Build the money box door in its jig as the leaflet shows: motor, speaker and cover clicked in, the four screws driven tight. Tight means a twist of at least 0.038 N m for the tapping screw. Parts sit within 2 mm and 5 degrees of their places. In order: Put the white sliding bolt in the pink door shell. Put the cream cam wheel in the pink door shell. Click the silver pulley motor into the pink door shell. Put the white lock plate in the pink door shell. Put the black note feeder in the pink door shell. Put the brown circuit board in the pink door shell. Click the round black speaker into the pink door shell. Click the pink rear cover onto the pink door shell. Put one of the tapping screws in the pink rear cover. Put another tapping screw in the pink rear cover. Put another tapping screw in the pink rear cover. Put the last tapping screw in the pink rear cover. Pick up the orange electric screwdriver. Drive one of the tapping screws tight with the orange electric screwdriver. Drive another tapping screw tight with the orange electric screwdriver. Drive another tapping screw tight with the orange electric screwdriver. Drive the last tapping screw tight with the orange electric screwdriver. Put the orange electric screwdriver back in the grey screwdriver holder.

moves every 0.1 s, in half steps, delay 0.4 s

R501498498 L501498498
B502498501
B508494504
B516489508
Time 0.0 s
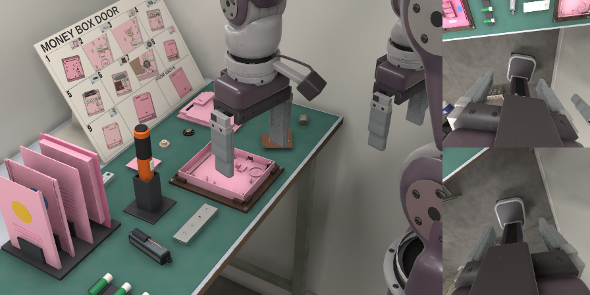C536 R566639446501600500575500566094e588517431 L506624415500600500574500567094e531515377

B524483512
B532478516
B539473519
B545470522
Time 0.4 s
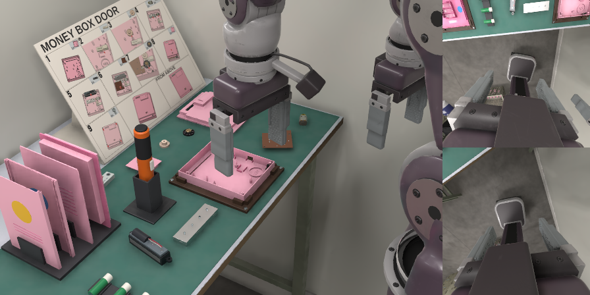C536 R565639449501600500574500567094e587517435 L505624417500600500573500568094e530515380

B550466524
B553464526
B555462528
B557461528
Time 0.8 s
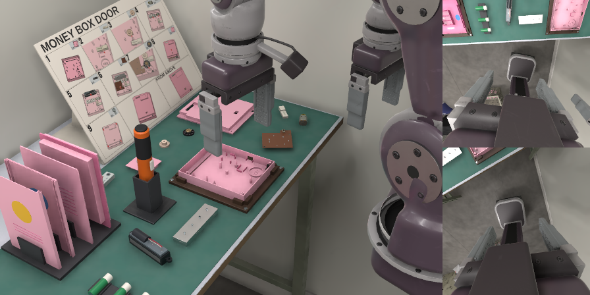C536 R558639467501600500570500571094e580517454 L500624432500600500570500572094e527515396

B558461528
B557462528
B554464527
B550466525
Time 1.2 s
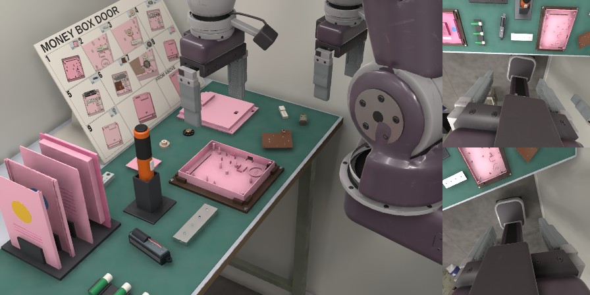C536 R545639492501600500564500577094e569517481 L490624452500600500563500577094e520515418

B545469522
B539473519
B533477516
B526482513
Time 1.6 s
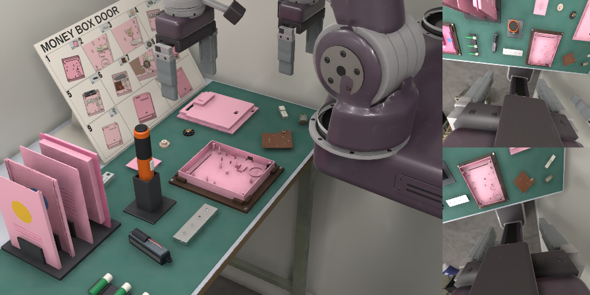C536 R531639516501600499558500582094e556517506 L479624472500600500557500582094e512515440

B518487509
B509493505
hold
hold
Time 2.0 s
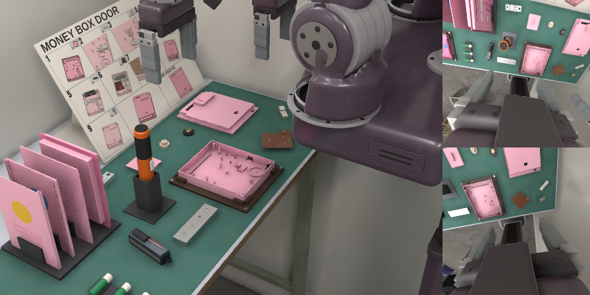C536 R521639530501600499554500584094e546517521 L472624484500600500553500585094e506515453

hold
hold
hold
hold
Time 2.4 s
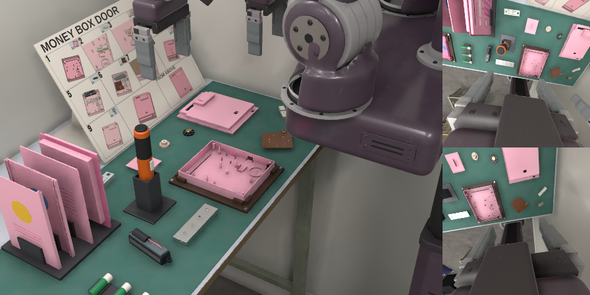C536 R520639532501600500553500585094e545517524 L471624485500600500552500585094e505515455

hold
hold
R509520511501506502460 L491508482501500502460
R513546527501516502460 L477520467501500502460
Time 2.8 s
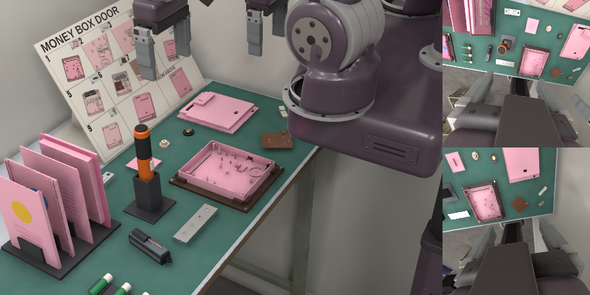C536 R519639532501600500553500585094e545517524 L470624485500600500552500585094e505515455

R517570546500528500460 L461532454500500500460
R523588559500538500481 L450542439
R529602564501548502500 L442548428500500500460
R533608567501554502500 L441552421499500503479
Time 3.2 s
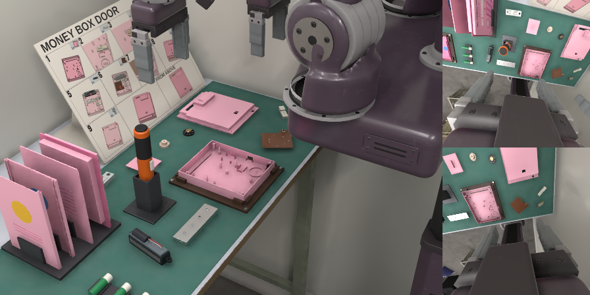C536 R521644535500600500557500582054e542520527 L468626481500600500552500585094e503516454

R534610568501556502500e478604597 L446550426
R534610568501556502500e487608596 L455546436
R531604563501550502500 L467540455
R526594557503542501500 L480532472
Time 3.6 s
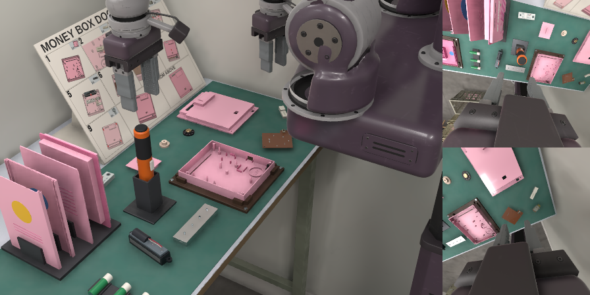C536 R526665548501600499581500559035e533538544 L456637467501600501552499585040e491522450

R520574539503530501500 L491516486
R514554522503518501500
R508528509503508501500
L501498497500502500500
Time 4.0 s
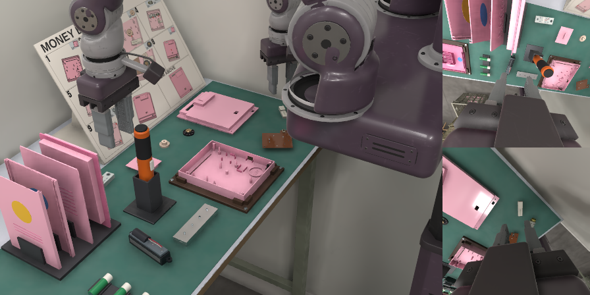C536 R531687562501600499597500526035e532560562 L448646457500600501552499585040e482529446

hold
L502500499500500500500
hold
hold
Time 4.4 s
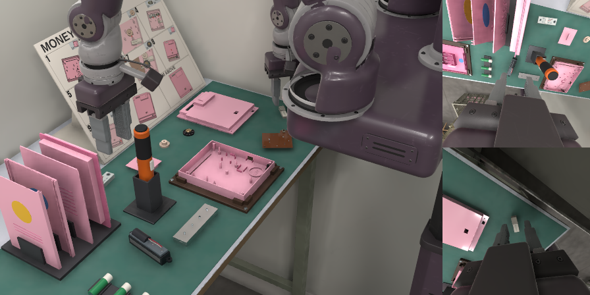C536 R533695565500600500598500518035e533567565 L448646457500600501553500585040e482530446

hold
hold
L502496499
R502498499 L503496498
hold
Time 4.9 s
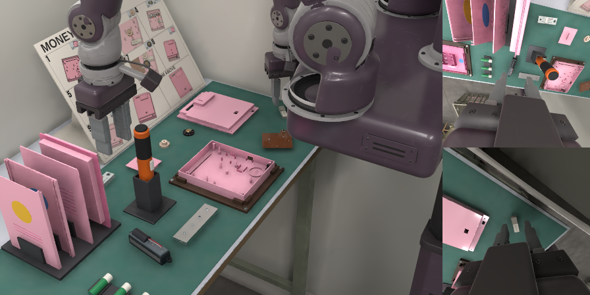C536 R533695565500600500598500518035e533567565 L448647457500600500553500585040e482530446

hold
hold
R499508498
R499520498500502500500
R499526498
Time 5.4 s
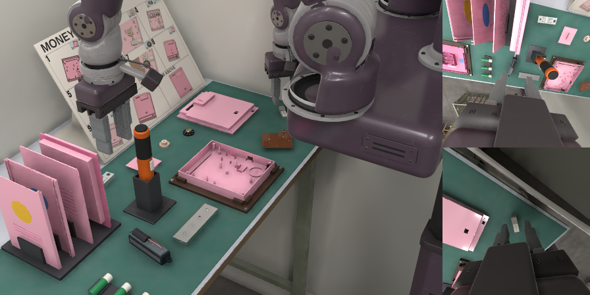C536 R533694565500600500598500518035e533567565 L448646457500600500553500585040e482529446

R499524498
R500516500
R502506499500500500495
R502500499
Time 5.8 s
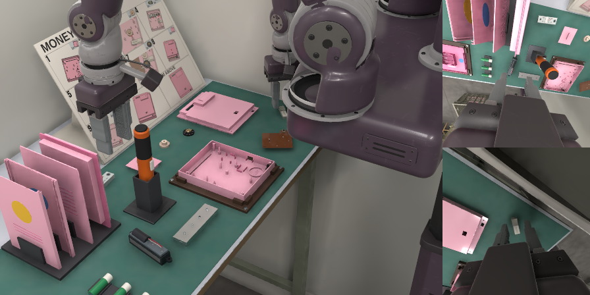C536 R533698565501600500599499517035e532571565 L448646457500600500553500585040e482529446

hold
R502498499501500502495
hold
R500498500500500500495
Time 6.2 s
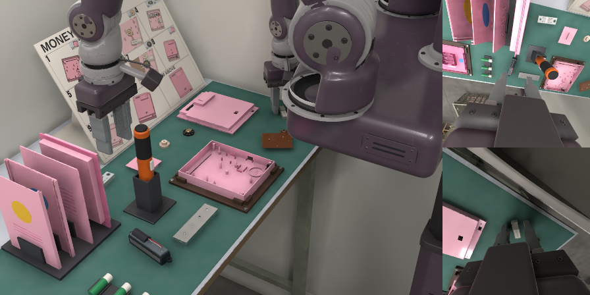C536 R533701565501600500599499517030e532573566 L448646457500600500553500585040e482529446

hold
R502500499500500500495
hold
R502498499500500500495
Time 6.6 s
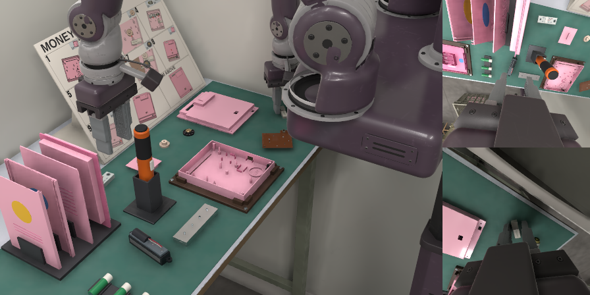C536 R533701565500600500599500517020e532573566 L448646457500600500553500585040e482529446

hold
R502498499500500500496
R501494497
R496472493500502500500
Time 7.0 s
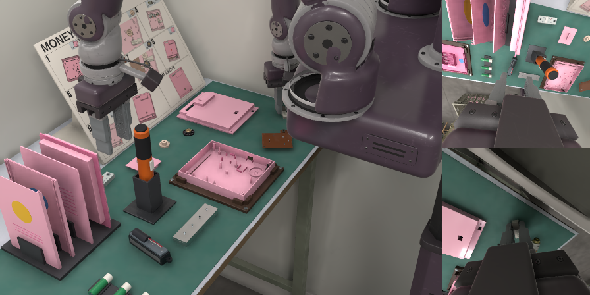C536 R533701565501600500599499517013e532574566 L448646457500600500553500585040e482529446

R486452485500508500500
R459452455498520501500
R431464421498532501500 L501498497
R419478398500542500500
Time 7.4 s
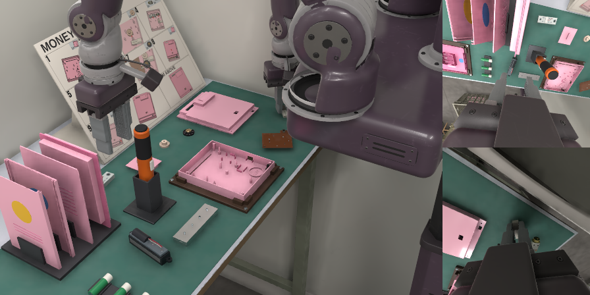C536 R532698564500600500599500516012e532571565 L448646457500600500553500585040e482529446

R422486384498548501500
R436490373498552501500
R451492367498552501500
R471492369499546503500e464496380 Le500502500
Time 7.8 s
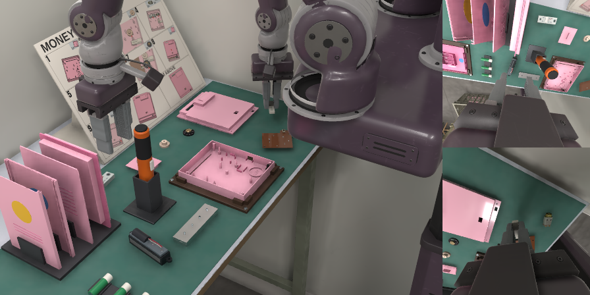C536 R520691550501600501600499495012e521563549 L448646457500600500553500585040e482529446

R482496379498538504500
R491506407497526502500
R496514438497516499500
R500512469497508499500
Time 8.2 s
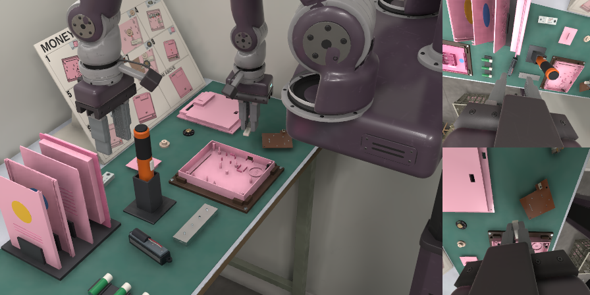C536 R509689523501600501591500459012e511562522 L448646456500600500553500585040e482529446

R501504490
hold
hold
hold
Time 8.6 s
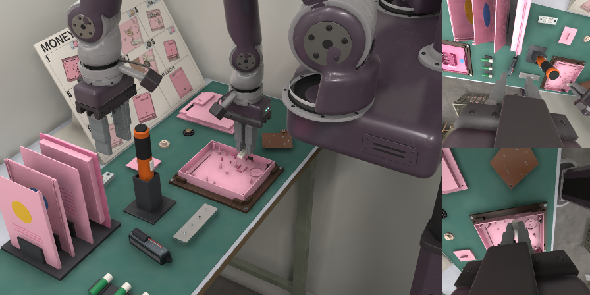C536 R508691508501600500585500447012e510564509 L448646456500600501553500585040e482530446

R502502499
R501506497
R501510497
R502510499
R503510501
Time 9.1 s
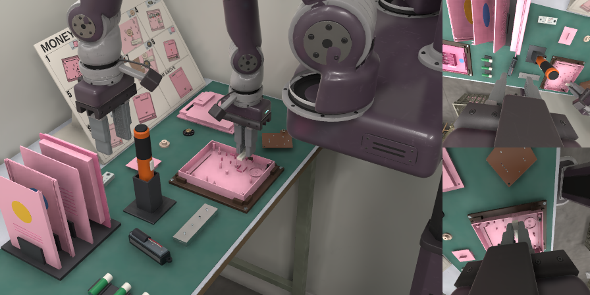C536 R508691508500600500585499447012e510564509 L448646456500600501553500585040e482529446

R503510501
R504506502
R505504504
R506502506
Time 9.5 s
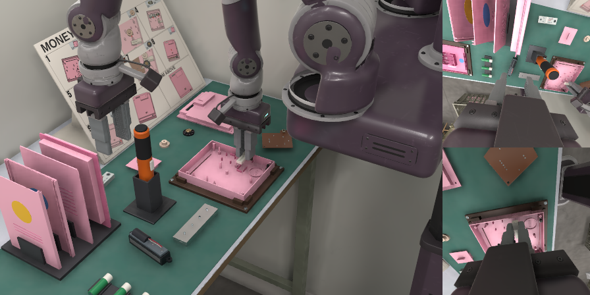C536 R507693507501600500585499447012e509566508 L448646456500600501553500585040e482529446

R506502506
R505500504
R505500504
R503498501
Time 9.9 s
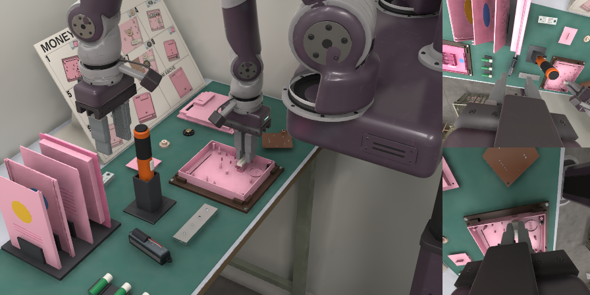C536 R508695508501600500585499447012e509568509 L448646456500600501553500585040e482529446

hold
hold
hold
hold
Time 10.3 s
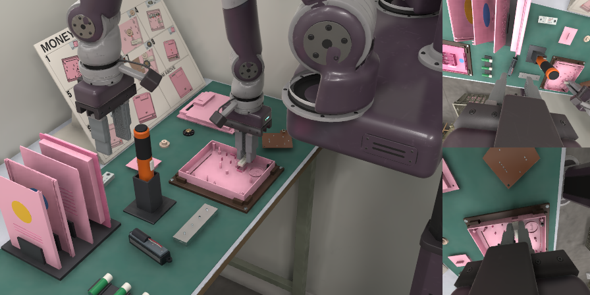C536 R508695508500600499585500447012e509568509 L448646456500600501553500585040e482529446

hold
R502500499
R501500497502500499500
R501502497
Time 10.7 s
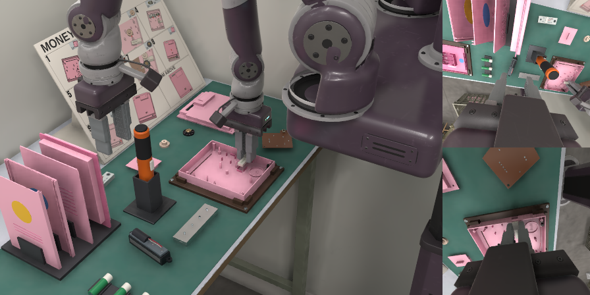C536 R508695508500600500585499447012e509568509 L448646456500600501553500585040e482529446

R502506499
R503508501
R503510501
R503508501
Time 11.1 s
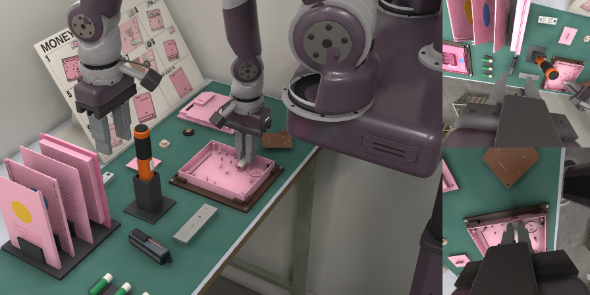C536 R508695508501600500585499447012e509568508 L448646456500600501553500585040e482529446

R503508501
R503506501
hold
R503498501
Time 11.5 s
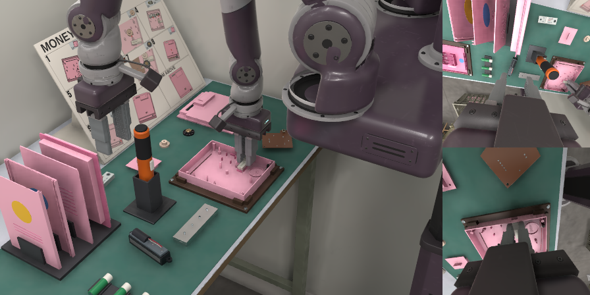C536 R508698508501600500585499447012e508571508 L448646456500600501553500585040e482530446

hold
hold
hold
hold
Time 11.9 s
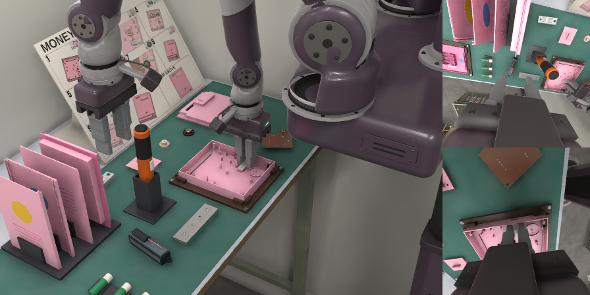C536 R508698508501600500585499447012e508571508 L448646456500600501553500585040e482530446

hold
R502500499500500500514 L506500525500500500495
R502500499500500500507 L510502553
R498498501 L515504580
R501494502498500501500 L518504602500500500500
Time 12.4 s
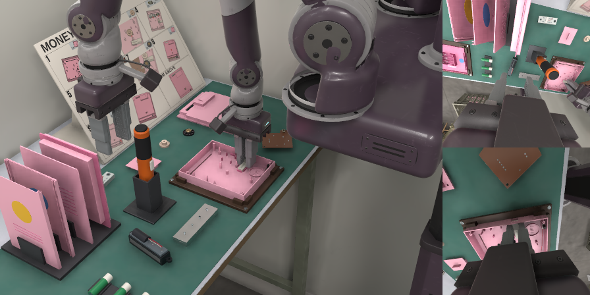C536 R508698508501600500585499447012e508571508 L448646456500600501553500585040e482529446

R504474502 L520506618
R511456510500498500500 L521506626
R534460538500490500500 L523510630
R561476570500482500500 L522514628
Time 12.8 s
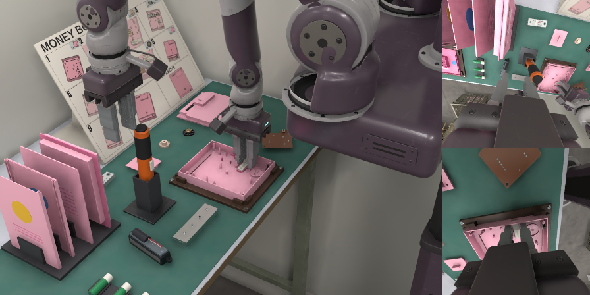C536 R508698508501600500585499447019e508571508 L450647472500600500553500585035e483532456

R578488590500476500500 L521524626
R588496598500472500523 L522538624
R589500600502470499500 L518560611
R590502597502470499500 L516580596
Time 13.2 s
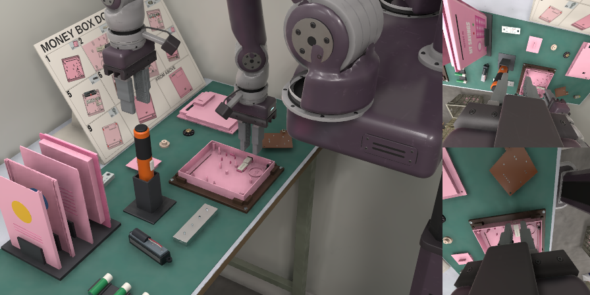C536 R514691516501600500588499453019e511563517 L454650499500600499553501585035e486539472

R584502591502472499500 L514598574
R575504581502476499500 L511610555
R556512559503484498500 L508610535
R536516539503490498500 L505602518
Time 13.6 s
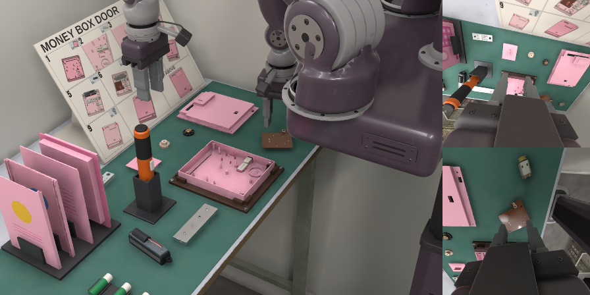C536 R532690537500600498596500473042e520564544 L457662523500600499553501585035e488555487

R518510517 L500582507
L499558498
R502500499 L499528498
L499508498
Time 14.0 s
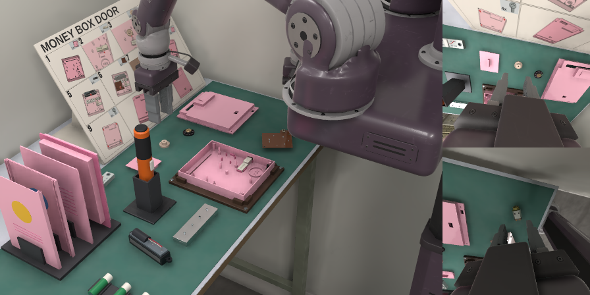C536 R543693550500600498599500485042e533567562 L459685532500600499553501585035e487579493

hold
hold
R501498497
hold
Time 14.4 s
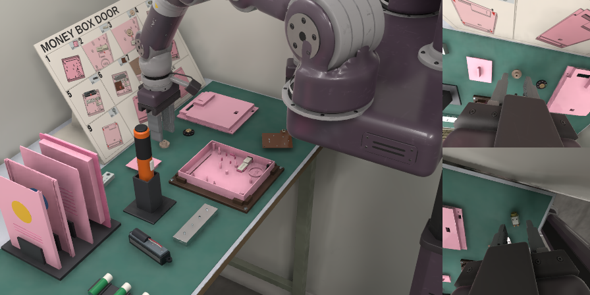C536 R544693551501600499599499486042e534568562 L459693533500600500553500585035e487587494

R500498496 L500498496
hold
hold
hold
L500508500
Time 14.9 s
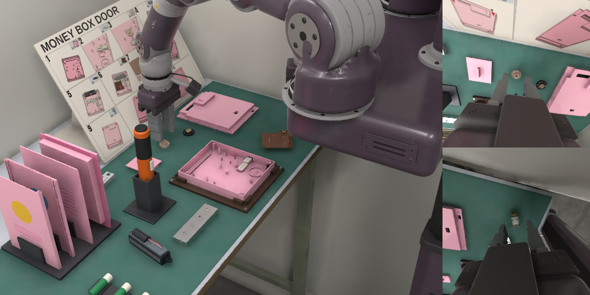C536 R544693551501600499599499486042e533568562 L459693533500600500553500585035e487586494

L501520502
L502524499
L501522497
L499514498
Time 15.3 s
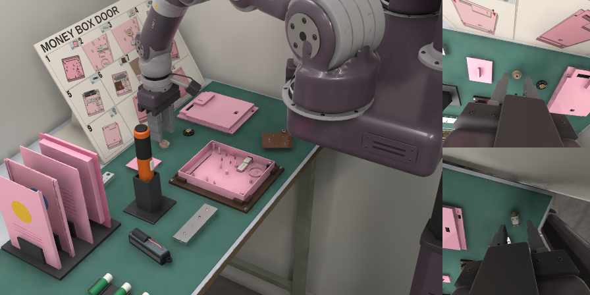C536 R544693551501600499599499486042e533568562 L459694533500600500553500585035e487587494

L502508499500500500496
hold
L501498497500500500496
L501496497500500500496
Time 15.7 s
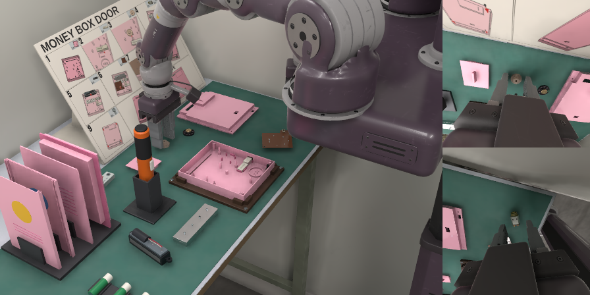C536 R544693551501600499599499486042e533568562 L459699533500600500553500585035e487593493

L501498497500500500496
L501498497502500499496
L501498497502500499496
L501498497501500502496
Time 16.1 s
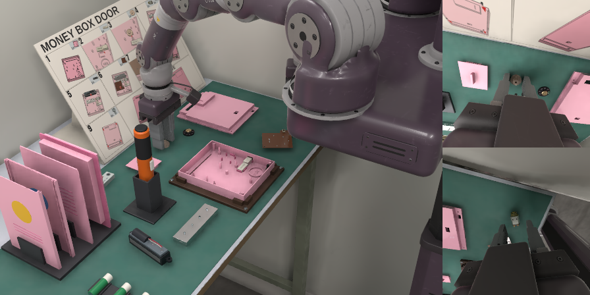C536 R544693551501600499599499486042e533568562 L459699533500600500553500585027e488594493

L501498497501500502496
L502498499500500500496
L501498497500500500496
L501498497500500500496
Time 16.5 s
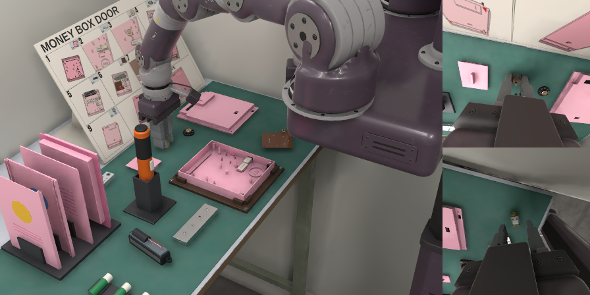C536 R544693551501600499599499486042e533568562 L458699533500600500553500585019e487593493

L501498497500500500497
L501498497500500500497
hold
hold
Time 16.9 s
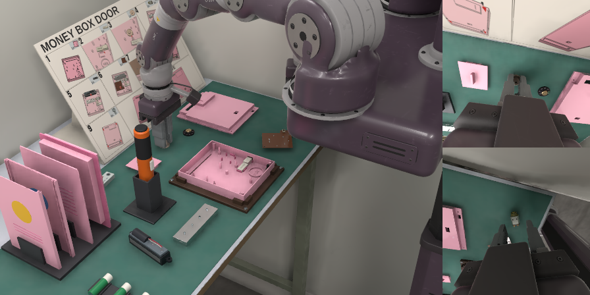C536 R544693551501600499599499486042e533568562 L459699533500600500553500585012e488593493

L503494498
L505476497
L511458491
L536454475
L565462457
R501496497 L587472443
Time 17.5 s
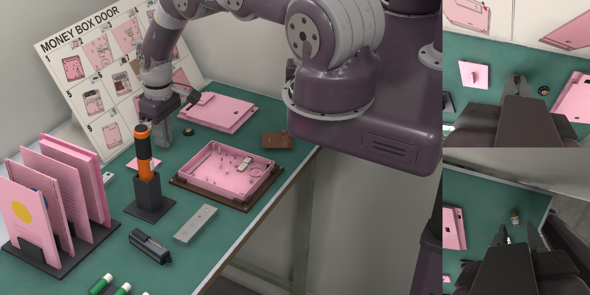C536 R544693551501600499599499486042e533568562 L459697533500600500553500585012e488591494

L599482435
L604488432
L604492432
L595494437
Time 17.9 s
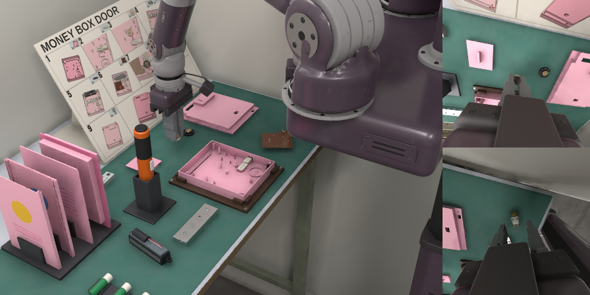C536 R544693551501600499599499486042e533568562 L471690525499600501553500585012e492574494

L582500446
L558510461
L535520473
L518514487
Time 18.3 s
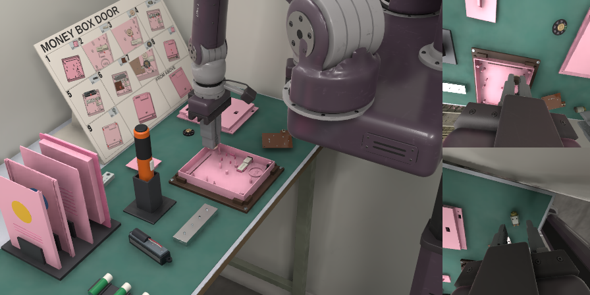C536 R544693551501600499599499486042e533568562 L492688512499600501553500585012e501565494

hold
hold
hold
L499500498
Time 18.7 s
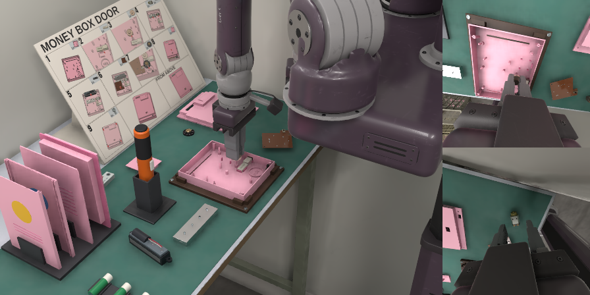C536 R544693551501600499599499486042e533568562 L501691506500600500553500585012e506566496

L497502502
L497504502
L498506501
L500508500
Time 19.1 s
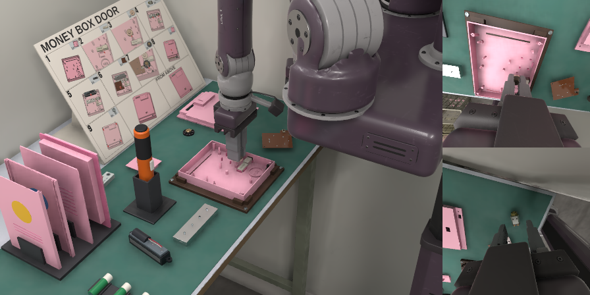C536 R544693551501600499599499486042e533568562 L501691507500600500553500585012e506566495

L502508499
L501508497
L501508497
L501508497
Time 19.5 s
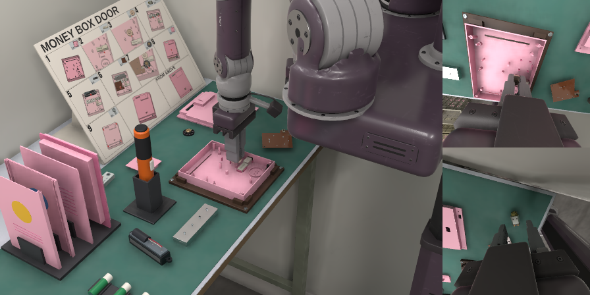C536 R544693551501600499599499486042e533568562 L501693507500600500553500585012e505568496

L501508497
L501506497
hold
L501498497
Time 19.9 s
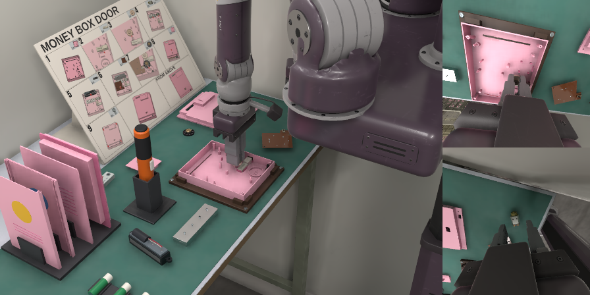C536 R544693551501600499599499486042e533568562 L501695507500600500553500585012e505570496

hold
hold
hold
hold
hold
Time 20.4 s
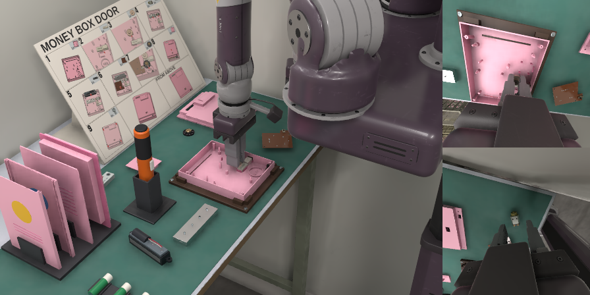C536 R544693551501600499599499486042e533568562 L501695507500600500553500585012e505570496

R499510498 L501498497500500500507
R499520498500502500500
R501524497
R500524500 L499496498
R502516499 L492478498500494500500
R501506497502500499497 L476462496501486502500
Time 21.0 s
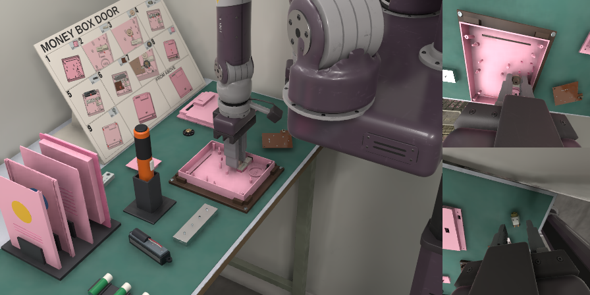C536 R544696551501600499599499485042e533570562 L501695507500600500553500585019e505570496

L440468488501468502500
R501498497500500500497 L404486483500446500500
R499498498 L380498479499428498500
R499498498500500500497 L371500480500414500524
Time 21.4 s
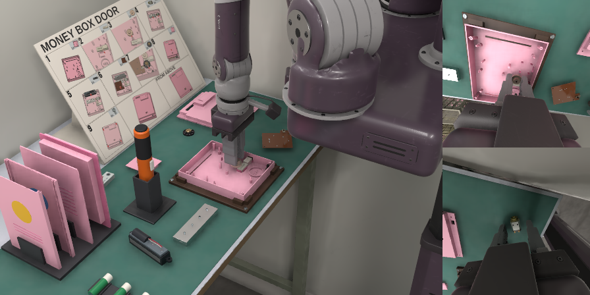C536 R544699551501600499599499485039e532574563 L498691507500600500548500587019e504566495

L368500479499406503500
R502498499501500502497 L370502478499404503500
L369502476498404501500
R501500497500500500497 L370502478501408502500
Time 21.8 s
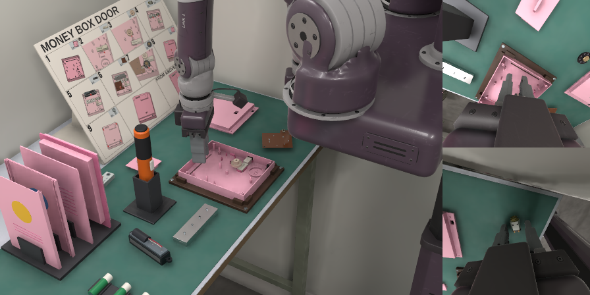C536 R544699551501600499599499485033e532574563 L475690503501600500501500600024e488567486

R501500497 L377504481501420502500
R501494497500498500497 L389506482499434503500
R497472495500492500500 L418512486499452503500
R488454489500478500497 L447518491499470503500
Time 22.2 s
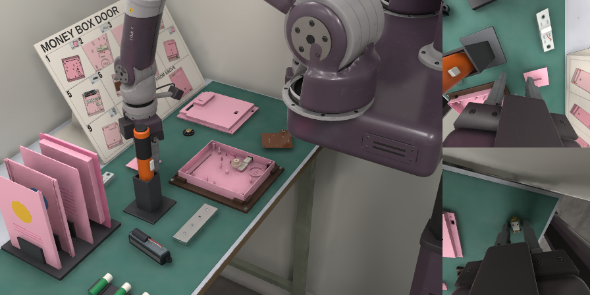C536 R544700551501600499599499485027e532574563 L447690499501600500436500577043e474573477

R468454473500450500500 L475512494499486503500
R449466457500422500497 L493504497
R442482449500406500500 L500500500501500502500
R442492449500400500497
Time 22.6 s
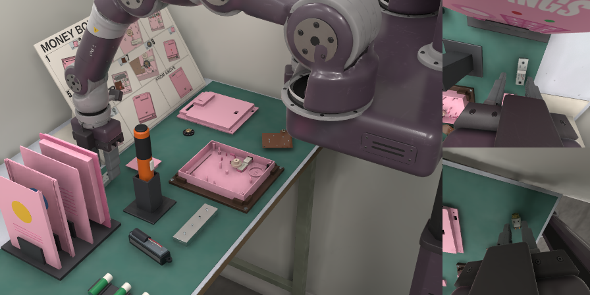C536 R542694550501600499600499493021e532569561 L428693496501600500412501548043e467584471

R445494454498398501500
R449494457497396499497
R449496457497396499500
R449496457498398501497
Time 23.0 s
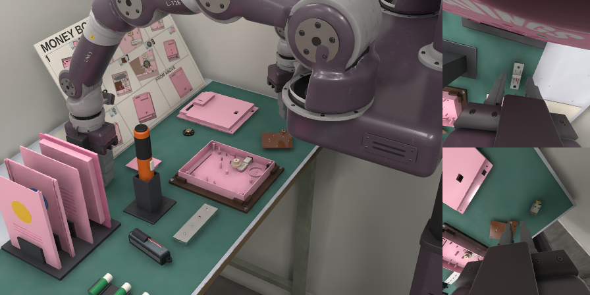C536 R531690540501600500584499554015e521564545 L427694495500600500411500546043e467585471

R449496457498398501500
R447494458498398501497
R448494455500398500500 L502498499
R445496454500400500497
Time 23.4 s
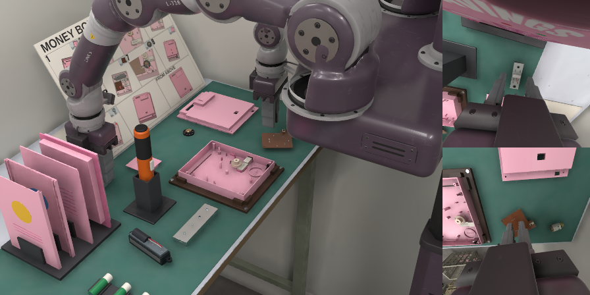C536 R520689531502600500523500597009e515562533 L427694496500600500411500547043e467585471

R441500452498404501500
R442504454498414501500
R460518466501440502500
R480530480499466503500
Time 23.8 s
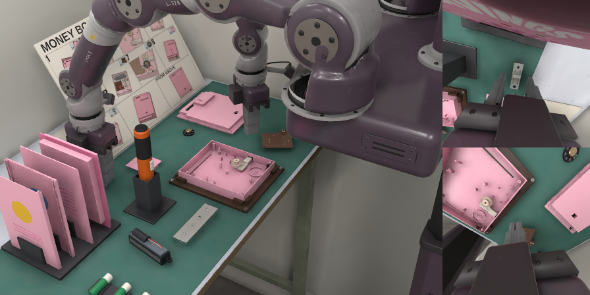C536 R508689521502600500450501587000e512561521 L427694495500600500411500547043e467585471

R495522492498486501500
hold
R503500501
hold
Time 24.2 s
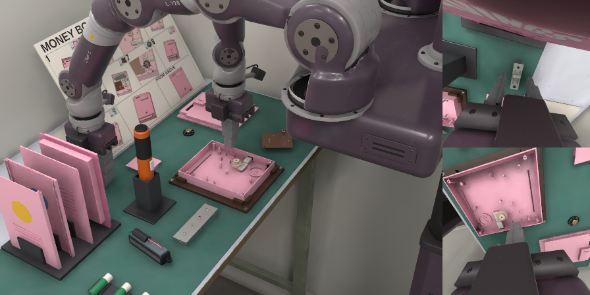C536 R499692514501600500416501554000e509566514 L427694495500600500411500547043e467585471

hold
hold
hold
R504498502 L504498502
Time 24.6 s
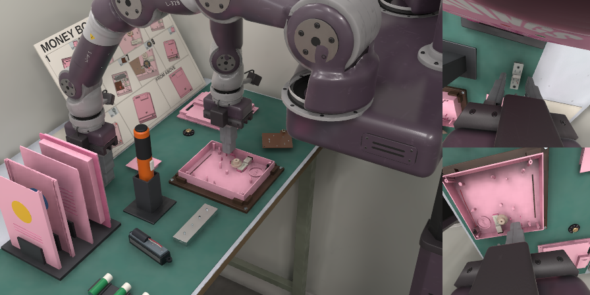C536 R499694514501600500415501553000e508567514 L427694495500600500411500547043e467585471

R505498504
hold
hold
hold
R515486509500518500540
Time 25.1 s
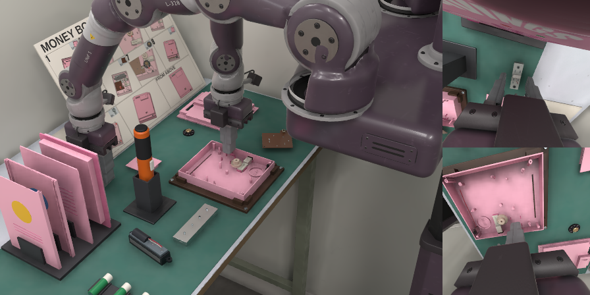C536 R499694514501600500415501553000e509567514 L427694496500600500411500547043e467585471

R528474522501538502540
R542476533501560502539
R555488541500576500500
R559494545500588500500
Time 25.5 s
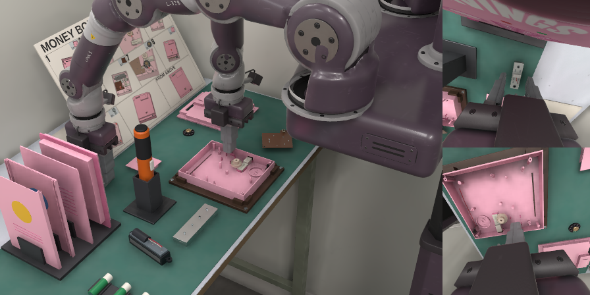C536 R499693514501600500416501554000e509566515 L427694496500600500411500547043e467585471

R557498545500594500500
R555500541500598500500
R553500540500598500500
R551498539500598500500
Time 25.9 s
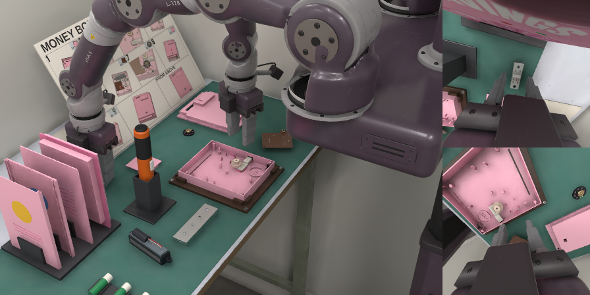C536 R508689522501600500451500587042e513562523 L427694496500600500411500547043e467585471

R551498539502596499500
R552498538501596497500
R551498539500598500500
R555498541500598500500
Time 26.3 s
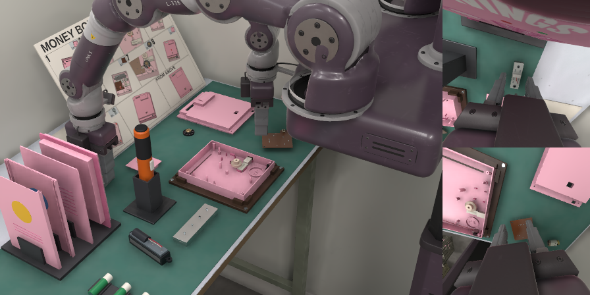C536 R519689531500600500522500598042e518562534 L427694496500600500411500547043e467585471

R556500543502596499500
R556504543502590499500
R555508541502580499500
R545516533502562499500
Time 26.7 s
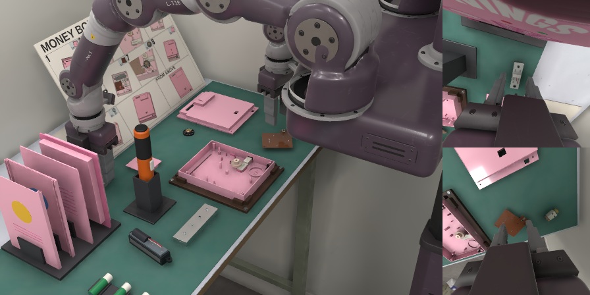C536 R530689540500600499581500558042e525562546 L427694496500600500411500547043e467585471

R531522523502542499500
R515516509502520499500 L502498499
Re491510515
Re489502512
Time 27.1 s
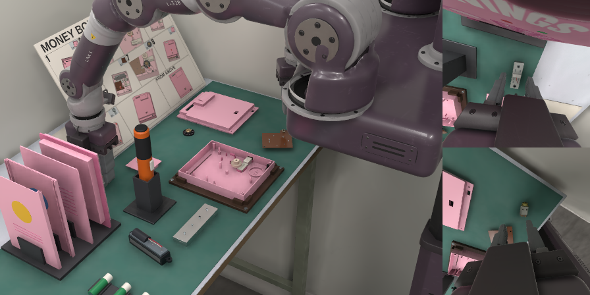C536 R541690549501600499600499498042e534565558 L427694496500600500411500547043e467585471

R502498499500500500500
hold
hold
hold
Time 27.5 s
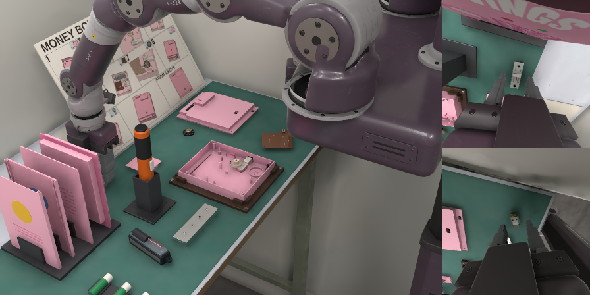C536 R544693551501600499599499485042e535567561 L428694496500600500411500547043e467585471

hold
R499500498
R498498497
hold
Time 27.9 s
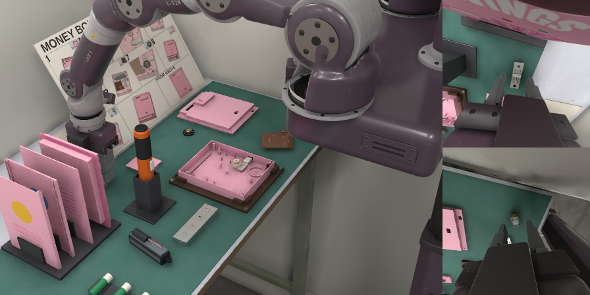C536 R544693551501600499599499485042e535567561 L428694496500600500411500547043e467585471

R502498499
hold
hold
R502510499
R502522499500498500500
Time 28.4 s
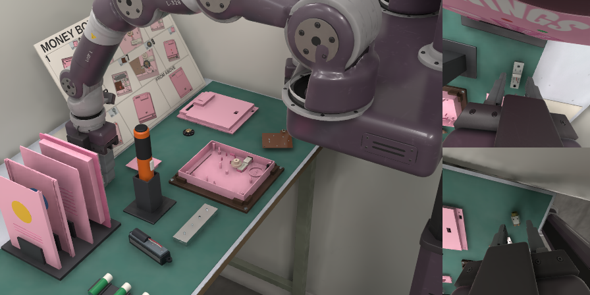C536 R544693551501600499599499485042e534567561 L427694496500600500411500547043e467585471

R502526499
R502524499
R502516499
R501508497501500502497
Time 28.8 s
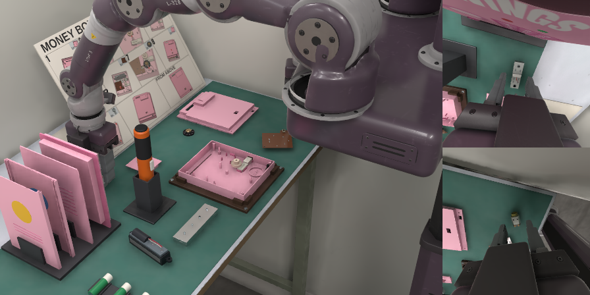C536 R544695551501600499599499485042e534570561 L428694496500600500411500547043e467585471

hold
R502498499500500500497
hold
R500498500500500500497
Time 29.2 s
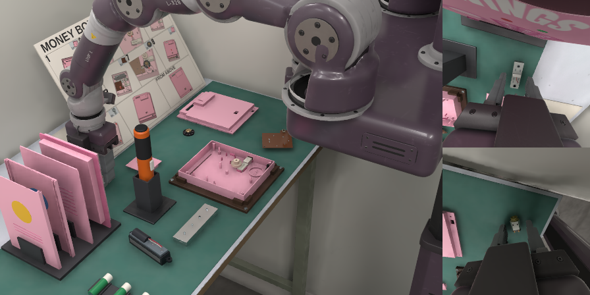C536 R544700551501600499599499486042e534574562 L427694496500600500411500547043e467585471

hold
R502498499500500500497
hold
R502498499500500500497
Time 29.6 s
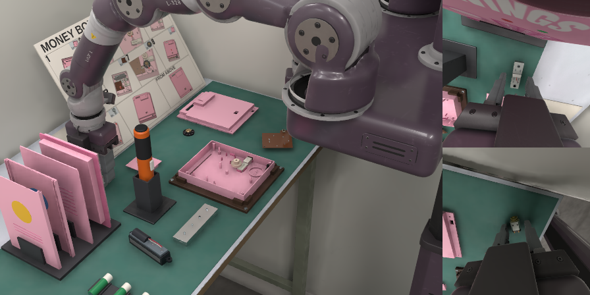C536 R544700551501600499599499485033e534574562 L427694496500600500411500547043e467585471

hold
R501500497501500502497
hold
R502498499500500500497
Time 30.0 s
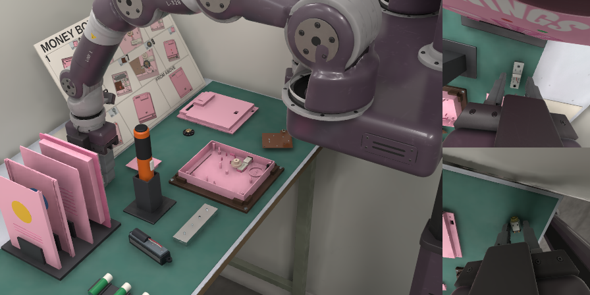C536 R544700551501600499599499485027e534574562 L427694496500600500411500547043e467585471

hold
R500498500500500500497
hold
R502498499500500500497
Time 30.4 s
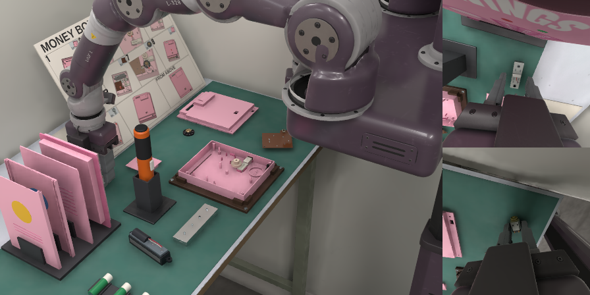C536 R544700551500600499599500486021e534574562 L427694496500600500411500547043e467585471

hold
R501494497500498500500
R497474495500490500500
R488454489500478500500
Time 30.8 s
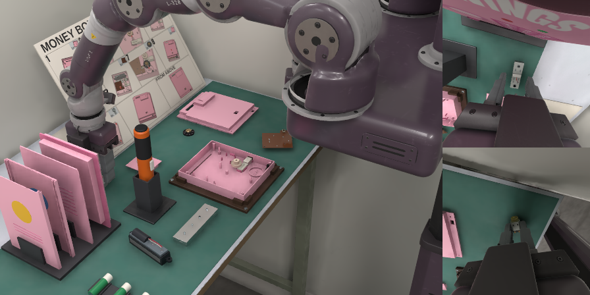C536 R544700551501600499599499485019e534574562 L427694496500600500411500547043e467585471

R467454471500450500500
R448468455500422500500
R440482450500406500500
R443490451500400500500
R447494453500398500500
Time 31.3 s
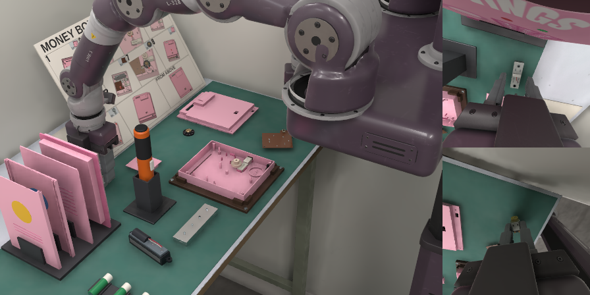C536 R542693549501600499600499498019e531566557 L428694496500600500411500547043e467585471

R448494455498398501500
R449494457498398501500
R449496457498398501500
R451496456499398498500
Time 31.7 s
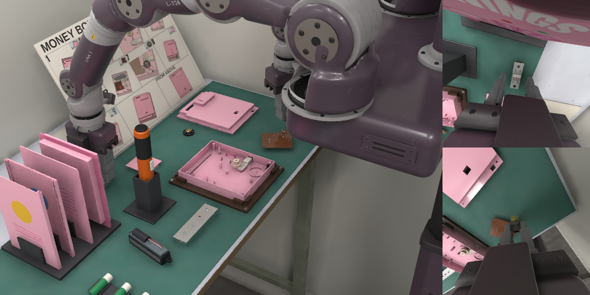C536 R529690539501600500578499562019e521563541 L427694496500600500411500547043e467585471

R449496457500398500500
R448494455498398501500
R442494454498398501500
R441498452500404500500
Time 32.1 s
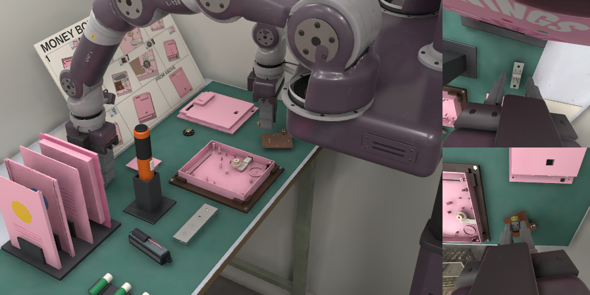C536 R518689530501600500514500599019e516562529 L427694496500600500411500547043e467585471

R445504454500416500500
R461520465500440500500
R480532480498466501500
R495522492
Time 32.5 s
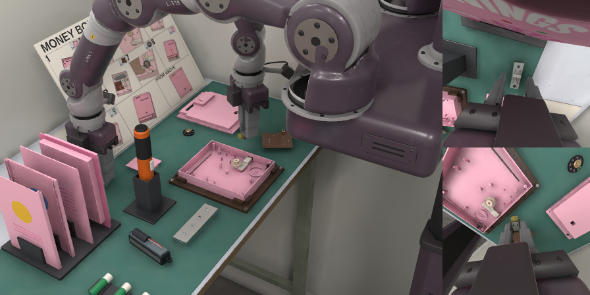C536 R506689520501600500442501581019e513562518 L427694496500600500411500547043e467585471

R502506499499498503500
hold
hold
hold
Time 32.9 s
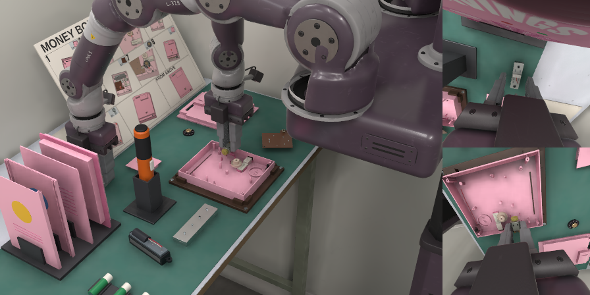C536 R499693514502600500415501553019e509567514 L427694496500600500411500547043e467585471

R502500499
R502502499
R503504501
R504508502
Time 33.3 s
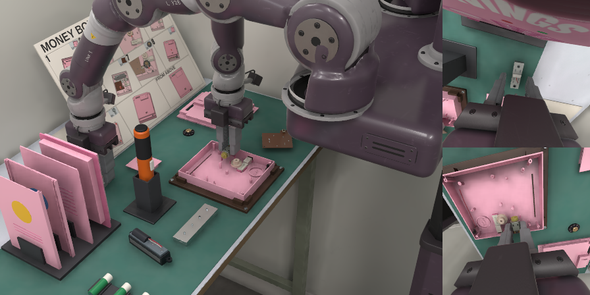C536 R499694514501600500415501553019e509567514 L427694496500600500411500547043e467585471

R503508501
R503508501
R503508501
R503506501
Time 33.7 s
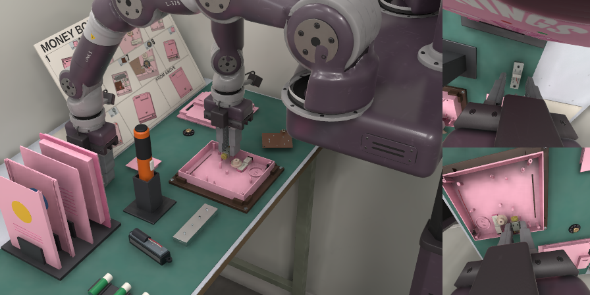C536 R499695514501600500415501553019e509568514 L427694496500600500411500547043e467585471

R502502499
hold
hold
hold
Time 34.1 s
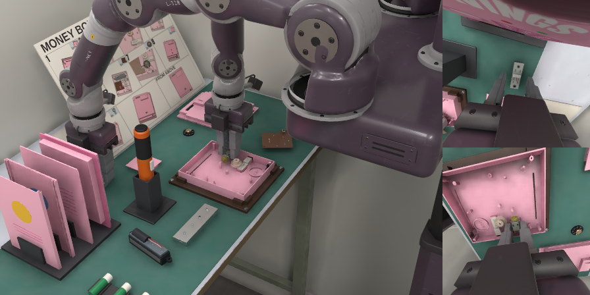C536 R499697514501600500415501553019e509570514 L427694496500600500411500547043e467585471

hold
hold
R506498501
hold
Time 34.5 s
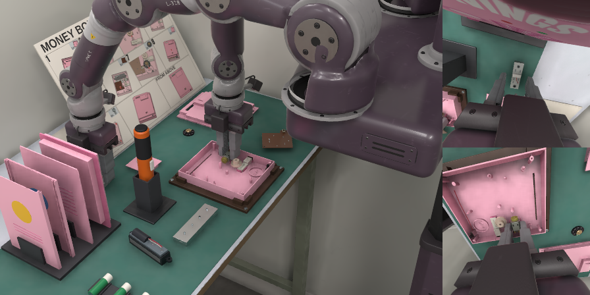C536 R499697514501600500415501553019e509570514 L427694496500600500411500547043e467585471

hold
hold
R503500501500500500505
hold
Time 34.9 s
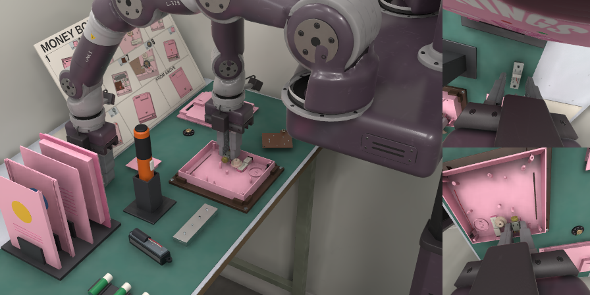C536 R499697514501600500415501553019e509570514 L427694496500600500411500547043e467585471

hold
hold
R502496499
R502490499
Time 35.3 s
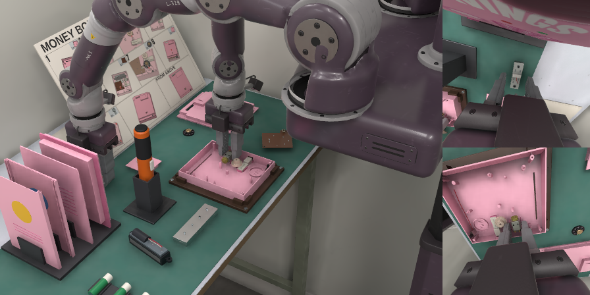C536 R499697514501600500415501553024e509570514 L427694496500600500411500547043e467585471

R503486501
R503486501
R499488498500500500483
R498494494
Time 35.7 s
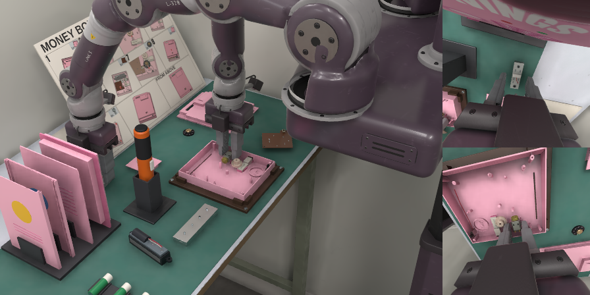C536 R499696514501600500415501553024e509570514 L427694496500600500411500547043e467585471

R498498494
R501502497
R503504501
R503506501
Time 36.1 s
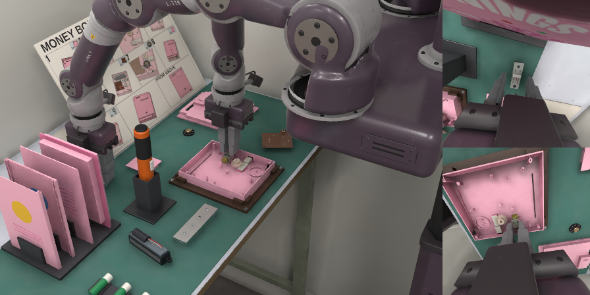C536 R499694514501600500415501553004e509568513 L427694496500600500411500547043e467585471

R503506501
R502506499
hold
hold
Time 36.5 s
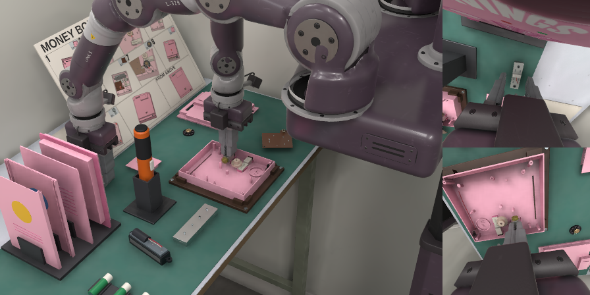C536 R498695513501600500415501553004e509569513 L427694496500600500411500547043e467585471

R506484498500512500500
R510468496500526500500
R516470492500552500500
R521484489500576500500
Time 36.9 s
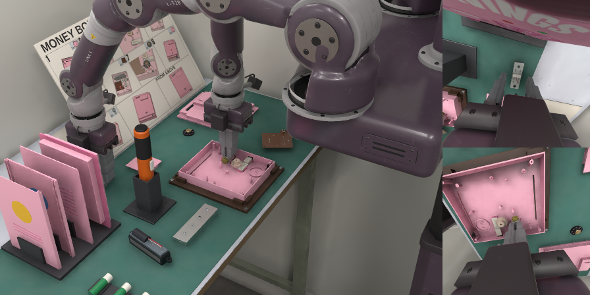C536 R498696513501600500415501553004e508569513 L428694496500600500411500547043e467585471

R523494488500590500500
R523498488500596500495
R524498489500598500500
R524500489497598499500
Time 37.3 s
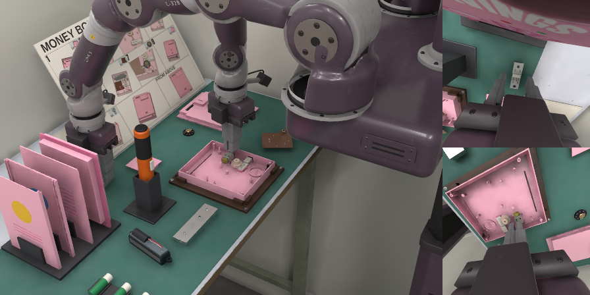C536 R501691512501600500440501580004e510564512 L427694496500600500411500547043e467585471

R524504489497592499500
R524508489500582500500
R518520491500558500500
R513528494500532500500
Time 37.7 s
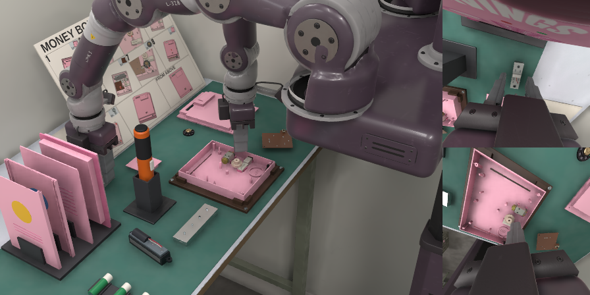C536 R506691510501600500509500600000e515564510 L427694496500600500411500547043e467585471

R508522497500514500500
R503512501
R503506501
hold
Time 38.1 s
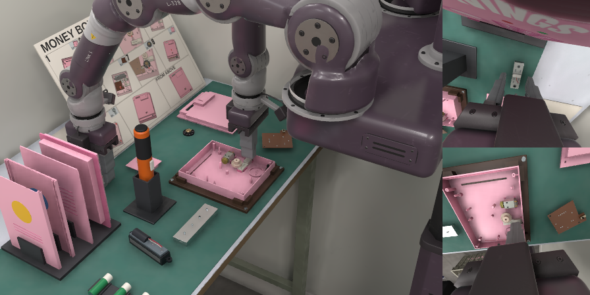C536 R510695508501600500552499585000e518568508 L427694496500600500411500547043e467585471

hold
R503500501
hold
R504500502
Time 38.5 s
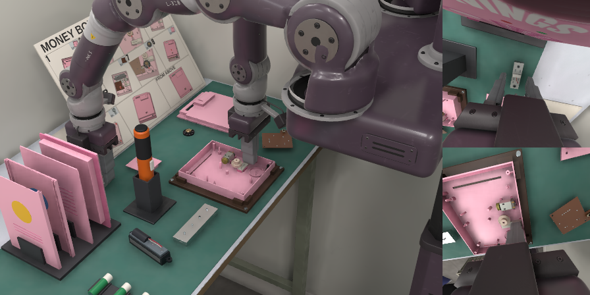C536 R510697508501600500554499584000e518570508 L427694496500600500411500547043e467585471

R504494502
R503490501
R502492499
R502496499
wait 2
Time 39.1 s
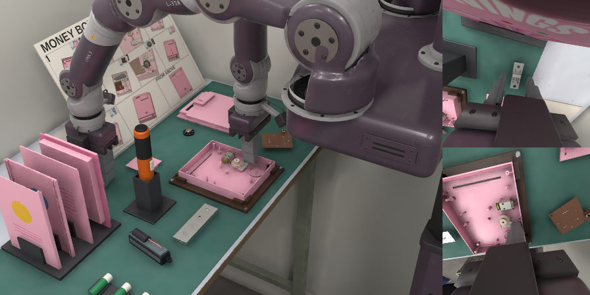C536 R510696508501600500554500584000e518569509 L427694496500600500411500547043e467585471

R507482507500506500500 L501508502500498500500
R515466519500518500500 L502518503
R528472544500542500500 L504524502
R543486568500564500500 L503522501
R548496579500578500500 L503514501
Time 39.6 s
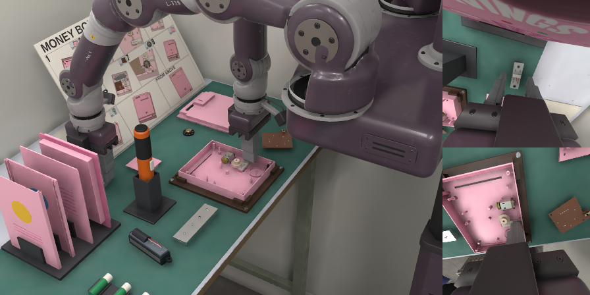C536 R510695508501600500554499584000e518568509 L427694496500600500411500546043e467586471

R549500580502586499540 L503506501501500502495
R548504576502582499540
R547508570502572499540 L502498499500500500495
R534514554502554499540
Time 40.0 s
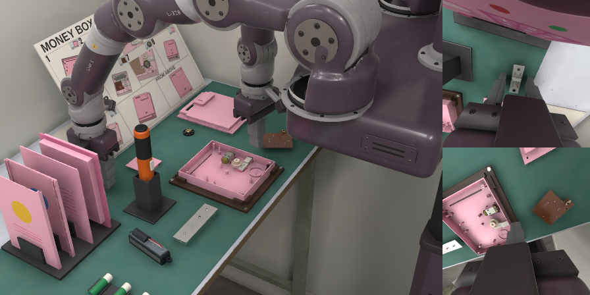C536 R516690519501600499580500560000e526564520 L427699496500600500411500546043e468591471

R525518536502536499537 L502498499500500500495
R515512519502518499500
L501498497500500500495
hold
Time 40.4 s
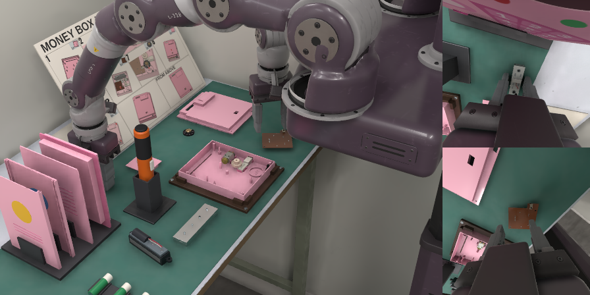C536 R525692534501600499600499508070e533566533 L427699496500600500411500546033e468592471

L502498499501500502495
hold
L503498501500500500495
hold
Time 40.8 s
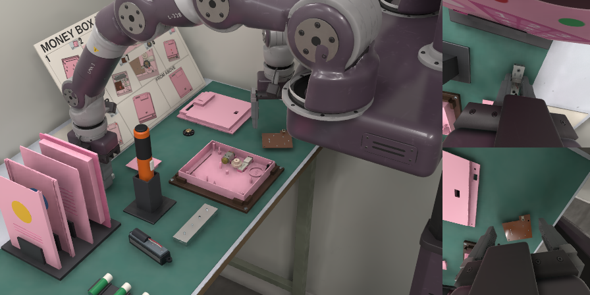C536 R527694538501600499600499497093e534567535 L427699496500600500411500546023e467592471

L502494499
L504476500
L514458503
L544454517
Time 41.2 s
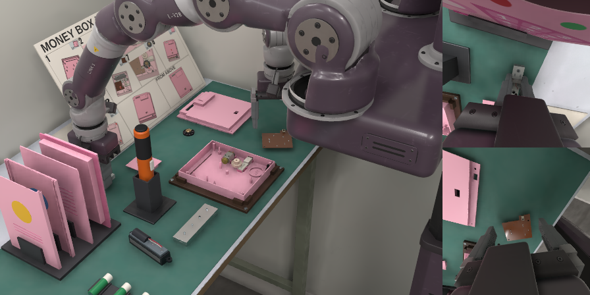C536 R527694538501600499600499497093e534567535 L427699496500600500411500546020e468592471

L576462530499502498500
L601476536499504498500
L617486535499506498500
L622490524500506500500
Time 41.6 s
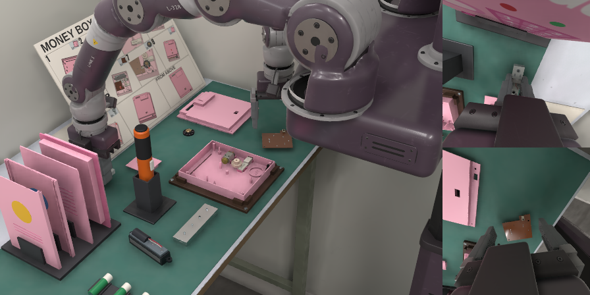C536 R527694538501600500600499497093e534567535 L429694497499600501411499546020e469583473

L622492510500504500500
L624492495501504497500
L622492484501504497500
L613496476499504498500
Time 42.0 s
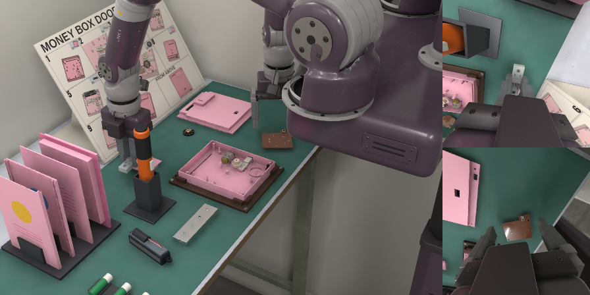C536 R527694538501600499600499497093e534567535 L451690505499600500413499549020e479572482

L596504472499504498500
L564516478
L535526487
L515520493
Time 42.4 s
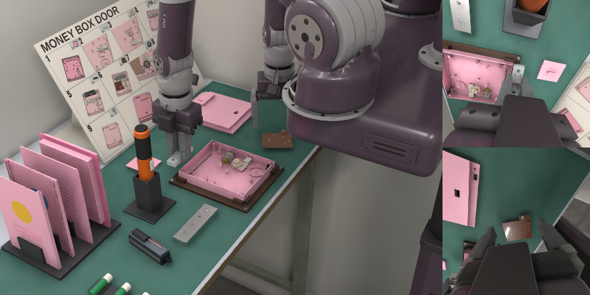C536 R527694538501600499600499497093e534567535 L477688504499600501414498551020e491565488

L505506497
hold
hold
hold
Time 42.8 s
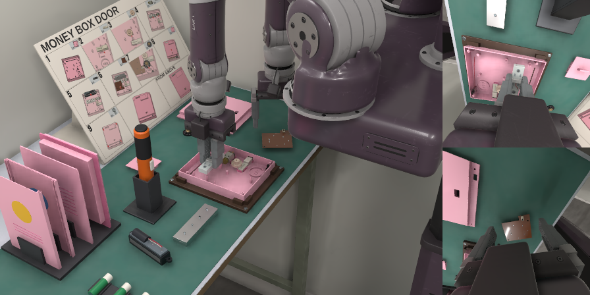C536 R527694538501600499600499497093e534567535 L489692500500600500415500552020e496567490

hold
R501500497
L499500498
R501498497
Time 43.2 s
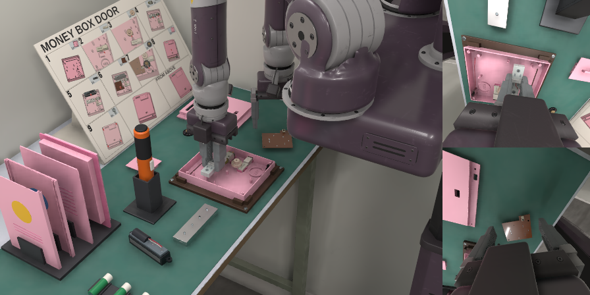C536 R527694538501600499600499497093e534567535 L489692500499600500415499552020e496567490

R501498497 L501498497
hold
hold
L502502499
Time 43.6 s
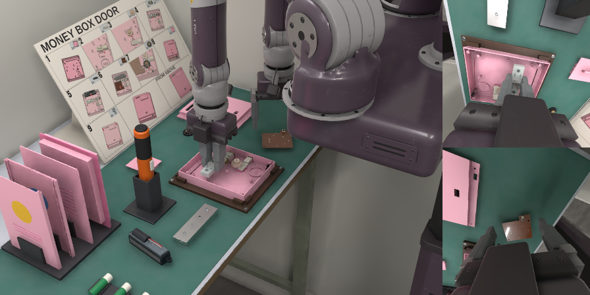C536 R527694538501600499600499497093e534567535 L488693500500600500415500552020e496568490

L502506499
L502508499500502500500
L502508499
L502506499
L501506497
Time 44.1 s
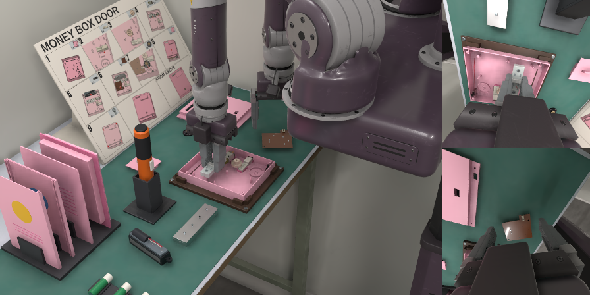C536 R527694538501600499600499497093e534567535 L488693500500600500415500552020e496568490

L502508496
L501508497
L502508499
L502508499
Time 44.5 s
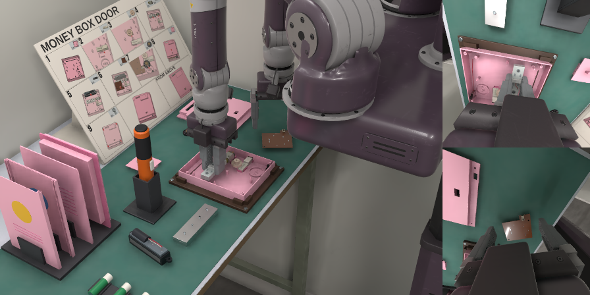C536 R527694538501600499600499497093e534567535 L489695500500600500415500553020e495570490

L502506499
hold
L501498497
hold
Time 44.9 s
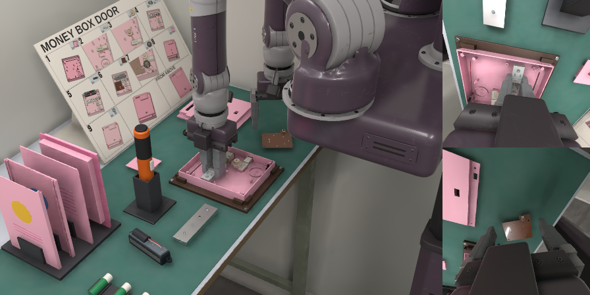C536 R527694538501600499600499497093e534567535 L489697500500600500415500553020e495572490

hold
hold
hold
hold
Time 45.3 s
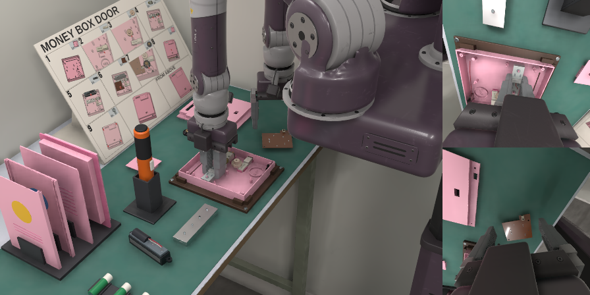C536 R527694538501600499600499497093e534567535 L488697500500600500415500553020e495572490

L502498499500500500514
L502498499500500500507
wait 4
L501486497
L501460497500502500500
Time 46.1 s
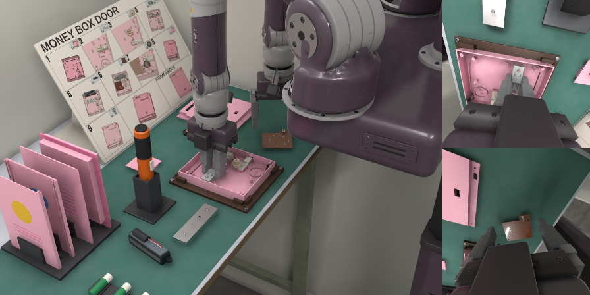C536 R527694538501600499600499497093e534567535 L489697500500600500415500553027e495572490

L497428492500516500500
L492402484500534500500
L479392463500554500500
L465400434499568498500
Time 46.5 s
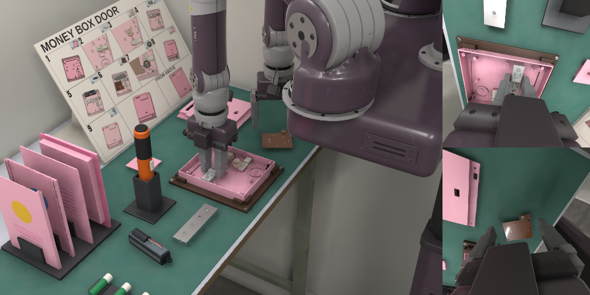C536 R527694538501600499600499497093e534567535 L489693500500600500416500554027e495568490

L452422410499578498517
L441450393497584499500
L435476383498588501500e448476410
L435496378498590501500e443494406
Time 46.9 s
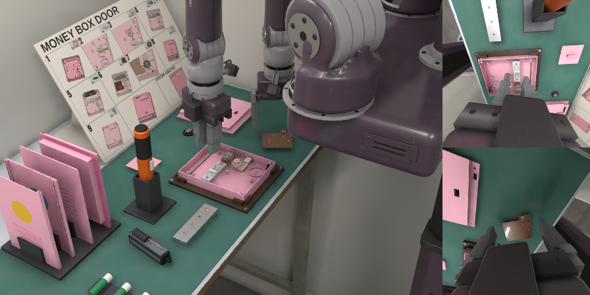C536 R527694538501600499600499497093e534567535 L484672492500600501440499580027e494548480

L437516381497588499500
L440538387497584499500
L446562407500576500500
L455582433500566500500
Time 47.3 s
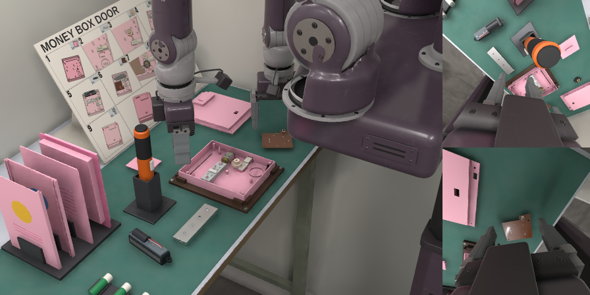C536 R527694538501600499600499497093e534567535 L471666468499600501500499600044e483541461

L470582460498552501500
L485566481498534504500
L494540494498518504500
L497516499499508503500e509520499
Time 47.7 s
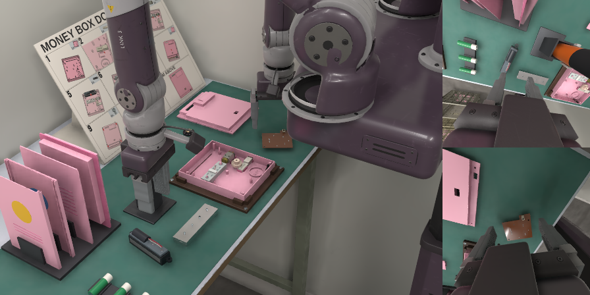C536 R527694538501600499600499497093e534567535 L461680448501600501553499585044e467554446

L500502500e503504501
Le519504497
Le519504497
Le518504498
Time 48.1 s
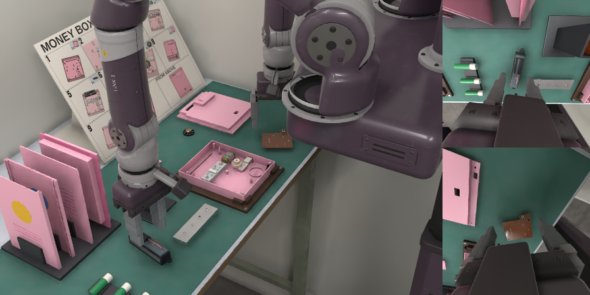C536 R527694538501600500600499497093e534567535 L459690446500600500567500574044e468564444

Le518504498
Le504500502
L502498503e500500504
Le500500504
Le499500503
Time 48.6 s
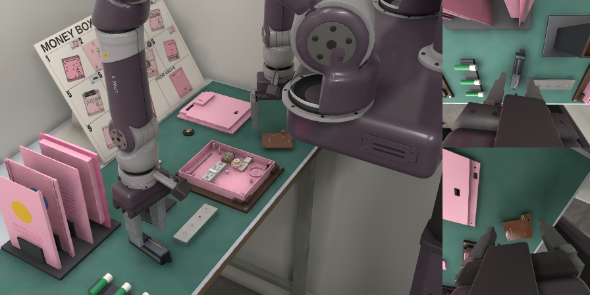C536 R527694538501600500600499497093e534567535 L459690446500600500567500574044e468564444

Le498498501
Le503500501
hold
hold
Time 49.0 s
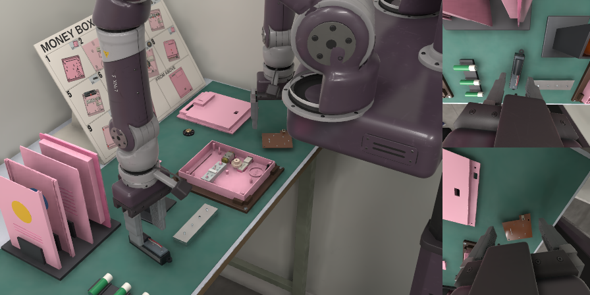C536 R527694538501600500600499497093e534567535 L459690446499600500567500574044e468564444

L500510500
L498524501
L499530503
L501526502
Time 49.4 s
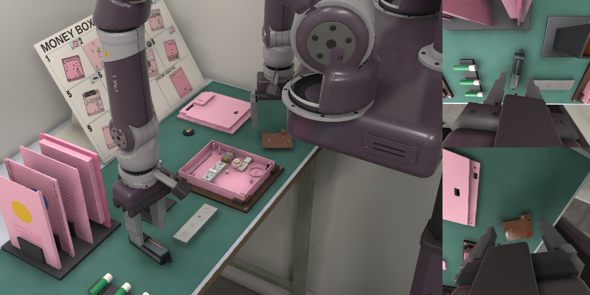C536 R527694538501600500600499497093e534567535 L459690446499600500567500574044e469564444

L502518499
L502508499500500500494
hold
L503498501500500500494
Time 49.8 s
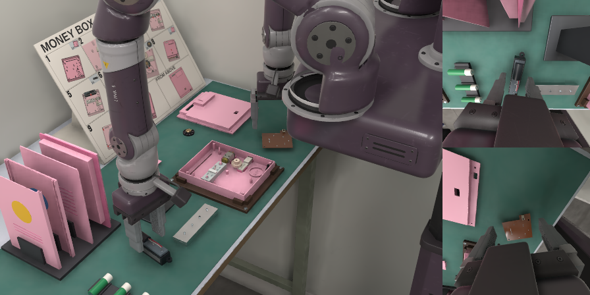C536 R527694538501600500600499497093e534567535 L458696447500600500567500574044e468570444

hold
L502498499500500500494
L502498499
L502498499500500500494
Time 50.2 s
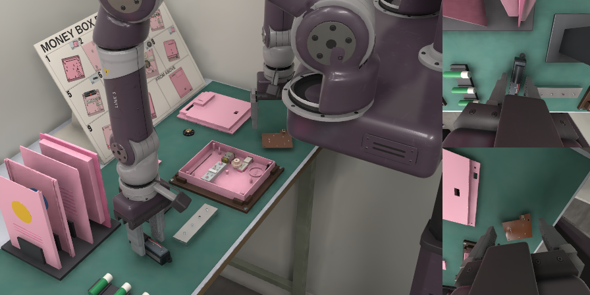C536 R527694538501600500600499497093e534567535 L458697446500600500567500574033e467571444

hold
L502500499500500500494
hold
L503494501498502501494
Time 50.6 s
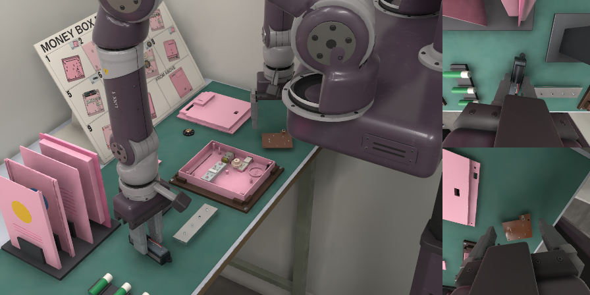C536 R527694538501600500600499497093e534567535 L458697446500600500567500574023e467571444

L503472501498506501500
L505442504500510500500
L517414515500524500500
L532400532500538500500
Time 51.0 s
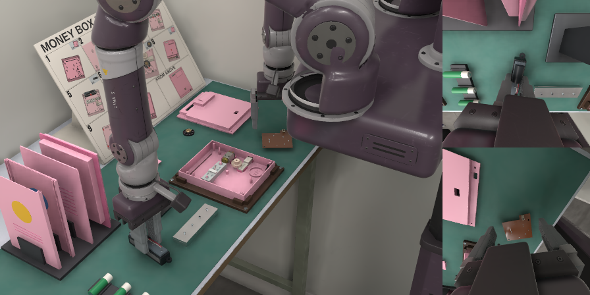C536 R527694538501600500600499497093e534567535 L458697446500600500567500574022e468571444

L556408559502550499500
L574428583501558497500
L579456602501566497500
L577480610501568497500
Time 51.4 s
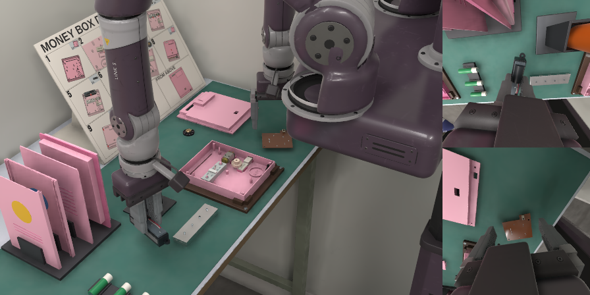C536 R527694537501600500600499497093e534567535 L461680450499600499579501561022e472555447

L563494607501562497500
L546500599502556499500
L534504587503548498500
L521508570503538498500
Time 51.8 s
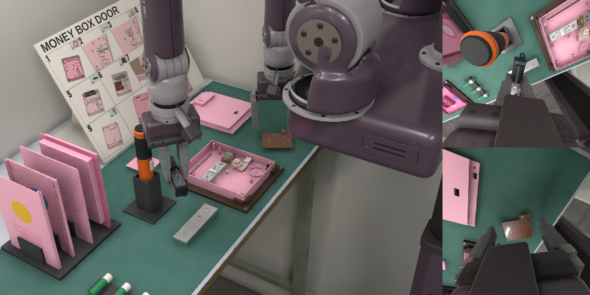C536 R527694538501600500600499497093e533567535 L476669471499600499598501519022e484544466

L512514552502528499500
L507514545500522500500
L508512547502522499500
L509514548502522499500e515518524
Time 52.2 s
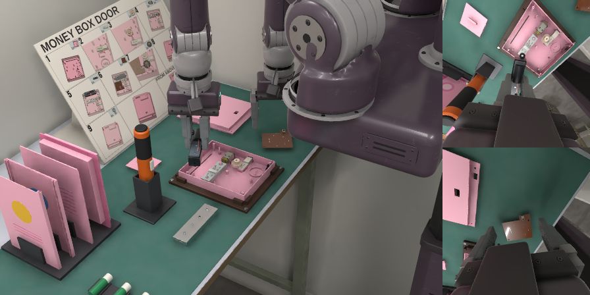C536 R527694538501600500600499497093e534567535 L482670490500600499599500484022e489544483

L505538553501530497500
L509572556501538497500
L505574542502532499500
L503564517503520501500
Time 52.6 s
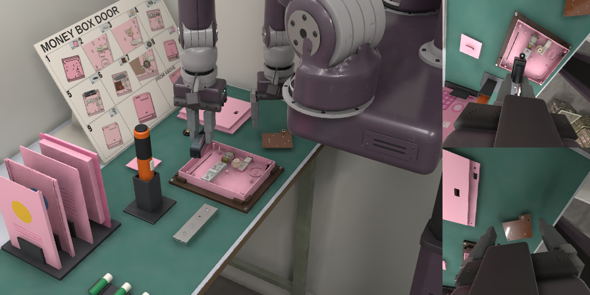C536 R527694538501600500600499497093e534567535 L483673500498600499595501468022e491548490

L501536502
L502512496501502502500
hold
hold
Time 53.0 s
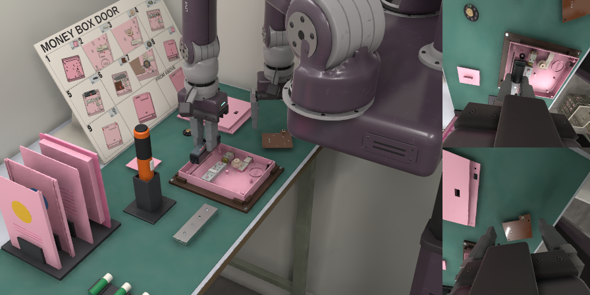C536 R527694538501600499600499497093e534567535 L484688509500600499586499448022e492563496

hold
L499502498
L499506498
L501508497
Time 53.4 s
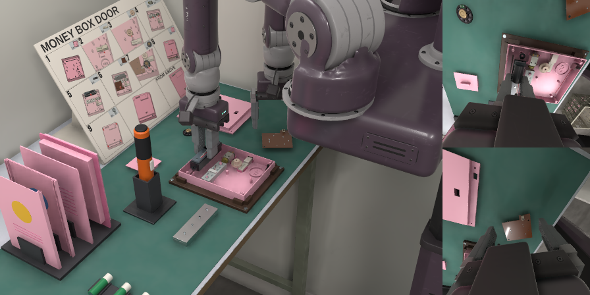C536 R527694538501600499600499497093e534567535 L485690509500600500585500448022e492565497

L501508497
L503508498
L503508498
L501506497
L501506497
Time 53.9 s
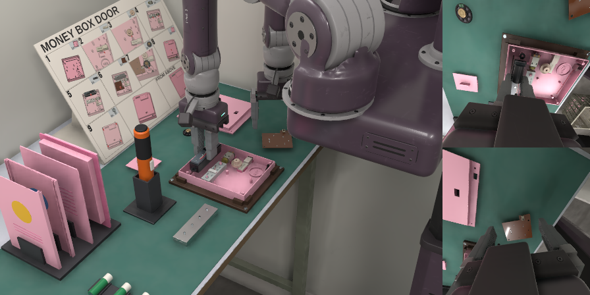C536 R527694538501600499600499497093e534567535 L484691509500600500585500448022e492567497

L502508499
L502508499
L501504497
L501498497
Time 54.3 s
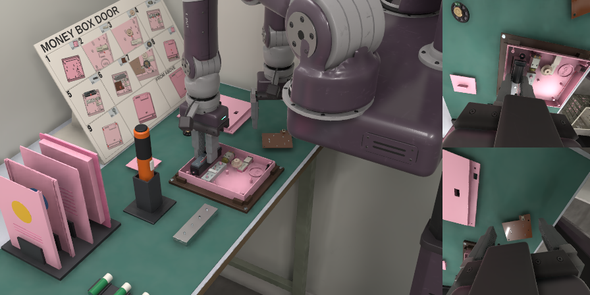C536 R527694538501600499600499497093e534567535 L484693509500600500585500448022e492569497

hold
hold
hold
hold
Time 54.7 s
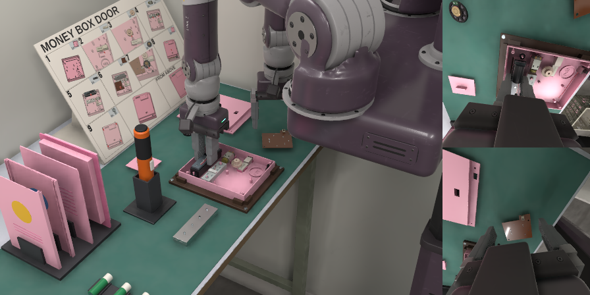C536 R527694538501600499600499497093e534567535 L484694509500600500585500448022e492569497

hold
R501510497 L501498497500500500514
R501520497 L501498497500500500506
R501524497
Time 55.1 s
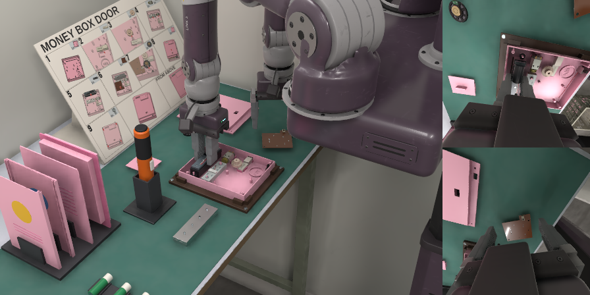C536 R527694538501600499600499497093e534567535 L484694509500600500585500448022e492569497

R501522497 L500496500
R502514499 L502474499
R502506499501500502494 L502444496
L498414494
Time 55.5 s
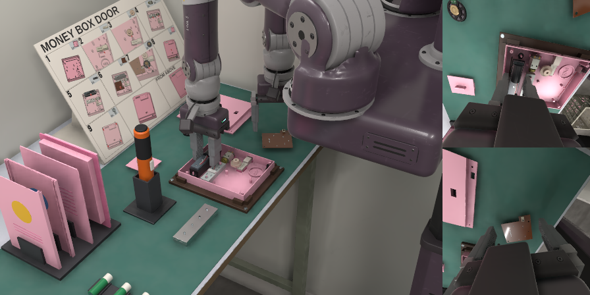C536 R527697538501600499600499497093e533571535 L484694509500600500585500448028e492569497

R501498497500500500494 L493392488
L482380476
R502500499500500500494 L473380461500500500512
L458392441
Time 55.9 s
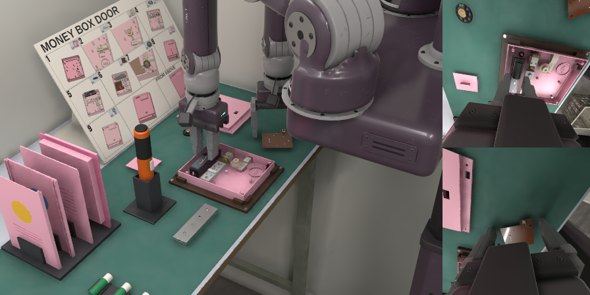C536 R527700538501600500600499497087e534574534 L484686508500600500585500448028e493559495

R501498497501500502494 L447406424499500498500
L435430409
R501498497500500500494 L429450398
R502498499 L423466393
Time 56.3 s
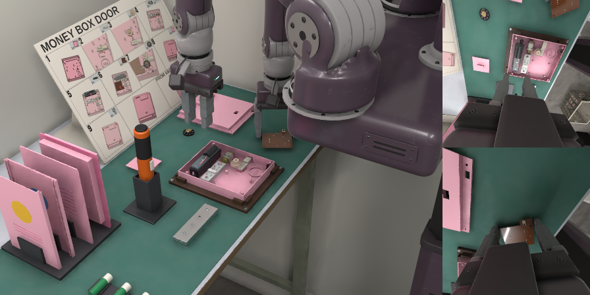C536 R527700538501600499600499497076e534574535 L480661502499600501585501448040e493536482

L423476393
L427480397
R502494499 L436486406
R501476497500502500500 L451498427
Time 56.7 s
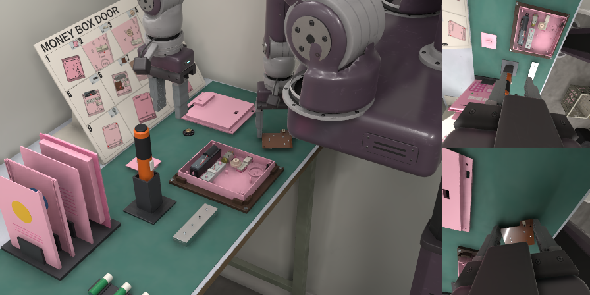C536 R527700537501600499600499497070e534574535 L466648482500600501585500448040e486527463

R495458489500506500500 L466508450
R480454461500516500500 L482506476
R463458431500524500500 L495502492
R449470409500532500500
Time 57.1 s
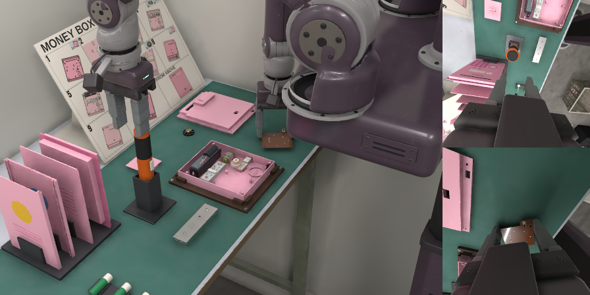C536 R527699537501600499600499497070e534572534 L452645462501600501585500448040e480526449

R441480395499538498500
R439484389497542499500
R440488391497540502500
R447496401497534502500
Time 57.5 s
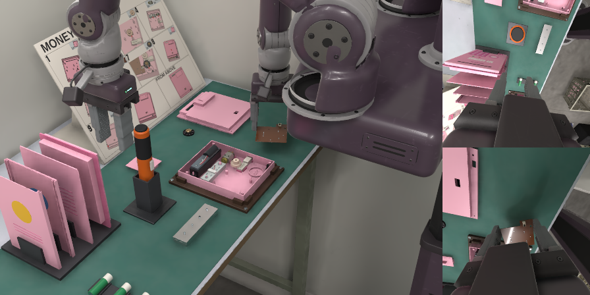C536 R521690528501600501599500483070e527563523 L448646457500600500585500448040e478527448

R454508416498526501500
R472524449498514501500
R490536480498506501500
R499526498
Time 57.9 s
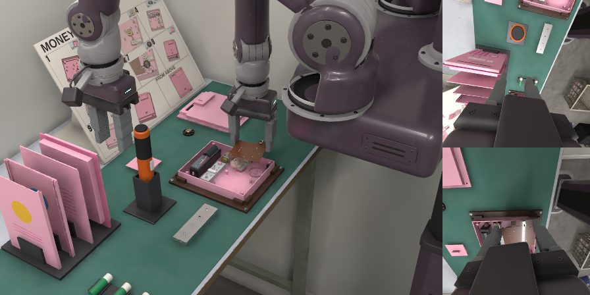C536 R508688505501600501589500455070e515561504 L448646457500600500585500448040e478527448

R503508501
hold
hold
hold
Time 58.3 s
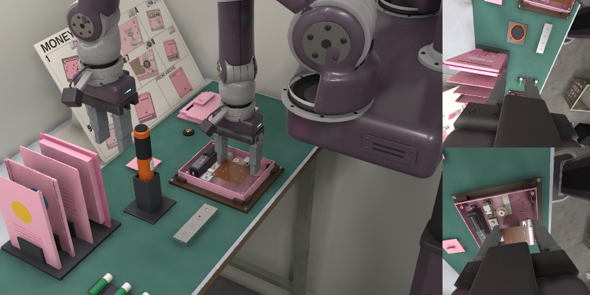C536 R503693496501600501584499446070e511567498 L448646457500600500585500448040e478527448

hold
R504500502
R505500504
hold
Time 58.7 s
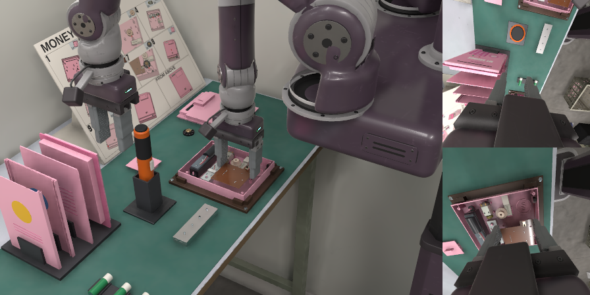C536 R503693496501600500584500446070e511567498 L448646457500600500585500448040e478527448

hold
hold
R503500501
R503504501
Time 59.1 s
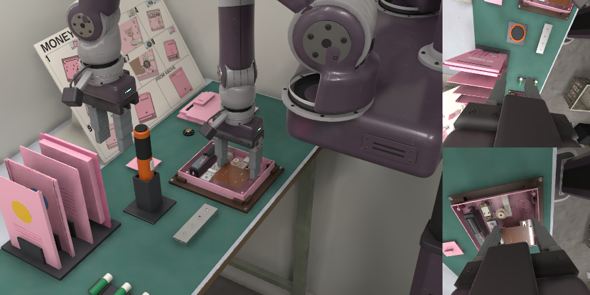C536 R504694497501600500584499446070e511567498 L448646457500600500585500448040e478527448

R500506500500498500500
R502508499
R503508501
R503508501
hold
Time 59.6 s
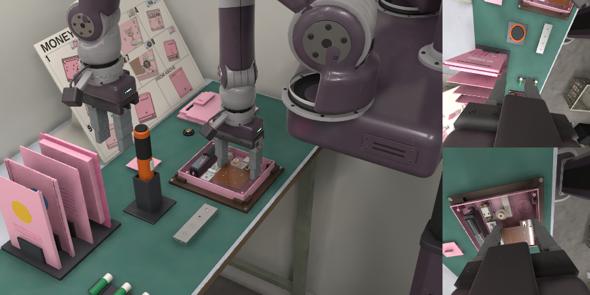C536 R503695497501600501585499447070e511568498 L448646457500600500585500448040e478527448

R503502501
hold
hold
hold
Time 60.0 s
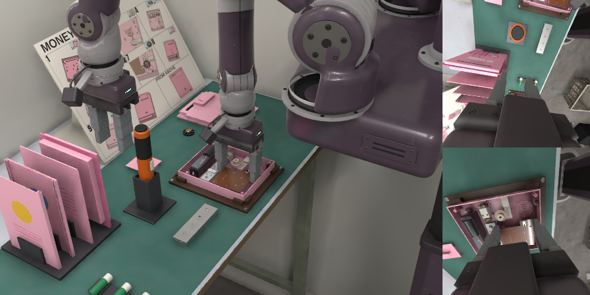C536 R504696497501600501585499447070e511570498 L448646457500600500585500448040e478527448

R501498502498500501514
R501498502498500501503
hold
R503494501 L505498504500500500495
R501474502 L509500522
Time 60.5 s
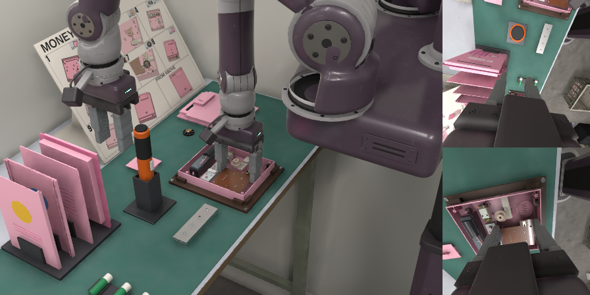C536 R503697497501600500585499447080e511570498 L448646457500600500585500448040e478527448

R499454510 L517500549
R502454544 L525502577
R505466582 L533504600
R509480611 L536506617
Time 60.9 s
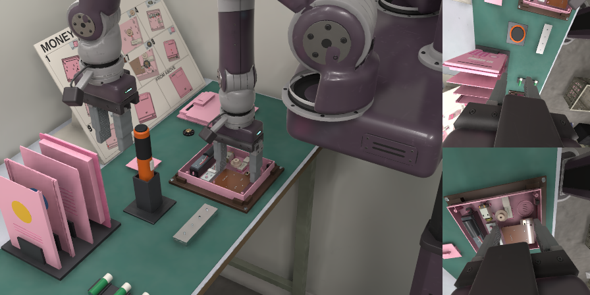C536 R503694497501600500585499447073e511568499 L449646459500600500585500448035e478528449

R510490624502502499467 L538506623
R515496628 L539506622
R523496625502500499500 L539506622
R532494624 L539510622
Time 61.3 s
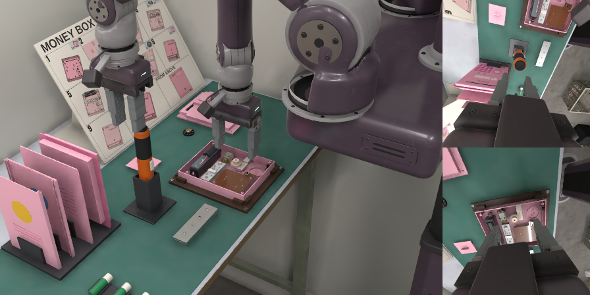C536 R503687511501600499585499447073e511560512 L454647479500600500585500448035e482530462

R540494619 L539516617
R539496596 L530520597
R535498570 L524520572
R532498558 L520522558
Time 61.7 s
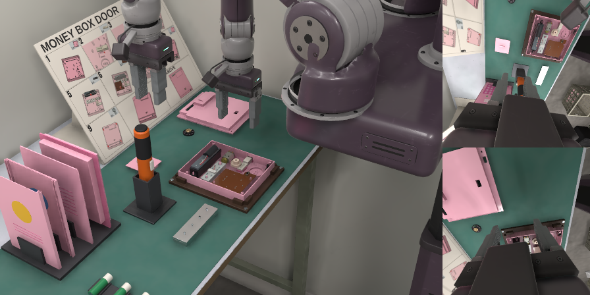C536 R506686538501600499585499447055e513559536 L462649505500600499585500448035e489535477

R534498550 L516522551
R526500538 L511522540
R520500528 L509520530
R517500523 L509520522
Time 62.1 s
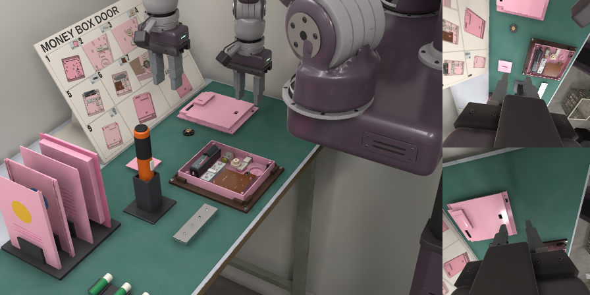C536 R512685556501600499585499447040e520558552 L467654523500600499585500448035e493544487

R514498522 L508520521
R516498521 L507520522
R516498521 L507520522
R516500521 L509520522
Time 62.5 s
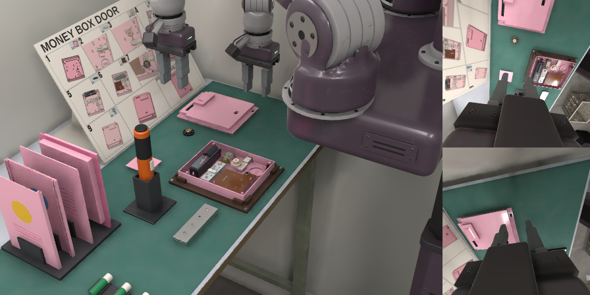C536 R516685563500600499585499447040e524558558 L469659531500600500585500448035e494550492

R518506522 L511544529
R519510526e521516518 L512576542e507592526
R515512524 L513602539
R511506510 L512606526
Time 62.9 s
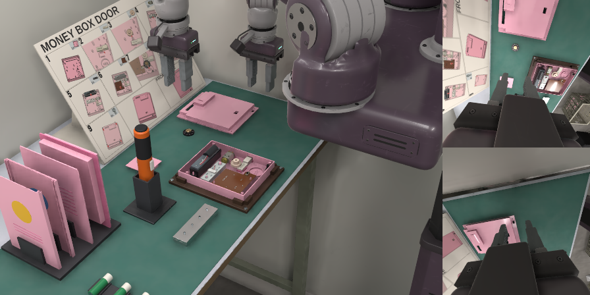C536 R519685568500600499585499447040e526559563 L471664536500600500585500448035e494556496

L505586516
L503568505
L502542499
L501516497
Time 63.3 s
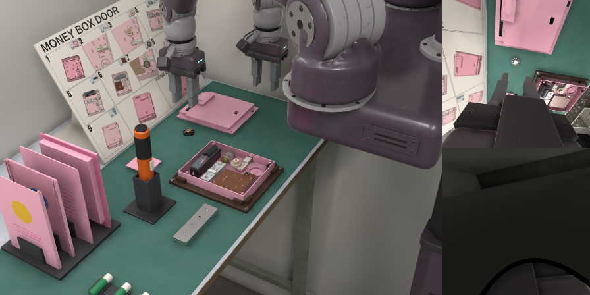C536 R522687574500600499585500447040e529561567 L473683544500600499585499448035e496577501

hold
hold
hold
hold
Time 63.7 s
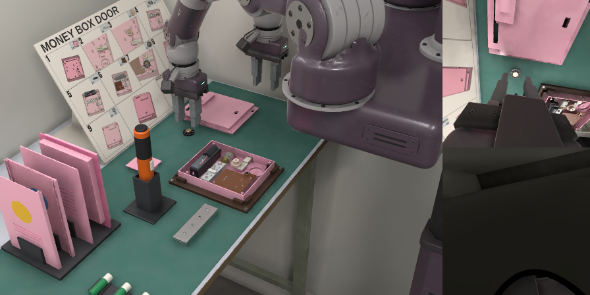C536 R522687573500600499585500447040e529561567 L473693545500600500585500448035e496588501

hold
R498498494 L500498496
L498498494
R501498494
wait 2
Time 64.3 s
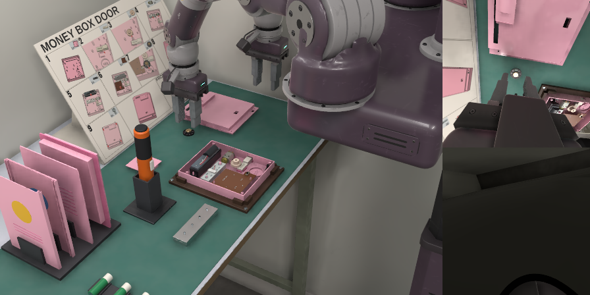C536 R522687573500600499585500447040e529561567 L473693545500600500585500448035e496588501

hold
R502498496501490502500 L501504497
R502498496501480502500 L501510497
R502498496501476502500 L502512499
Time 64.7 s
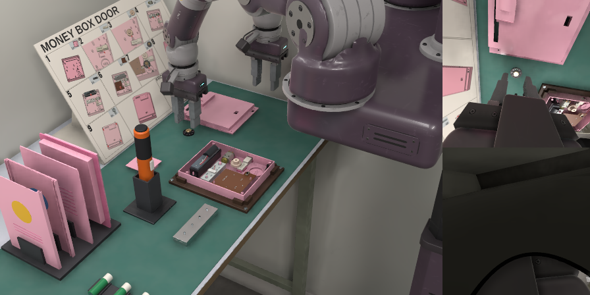C536 R522687573500600499585499447040e529561566 L473693545500600500585500448035e496588500

R502498496501464502500 L502514499
R502498496501442502500 L501518497
R502498496501422502500 L502518496
R502498496501412502500 L501510497
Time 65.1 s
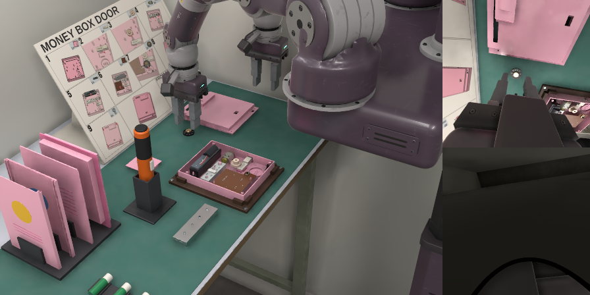C536 R522687573500600499589500455040e529560566 L473695545500600500585500448035e496590500

R502500496499408503500 L501504497501500502495
R502498496498408501500e517506489 Le501504502
R502498496498412501500 L501498497500500500495
R501498497499418503500e521506484 Le499506498
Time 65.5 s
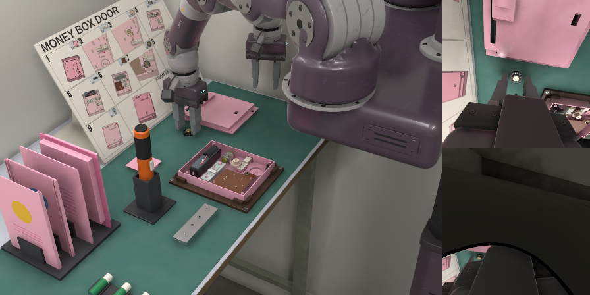C536 R522687573500600500600500501040e529560566 L473699545500600500585500448035e497595500

R501498497499432503500 L501498497500500500495
R502496496499450503500e519504488 Le501504502
R502498496498470501500 L501498497500500500495
R502498496498486501500
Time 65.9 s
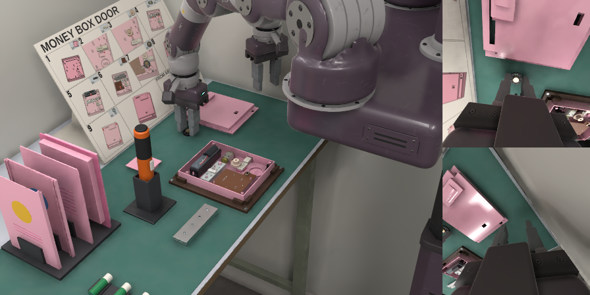C536 R522687573500600500578500563040e529561566 L473699545500600500585500448025e497595500

L501496497500500500495
R501498497
L501498497502500499497
hold
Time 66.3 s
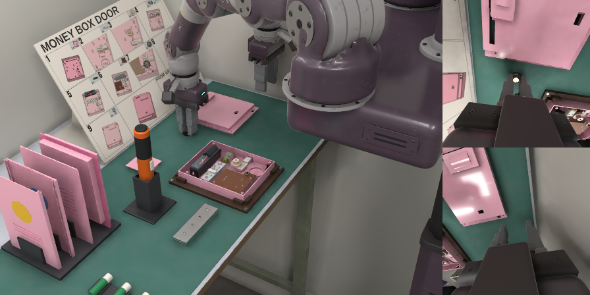C536 R522687573499600499553501585040e532561564 L473699545500600500585500448015e497596500

L502486496501500502497
L507466496501500502497
L526456486500500500497
L555458467499500498497
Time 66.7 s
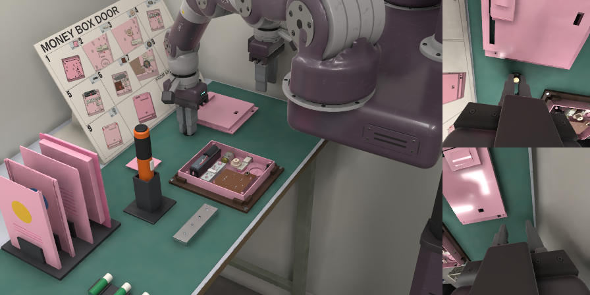C536 R522687573499600499553501585040e532561564 L473699545500600500585500448012e497595500

L581468449499500498497
L596480435498500501497
L596488423498500501497
L588490411499500498497
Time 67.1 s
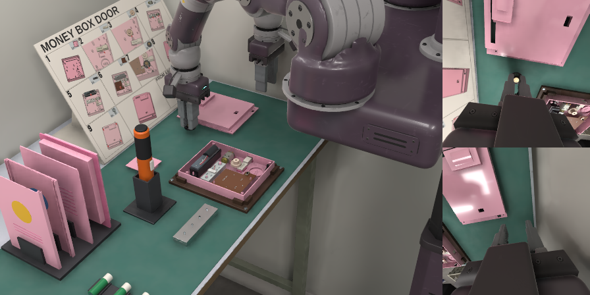C536 R522687573499600499553501585040e532561564 L476693543500600501585501448012e498581502

L576490402499500498497
L565492393499500498497
L553496393499502498497
L540504399497500499497
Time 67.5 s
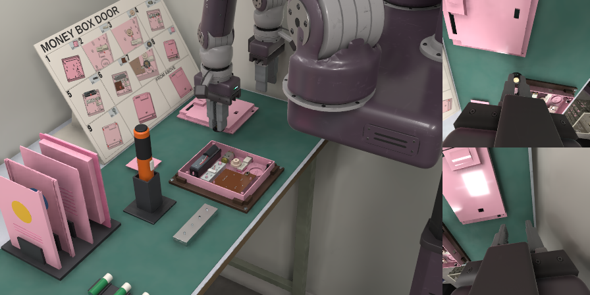C536 R522687573499600499553501585040e532561564 L496689530499600501585502448012e507567503

Re502500499 L527518424497500499497e504516507
L515532460499500498497
L506530487499500498497
L501516494500500500497
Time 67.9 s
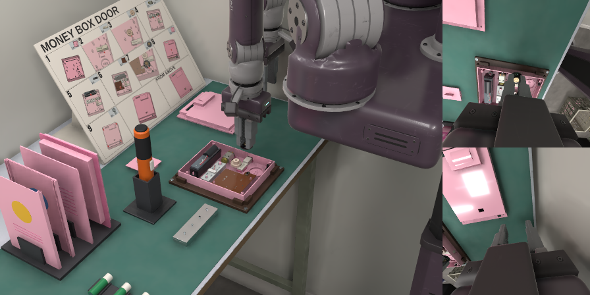C536 R522687573499600499553501585040e532561564 L509688508500600501585501447012e511562501

L501502497500500500505
hold
hold
hold
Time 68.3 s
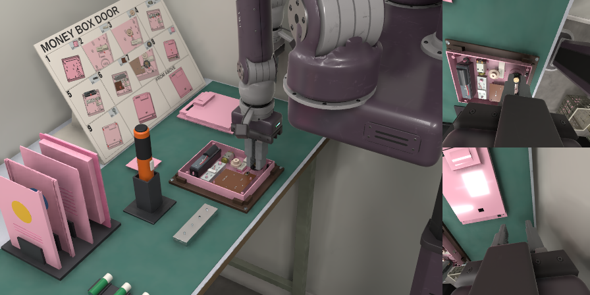C536 R522688573499600499553501585040e532561564 L512694501500600500585500447012e511568503

L499500498
L498504497
L500506496
L501508497
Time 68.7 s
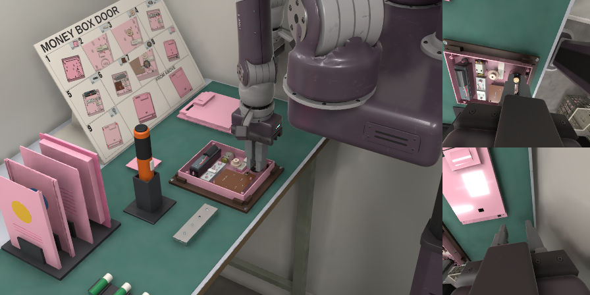C536 R522687573499600499553501585040e532561564 L512694501500600500585500448012e511568503

L501510497
L501510497
L501508497
L501508497
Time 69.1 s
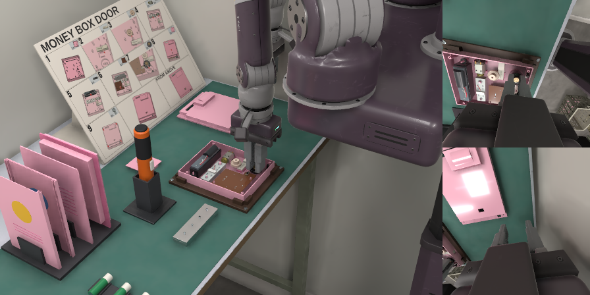C536 R522687573499600499553501585040e532561564 L511695501500600500585500448012e511569503

hold
hold
hold
L501498497
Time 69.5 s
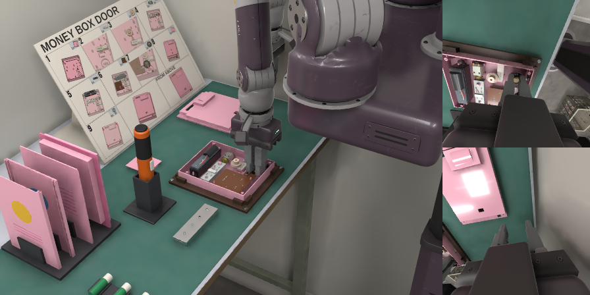C536 R522687573499600499553501585040e532561564 L511697501500600500585500447012e511571503

hold
hold
hold
R480498498502518499511 L501498497500500500514
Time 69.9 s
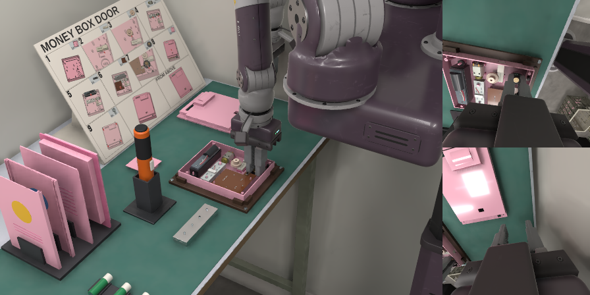C536 R522687573499600499553501585040e532562564 L511697501500600500585500447012e511571503

R457498499502538499500 L501498497500500500505
R440500498500556500500 L503500493
R432500498498572501500 L502494496
R427498497498586501500 L502472496
R425498498500592500500 L500446496
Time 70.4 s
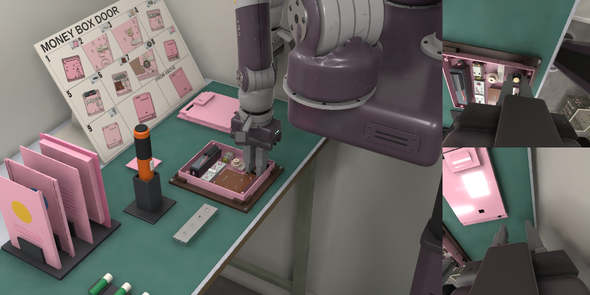C536 R519687573500600499560501580051e529562562 L511697502500600501585501448025e511571503

R425500498500592500500 L491414494
R427500497500592500500 L480390494
R428500498499586503500 L458380489
R432504498499576503500 L437386486498500501523
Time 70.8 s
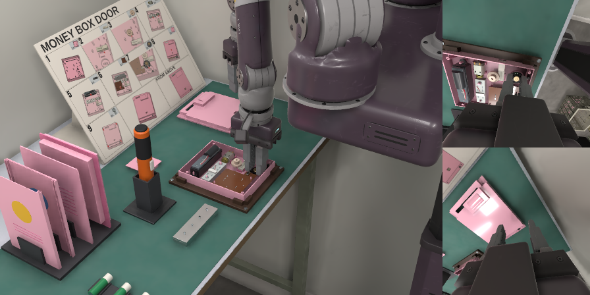C536 R504688573500600499593500536051e522565558 L511693501500600500585500448017e511565502

R448508497501554502500 L427410482
R466512498501534502500 L428434479
R478512500501522502500 L425446474
R490508499501512502500 L407448462
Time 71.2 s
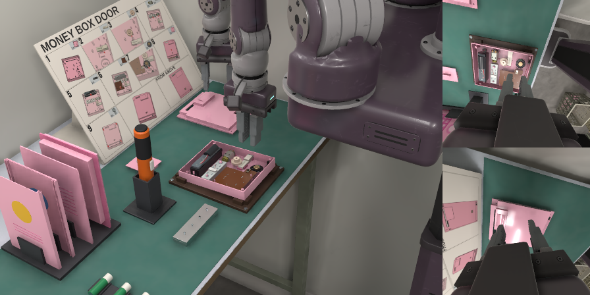C536 R488689573500600499596499472051e517572553 L505670499500600501585501447019e506541492

L390452446
L385458431
R501496497 L391464418
L404468412
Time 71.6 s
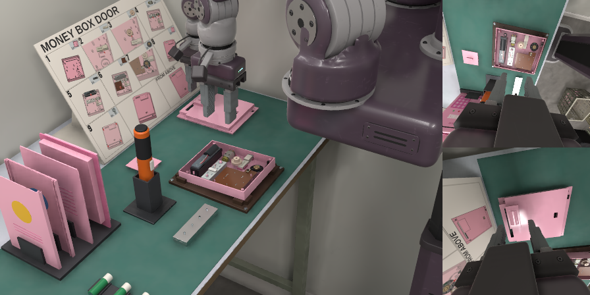C536 R481691573500600500586499449051e516577552 L489656494500600500585500447040e496530479

R502498499 L417474413498500501500
L439488430
L459502450
L478504473
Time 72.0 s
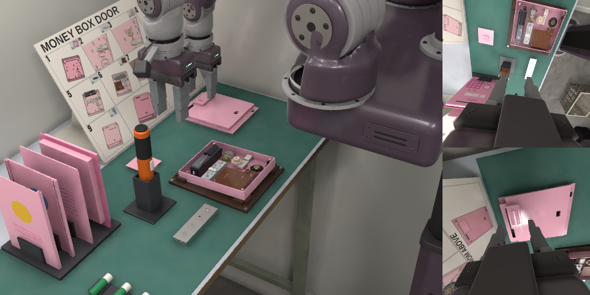C536 R481691572500600500586500448051e516577552 L466648479500600501585500447040e485526462

hold
hold
hold
hold
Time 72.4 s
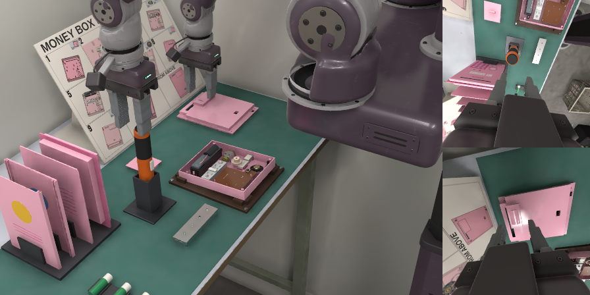C536 R481692572500600500586500448051e516577552 L454646466500600501585500447040e480526454

hold
R501498502 L503500501
R502498503
hold
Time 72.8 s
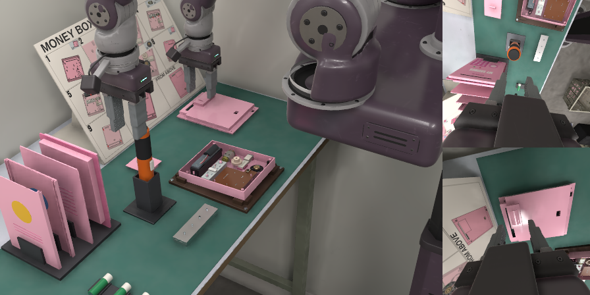C536 R481692572500600500586500448051e516577552 L453646466500600500585500447040e480526454

hold
hold
L526502507500500500460
L554508518
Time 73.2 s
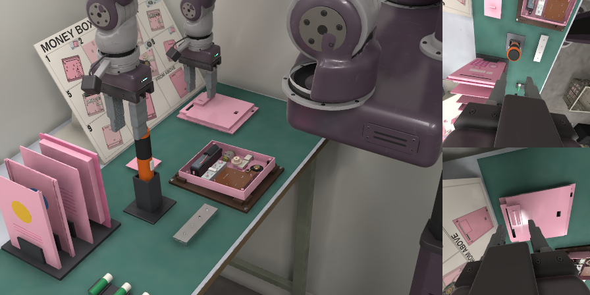C536 R481692573500600500586500448051e516577552 L454646466500600500585500447040e480526454

L586512528
L608514536
L622518539
L628520542
L630528541
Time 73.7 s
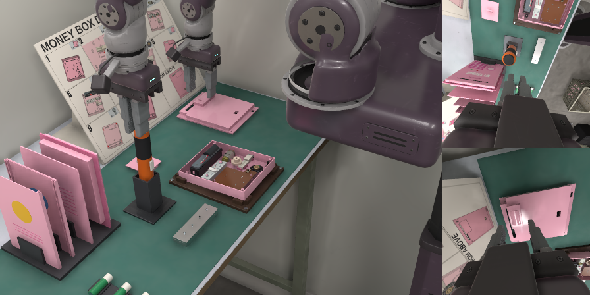C536 R481692573500600500586500448051e516577552 L461648468500600500585500447000e484526459

L626538538
L615554536
L603572536
L585596526
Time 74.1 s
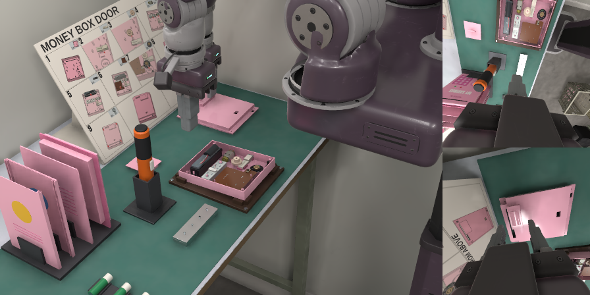C536 R481692573500600500586500448051e516577552 L487652478500600500585500447000e495527473

L563612517e539620577
L537618510
R501498497 L518612503
L508588497
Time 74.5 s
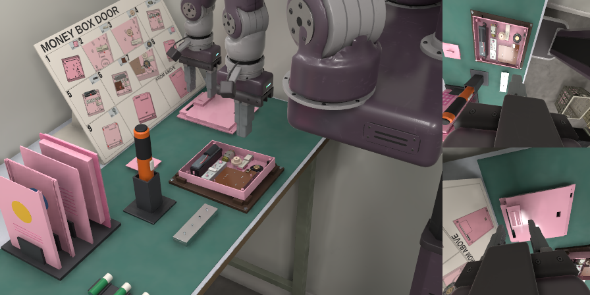C536 R481691573500600500586500448051e516577552 L510666486499600499585500447000e511543492

L503562498
L501532497
L501510497
hold
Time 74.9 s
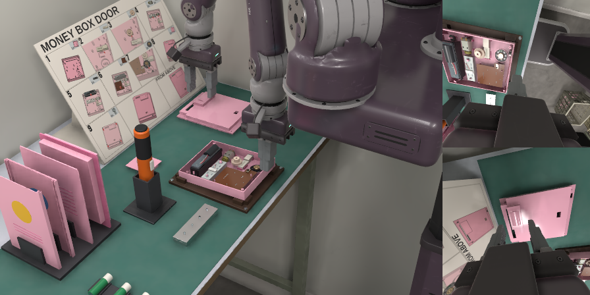C536 R481692573500600500586500448051e516577552 L517690488500600499585500447000e514567501

hold
L497498499
L495498503
L493498504
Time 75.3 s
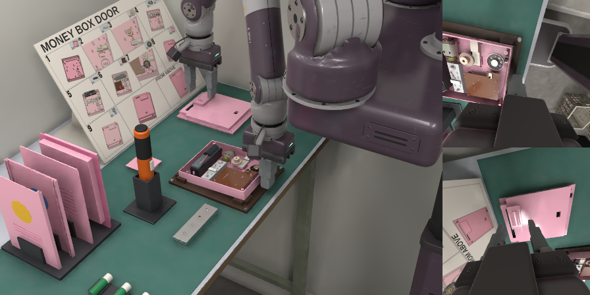C536 R481692573500600500586500448051e516577552 L517696488500600500585500447000e513572502

L492498503
L494500502
L498500501
L498500501
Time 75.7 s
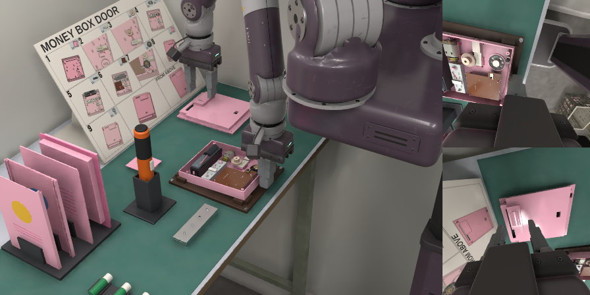C536 R481692573500600500586500448051e516577552 L516696489500600500585500447000e512571502

hold
L499498498
L501498497
hold
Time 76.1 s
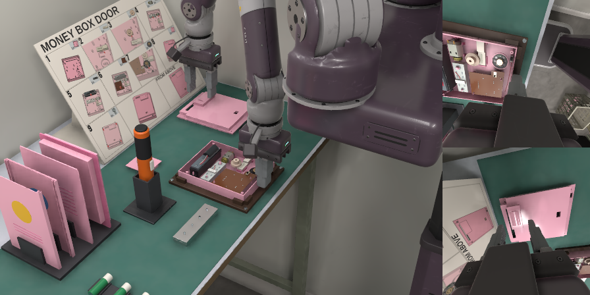C536 R481692573500600500586500448051e516577552 L515696490500600500585500447000e512571501

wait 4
R500508496499500498500 L505498497
R498520494 L507494493
R500526496 L501474490
R501524497 L484452486501502502500
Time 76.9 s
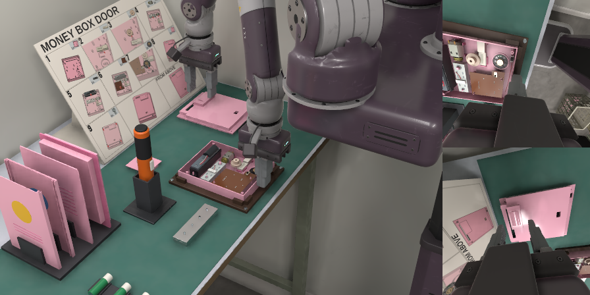C536 R481692573500600500586500448051e516577552 L515696490500600500585500447000e511571501

R502516496 L445452473501506502500
R502508496500500500460 L410466455500510500500
R498502497500500500460 L396476433499514498500
R498498497500500500460 L400480414500516500514
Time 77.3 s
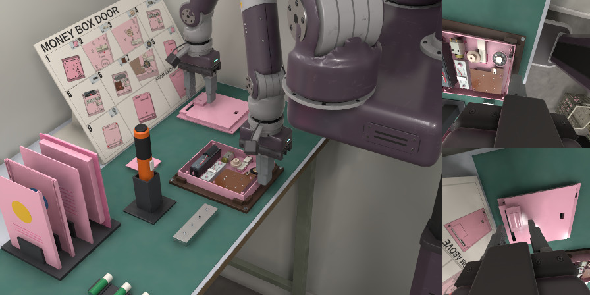C536 R481697573501600499586499448051e516583552 L514691488499600500585501447000e511566500

R501498497500500500490 L424484399499514503512
R503498498500500500490 L447488394498512504500
R504498500500500500490 L468498416497510502500
L482510442498506501500
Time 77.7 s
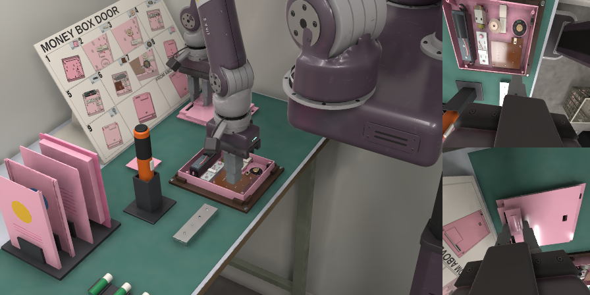C536 R480698572501600499586499448028e516584552 L494685475501600501579500439012e485560484

L492510469
hold
hold
hold
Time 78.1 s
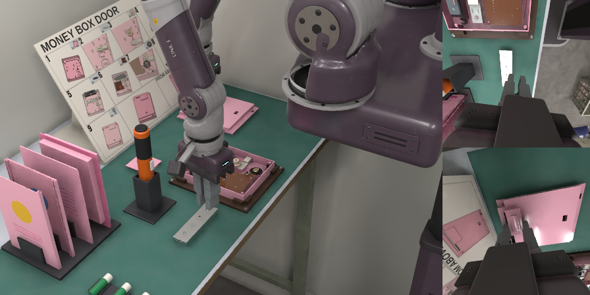C536 R481698572501600499586499448028e516585552 L486685457500600501575500433012e471561465

hold
R501494497
R502472496
R502450489
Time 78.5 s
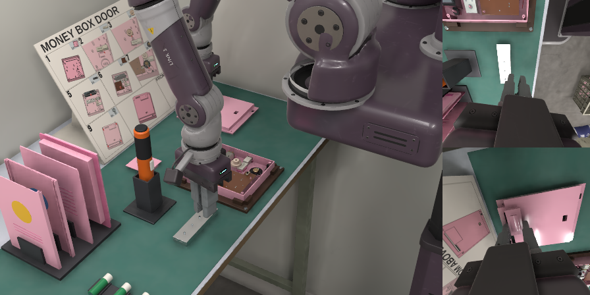C536 R481698572501600499586499448028e516585552 L486685456500600501575501433012e470562464

R505440459
R505442426
R509460395500502500500
R511482375
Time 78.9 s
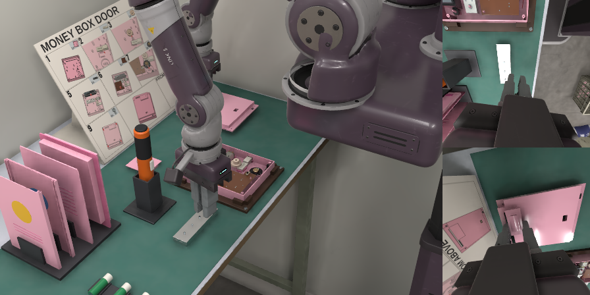C536 R481693571501600499586499448028e516579552 L485685456500600500575500433012e470562464

R512492369
R512494369
R512494369
R510496370499502498500
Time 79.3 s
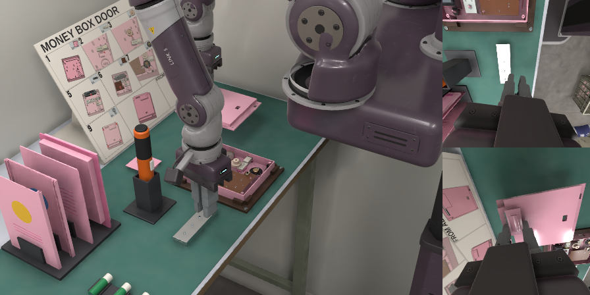C536 R482685551500600500585500448028e512565540 L486685456500600500575500433012e470562464

R510500378
R509508395
R508522431
R505532466
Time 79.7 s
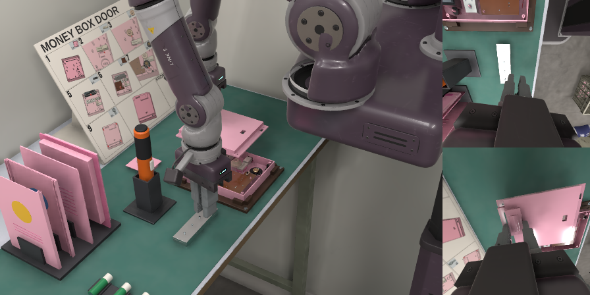C536 R485684524501600501585500447028e509561521 L486685456500600500575500433012e470562464

R502524489
hold
hold
hold
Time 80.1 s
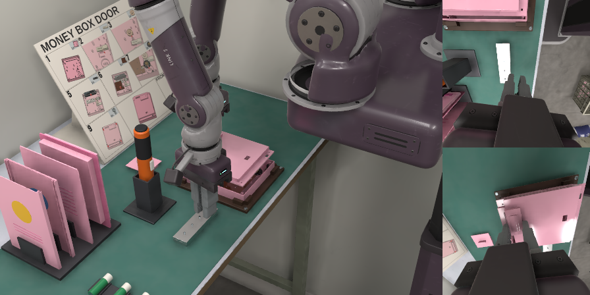C536 R486688509501600501585499447028e507564510 L485685456500600501575501433012e470562464

hold
R503502501
R503506501
R503508501
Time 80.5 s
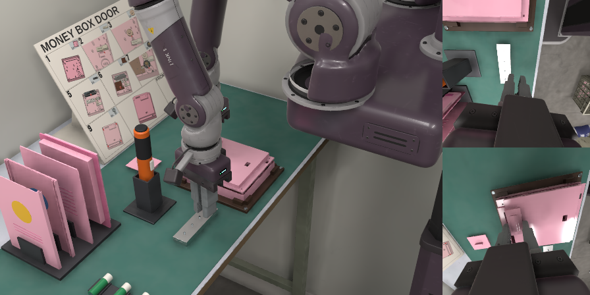C536 R486689509501600500585499447028e507565509 L485685456500600501575501433012e470562464

R503508501
R503510501500500500500
R504512502
hold
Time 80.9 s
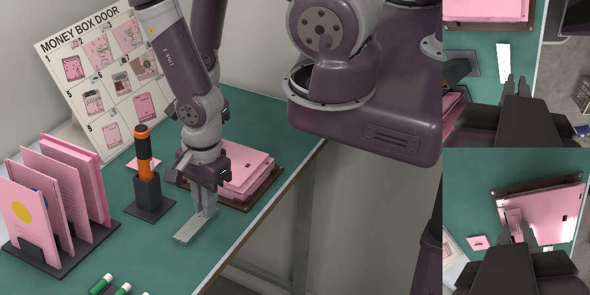C536 R486690508501600500585499447028e507566510 L485685456500600501575501433012e470562464

R500498500500500500500
R503498501502500499500
R503500501
hold
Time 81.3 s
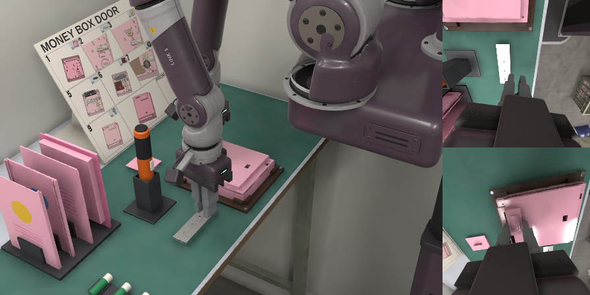C536 R486691508500600498585499447028e507567510 L486685456500600501575501433012e470562464

hold
hold
R506496501
R506494501
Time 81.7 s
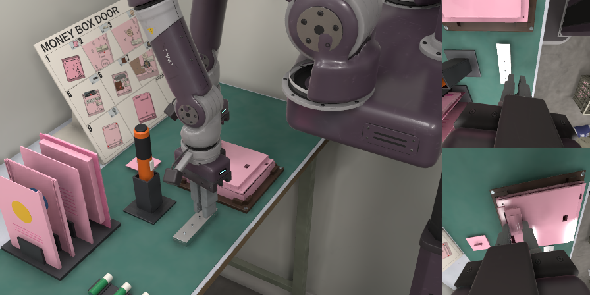C536 R486691509500600499585499447028e507567510 L485685456500600501575501433012e470562464

hold
R502496499502500499500
hold
hold
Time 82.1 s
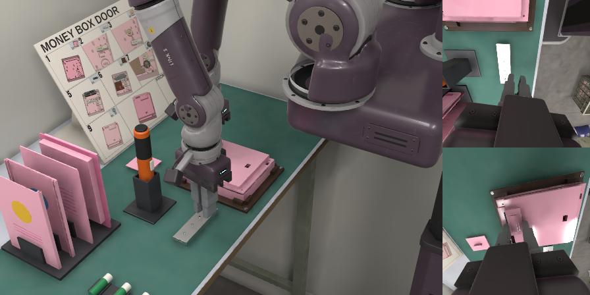C536 R486690509501600499585499447028e507566510 L485685456500600500575500433012e470562464

hold
R501502502
R501506502
R503506501
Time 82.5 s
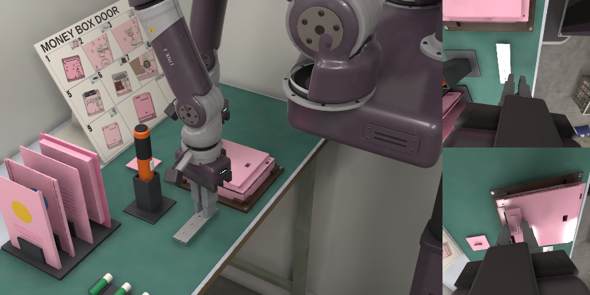C536 R486690508501600500585499447028e507566509 L485685456500600501575501433012e470562464

R504508502
R504512502
R504514502
R503498501500500500500
R503498501502500499500
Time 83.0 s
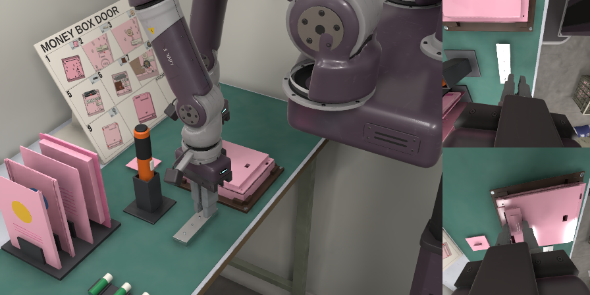C536 R486691509501600499585499447028e507567510 L486685456500600501575501433012e470562464

hold
R502498499
hold
hold
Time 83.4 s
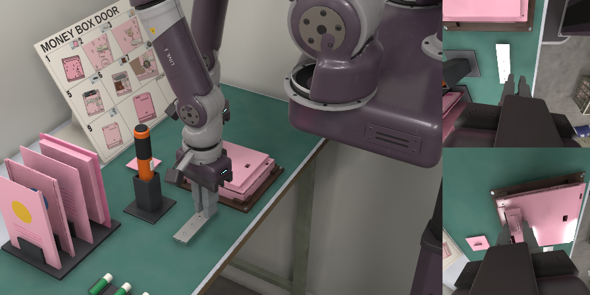C536 R486691509501600499585499447028e507567510 L486686456500600500575500433012e470562464

R503500501
R504502502501500502500
R501500502
hold
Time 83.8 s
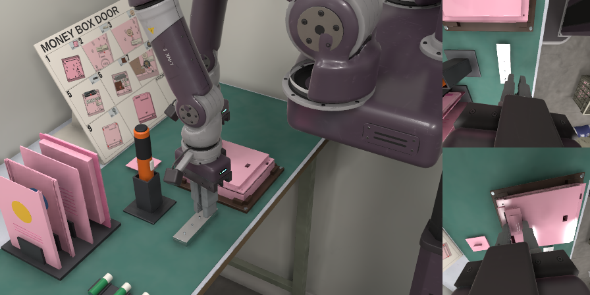C536 R486691509501600500585499447028e507567510 L486685456500600501575501433012e470562464

R500500500
hold
R501500497
hold
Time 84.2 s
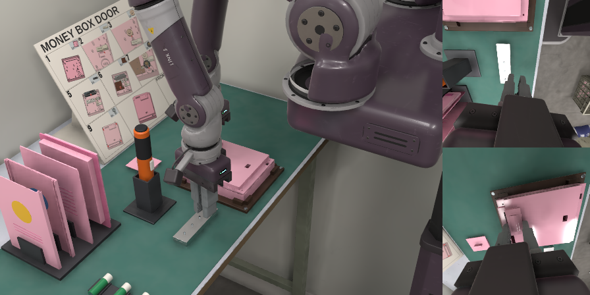C536 R486691509501600500585499447028e507567510 L485685456500600501575501433012e470562464

R502500496
R503500498
hold
R504500500
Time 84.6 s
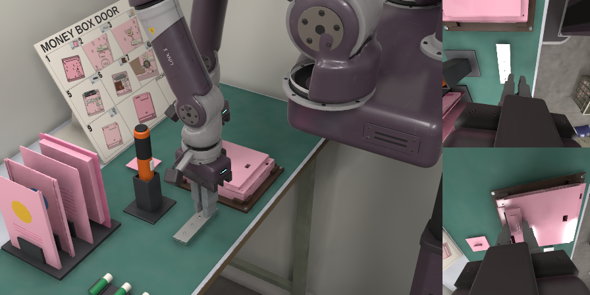C536 R486691509501600500585499447028e507567509 L486685456500600500575500433012e470562464

R503498501
hold
hold
R502498499
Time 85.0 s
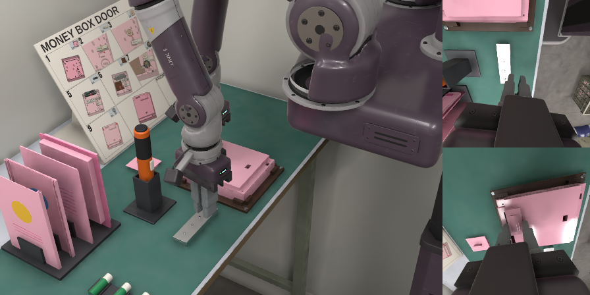C536 R486691509500600501585500447028e507567509 L485685456500600501575501433012e470562464

hold
hold
R502500499
R502504499497500499500
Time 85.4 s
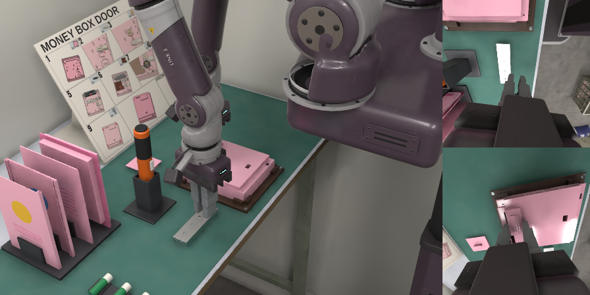C536 R486691509500600501585500447028e507567509 L485685456500600501575501433012e470562464

hold
R502506499
R502502499
R502500499497500499514
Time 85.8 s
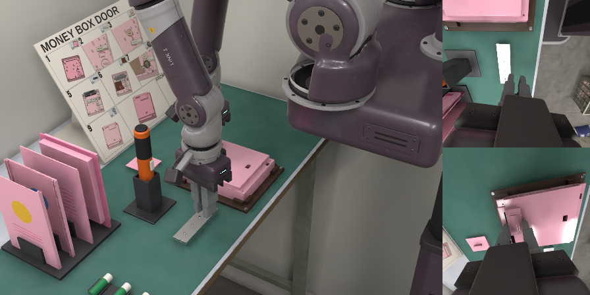C536 R486691509501600501585500447028e507567509 L486685456500600501575501433012e470561464

R502500499497500499509
hold
R503498501
hold
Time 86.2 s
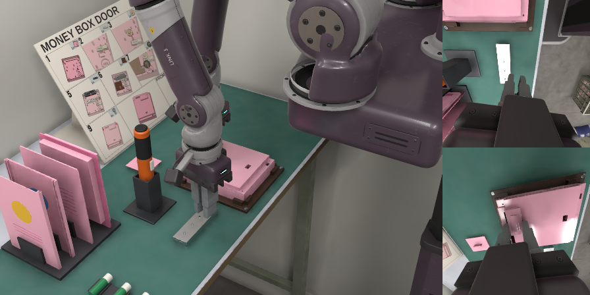C536 R486691509501600501585500447030e507567509 L485685456500600500575500433012e470562464

hold
hold
R508478505500496500500
R519460512500488500500
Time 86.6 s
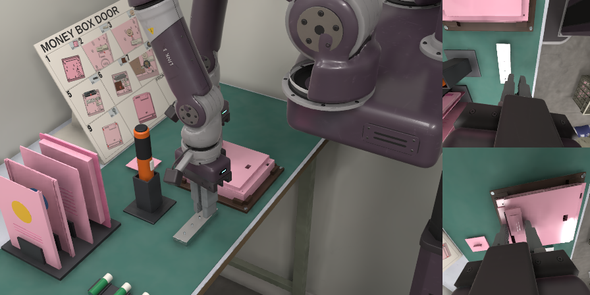C536 R486691509501600500585499447037e507567510 L485685456500600501575501433012e470562464

R544460532500468500500
R570470550500448500500 L504500502
R586478564500432500500 L506506520500504500500
R592480570500422500540 L510514541498508501500
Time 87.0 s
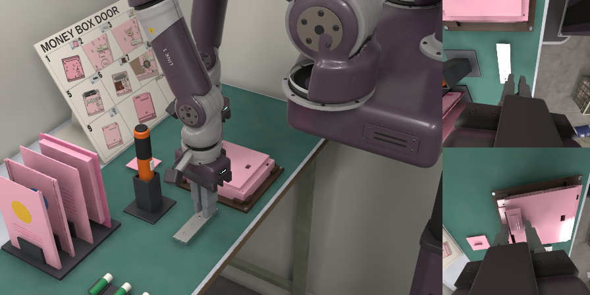C536 R488687510501600500587499451037e508563511 L485685456500600501575500433012e470562464

R594484570500414500540 L511522559498512501500
R593484569499410498540 L512530568500516500500
R594482570502410499527 L512534556502516499500
R594482570502412499500 L508534535502512499500
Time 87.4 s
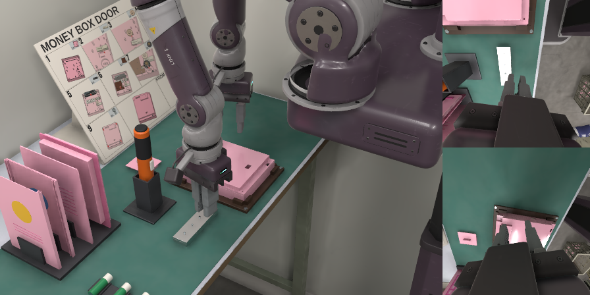C536 R504682523500600500600500496037e512555522 L486687460500600500573500431012e473563469

R590486564502422499500 L502520515
R580490558502436499500 L500506504
R561500544502454499500
R543510530502470496500
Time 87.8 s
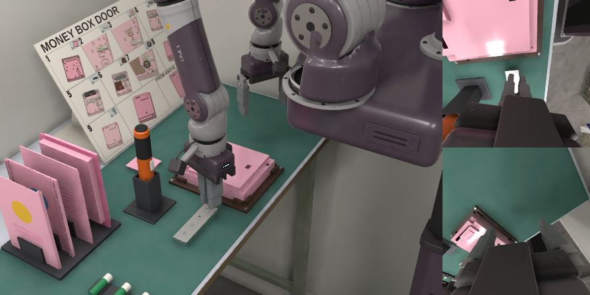C536 R524678538500600499581501558094e525551538 L488695472500600500565500424012e479569480

R521510515502486496500
R508504505502496499500
R502500499
hold
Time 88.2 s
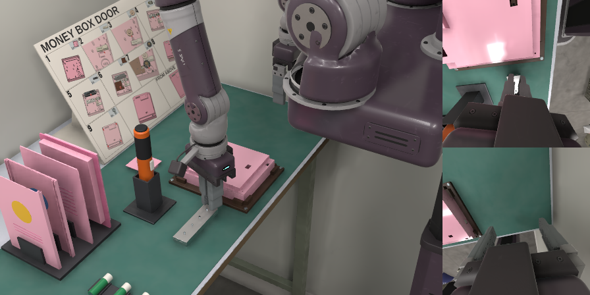C536 R537678548500600498555501584094e535551550 L488695473500600500565500424012e479570480

hold
hold
L500498500500482500500
L498498501500464500500
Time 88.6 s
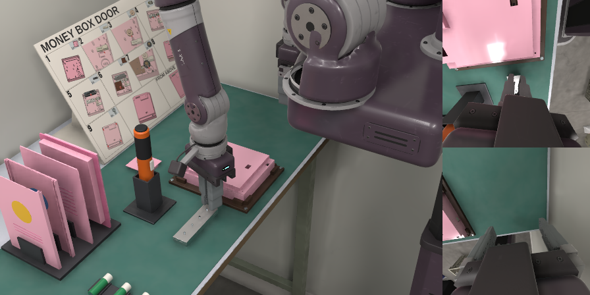C536 R537679548501600499553501585094e535552551 L488695473500600500565500424012e479570480

L497498502501458502500
L497500502501462502500
L498500501500476500500
hold
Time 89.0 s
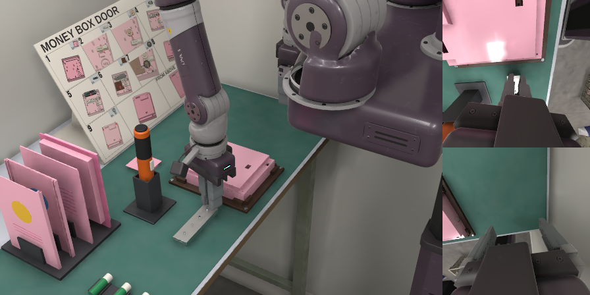C536 R537679548501600499553500585094e535552551 L488695473500600500574500433012e479570480

hold
hold
L502500499
L500504500
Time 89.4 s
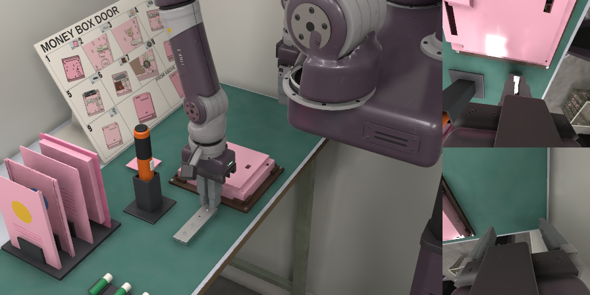C536 R537679548501600499553500585094e535552551 L487695473500600500585500448012e479570480

L500506500
L500506500
L502506499
L502506496
L502506496
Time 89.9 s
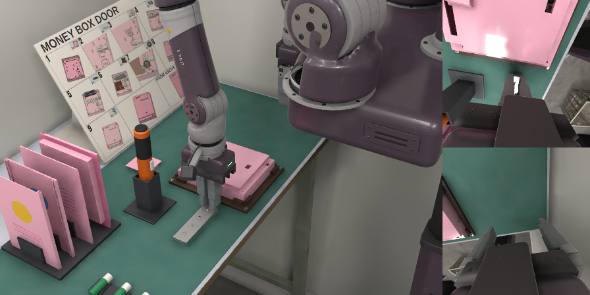C536 R537679548501600499553500585094e535552551 L487696474500600500585500447012e479571481

L502506499
L500506500
L502498499
hold
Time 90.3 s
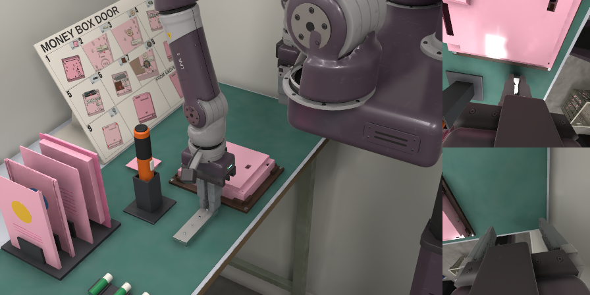C536 R537679548501600499553500585094e535552551 L487698473500600500585500447012e479573481

L500500500
hold
hold
hold
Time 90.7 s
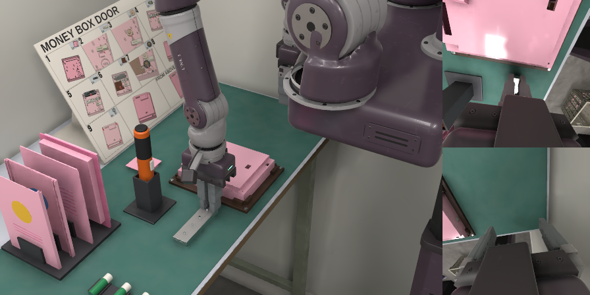C536 R537679548501600499553500585094e535552551 L487698473500600500585500447012e479573481

L500496500500500500503
L500492500500498500503
L500494500500498500496
hold
hold
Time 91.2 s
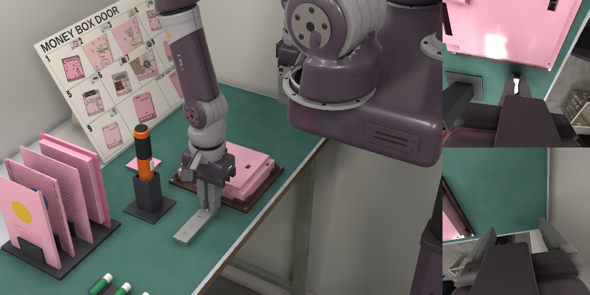C536 R537679548501600499553500585094e535552551 L487698474500600500585500447012e479573481

hold
hold
L502498499500502500500
L501498497500504500500
hold
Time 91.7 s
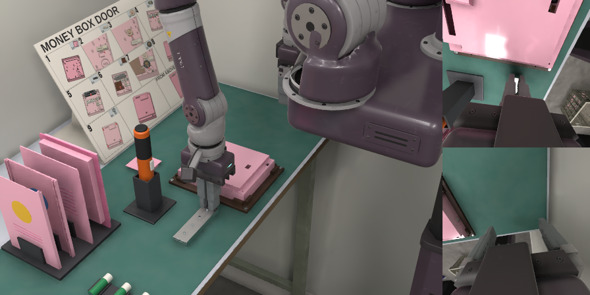C536 R537679548501600499553500585094e535552551 L487697474500600500586500448009e479572481

hold
L502498499
hold
L502498499500500500497
hold
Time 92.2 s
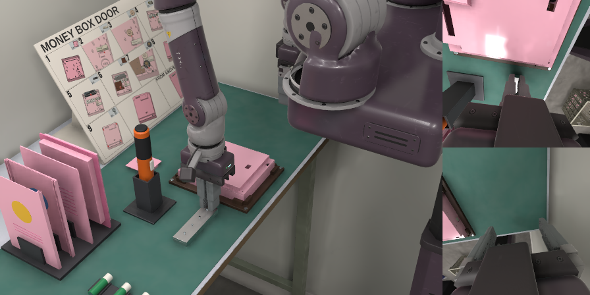C536 R537679548501600499553500585094e535552551 L487697474500600500585500447009e479572481

hold
hold
L502500499500500500506
hold
hold
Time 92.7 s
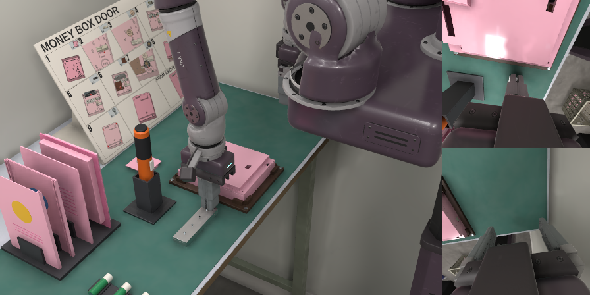C536 R537679548501600499553500585094e535552551 L487697474500600500585500447004e479572481

hold
hold
hold
L501500497501498502500
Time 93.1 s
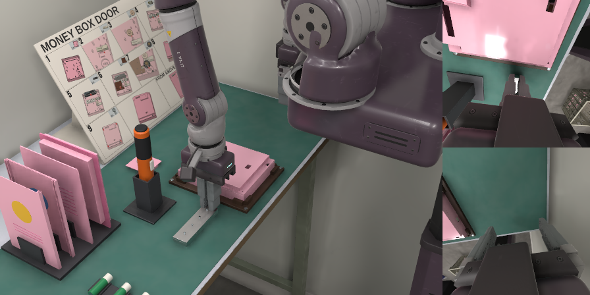C536 R537679548501600499553500585094e535552551 L487697474500600500585500447009e479572481

hold
L502500499500498500500
hold
L500498500
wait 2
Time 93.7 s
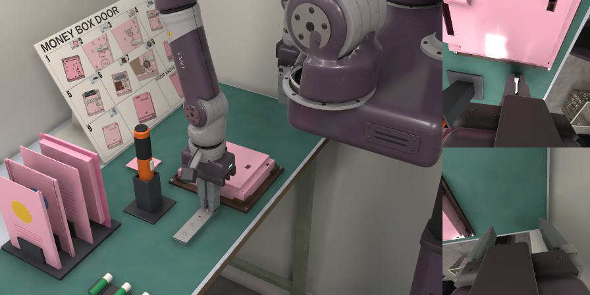C536 R537679548501600499553500585094e535552551 L487697473500600500585500448009e479572481

hold
L502498499500500500497
hold
L501500497500500500497
L501500497
hold
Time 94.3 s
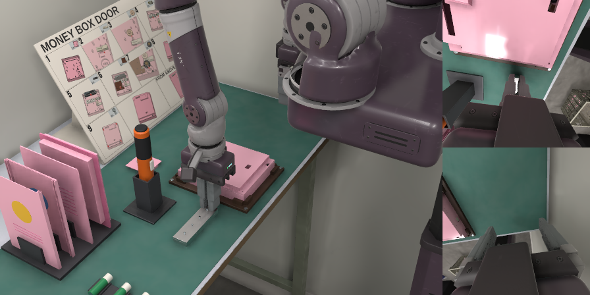C536 R537679548501600499553500585094e535552551 L487697474500600500585500448009e479572481

L502500499500500500507
hold
hold
hold
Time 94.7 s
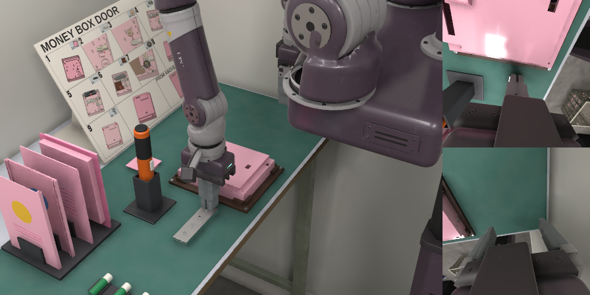C536 R537679548501600499553500585094e535552551 L487697474500600500585500448003e479572481

hold
L502498499503500501505
L502496499
L501494497
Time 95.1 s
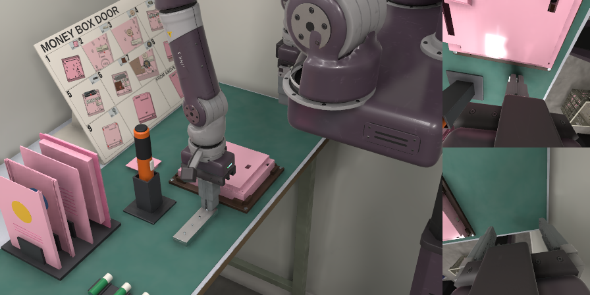C536 R537679548501600499553500585094e535552551 L487697474500600500585500448004e479572481

L500488500
L501468502
L502446511500502500500
L503434543500504500500
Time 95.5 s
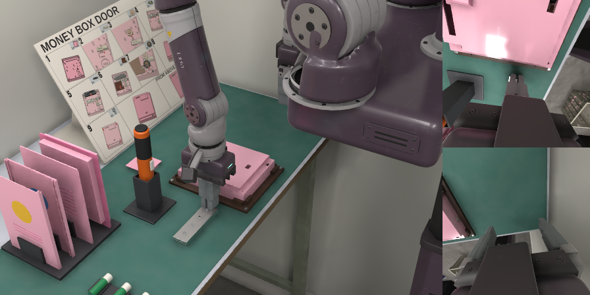C536 R537679548501600499553500585094e535552551 L487697474500600501585501448003e479572480

L507434578499506498500
L510456610499506498500
L508480625499508498500
L507494616498508497500
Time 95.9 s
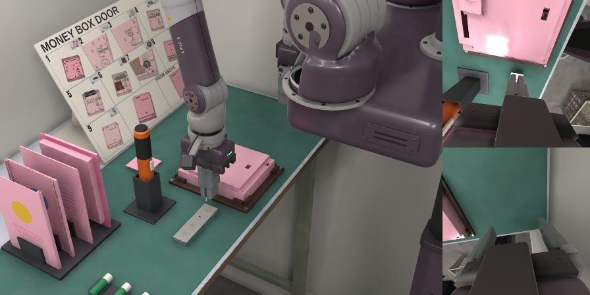C536 R537679548501600499553500585094e535552551 L487687478499600501585501447003e483561482

L507498597496506493500
L508500587495506492500
L507506593489504483500
L508516599483504473500
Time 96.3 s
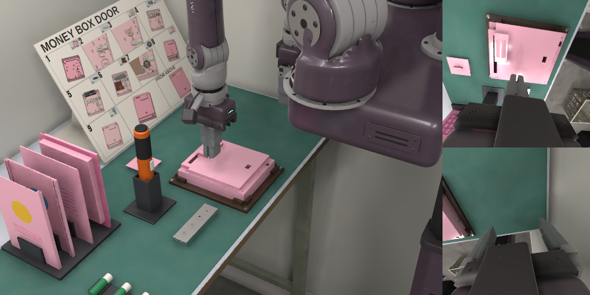C536 R538679548501600499553500585094e535552551 L488681502501600499582499442003e494556492

L504528571481504470500
L502538529483502473500
L501530502489500483500
hold
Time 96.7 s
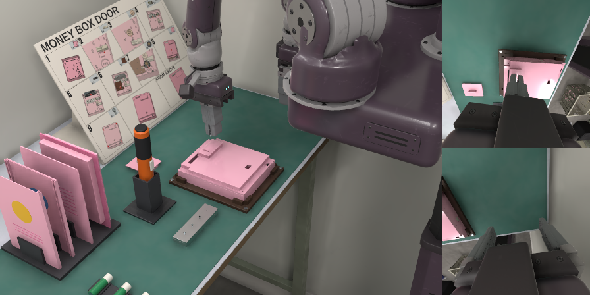C536 R538679548501600499553500585094e535552551 L490683522513599489579483440003e498566499

L501500497
hold
hold
L502504499
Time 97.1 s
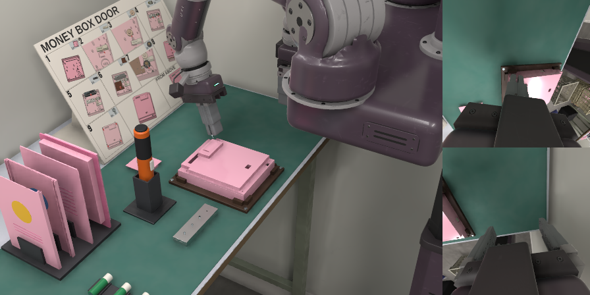C536 R537679548501600499553500585094e535552551 L490688526525595480575468442003e496580500

L502508499
L503508501
L503506501
L503506501
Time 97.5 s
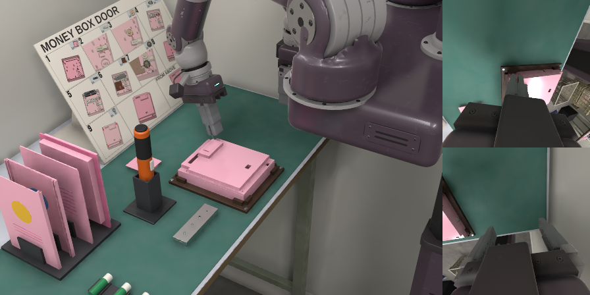C536 R538679548501600499553501585094e535552551 L490688526525595480575468442003e496580500

L502506499
hold
L501498497
hold
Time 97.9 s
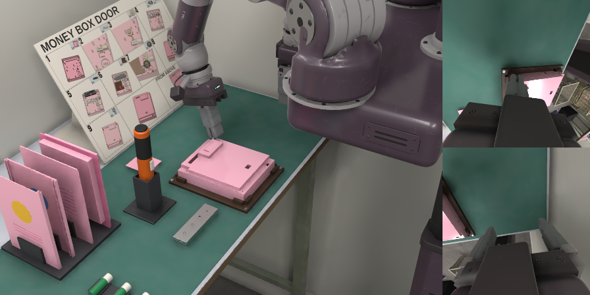C536 R537679548501600499553500585094e535552551 L490690527525595480575468442003e496583500

hold
hold
hold
hold
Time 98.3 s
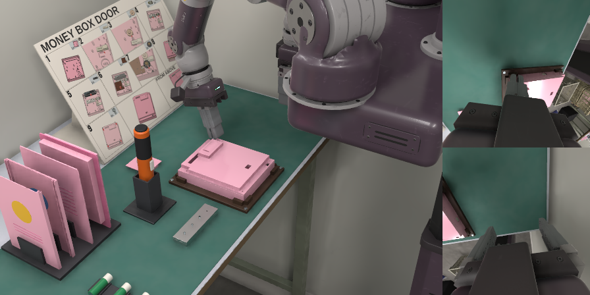C536 R537679548501600499553500585094e535552551 L490691527525595480575468442003e496583500

hold
L501496497
hold
L498498494
L496500490
hold
L500500496
L501502497
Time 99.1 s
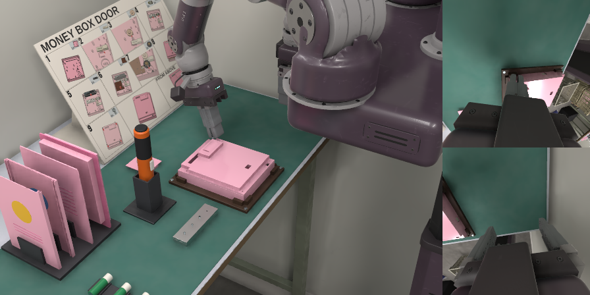C536 R537679548501600499553500585094e535552551 L490690527525595480575468442003e496582500

hold
L501498497
hold
hold
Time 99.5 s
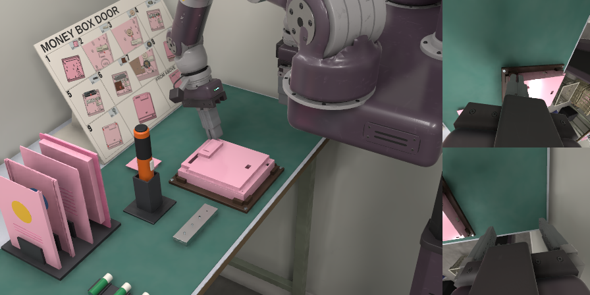C536 R537679548501600499553500585094e535552551 L490691526525595480575468442003e496582500

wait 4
L502498499498498501500
L500500500
L499500498500500500500
L501498497500500500500
hold
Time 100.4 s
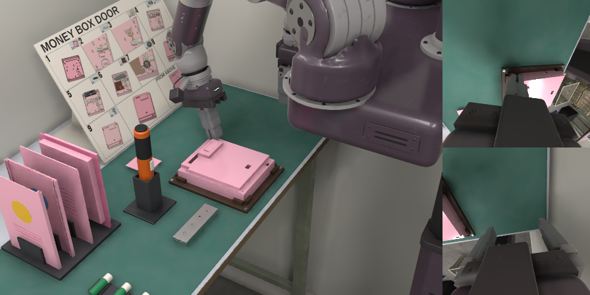C536 R537679548501600499553500585094e535552551 L490691526525595480575468442003e496582500

hold
hold
hold
hold
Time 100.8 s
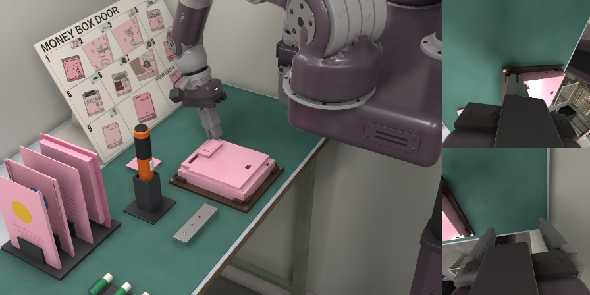C536 R537679548501600499553500585094e535552551 L490691526525595479575468443003e496583500

hold
L499498498
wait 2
L499500498
hold
L501498497
hold
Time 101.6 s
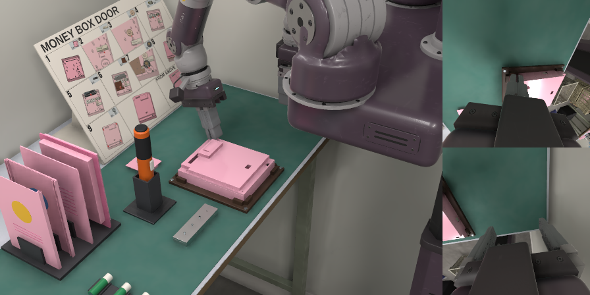C536 R537679548501600499553500585094e535552551 L490691526525595479575467443003e496583500

hold
hold
hold
hold
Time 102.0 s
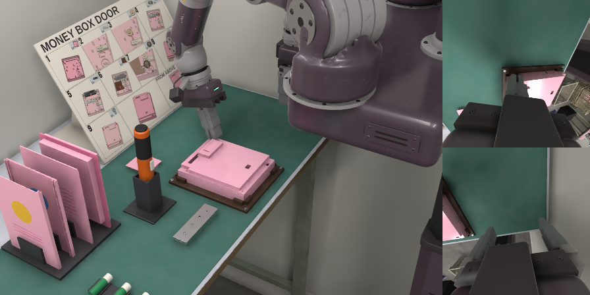C536 R537679548501600499553500585094e535552551 L490691526525595479575468443003e496583500

L499498498500500500514
L499498498500500500505
hold
hold
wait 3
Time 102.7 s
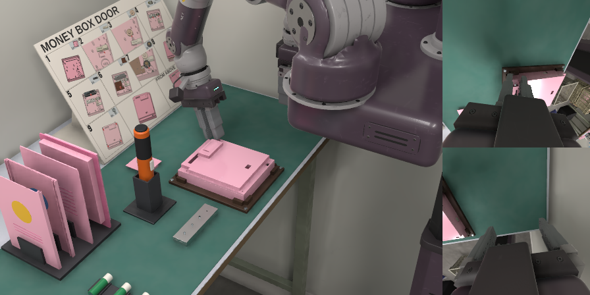C536 R537679548501600499553500585094e535552551 L489691526525595479575467443007e496583500

hold
hold
L500498496
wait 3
L502494499506500506500
L502486499512500511500
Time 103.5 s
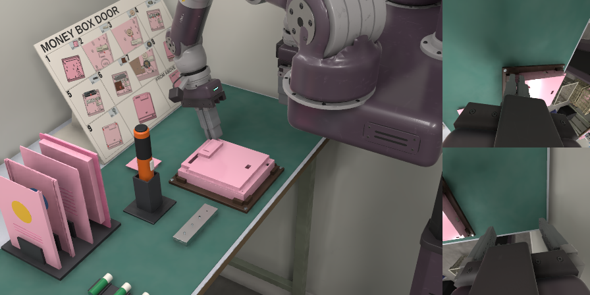C536 R537679548501600499553500585094e535552551 L489691526525595479575467443007e495583500

L502478496518500522500
L502472496524498530505
L499472498521490529500
L496476500517478523500
L495482503509466514500
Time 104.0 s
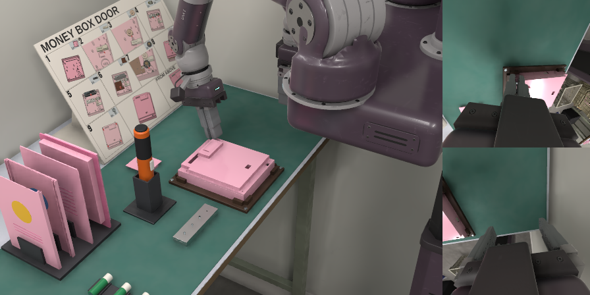C536 R537679548501600499553500585094e535552551 L489689526519597485577476441007e497575500

L495486503502460503500
L493490504500464500500
L494492502500474500500
L497496499500486500500
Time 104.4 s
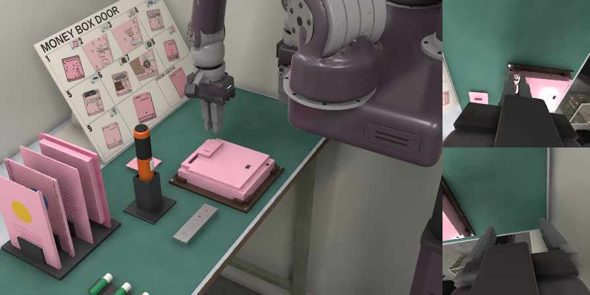C536 R538679548501600499553501585094e535552551 L489684526501600500586499449012e501564500

hold
hold
hold
B496501500
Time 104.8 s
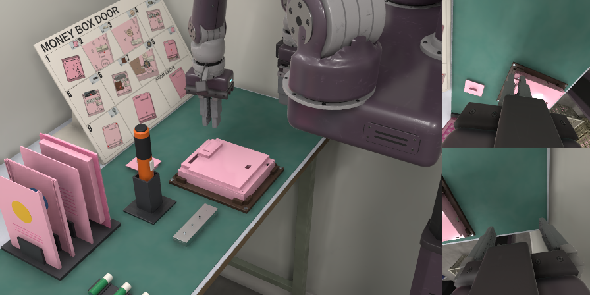C536 R537679548501600499553500585094e535552551 L487683527500600500595500470012e501563499

B484504500
B469507499
B457510499
B451511499
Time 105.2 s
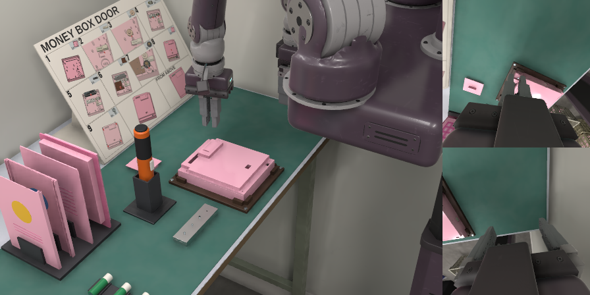C536 R538679548501600499553501585094e535552551 L488683527500600500596500471012e501564499

B451511499
B458509499
B471507499
B487503500
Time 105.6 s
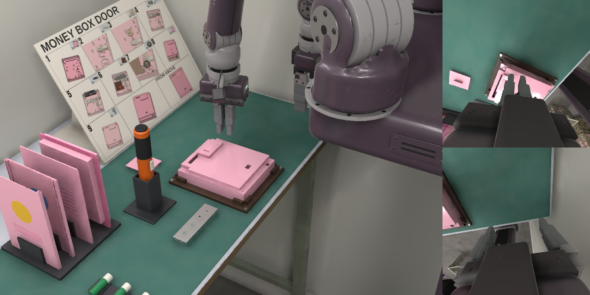C536 R551679536500600499554500584094e548552539 L500682515500600500596500471012e513563487

hold
hold
hold
hold
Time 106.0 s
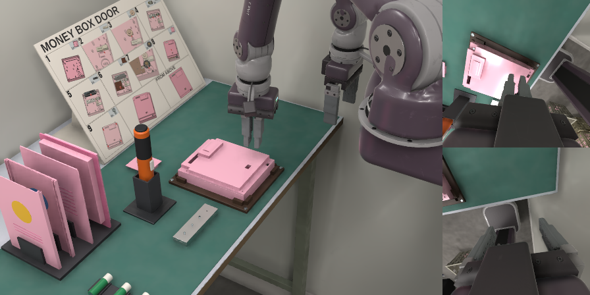C536 R561679526500600499554500584094e557552529 L511682505500600501596500471012e523564478

hold
hold
hold
hold
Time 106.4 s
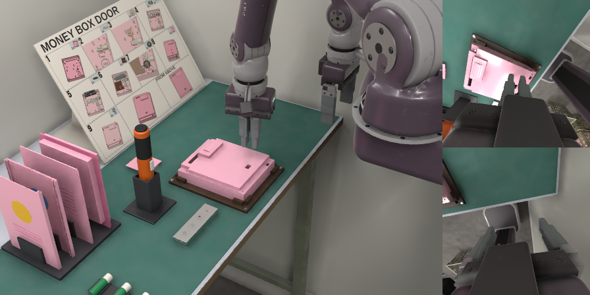C536 R559679527501600499554501584094e557552530 L509683506500600500596500471012e522564478

hold
L487498475500506500500
L469498448500514500500
L450498422500524500500
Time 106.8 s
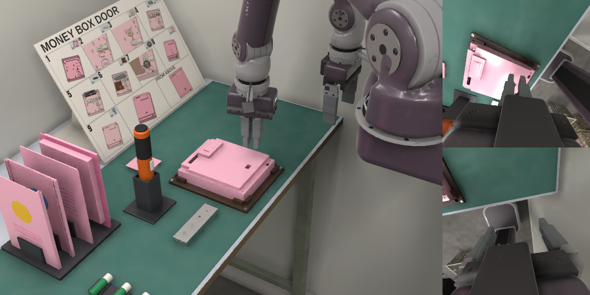C536 R560679527501600499554500584094e557552530 L509683506500600500596500471012e523564478

L436500403501534502500
L428500392501544502500
L426504388498548501500
L434524397498544501500
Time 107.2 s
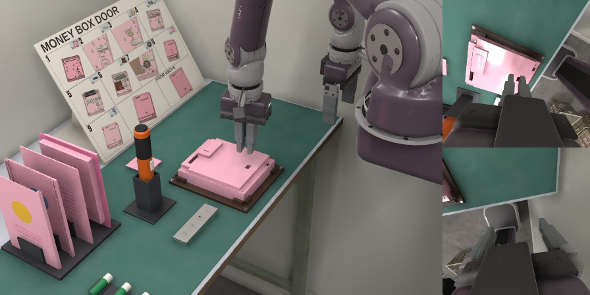C536 R560679527501600499554501584094e557552530 L503683497500600500592500461012e516562474

L446546416498536501500
L467556448498526501500
L487552475498516501500
L497530492501508502500
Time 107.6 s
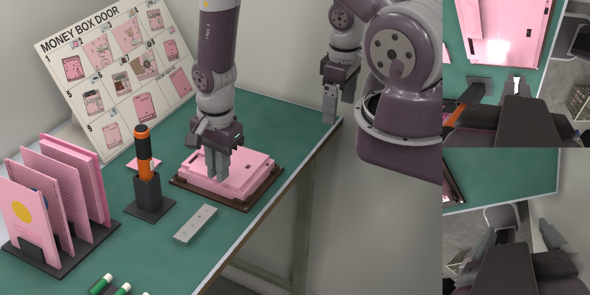C536 R560679527501600499554500584094e557552530 L488685475500600501575500434012e502561461

L501508497
hold
hold
hold
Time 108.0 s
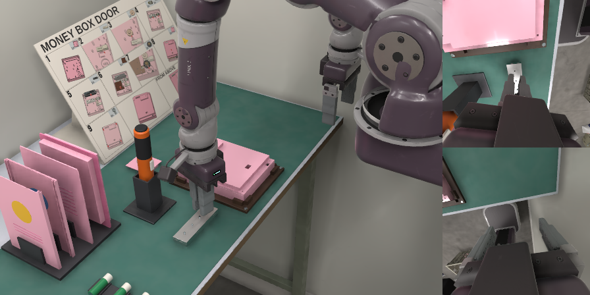C536 R559679527501600499554500584094e557552530 L484695468501600500565500424012e496571457

L503500498498500501500
L505502497
L503504498
L502506499
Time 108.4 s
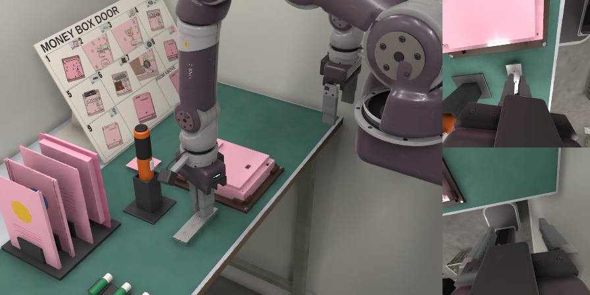C536 R560679527501600499554500584094e557552530 L484695467500600501565501424012e496571457

L502508499
L501508497
L501508497
L502508499
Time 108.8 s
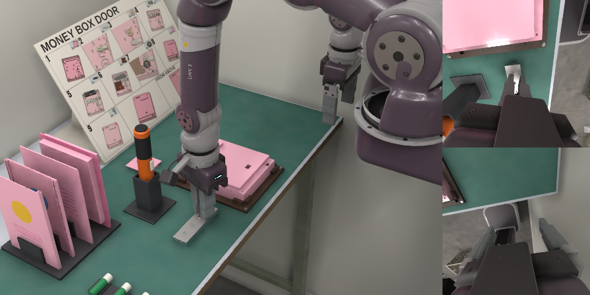C536 R560679527501600499554500584094e557552530 L484696467500600500565500424012e496572457

L502498499
hold
hold
hold
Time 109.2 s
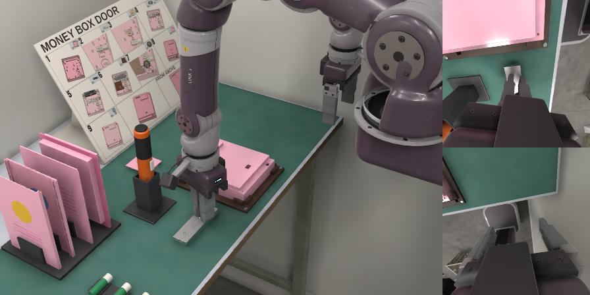C536 R560679527501600499554500584094e557552530 L484698467500600500565500424012e496573457

hold
hold
L500496500500500500503
L500492500500498500500
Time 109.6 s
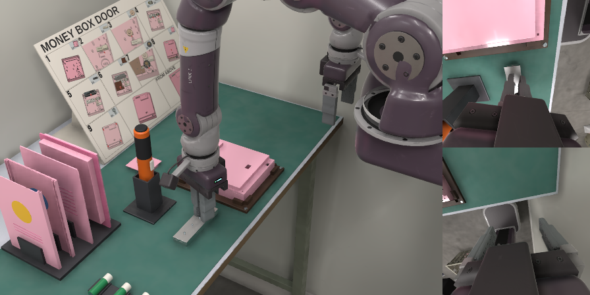C536 R559679527501600499554500584094e557552530 L484698467500600500565500424012e496573457

L500494500500498500494
hold
hold
hold
hold
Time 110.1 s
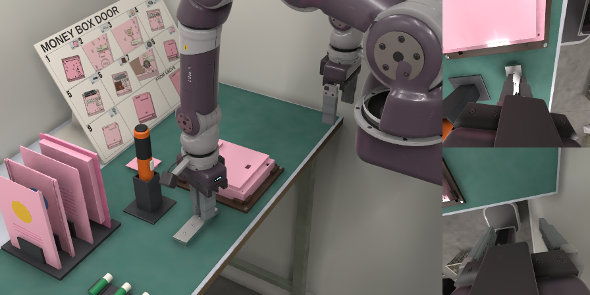C536 R559679527501600499554500584094e557552530 L484697467500600500566500425008e496573457

hold
L502498499500500500497
hold
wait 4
L502498499502500499497
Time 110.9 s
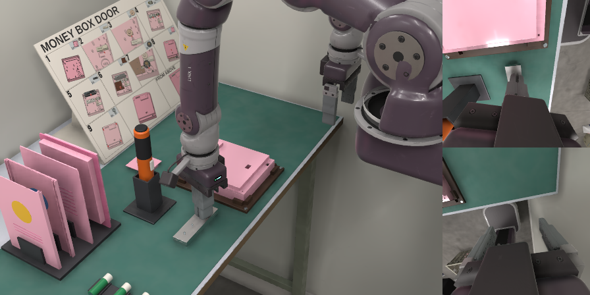C536 R560679527501600499554500584094e557552530 L484697467500600500566500425004e496573457

L502496499
L502494499
L502488499500502500505
L504468500500508500500
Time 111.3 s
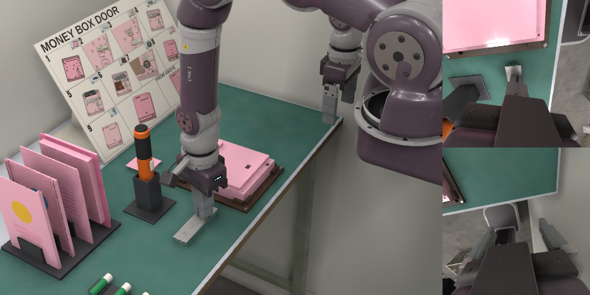C536 R559679527501600499554500584094e557552530 L484697467500600500566500425003e496573457

L510448505500520500500
L532434527500540500500
L557434552500558500500
L580456573500576500500
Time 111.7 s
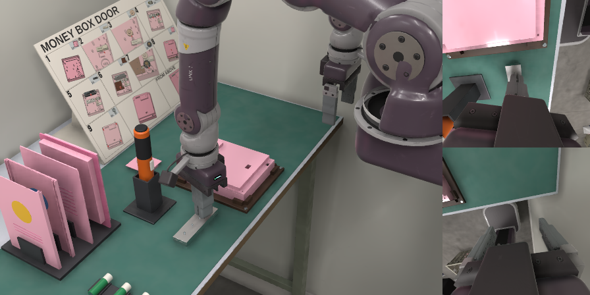C536 R559679527501600499554500584094e557552530 L484695467500600500565500424003e496569457

L593480586499586498500
L599494591500590500500
L599500591502588499500
L592508584502574499500
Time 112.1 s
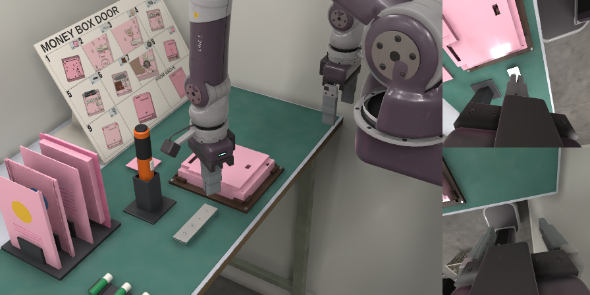C536 R559679527501600499554500584094e557552530 L492682475500600501536501407003e507558464

L579518571502558499500
L550530541502538499500
L522536517502518499500
L506524506502506499500
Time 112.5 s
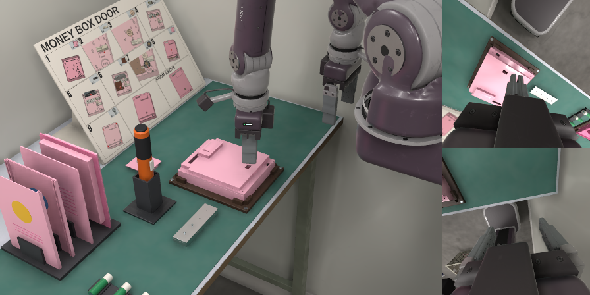C536 R560679527501600499554500584094e557552530 L512681494499600500473499404003e524559476

L500506500502502499500
L501498497
hold
L502500499
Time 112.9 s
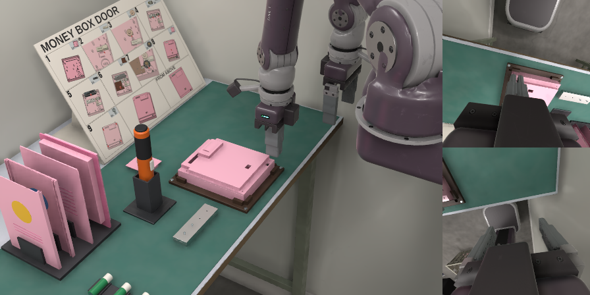C536 R560679527501600499554500584094e557552530 L521688503500600500451499413003e530566480

L502504499
L502508496
L502508496
L502506496
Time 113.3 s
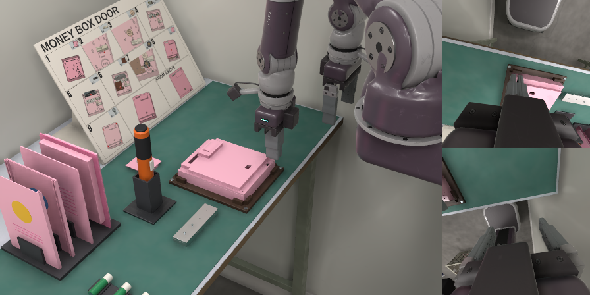C536 R560679527501600499554500584094e557552530 L521688503500600500451500413003e529566480

L501504497
L501502497
L501502497
L501502497
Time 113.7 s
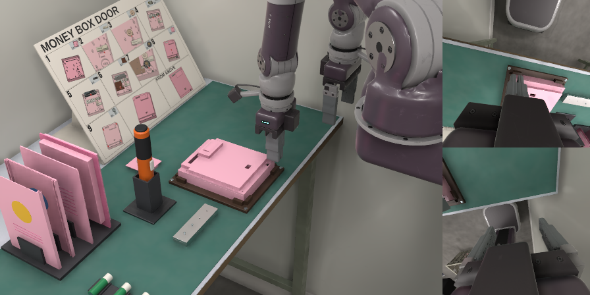C536 R560679527501600499554500584094e557552530 L522690503500600500451500413003e530568481

L502502499
L501498497
L501498497
hold
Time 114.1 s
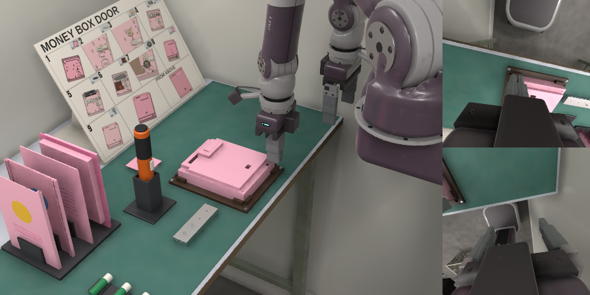C536 R560679527501600499554500584094e557552530 L522691503500600500451500413003e530568481

hold
hold
hold
hold
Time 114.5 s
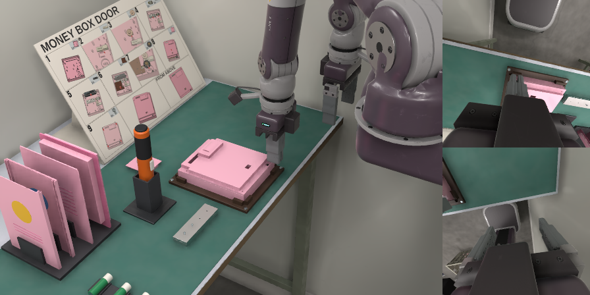C536 R560679527501600499554500584094e557552530 L522691503500600500451500413003e530568481

L501496497
L502496499
hold
L499500498
L499502498
hold
L501498497
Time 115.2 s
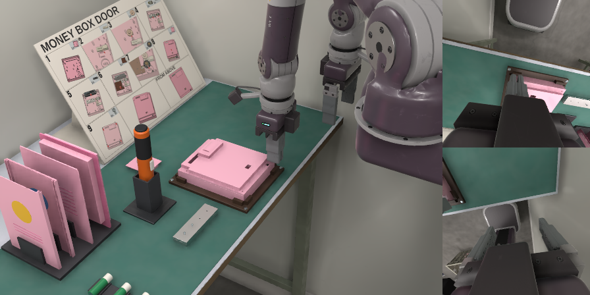C536 R560679527501600499554500584094e557552530 L522690503500600500451500413003e530568481

hold
hold
hold
hold
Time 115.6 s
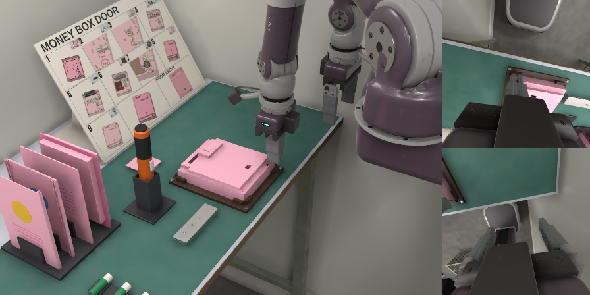C536 R560679527501600499554500584094e557552530 L522691503500600500451500413003e530569481

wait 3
L502496499
hold
L501498497
hold
L499502498
L499502498
L501502497
L501498497
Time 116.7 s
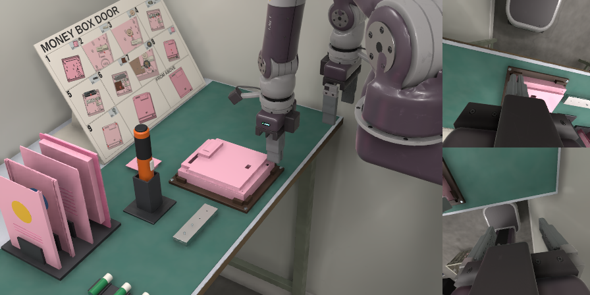C536 R560679527501600499554500584094e557552530 L522691503500600500451500413003e530568481

hold
hold
hold
hold
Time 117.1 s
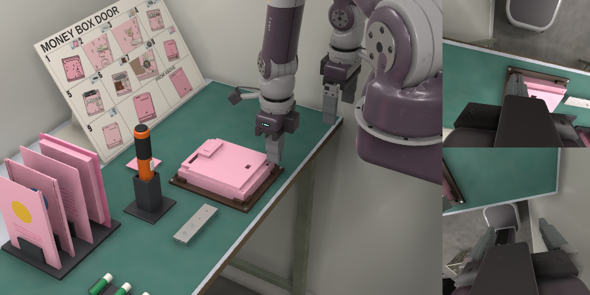C536 R560679527501600499554500584094e557552530 L522691503500600500451500413003e530569481

hold
hold
L501496497
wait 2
L501500497
hold
L501502497
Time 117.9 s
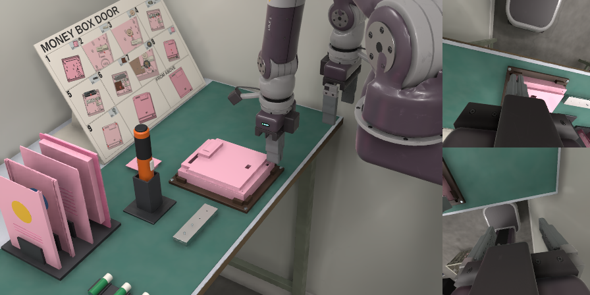C536 R560679527501600499554500584094e557552530 L522691503500600500451500413003e530568481

L501504497
L501498497
hold
hold
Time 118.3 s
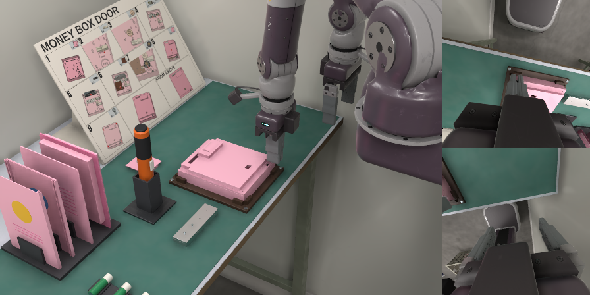C536 R560679527501600499554500584094e557552530 L522691503500600500451500413003e530569481

hold
hold
hold
hold
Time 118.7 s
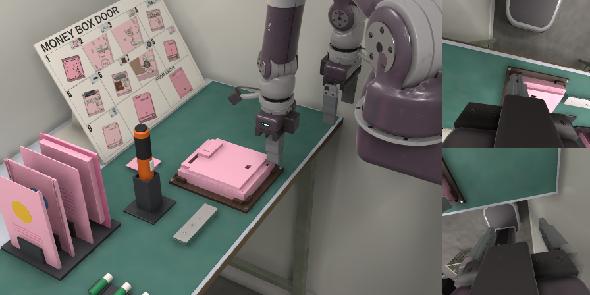C536 R560679527501600499554500584094e557552530 L522691503500600500451500413003e529569481

hold
L502496499
hold
L501498497
hold
L501502497
L501504497
hold
L501498497
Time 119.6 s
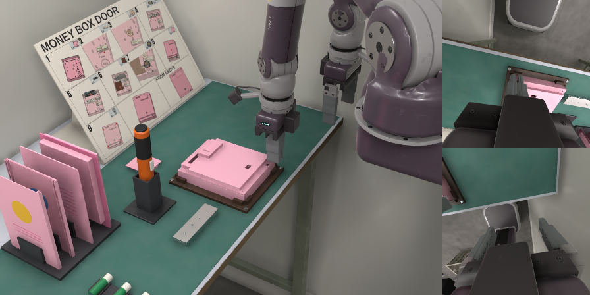C536 R560679527501600499554500584094e557552530 L522691503500600500451500413003e530568481

hold
hold
hold
hold
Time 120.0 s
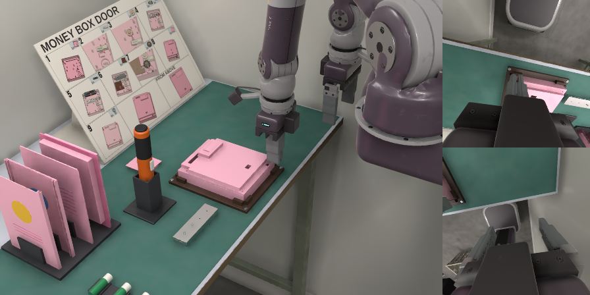C536 R560679527501600499554500584094e557552530 L522691503500600500451500413003e530569481

hold
L501496497
L501494497
L501490497
L501486497
L501488497
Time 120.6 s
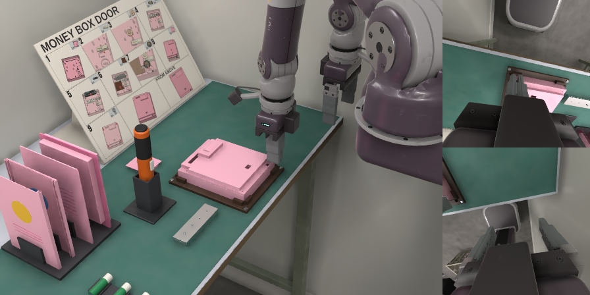C536 R560679527501600499554500584094e557552530 L522691503500600500451500413003e530568481

hold
hold
hold
L503500498503500498500
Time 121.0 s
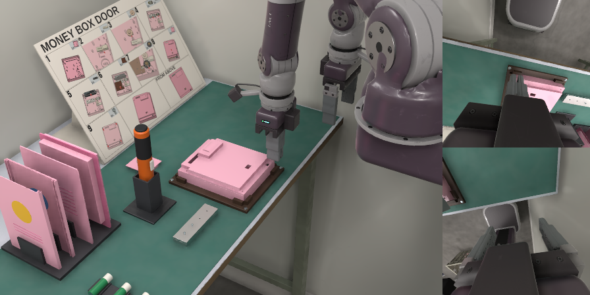C536 R560679527501600499554500584094e557552530 L522689503500600500451500413003e530566480

L502502499508500495500
L499502498512500492500
L496502498512500492500
L496502500513500494500
L498502501513500494500
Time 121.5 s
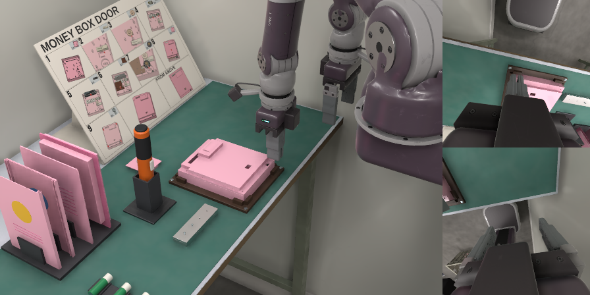C536 R560679527501600499554501584094e557552530 L522689503501600502451502413003e529567480

L499502498512500492500
L501502494512500492500
L502502492510500494500
L499498498498500501500
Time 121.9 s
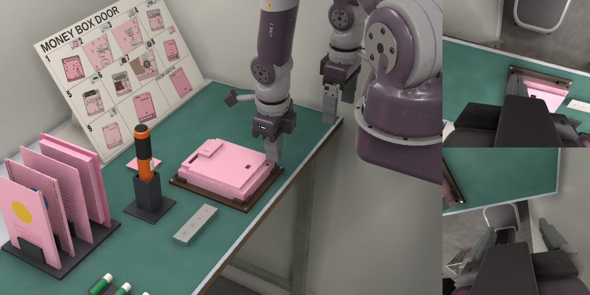C536 R560679527501600499554501584094e557552530 L521690503506599511451513414003e528569472

Le489476545
Le483476544
Le486478537
Le486478537
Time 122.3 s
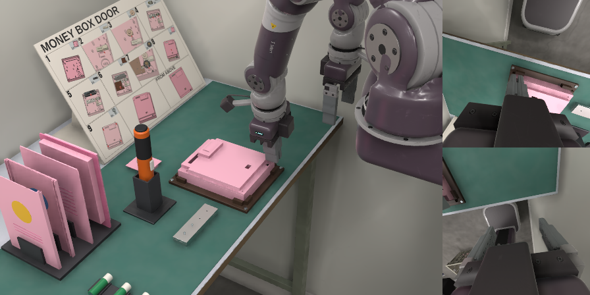C536 R560679527501600499554501584094e557552530 L521690503511598518452521415003e531576460

Le483478537
hold
hold
hold
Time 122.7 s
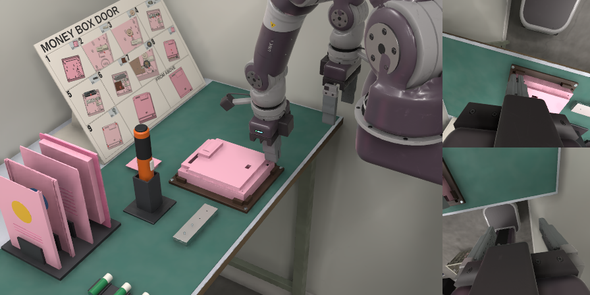C536 R560679527501600499554501584094e557552530 L521690504509598515452518414003e531575461

L501498497503500498500
L501496497505500497500
L501498497500500500500
L501500497500500500500
hold
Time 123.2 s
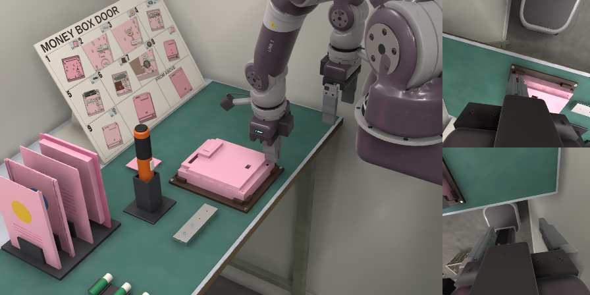C536 R560679527501600499554500584094e557552530 L521690504509598516452518414003e531575460

hold
hold
hold
hold
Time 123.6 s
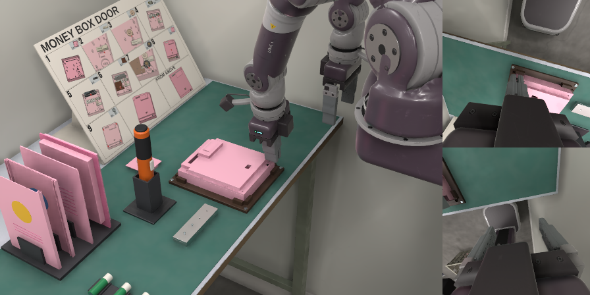C536 R560679527501600499554500584094e557552530 L521690503510598517452520415003e531576460

L500496500503500501500
L501494502504500500500
L502496499
L501498494
L501500494
L501502497
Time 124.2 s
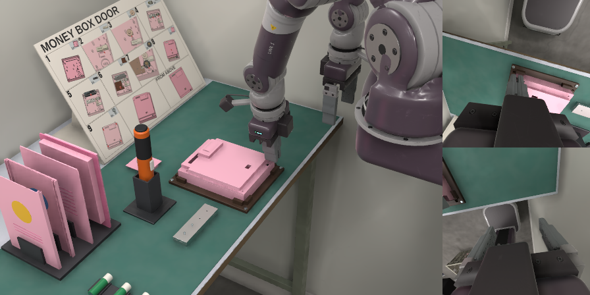C536 R560679527501600499554500584094e557552530 L521690504511598519452521415003e531575459

hold
L501502497
L501502497
hold
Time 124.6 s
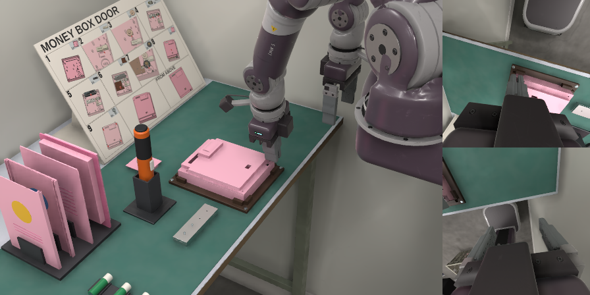C536 R560679527501600499554500584094e557552530 L521690503511598519452522415003e531576459

L501498497
hold
hold
hold
hold
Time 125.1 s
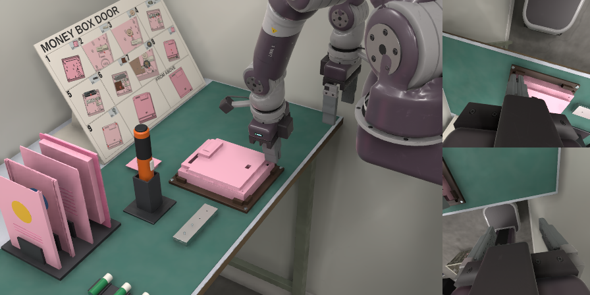C536 R560679527501600499554500584094e557552530 L521690503511598519452522415003e531576459

hold
L500498500
L500496500
hold
L502496499500500500500
L501498497
L501500497
L501502497
L501504497
hold
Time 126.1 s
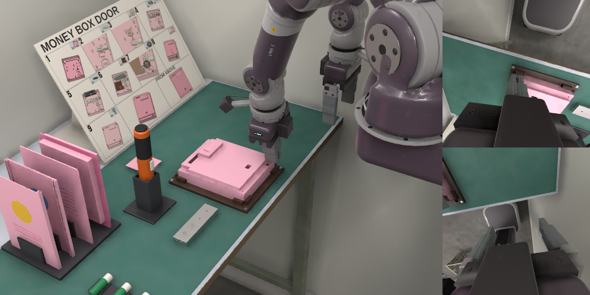C536 R560679527501600499554500584094e557552530 L521690504511598519452522415003e531576459

L501498497
hold
hold
hold
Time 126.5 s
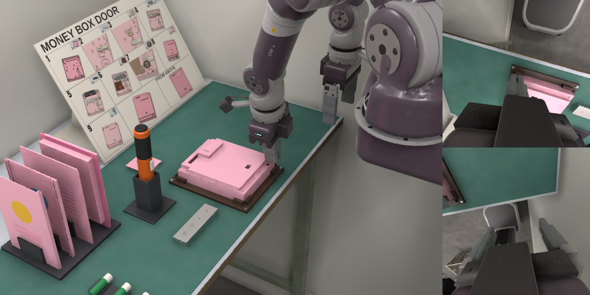C536 R560679527501600499554500584094e557552530 L521690503511598519452522415003e531576459

hold
hold
hold
L500496500
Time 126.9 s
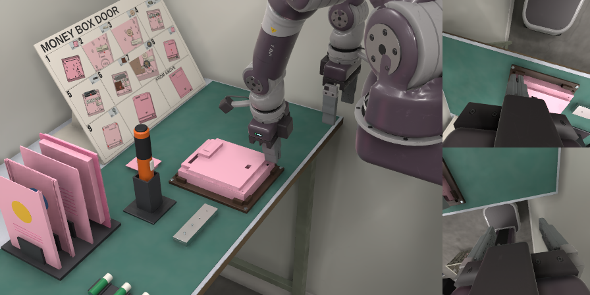C536 R560679527501600499554500584094e557552530 L521690503511598519452522415003e531576459

hold
L501498497
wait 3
L502498499
hold
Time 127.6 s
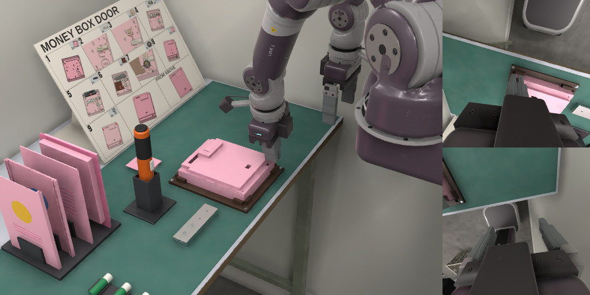C536 R560679527501600499554500584094e557552530 L521690503511598519452522415003e531576459

hold
L501496497
L500494500
L502488499
L502486496
L502490496
hold
L501498497
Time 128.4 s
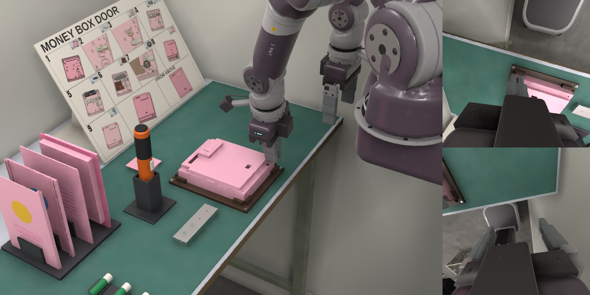C536 R560679527501600499554500584094e557552530 L521689504511598519452522415003e531575459

hold
hold
L501504497497500502500
L501508497493500504500
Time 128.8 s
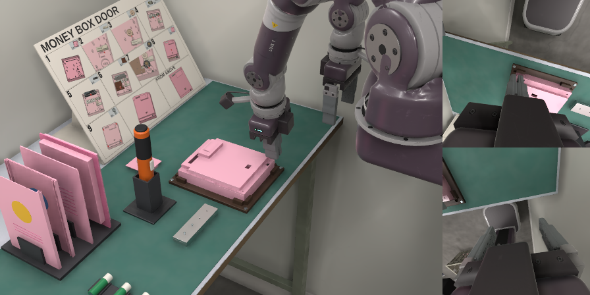C536 R560679527501600499554500584094e557552530 L521688503511598519452522415003e531574458

L499508498
L501506497
L501504497
hold
L501502497
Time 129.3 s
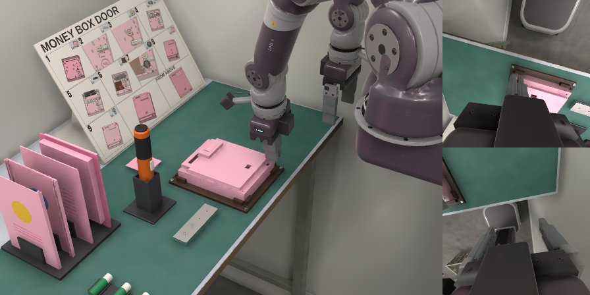C536 R560679527501600499554500584094e557552530 L521689503509598515452518414003e531575460

L501502497
L501502497
L501498497
hold
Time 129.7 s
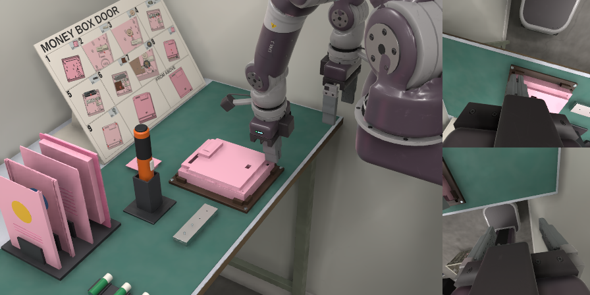C536 R560679527501600499554500584094e557552530 L521690503509598516452518414003e531576460

hold
hold
hold
hold
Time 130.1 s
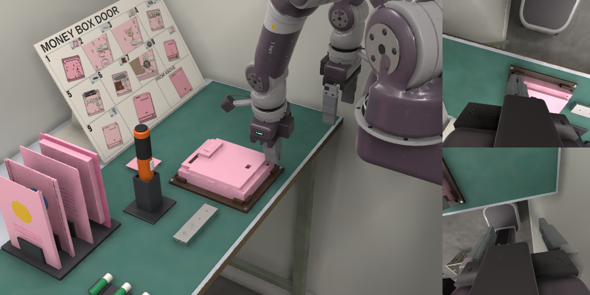C536 R560679527501600499554500584094e557552530 L521690503509598516452518414003e531576460

hold
L500496500
hold
L501498497
L502500496
hold
L501502497
L501504497
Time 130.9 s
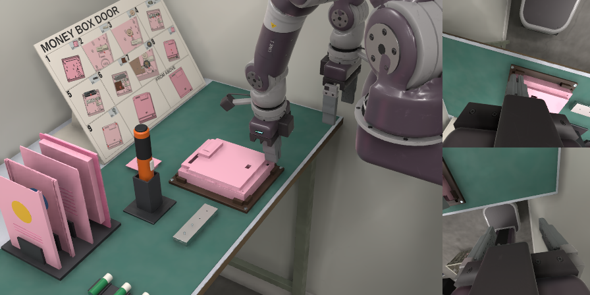C536 R560679527501600499554500584094e557552530 L521690503509598516452518414003e531575460

hold
hold
hold
hold
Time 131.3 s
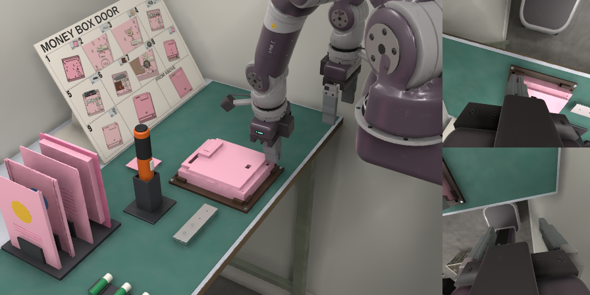C536 R560679527501600499554500584094e557552530 L521691503509598515452518414003e531576460

hold
hold
hold
hold
L502498499
L503498498
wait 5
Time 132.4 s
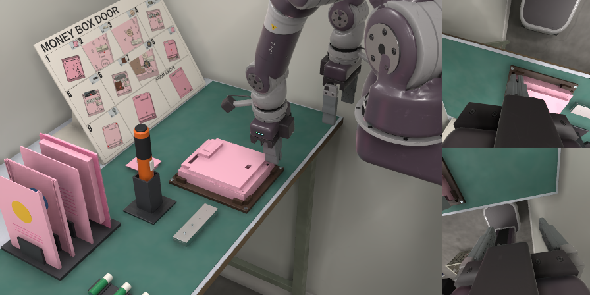C536 R560679527501600499554500584094e557552530 L521691503509598516452518414003e532576460

hold
hold
L502500499
hold
L501500497
L501502497
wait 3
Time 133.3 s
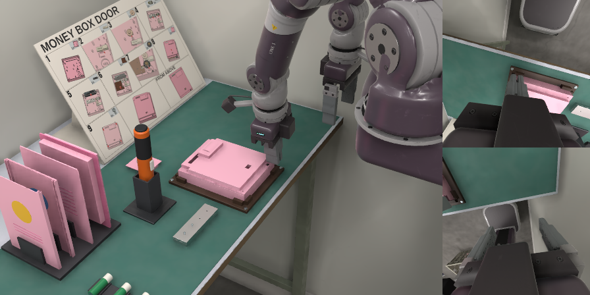C536 R560679527501600499554500584094e557552530 L522691503509598516452518414003e532576461

L501500497500500500515
L501500497500500500505
hold
hold
L502498499
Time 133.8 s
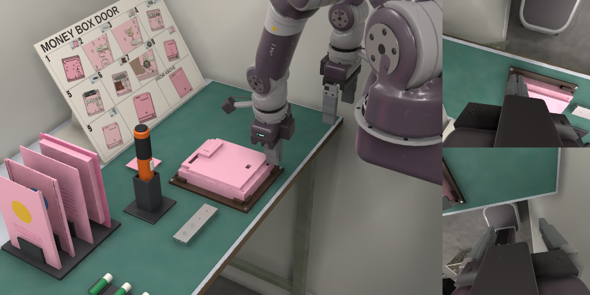C536 R560679527501600499554500584094e557552530 L522692503509598516452518414003e532577461

hold
L501494497498500501500
L501490497495500503500
L502482499490500506500
L503476498484500508500
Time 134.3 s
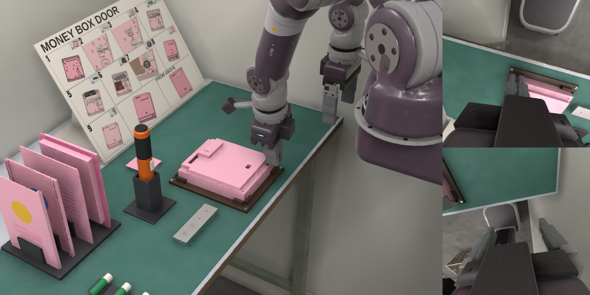C536 R560679527501600499554500584094e557552530 L522692503509598515452518414006e532577461

L495470492482496509505
L480468480485488510500
L459472458490472506500
L434482433494452502500
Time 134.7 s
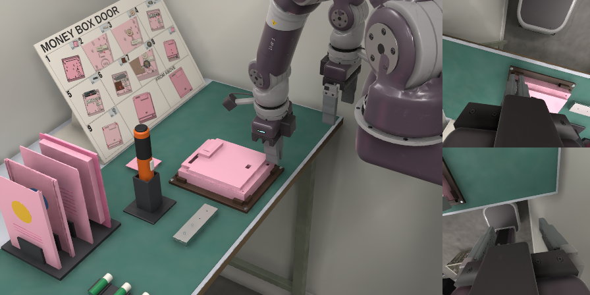C536 R560679527501600499554500584094e557552530 L522689503506599510451512414006e533573464

L416492413497436499500
L408498404498426501500
L404500402498418501500
L403500400498416501500
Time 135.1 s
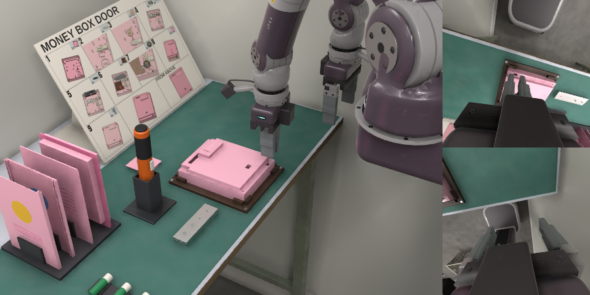C536 R560679527501600499554501584094e557552530 L516683497500600501465501407011e529567462

L412514407498422501500
L425536420498432501500
L446552442498448501500
L471554469498464501500
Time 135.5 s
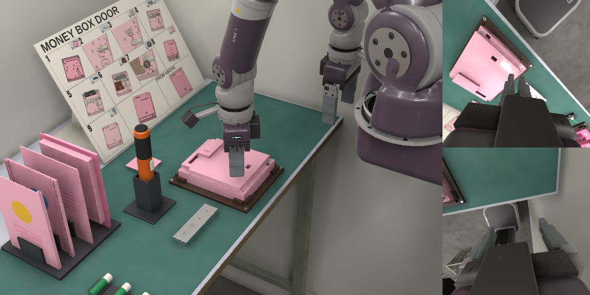C536 R559679527501600499554501584094e557552530 L496683477501600501520501402011e516565450

L490540488499480503500
L500518496
hold
L502500499
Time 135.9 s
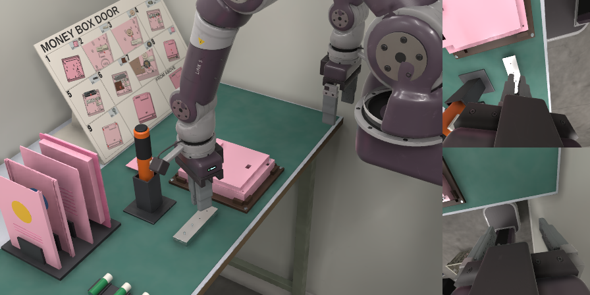C536 R559679527501600499554500584094e557552530 L481691463502600501560500420011e506574444

hold
hold
hold
hold
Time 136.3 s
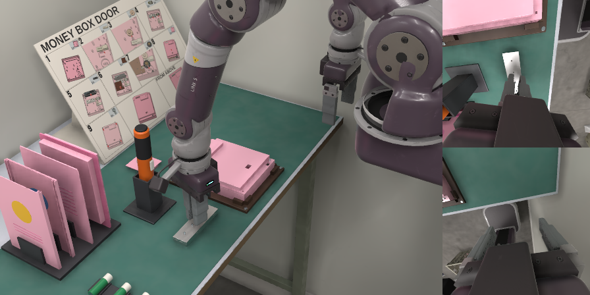C536 R560679527501600499554500584094e557552530 L481695462500600500565500424011e506576444

hold
L503498501
hold
L500498500
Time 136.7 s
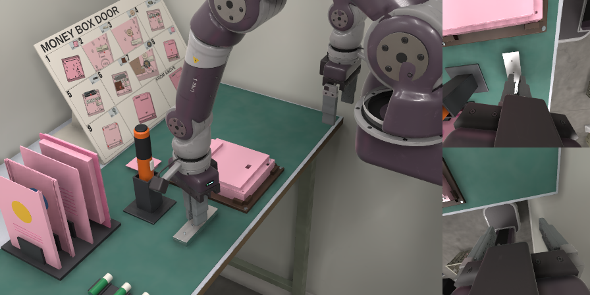C536 R559679527501600499554500584094e557552530 L481695462500600500565500424011e506576444

hold
hold
L501500497
L501502497
L499504498498498501500
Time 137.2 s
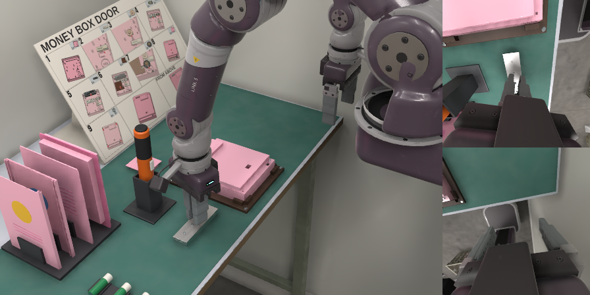C536 R559679527501600499554500584094e557552530 L481695462500600500565500424011e506576444

L499506498
L502508499500500500500
L502508499
L502508499
L502506499
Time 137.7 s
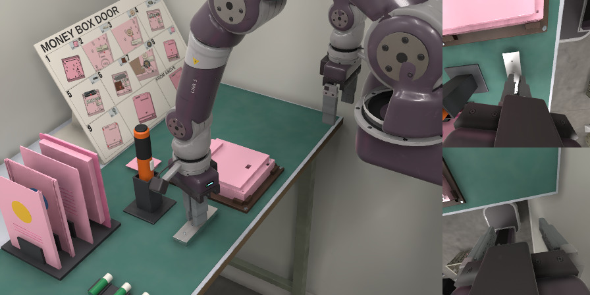C536 R560679527501600499554500584094e557552530 L480696462500600500565500424011e506577444

L502498499
hold
hold
hold
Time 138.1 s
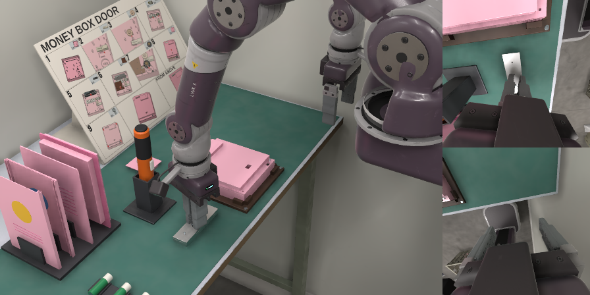C536 R560679527501600499554500584094e557552530 L480698462500600500565500424011e505579444

hold
hold
L502496499500498500503
L503494498500498500503
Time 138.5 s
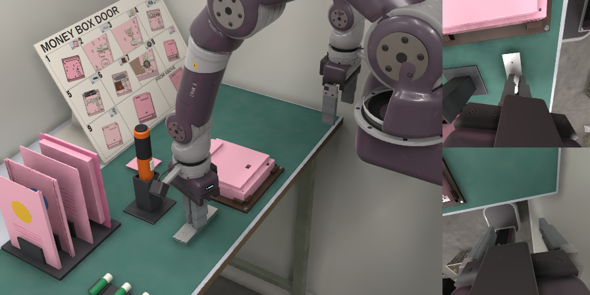C536 R559679527501600499554500584094e557552530 L480698462500600500565500424011e505579444

L503494498500498500495
hold
hold
hold
hold
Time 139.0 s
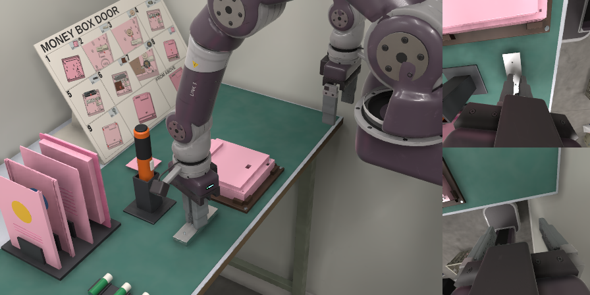C536 R559679527501600499554500584094e557552530 L481697462500600500566500425014e506578444

hold
L501498497500500500497
hold
hold
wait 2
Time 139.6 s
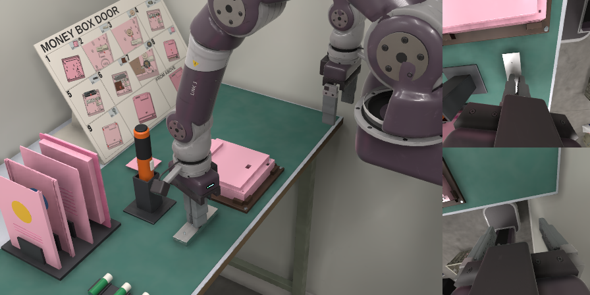C536 R559679527501600499554500584094e557552530 L481697462500600500566499425003e505578444

hold
L502496499501500502497
hold
L502494499
L503490501500504500505
L510474505500516500500
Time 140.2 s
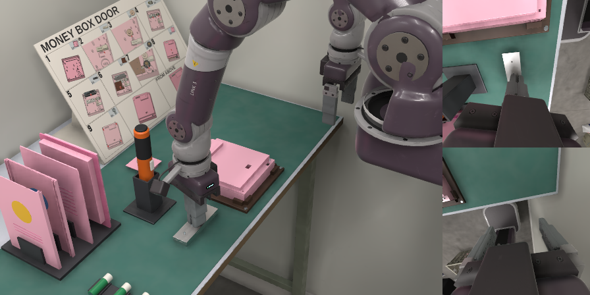C536 R559679527501600499554500584094e557552530 L481697462500600500566500425004e506578444

L522458512500532500500
L541456524500556500500
L559464533499580498500
L566474541499596498500
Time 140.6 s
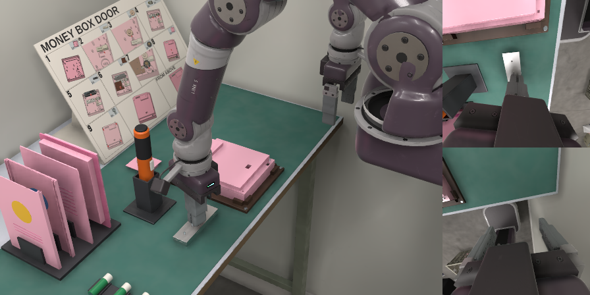C536 R559679527501600499554500584094e557552530 L481695462500600500564500423003e507575444

L569480541501600497500
L566486541502594499500
L561492537502582499500
L547508525499558498500
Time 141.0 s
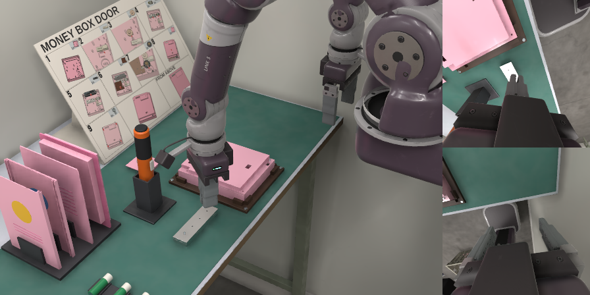C536 R560679527501600499554500584094e557552530 L490687468499600500522500402003e514567449

L527524513499532498500
L513520506502512499500
hold
hold
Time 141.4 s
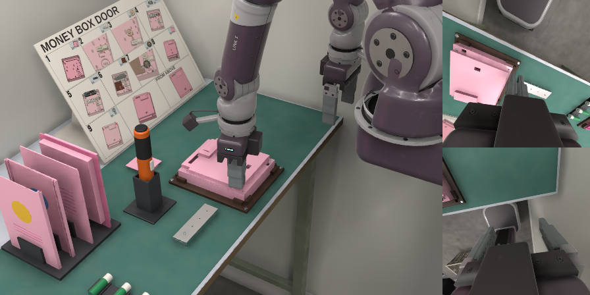C536 R560679527501600499554500584094e557552530 L504685477499600500459500409003e521565455

hold
hold
L502504499
L503510498
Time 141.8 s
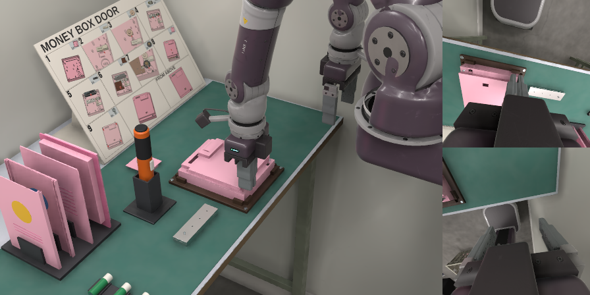C536 R559679527501600499554500584094e557552530 L506688478500600500451500413003e522567456

L502510496
L501506497
hold
hold
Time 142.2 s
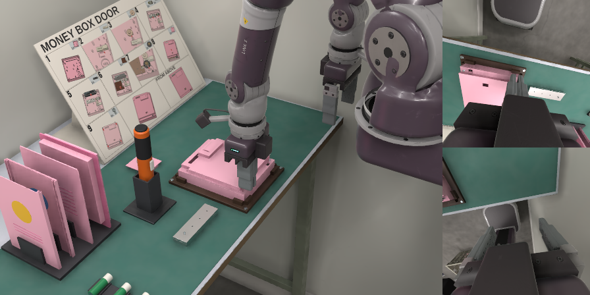C536 R560679527501600499554500584094e557552530 L506689478500600500451500413003e522569456

hold
hold
hold
hold
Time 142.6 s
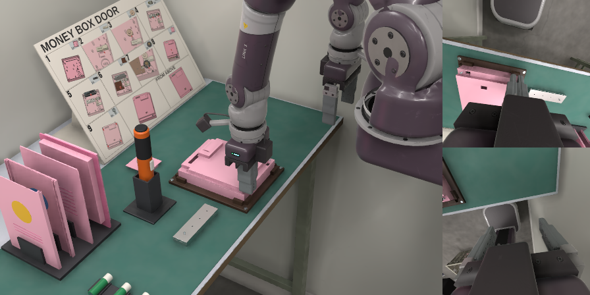C536 R560679527501600499554500584094e557552530 L506691478500600500451500413003e522569456

hold
L502500499
L502502499
hold
L501502497
L501498497
hold
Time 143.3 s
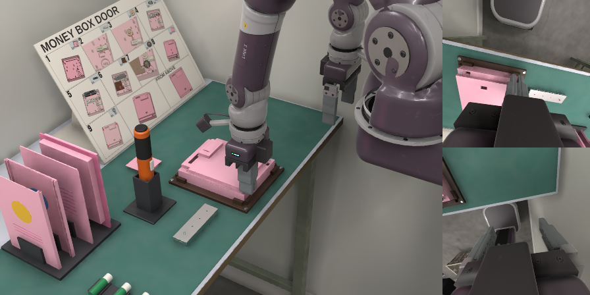C536 R560679527501600499554500584094e557552530 L506691478500600500451500413003e522570456

hold
hold
hold
hold
hold
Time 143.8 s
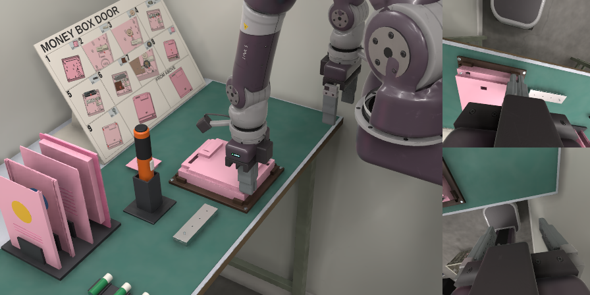C536 R560679527501600499554500584094e557552530 L506691478500600500451500413003e522570456

L500498500
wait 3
L502500499
L502502499
hold
L502498499
hold
hold
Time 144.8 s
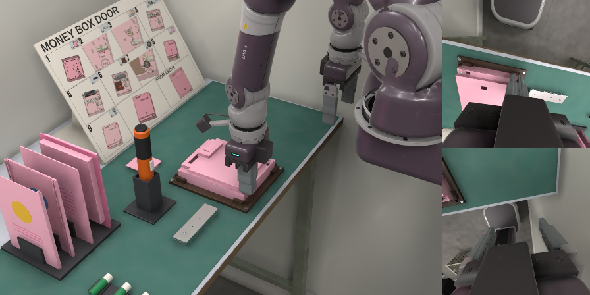C536 R560679527501600499554500584094e557552530 L506691478500600500451500413003e522570456

hold
hold
hold
hold
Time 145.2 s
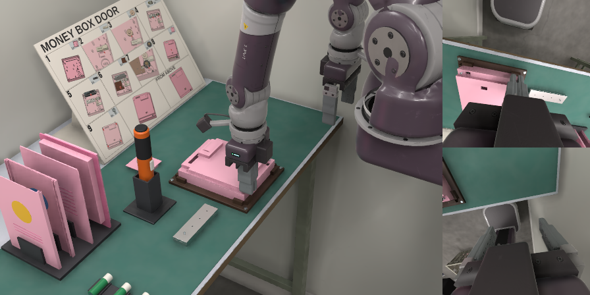C536 R560679527501600499554500584094e557552530 L506691478500600500451500413003e522570456

hold
L499500498
hold
L502498499
L501498497
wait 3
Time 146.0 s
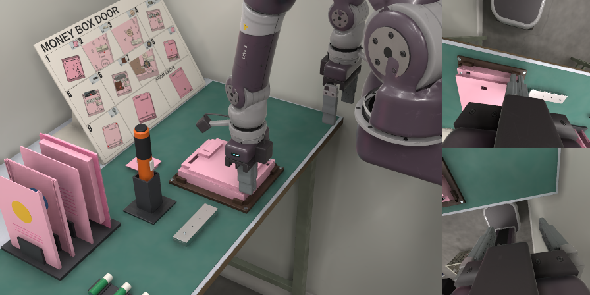C536 R560679527501600499554500584094e557552530 L506691478500600500451500413003e522570456

hold
hold
hold
hold
L501500497
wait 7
L503500498
hold
hold
hold
hold
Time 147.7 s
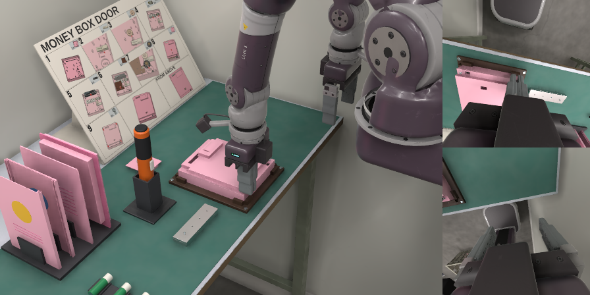C536 R560679527501600499554500584094e557552530 L506691478500600500451500413003e522570456

L502500496
hold
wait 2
L502498499
hold
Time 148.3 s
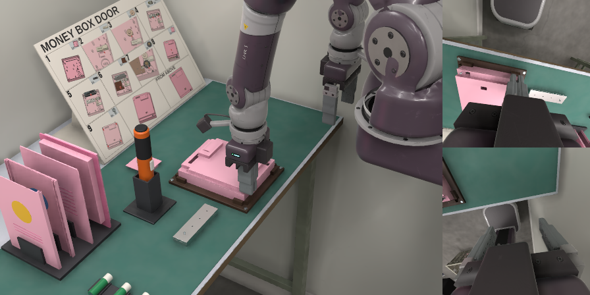C536 R560679527501600499554500584094e557552530 L506691478500600500451500413003e522570456

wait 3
L501500497
L499502498
hold
L502500499
hold
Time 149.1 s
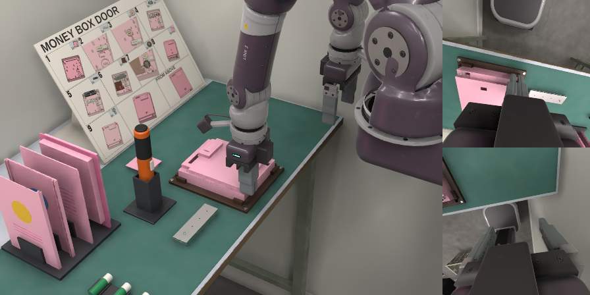C536 R560679527501600499554500584094e557552530 L507691478500600500451500413003e522570456

hold
hold
hold
hold
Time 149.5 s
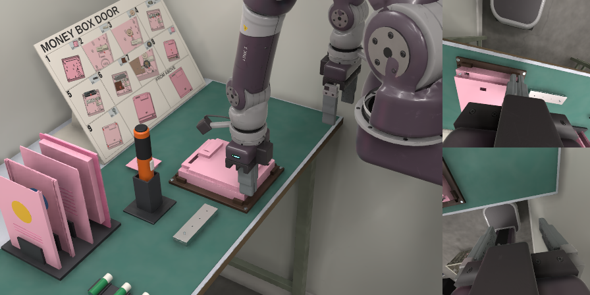C536 R560679527501600499554500584094e557552530 L506692478500600500451500413003e522570456

hold
hold
L502498496500500500515
L502498496500500500505
L502498499
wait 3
L497490495500496500500
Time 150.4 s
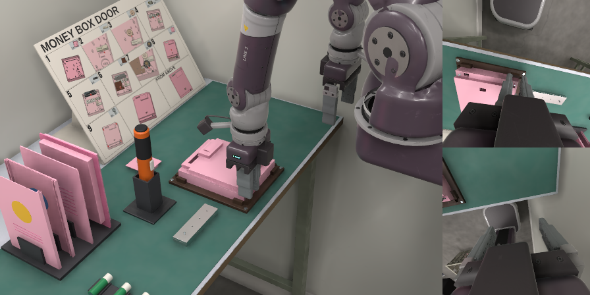C536 R560679527501600499554500584094e557552530 L507692477500600500451500413007e522570456

L489476490500486500500
L476472482500468500500
L461484473500444500500
L452498466500424500500
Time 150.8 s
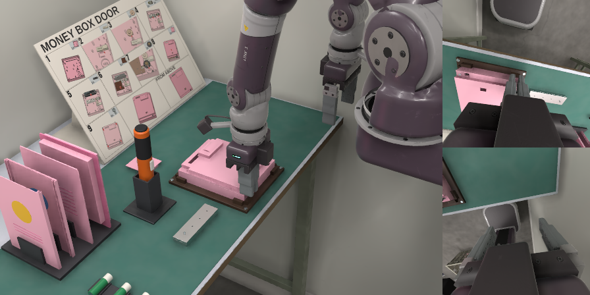C536 R560679527501600499554500584094e557552530 L506691477500600500452500412007e522570456

L450506466500412500500
L452508466500410500505
L454508465500408500500
L455506467498408501500
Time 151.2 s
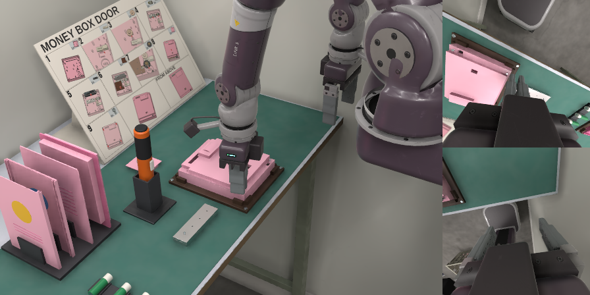C536 R560679527501600499554501584094e557552530 L499688472500600500488500401007e517567452

L454506465498408501500
L452510466498414501500
L452512469500422500500
L460518471500436500500
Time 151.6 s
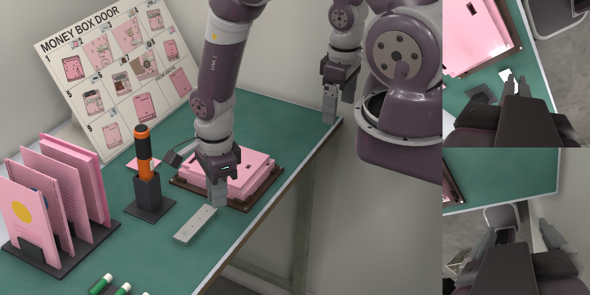C536 R559679527501600499554500584094e557552530 L488689465500600500554500416012e510569447

L469522477498452501500
L483520485498472501500
L494508494499488503500
hold
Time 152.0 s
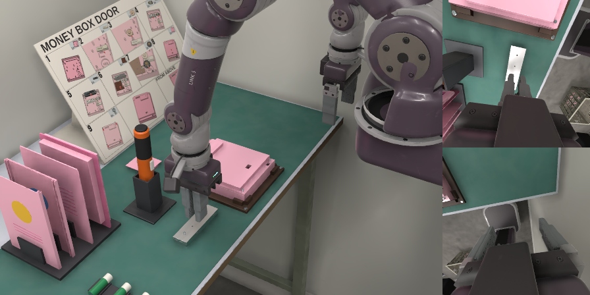C536 R559679527501600499554500584094e557552530 L478692459501600501591499459012e503573442

L502498499
hold
hold
L500500500
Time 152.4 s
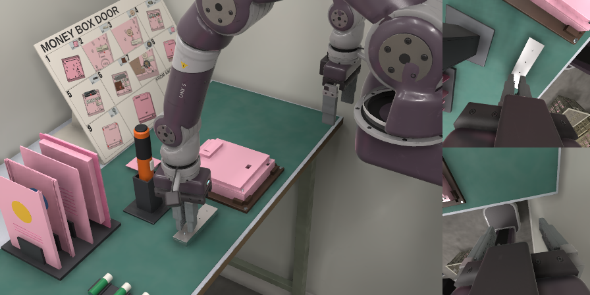C536 R559679527501600499554500584094e557552530 L476695457500600500596500472012e502576441

L499502503
L501506502
L500508500
L502508499
L502506499
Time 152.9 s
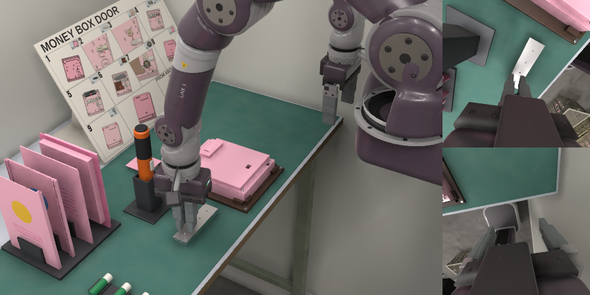C536 R559679527501600499554500584094e557552530 L476696457500600500596500472012e502576441

L502506499
L502504499
L502504499
L502498499
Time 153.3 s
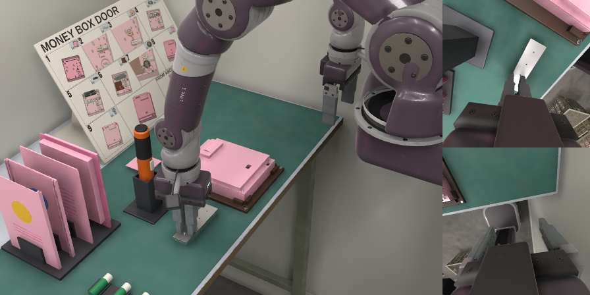C536 R559679527501600499554500584094e557552530 L476698457500600500596500472012e501578442

hold
hold
hold
hold
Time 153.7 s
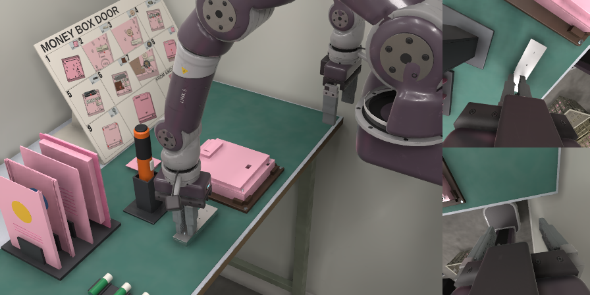C536 R560679527501600499554500584094e557552530 L476698457500600500596500472012e501578442

hold
L502496499500500500503
L502492499502498499500
L502494499502498499494
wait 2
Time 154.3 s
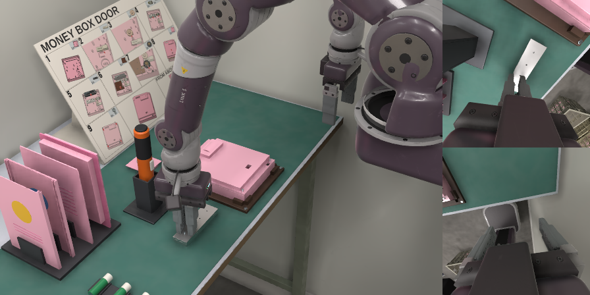C536 R560679527501600499554500584094e557552530 L476698457500600500596500472013e501578442

hold
hold
hold
L502498499498502501500
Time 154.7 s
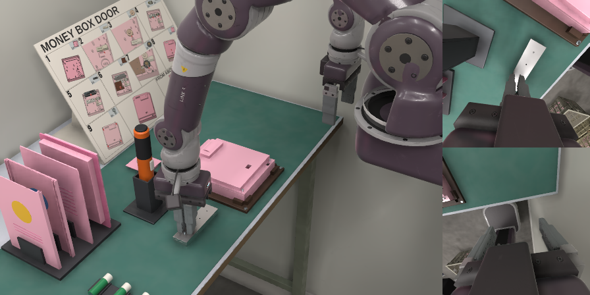C536 R559679527501600499554500584094e557552530 L476697457501600501596500473008e501578441

L502496499498504501500
hold
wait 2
L501500497500498500500
L501500497502496499500
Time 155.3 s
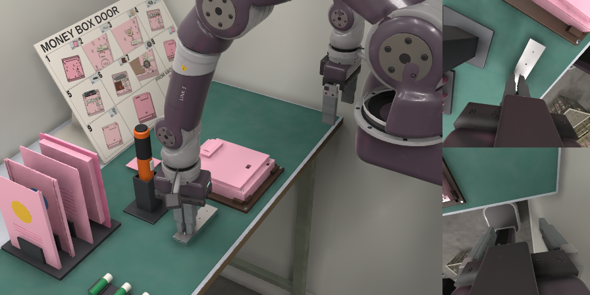C536 R559679527501600499554500584094e557552530 L476697457500600500596500471008e502577442

hold
hold
L500498500501500502497
hold
hold
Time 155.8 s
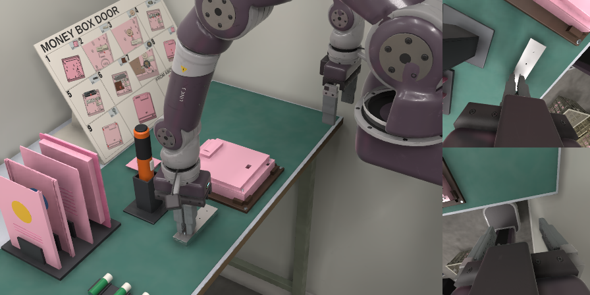C536 R559679527501600499554500584094e557552530 L476697457501600500596499473008e501578441

hold
hold
hold
hold
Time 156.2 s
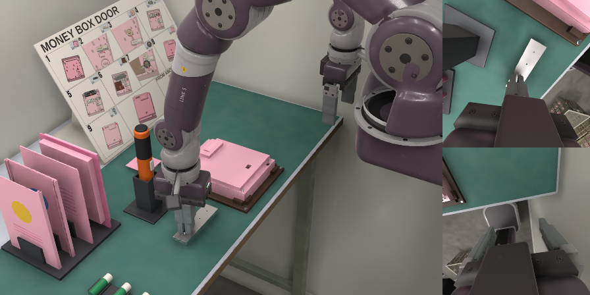C536 R560679527501600499554500584094e557552530 L476697457500600501596500473004e501577441

hold
L500498500498500501497
L500496500
L501494502
L501490502500498500505
L505474508500490500500
L511460524501476502500
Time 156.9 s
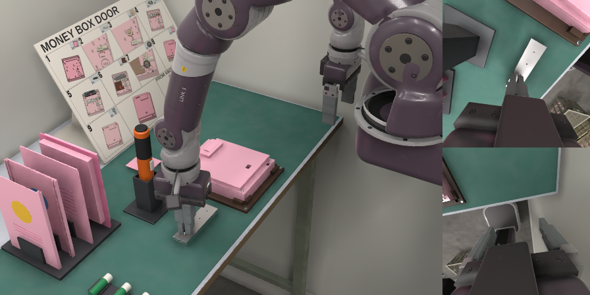C536 R559679527501600499554500584094e557552530 L476697457500600500596500473003e501577442

L523458551500452500500
L531466575501430497500
L524476586502416499500
L511482588502408499500
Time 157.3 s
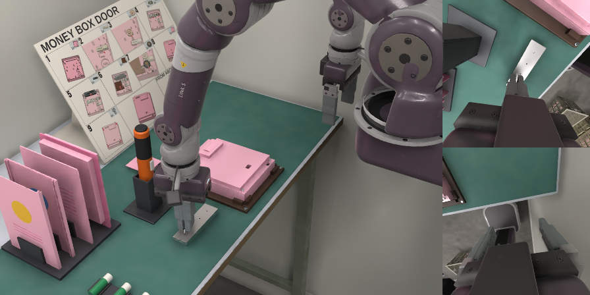C536 R559679527501600499554500584094e557552530 L476693459499600500598500478003e503573443

L494486587505404492500
L478486585510406486500
L465490582520416480500
L457498575529430479500
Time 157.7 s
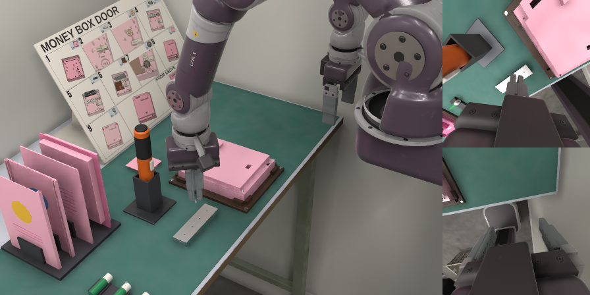C536 R560679527501600499554500584094e557552530 L481687475499600499595501531003e508571452

L467512549530456481500
L483524522529478486500
L494518506521492492500
hold
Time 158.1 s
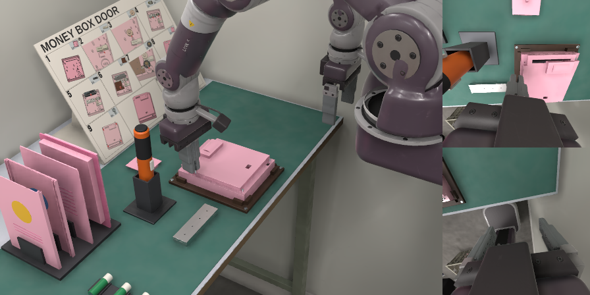C536 R559679527501600499554500584094e557552530 L475684493508599511556487582003e503577455

hold
hold
hold
hold
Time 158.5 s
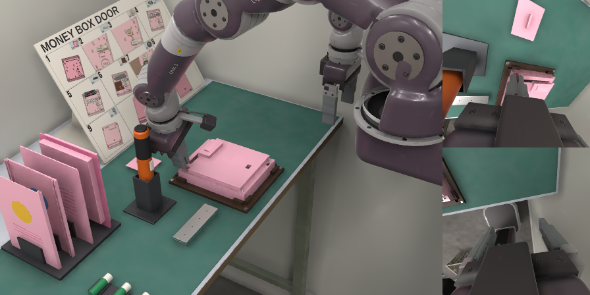C536 R559679527501600499554500584094e557552530 L472688498514595528541468585003e501583452

hold
L500498496
hold
hold
hold
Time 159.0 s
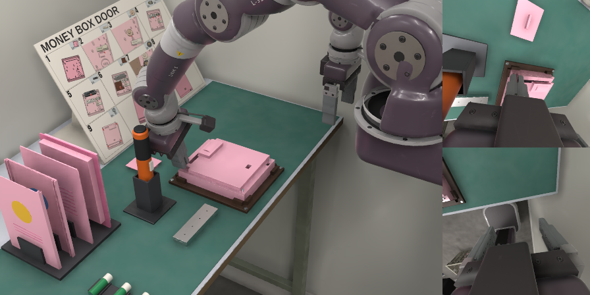C536 R560679527501600499554500584094e557552530 L472688498514595528541468585003e501584452

L502502499
L501506497
L501508494
L501508497
hold
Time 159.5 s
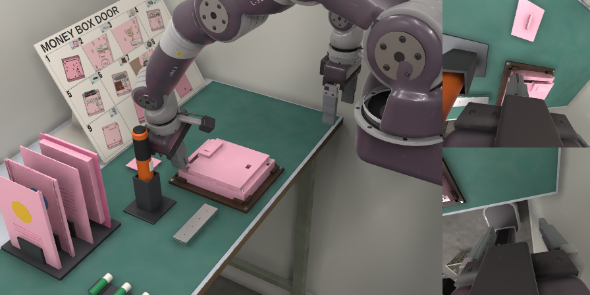C536 R560679527501600499554500584094e557552530 L471688498514595528541468585003e501584452

L500502500
L501502497
hold
L502498499
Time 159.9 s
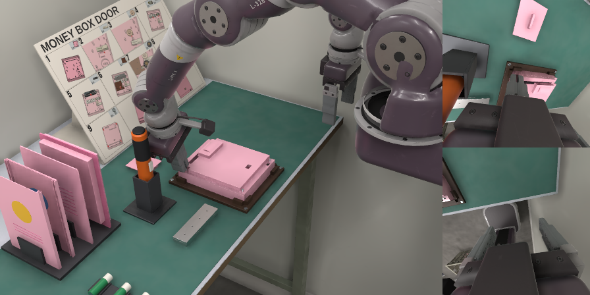C536 R560679527501600499554500584094e557552530 L471690497514595528541468585003e500586452

hold
hold
hold
hold
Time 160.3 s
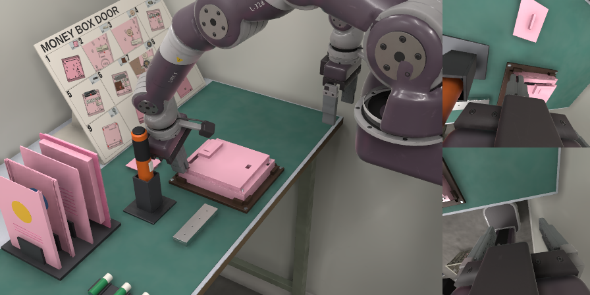C536 R559679527501600499554500584094e557552530 L471691498514595528541468585003e500586452

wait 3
L502496499
L503496501
hold
L503500501
hold
L502500499
L501500497
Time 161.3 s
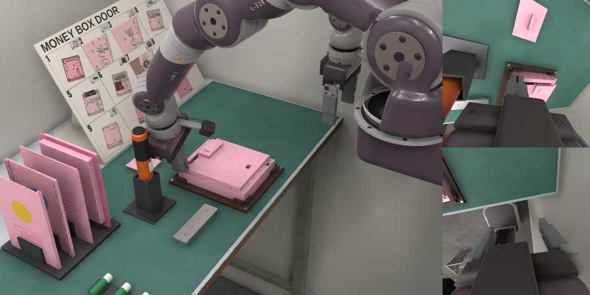C536 R560679527501600499554500584094e557552530 L472690498514595528541468585003e500586452

hold
L501500497
L502498499
hold
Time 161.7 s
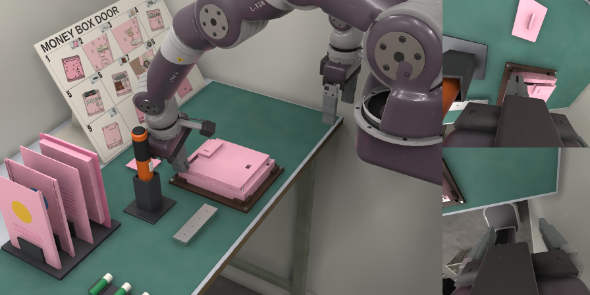C536 R560679527501600499554500584094e557552530 L472691498514595529541468585003e500586452

hold
hold
hold
hold
L501498497
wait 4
L501500497500500500514
L501500497500500500505
L501498497500500500495
hold
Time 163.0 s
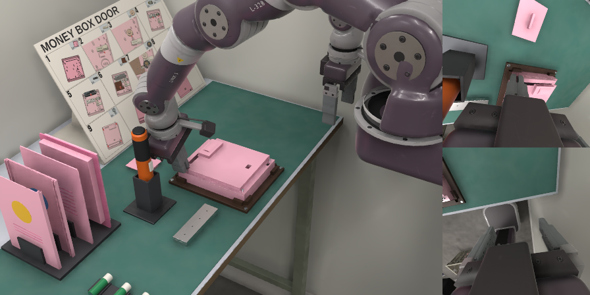C536 R560679527501600499554500584094e557552530 L472691498514595529541468585003e500586452

hold
hold
hold
hold
L502498499500500500496
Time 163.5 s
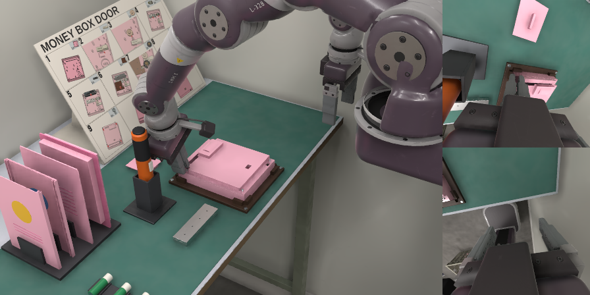C536 R559679527501600499554500584094e557552530 L471691498515595528541468585007e500586452

hold
hold
hold
L502492499493500504500
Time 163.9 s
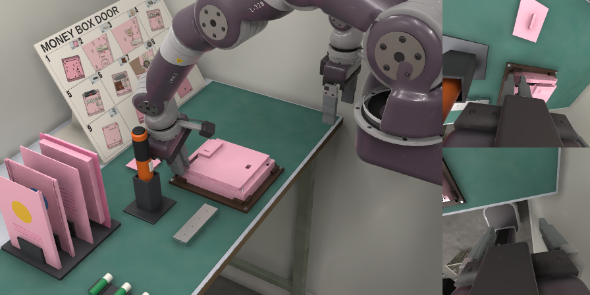C536 R560679527501600499554500584094e557552530 L471691498515595528541468585013e500586452

L502486499487500509500
L503478501475500513500
L504472500468500516505
L502458499468500516500
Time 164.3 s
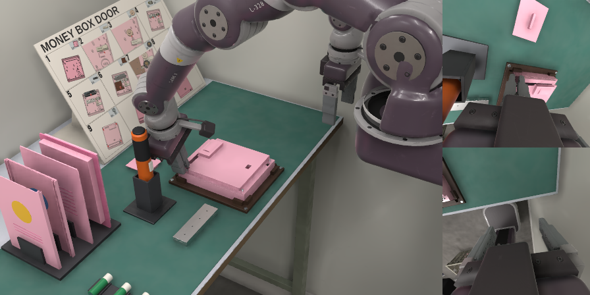C536 R559679527501600499554500584094e557552530 L472691498514595528541469586007e501586453

L499446498475502513500
L498424497487504509500
L497404492493504504538
L493390485497506499500
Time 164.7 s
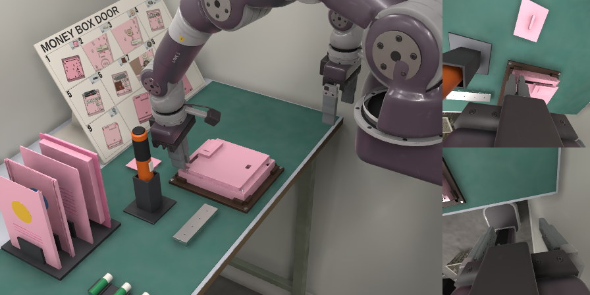C536 R560679527501600499554500584094e557552530 L472686498505599509543489590012e504578459

L486384478499506498500
L472392461499506498500
L458408446499506498500
L448440434499506498500
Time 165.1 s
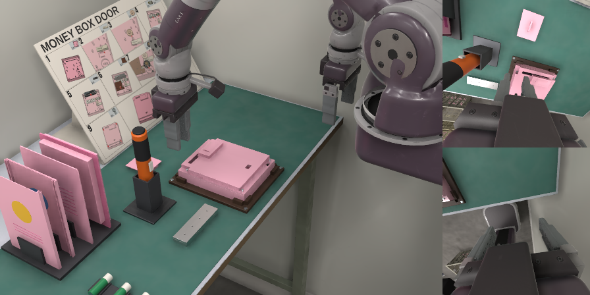C536 R560679527501600499554500584094e557552530 L471669497499600501546500589051e507563459

L446472430497506499500
L456496443
L471508459
L486508478
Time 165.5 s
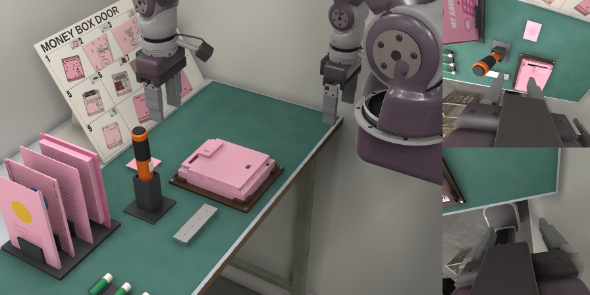C536 R560679527501600499554501584094e557552530 L464648488499600501550499587050e505549450

hold
hold
hold
hold
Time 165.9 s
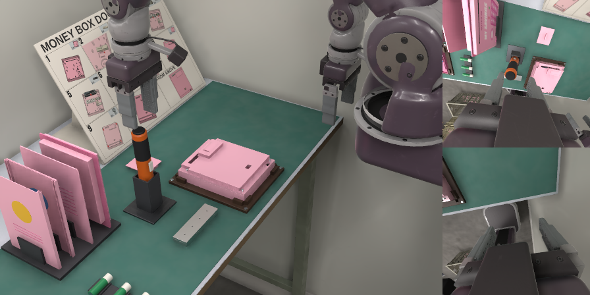C536 R559679527501600499554500584094e557552530 L456648477500600500552500586050e501549446

L506514498
L509530499502502499500
L506554498
L503570498
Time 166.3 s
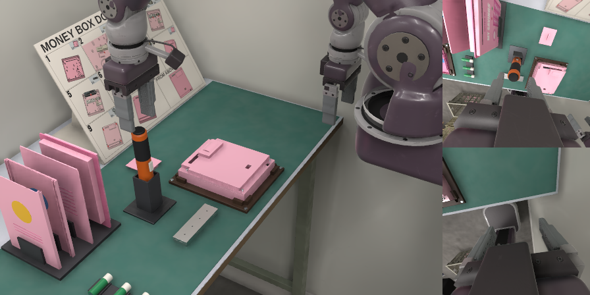C536 R560679527501600499554500584094e557552530 L456648477500600500552500586050e501549446

L503574498
L502568499
L502554499
L502540499
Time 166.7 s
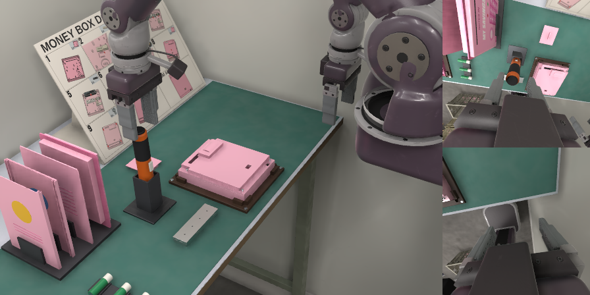C536 R560679527501600499554500584094e557552530 L457657477500600500552500585050e499557447

L502524499
L502512499
L502504499
hold
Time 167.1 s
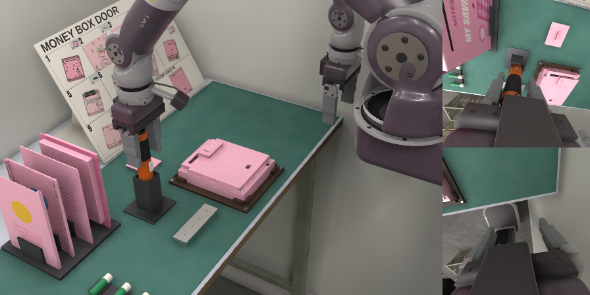C536 R559679527501600499554500584094e557552530 L456670477501600500552500585050e497566449

hold
L501500497500500500460
L501500497500500500460
L502500499500500500464
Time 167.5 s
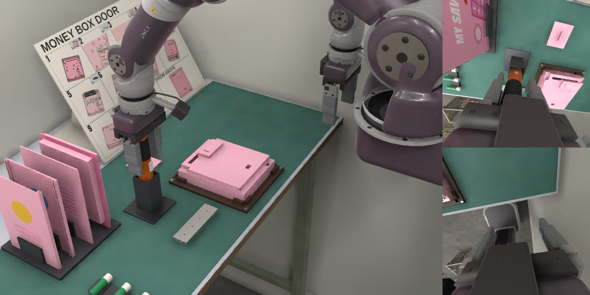C536 R560679527501600499554500584094e557552530 L457673477500600500552500585050e497567449

hold
hold
hold
hold
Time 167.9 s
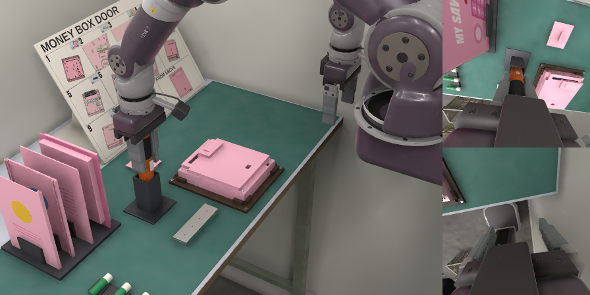C536 R560679527501600499554500584094e557552530 L457673477500600500552500585029e497568449

hold
R484496505508500512500 L502476499
R469492510512500523500 L502448499
R462490510514502529500 L502416499
R459490510513504532500 L508398497
R455490507510504534500 L534408497
R450488503508506535500 L565434501
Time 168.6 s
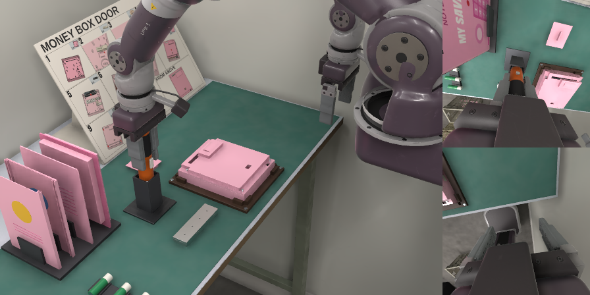C536 R556678528493600503554501584094e558552529 L456668477500600500552500585029e498563449

R448490497502508537500 L596474502
R448490493498510537500 L617506501
R450490485490510537500 L627524502
R448488478483512537500 L625526503
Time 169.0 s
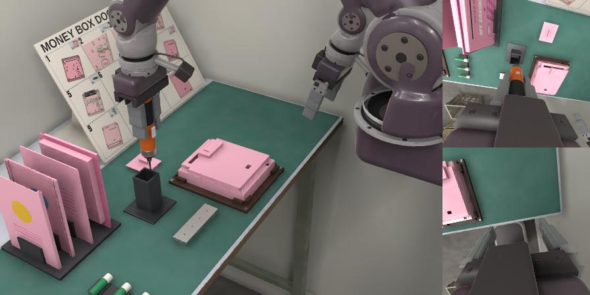C536 R546677530470595512556508583094e558553528 L463651477500600501552500585029e505547446

R449490469476512537500 L615528502
R449492461468514535500 L602530499
R450494456459514533500 L567536497498500497500
R453494449452512533500 L534536497497500495500
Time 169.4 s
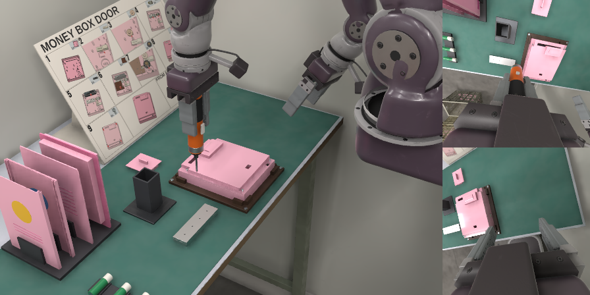C536 R535675527447584509558528577094e557558529 L489655478499600500552500585029e517542449

R455496441444512531500 L512524500
R457496437437512528500
R463494431433510526500
R468492428430508524500
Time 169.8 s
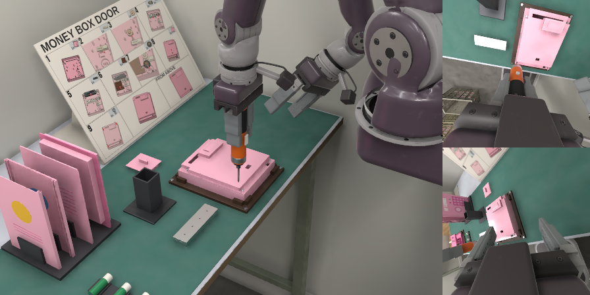C536 R524674518429570494555561558094e556565530 L504663479501600499552501585029e522545453

R470494427426508521500 L502496496
R473496427425506520500
R476494430426504519500
R480494432428502517500
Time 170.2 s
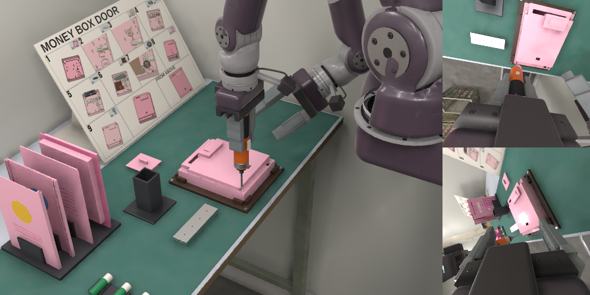C536 R515673504417548472545588516094e552578530 L504664479502600499552500585029e522546454

R483496437431502515500
R488496444439502513500
R493496464462500508500
hold
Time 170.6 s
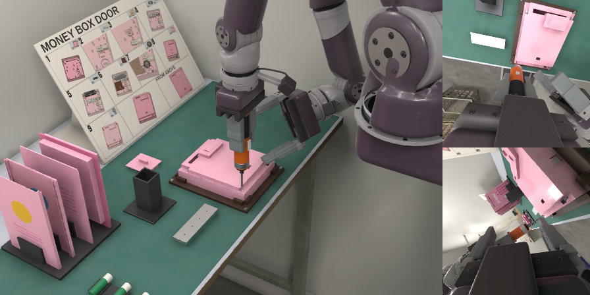C536 R510672490411518457535587465094e548595523 L504664479502600499552500585029e522545454

hold
hold
hold
hold
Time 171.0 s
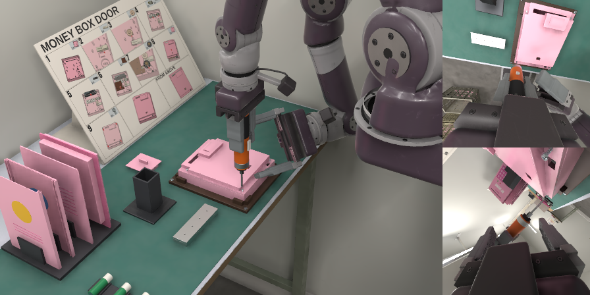C536 R508671482411500455530575441094e546605515 L504664479502600499552500585029e522545454

R501500497 L502496499
L503496501
hold
hold
hold
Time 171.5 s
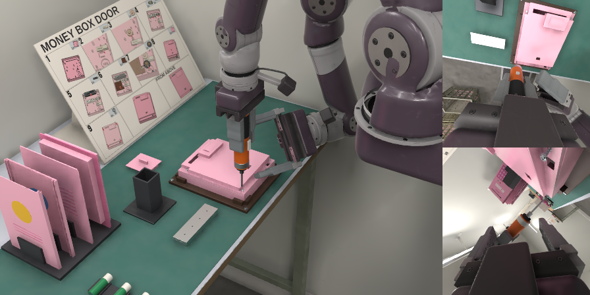C536 R508671482411500455530575441094e546605515 L504664479502600499552500585029e522545454

L501500497
L501502494500498500500
L502502496
L501502497
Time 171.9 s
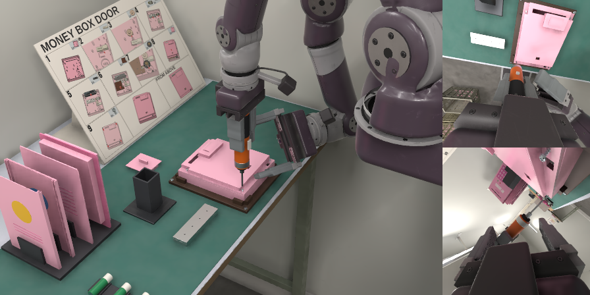C536 R508672482411500455530575441094e546605515 L504664479502600499552500585029e522545454

L502504499
L502504499
L502498499
hold
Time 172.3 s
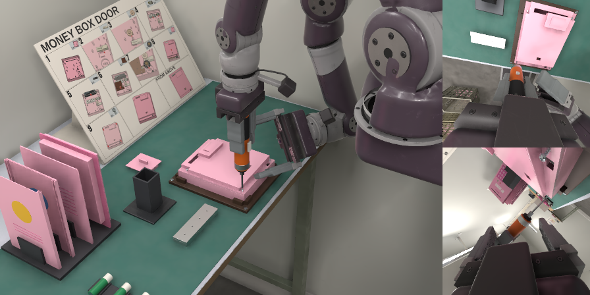C536 R508672482411501455530575441094e546605515 L504665478502600499552500586029e522546454

hold
hold
hold
hold
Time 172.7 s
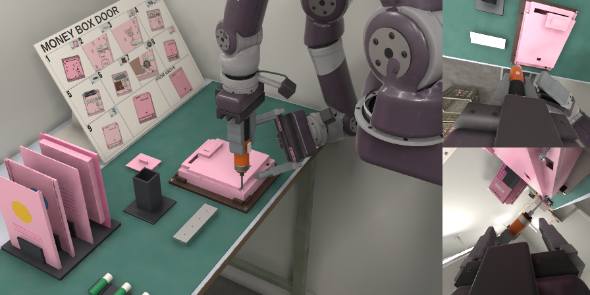C536 R508672482411500455530575441094e546605515 L504665478502600499552500586029e522547454

hold
L503500501
hold
L503500501
L504500502501500497500
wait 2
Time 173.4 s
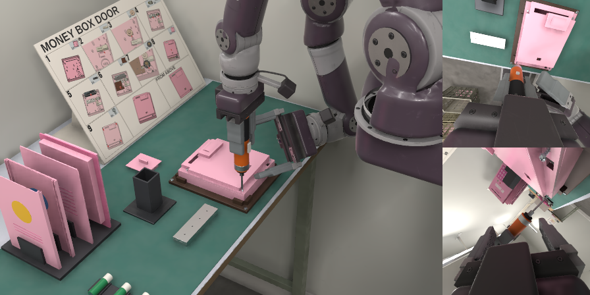C536 R508672482411500455530575441094e546605515 L504665479502600498552501586029e522547454

hold
R494490499 L503502498
R486486497 L502506496
R482494495 L501510497
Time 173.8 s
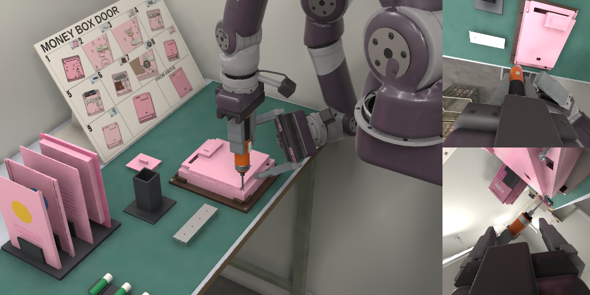C536 R508672482411501455530575441094e546605515 L504665479503600498552501586029e522547455

R481504493 L501516497
R484506494 L503518498
R488504496 L503520498
R493502500500502500500
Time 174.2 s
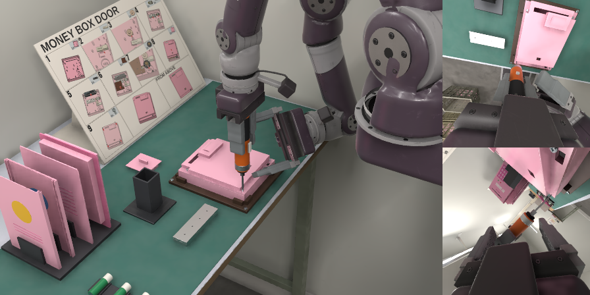C536 R506670482411501455530575441094e545603513 L504665479503600498552500586029e521547454

hold
hold
hold
R500500500
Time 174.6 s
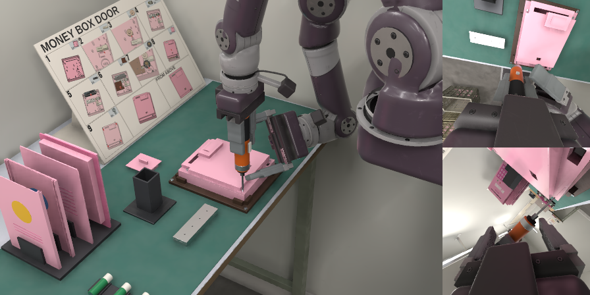C536 R503671480411500455530575441094e544604511 L504665479502600498552501586029e521547455

R496500505
R493500514 L502522496
R490500521
R486500526
R480500525 L502524496
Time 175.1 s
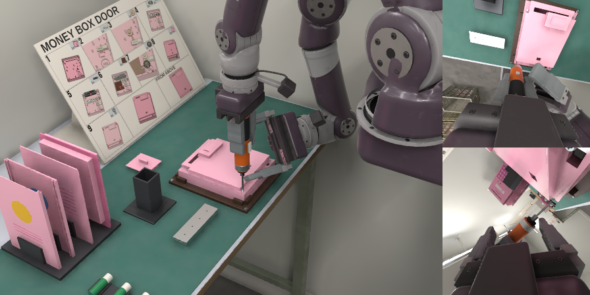C536 R502672481410500455529575441094e544604511 L504665479502600498552500586029e521547455

R472498520
R462498515
R452498510
R445498507
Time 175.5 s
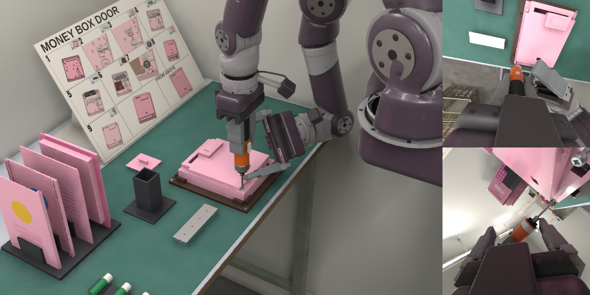C536 R502672481412500453532573440094e544604514 L504665479502600499552500586029e521548455

R442496506 L502524496
R442496506
R447492506
R448492507
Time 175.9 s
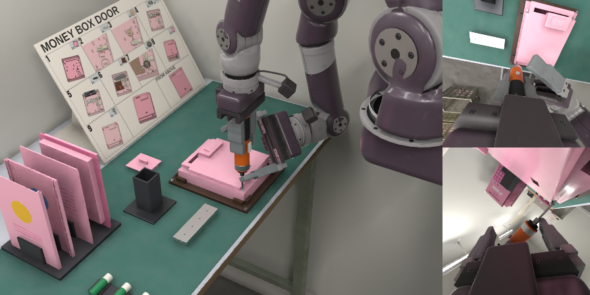C536 R498672480412502452535572440094e542604511 L504665479502600498552500586029e521548455

hold
R466492517
hold
hold
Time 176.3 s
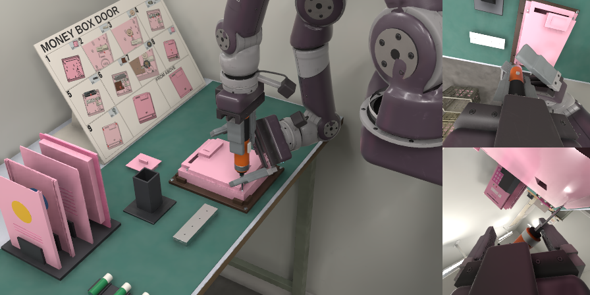C536 R493673477412503453535572440094e540603507 L504666479502600498552501586029e521548455

hold
R479490508 L502524496
R485490498
R493492493
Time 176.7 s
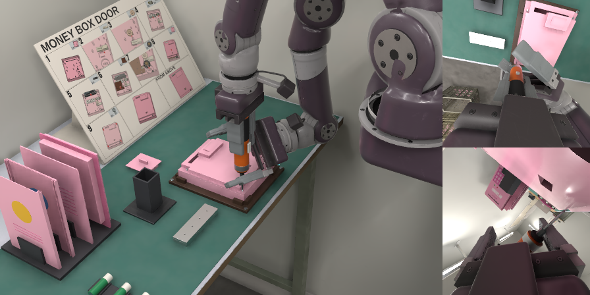C536 R492673477411503455533572439094e540603506 L504666479502600498552500586029e521548455

R506496494
R527498502
R544498512
R547500522
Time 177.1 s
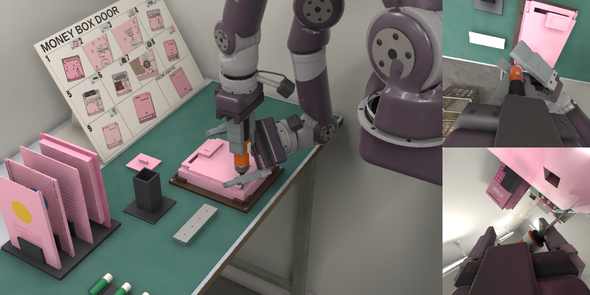C536 R492672476410501456530574440094e539603504 L504666479503600498552500586029e521548455

R539500525
R521502525
R497500525
R488500522
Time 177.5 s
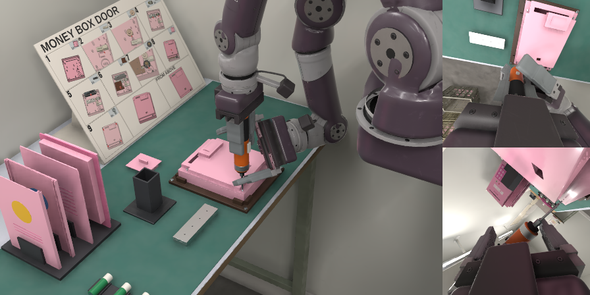C536 R499672478410501456530575441094e542604508 L504666479503600498552500586029e521548455

R483500525
R475500521 L504526495
R466500517
R454500510
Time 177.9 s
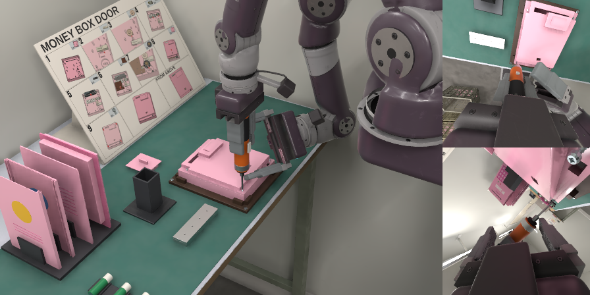C536 R502672482411500454531574440094e544604513 L504666479503600498552500586029e521548455

R445498507
R441496504
R441496504
R443494508
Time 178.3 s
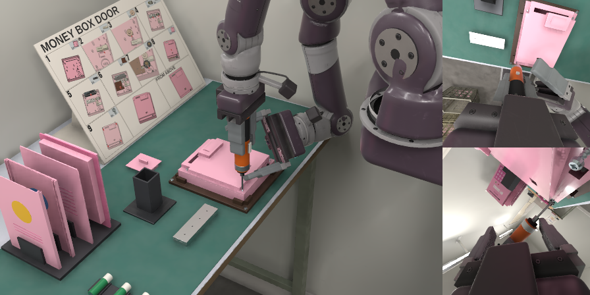C536 R501672481412502452534572440094e543604513 L504666479501600498552501586029e521548455

R445492507 L505526497
R451490512
R462490515 L502526496
hold
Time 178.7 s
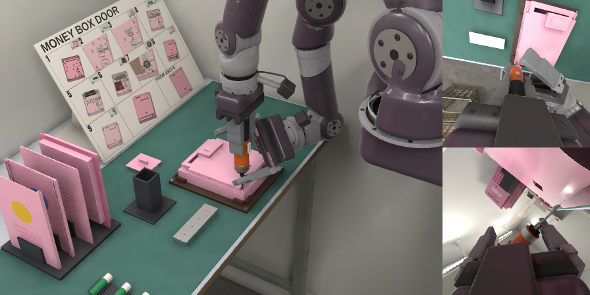C536 R495673478412503453535572440094e541604508 L504666479502600498552500586029e521548455

hold
hold
hold
R479490508
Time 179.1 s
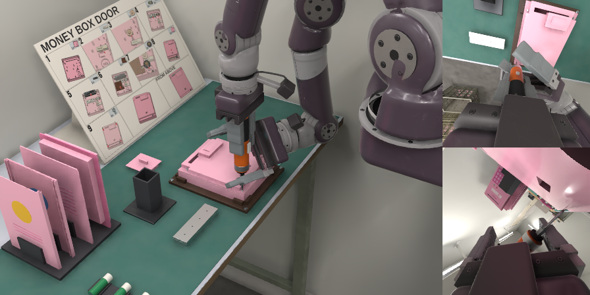C536 R493673477411503454534572439094e540604506 L504666479503600498552500586029e521548455

R483490499
R491492494
R505496492
R524498501
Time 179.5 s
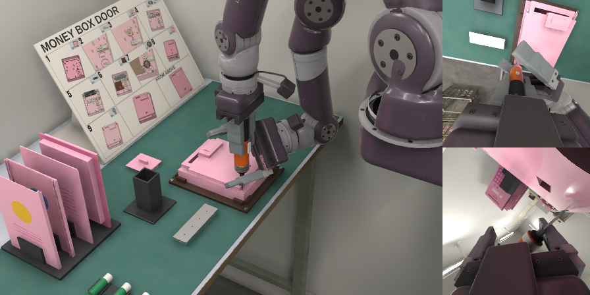C536 R492673477411502455532573439094e540604505 L504666479502600498552500586029e521548455

R542500514
R547500522
R542498525
R521500525
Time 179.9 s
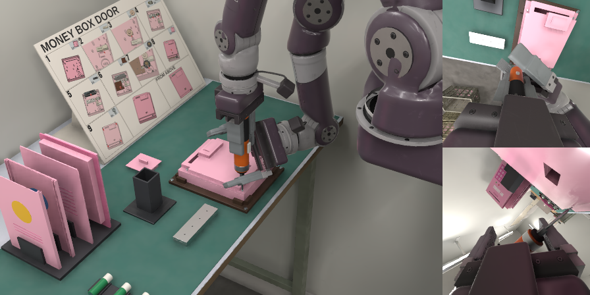C536 R494672476410501456530575441094e540604504 L504666479503600498552500586029e521548455

R497502525
R486502523
R481502526
R473500522
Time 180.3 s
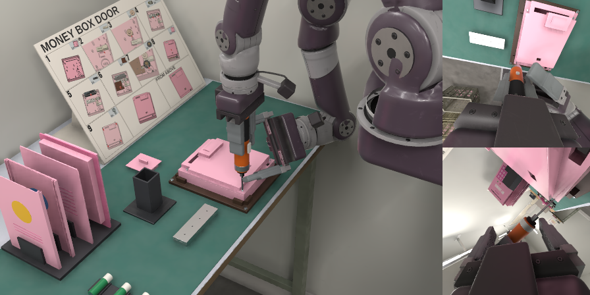C536 R503672481410500456529575441094e544604512 L504666479502600498552501586029e521548455

R466500517
R454500510
R445500507 L502526496
R441498504
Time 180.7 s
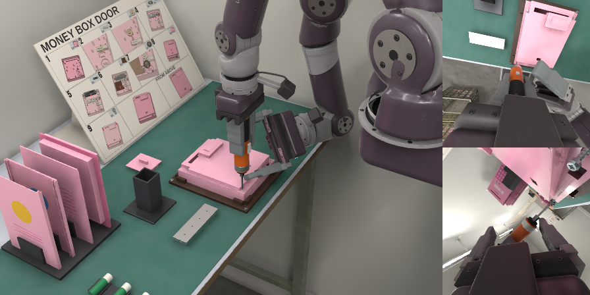C536 R502672482412500453533573440094e544604514 L504666479502600499552500586029e521548455

R442496506
R443496508
R446494508
R454494513 L504526495
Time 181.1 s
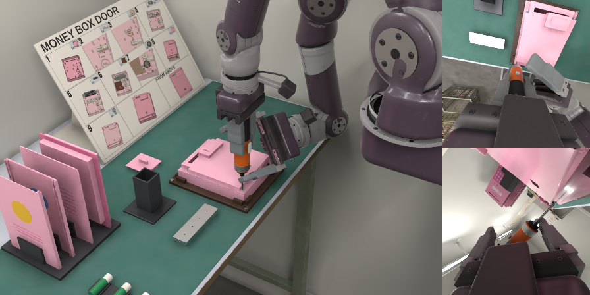C536 R498673479412502452535572440094e542604511 L504666479502600498552500586029e521548455

L504526495
hold
hold
R477492508
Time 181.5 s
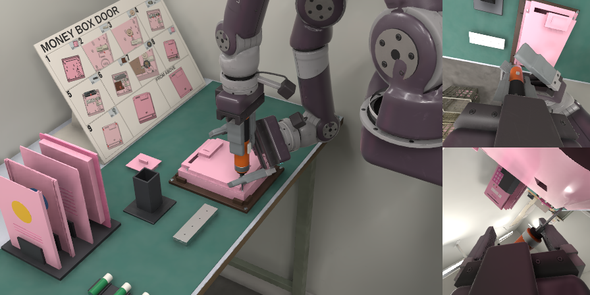C536 R493673477411503454534572439094e540604506 L504666479502600498552500586029e521548455

R480492499
R488494493
R503496493
R524498501
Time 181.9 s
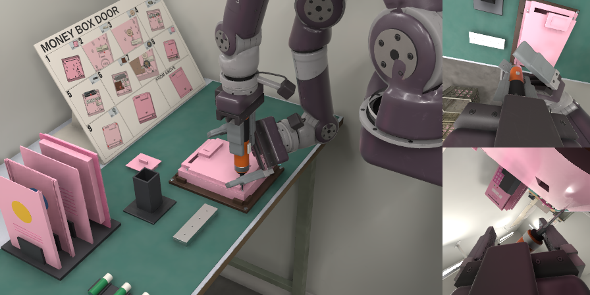C536 R493673477411503455533572439094e540604506 L504666479502600498552500586029e521548455

R544498512
R547500522
R539500525
R519500526
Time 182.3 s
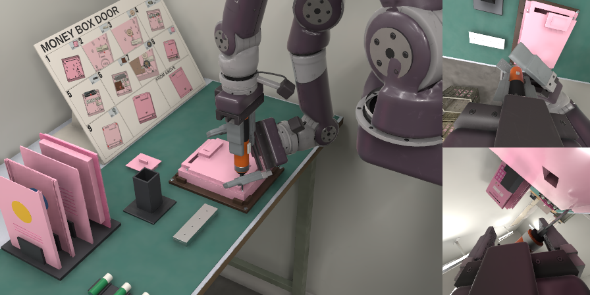C536 R494672476410501456530575441094e540604504 L504666479503600498552500586029e521548455

R497500525
R486502523
R482502528
R475500523
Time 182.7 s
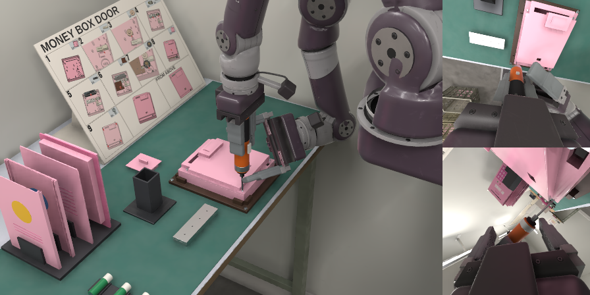C536 R502672481410500456529575441094e544605512 L504666479502600498552501586029e521548455

R464500518
R454500513
R446500508 L502528496
R440498507
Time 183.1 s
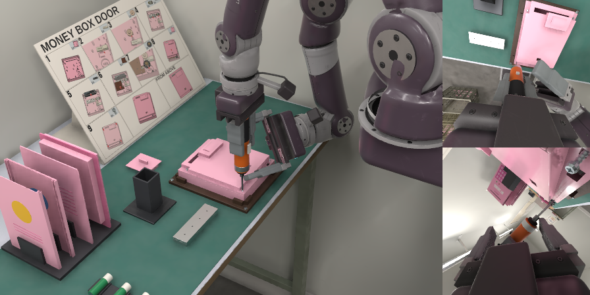C536 R502672482412500453533573440094e544605514 L504666479502600499552500586029e521548455

R440496507
R440496507
R444494509
R452494514
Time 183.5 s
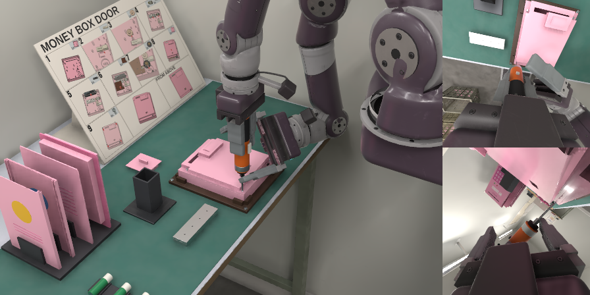C536 R498673480412502452535572440094e542604511 L504666479502600498552501586029e521549455

hold
hold
hold
hold
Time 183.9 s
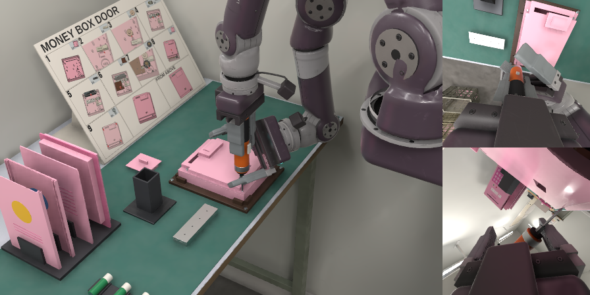C536 R493673477412503453535572439094e540604507 L504666479502600498552500586029e521549455

hold
R478492510
R483492499 L504524495
R491494494
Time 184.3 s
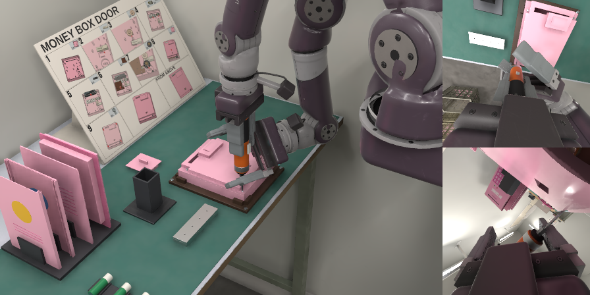C536 R493673477411503455534572439094e540604506 L504666479502600498552500586029e520549455

R505496492
R524498501
R544500512
R549500521
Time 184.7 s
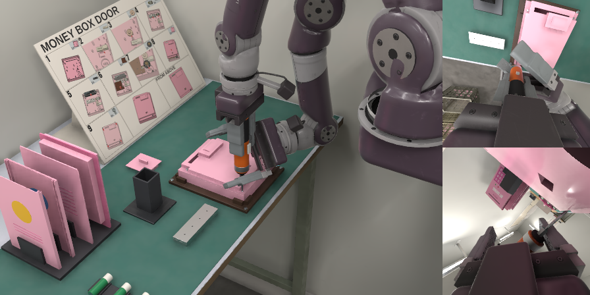C536 R492673476410501456531574440094e540604504 L504666479502600498552500586029e521548455

R541500524
R519500526
R497500525
R486500523
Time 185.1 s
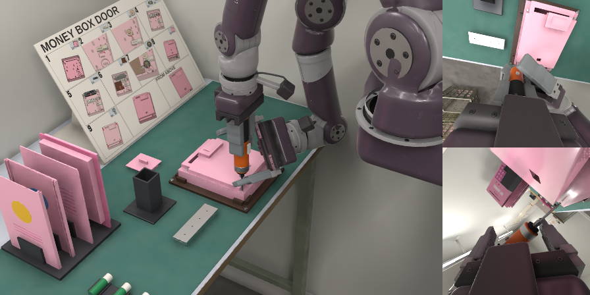C536 R500672478410501456530575441094e542605508 L504666479502600498552500586029e521548455

R481500526
R473500522
R466500517
R454500510
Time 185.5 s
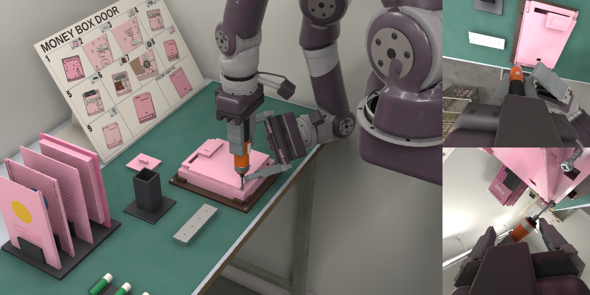C536 R502672482411500454531574440094e544605513 L504666479502600498552500586029e521548455

R445498507
R441496504
R439496506
R440494507
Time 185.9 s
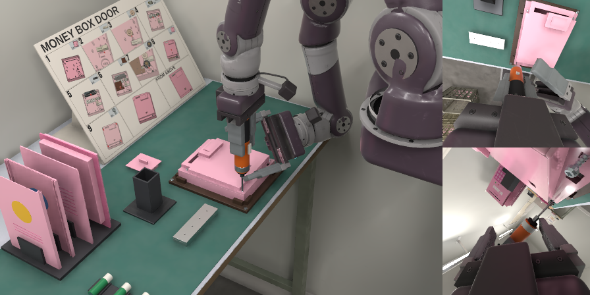C536 R501673481412502452534572440094e544605513 L504666479501600498552501586029e521549455

R443492508
R446490508
hold
hold
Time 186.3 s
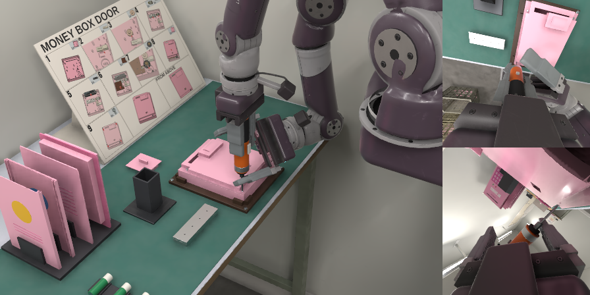C536 R496674479412504452536572440094e541604509 L504666479502600498552501586029e521549455

hold
hold
hold
hold
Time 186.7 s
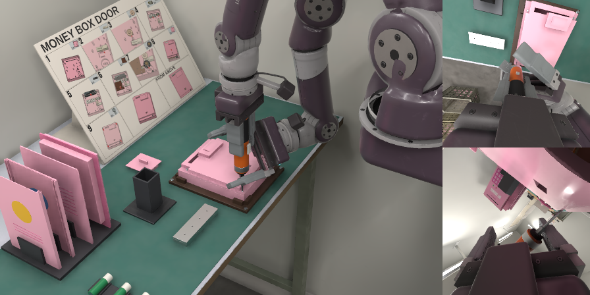C536 R493674477411504454535572440094e540604507 L504666479503600499552500586029e520549455

hold
hold
hold
R475492509
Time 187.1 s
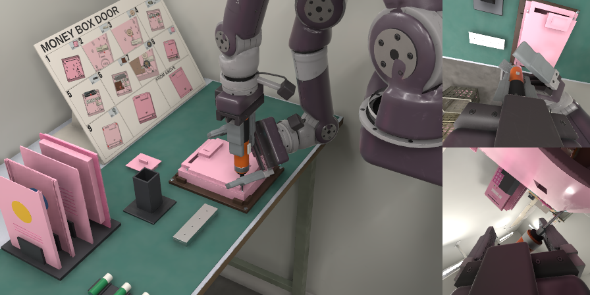C536 R493674477411503454534572439094e540604506 L504666479502600498552500586029e521549455

R480492499
R488492493
R503494493
R524498501
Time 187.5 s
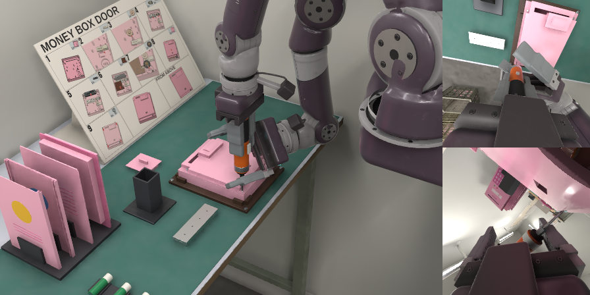C536 R493674477411503455533572439094e540604505 L504666479502600498552500586029e521548455

R543500511 L505524497
R549500521
R542500525
R519500526
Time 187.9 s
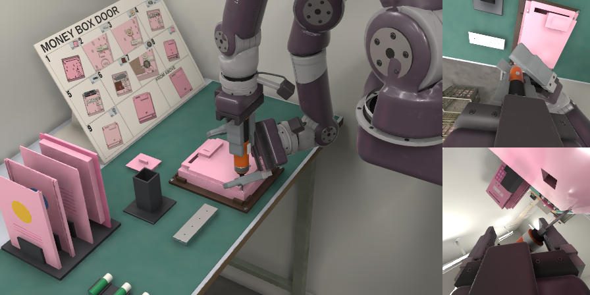C536 R494673476410501456530575441094e540604504 L504666479503600498552500586029e521548455

R497500525
R488500522
R481500526
R473500522
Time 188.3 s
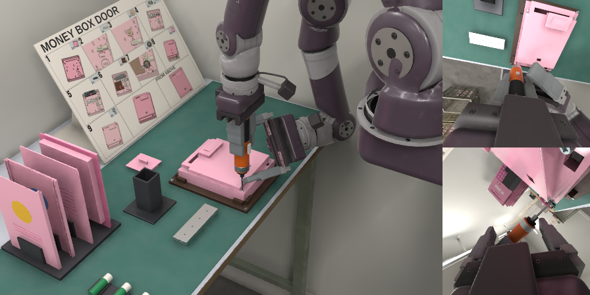C536 R502672481410500456529575441094e544605512 L504666479502600498552501586029e521548455

R466500517
R455500512
R446498508
R441496504
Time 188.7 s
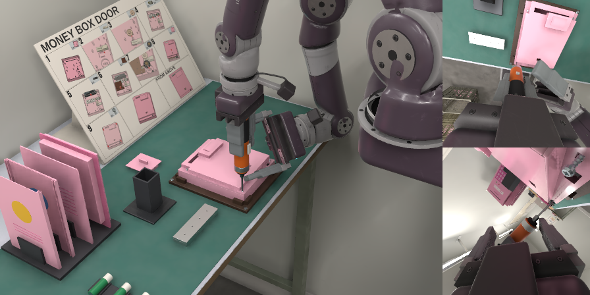C536 R502673482412501453533573440094e545605514 L504666479502600499552500586029e521548455

R440492503
R444488502
R443488503
R443486503
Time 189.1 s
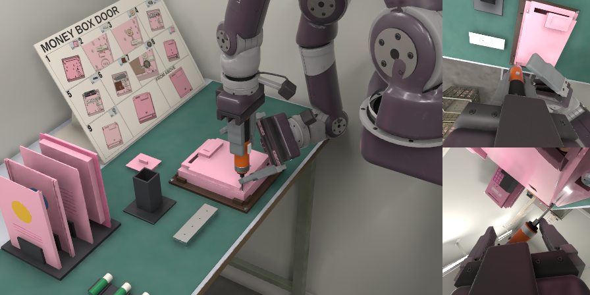C536 R498674480412503452535572440094e543604511 L504666479502600498552501586029e521548455

hold
hold
hold
R476484503
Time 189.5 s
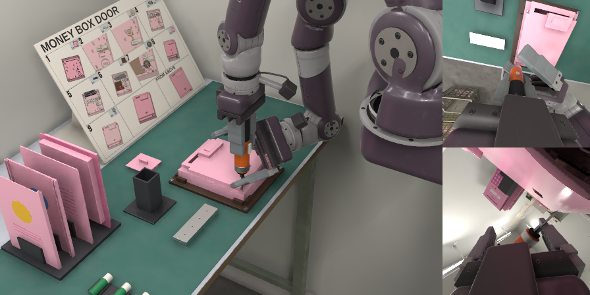C536 R494675478412504454535573441094e541604507 L504666479501600498552501586029e521548455

R482484495
R489484486
R498486485 L504522495
R519486493 L506514494
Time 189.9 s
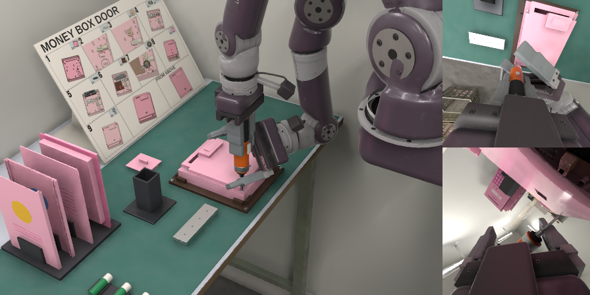C536 R493675478411503455533574441094e541605506 L504666479502600498552501586029e521548455

R541486505 L507504496
R562486519 L505494497
R567486531 L506484501
R557480537498506501500 L516474518
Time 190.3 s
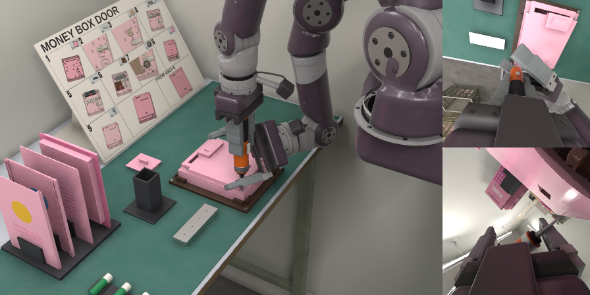C536 R494674477411501455530576443094e541605504 L504666479503600498552500586029e521548455

R544478543498514501500 L525470539
R545484552500520500500 L534478554
R552492562500524500500 L542488561
R556500569498524501500 L546494568
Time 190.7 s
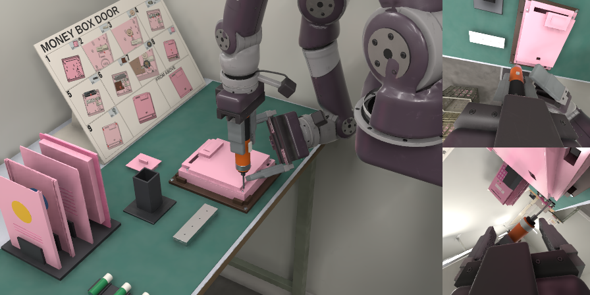C536 R506670483410500457528576441094e545603514 L505664480503600498552500586029e523546455

R556506566498524501500 L546500568
R551514558500522500500 L539510561
R539520546500518500500 L532518546
R521516525500512500500 L518514524
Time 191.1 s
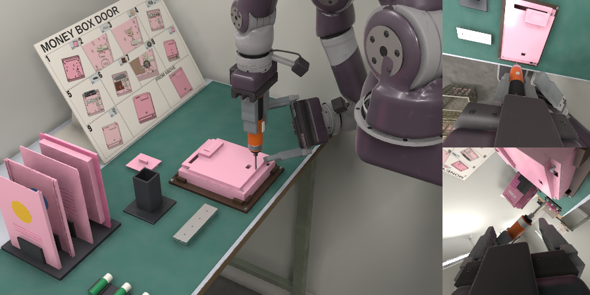C536 R516668496404500472519575437094e554604525 L513661493503600498552501586029e529546461

R506506506
hold
hold
hold
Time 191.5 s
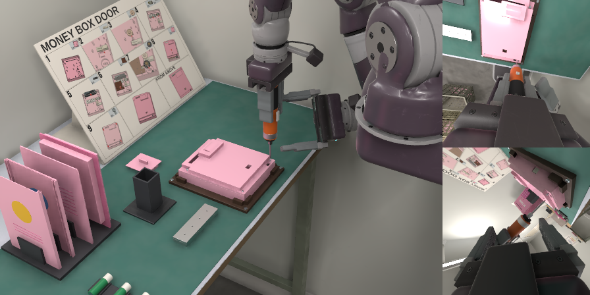C536 R524671506401500485510575435094e565608534 L520664504503600498552501586029e533551467

hold
L501498497501500502500
L498500497
L498502497501502502500
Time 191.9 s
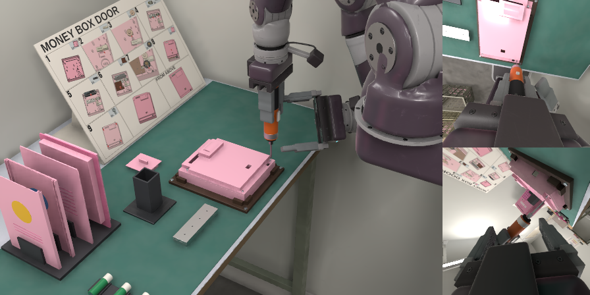C536 R524672505401500485510575435094e565608534 L520664503503600498552500586029e533551467

L501504497
L501504497501500502500
L501504497
L501496497500500500500
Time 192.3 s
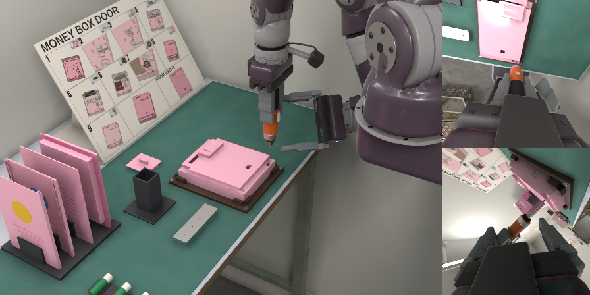C536 R524672506401500485510575435094e565608534 L519664504502600499552500585029e533551467

hold
hold
L501498497
hold
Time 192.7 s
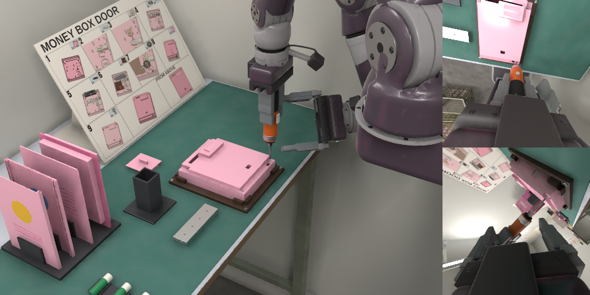C536 R524672506401500485510575435094e565608534 L520665503501600499552500585029e533551467

hold
L501498497
L502500499
hold
L502500499503500501500
L503500501
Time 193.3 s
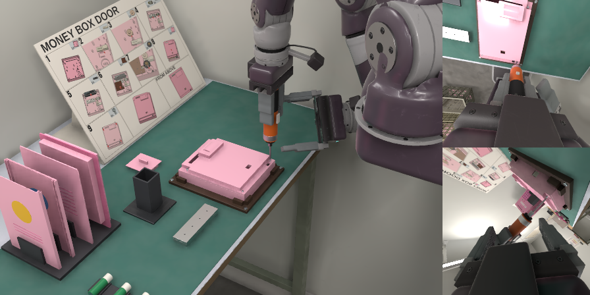C536 R524672506401500485510575435094e565608534 L519665503502600499552500585029e533551467

hold
hold
hold
R493490500 L501504497
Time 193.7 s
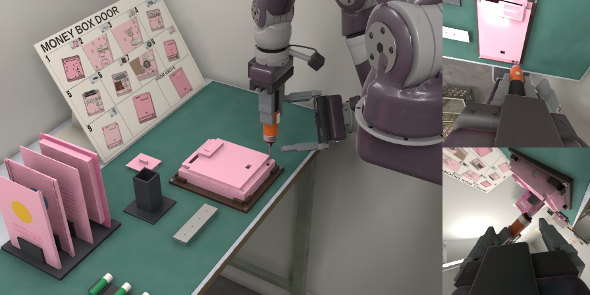C536 R524672506401500485510575435094e565608534 L520665504501600499552500585029e533551467

R484484501 L501508497
R479492497 L501514497
R479504497 L501518497
R482508497 L501520497
R485506498 L501522497
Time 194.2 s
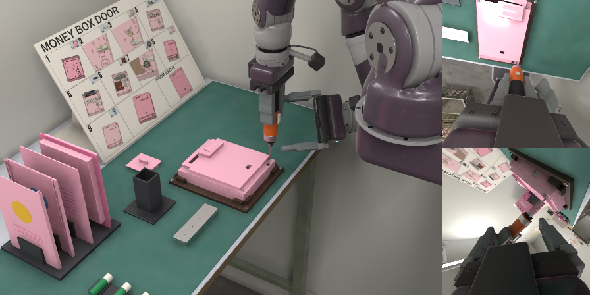C536 R523670506401500485510575435094e563607533 L520665504501600499552500585029e533552467

hold
R497500499
L501522497
hold
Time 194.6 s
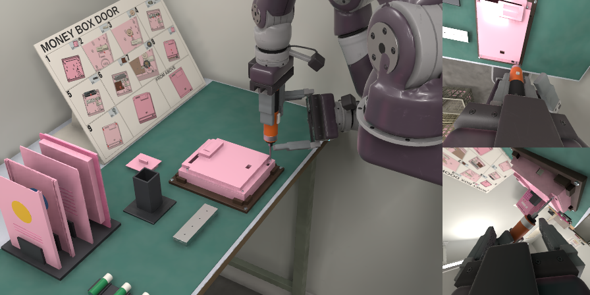C536 R519671505401500485510575435094e559607530 L520665504501600499552500585029e533552468

hold
hold
R497500502
hold
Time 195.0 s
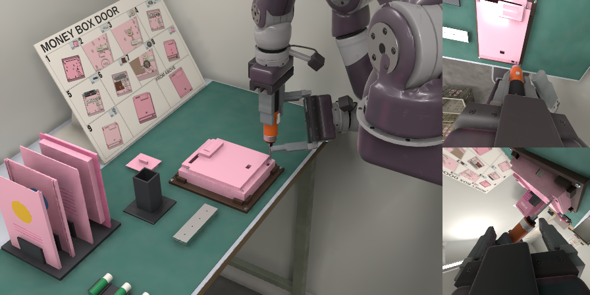C536 R519671505401500485510575435094e559607530 L520665504501600499552500585029e533552468

hold
hold
R498500511 L500524496
R496500524
R495500525 L501526497
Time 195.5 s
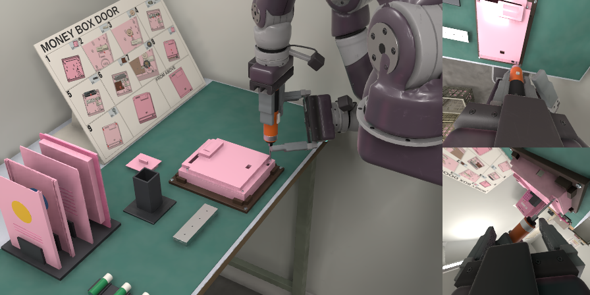C536 R519671506401500485510575435094e559607530 L520665504501600499552500585029e533552468

R492500531
R483498530
R472498527
R461498525
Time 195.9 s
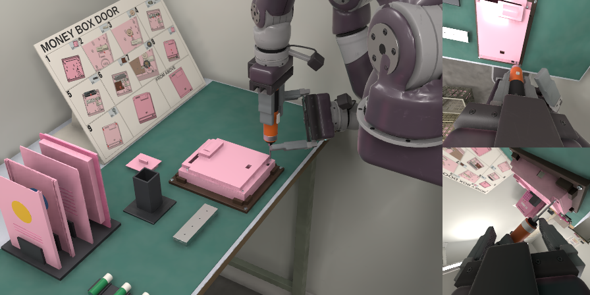C536 R518671507401500484511574433094e560607532 L520665504502600499552500585029e533552468

R453498523
R446498523
R446498523
R449496523 L501528494
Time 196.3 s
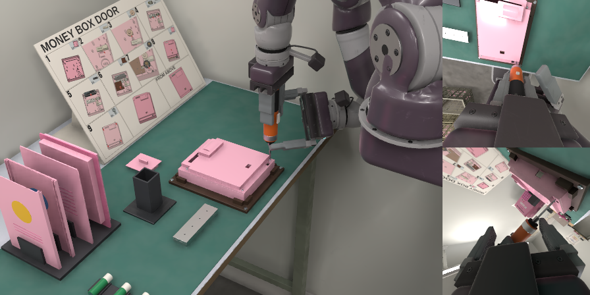C536 R517672507402502482514572432094e559606532 L520665504500600499552501585029e533553468

R450496525
R460494526
hold
hold
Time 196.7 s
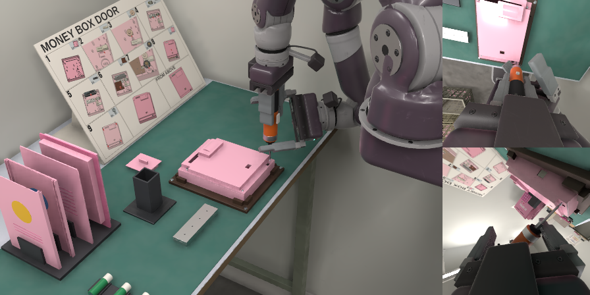C536 R510672506402503483514572432094e554605527 L520665504501600499552500585029e533553468

hold
hold
hold
R484494515
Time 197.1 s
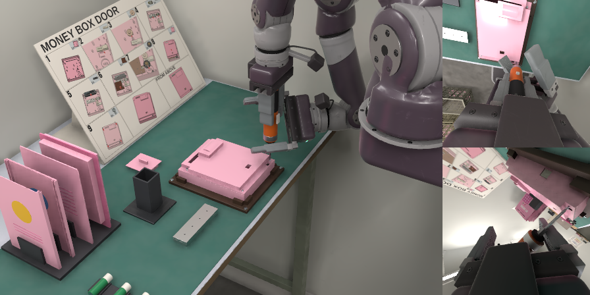C536 R508672505401503484513572431094e552605525 L519665504501600499552500585029e532553468

R486494504512500507500
R491494496
R499496491
R522500493
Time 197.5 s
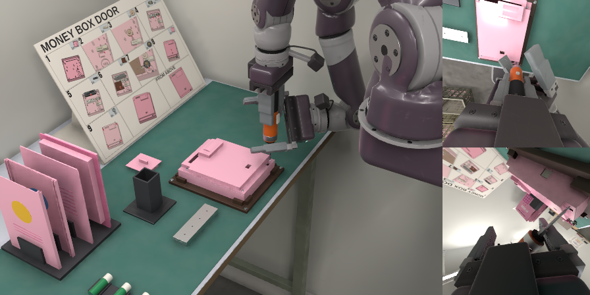C536 R508672505401503485512572432094e551605524 L519666504501600499552500585029e533553468

R545500500
R554500506 L502526496
R549500509
R527502516
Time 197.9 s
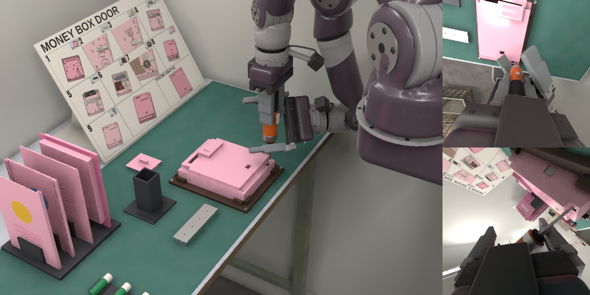C536 R509672504401501485511575435094e552605523 L519666504501600499552500585029e533552468

R503500524
R493500526
R489500528
R482500528
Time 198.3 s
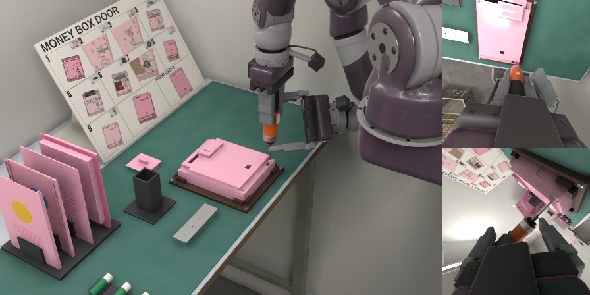C536 R519672506401501485510575435094e560607531 L520666504501600499552501585029e533552468

R471498526
R460498523
R450498522
R446498523
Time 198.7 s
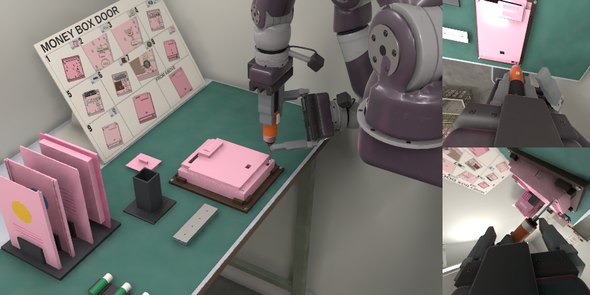C536 R518672507402501482513573433094e561607533 L519666504501600500552500585029e533553468

R446498523 L501528494
R449496523
R450496525
R460496526
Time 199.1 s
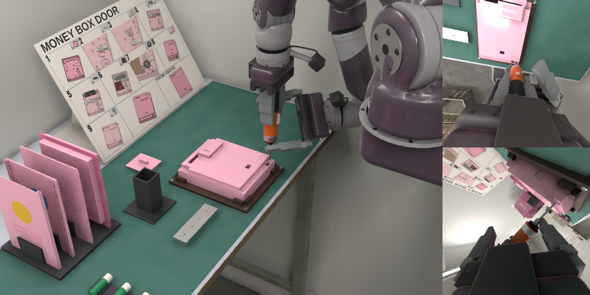C536 R513672506402503481515572432094e556605530 L520666504501600499552500585029e533553468

R470494527
hold
R477494527
hold
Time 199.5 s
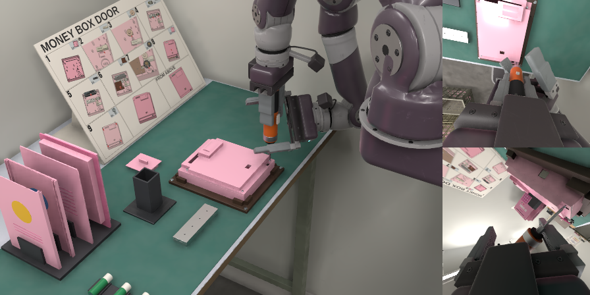C536 R508673505402503483514572432094e552605526 L520666504501600499552500585029e532553468

hold
R481494515
R484494505 L502526496
R489494498
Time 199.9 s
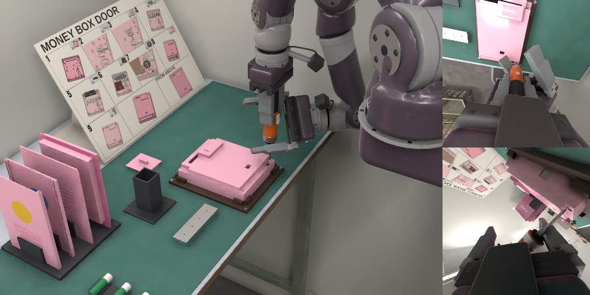C536 R508673505401503484513572431094e552605525 L519666504501600499552500585029e532553468

R499496491
R522498493
R545500500
R552500507
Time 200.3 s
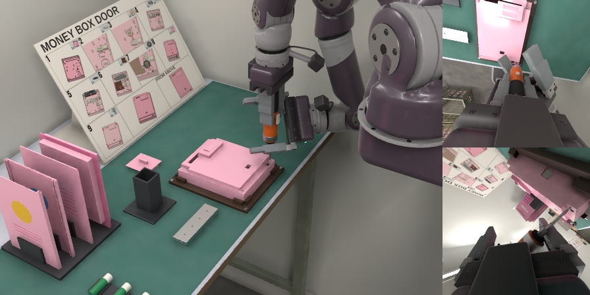C536 R507672505401502485511574433094e551605523 L519666504501600499552501585029e533553468

R549502509
R527502516
R503500524
R493500526
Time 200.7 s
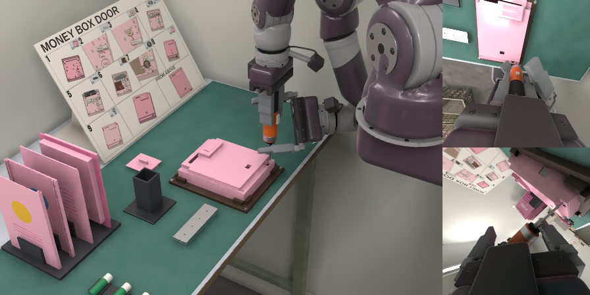C536 R515672505401501485511575435094e556607527 L520666504501600499552500585029e533552468

R489500531
R481498529
R471498526
R460498526
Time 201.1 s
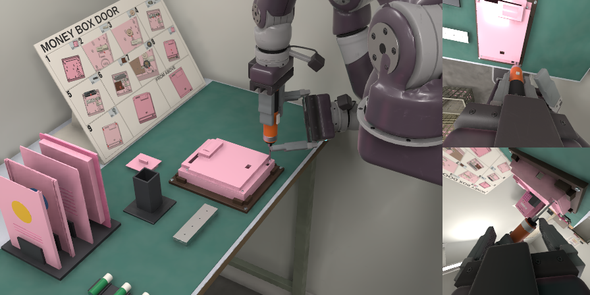C536 R518672507401501483512574434094e561607532 L519666504501600499552500585029e533553468

R451498524
R446498523
R444498524 L501528494
R447496525
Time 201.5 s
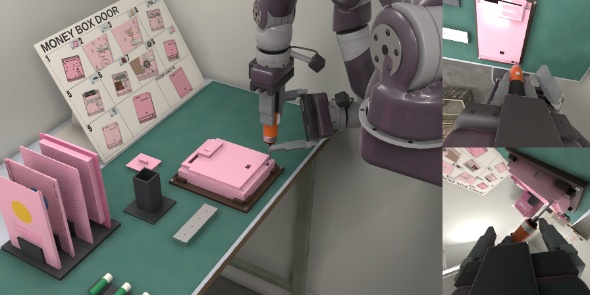C536 R517672507402502481515572432094e559606532 L520666504500600499552501585029e533553468

R450496525
R458494527
hold
hold
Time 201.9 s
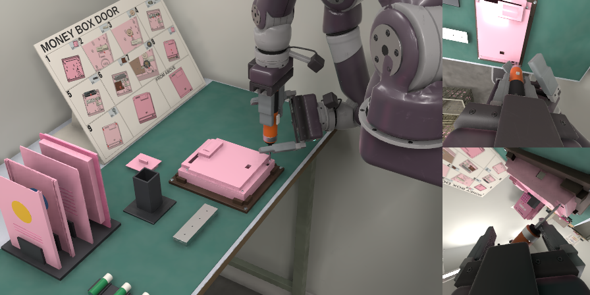C536 R511673506402503482515572432094e554605527 L520666504501600500552500585029e532553468

hold
hold
R479494516
R482492505
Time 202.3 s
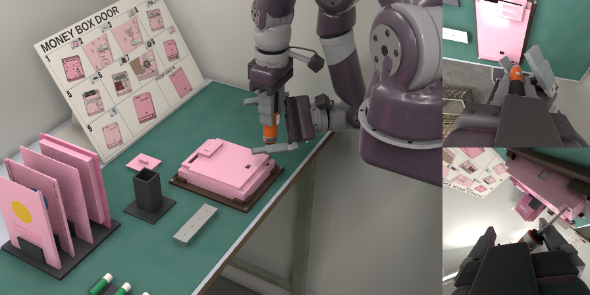C536 R508673505401503484514572431094e552605525 L519666504501600499552500585029e532553468

R488494496
R500496493
R522498493
R545498500
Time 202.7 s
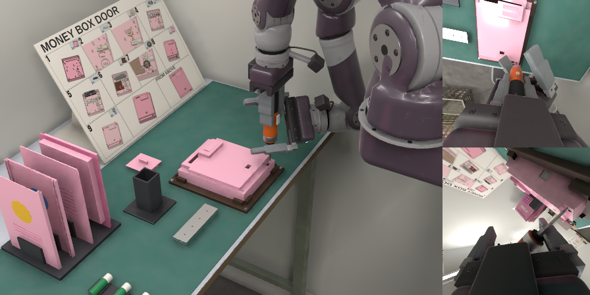C536 R507673505401503485512573433094e551605524 L519666504501600499552500585029e533553468

R553500504
R549502509
R527502516
R503500527
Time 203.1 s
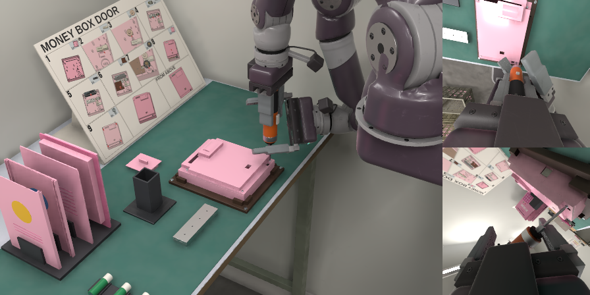C536 R512672504401501485511575435094e554606525 L519666504501600499552500585029e533553468

R493500526
R489500531
R481498529
R471498528
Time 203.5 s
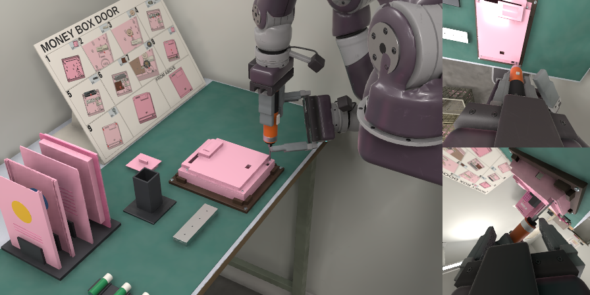C536 R519672507401501484511574434094e560607531 L520666504501600499552501585029e533553468

R460498526
R450498525
R444498524 L501528494
R444496524
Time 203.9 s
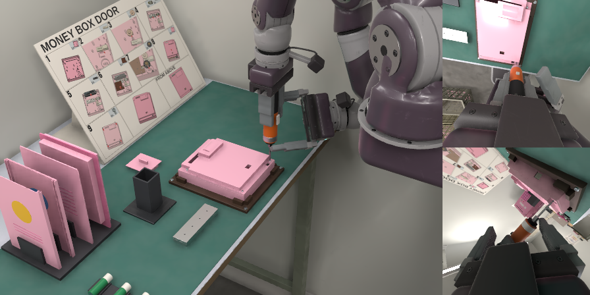C536 R518672507402502481514572432094e561606533 L520666504500600500552500585029e533553468

R447496525
R448494526
R458494527
hold
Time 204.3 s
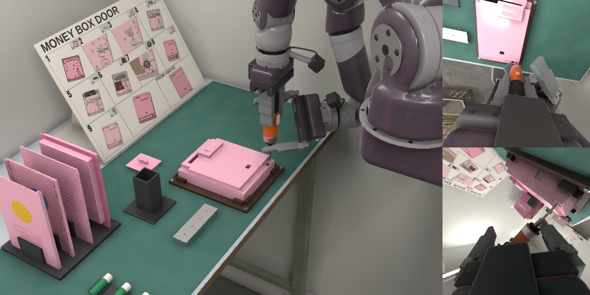C536 R512673506402503482515572432094e555605529 L519666504501600500552500585029e533553468

hold
hold
hold
hold
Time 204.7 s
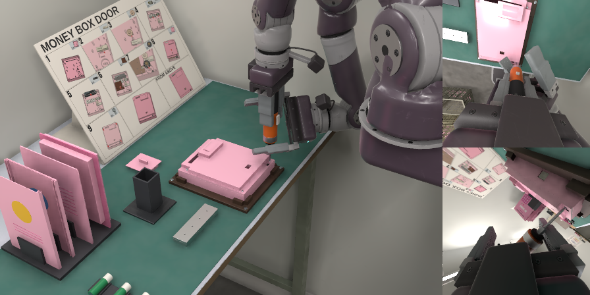C536 R508673505401504483514572432094e552605526 L519666504501600499552500585029e532553468

R477494517
R480494506 L502528496
R486494497
R499496491
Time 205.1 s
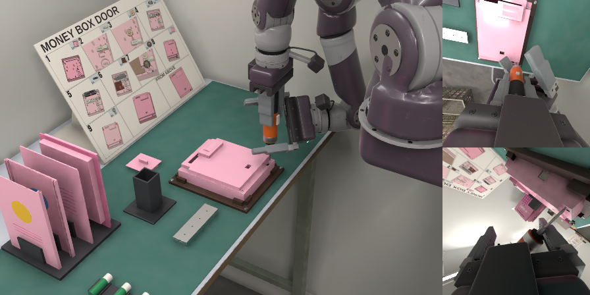C536 R508673505401504484514571431094e552605525 L519666504501600499552500585029e532553468

R523500492
R545500500
R554500506
R549500509 L502528496
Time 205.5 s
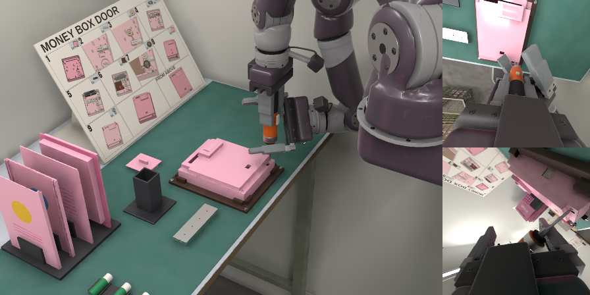C536 R507672504401501485511574434094e551606522 L519666504501600498552501585029e533553468

R528500518
R505500526
R493500526
R487500532
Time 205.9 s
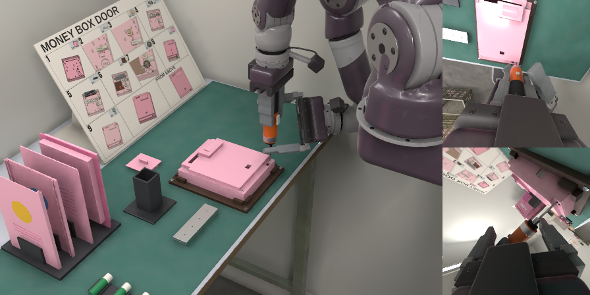C536 R517672505401501485511575435094e558607529 L519666504501600499552501585029e533553468

R480500532
R471500528
R458500527
R448498526
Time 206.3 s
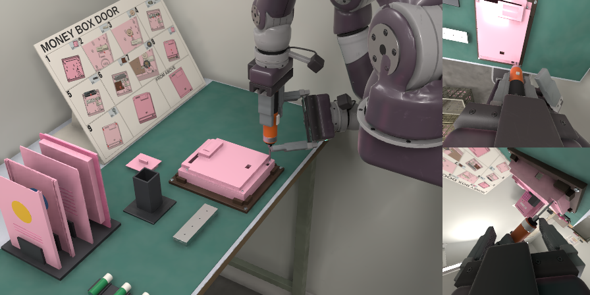C536 R518672507402501482513573433094e561607533 L519666504501600500552500585029e533553468

R442496525
R441496526
R443494527
R448494526
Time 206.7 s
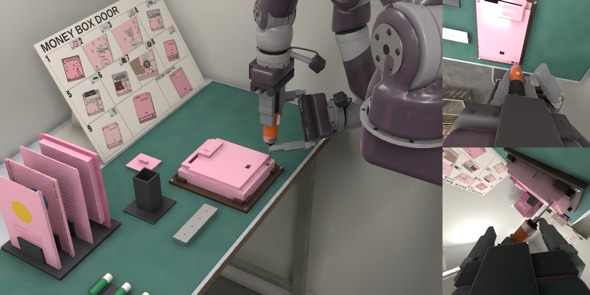C536 R516673506402503481515572432094e558606531 L520666504500600499552501585029e533553468

R456492528
hold
hold
hold
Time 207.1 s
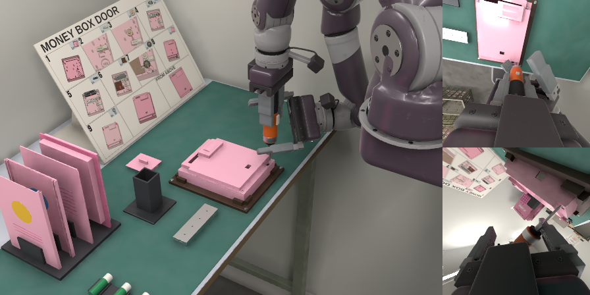C536 R510673505402504482516571432094e553605527 L519666504501600499552500585029e532554468

hold
hold
hold
hold
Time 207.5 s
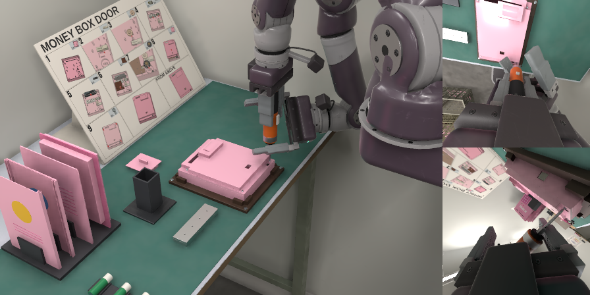C536 R508673505401504483514571432094e553605526 L519666504501600499552500585029e532554468

hold
R477492517
R479492504
R485494495
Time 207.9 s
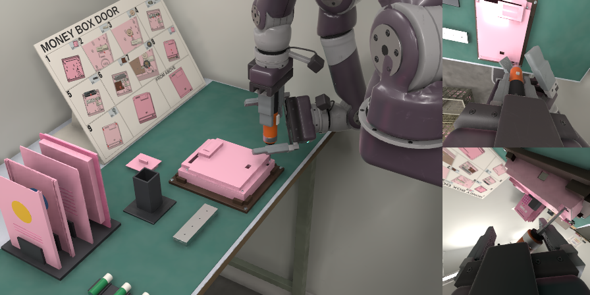C536 R508673506401504484514571431094e552605525 L519666504501600499552500585029e532554468

R499498491 L502526496
R523500492 L502516496
R547498499 L504504495
R563494505 L504494495
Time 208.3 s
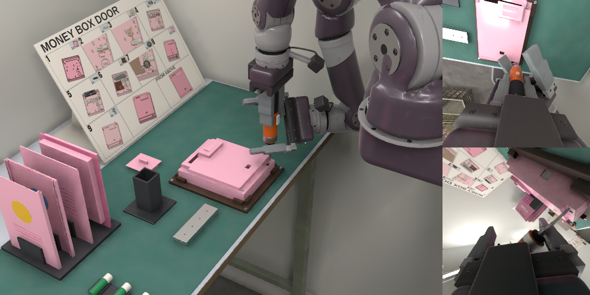C536 R507672505401502485511574434094e551605523 L519666504501600499552501585029e533553468

R563488510 L501484497
R529480512 L485474510
R486478519 L467472519
R454484529 L449480528
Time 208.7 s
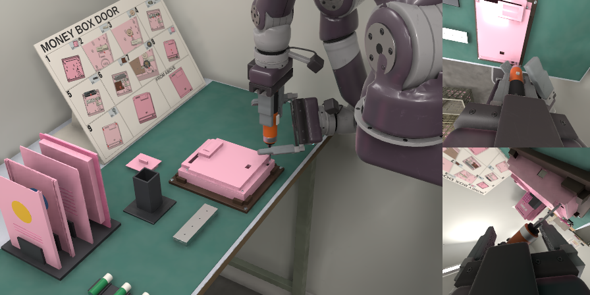C536 R515672505401501485511575435094e556607527 L519666504501600500552500585029e533552467

R443490537 L437488535
R439496542 L432492539
R440500543 L432494541
R442502539 L435498539
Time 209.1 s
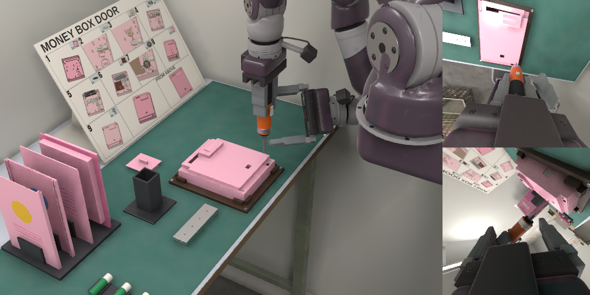C536 R515668510401501485510575435094e558603532 L513661508502600499552500585029e530551468

R445506537 L438504537
R452514533 L447512532
R464520525 L457518525
R480514513 L478512514501500502500
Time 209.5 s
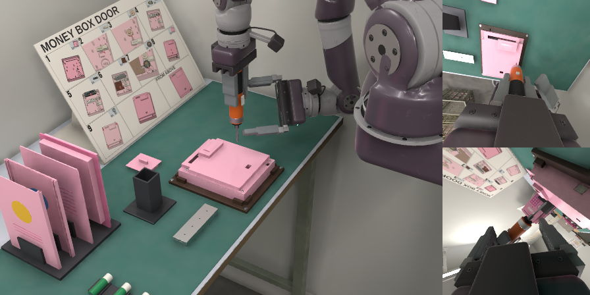C536 R501669519401500484510575435094e554600532 L498660517502600499552500585029e522559471

L495502503
hold
R502498496
hold
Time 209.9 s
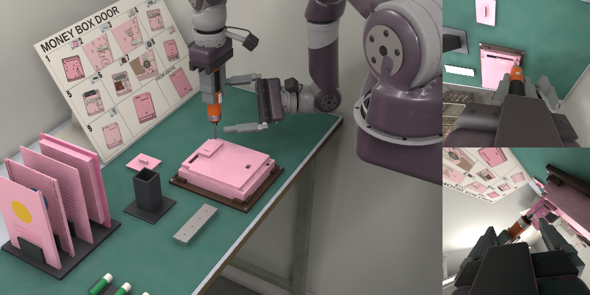C536 R493672525401500484510575435094e553603532 L489664523502600499552500585029e518568473

hold
R501500497 L498498497
R501500494 L500498496
hold
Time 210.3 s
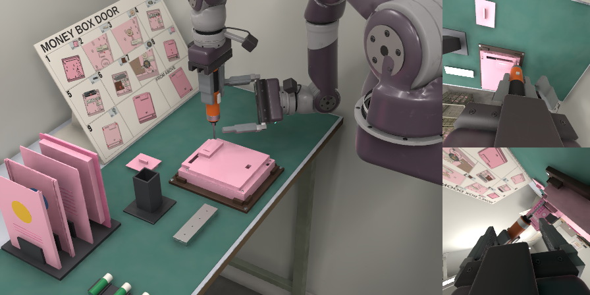C536 R493672524401501485510575435094e553603532 L489663522501600499552500585029e518568473

R502498496
hold
hold
L499498498
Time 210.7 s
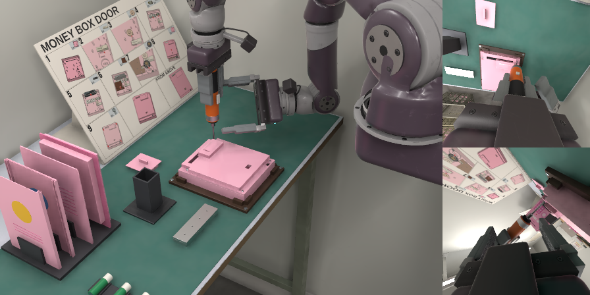C536 R493672524401501485510575435094e553604532 L489664522501600499552500585029e517568473

L499500498
L499502498503500501500
L501502497
L501502497
L501502497
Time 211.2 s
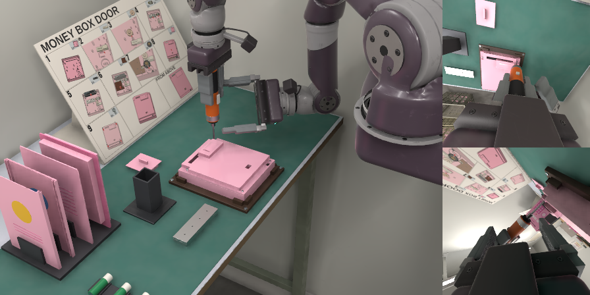C536 R493672524401501485510575435094e553603532 L489664522501600499552500585029e517569473

L501504497
L501496497
hold
hold
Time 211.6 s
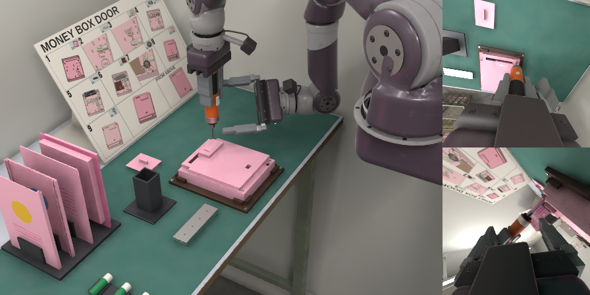C536 R493672524401501485510575435094e553603532 L488665523501600500552499585029e517569473

hold
hold
hold
L503498498
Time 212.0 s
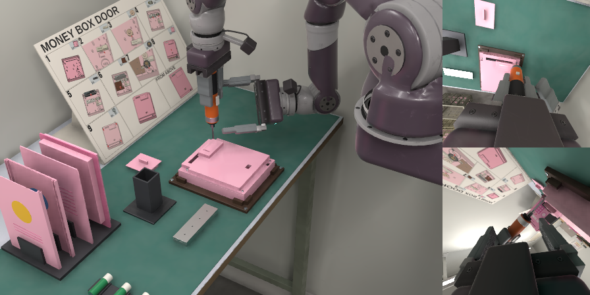C536 R493672524401501485510575435094e553604532 L488665523501600500552499585029e517569473

L504500500
hold
L504500500500500500500
Le499502506
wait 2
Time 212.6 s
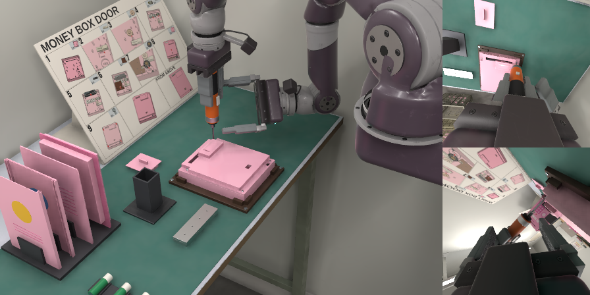C536 R493672524401501485510575435094e553604532 L489665523501600500552500585029e518569473

hold
hold
R494490502 L501504497
R488482503 L498510497
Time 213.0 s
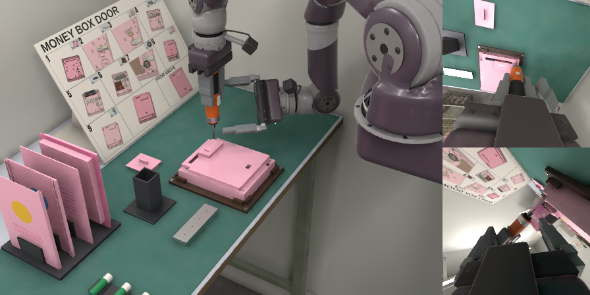C536 R493672524401501485510575435094e553604532 L489665523500600500552500585029e518569474

R481490500 L498514497
R480504499 L500520496
R482508497 L501522497
R485506498 L501524497
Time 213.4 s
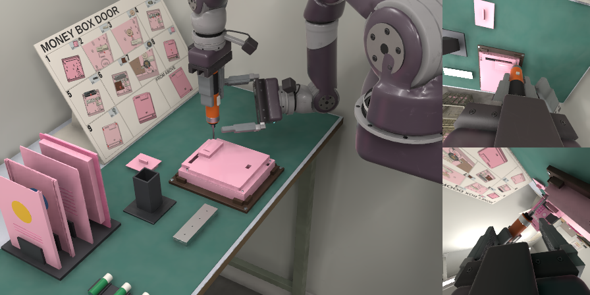C536 R492671525401501485510575435094e552602532 L489665523501600500552500585029e517570474

hold
hold
hold
hold
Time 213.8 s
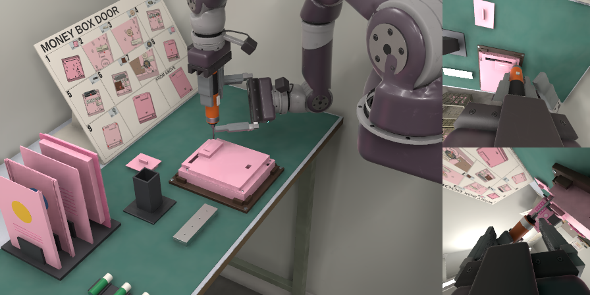C536 R488672524401500485510575435094e551603530 L489665523501600499552500585029e517571474

R498500501
hold
R499500503
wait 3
R496500509 L502526496
R494500520 L502528496
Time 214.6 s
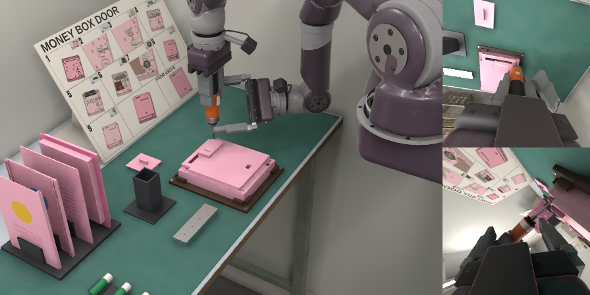C536 R488672525401501485510575435094e551604531 L489665523501600500552500585029e517571474

R495500525
R491498530
R482498528 L500530496
R472498527
R461498525
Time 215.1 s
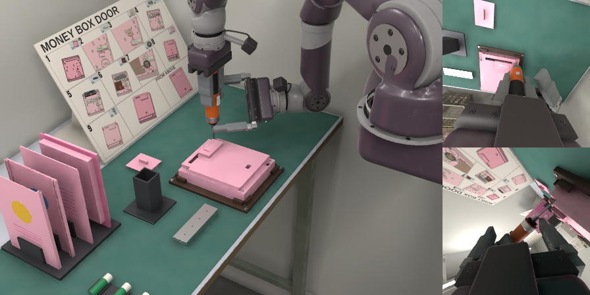C536 R488672525401500483512574434094e551604532 L489665523501600500552500585029e517571474

R451498524
R447496524
R446494523
R451490520
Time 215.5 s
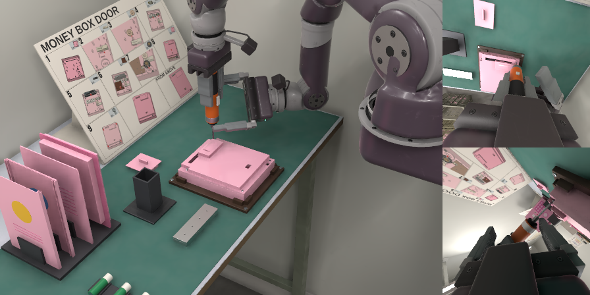C536 R487672526402502481514572432094e551604532 L489665523500600500552500585029e517571474

R445486518
L502532496
R469486522
hold
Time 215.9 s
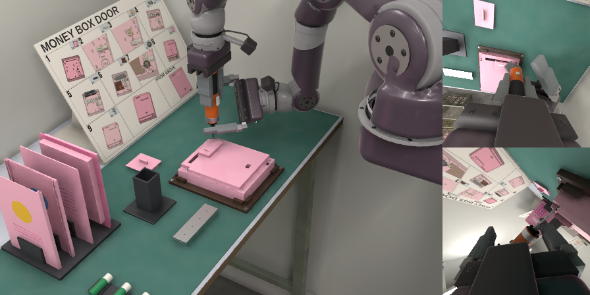C536 R481674525402504482515572433094e548605529 L489665523500600500552500585029e517571474

hold
R479484511 L502530496
R481484500
R487484491 L501530494
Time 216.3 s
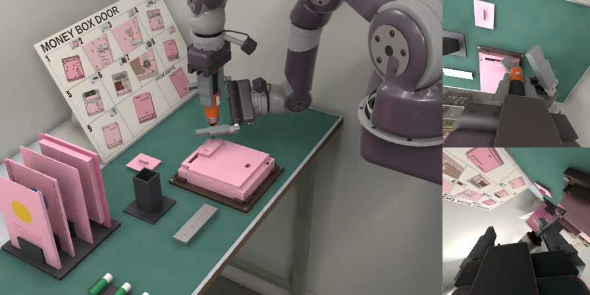C536 R478674525401504483514573433094e547606528 L489665523501600500552500585029e517571474

R499486487
R519486488
R541488493
R555494500
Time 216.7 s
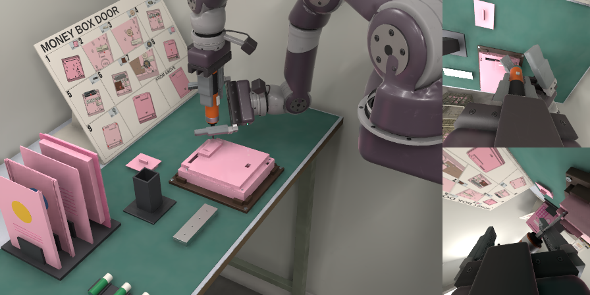C536 R477674525401503485512574434094e547605526 L489665523501600499552501585029e517571474

R549500509
R527502521
R504500528
R494500528 L500528496
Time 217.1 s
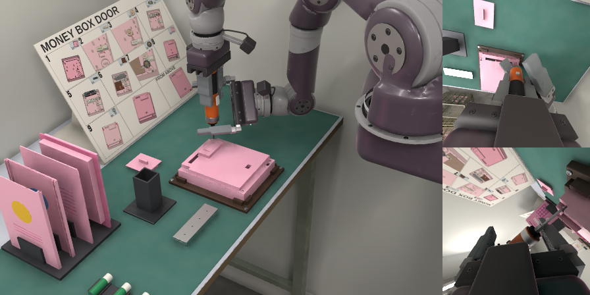C536 R483672523401501485510576435094e549604528 L489665523501600500552499585029e517570474

R490500533
R483500532
R472500530
R461500528
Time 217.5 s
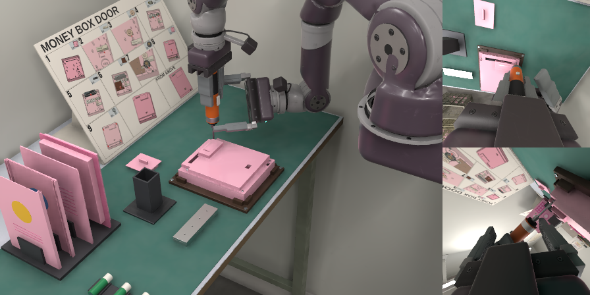C536 R488672526401500483512574434094e552604532 L489665523501600500552500585029e517571474

R451500527 L501530497
R445498526
R446494523
R450490522
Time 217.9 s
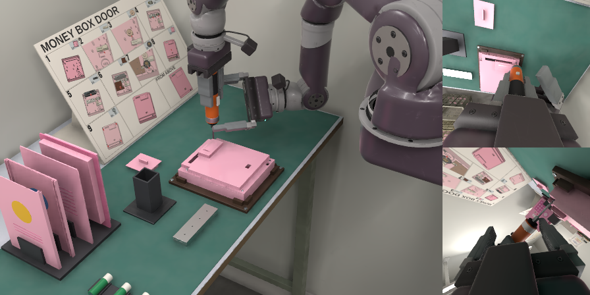C536 R487672526402501481514572432094e551604532 L489665523500600501552499585029e517571474

R446488523 L502530496
R451486524
hold
hold
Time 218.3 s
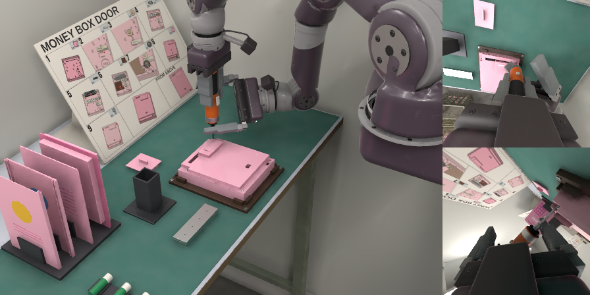C536 R481674525402504481516572432094e549605530 L489665523500600500552500585029e517572474

hold
R477486512 L502532496
R479486501
R486486493
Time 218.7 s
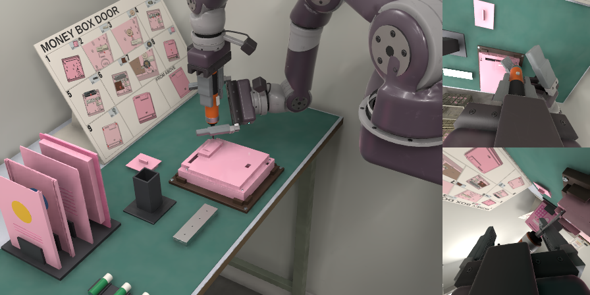C536 R478674525402504483515572432094e547606528 L488665523501600500552499585029e517571474

R497486488
R519488488
R541490493
R553494502
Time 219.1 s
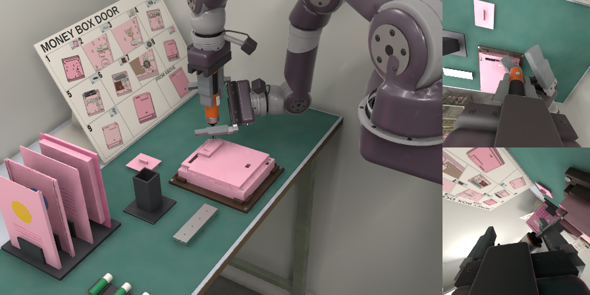C536 R477674525401503484512574434094e547606526 L489665523501600499552500585029e517571474

R549500509
R527502521
R502502529
R492502529
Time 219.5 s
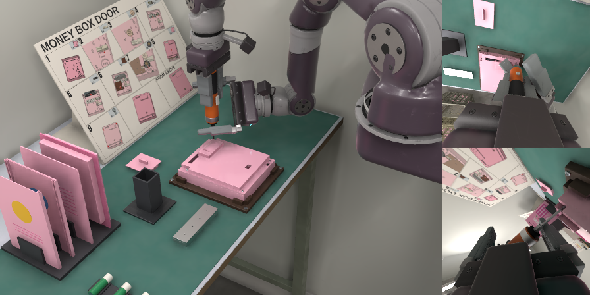C536 R483672523401501485510576435094e549604528 L489665523501600500552500585029e517571474

R489502535
R481502533
R470502531
R459502529 L502532496
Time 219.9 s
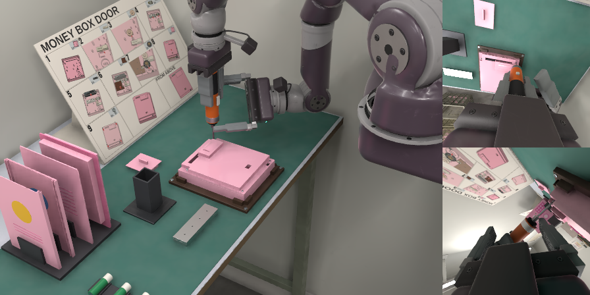C536 R488672526401500483512574434094e552604532 L489665523501600500552500585029e517571474

R450500530
R445494526
R446492523
R447492525
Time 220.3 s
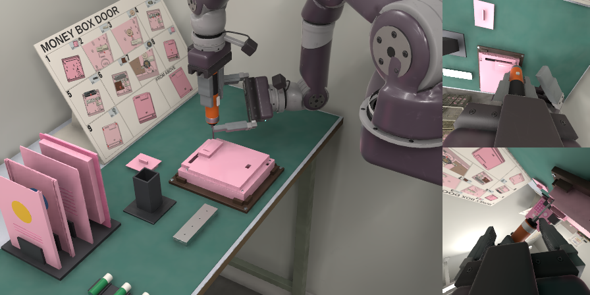C536 R487673526402501480515572432094e551605532 L489665523500600501552500585029e517572474

R445490526511510510500 L502534496
R451488527
hold
hold
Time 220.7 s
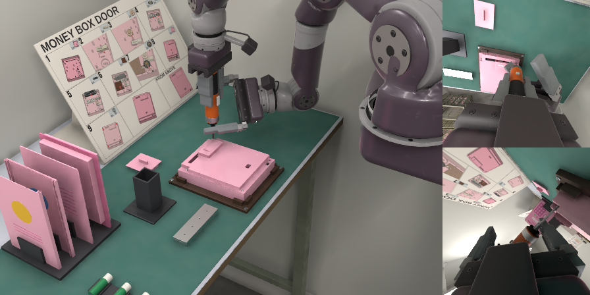C536 R481674525402504481516572432094e549605530 L489665523500600500552500585029e517572474

L504534495
R477488524
R478488514 L504532495
R479486501
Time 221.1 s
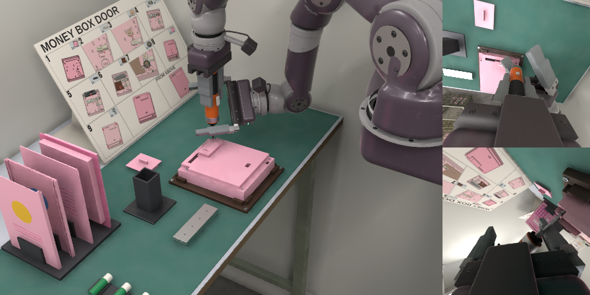C536 R477674525401504483514572432094e548606528 L488665523501600500552499585029e517572474

R486486493
R498488485
R519488488
R541490493
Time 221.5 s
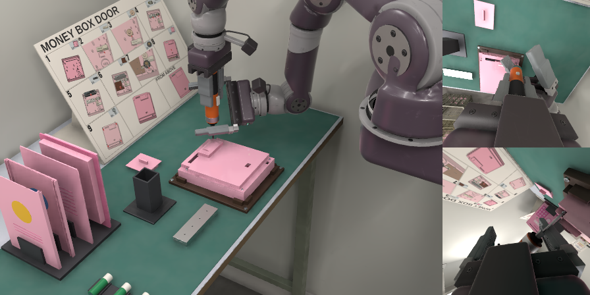C536 R477674525401503485513573433094e547606527 L489665523500600500552500585029e517571474

R553498502
R547500510
R527502521
R504502528
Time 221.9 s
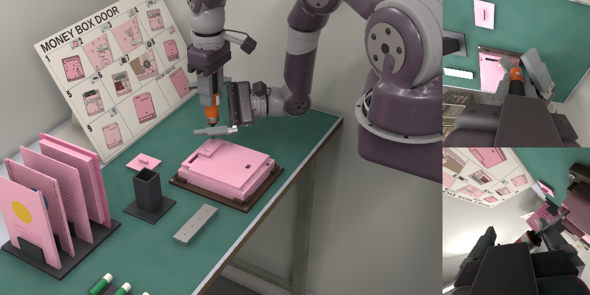C536 R480672523401501485510576435094e548604527 L488665523501600499552500585029e517571474

R493502530 L501530494
R489502535
R482502535
R471500533
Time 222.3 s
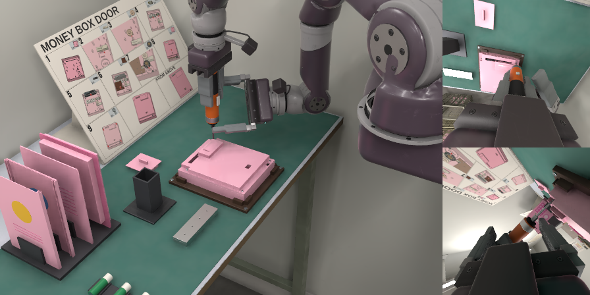C536 R488672525401500485510575435094e551604531 L489665523500600500552500585029e517571474

R460500530 L502532496
R450500530
R445500528
R445492526
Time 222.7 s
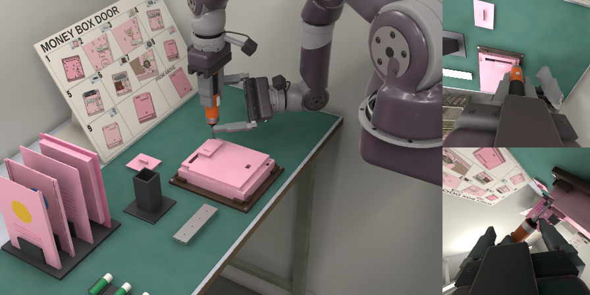C536 R487672526402501481514572432094e552605532 L489665523500600501552499585029e517571474

R445492526
R445490526
R453488527
hold
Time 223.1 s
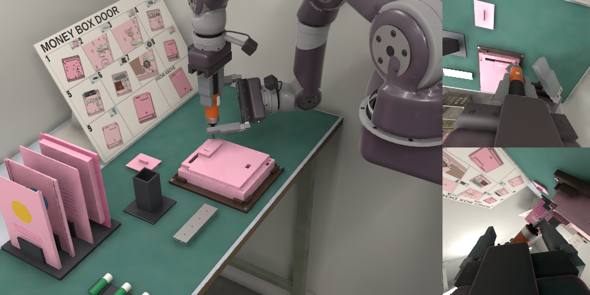C536 R482674526402503481516571432094e549605530 L489665523500600500552500585029e517572474

hold
hold
R479486516
R481486500 L501532494
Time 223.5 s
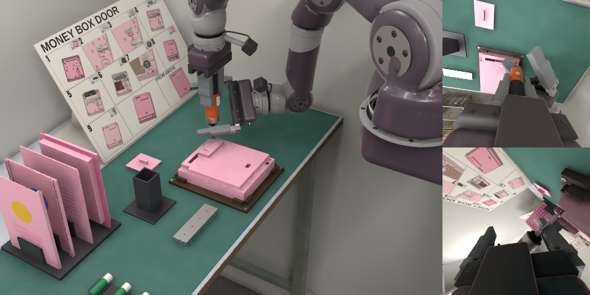C536 R478674525402504483515572432094e548606528 L489665523500600500552500585029e517572474

R486486493
R496488486
R519488488
R541490493
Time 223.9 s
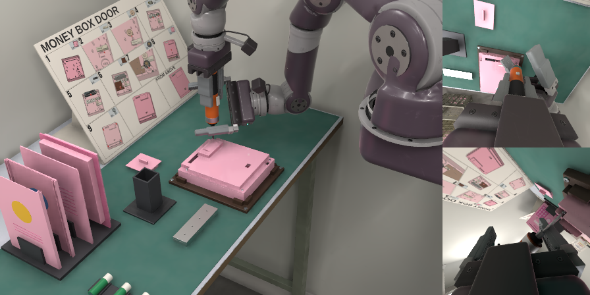C536 R477674525401503485513573433094e547606527 L488665523500600500552500585029e517571474

R555494500
R549500509
R525502520
R502502529
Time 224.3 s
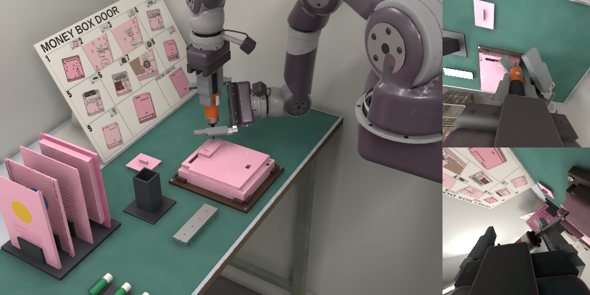C536 R479673524401500485510576435094e548605527 L488665523502600499552500585029e517571474

R493502530
R490502537
R482502535
R472502534
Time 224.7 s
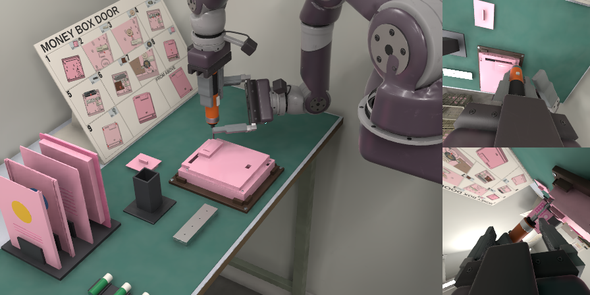C536 R488672525401500485510575435094e551604531 L489665523500600500552500585029e517571474

R460502530
R450502530
R446500530 L501532494
R447492525
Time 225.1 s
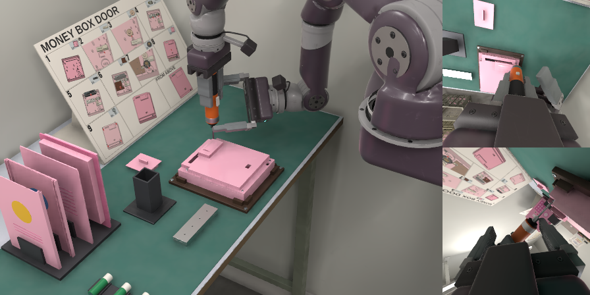C536 R487672526402501481513572432094e552605532 L489665523500600501552499585029e517572474

R445490526 L504534495
R443490527
R451488527
hold
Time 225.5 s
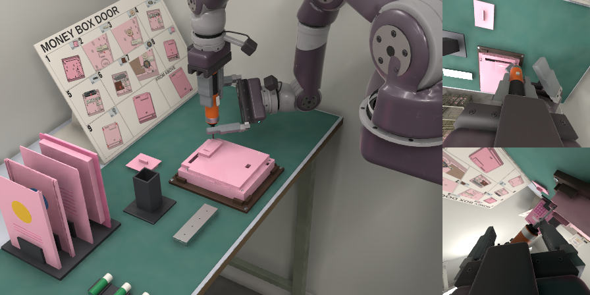C536 R482674526402503481516571432094e550605530 L488665523500600500552500585029e517572474

hold
hold
R479488516
R481486500 L503532493
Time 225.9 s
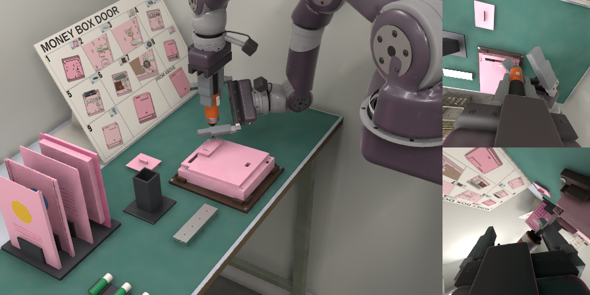C536 R478674525402504483515572432094e548606528 L488665523500600500552500585029e517572474

R485486491
R496488486
R519488488
R541490493
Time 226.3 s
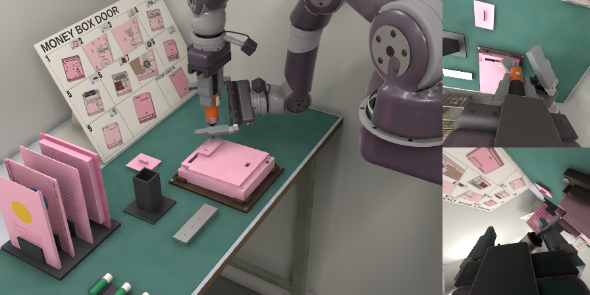C536 R477674525401503485513573433094e547606527 L488665523500600500552500585029e517571474

R555494500
R550500508
R527502521
R503502531
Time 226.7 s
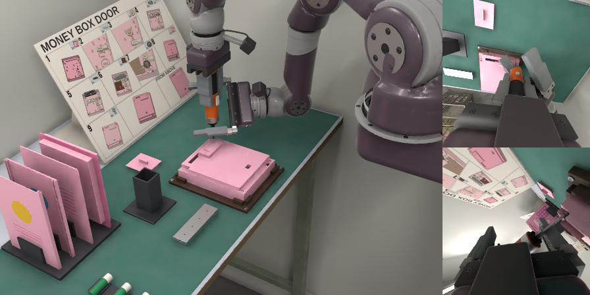C536 R479673524401500485510576435094e548605527 L488665523501600499552500585029e517571474

R493502530
R490502537 L501532494
R482502535
R472502534
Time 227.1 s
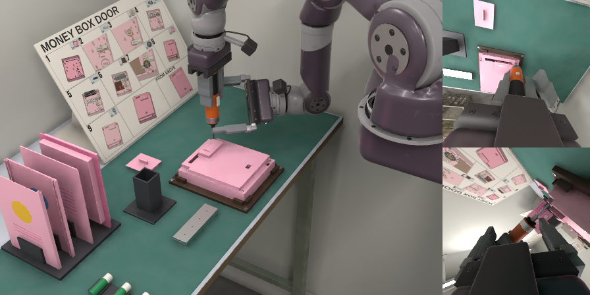C536 R488672525401500485510575435094e551604531 L489665523500600500552500585029e517571474

R461502532
R450502530
R445500528
R445492526
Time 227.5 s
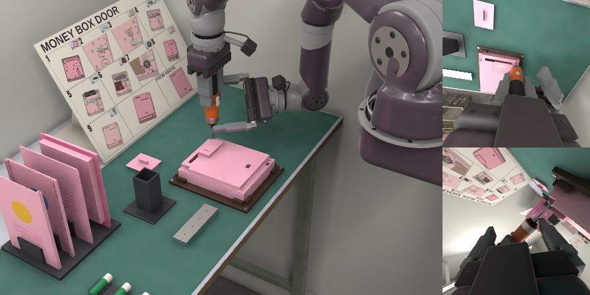C536 R487672526402500481513572432094e552605532 L488665523500600501552499585029e517572474

R446492527 L503534493
R446488527
R452488528
R464488530
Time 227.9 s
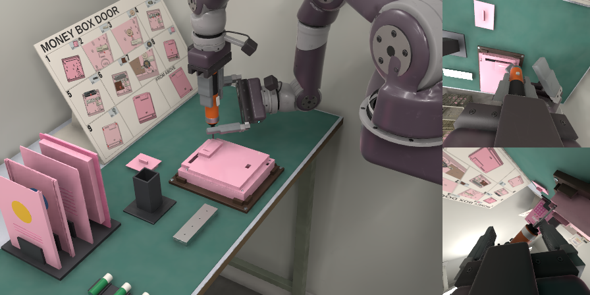C536 R482674526402503481516571432094e549606530 L488665523500600500552500585029e517572474

hold
L504534495
R477488527
R478488514
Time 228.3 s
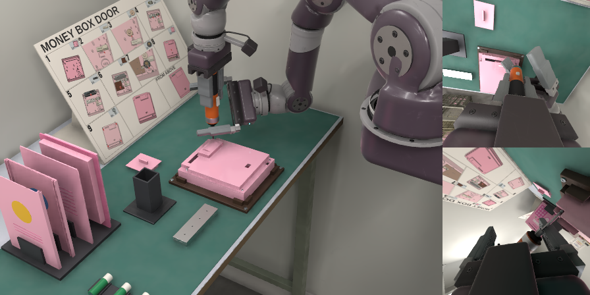C536 R478674525402504483515572432094e548606528 L488665523500600501552499585029e517572474

R481486500 L504532495
R486486493
R496488486
R519488488
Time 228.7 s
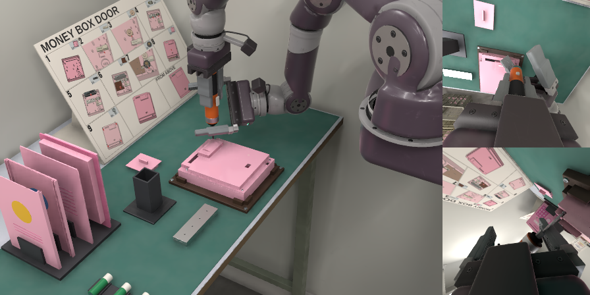C536 R477674525401504484513572432094e547606527 L488665523500600500552500585029e517572474

R542490492
R557494499
R549500509
R527502521
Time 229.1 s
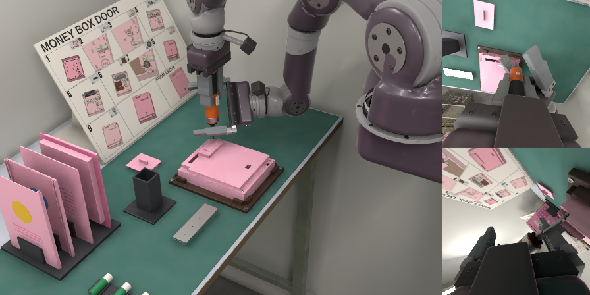C536 R477674524401501485510575435094e547606526 L488665524501600498552501585029e517571474

R505504530
R493502530
R490502537
R482502535
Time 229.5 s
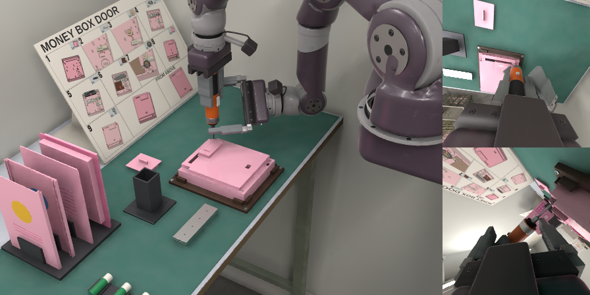C536 R487672524401500485510575435094e551604530 L489665523500600500552500585029e517571474

R473502532
R460502530 L504534495
R450502530
R445500528
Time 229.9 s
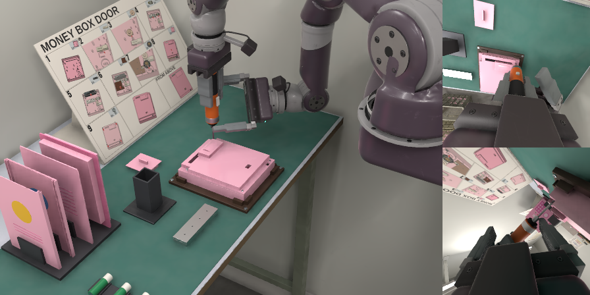C536 R487672526402500482513572432094e552605532 L488665523500600501552499585029e517572474

R447492525
R447490525
R448490526 L504534495
R455488526
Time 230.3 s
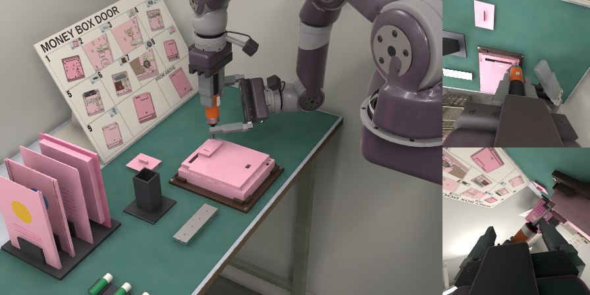C536 R484674526402503481515572432094e550606530 L489665523499600500552500585029e517572474

R466488529
hold
hold
R481488515
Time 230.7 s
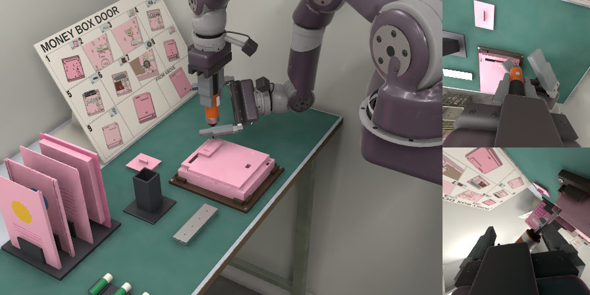C536 R478675525402504482515572432094e548606528 L488665523500600500552500585029e517572474

R484486501 L503532493
R487486491
R496488486 L503530493
R517488486 L503516493
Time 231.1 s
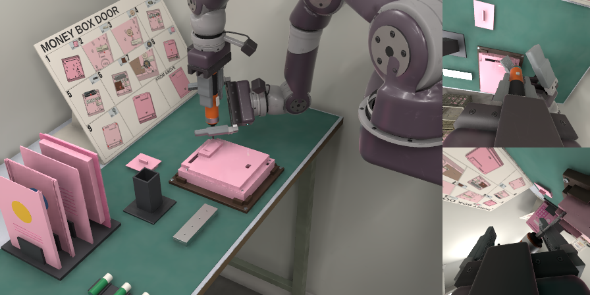C536 R477674525401503484513572432094e547606527 L488665523500600500552500585029e517572474

R542488492 L505502492
R564490500 L504492495
R567490505 L502484496
R546492501 L502482499
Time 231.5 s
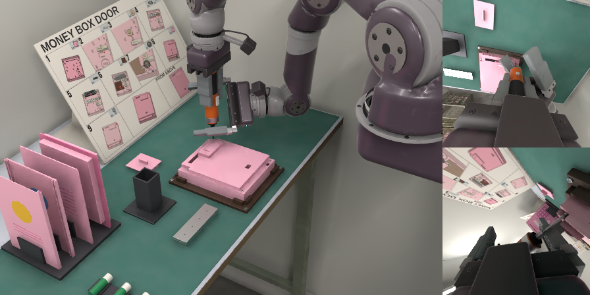C536 R477674524401501485510575435094e547606526 L488665524501600499552501585029e517570474

R518496498
hold
L500498496
hold
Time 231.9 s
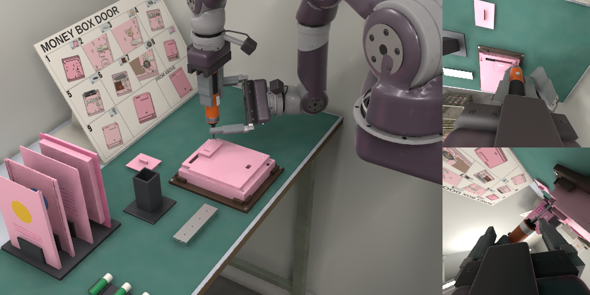C536 R489672524401501486510575435094e551603531 L488664523501600500552500585029e517568473

hold
R505498497 L503496498
hold
R502500496
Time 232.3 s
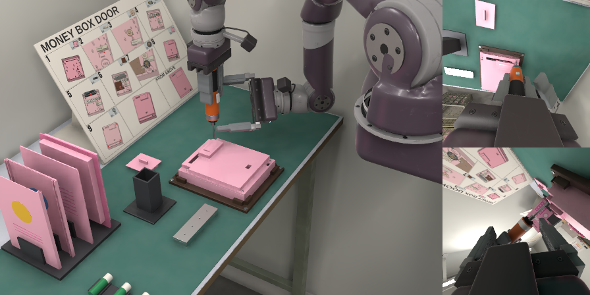C536 R490671524401501485510575435094e551603531 L488663523501600500552500585029e517568473

hold
hold
hold
hold
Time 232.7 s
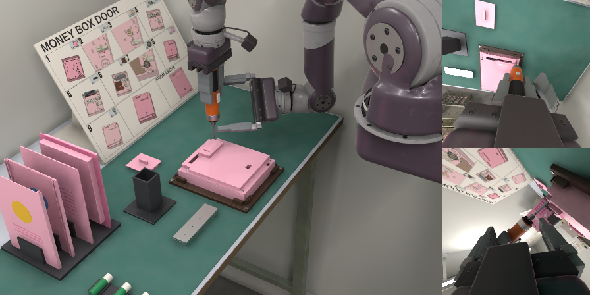C536 R490671524401500485510575435094e552603531 L489663523501600500552500585029e517567473

L501500494501500502500
L501504494
L500504496
L499502498
L501502497
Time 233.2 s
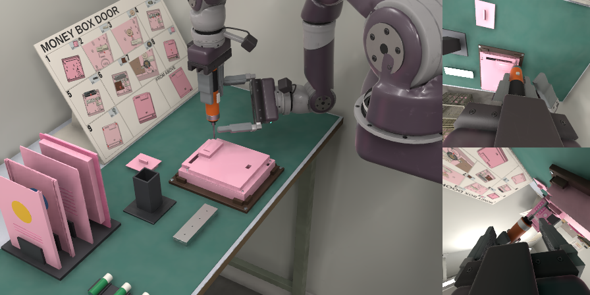C536 R490672524401500485510575435094e552603531 L489664523500600500552500585029e518567473

L502504496
L502504496
L501496497
hold
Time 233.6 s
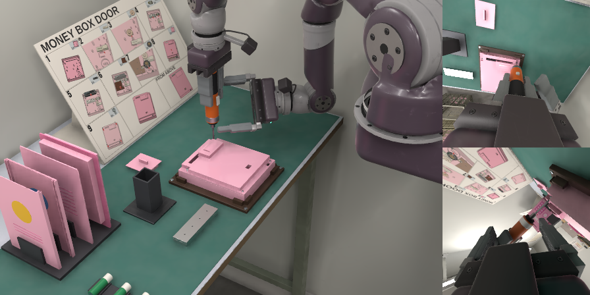C536 R490672524401500485510575435094e552603531 L489665523500600500552500585029e517568473

hold
hold
hold
hold
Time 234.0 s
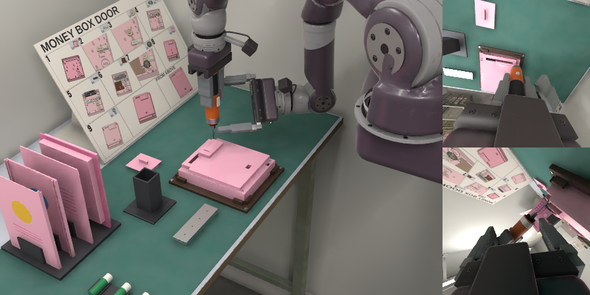C536 R490672524401500485510575435094e552603531 L489665522500600500552500585029e517568473

L502498499
L503500501
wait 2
L503500501
hold
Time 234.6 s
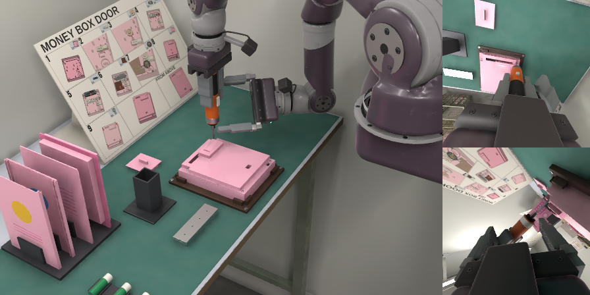C536 R490672524401500485510575435094e552603531 L489665523500600500552500585029e517569474

hold
hold
L501498497
L500496496
hold
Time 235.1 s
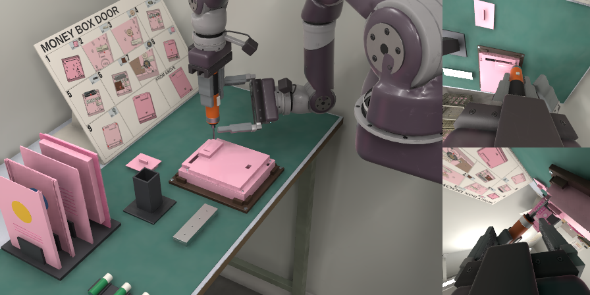C536 R490672524401500485510575435094e552603531 L489665523500600500552500585029e518569474

L501498497
hold
L501500497
L499500498
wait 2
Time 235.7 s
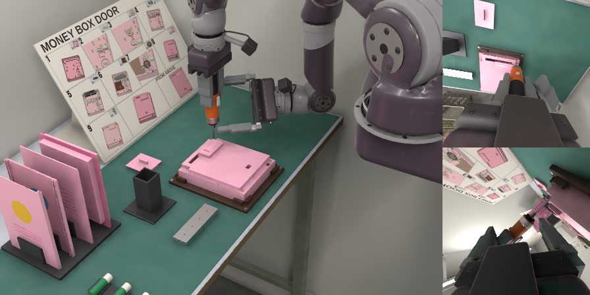C536 R490672524401500485510575435094e552603531 L489665523500600500552500585029e517569474

L499498498501500502500
hold
hold
hold
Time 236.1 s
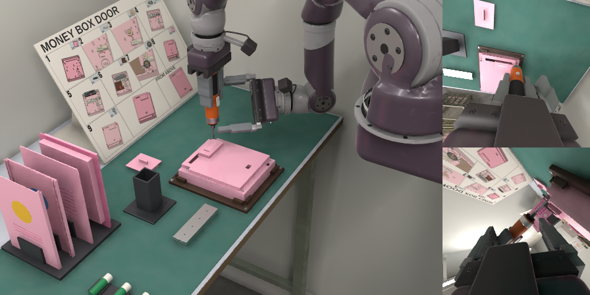C536 R490672524401500485510575435094e552603531 L488665523500600500552500585029e517569474

R503494501 L502504496
R503492501 L504510495
R494498499 L504514495
R485506498 L502520496
R482508497 L502522496
R485506498 L502524496
hold
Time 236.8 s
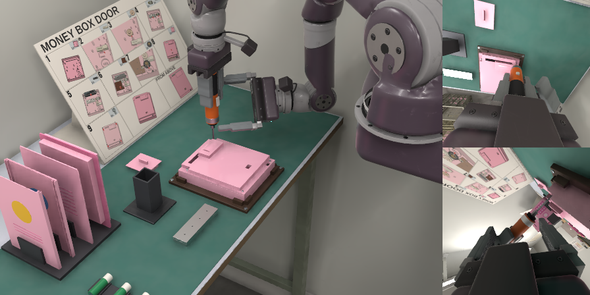C536 R491671524401500485510575435094e552602531 L489665523499600501552500585029e517569474

R498500501
hold
hold
hold
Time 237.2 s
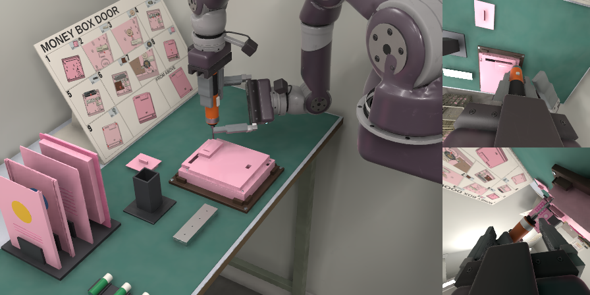C536 R488672524401500485510575435094e551604530 L489665523500600500552500585029e517570474

hold
R497498502
hold
R497500502
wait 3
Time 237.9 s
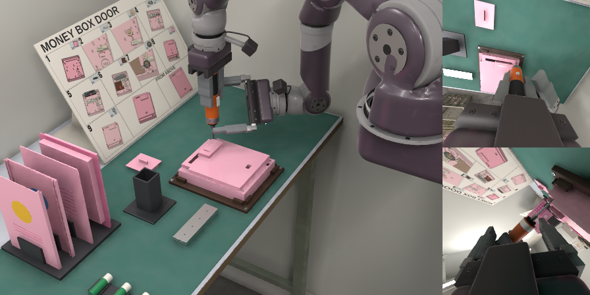C536 R487672524401500485510575435094e550604530 L489665523500600500552500585029e517570474

R498496511 L502526496
R497496521 L502528496
R495496525
R492496531
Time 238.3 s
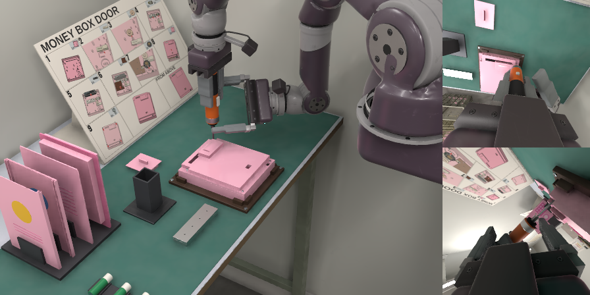C536 R487672525401500485510575435094e551604530 L489665523500600500552500585029e517570474

R483496530 L501530494
R474496526
R461496525
R451496524
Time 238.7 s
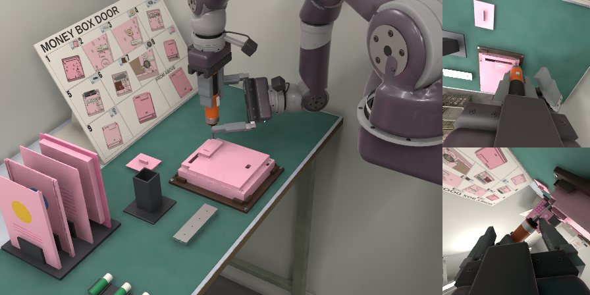C536 R487672526402501483513573433094e551604532 L488665523500600501552499585029e517571474

R446494523
R446494523
R447494525
R452492526 L502530496
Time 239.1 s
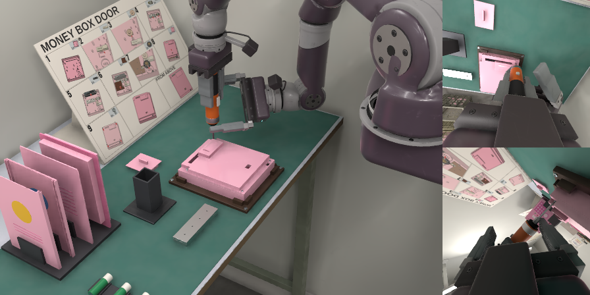C536 R484673525402503482515572432094e550604531 L489665523499600501552500585029e517571474

R462492526
hold
hold
hold
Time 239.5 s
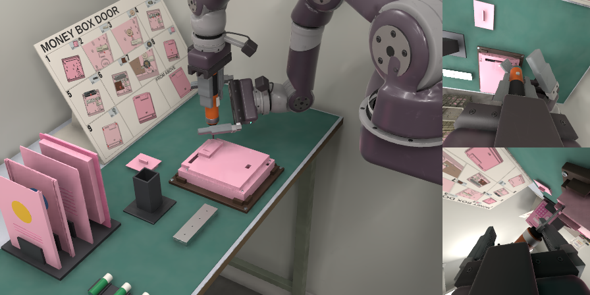C536 R478673524402503483514572432094e547605527 L488666523500600501552499585029e517572474

hold
hold
R482490516 L501530494
R484490505512500507500 L501532494
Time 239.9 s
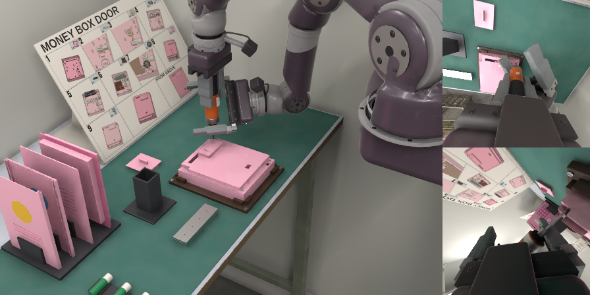C536 R477673524401503485513572432094e547605527 L488666523500600501552500585029e517571474

R491492496
R503496493
R525498494
R545500500
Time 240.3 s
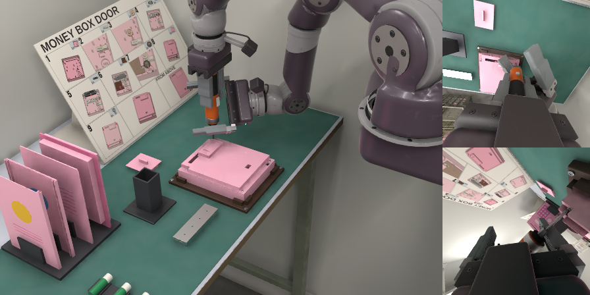C536 R476673524401502486512573433094e546605526 L488666523500600500552500585029e517571474

R551500505
R549500509
R528500518
R506500525
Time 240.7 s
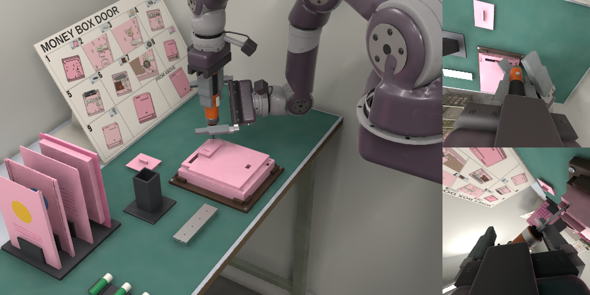C536 R481672523401501485511575435094e547604527 L489666523500600500553500585029e517570474

R494502528
R490502533
R482502531
R471500528
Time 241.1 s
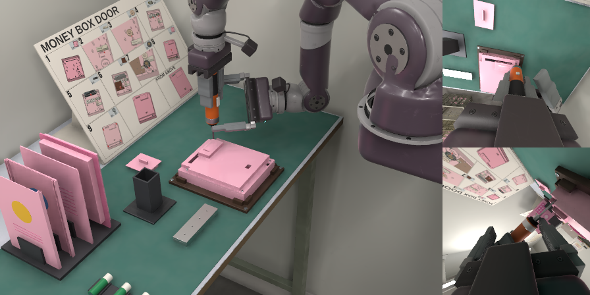C536 R487672525401500484511575435094e551604531 L489666523500600500552500585029e517571474

R460500526
R450500525
R445498526
R445496526
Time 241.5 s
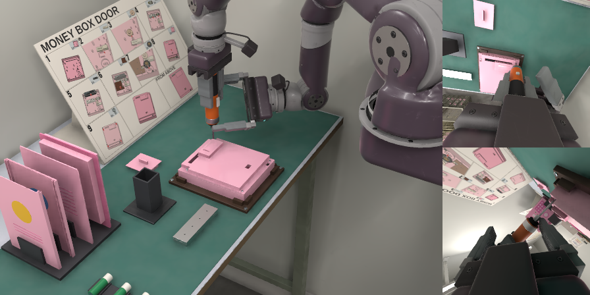C536 R487672526402501481514572432094e551604532 L489666523499600501552499585029e517571474

R446494527
R449494528 L502532496
R459492529
hold
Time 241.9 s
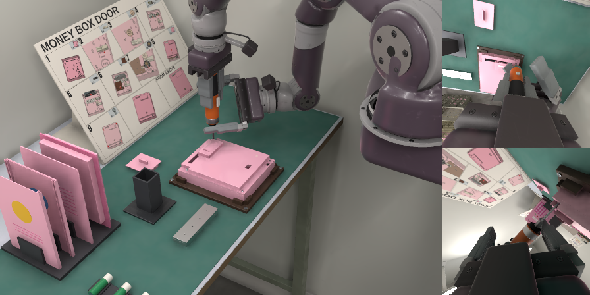C536 R481673525402503482515572432094e549605529 L489666523500600501552499585029e517572474

hold
hold
hold
R480490517
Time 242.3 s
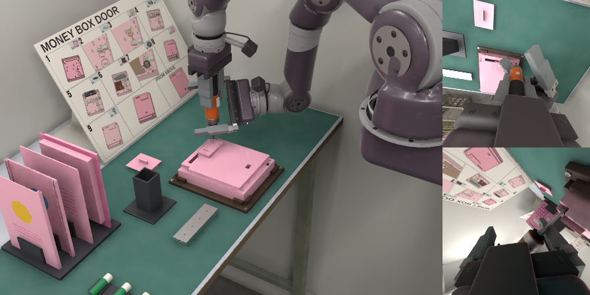C536 R477673524401504484514572432094e547605527 L488666523500600501552499585029e517572474

R483490506 L502534496
R486492497
R497494492
R522498493
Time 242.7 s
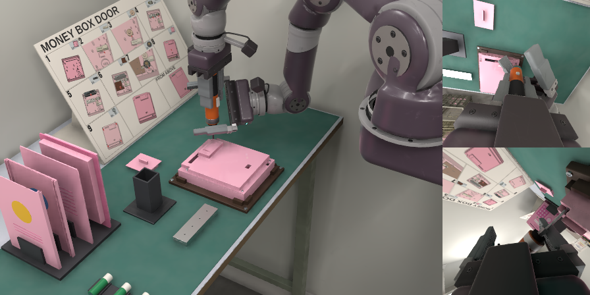C536 R477673524401503485513572432094e547605526 L488666523500600501552500585029e517572474

R545500500
R552498507
R550500511
R529500515
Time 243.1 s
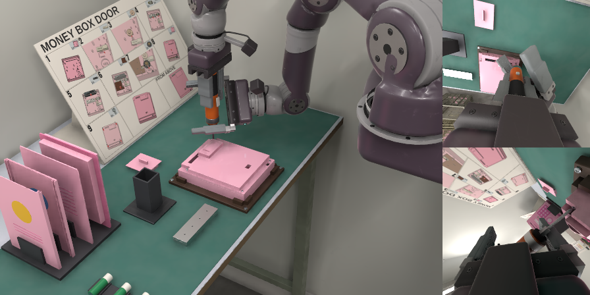C536 R478672523401501485511575435094e546604526 L489666523500600500553500585029e517571474

R508500523
R494502528
R490502533
R482502531
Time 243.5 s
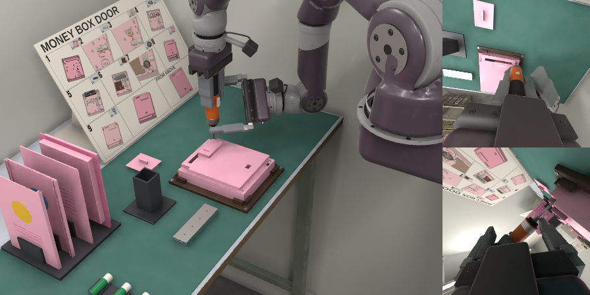C536 R487672525401501485511575435094e551603530 L489666523500600500552500585029e517571474

R471502528
R460500526
R451500527
R445496526 L501534494
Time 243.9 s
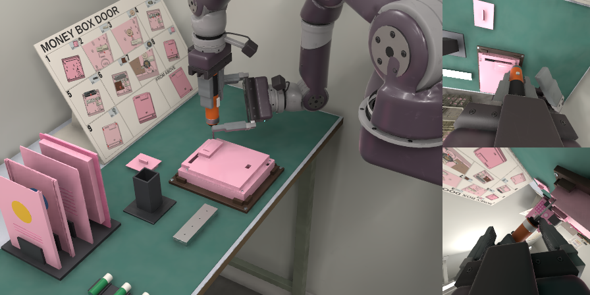C536 R487672526402501482513573433094e552604532 L489666523500600501552499585029e517572474

R442494525
R443492527
R448490526
R457490530
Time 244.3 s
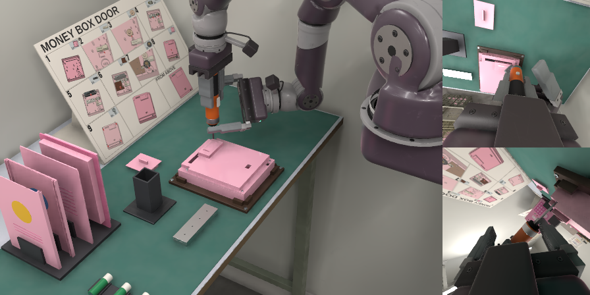C536 R483673525402503481515572432094e550605530 L489666523499600500552500585029e517572474

hold
R472490530
hold
hold
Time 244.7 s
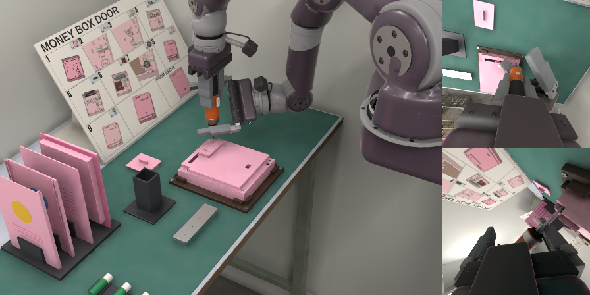C536 R478674524402504483515572432094e547605527 L489666523500600501552500585029e517572474

R479490518 L501536494
R480488506
R486490497
R498494494 L501538494
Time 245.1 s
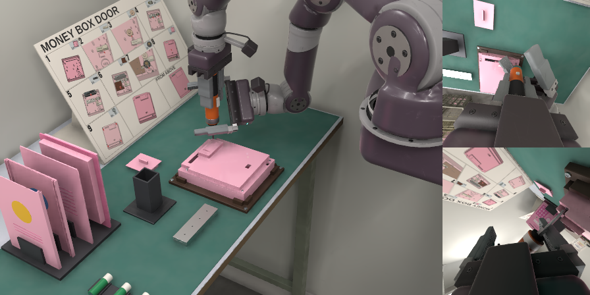C536 R477674524401504484514572432094e547605527 L489666523500600501552500585029e517572474

R523500495
R543500501
R551500505
R548500508
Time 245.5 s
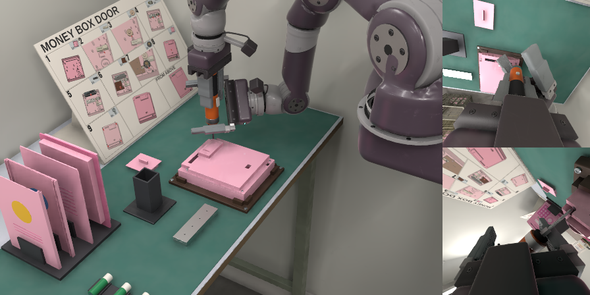C536 R476672523401501485511575434094e546604525 L488666523500600500552500585029e517571474

R528500518
R507500526
R492502529
R490502533
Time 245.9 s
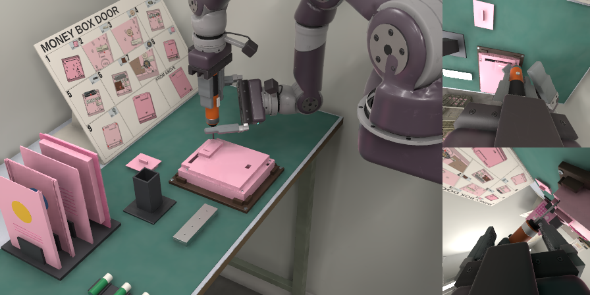C536 R486672524401501485511575435094e550604529 L489666523500600500553500585029e517571474

R481502533
R472502530
R459500529
R448500526
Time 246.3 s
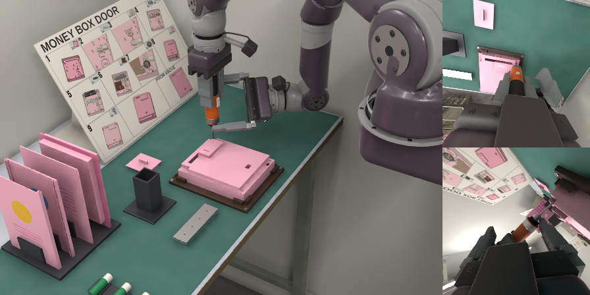C536 R487672525402500482512574433094e552604532 L489666523500600501552499585029e517572474

R443496527
R441494526
R442492528
R445490528
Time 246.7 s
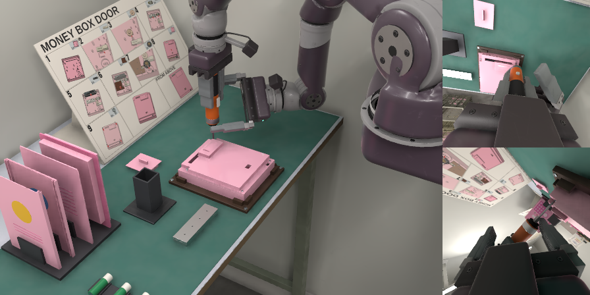C536 R485673525402503481515572432094e550604531 L489666523499600500552500585029e517572474

R453490530
R463488531
hold
hold
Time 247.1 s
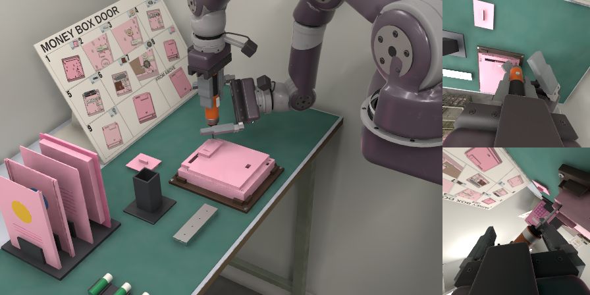C536 R479673524402504482516571432094e548605528 L489666523500600501552500585029e517572474

hold
hold
hold
R479490518 L502536496
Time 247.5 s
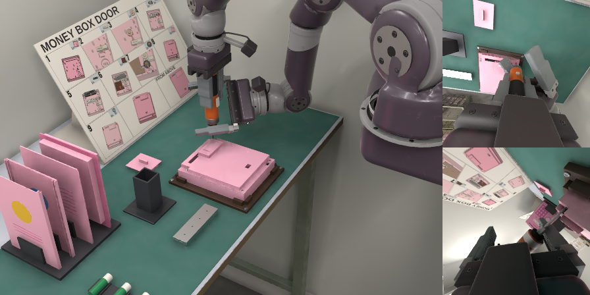C536 R477673524401504484514572432094e547605527 L488666523500600501552499585029e517572474

R480490506 L504536495
R486490497
R497494492 L503534493
R522498493 L503520493
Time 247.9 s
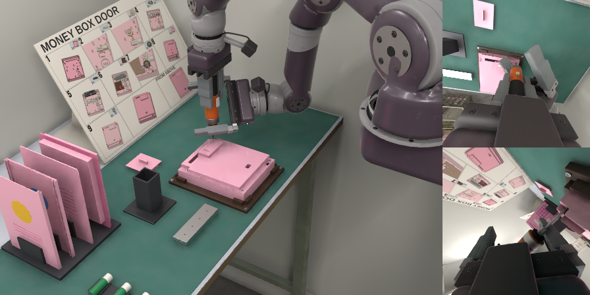C536 R477673524401504485513572432094e547605527 L489666523500600501552500585029e517572474

R544500498 L503504493
R560494504 L502492496
R564488504 L501482494
R537478483501494502500 L493472478
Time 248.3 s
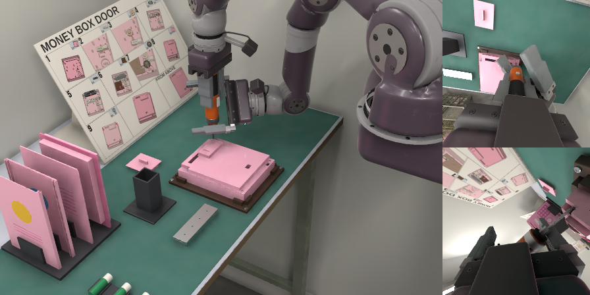C536 R478672523401501485511575435094e546604526 L489666523500600500552500585029e517570474

R500476460501488502500 L484470456
R476482440500482500500 L469476437
R468494431500478500500 L461486428
R466502429500478500500 L460496426
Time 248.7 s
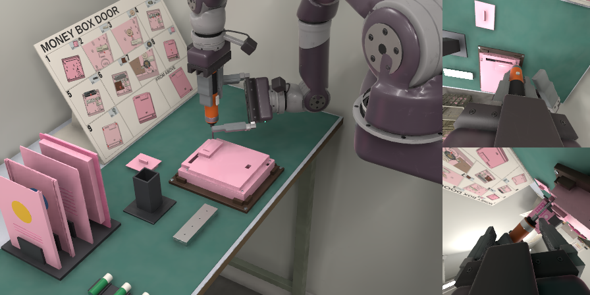C536 R489670523401501484511575435094e550601530 L488663521500600500552500585029e517566472

R470508431500480500500 L462502429
R476516440500482500500 L469510437
R481520452500484500500 L475516450
R492516472 L488514470
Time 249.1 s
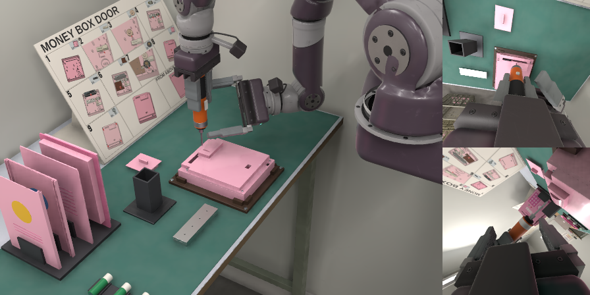C536 R483668510405501470520575438094e545600524 L480660507500600501552499585029e512558465

hold
hold
R503498501
hold
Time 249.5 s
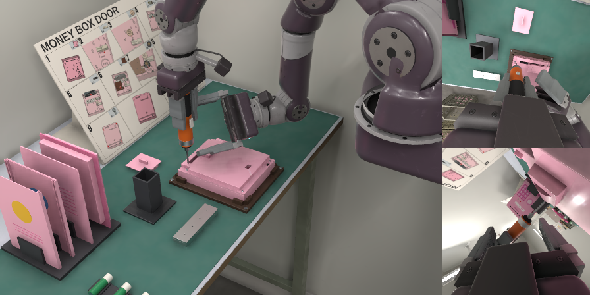C536 R478672500408501460527575440094e543604519 L475664497500600501552499585029e508558460

hold
hold
R502498496
hold
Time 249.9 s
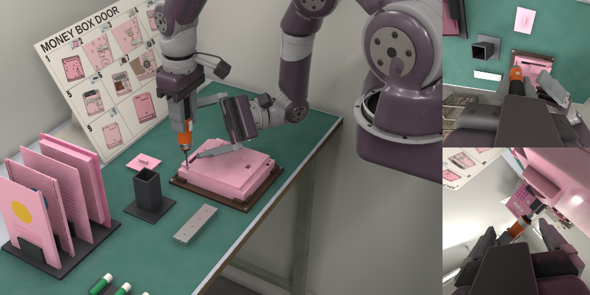C536 R478672500408501460527575440094e543604519 L475664497500600500552500585029e508558460

hold
hold
L502498499
L499500498
L499502498
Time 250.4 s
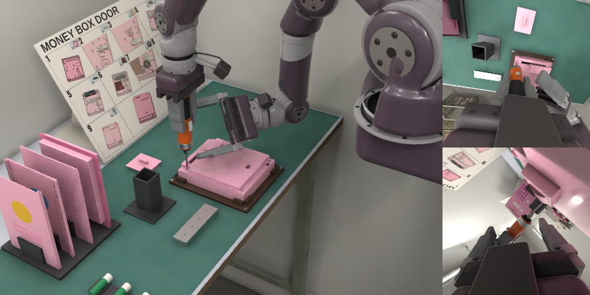C536 R478672500408501460527575440094e543604518 L475664497500600500552500585029e508558460

L500504500
L502504499
L502502499
L502496499
hold
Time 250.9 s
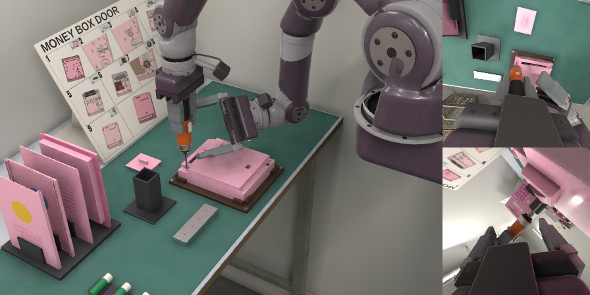C536 R478672500408501460527575440094e543604518 L475665497500600500552500585029e508559461

hold
hold
hold
hold
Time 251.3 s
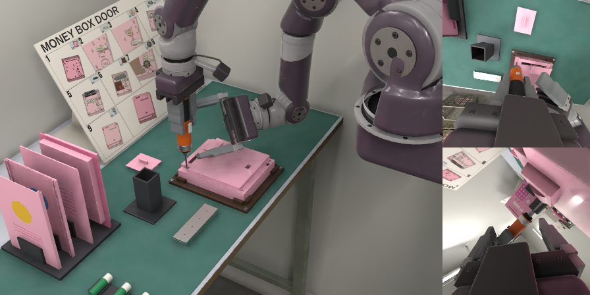C536 R478672500408501460527575440094e543604518 L475665497500600500552500585029e508559461

L502498499
L502500499
L503500501
L503500501500500500500
L503500501
L504500500
hold
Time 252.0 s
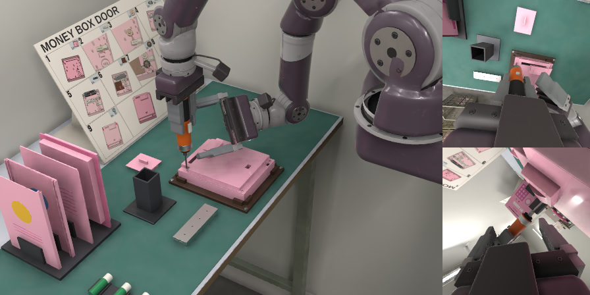C536 R478672500408501460527575440094e543604518 L475665497500600500552500585029e508559461

L503498501
hold
hold
R494492499 L501504497
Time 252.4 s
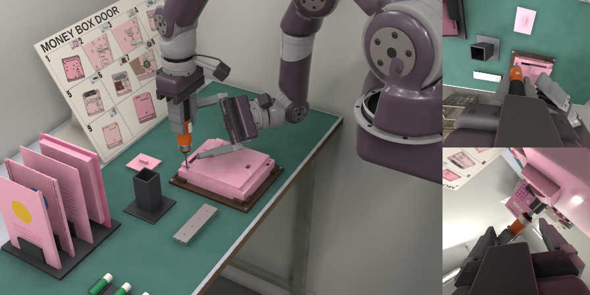C536 R478672500408501460527575440094e543604518 L475665497500600500552500585029e508559461

R486486497 L501508497
R482492495498498501500 L502514496
R481504493 L501518497
R485508495500500500500 L501520497
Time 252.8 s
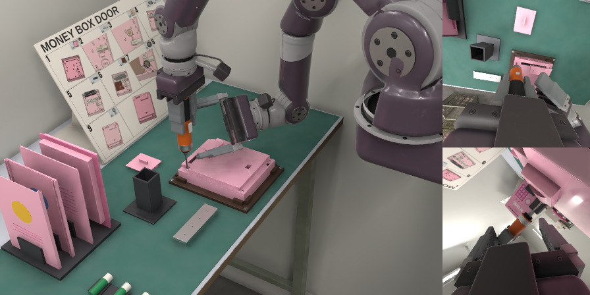C536 R478672500408501460527575440094e542603518 L475665497500600500552500585029e508559461

R487506499 L501522497
hold
hold
hold
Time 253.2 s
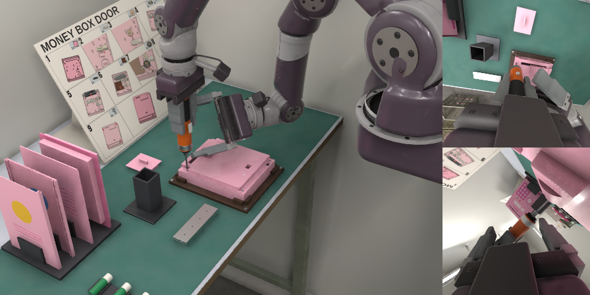C536 R475671498409500459527575440094e542605517 L475665497500600500552500585029e507560461

hold
R497500499
hold
R498500501
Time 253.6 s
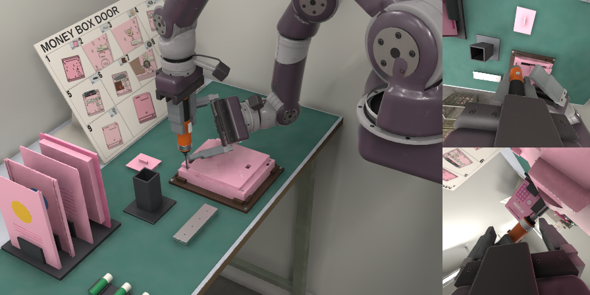C536 R474672498408500460527575440094e541605516 L475665497500600500552500585029e507560461

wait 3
R495498510 L502526496
R490496521 L502528496
R488496522
R484496527
R476496525
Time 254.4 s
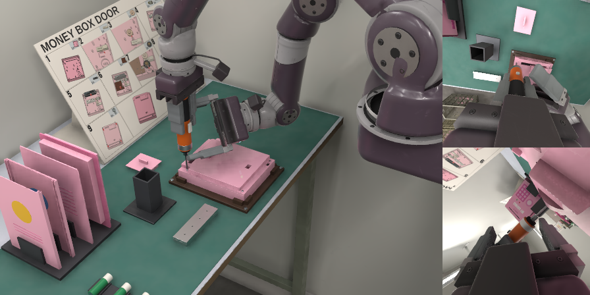C536 R473672498408500460527575440094e542605517 L475665497500600500552500585029e507560461

R467496519
R456496514
R448496512 L502530496
R444494509
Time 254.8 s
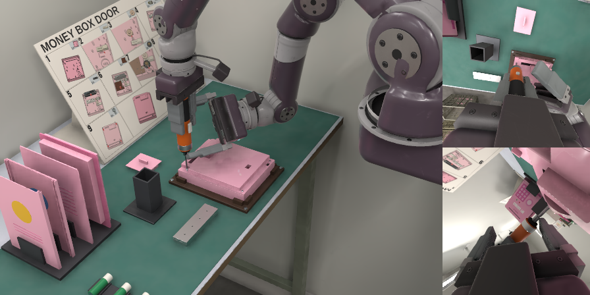C536 R473672499410501457530573439094e542606518 L475665497500600500552500585029e507561461

R442494509
R445492511
R448492512
hold
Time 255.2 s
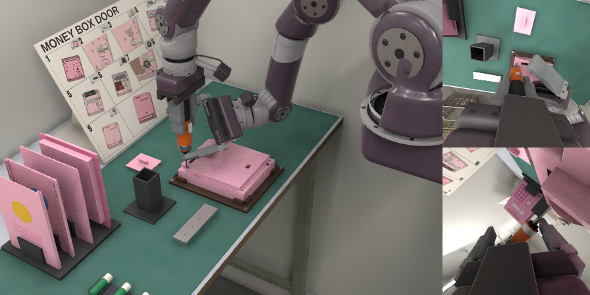C536 R469672498410502456532572438094e541607516 L475665497499600500552500585029e507561461

R468490520
hold
hold
hold
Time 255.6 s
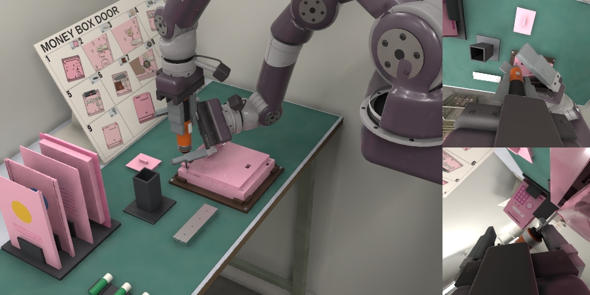C536 R463673495409503458531572438094e539608513 L475665497500600500552500585029e507561461

hold
hold
hold
hold
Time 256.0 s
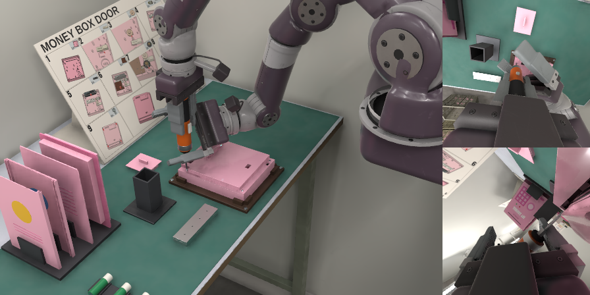C536 R463673495409503459530572437094e539608512 L475665497500600500552500585029e507561461

hold
hold
R481490512 L502530496
R487490501
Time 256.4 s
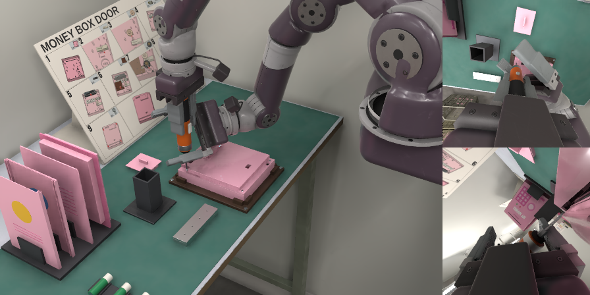C536 R463673495409503460530572437094e539608512 L475665497500600500552500585029e507561461

R494490494
R507494493
R528500499
R543500511
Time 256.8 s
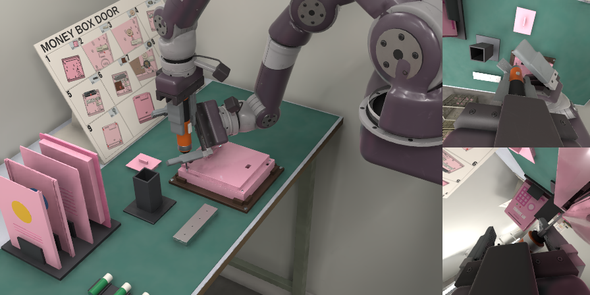C536 R462673495408502460529573438094e539608511 L475665497500600500552500585029e507561461

R548500519
R543500522
R521500525
R498502527
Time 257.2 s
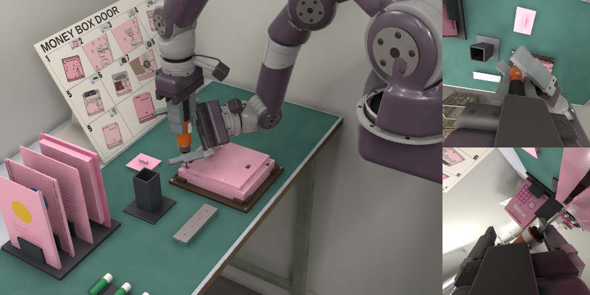C536 R466672495408501460527575440094e539606513 L474665497500600500552500585029e507561461

R489502524
R484502527
R477502524
R467502519
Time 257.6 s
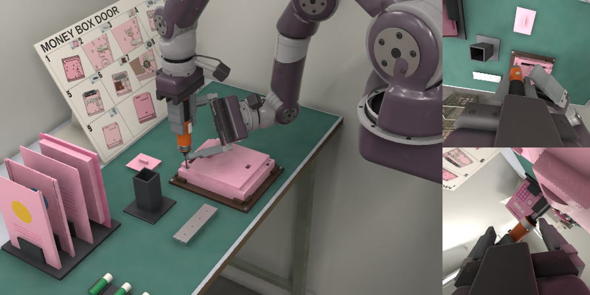C536 R473671499409500459527575440094e542605517 L475665497500600500552500585029e507561461

R456502514 L502532496
R447500510
R444498509
R443496511
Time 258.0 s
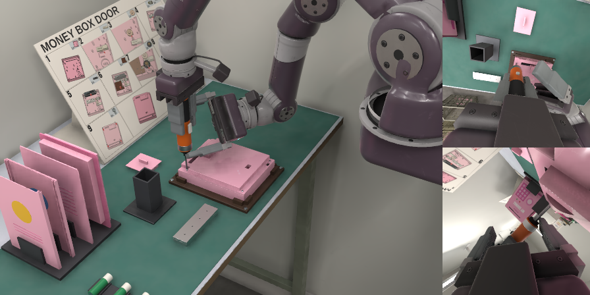C536 R472672499410501457530573438094e542606518 L475665497499600501552500585029e507561461

R445494511
R448492512
R456492516 L502532496
hold
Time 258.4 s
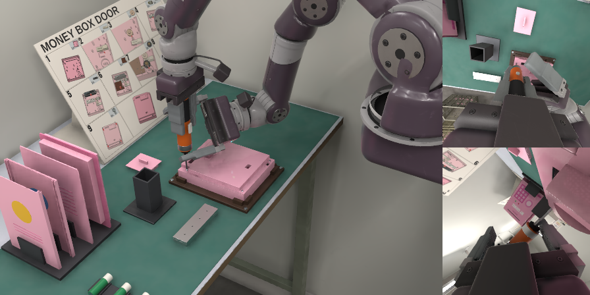C536 R467673497410502457532572438094e540608515 L475665497500600500552500585029e507561461

hold
hold
R476490522
hold
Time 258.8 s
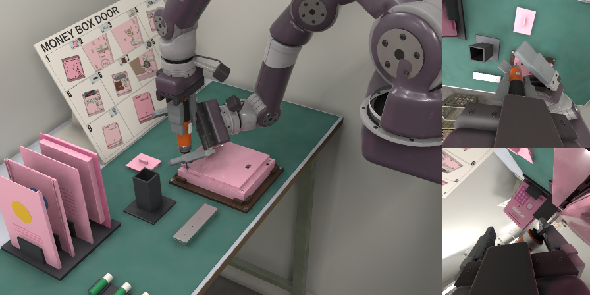C536 R463673495409503458531572438094e539608513 L475666497500600500552500585029e507562462

hold
hold
R481490512
R487490501
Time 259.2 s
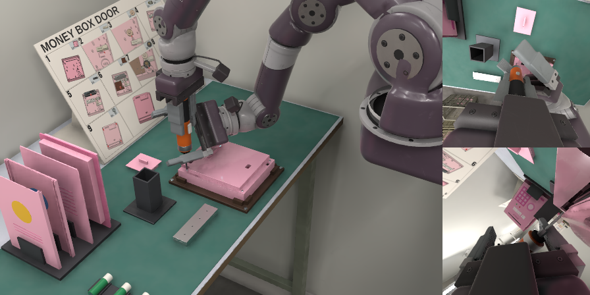C536 R463673495409503459530572437094e539608512 L474666497500600500552500585029e507562462

R494492494
R507494493
R526498500
R543500511 L504530495
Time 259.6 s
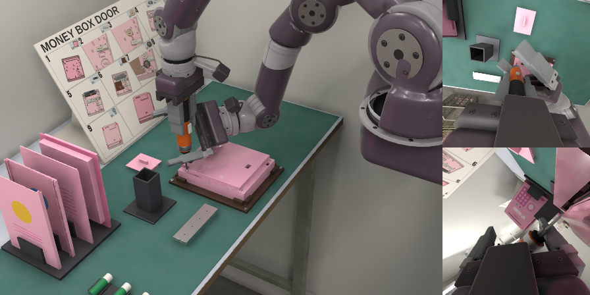C536 R462673495408502460529573438094e539608511 L474666497500600500552500585029e507561462

R547502518
R540500522
R521500525 L502530496
R500500526
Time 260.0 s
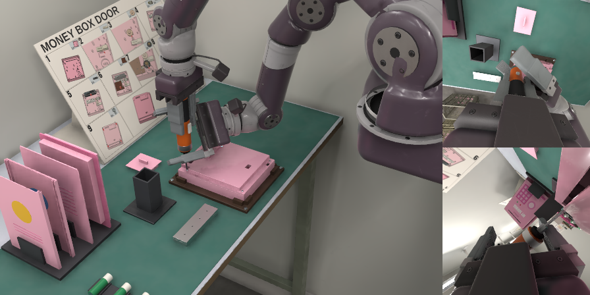C536 R466672495408501460527575440094e540606513 L474666497500600500552500585029e507561461

R489502524
R483502525
R476502522
R467502519
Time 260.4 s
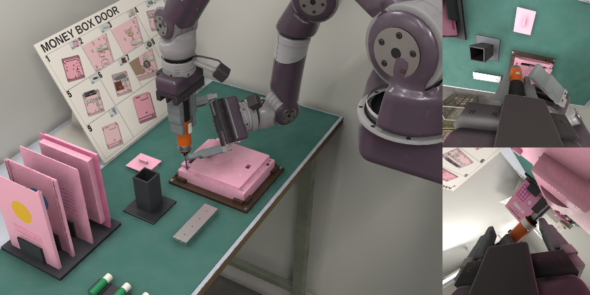C536 R473671499409500460527575440094e542605517 L475666497500600500552500585029e507561461

R455502512
R449500509 L502532496
R446498508
R443496508
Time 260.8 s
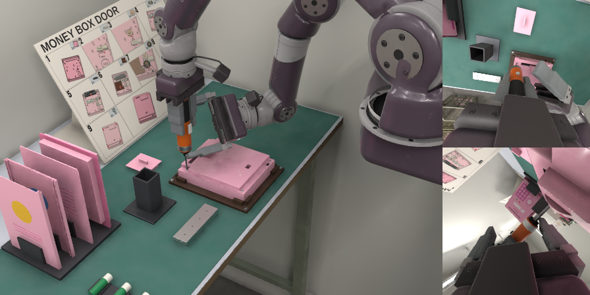C536 R472672499410501457530573438094e542606518 L475666497499600501552500585029e507561461

R445494511
R448492512
R458492515
hold
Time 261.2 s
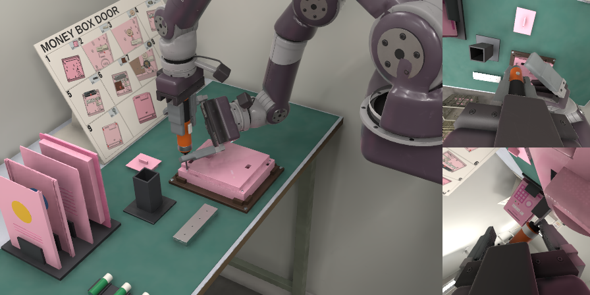C536 R467673497410502457532572438094e540608515 L475666497499600500552500585029e507562462

hold
hold
R480490510
R486490500
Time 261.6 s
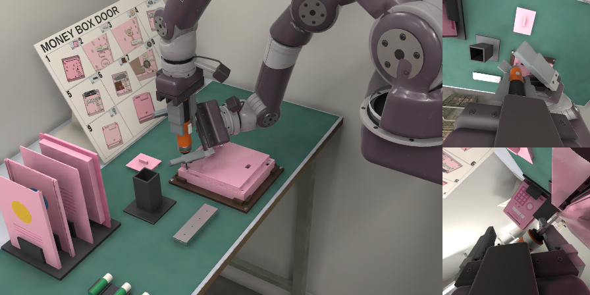C536 R463673495409503458531572438094e539609512 L475666497500600500552500585029e507562462

R491490494
R505494492
R525498498
R543500511
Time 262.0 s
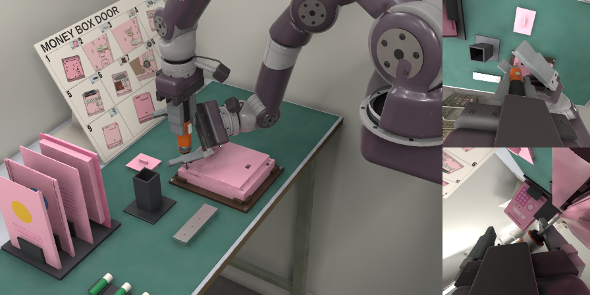C536 R463673495409502460529573438094e539608512 L474666497500600500552500585029e507561462

R548500519
R543502522
R522502524
R498500527
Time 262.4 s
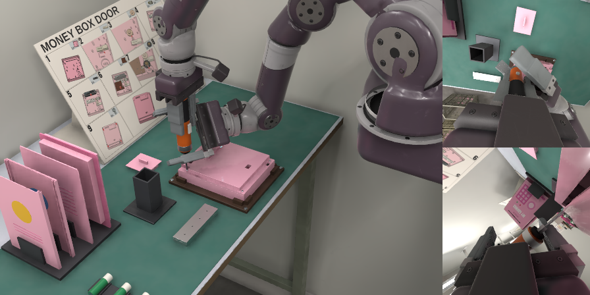C536 R466672495408501460527575440094e540606513 L474666497500600500552500585029e507561462

R487500525
R482502528
R475500523
R465500520
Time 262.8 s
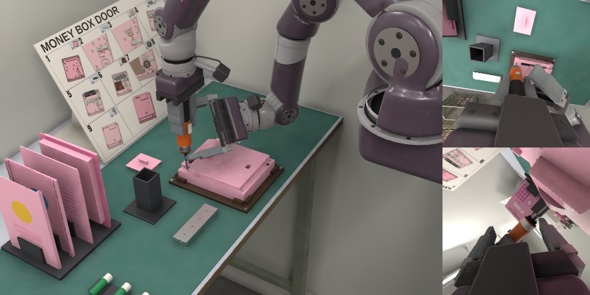C536 R473672499409500460527575440094e542606517 L475666497500600500552500585029e507561461

R455500515 L502532496
R445500511
R443498511
R443496511
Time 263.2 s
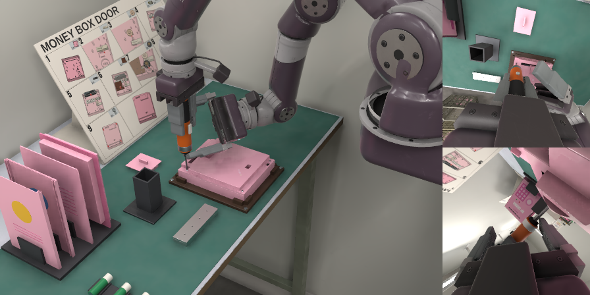C536 R473672499410501457530573438094e542607518 L475666497499600501552500585029e507562461

R444494512
R446492513
R454492517 L504532495
hold
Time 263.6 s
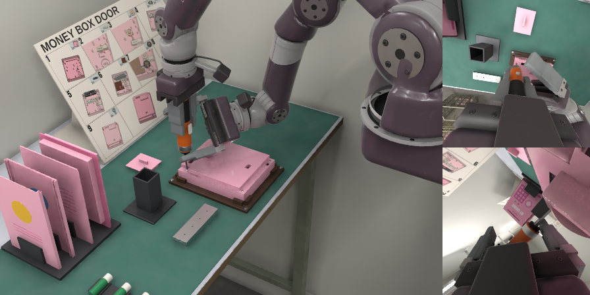C536 R467673497410503456532572438094e540608515 L475666497499600500552500585029e507562462

R472490523
hold
hold
hold
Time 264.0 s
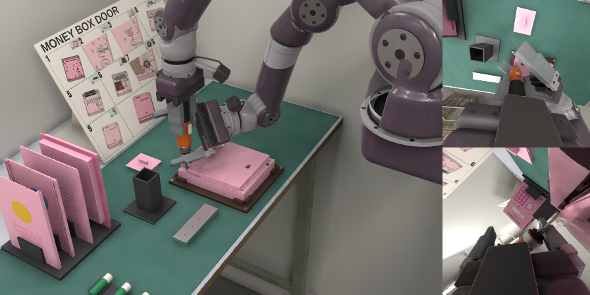C536 R463674495409503458531572438094e539609513 L475666497500600500552500585029e507562462

hold
hold
hold
R481490512
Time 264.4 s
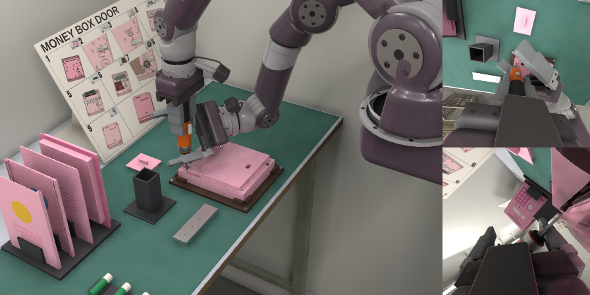C536 R463673495409503459530572437094e539609512 L475666497500600500552500585029e507562462

R486490500
R493490493
R505494492
R526500500
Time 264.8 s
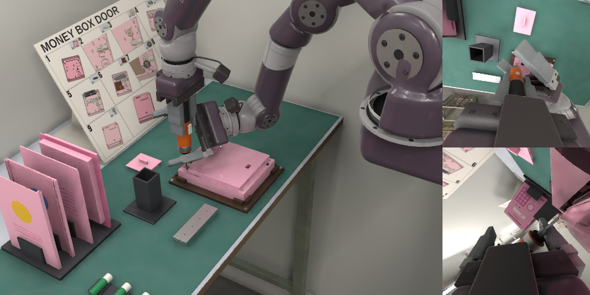C536 R463673495409503460530572437094e539609512 L475666497500600500552500585029e507562462

R544500510
R548500519
R541500524
R522502526
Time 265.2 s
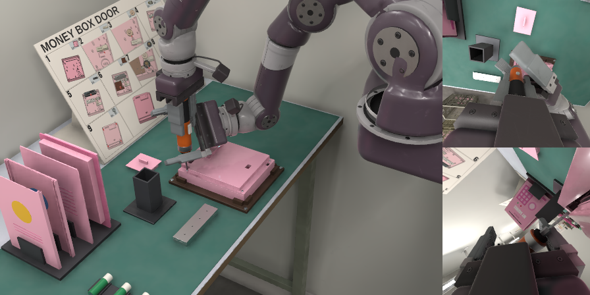C536 R463672494408501460527575439094e539607512 L474666498500600500552500585029e507561462

R497500525
R487500525
R482500528
R476500525
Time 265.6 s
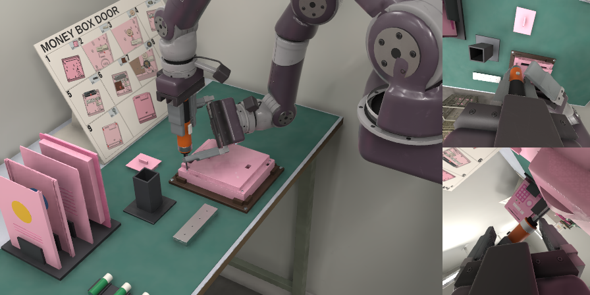C536 R473672498408501460527575440094e542605517 L475666497500600500552500585029e507561461

R465500520
R455500515
R445498511
R443496511 L501532494
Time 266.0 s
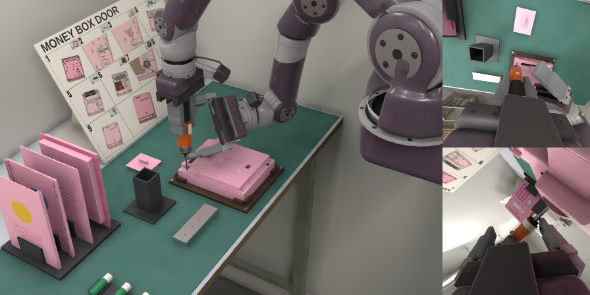C536 R473672499410501457530573439094e542607518 L475666497499600501552500585029e507562461

R440492510
R441492512
R444490512
R449488516
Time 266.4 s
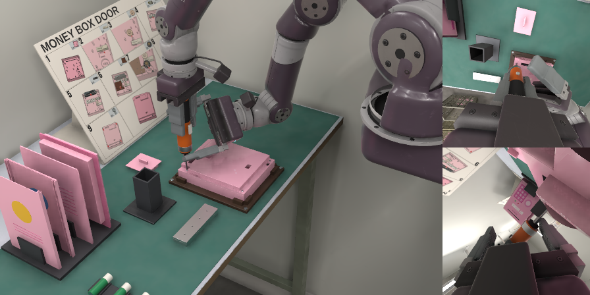C536 R469673498410503456532572438094e541608516 L475666497499600500552500585029e507562462

hold
R466488522
hold
hold
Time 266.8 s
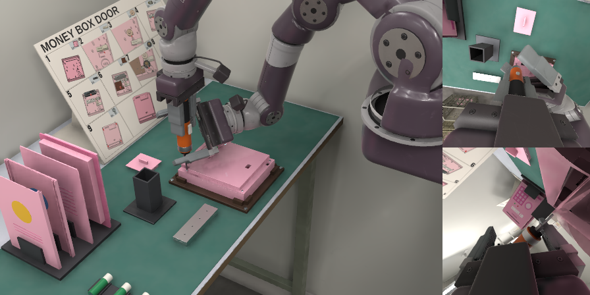C536 R464674496410504457532571438094e540609513 L475666497499600500552500585029e507562462

R476488511 L504534495
R480488499
R488490493
R504494491 L504536495
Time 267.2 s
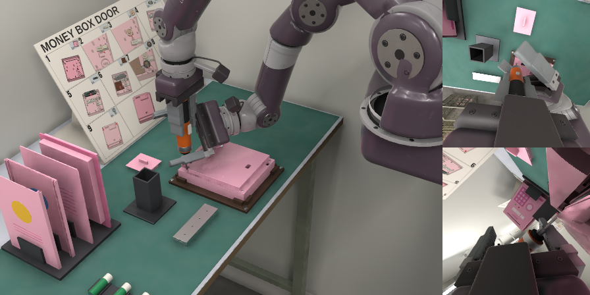C536 R463674495409504459531572438094e539609513 L474666497500600500552500585029e507562462

R525498498
R543500511
R546500520
R544500524
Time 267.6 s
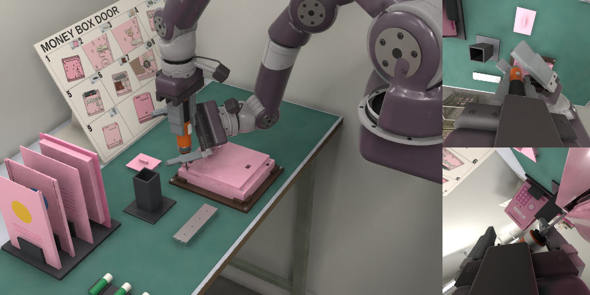C536 R462672495408501460527574439094e539608511 L474666497500600500552500585029e507561462

R522502526
R497502528
R486502526
R481502529
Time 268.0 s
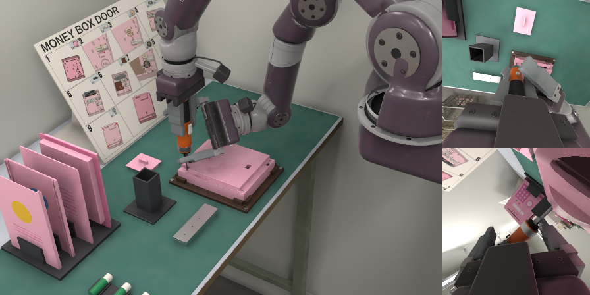C536 R471672497408501460527575440094e541606516 L475666497500600500552500585029e507561461

R474502526
R464500521
R453500516
R444498512
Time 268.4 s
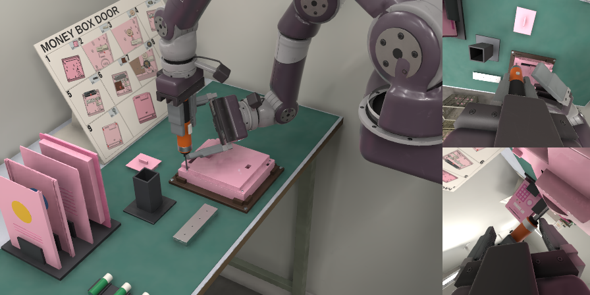C536 R473672499409500458529574439094e542607518 L475666497499600500552500585029e507562461

R441496512
R438492511
R438490511
R442490513
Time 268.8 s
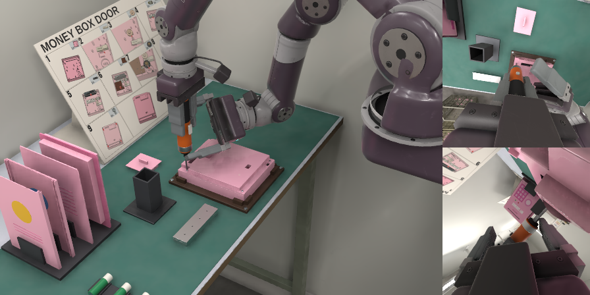C536 R471673499410502456532572438094e541607517 L475666497499600500552501585029e507562462

R446488516
hold
hold
hold
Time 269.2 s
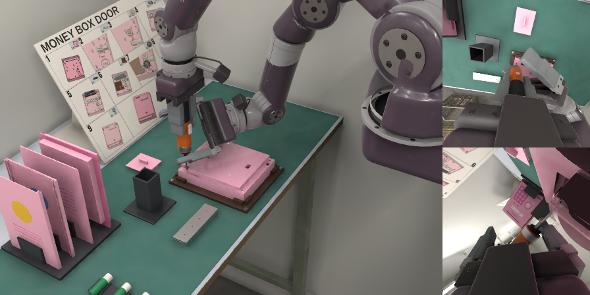C536 R465674496410504457533571438094e540609514 L475666497499600500552500585029e507562462

R477488512 L504534495
R483488499
R490488492
R502494492 L504532495
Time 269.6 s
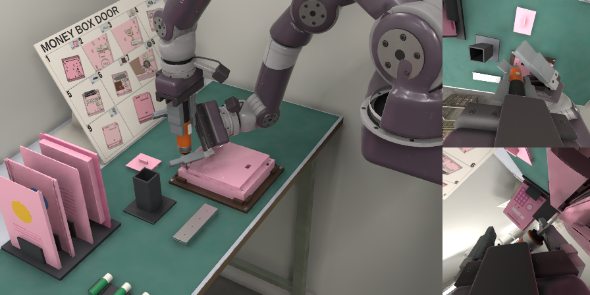C536 R463674495409504459531572438094e539609513 L474666497500600500552500585029e507562462

R525498498 L504518495
R544500510 L504504495
R558494520 L502492496
R566488525 L502482496
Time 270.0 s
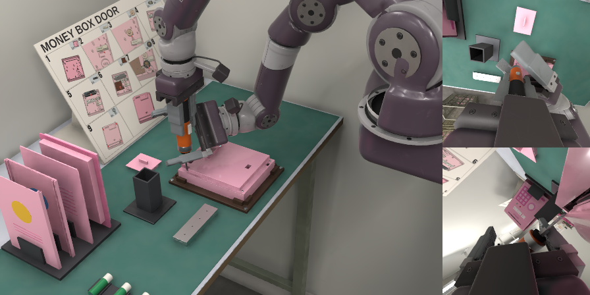C536 R462672495408501460528574439094e539608511 L474666497500600500552500585029e507561462

R567484523508494497500 L498466494
R566484522515488493500 L492454484
R574486526520484490500 L473450465500498500500
R584486532525482487500 L452450447
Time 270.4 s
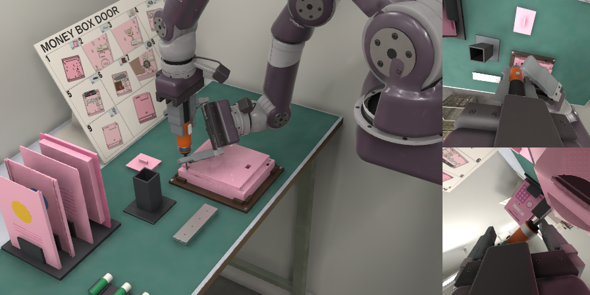C536 R472672498408501460527575440094e541604516 L474665497500600500552500585029e508559461

R595484537528480484500 L436452434
R599482539527478483500 L432458427498498501500
R599482539527478483500 L445490440
R593482538525478484500 L465522460500498500500
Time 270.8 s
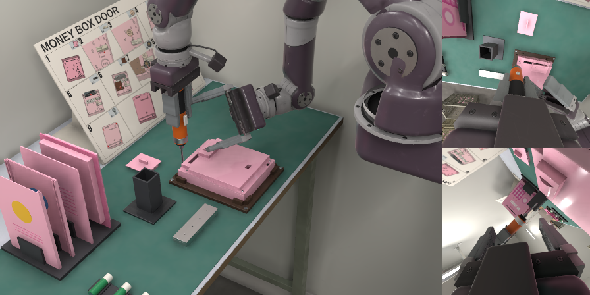C536 R487669503412511454536580451094e547592529 L470656492500600501552500586029e506551455

R580486532522482486500 L484540479
R564488526519486488500 L496540493
R537494514510490494500 L501524497
R514498503
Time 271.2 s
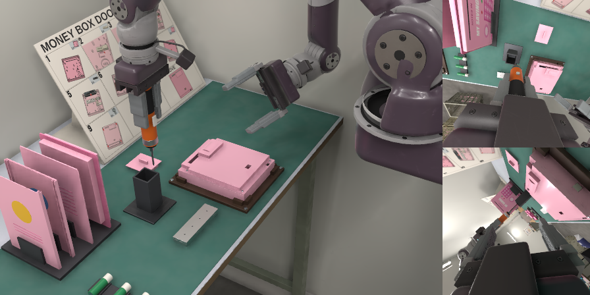C536 R507665512422531446550582474094e558577542 L458652479501600500551500586029e500551448

R503498498502498499500 L501498497
hold
R501500497
L502500499
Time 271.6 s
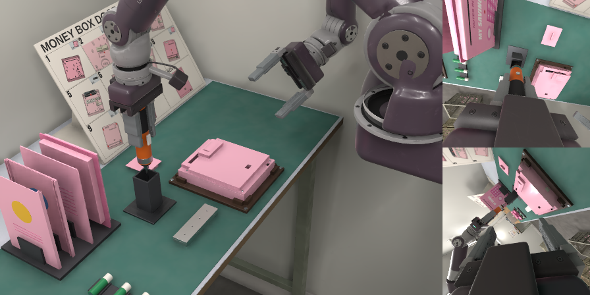C536 R518663517428541443557581487094e564570546 L457658477500600500550500586029e498554448

L502514499
R502498499 L502528499499500503500
L501530497
L501524497
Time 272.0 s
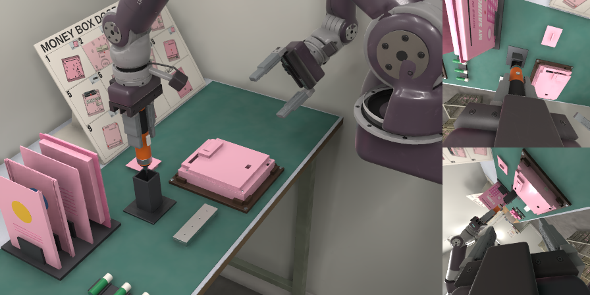C536 R518663517429542443557581488094e563570546 L456659477500600500550500586029e498555448

L502512499
hold
hold
hold
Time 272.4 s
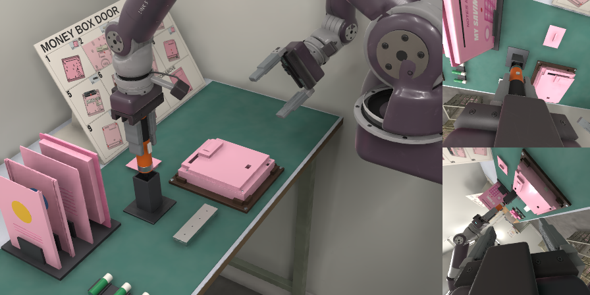C536 R518663517429542443557581488094e564570546 L456664477499600500550500586029e497559449

L501500497
L501504497
L501506497502498499500
L502508499
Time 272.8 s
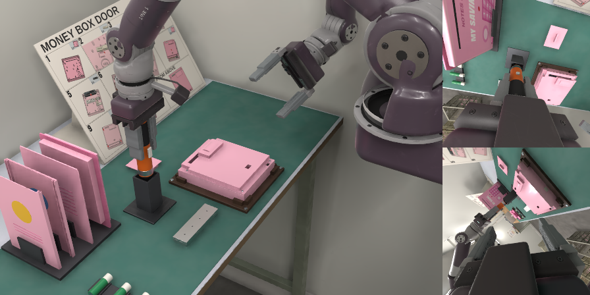C536 R518663517429542443557581488094e564570546 L456666477499600500550500586029e497560449

L502508499
L502508499
L502508499
L502508499
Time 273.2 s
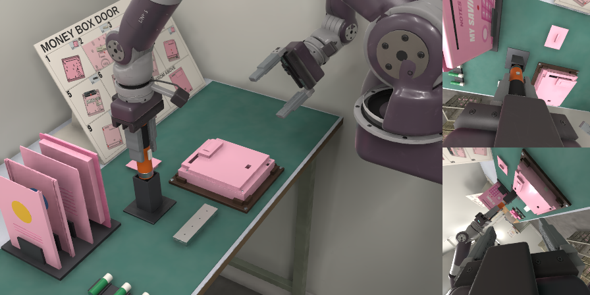C536 R518663517429542443557581488094e564570546 L456667477500600500550500587029e497561449

L501508497
L501508497
L502508499
L502508499
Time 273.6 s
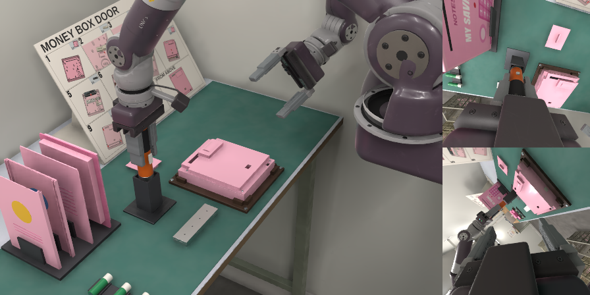C536 R518663517429542443557581488094e564570546 L456670478500600501550500587029e496563450

L502508499
hold
hold
hold
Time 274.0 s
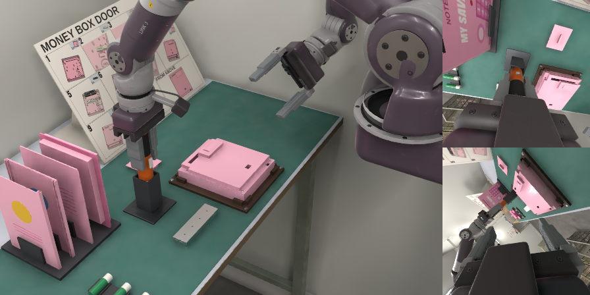C536 R518663517429542443557581488094e564570546 L456672478500600500550500587029e496565450

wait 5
L502498496500500500521
L502494496
L502478499
L502458499
L502430499
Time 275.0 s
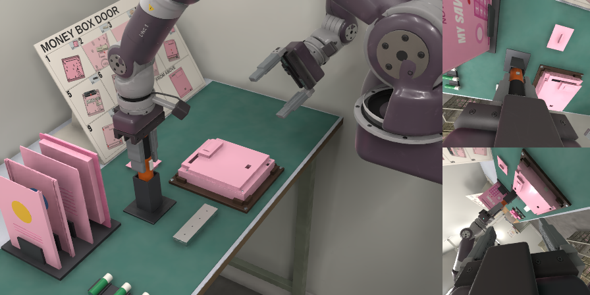C536 R518663517429542443557581488094e564570546 L456673478500600501550500587029e496566450

L501408497
L503396498
L503398498
L503418498
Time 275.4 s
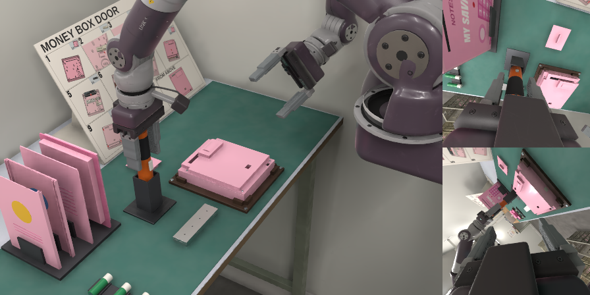C536 R518663517429542443557581488094e564570546 L456667477500600501550500587050e497559449

L501444497
L501472497
L501490497
hold
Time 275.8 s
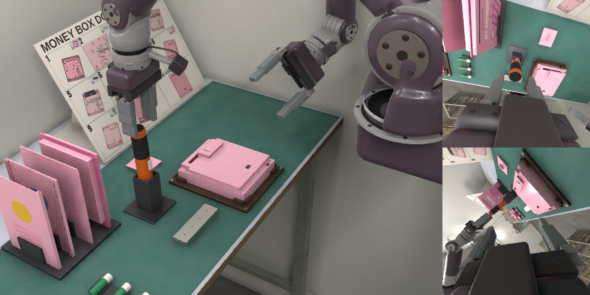C536 R518663517429542443557581488094e564570546 L457646477499600501550500587050e502544446

L502498499
hold
hold
hold
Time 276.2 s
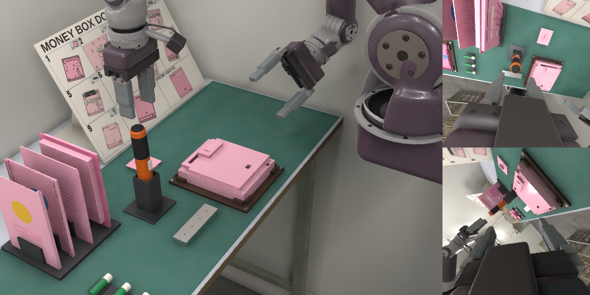C536 R518663517429542443557581488094e563570546 L456641477500600500550500587050e502542445

hold
hold
hold
hold
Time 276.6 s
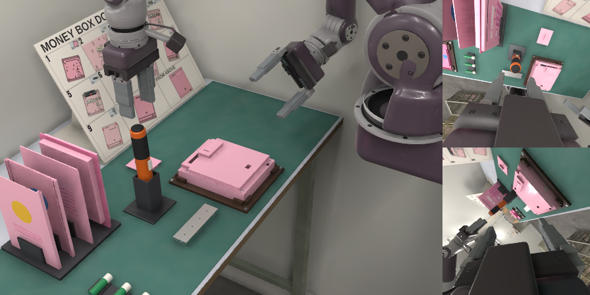C536 R518663517429542443557581488094e564570546 L457641477500600500550500587050e502542446

hold
hold
hold
hold
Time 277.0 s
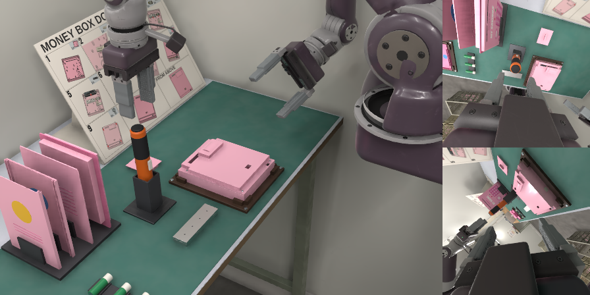C536 R518663517429542443557581488094e564570546 L457641477500600500550500587050e502542446

done
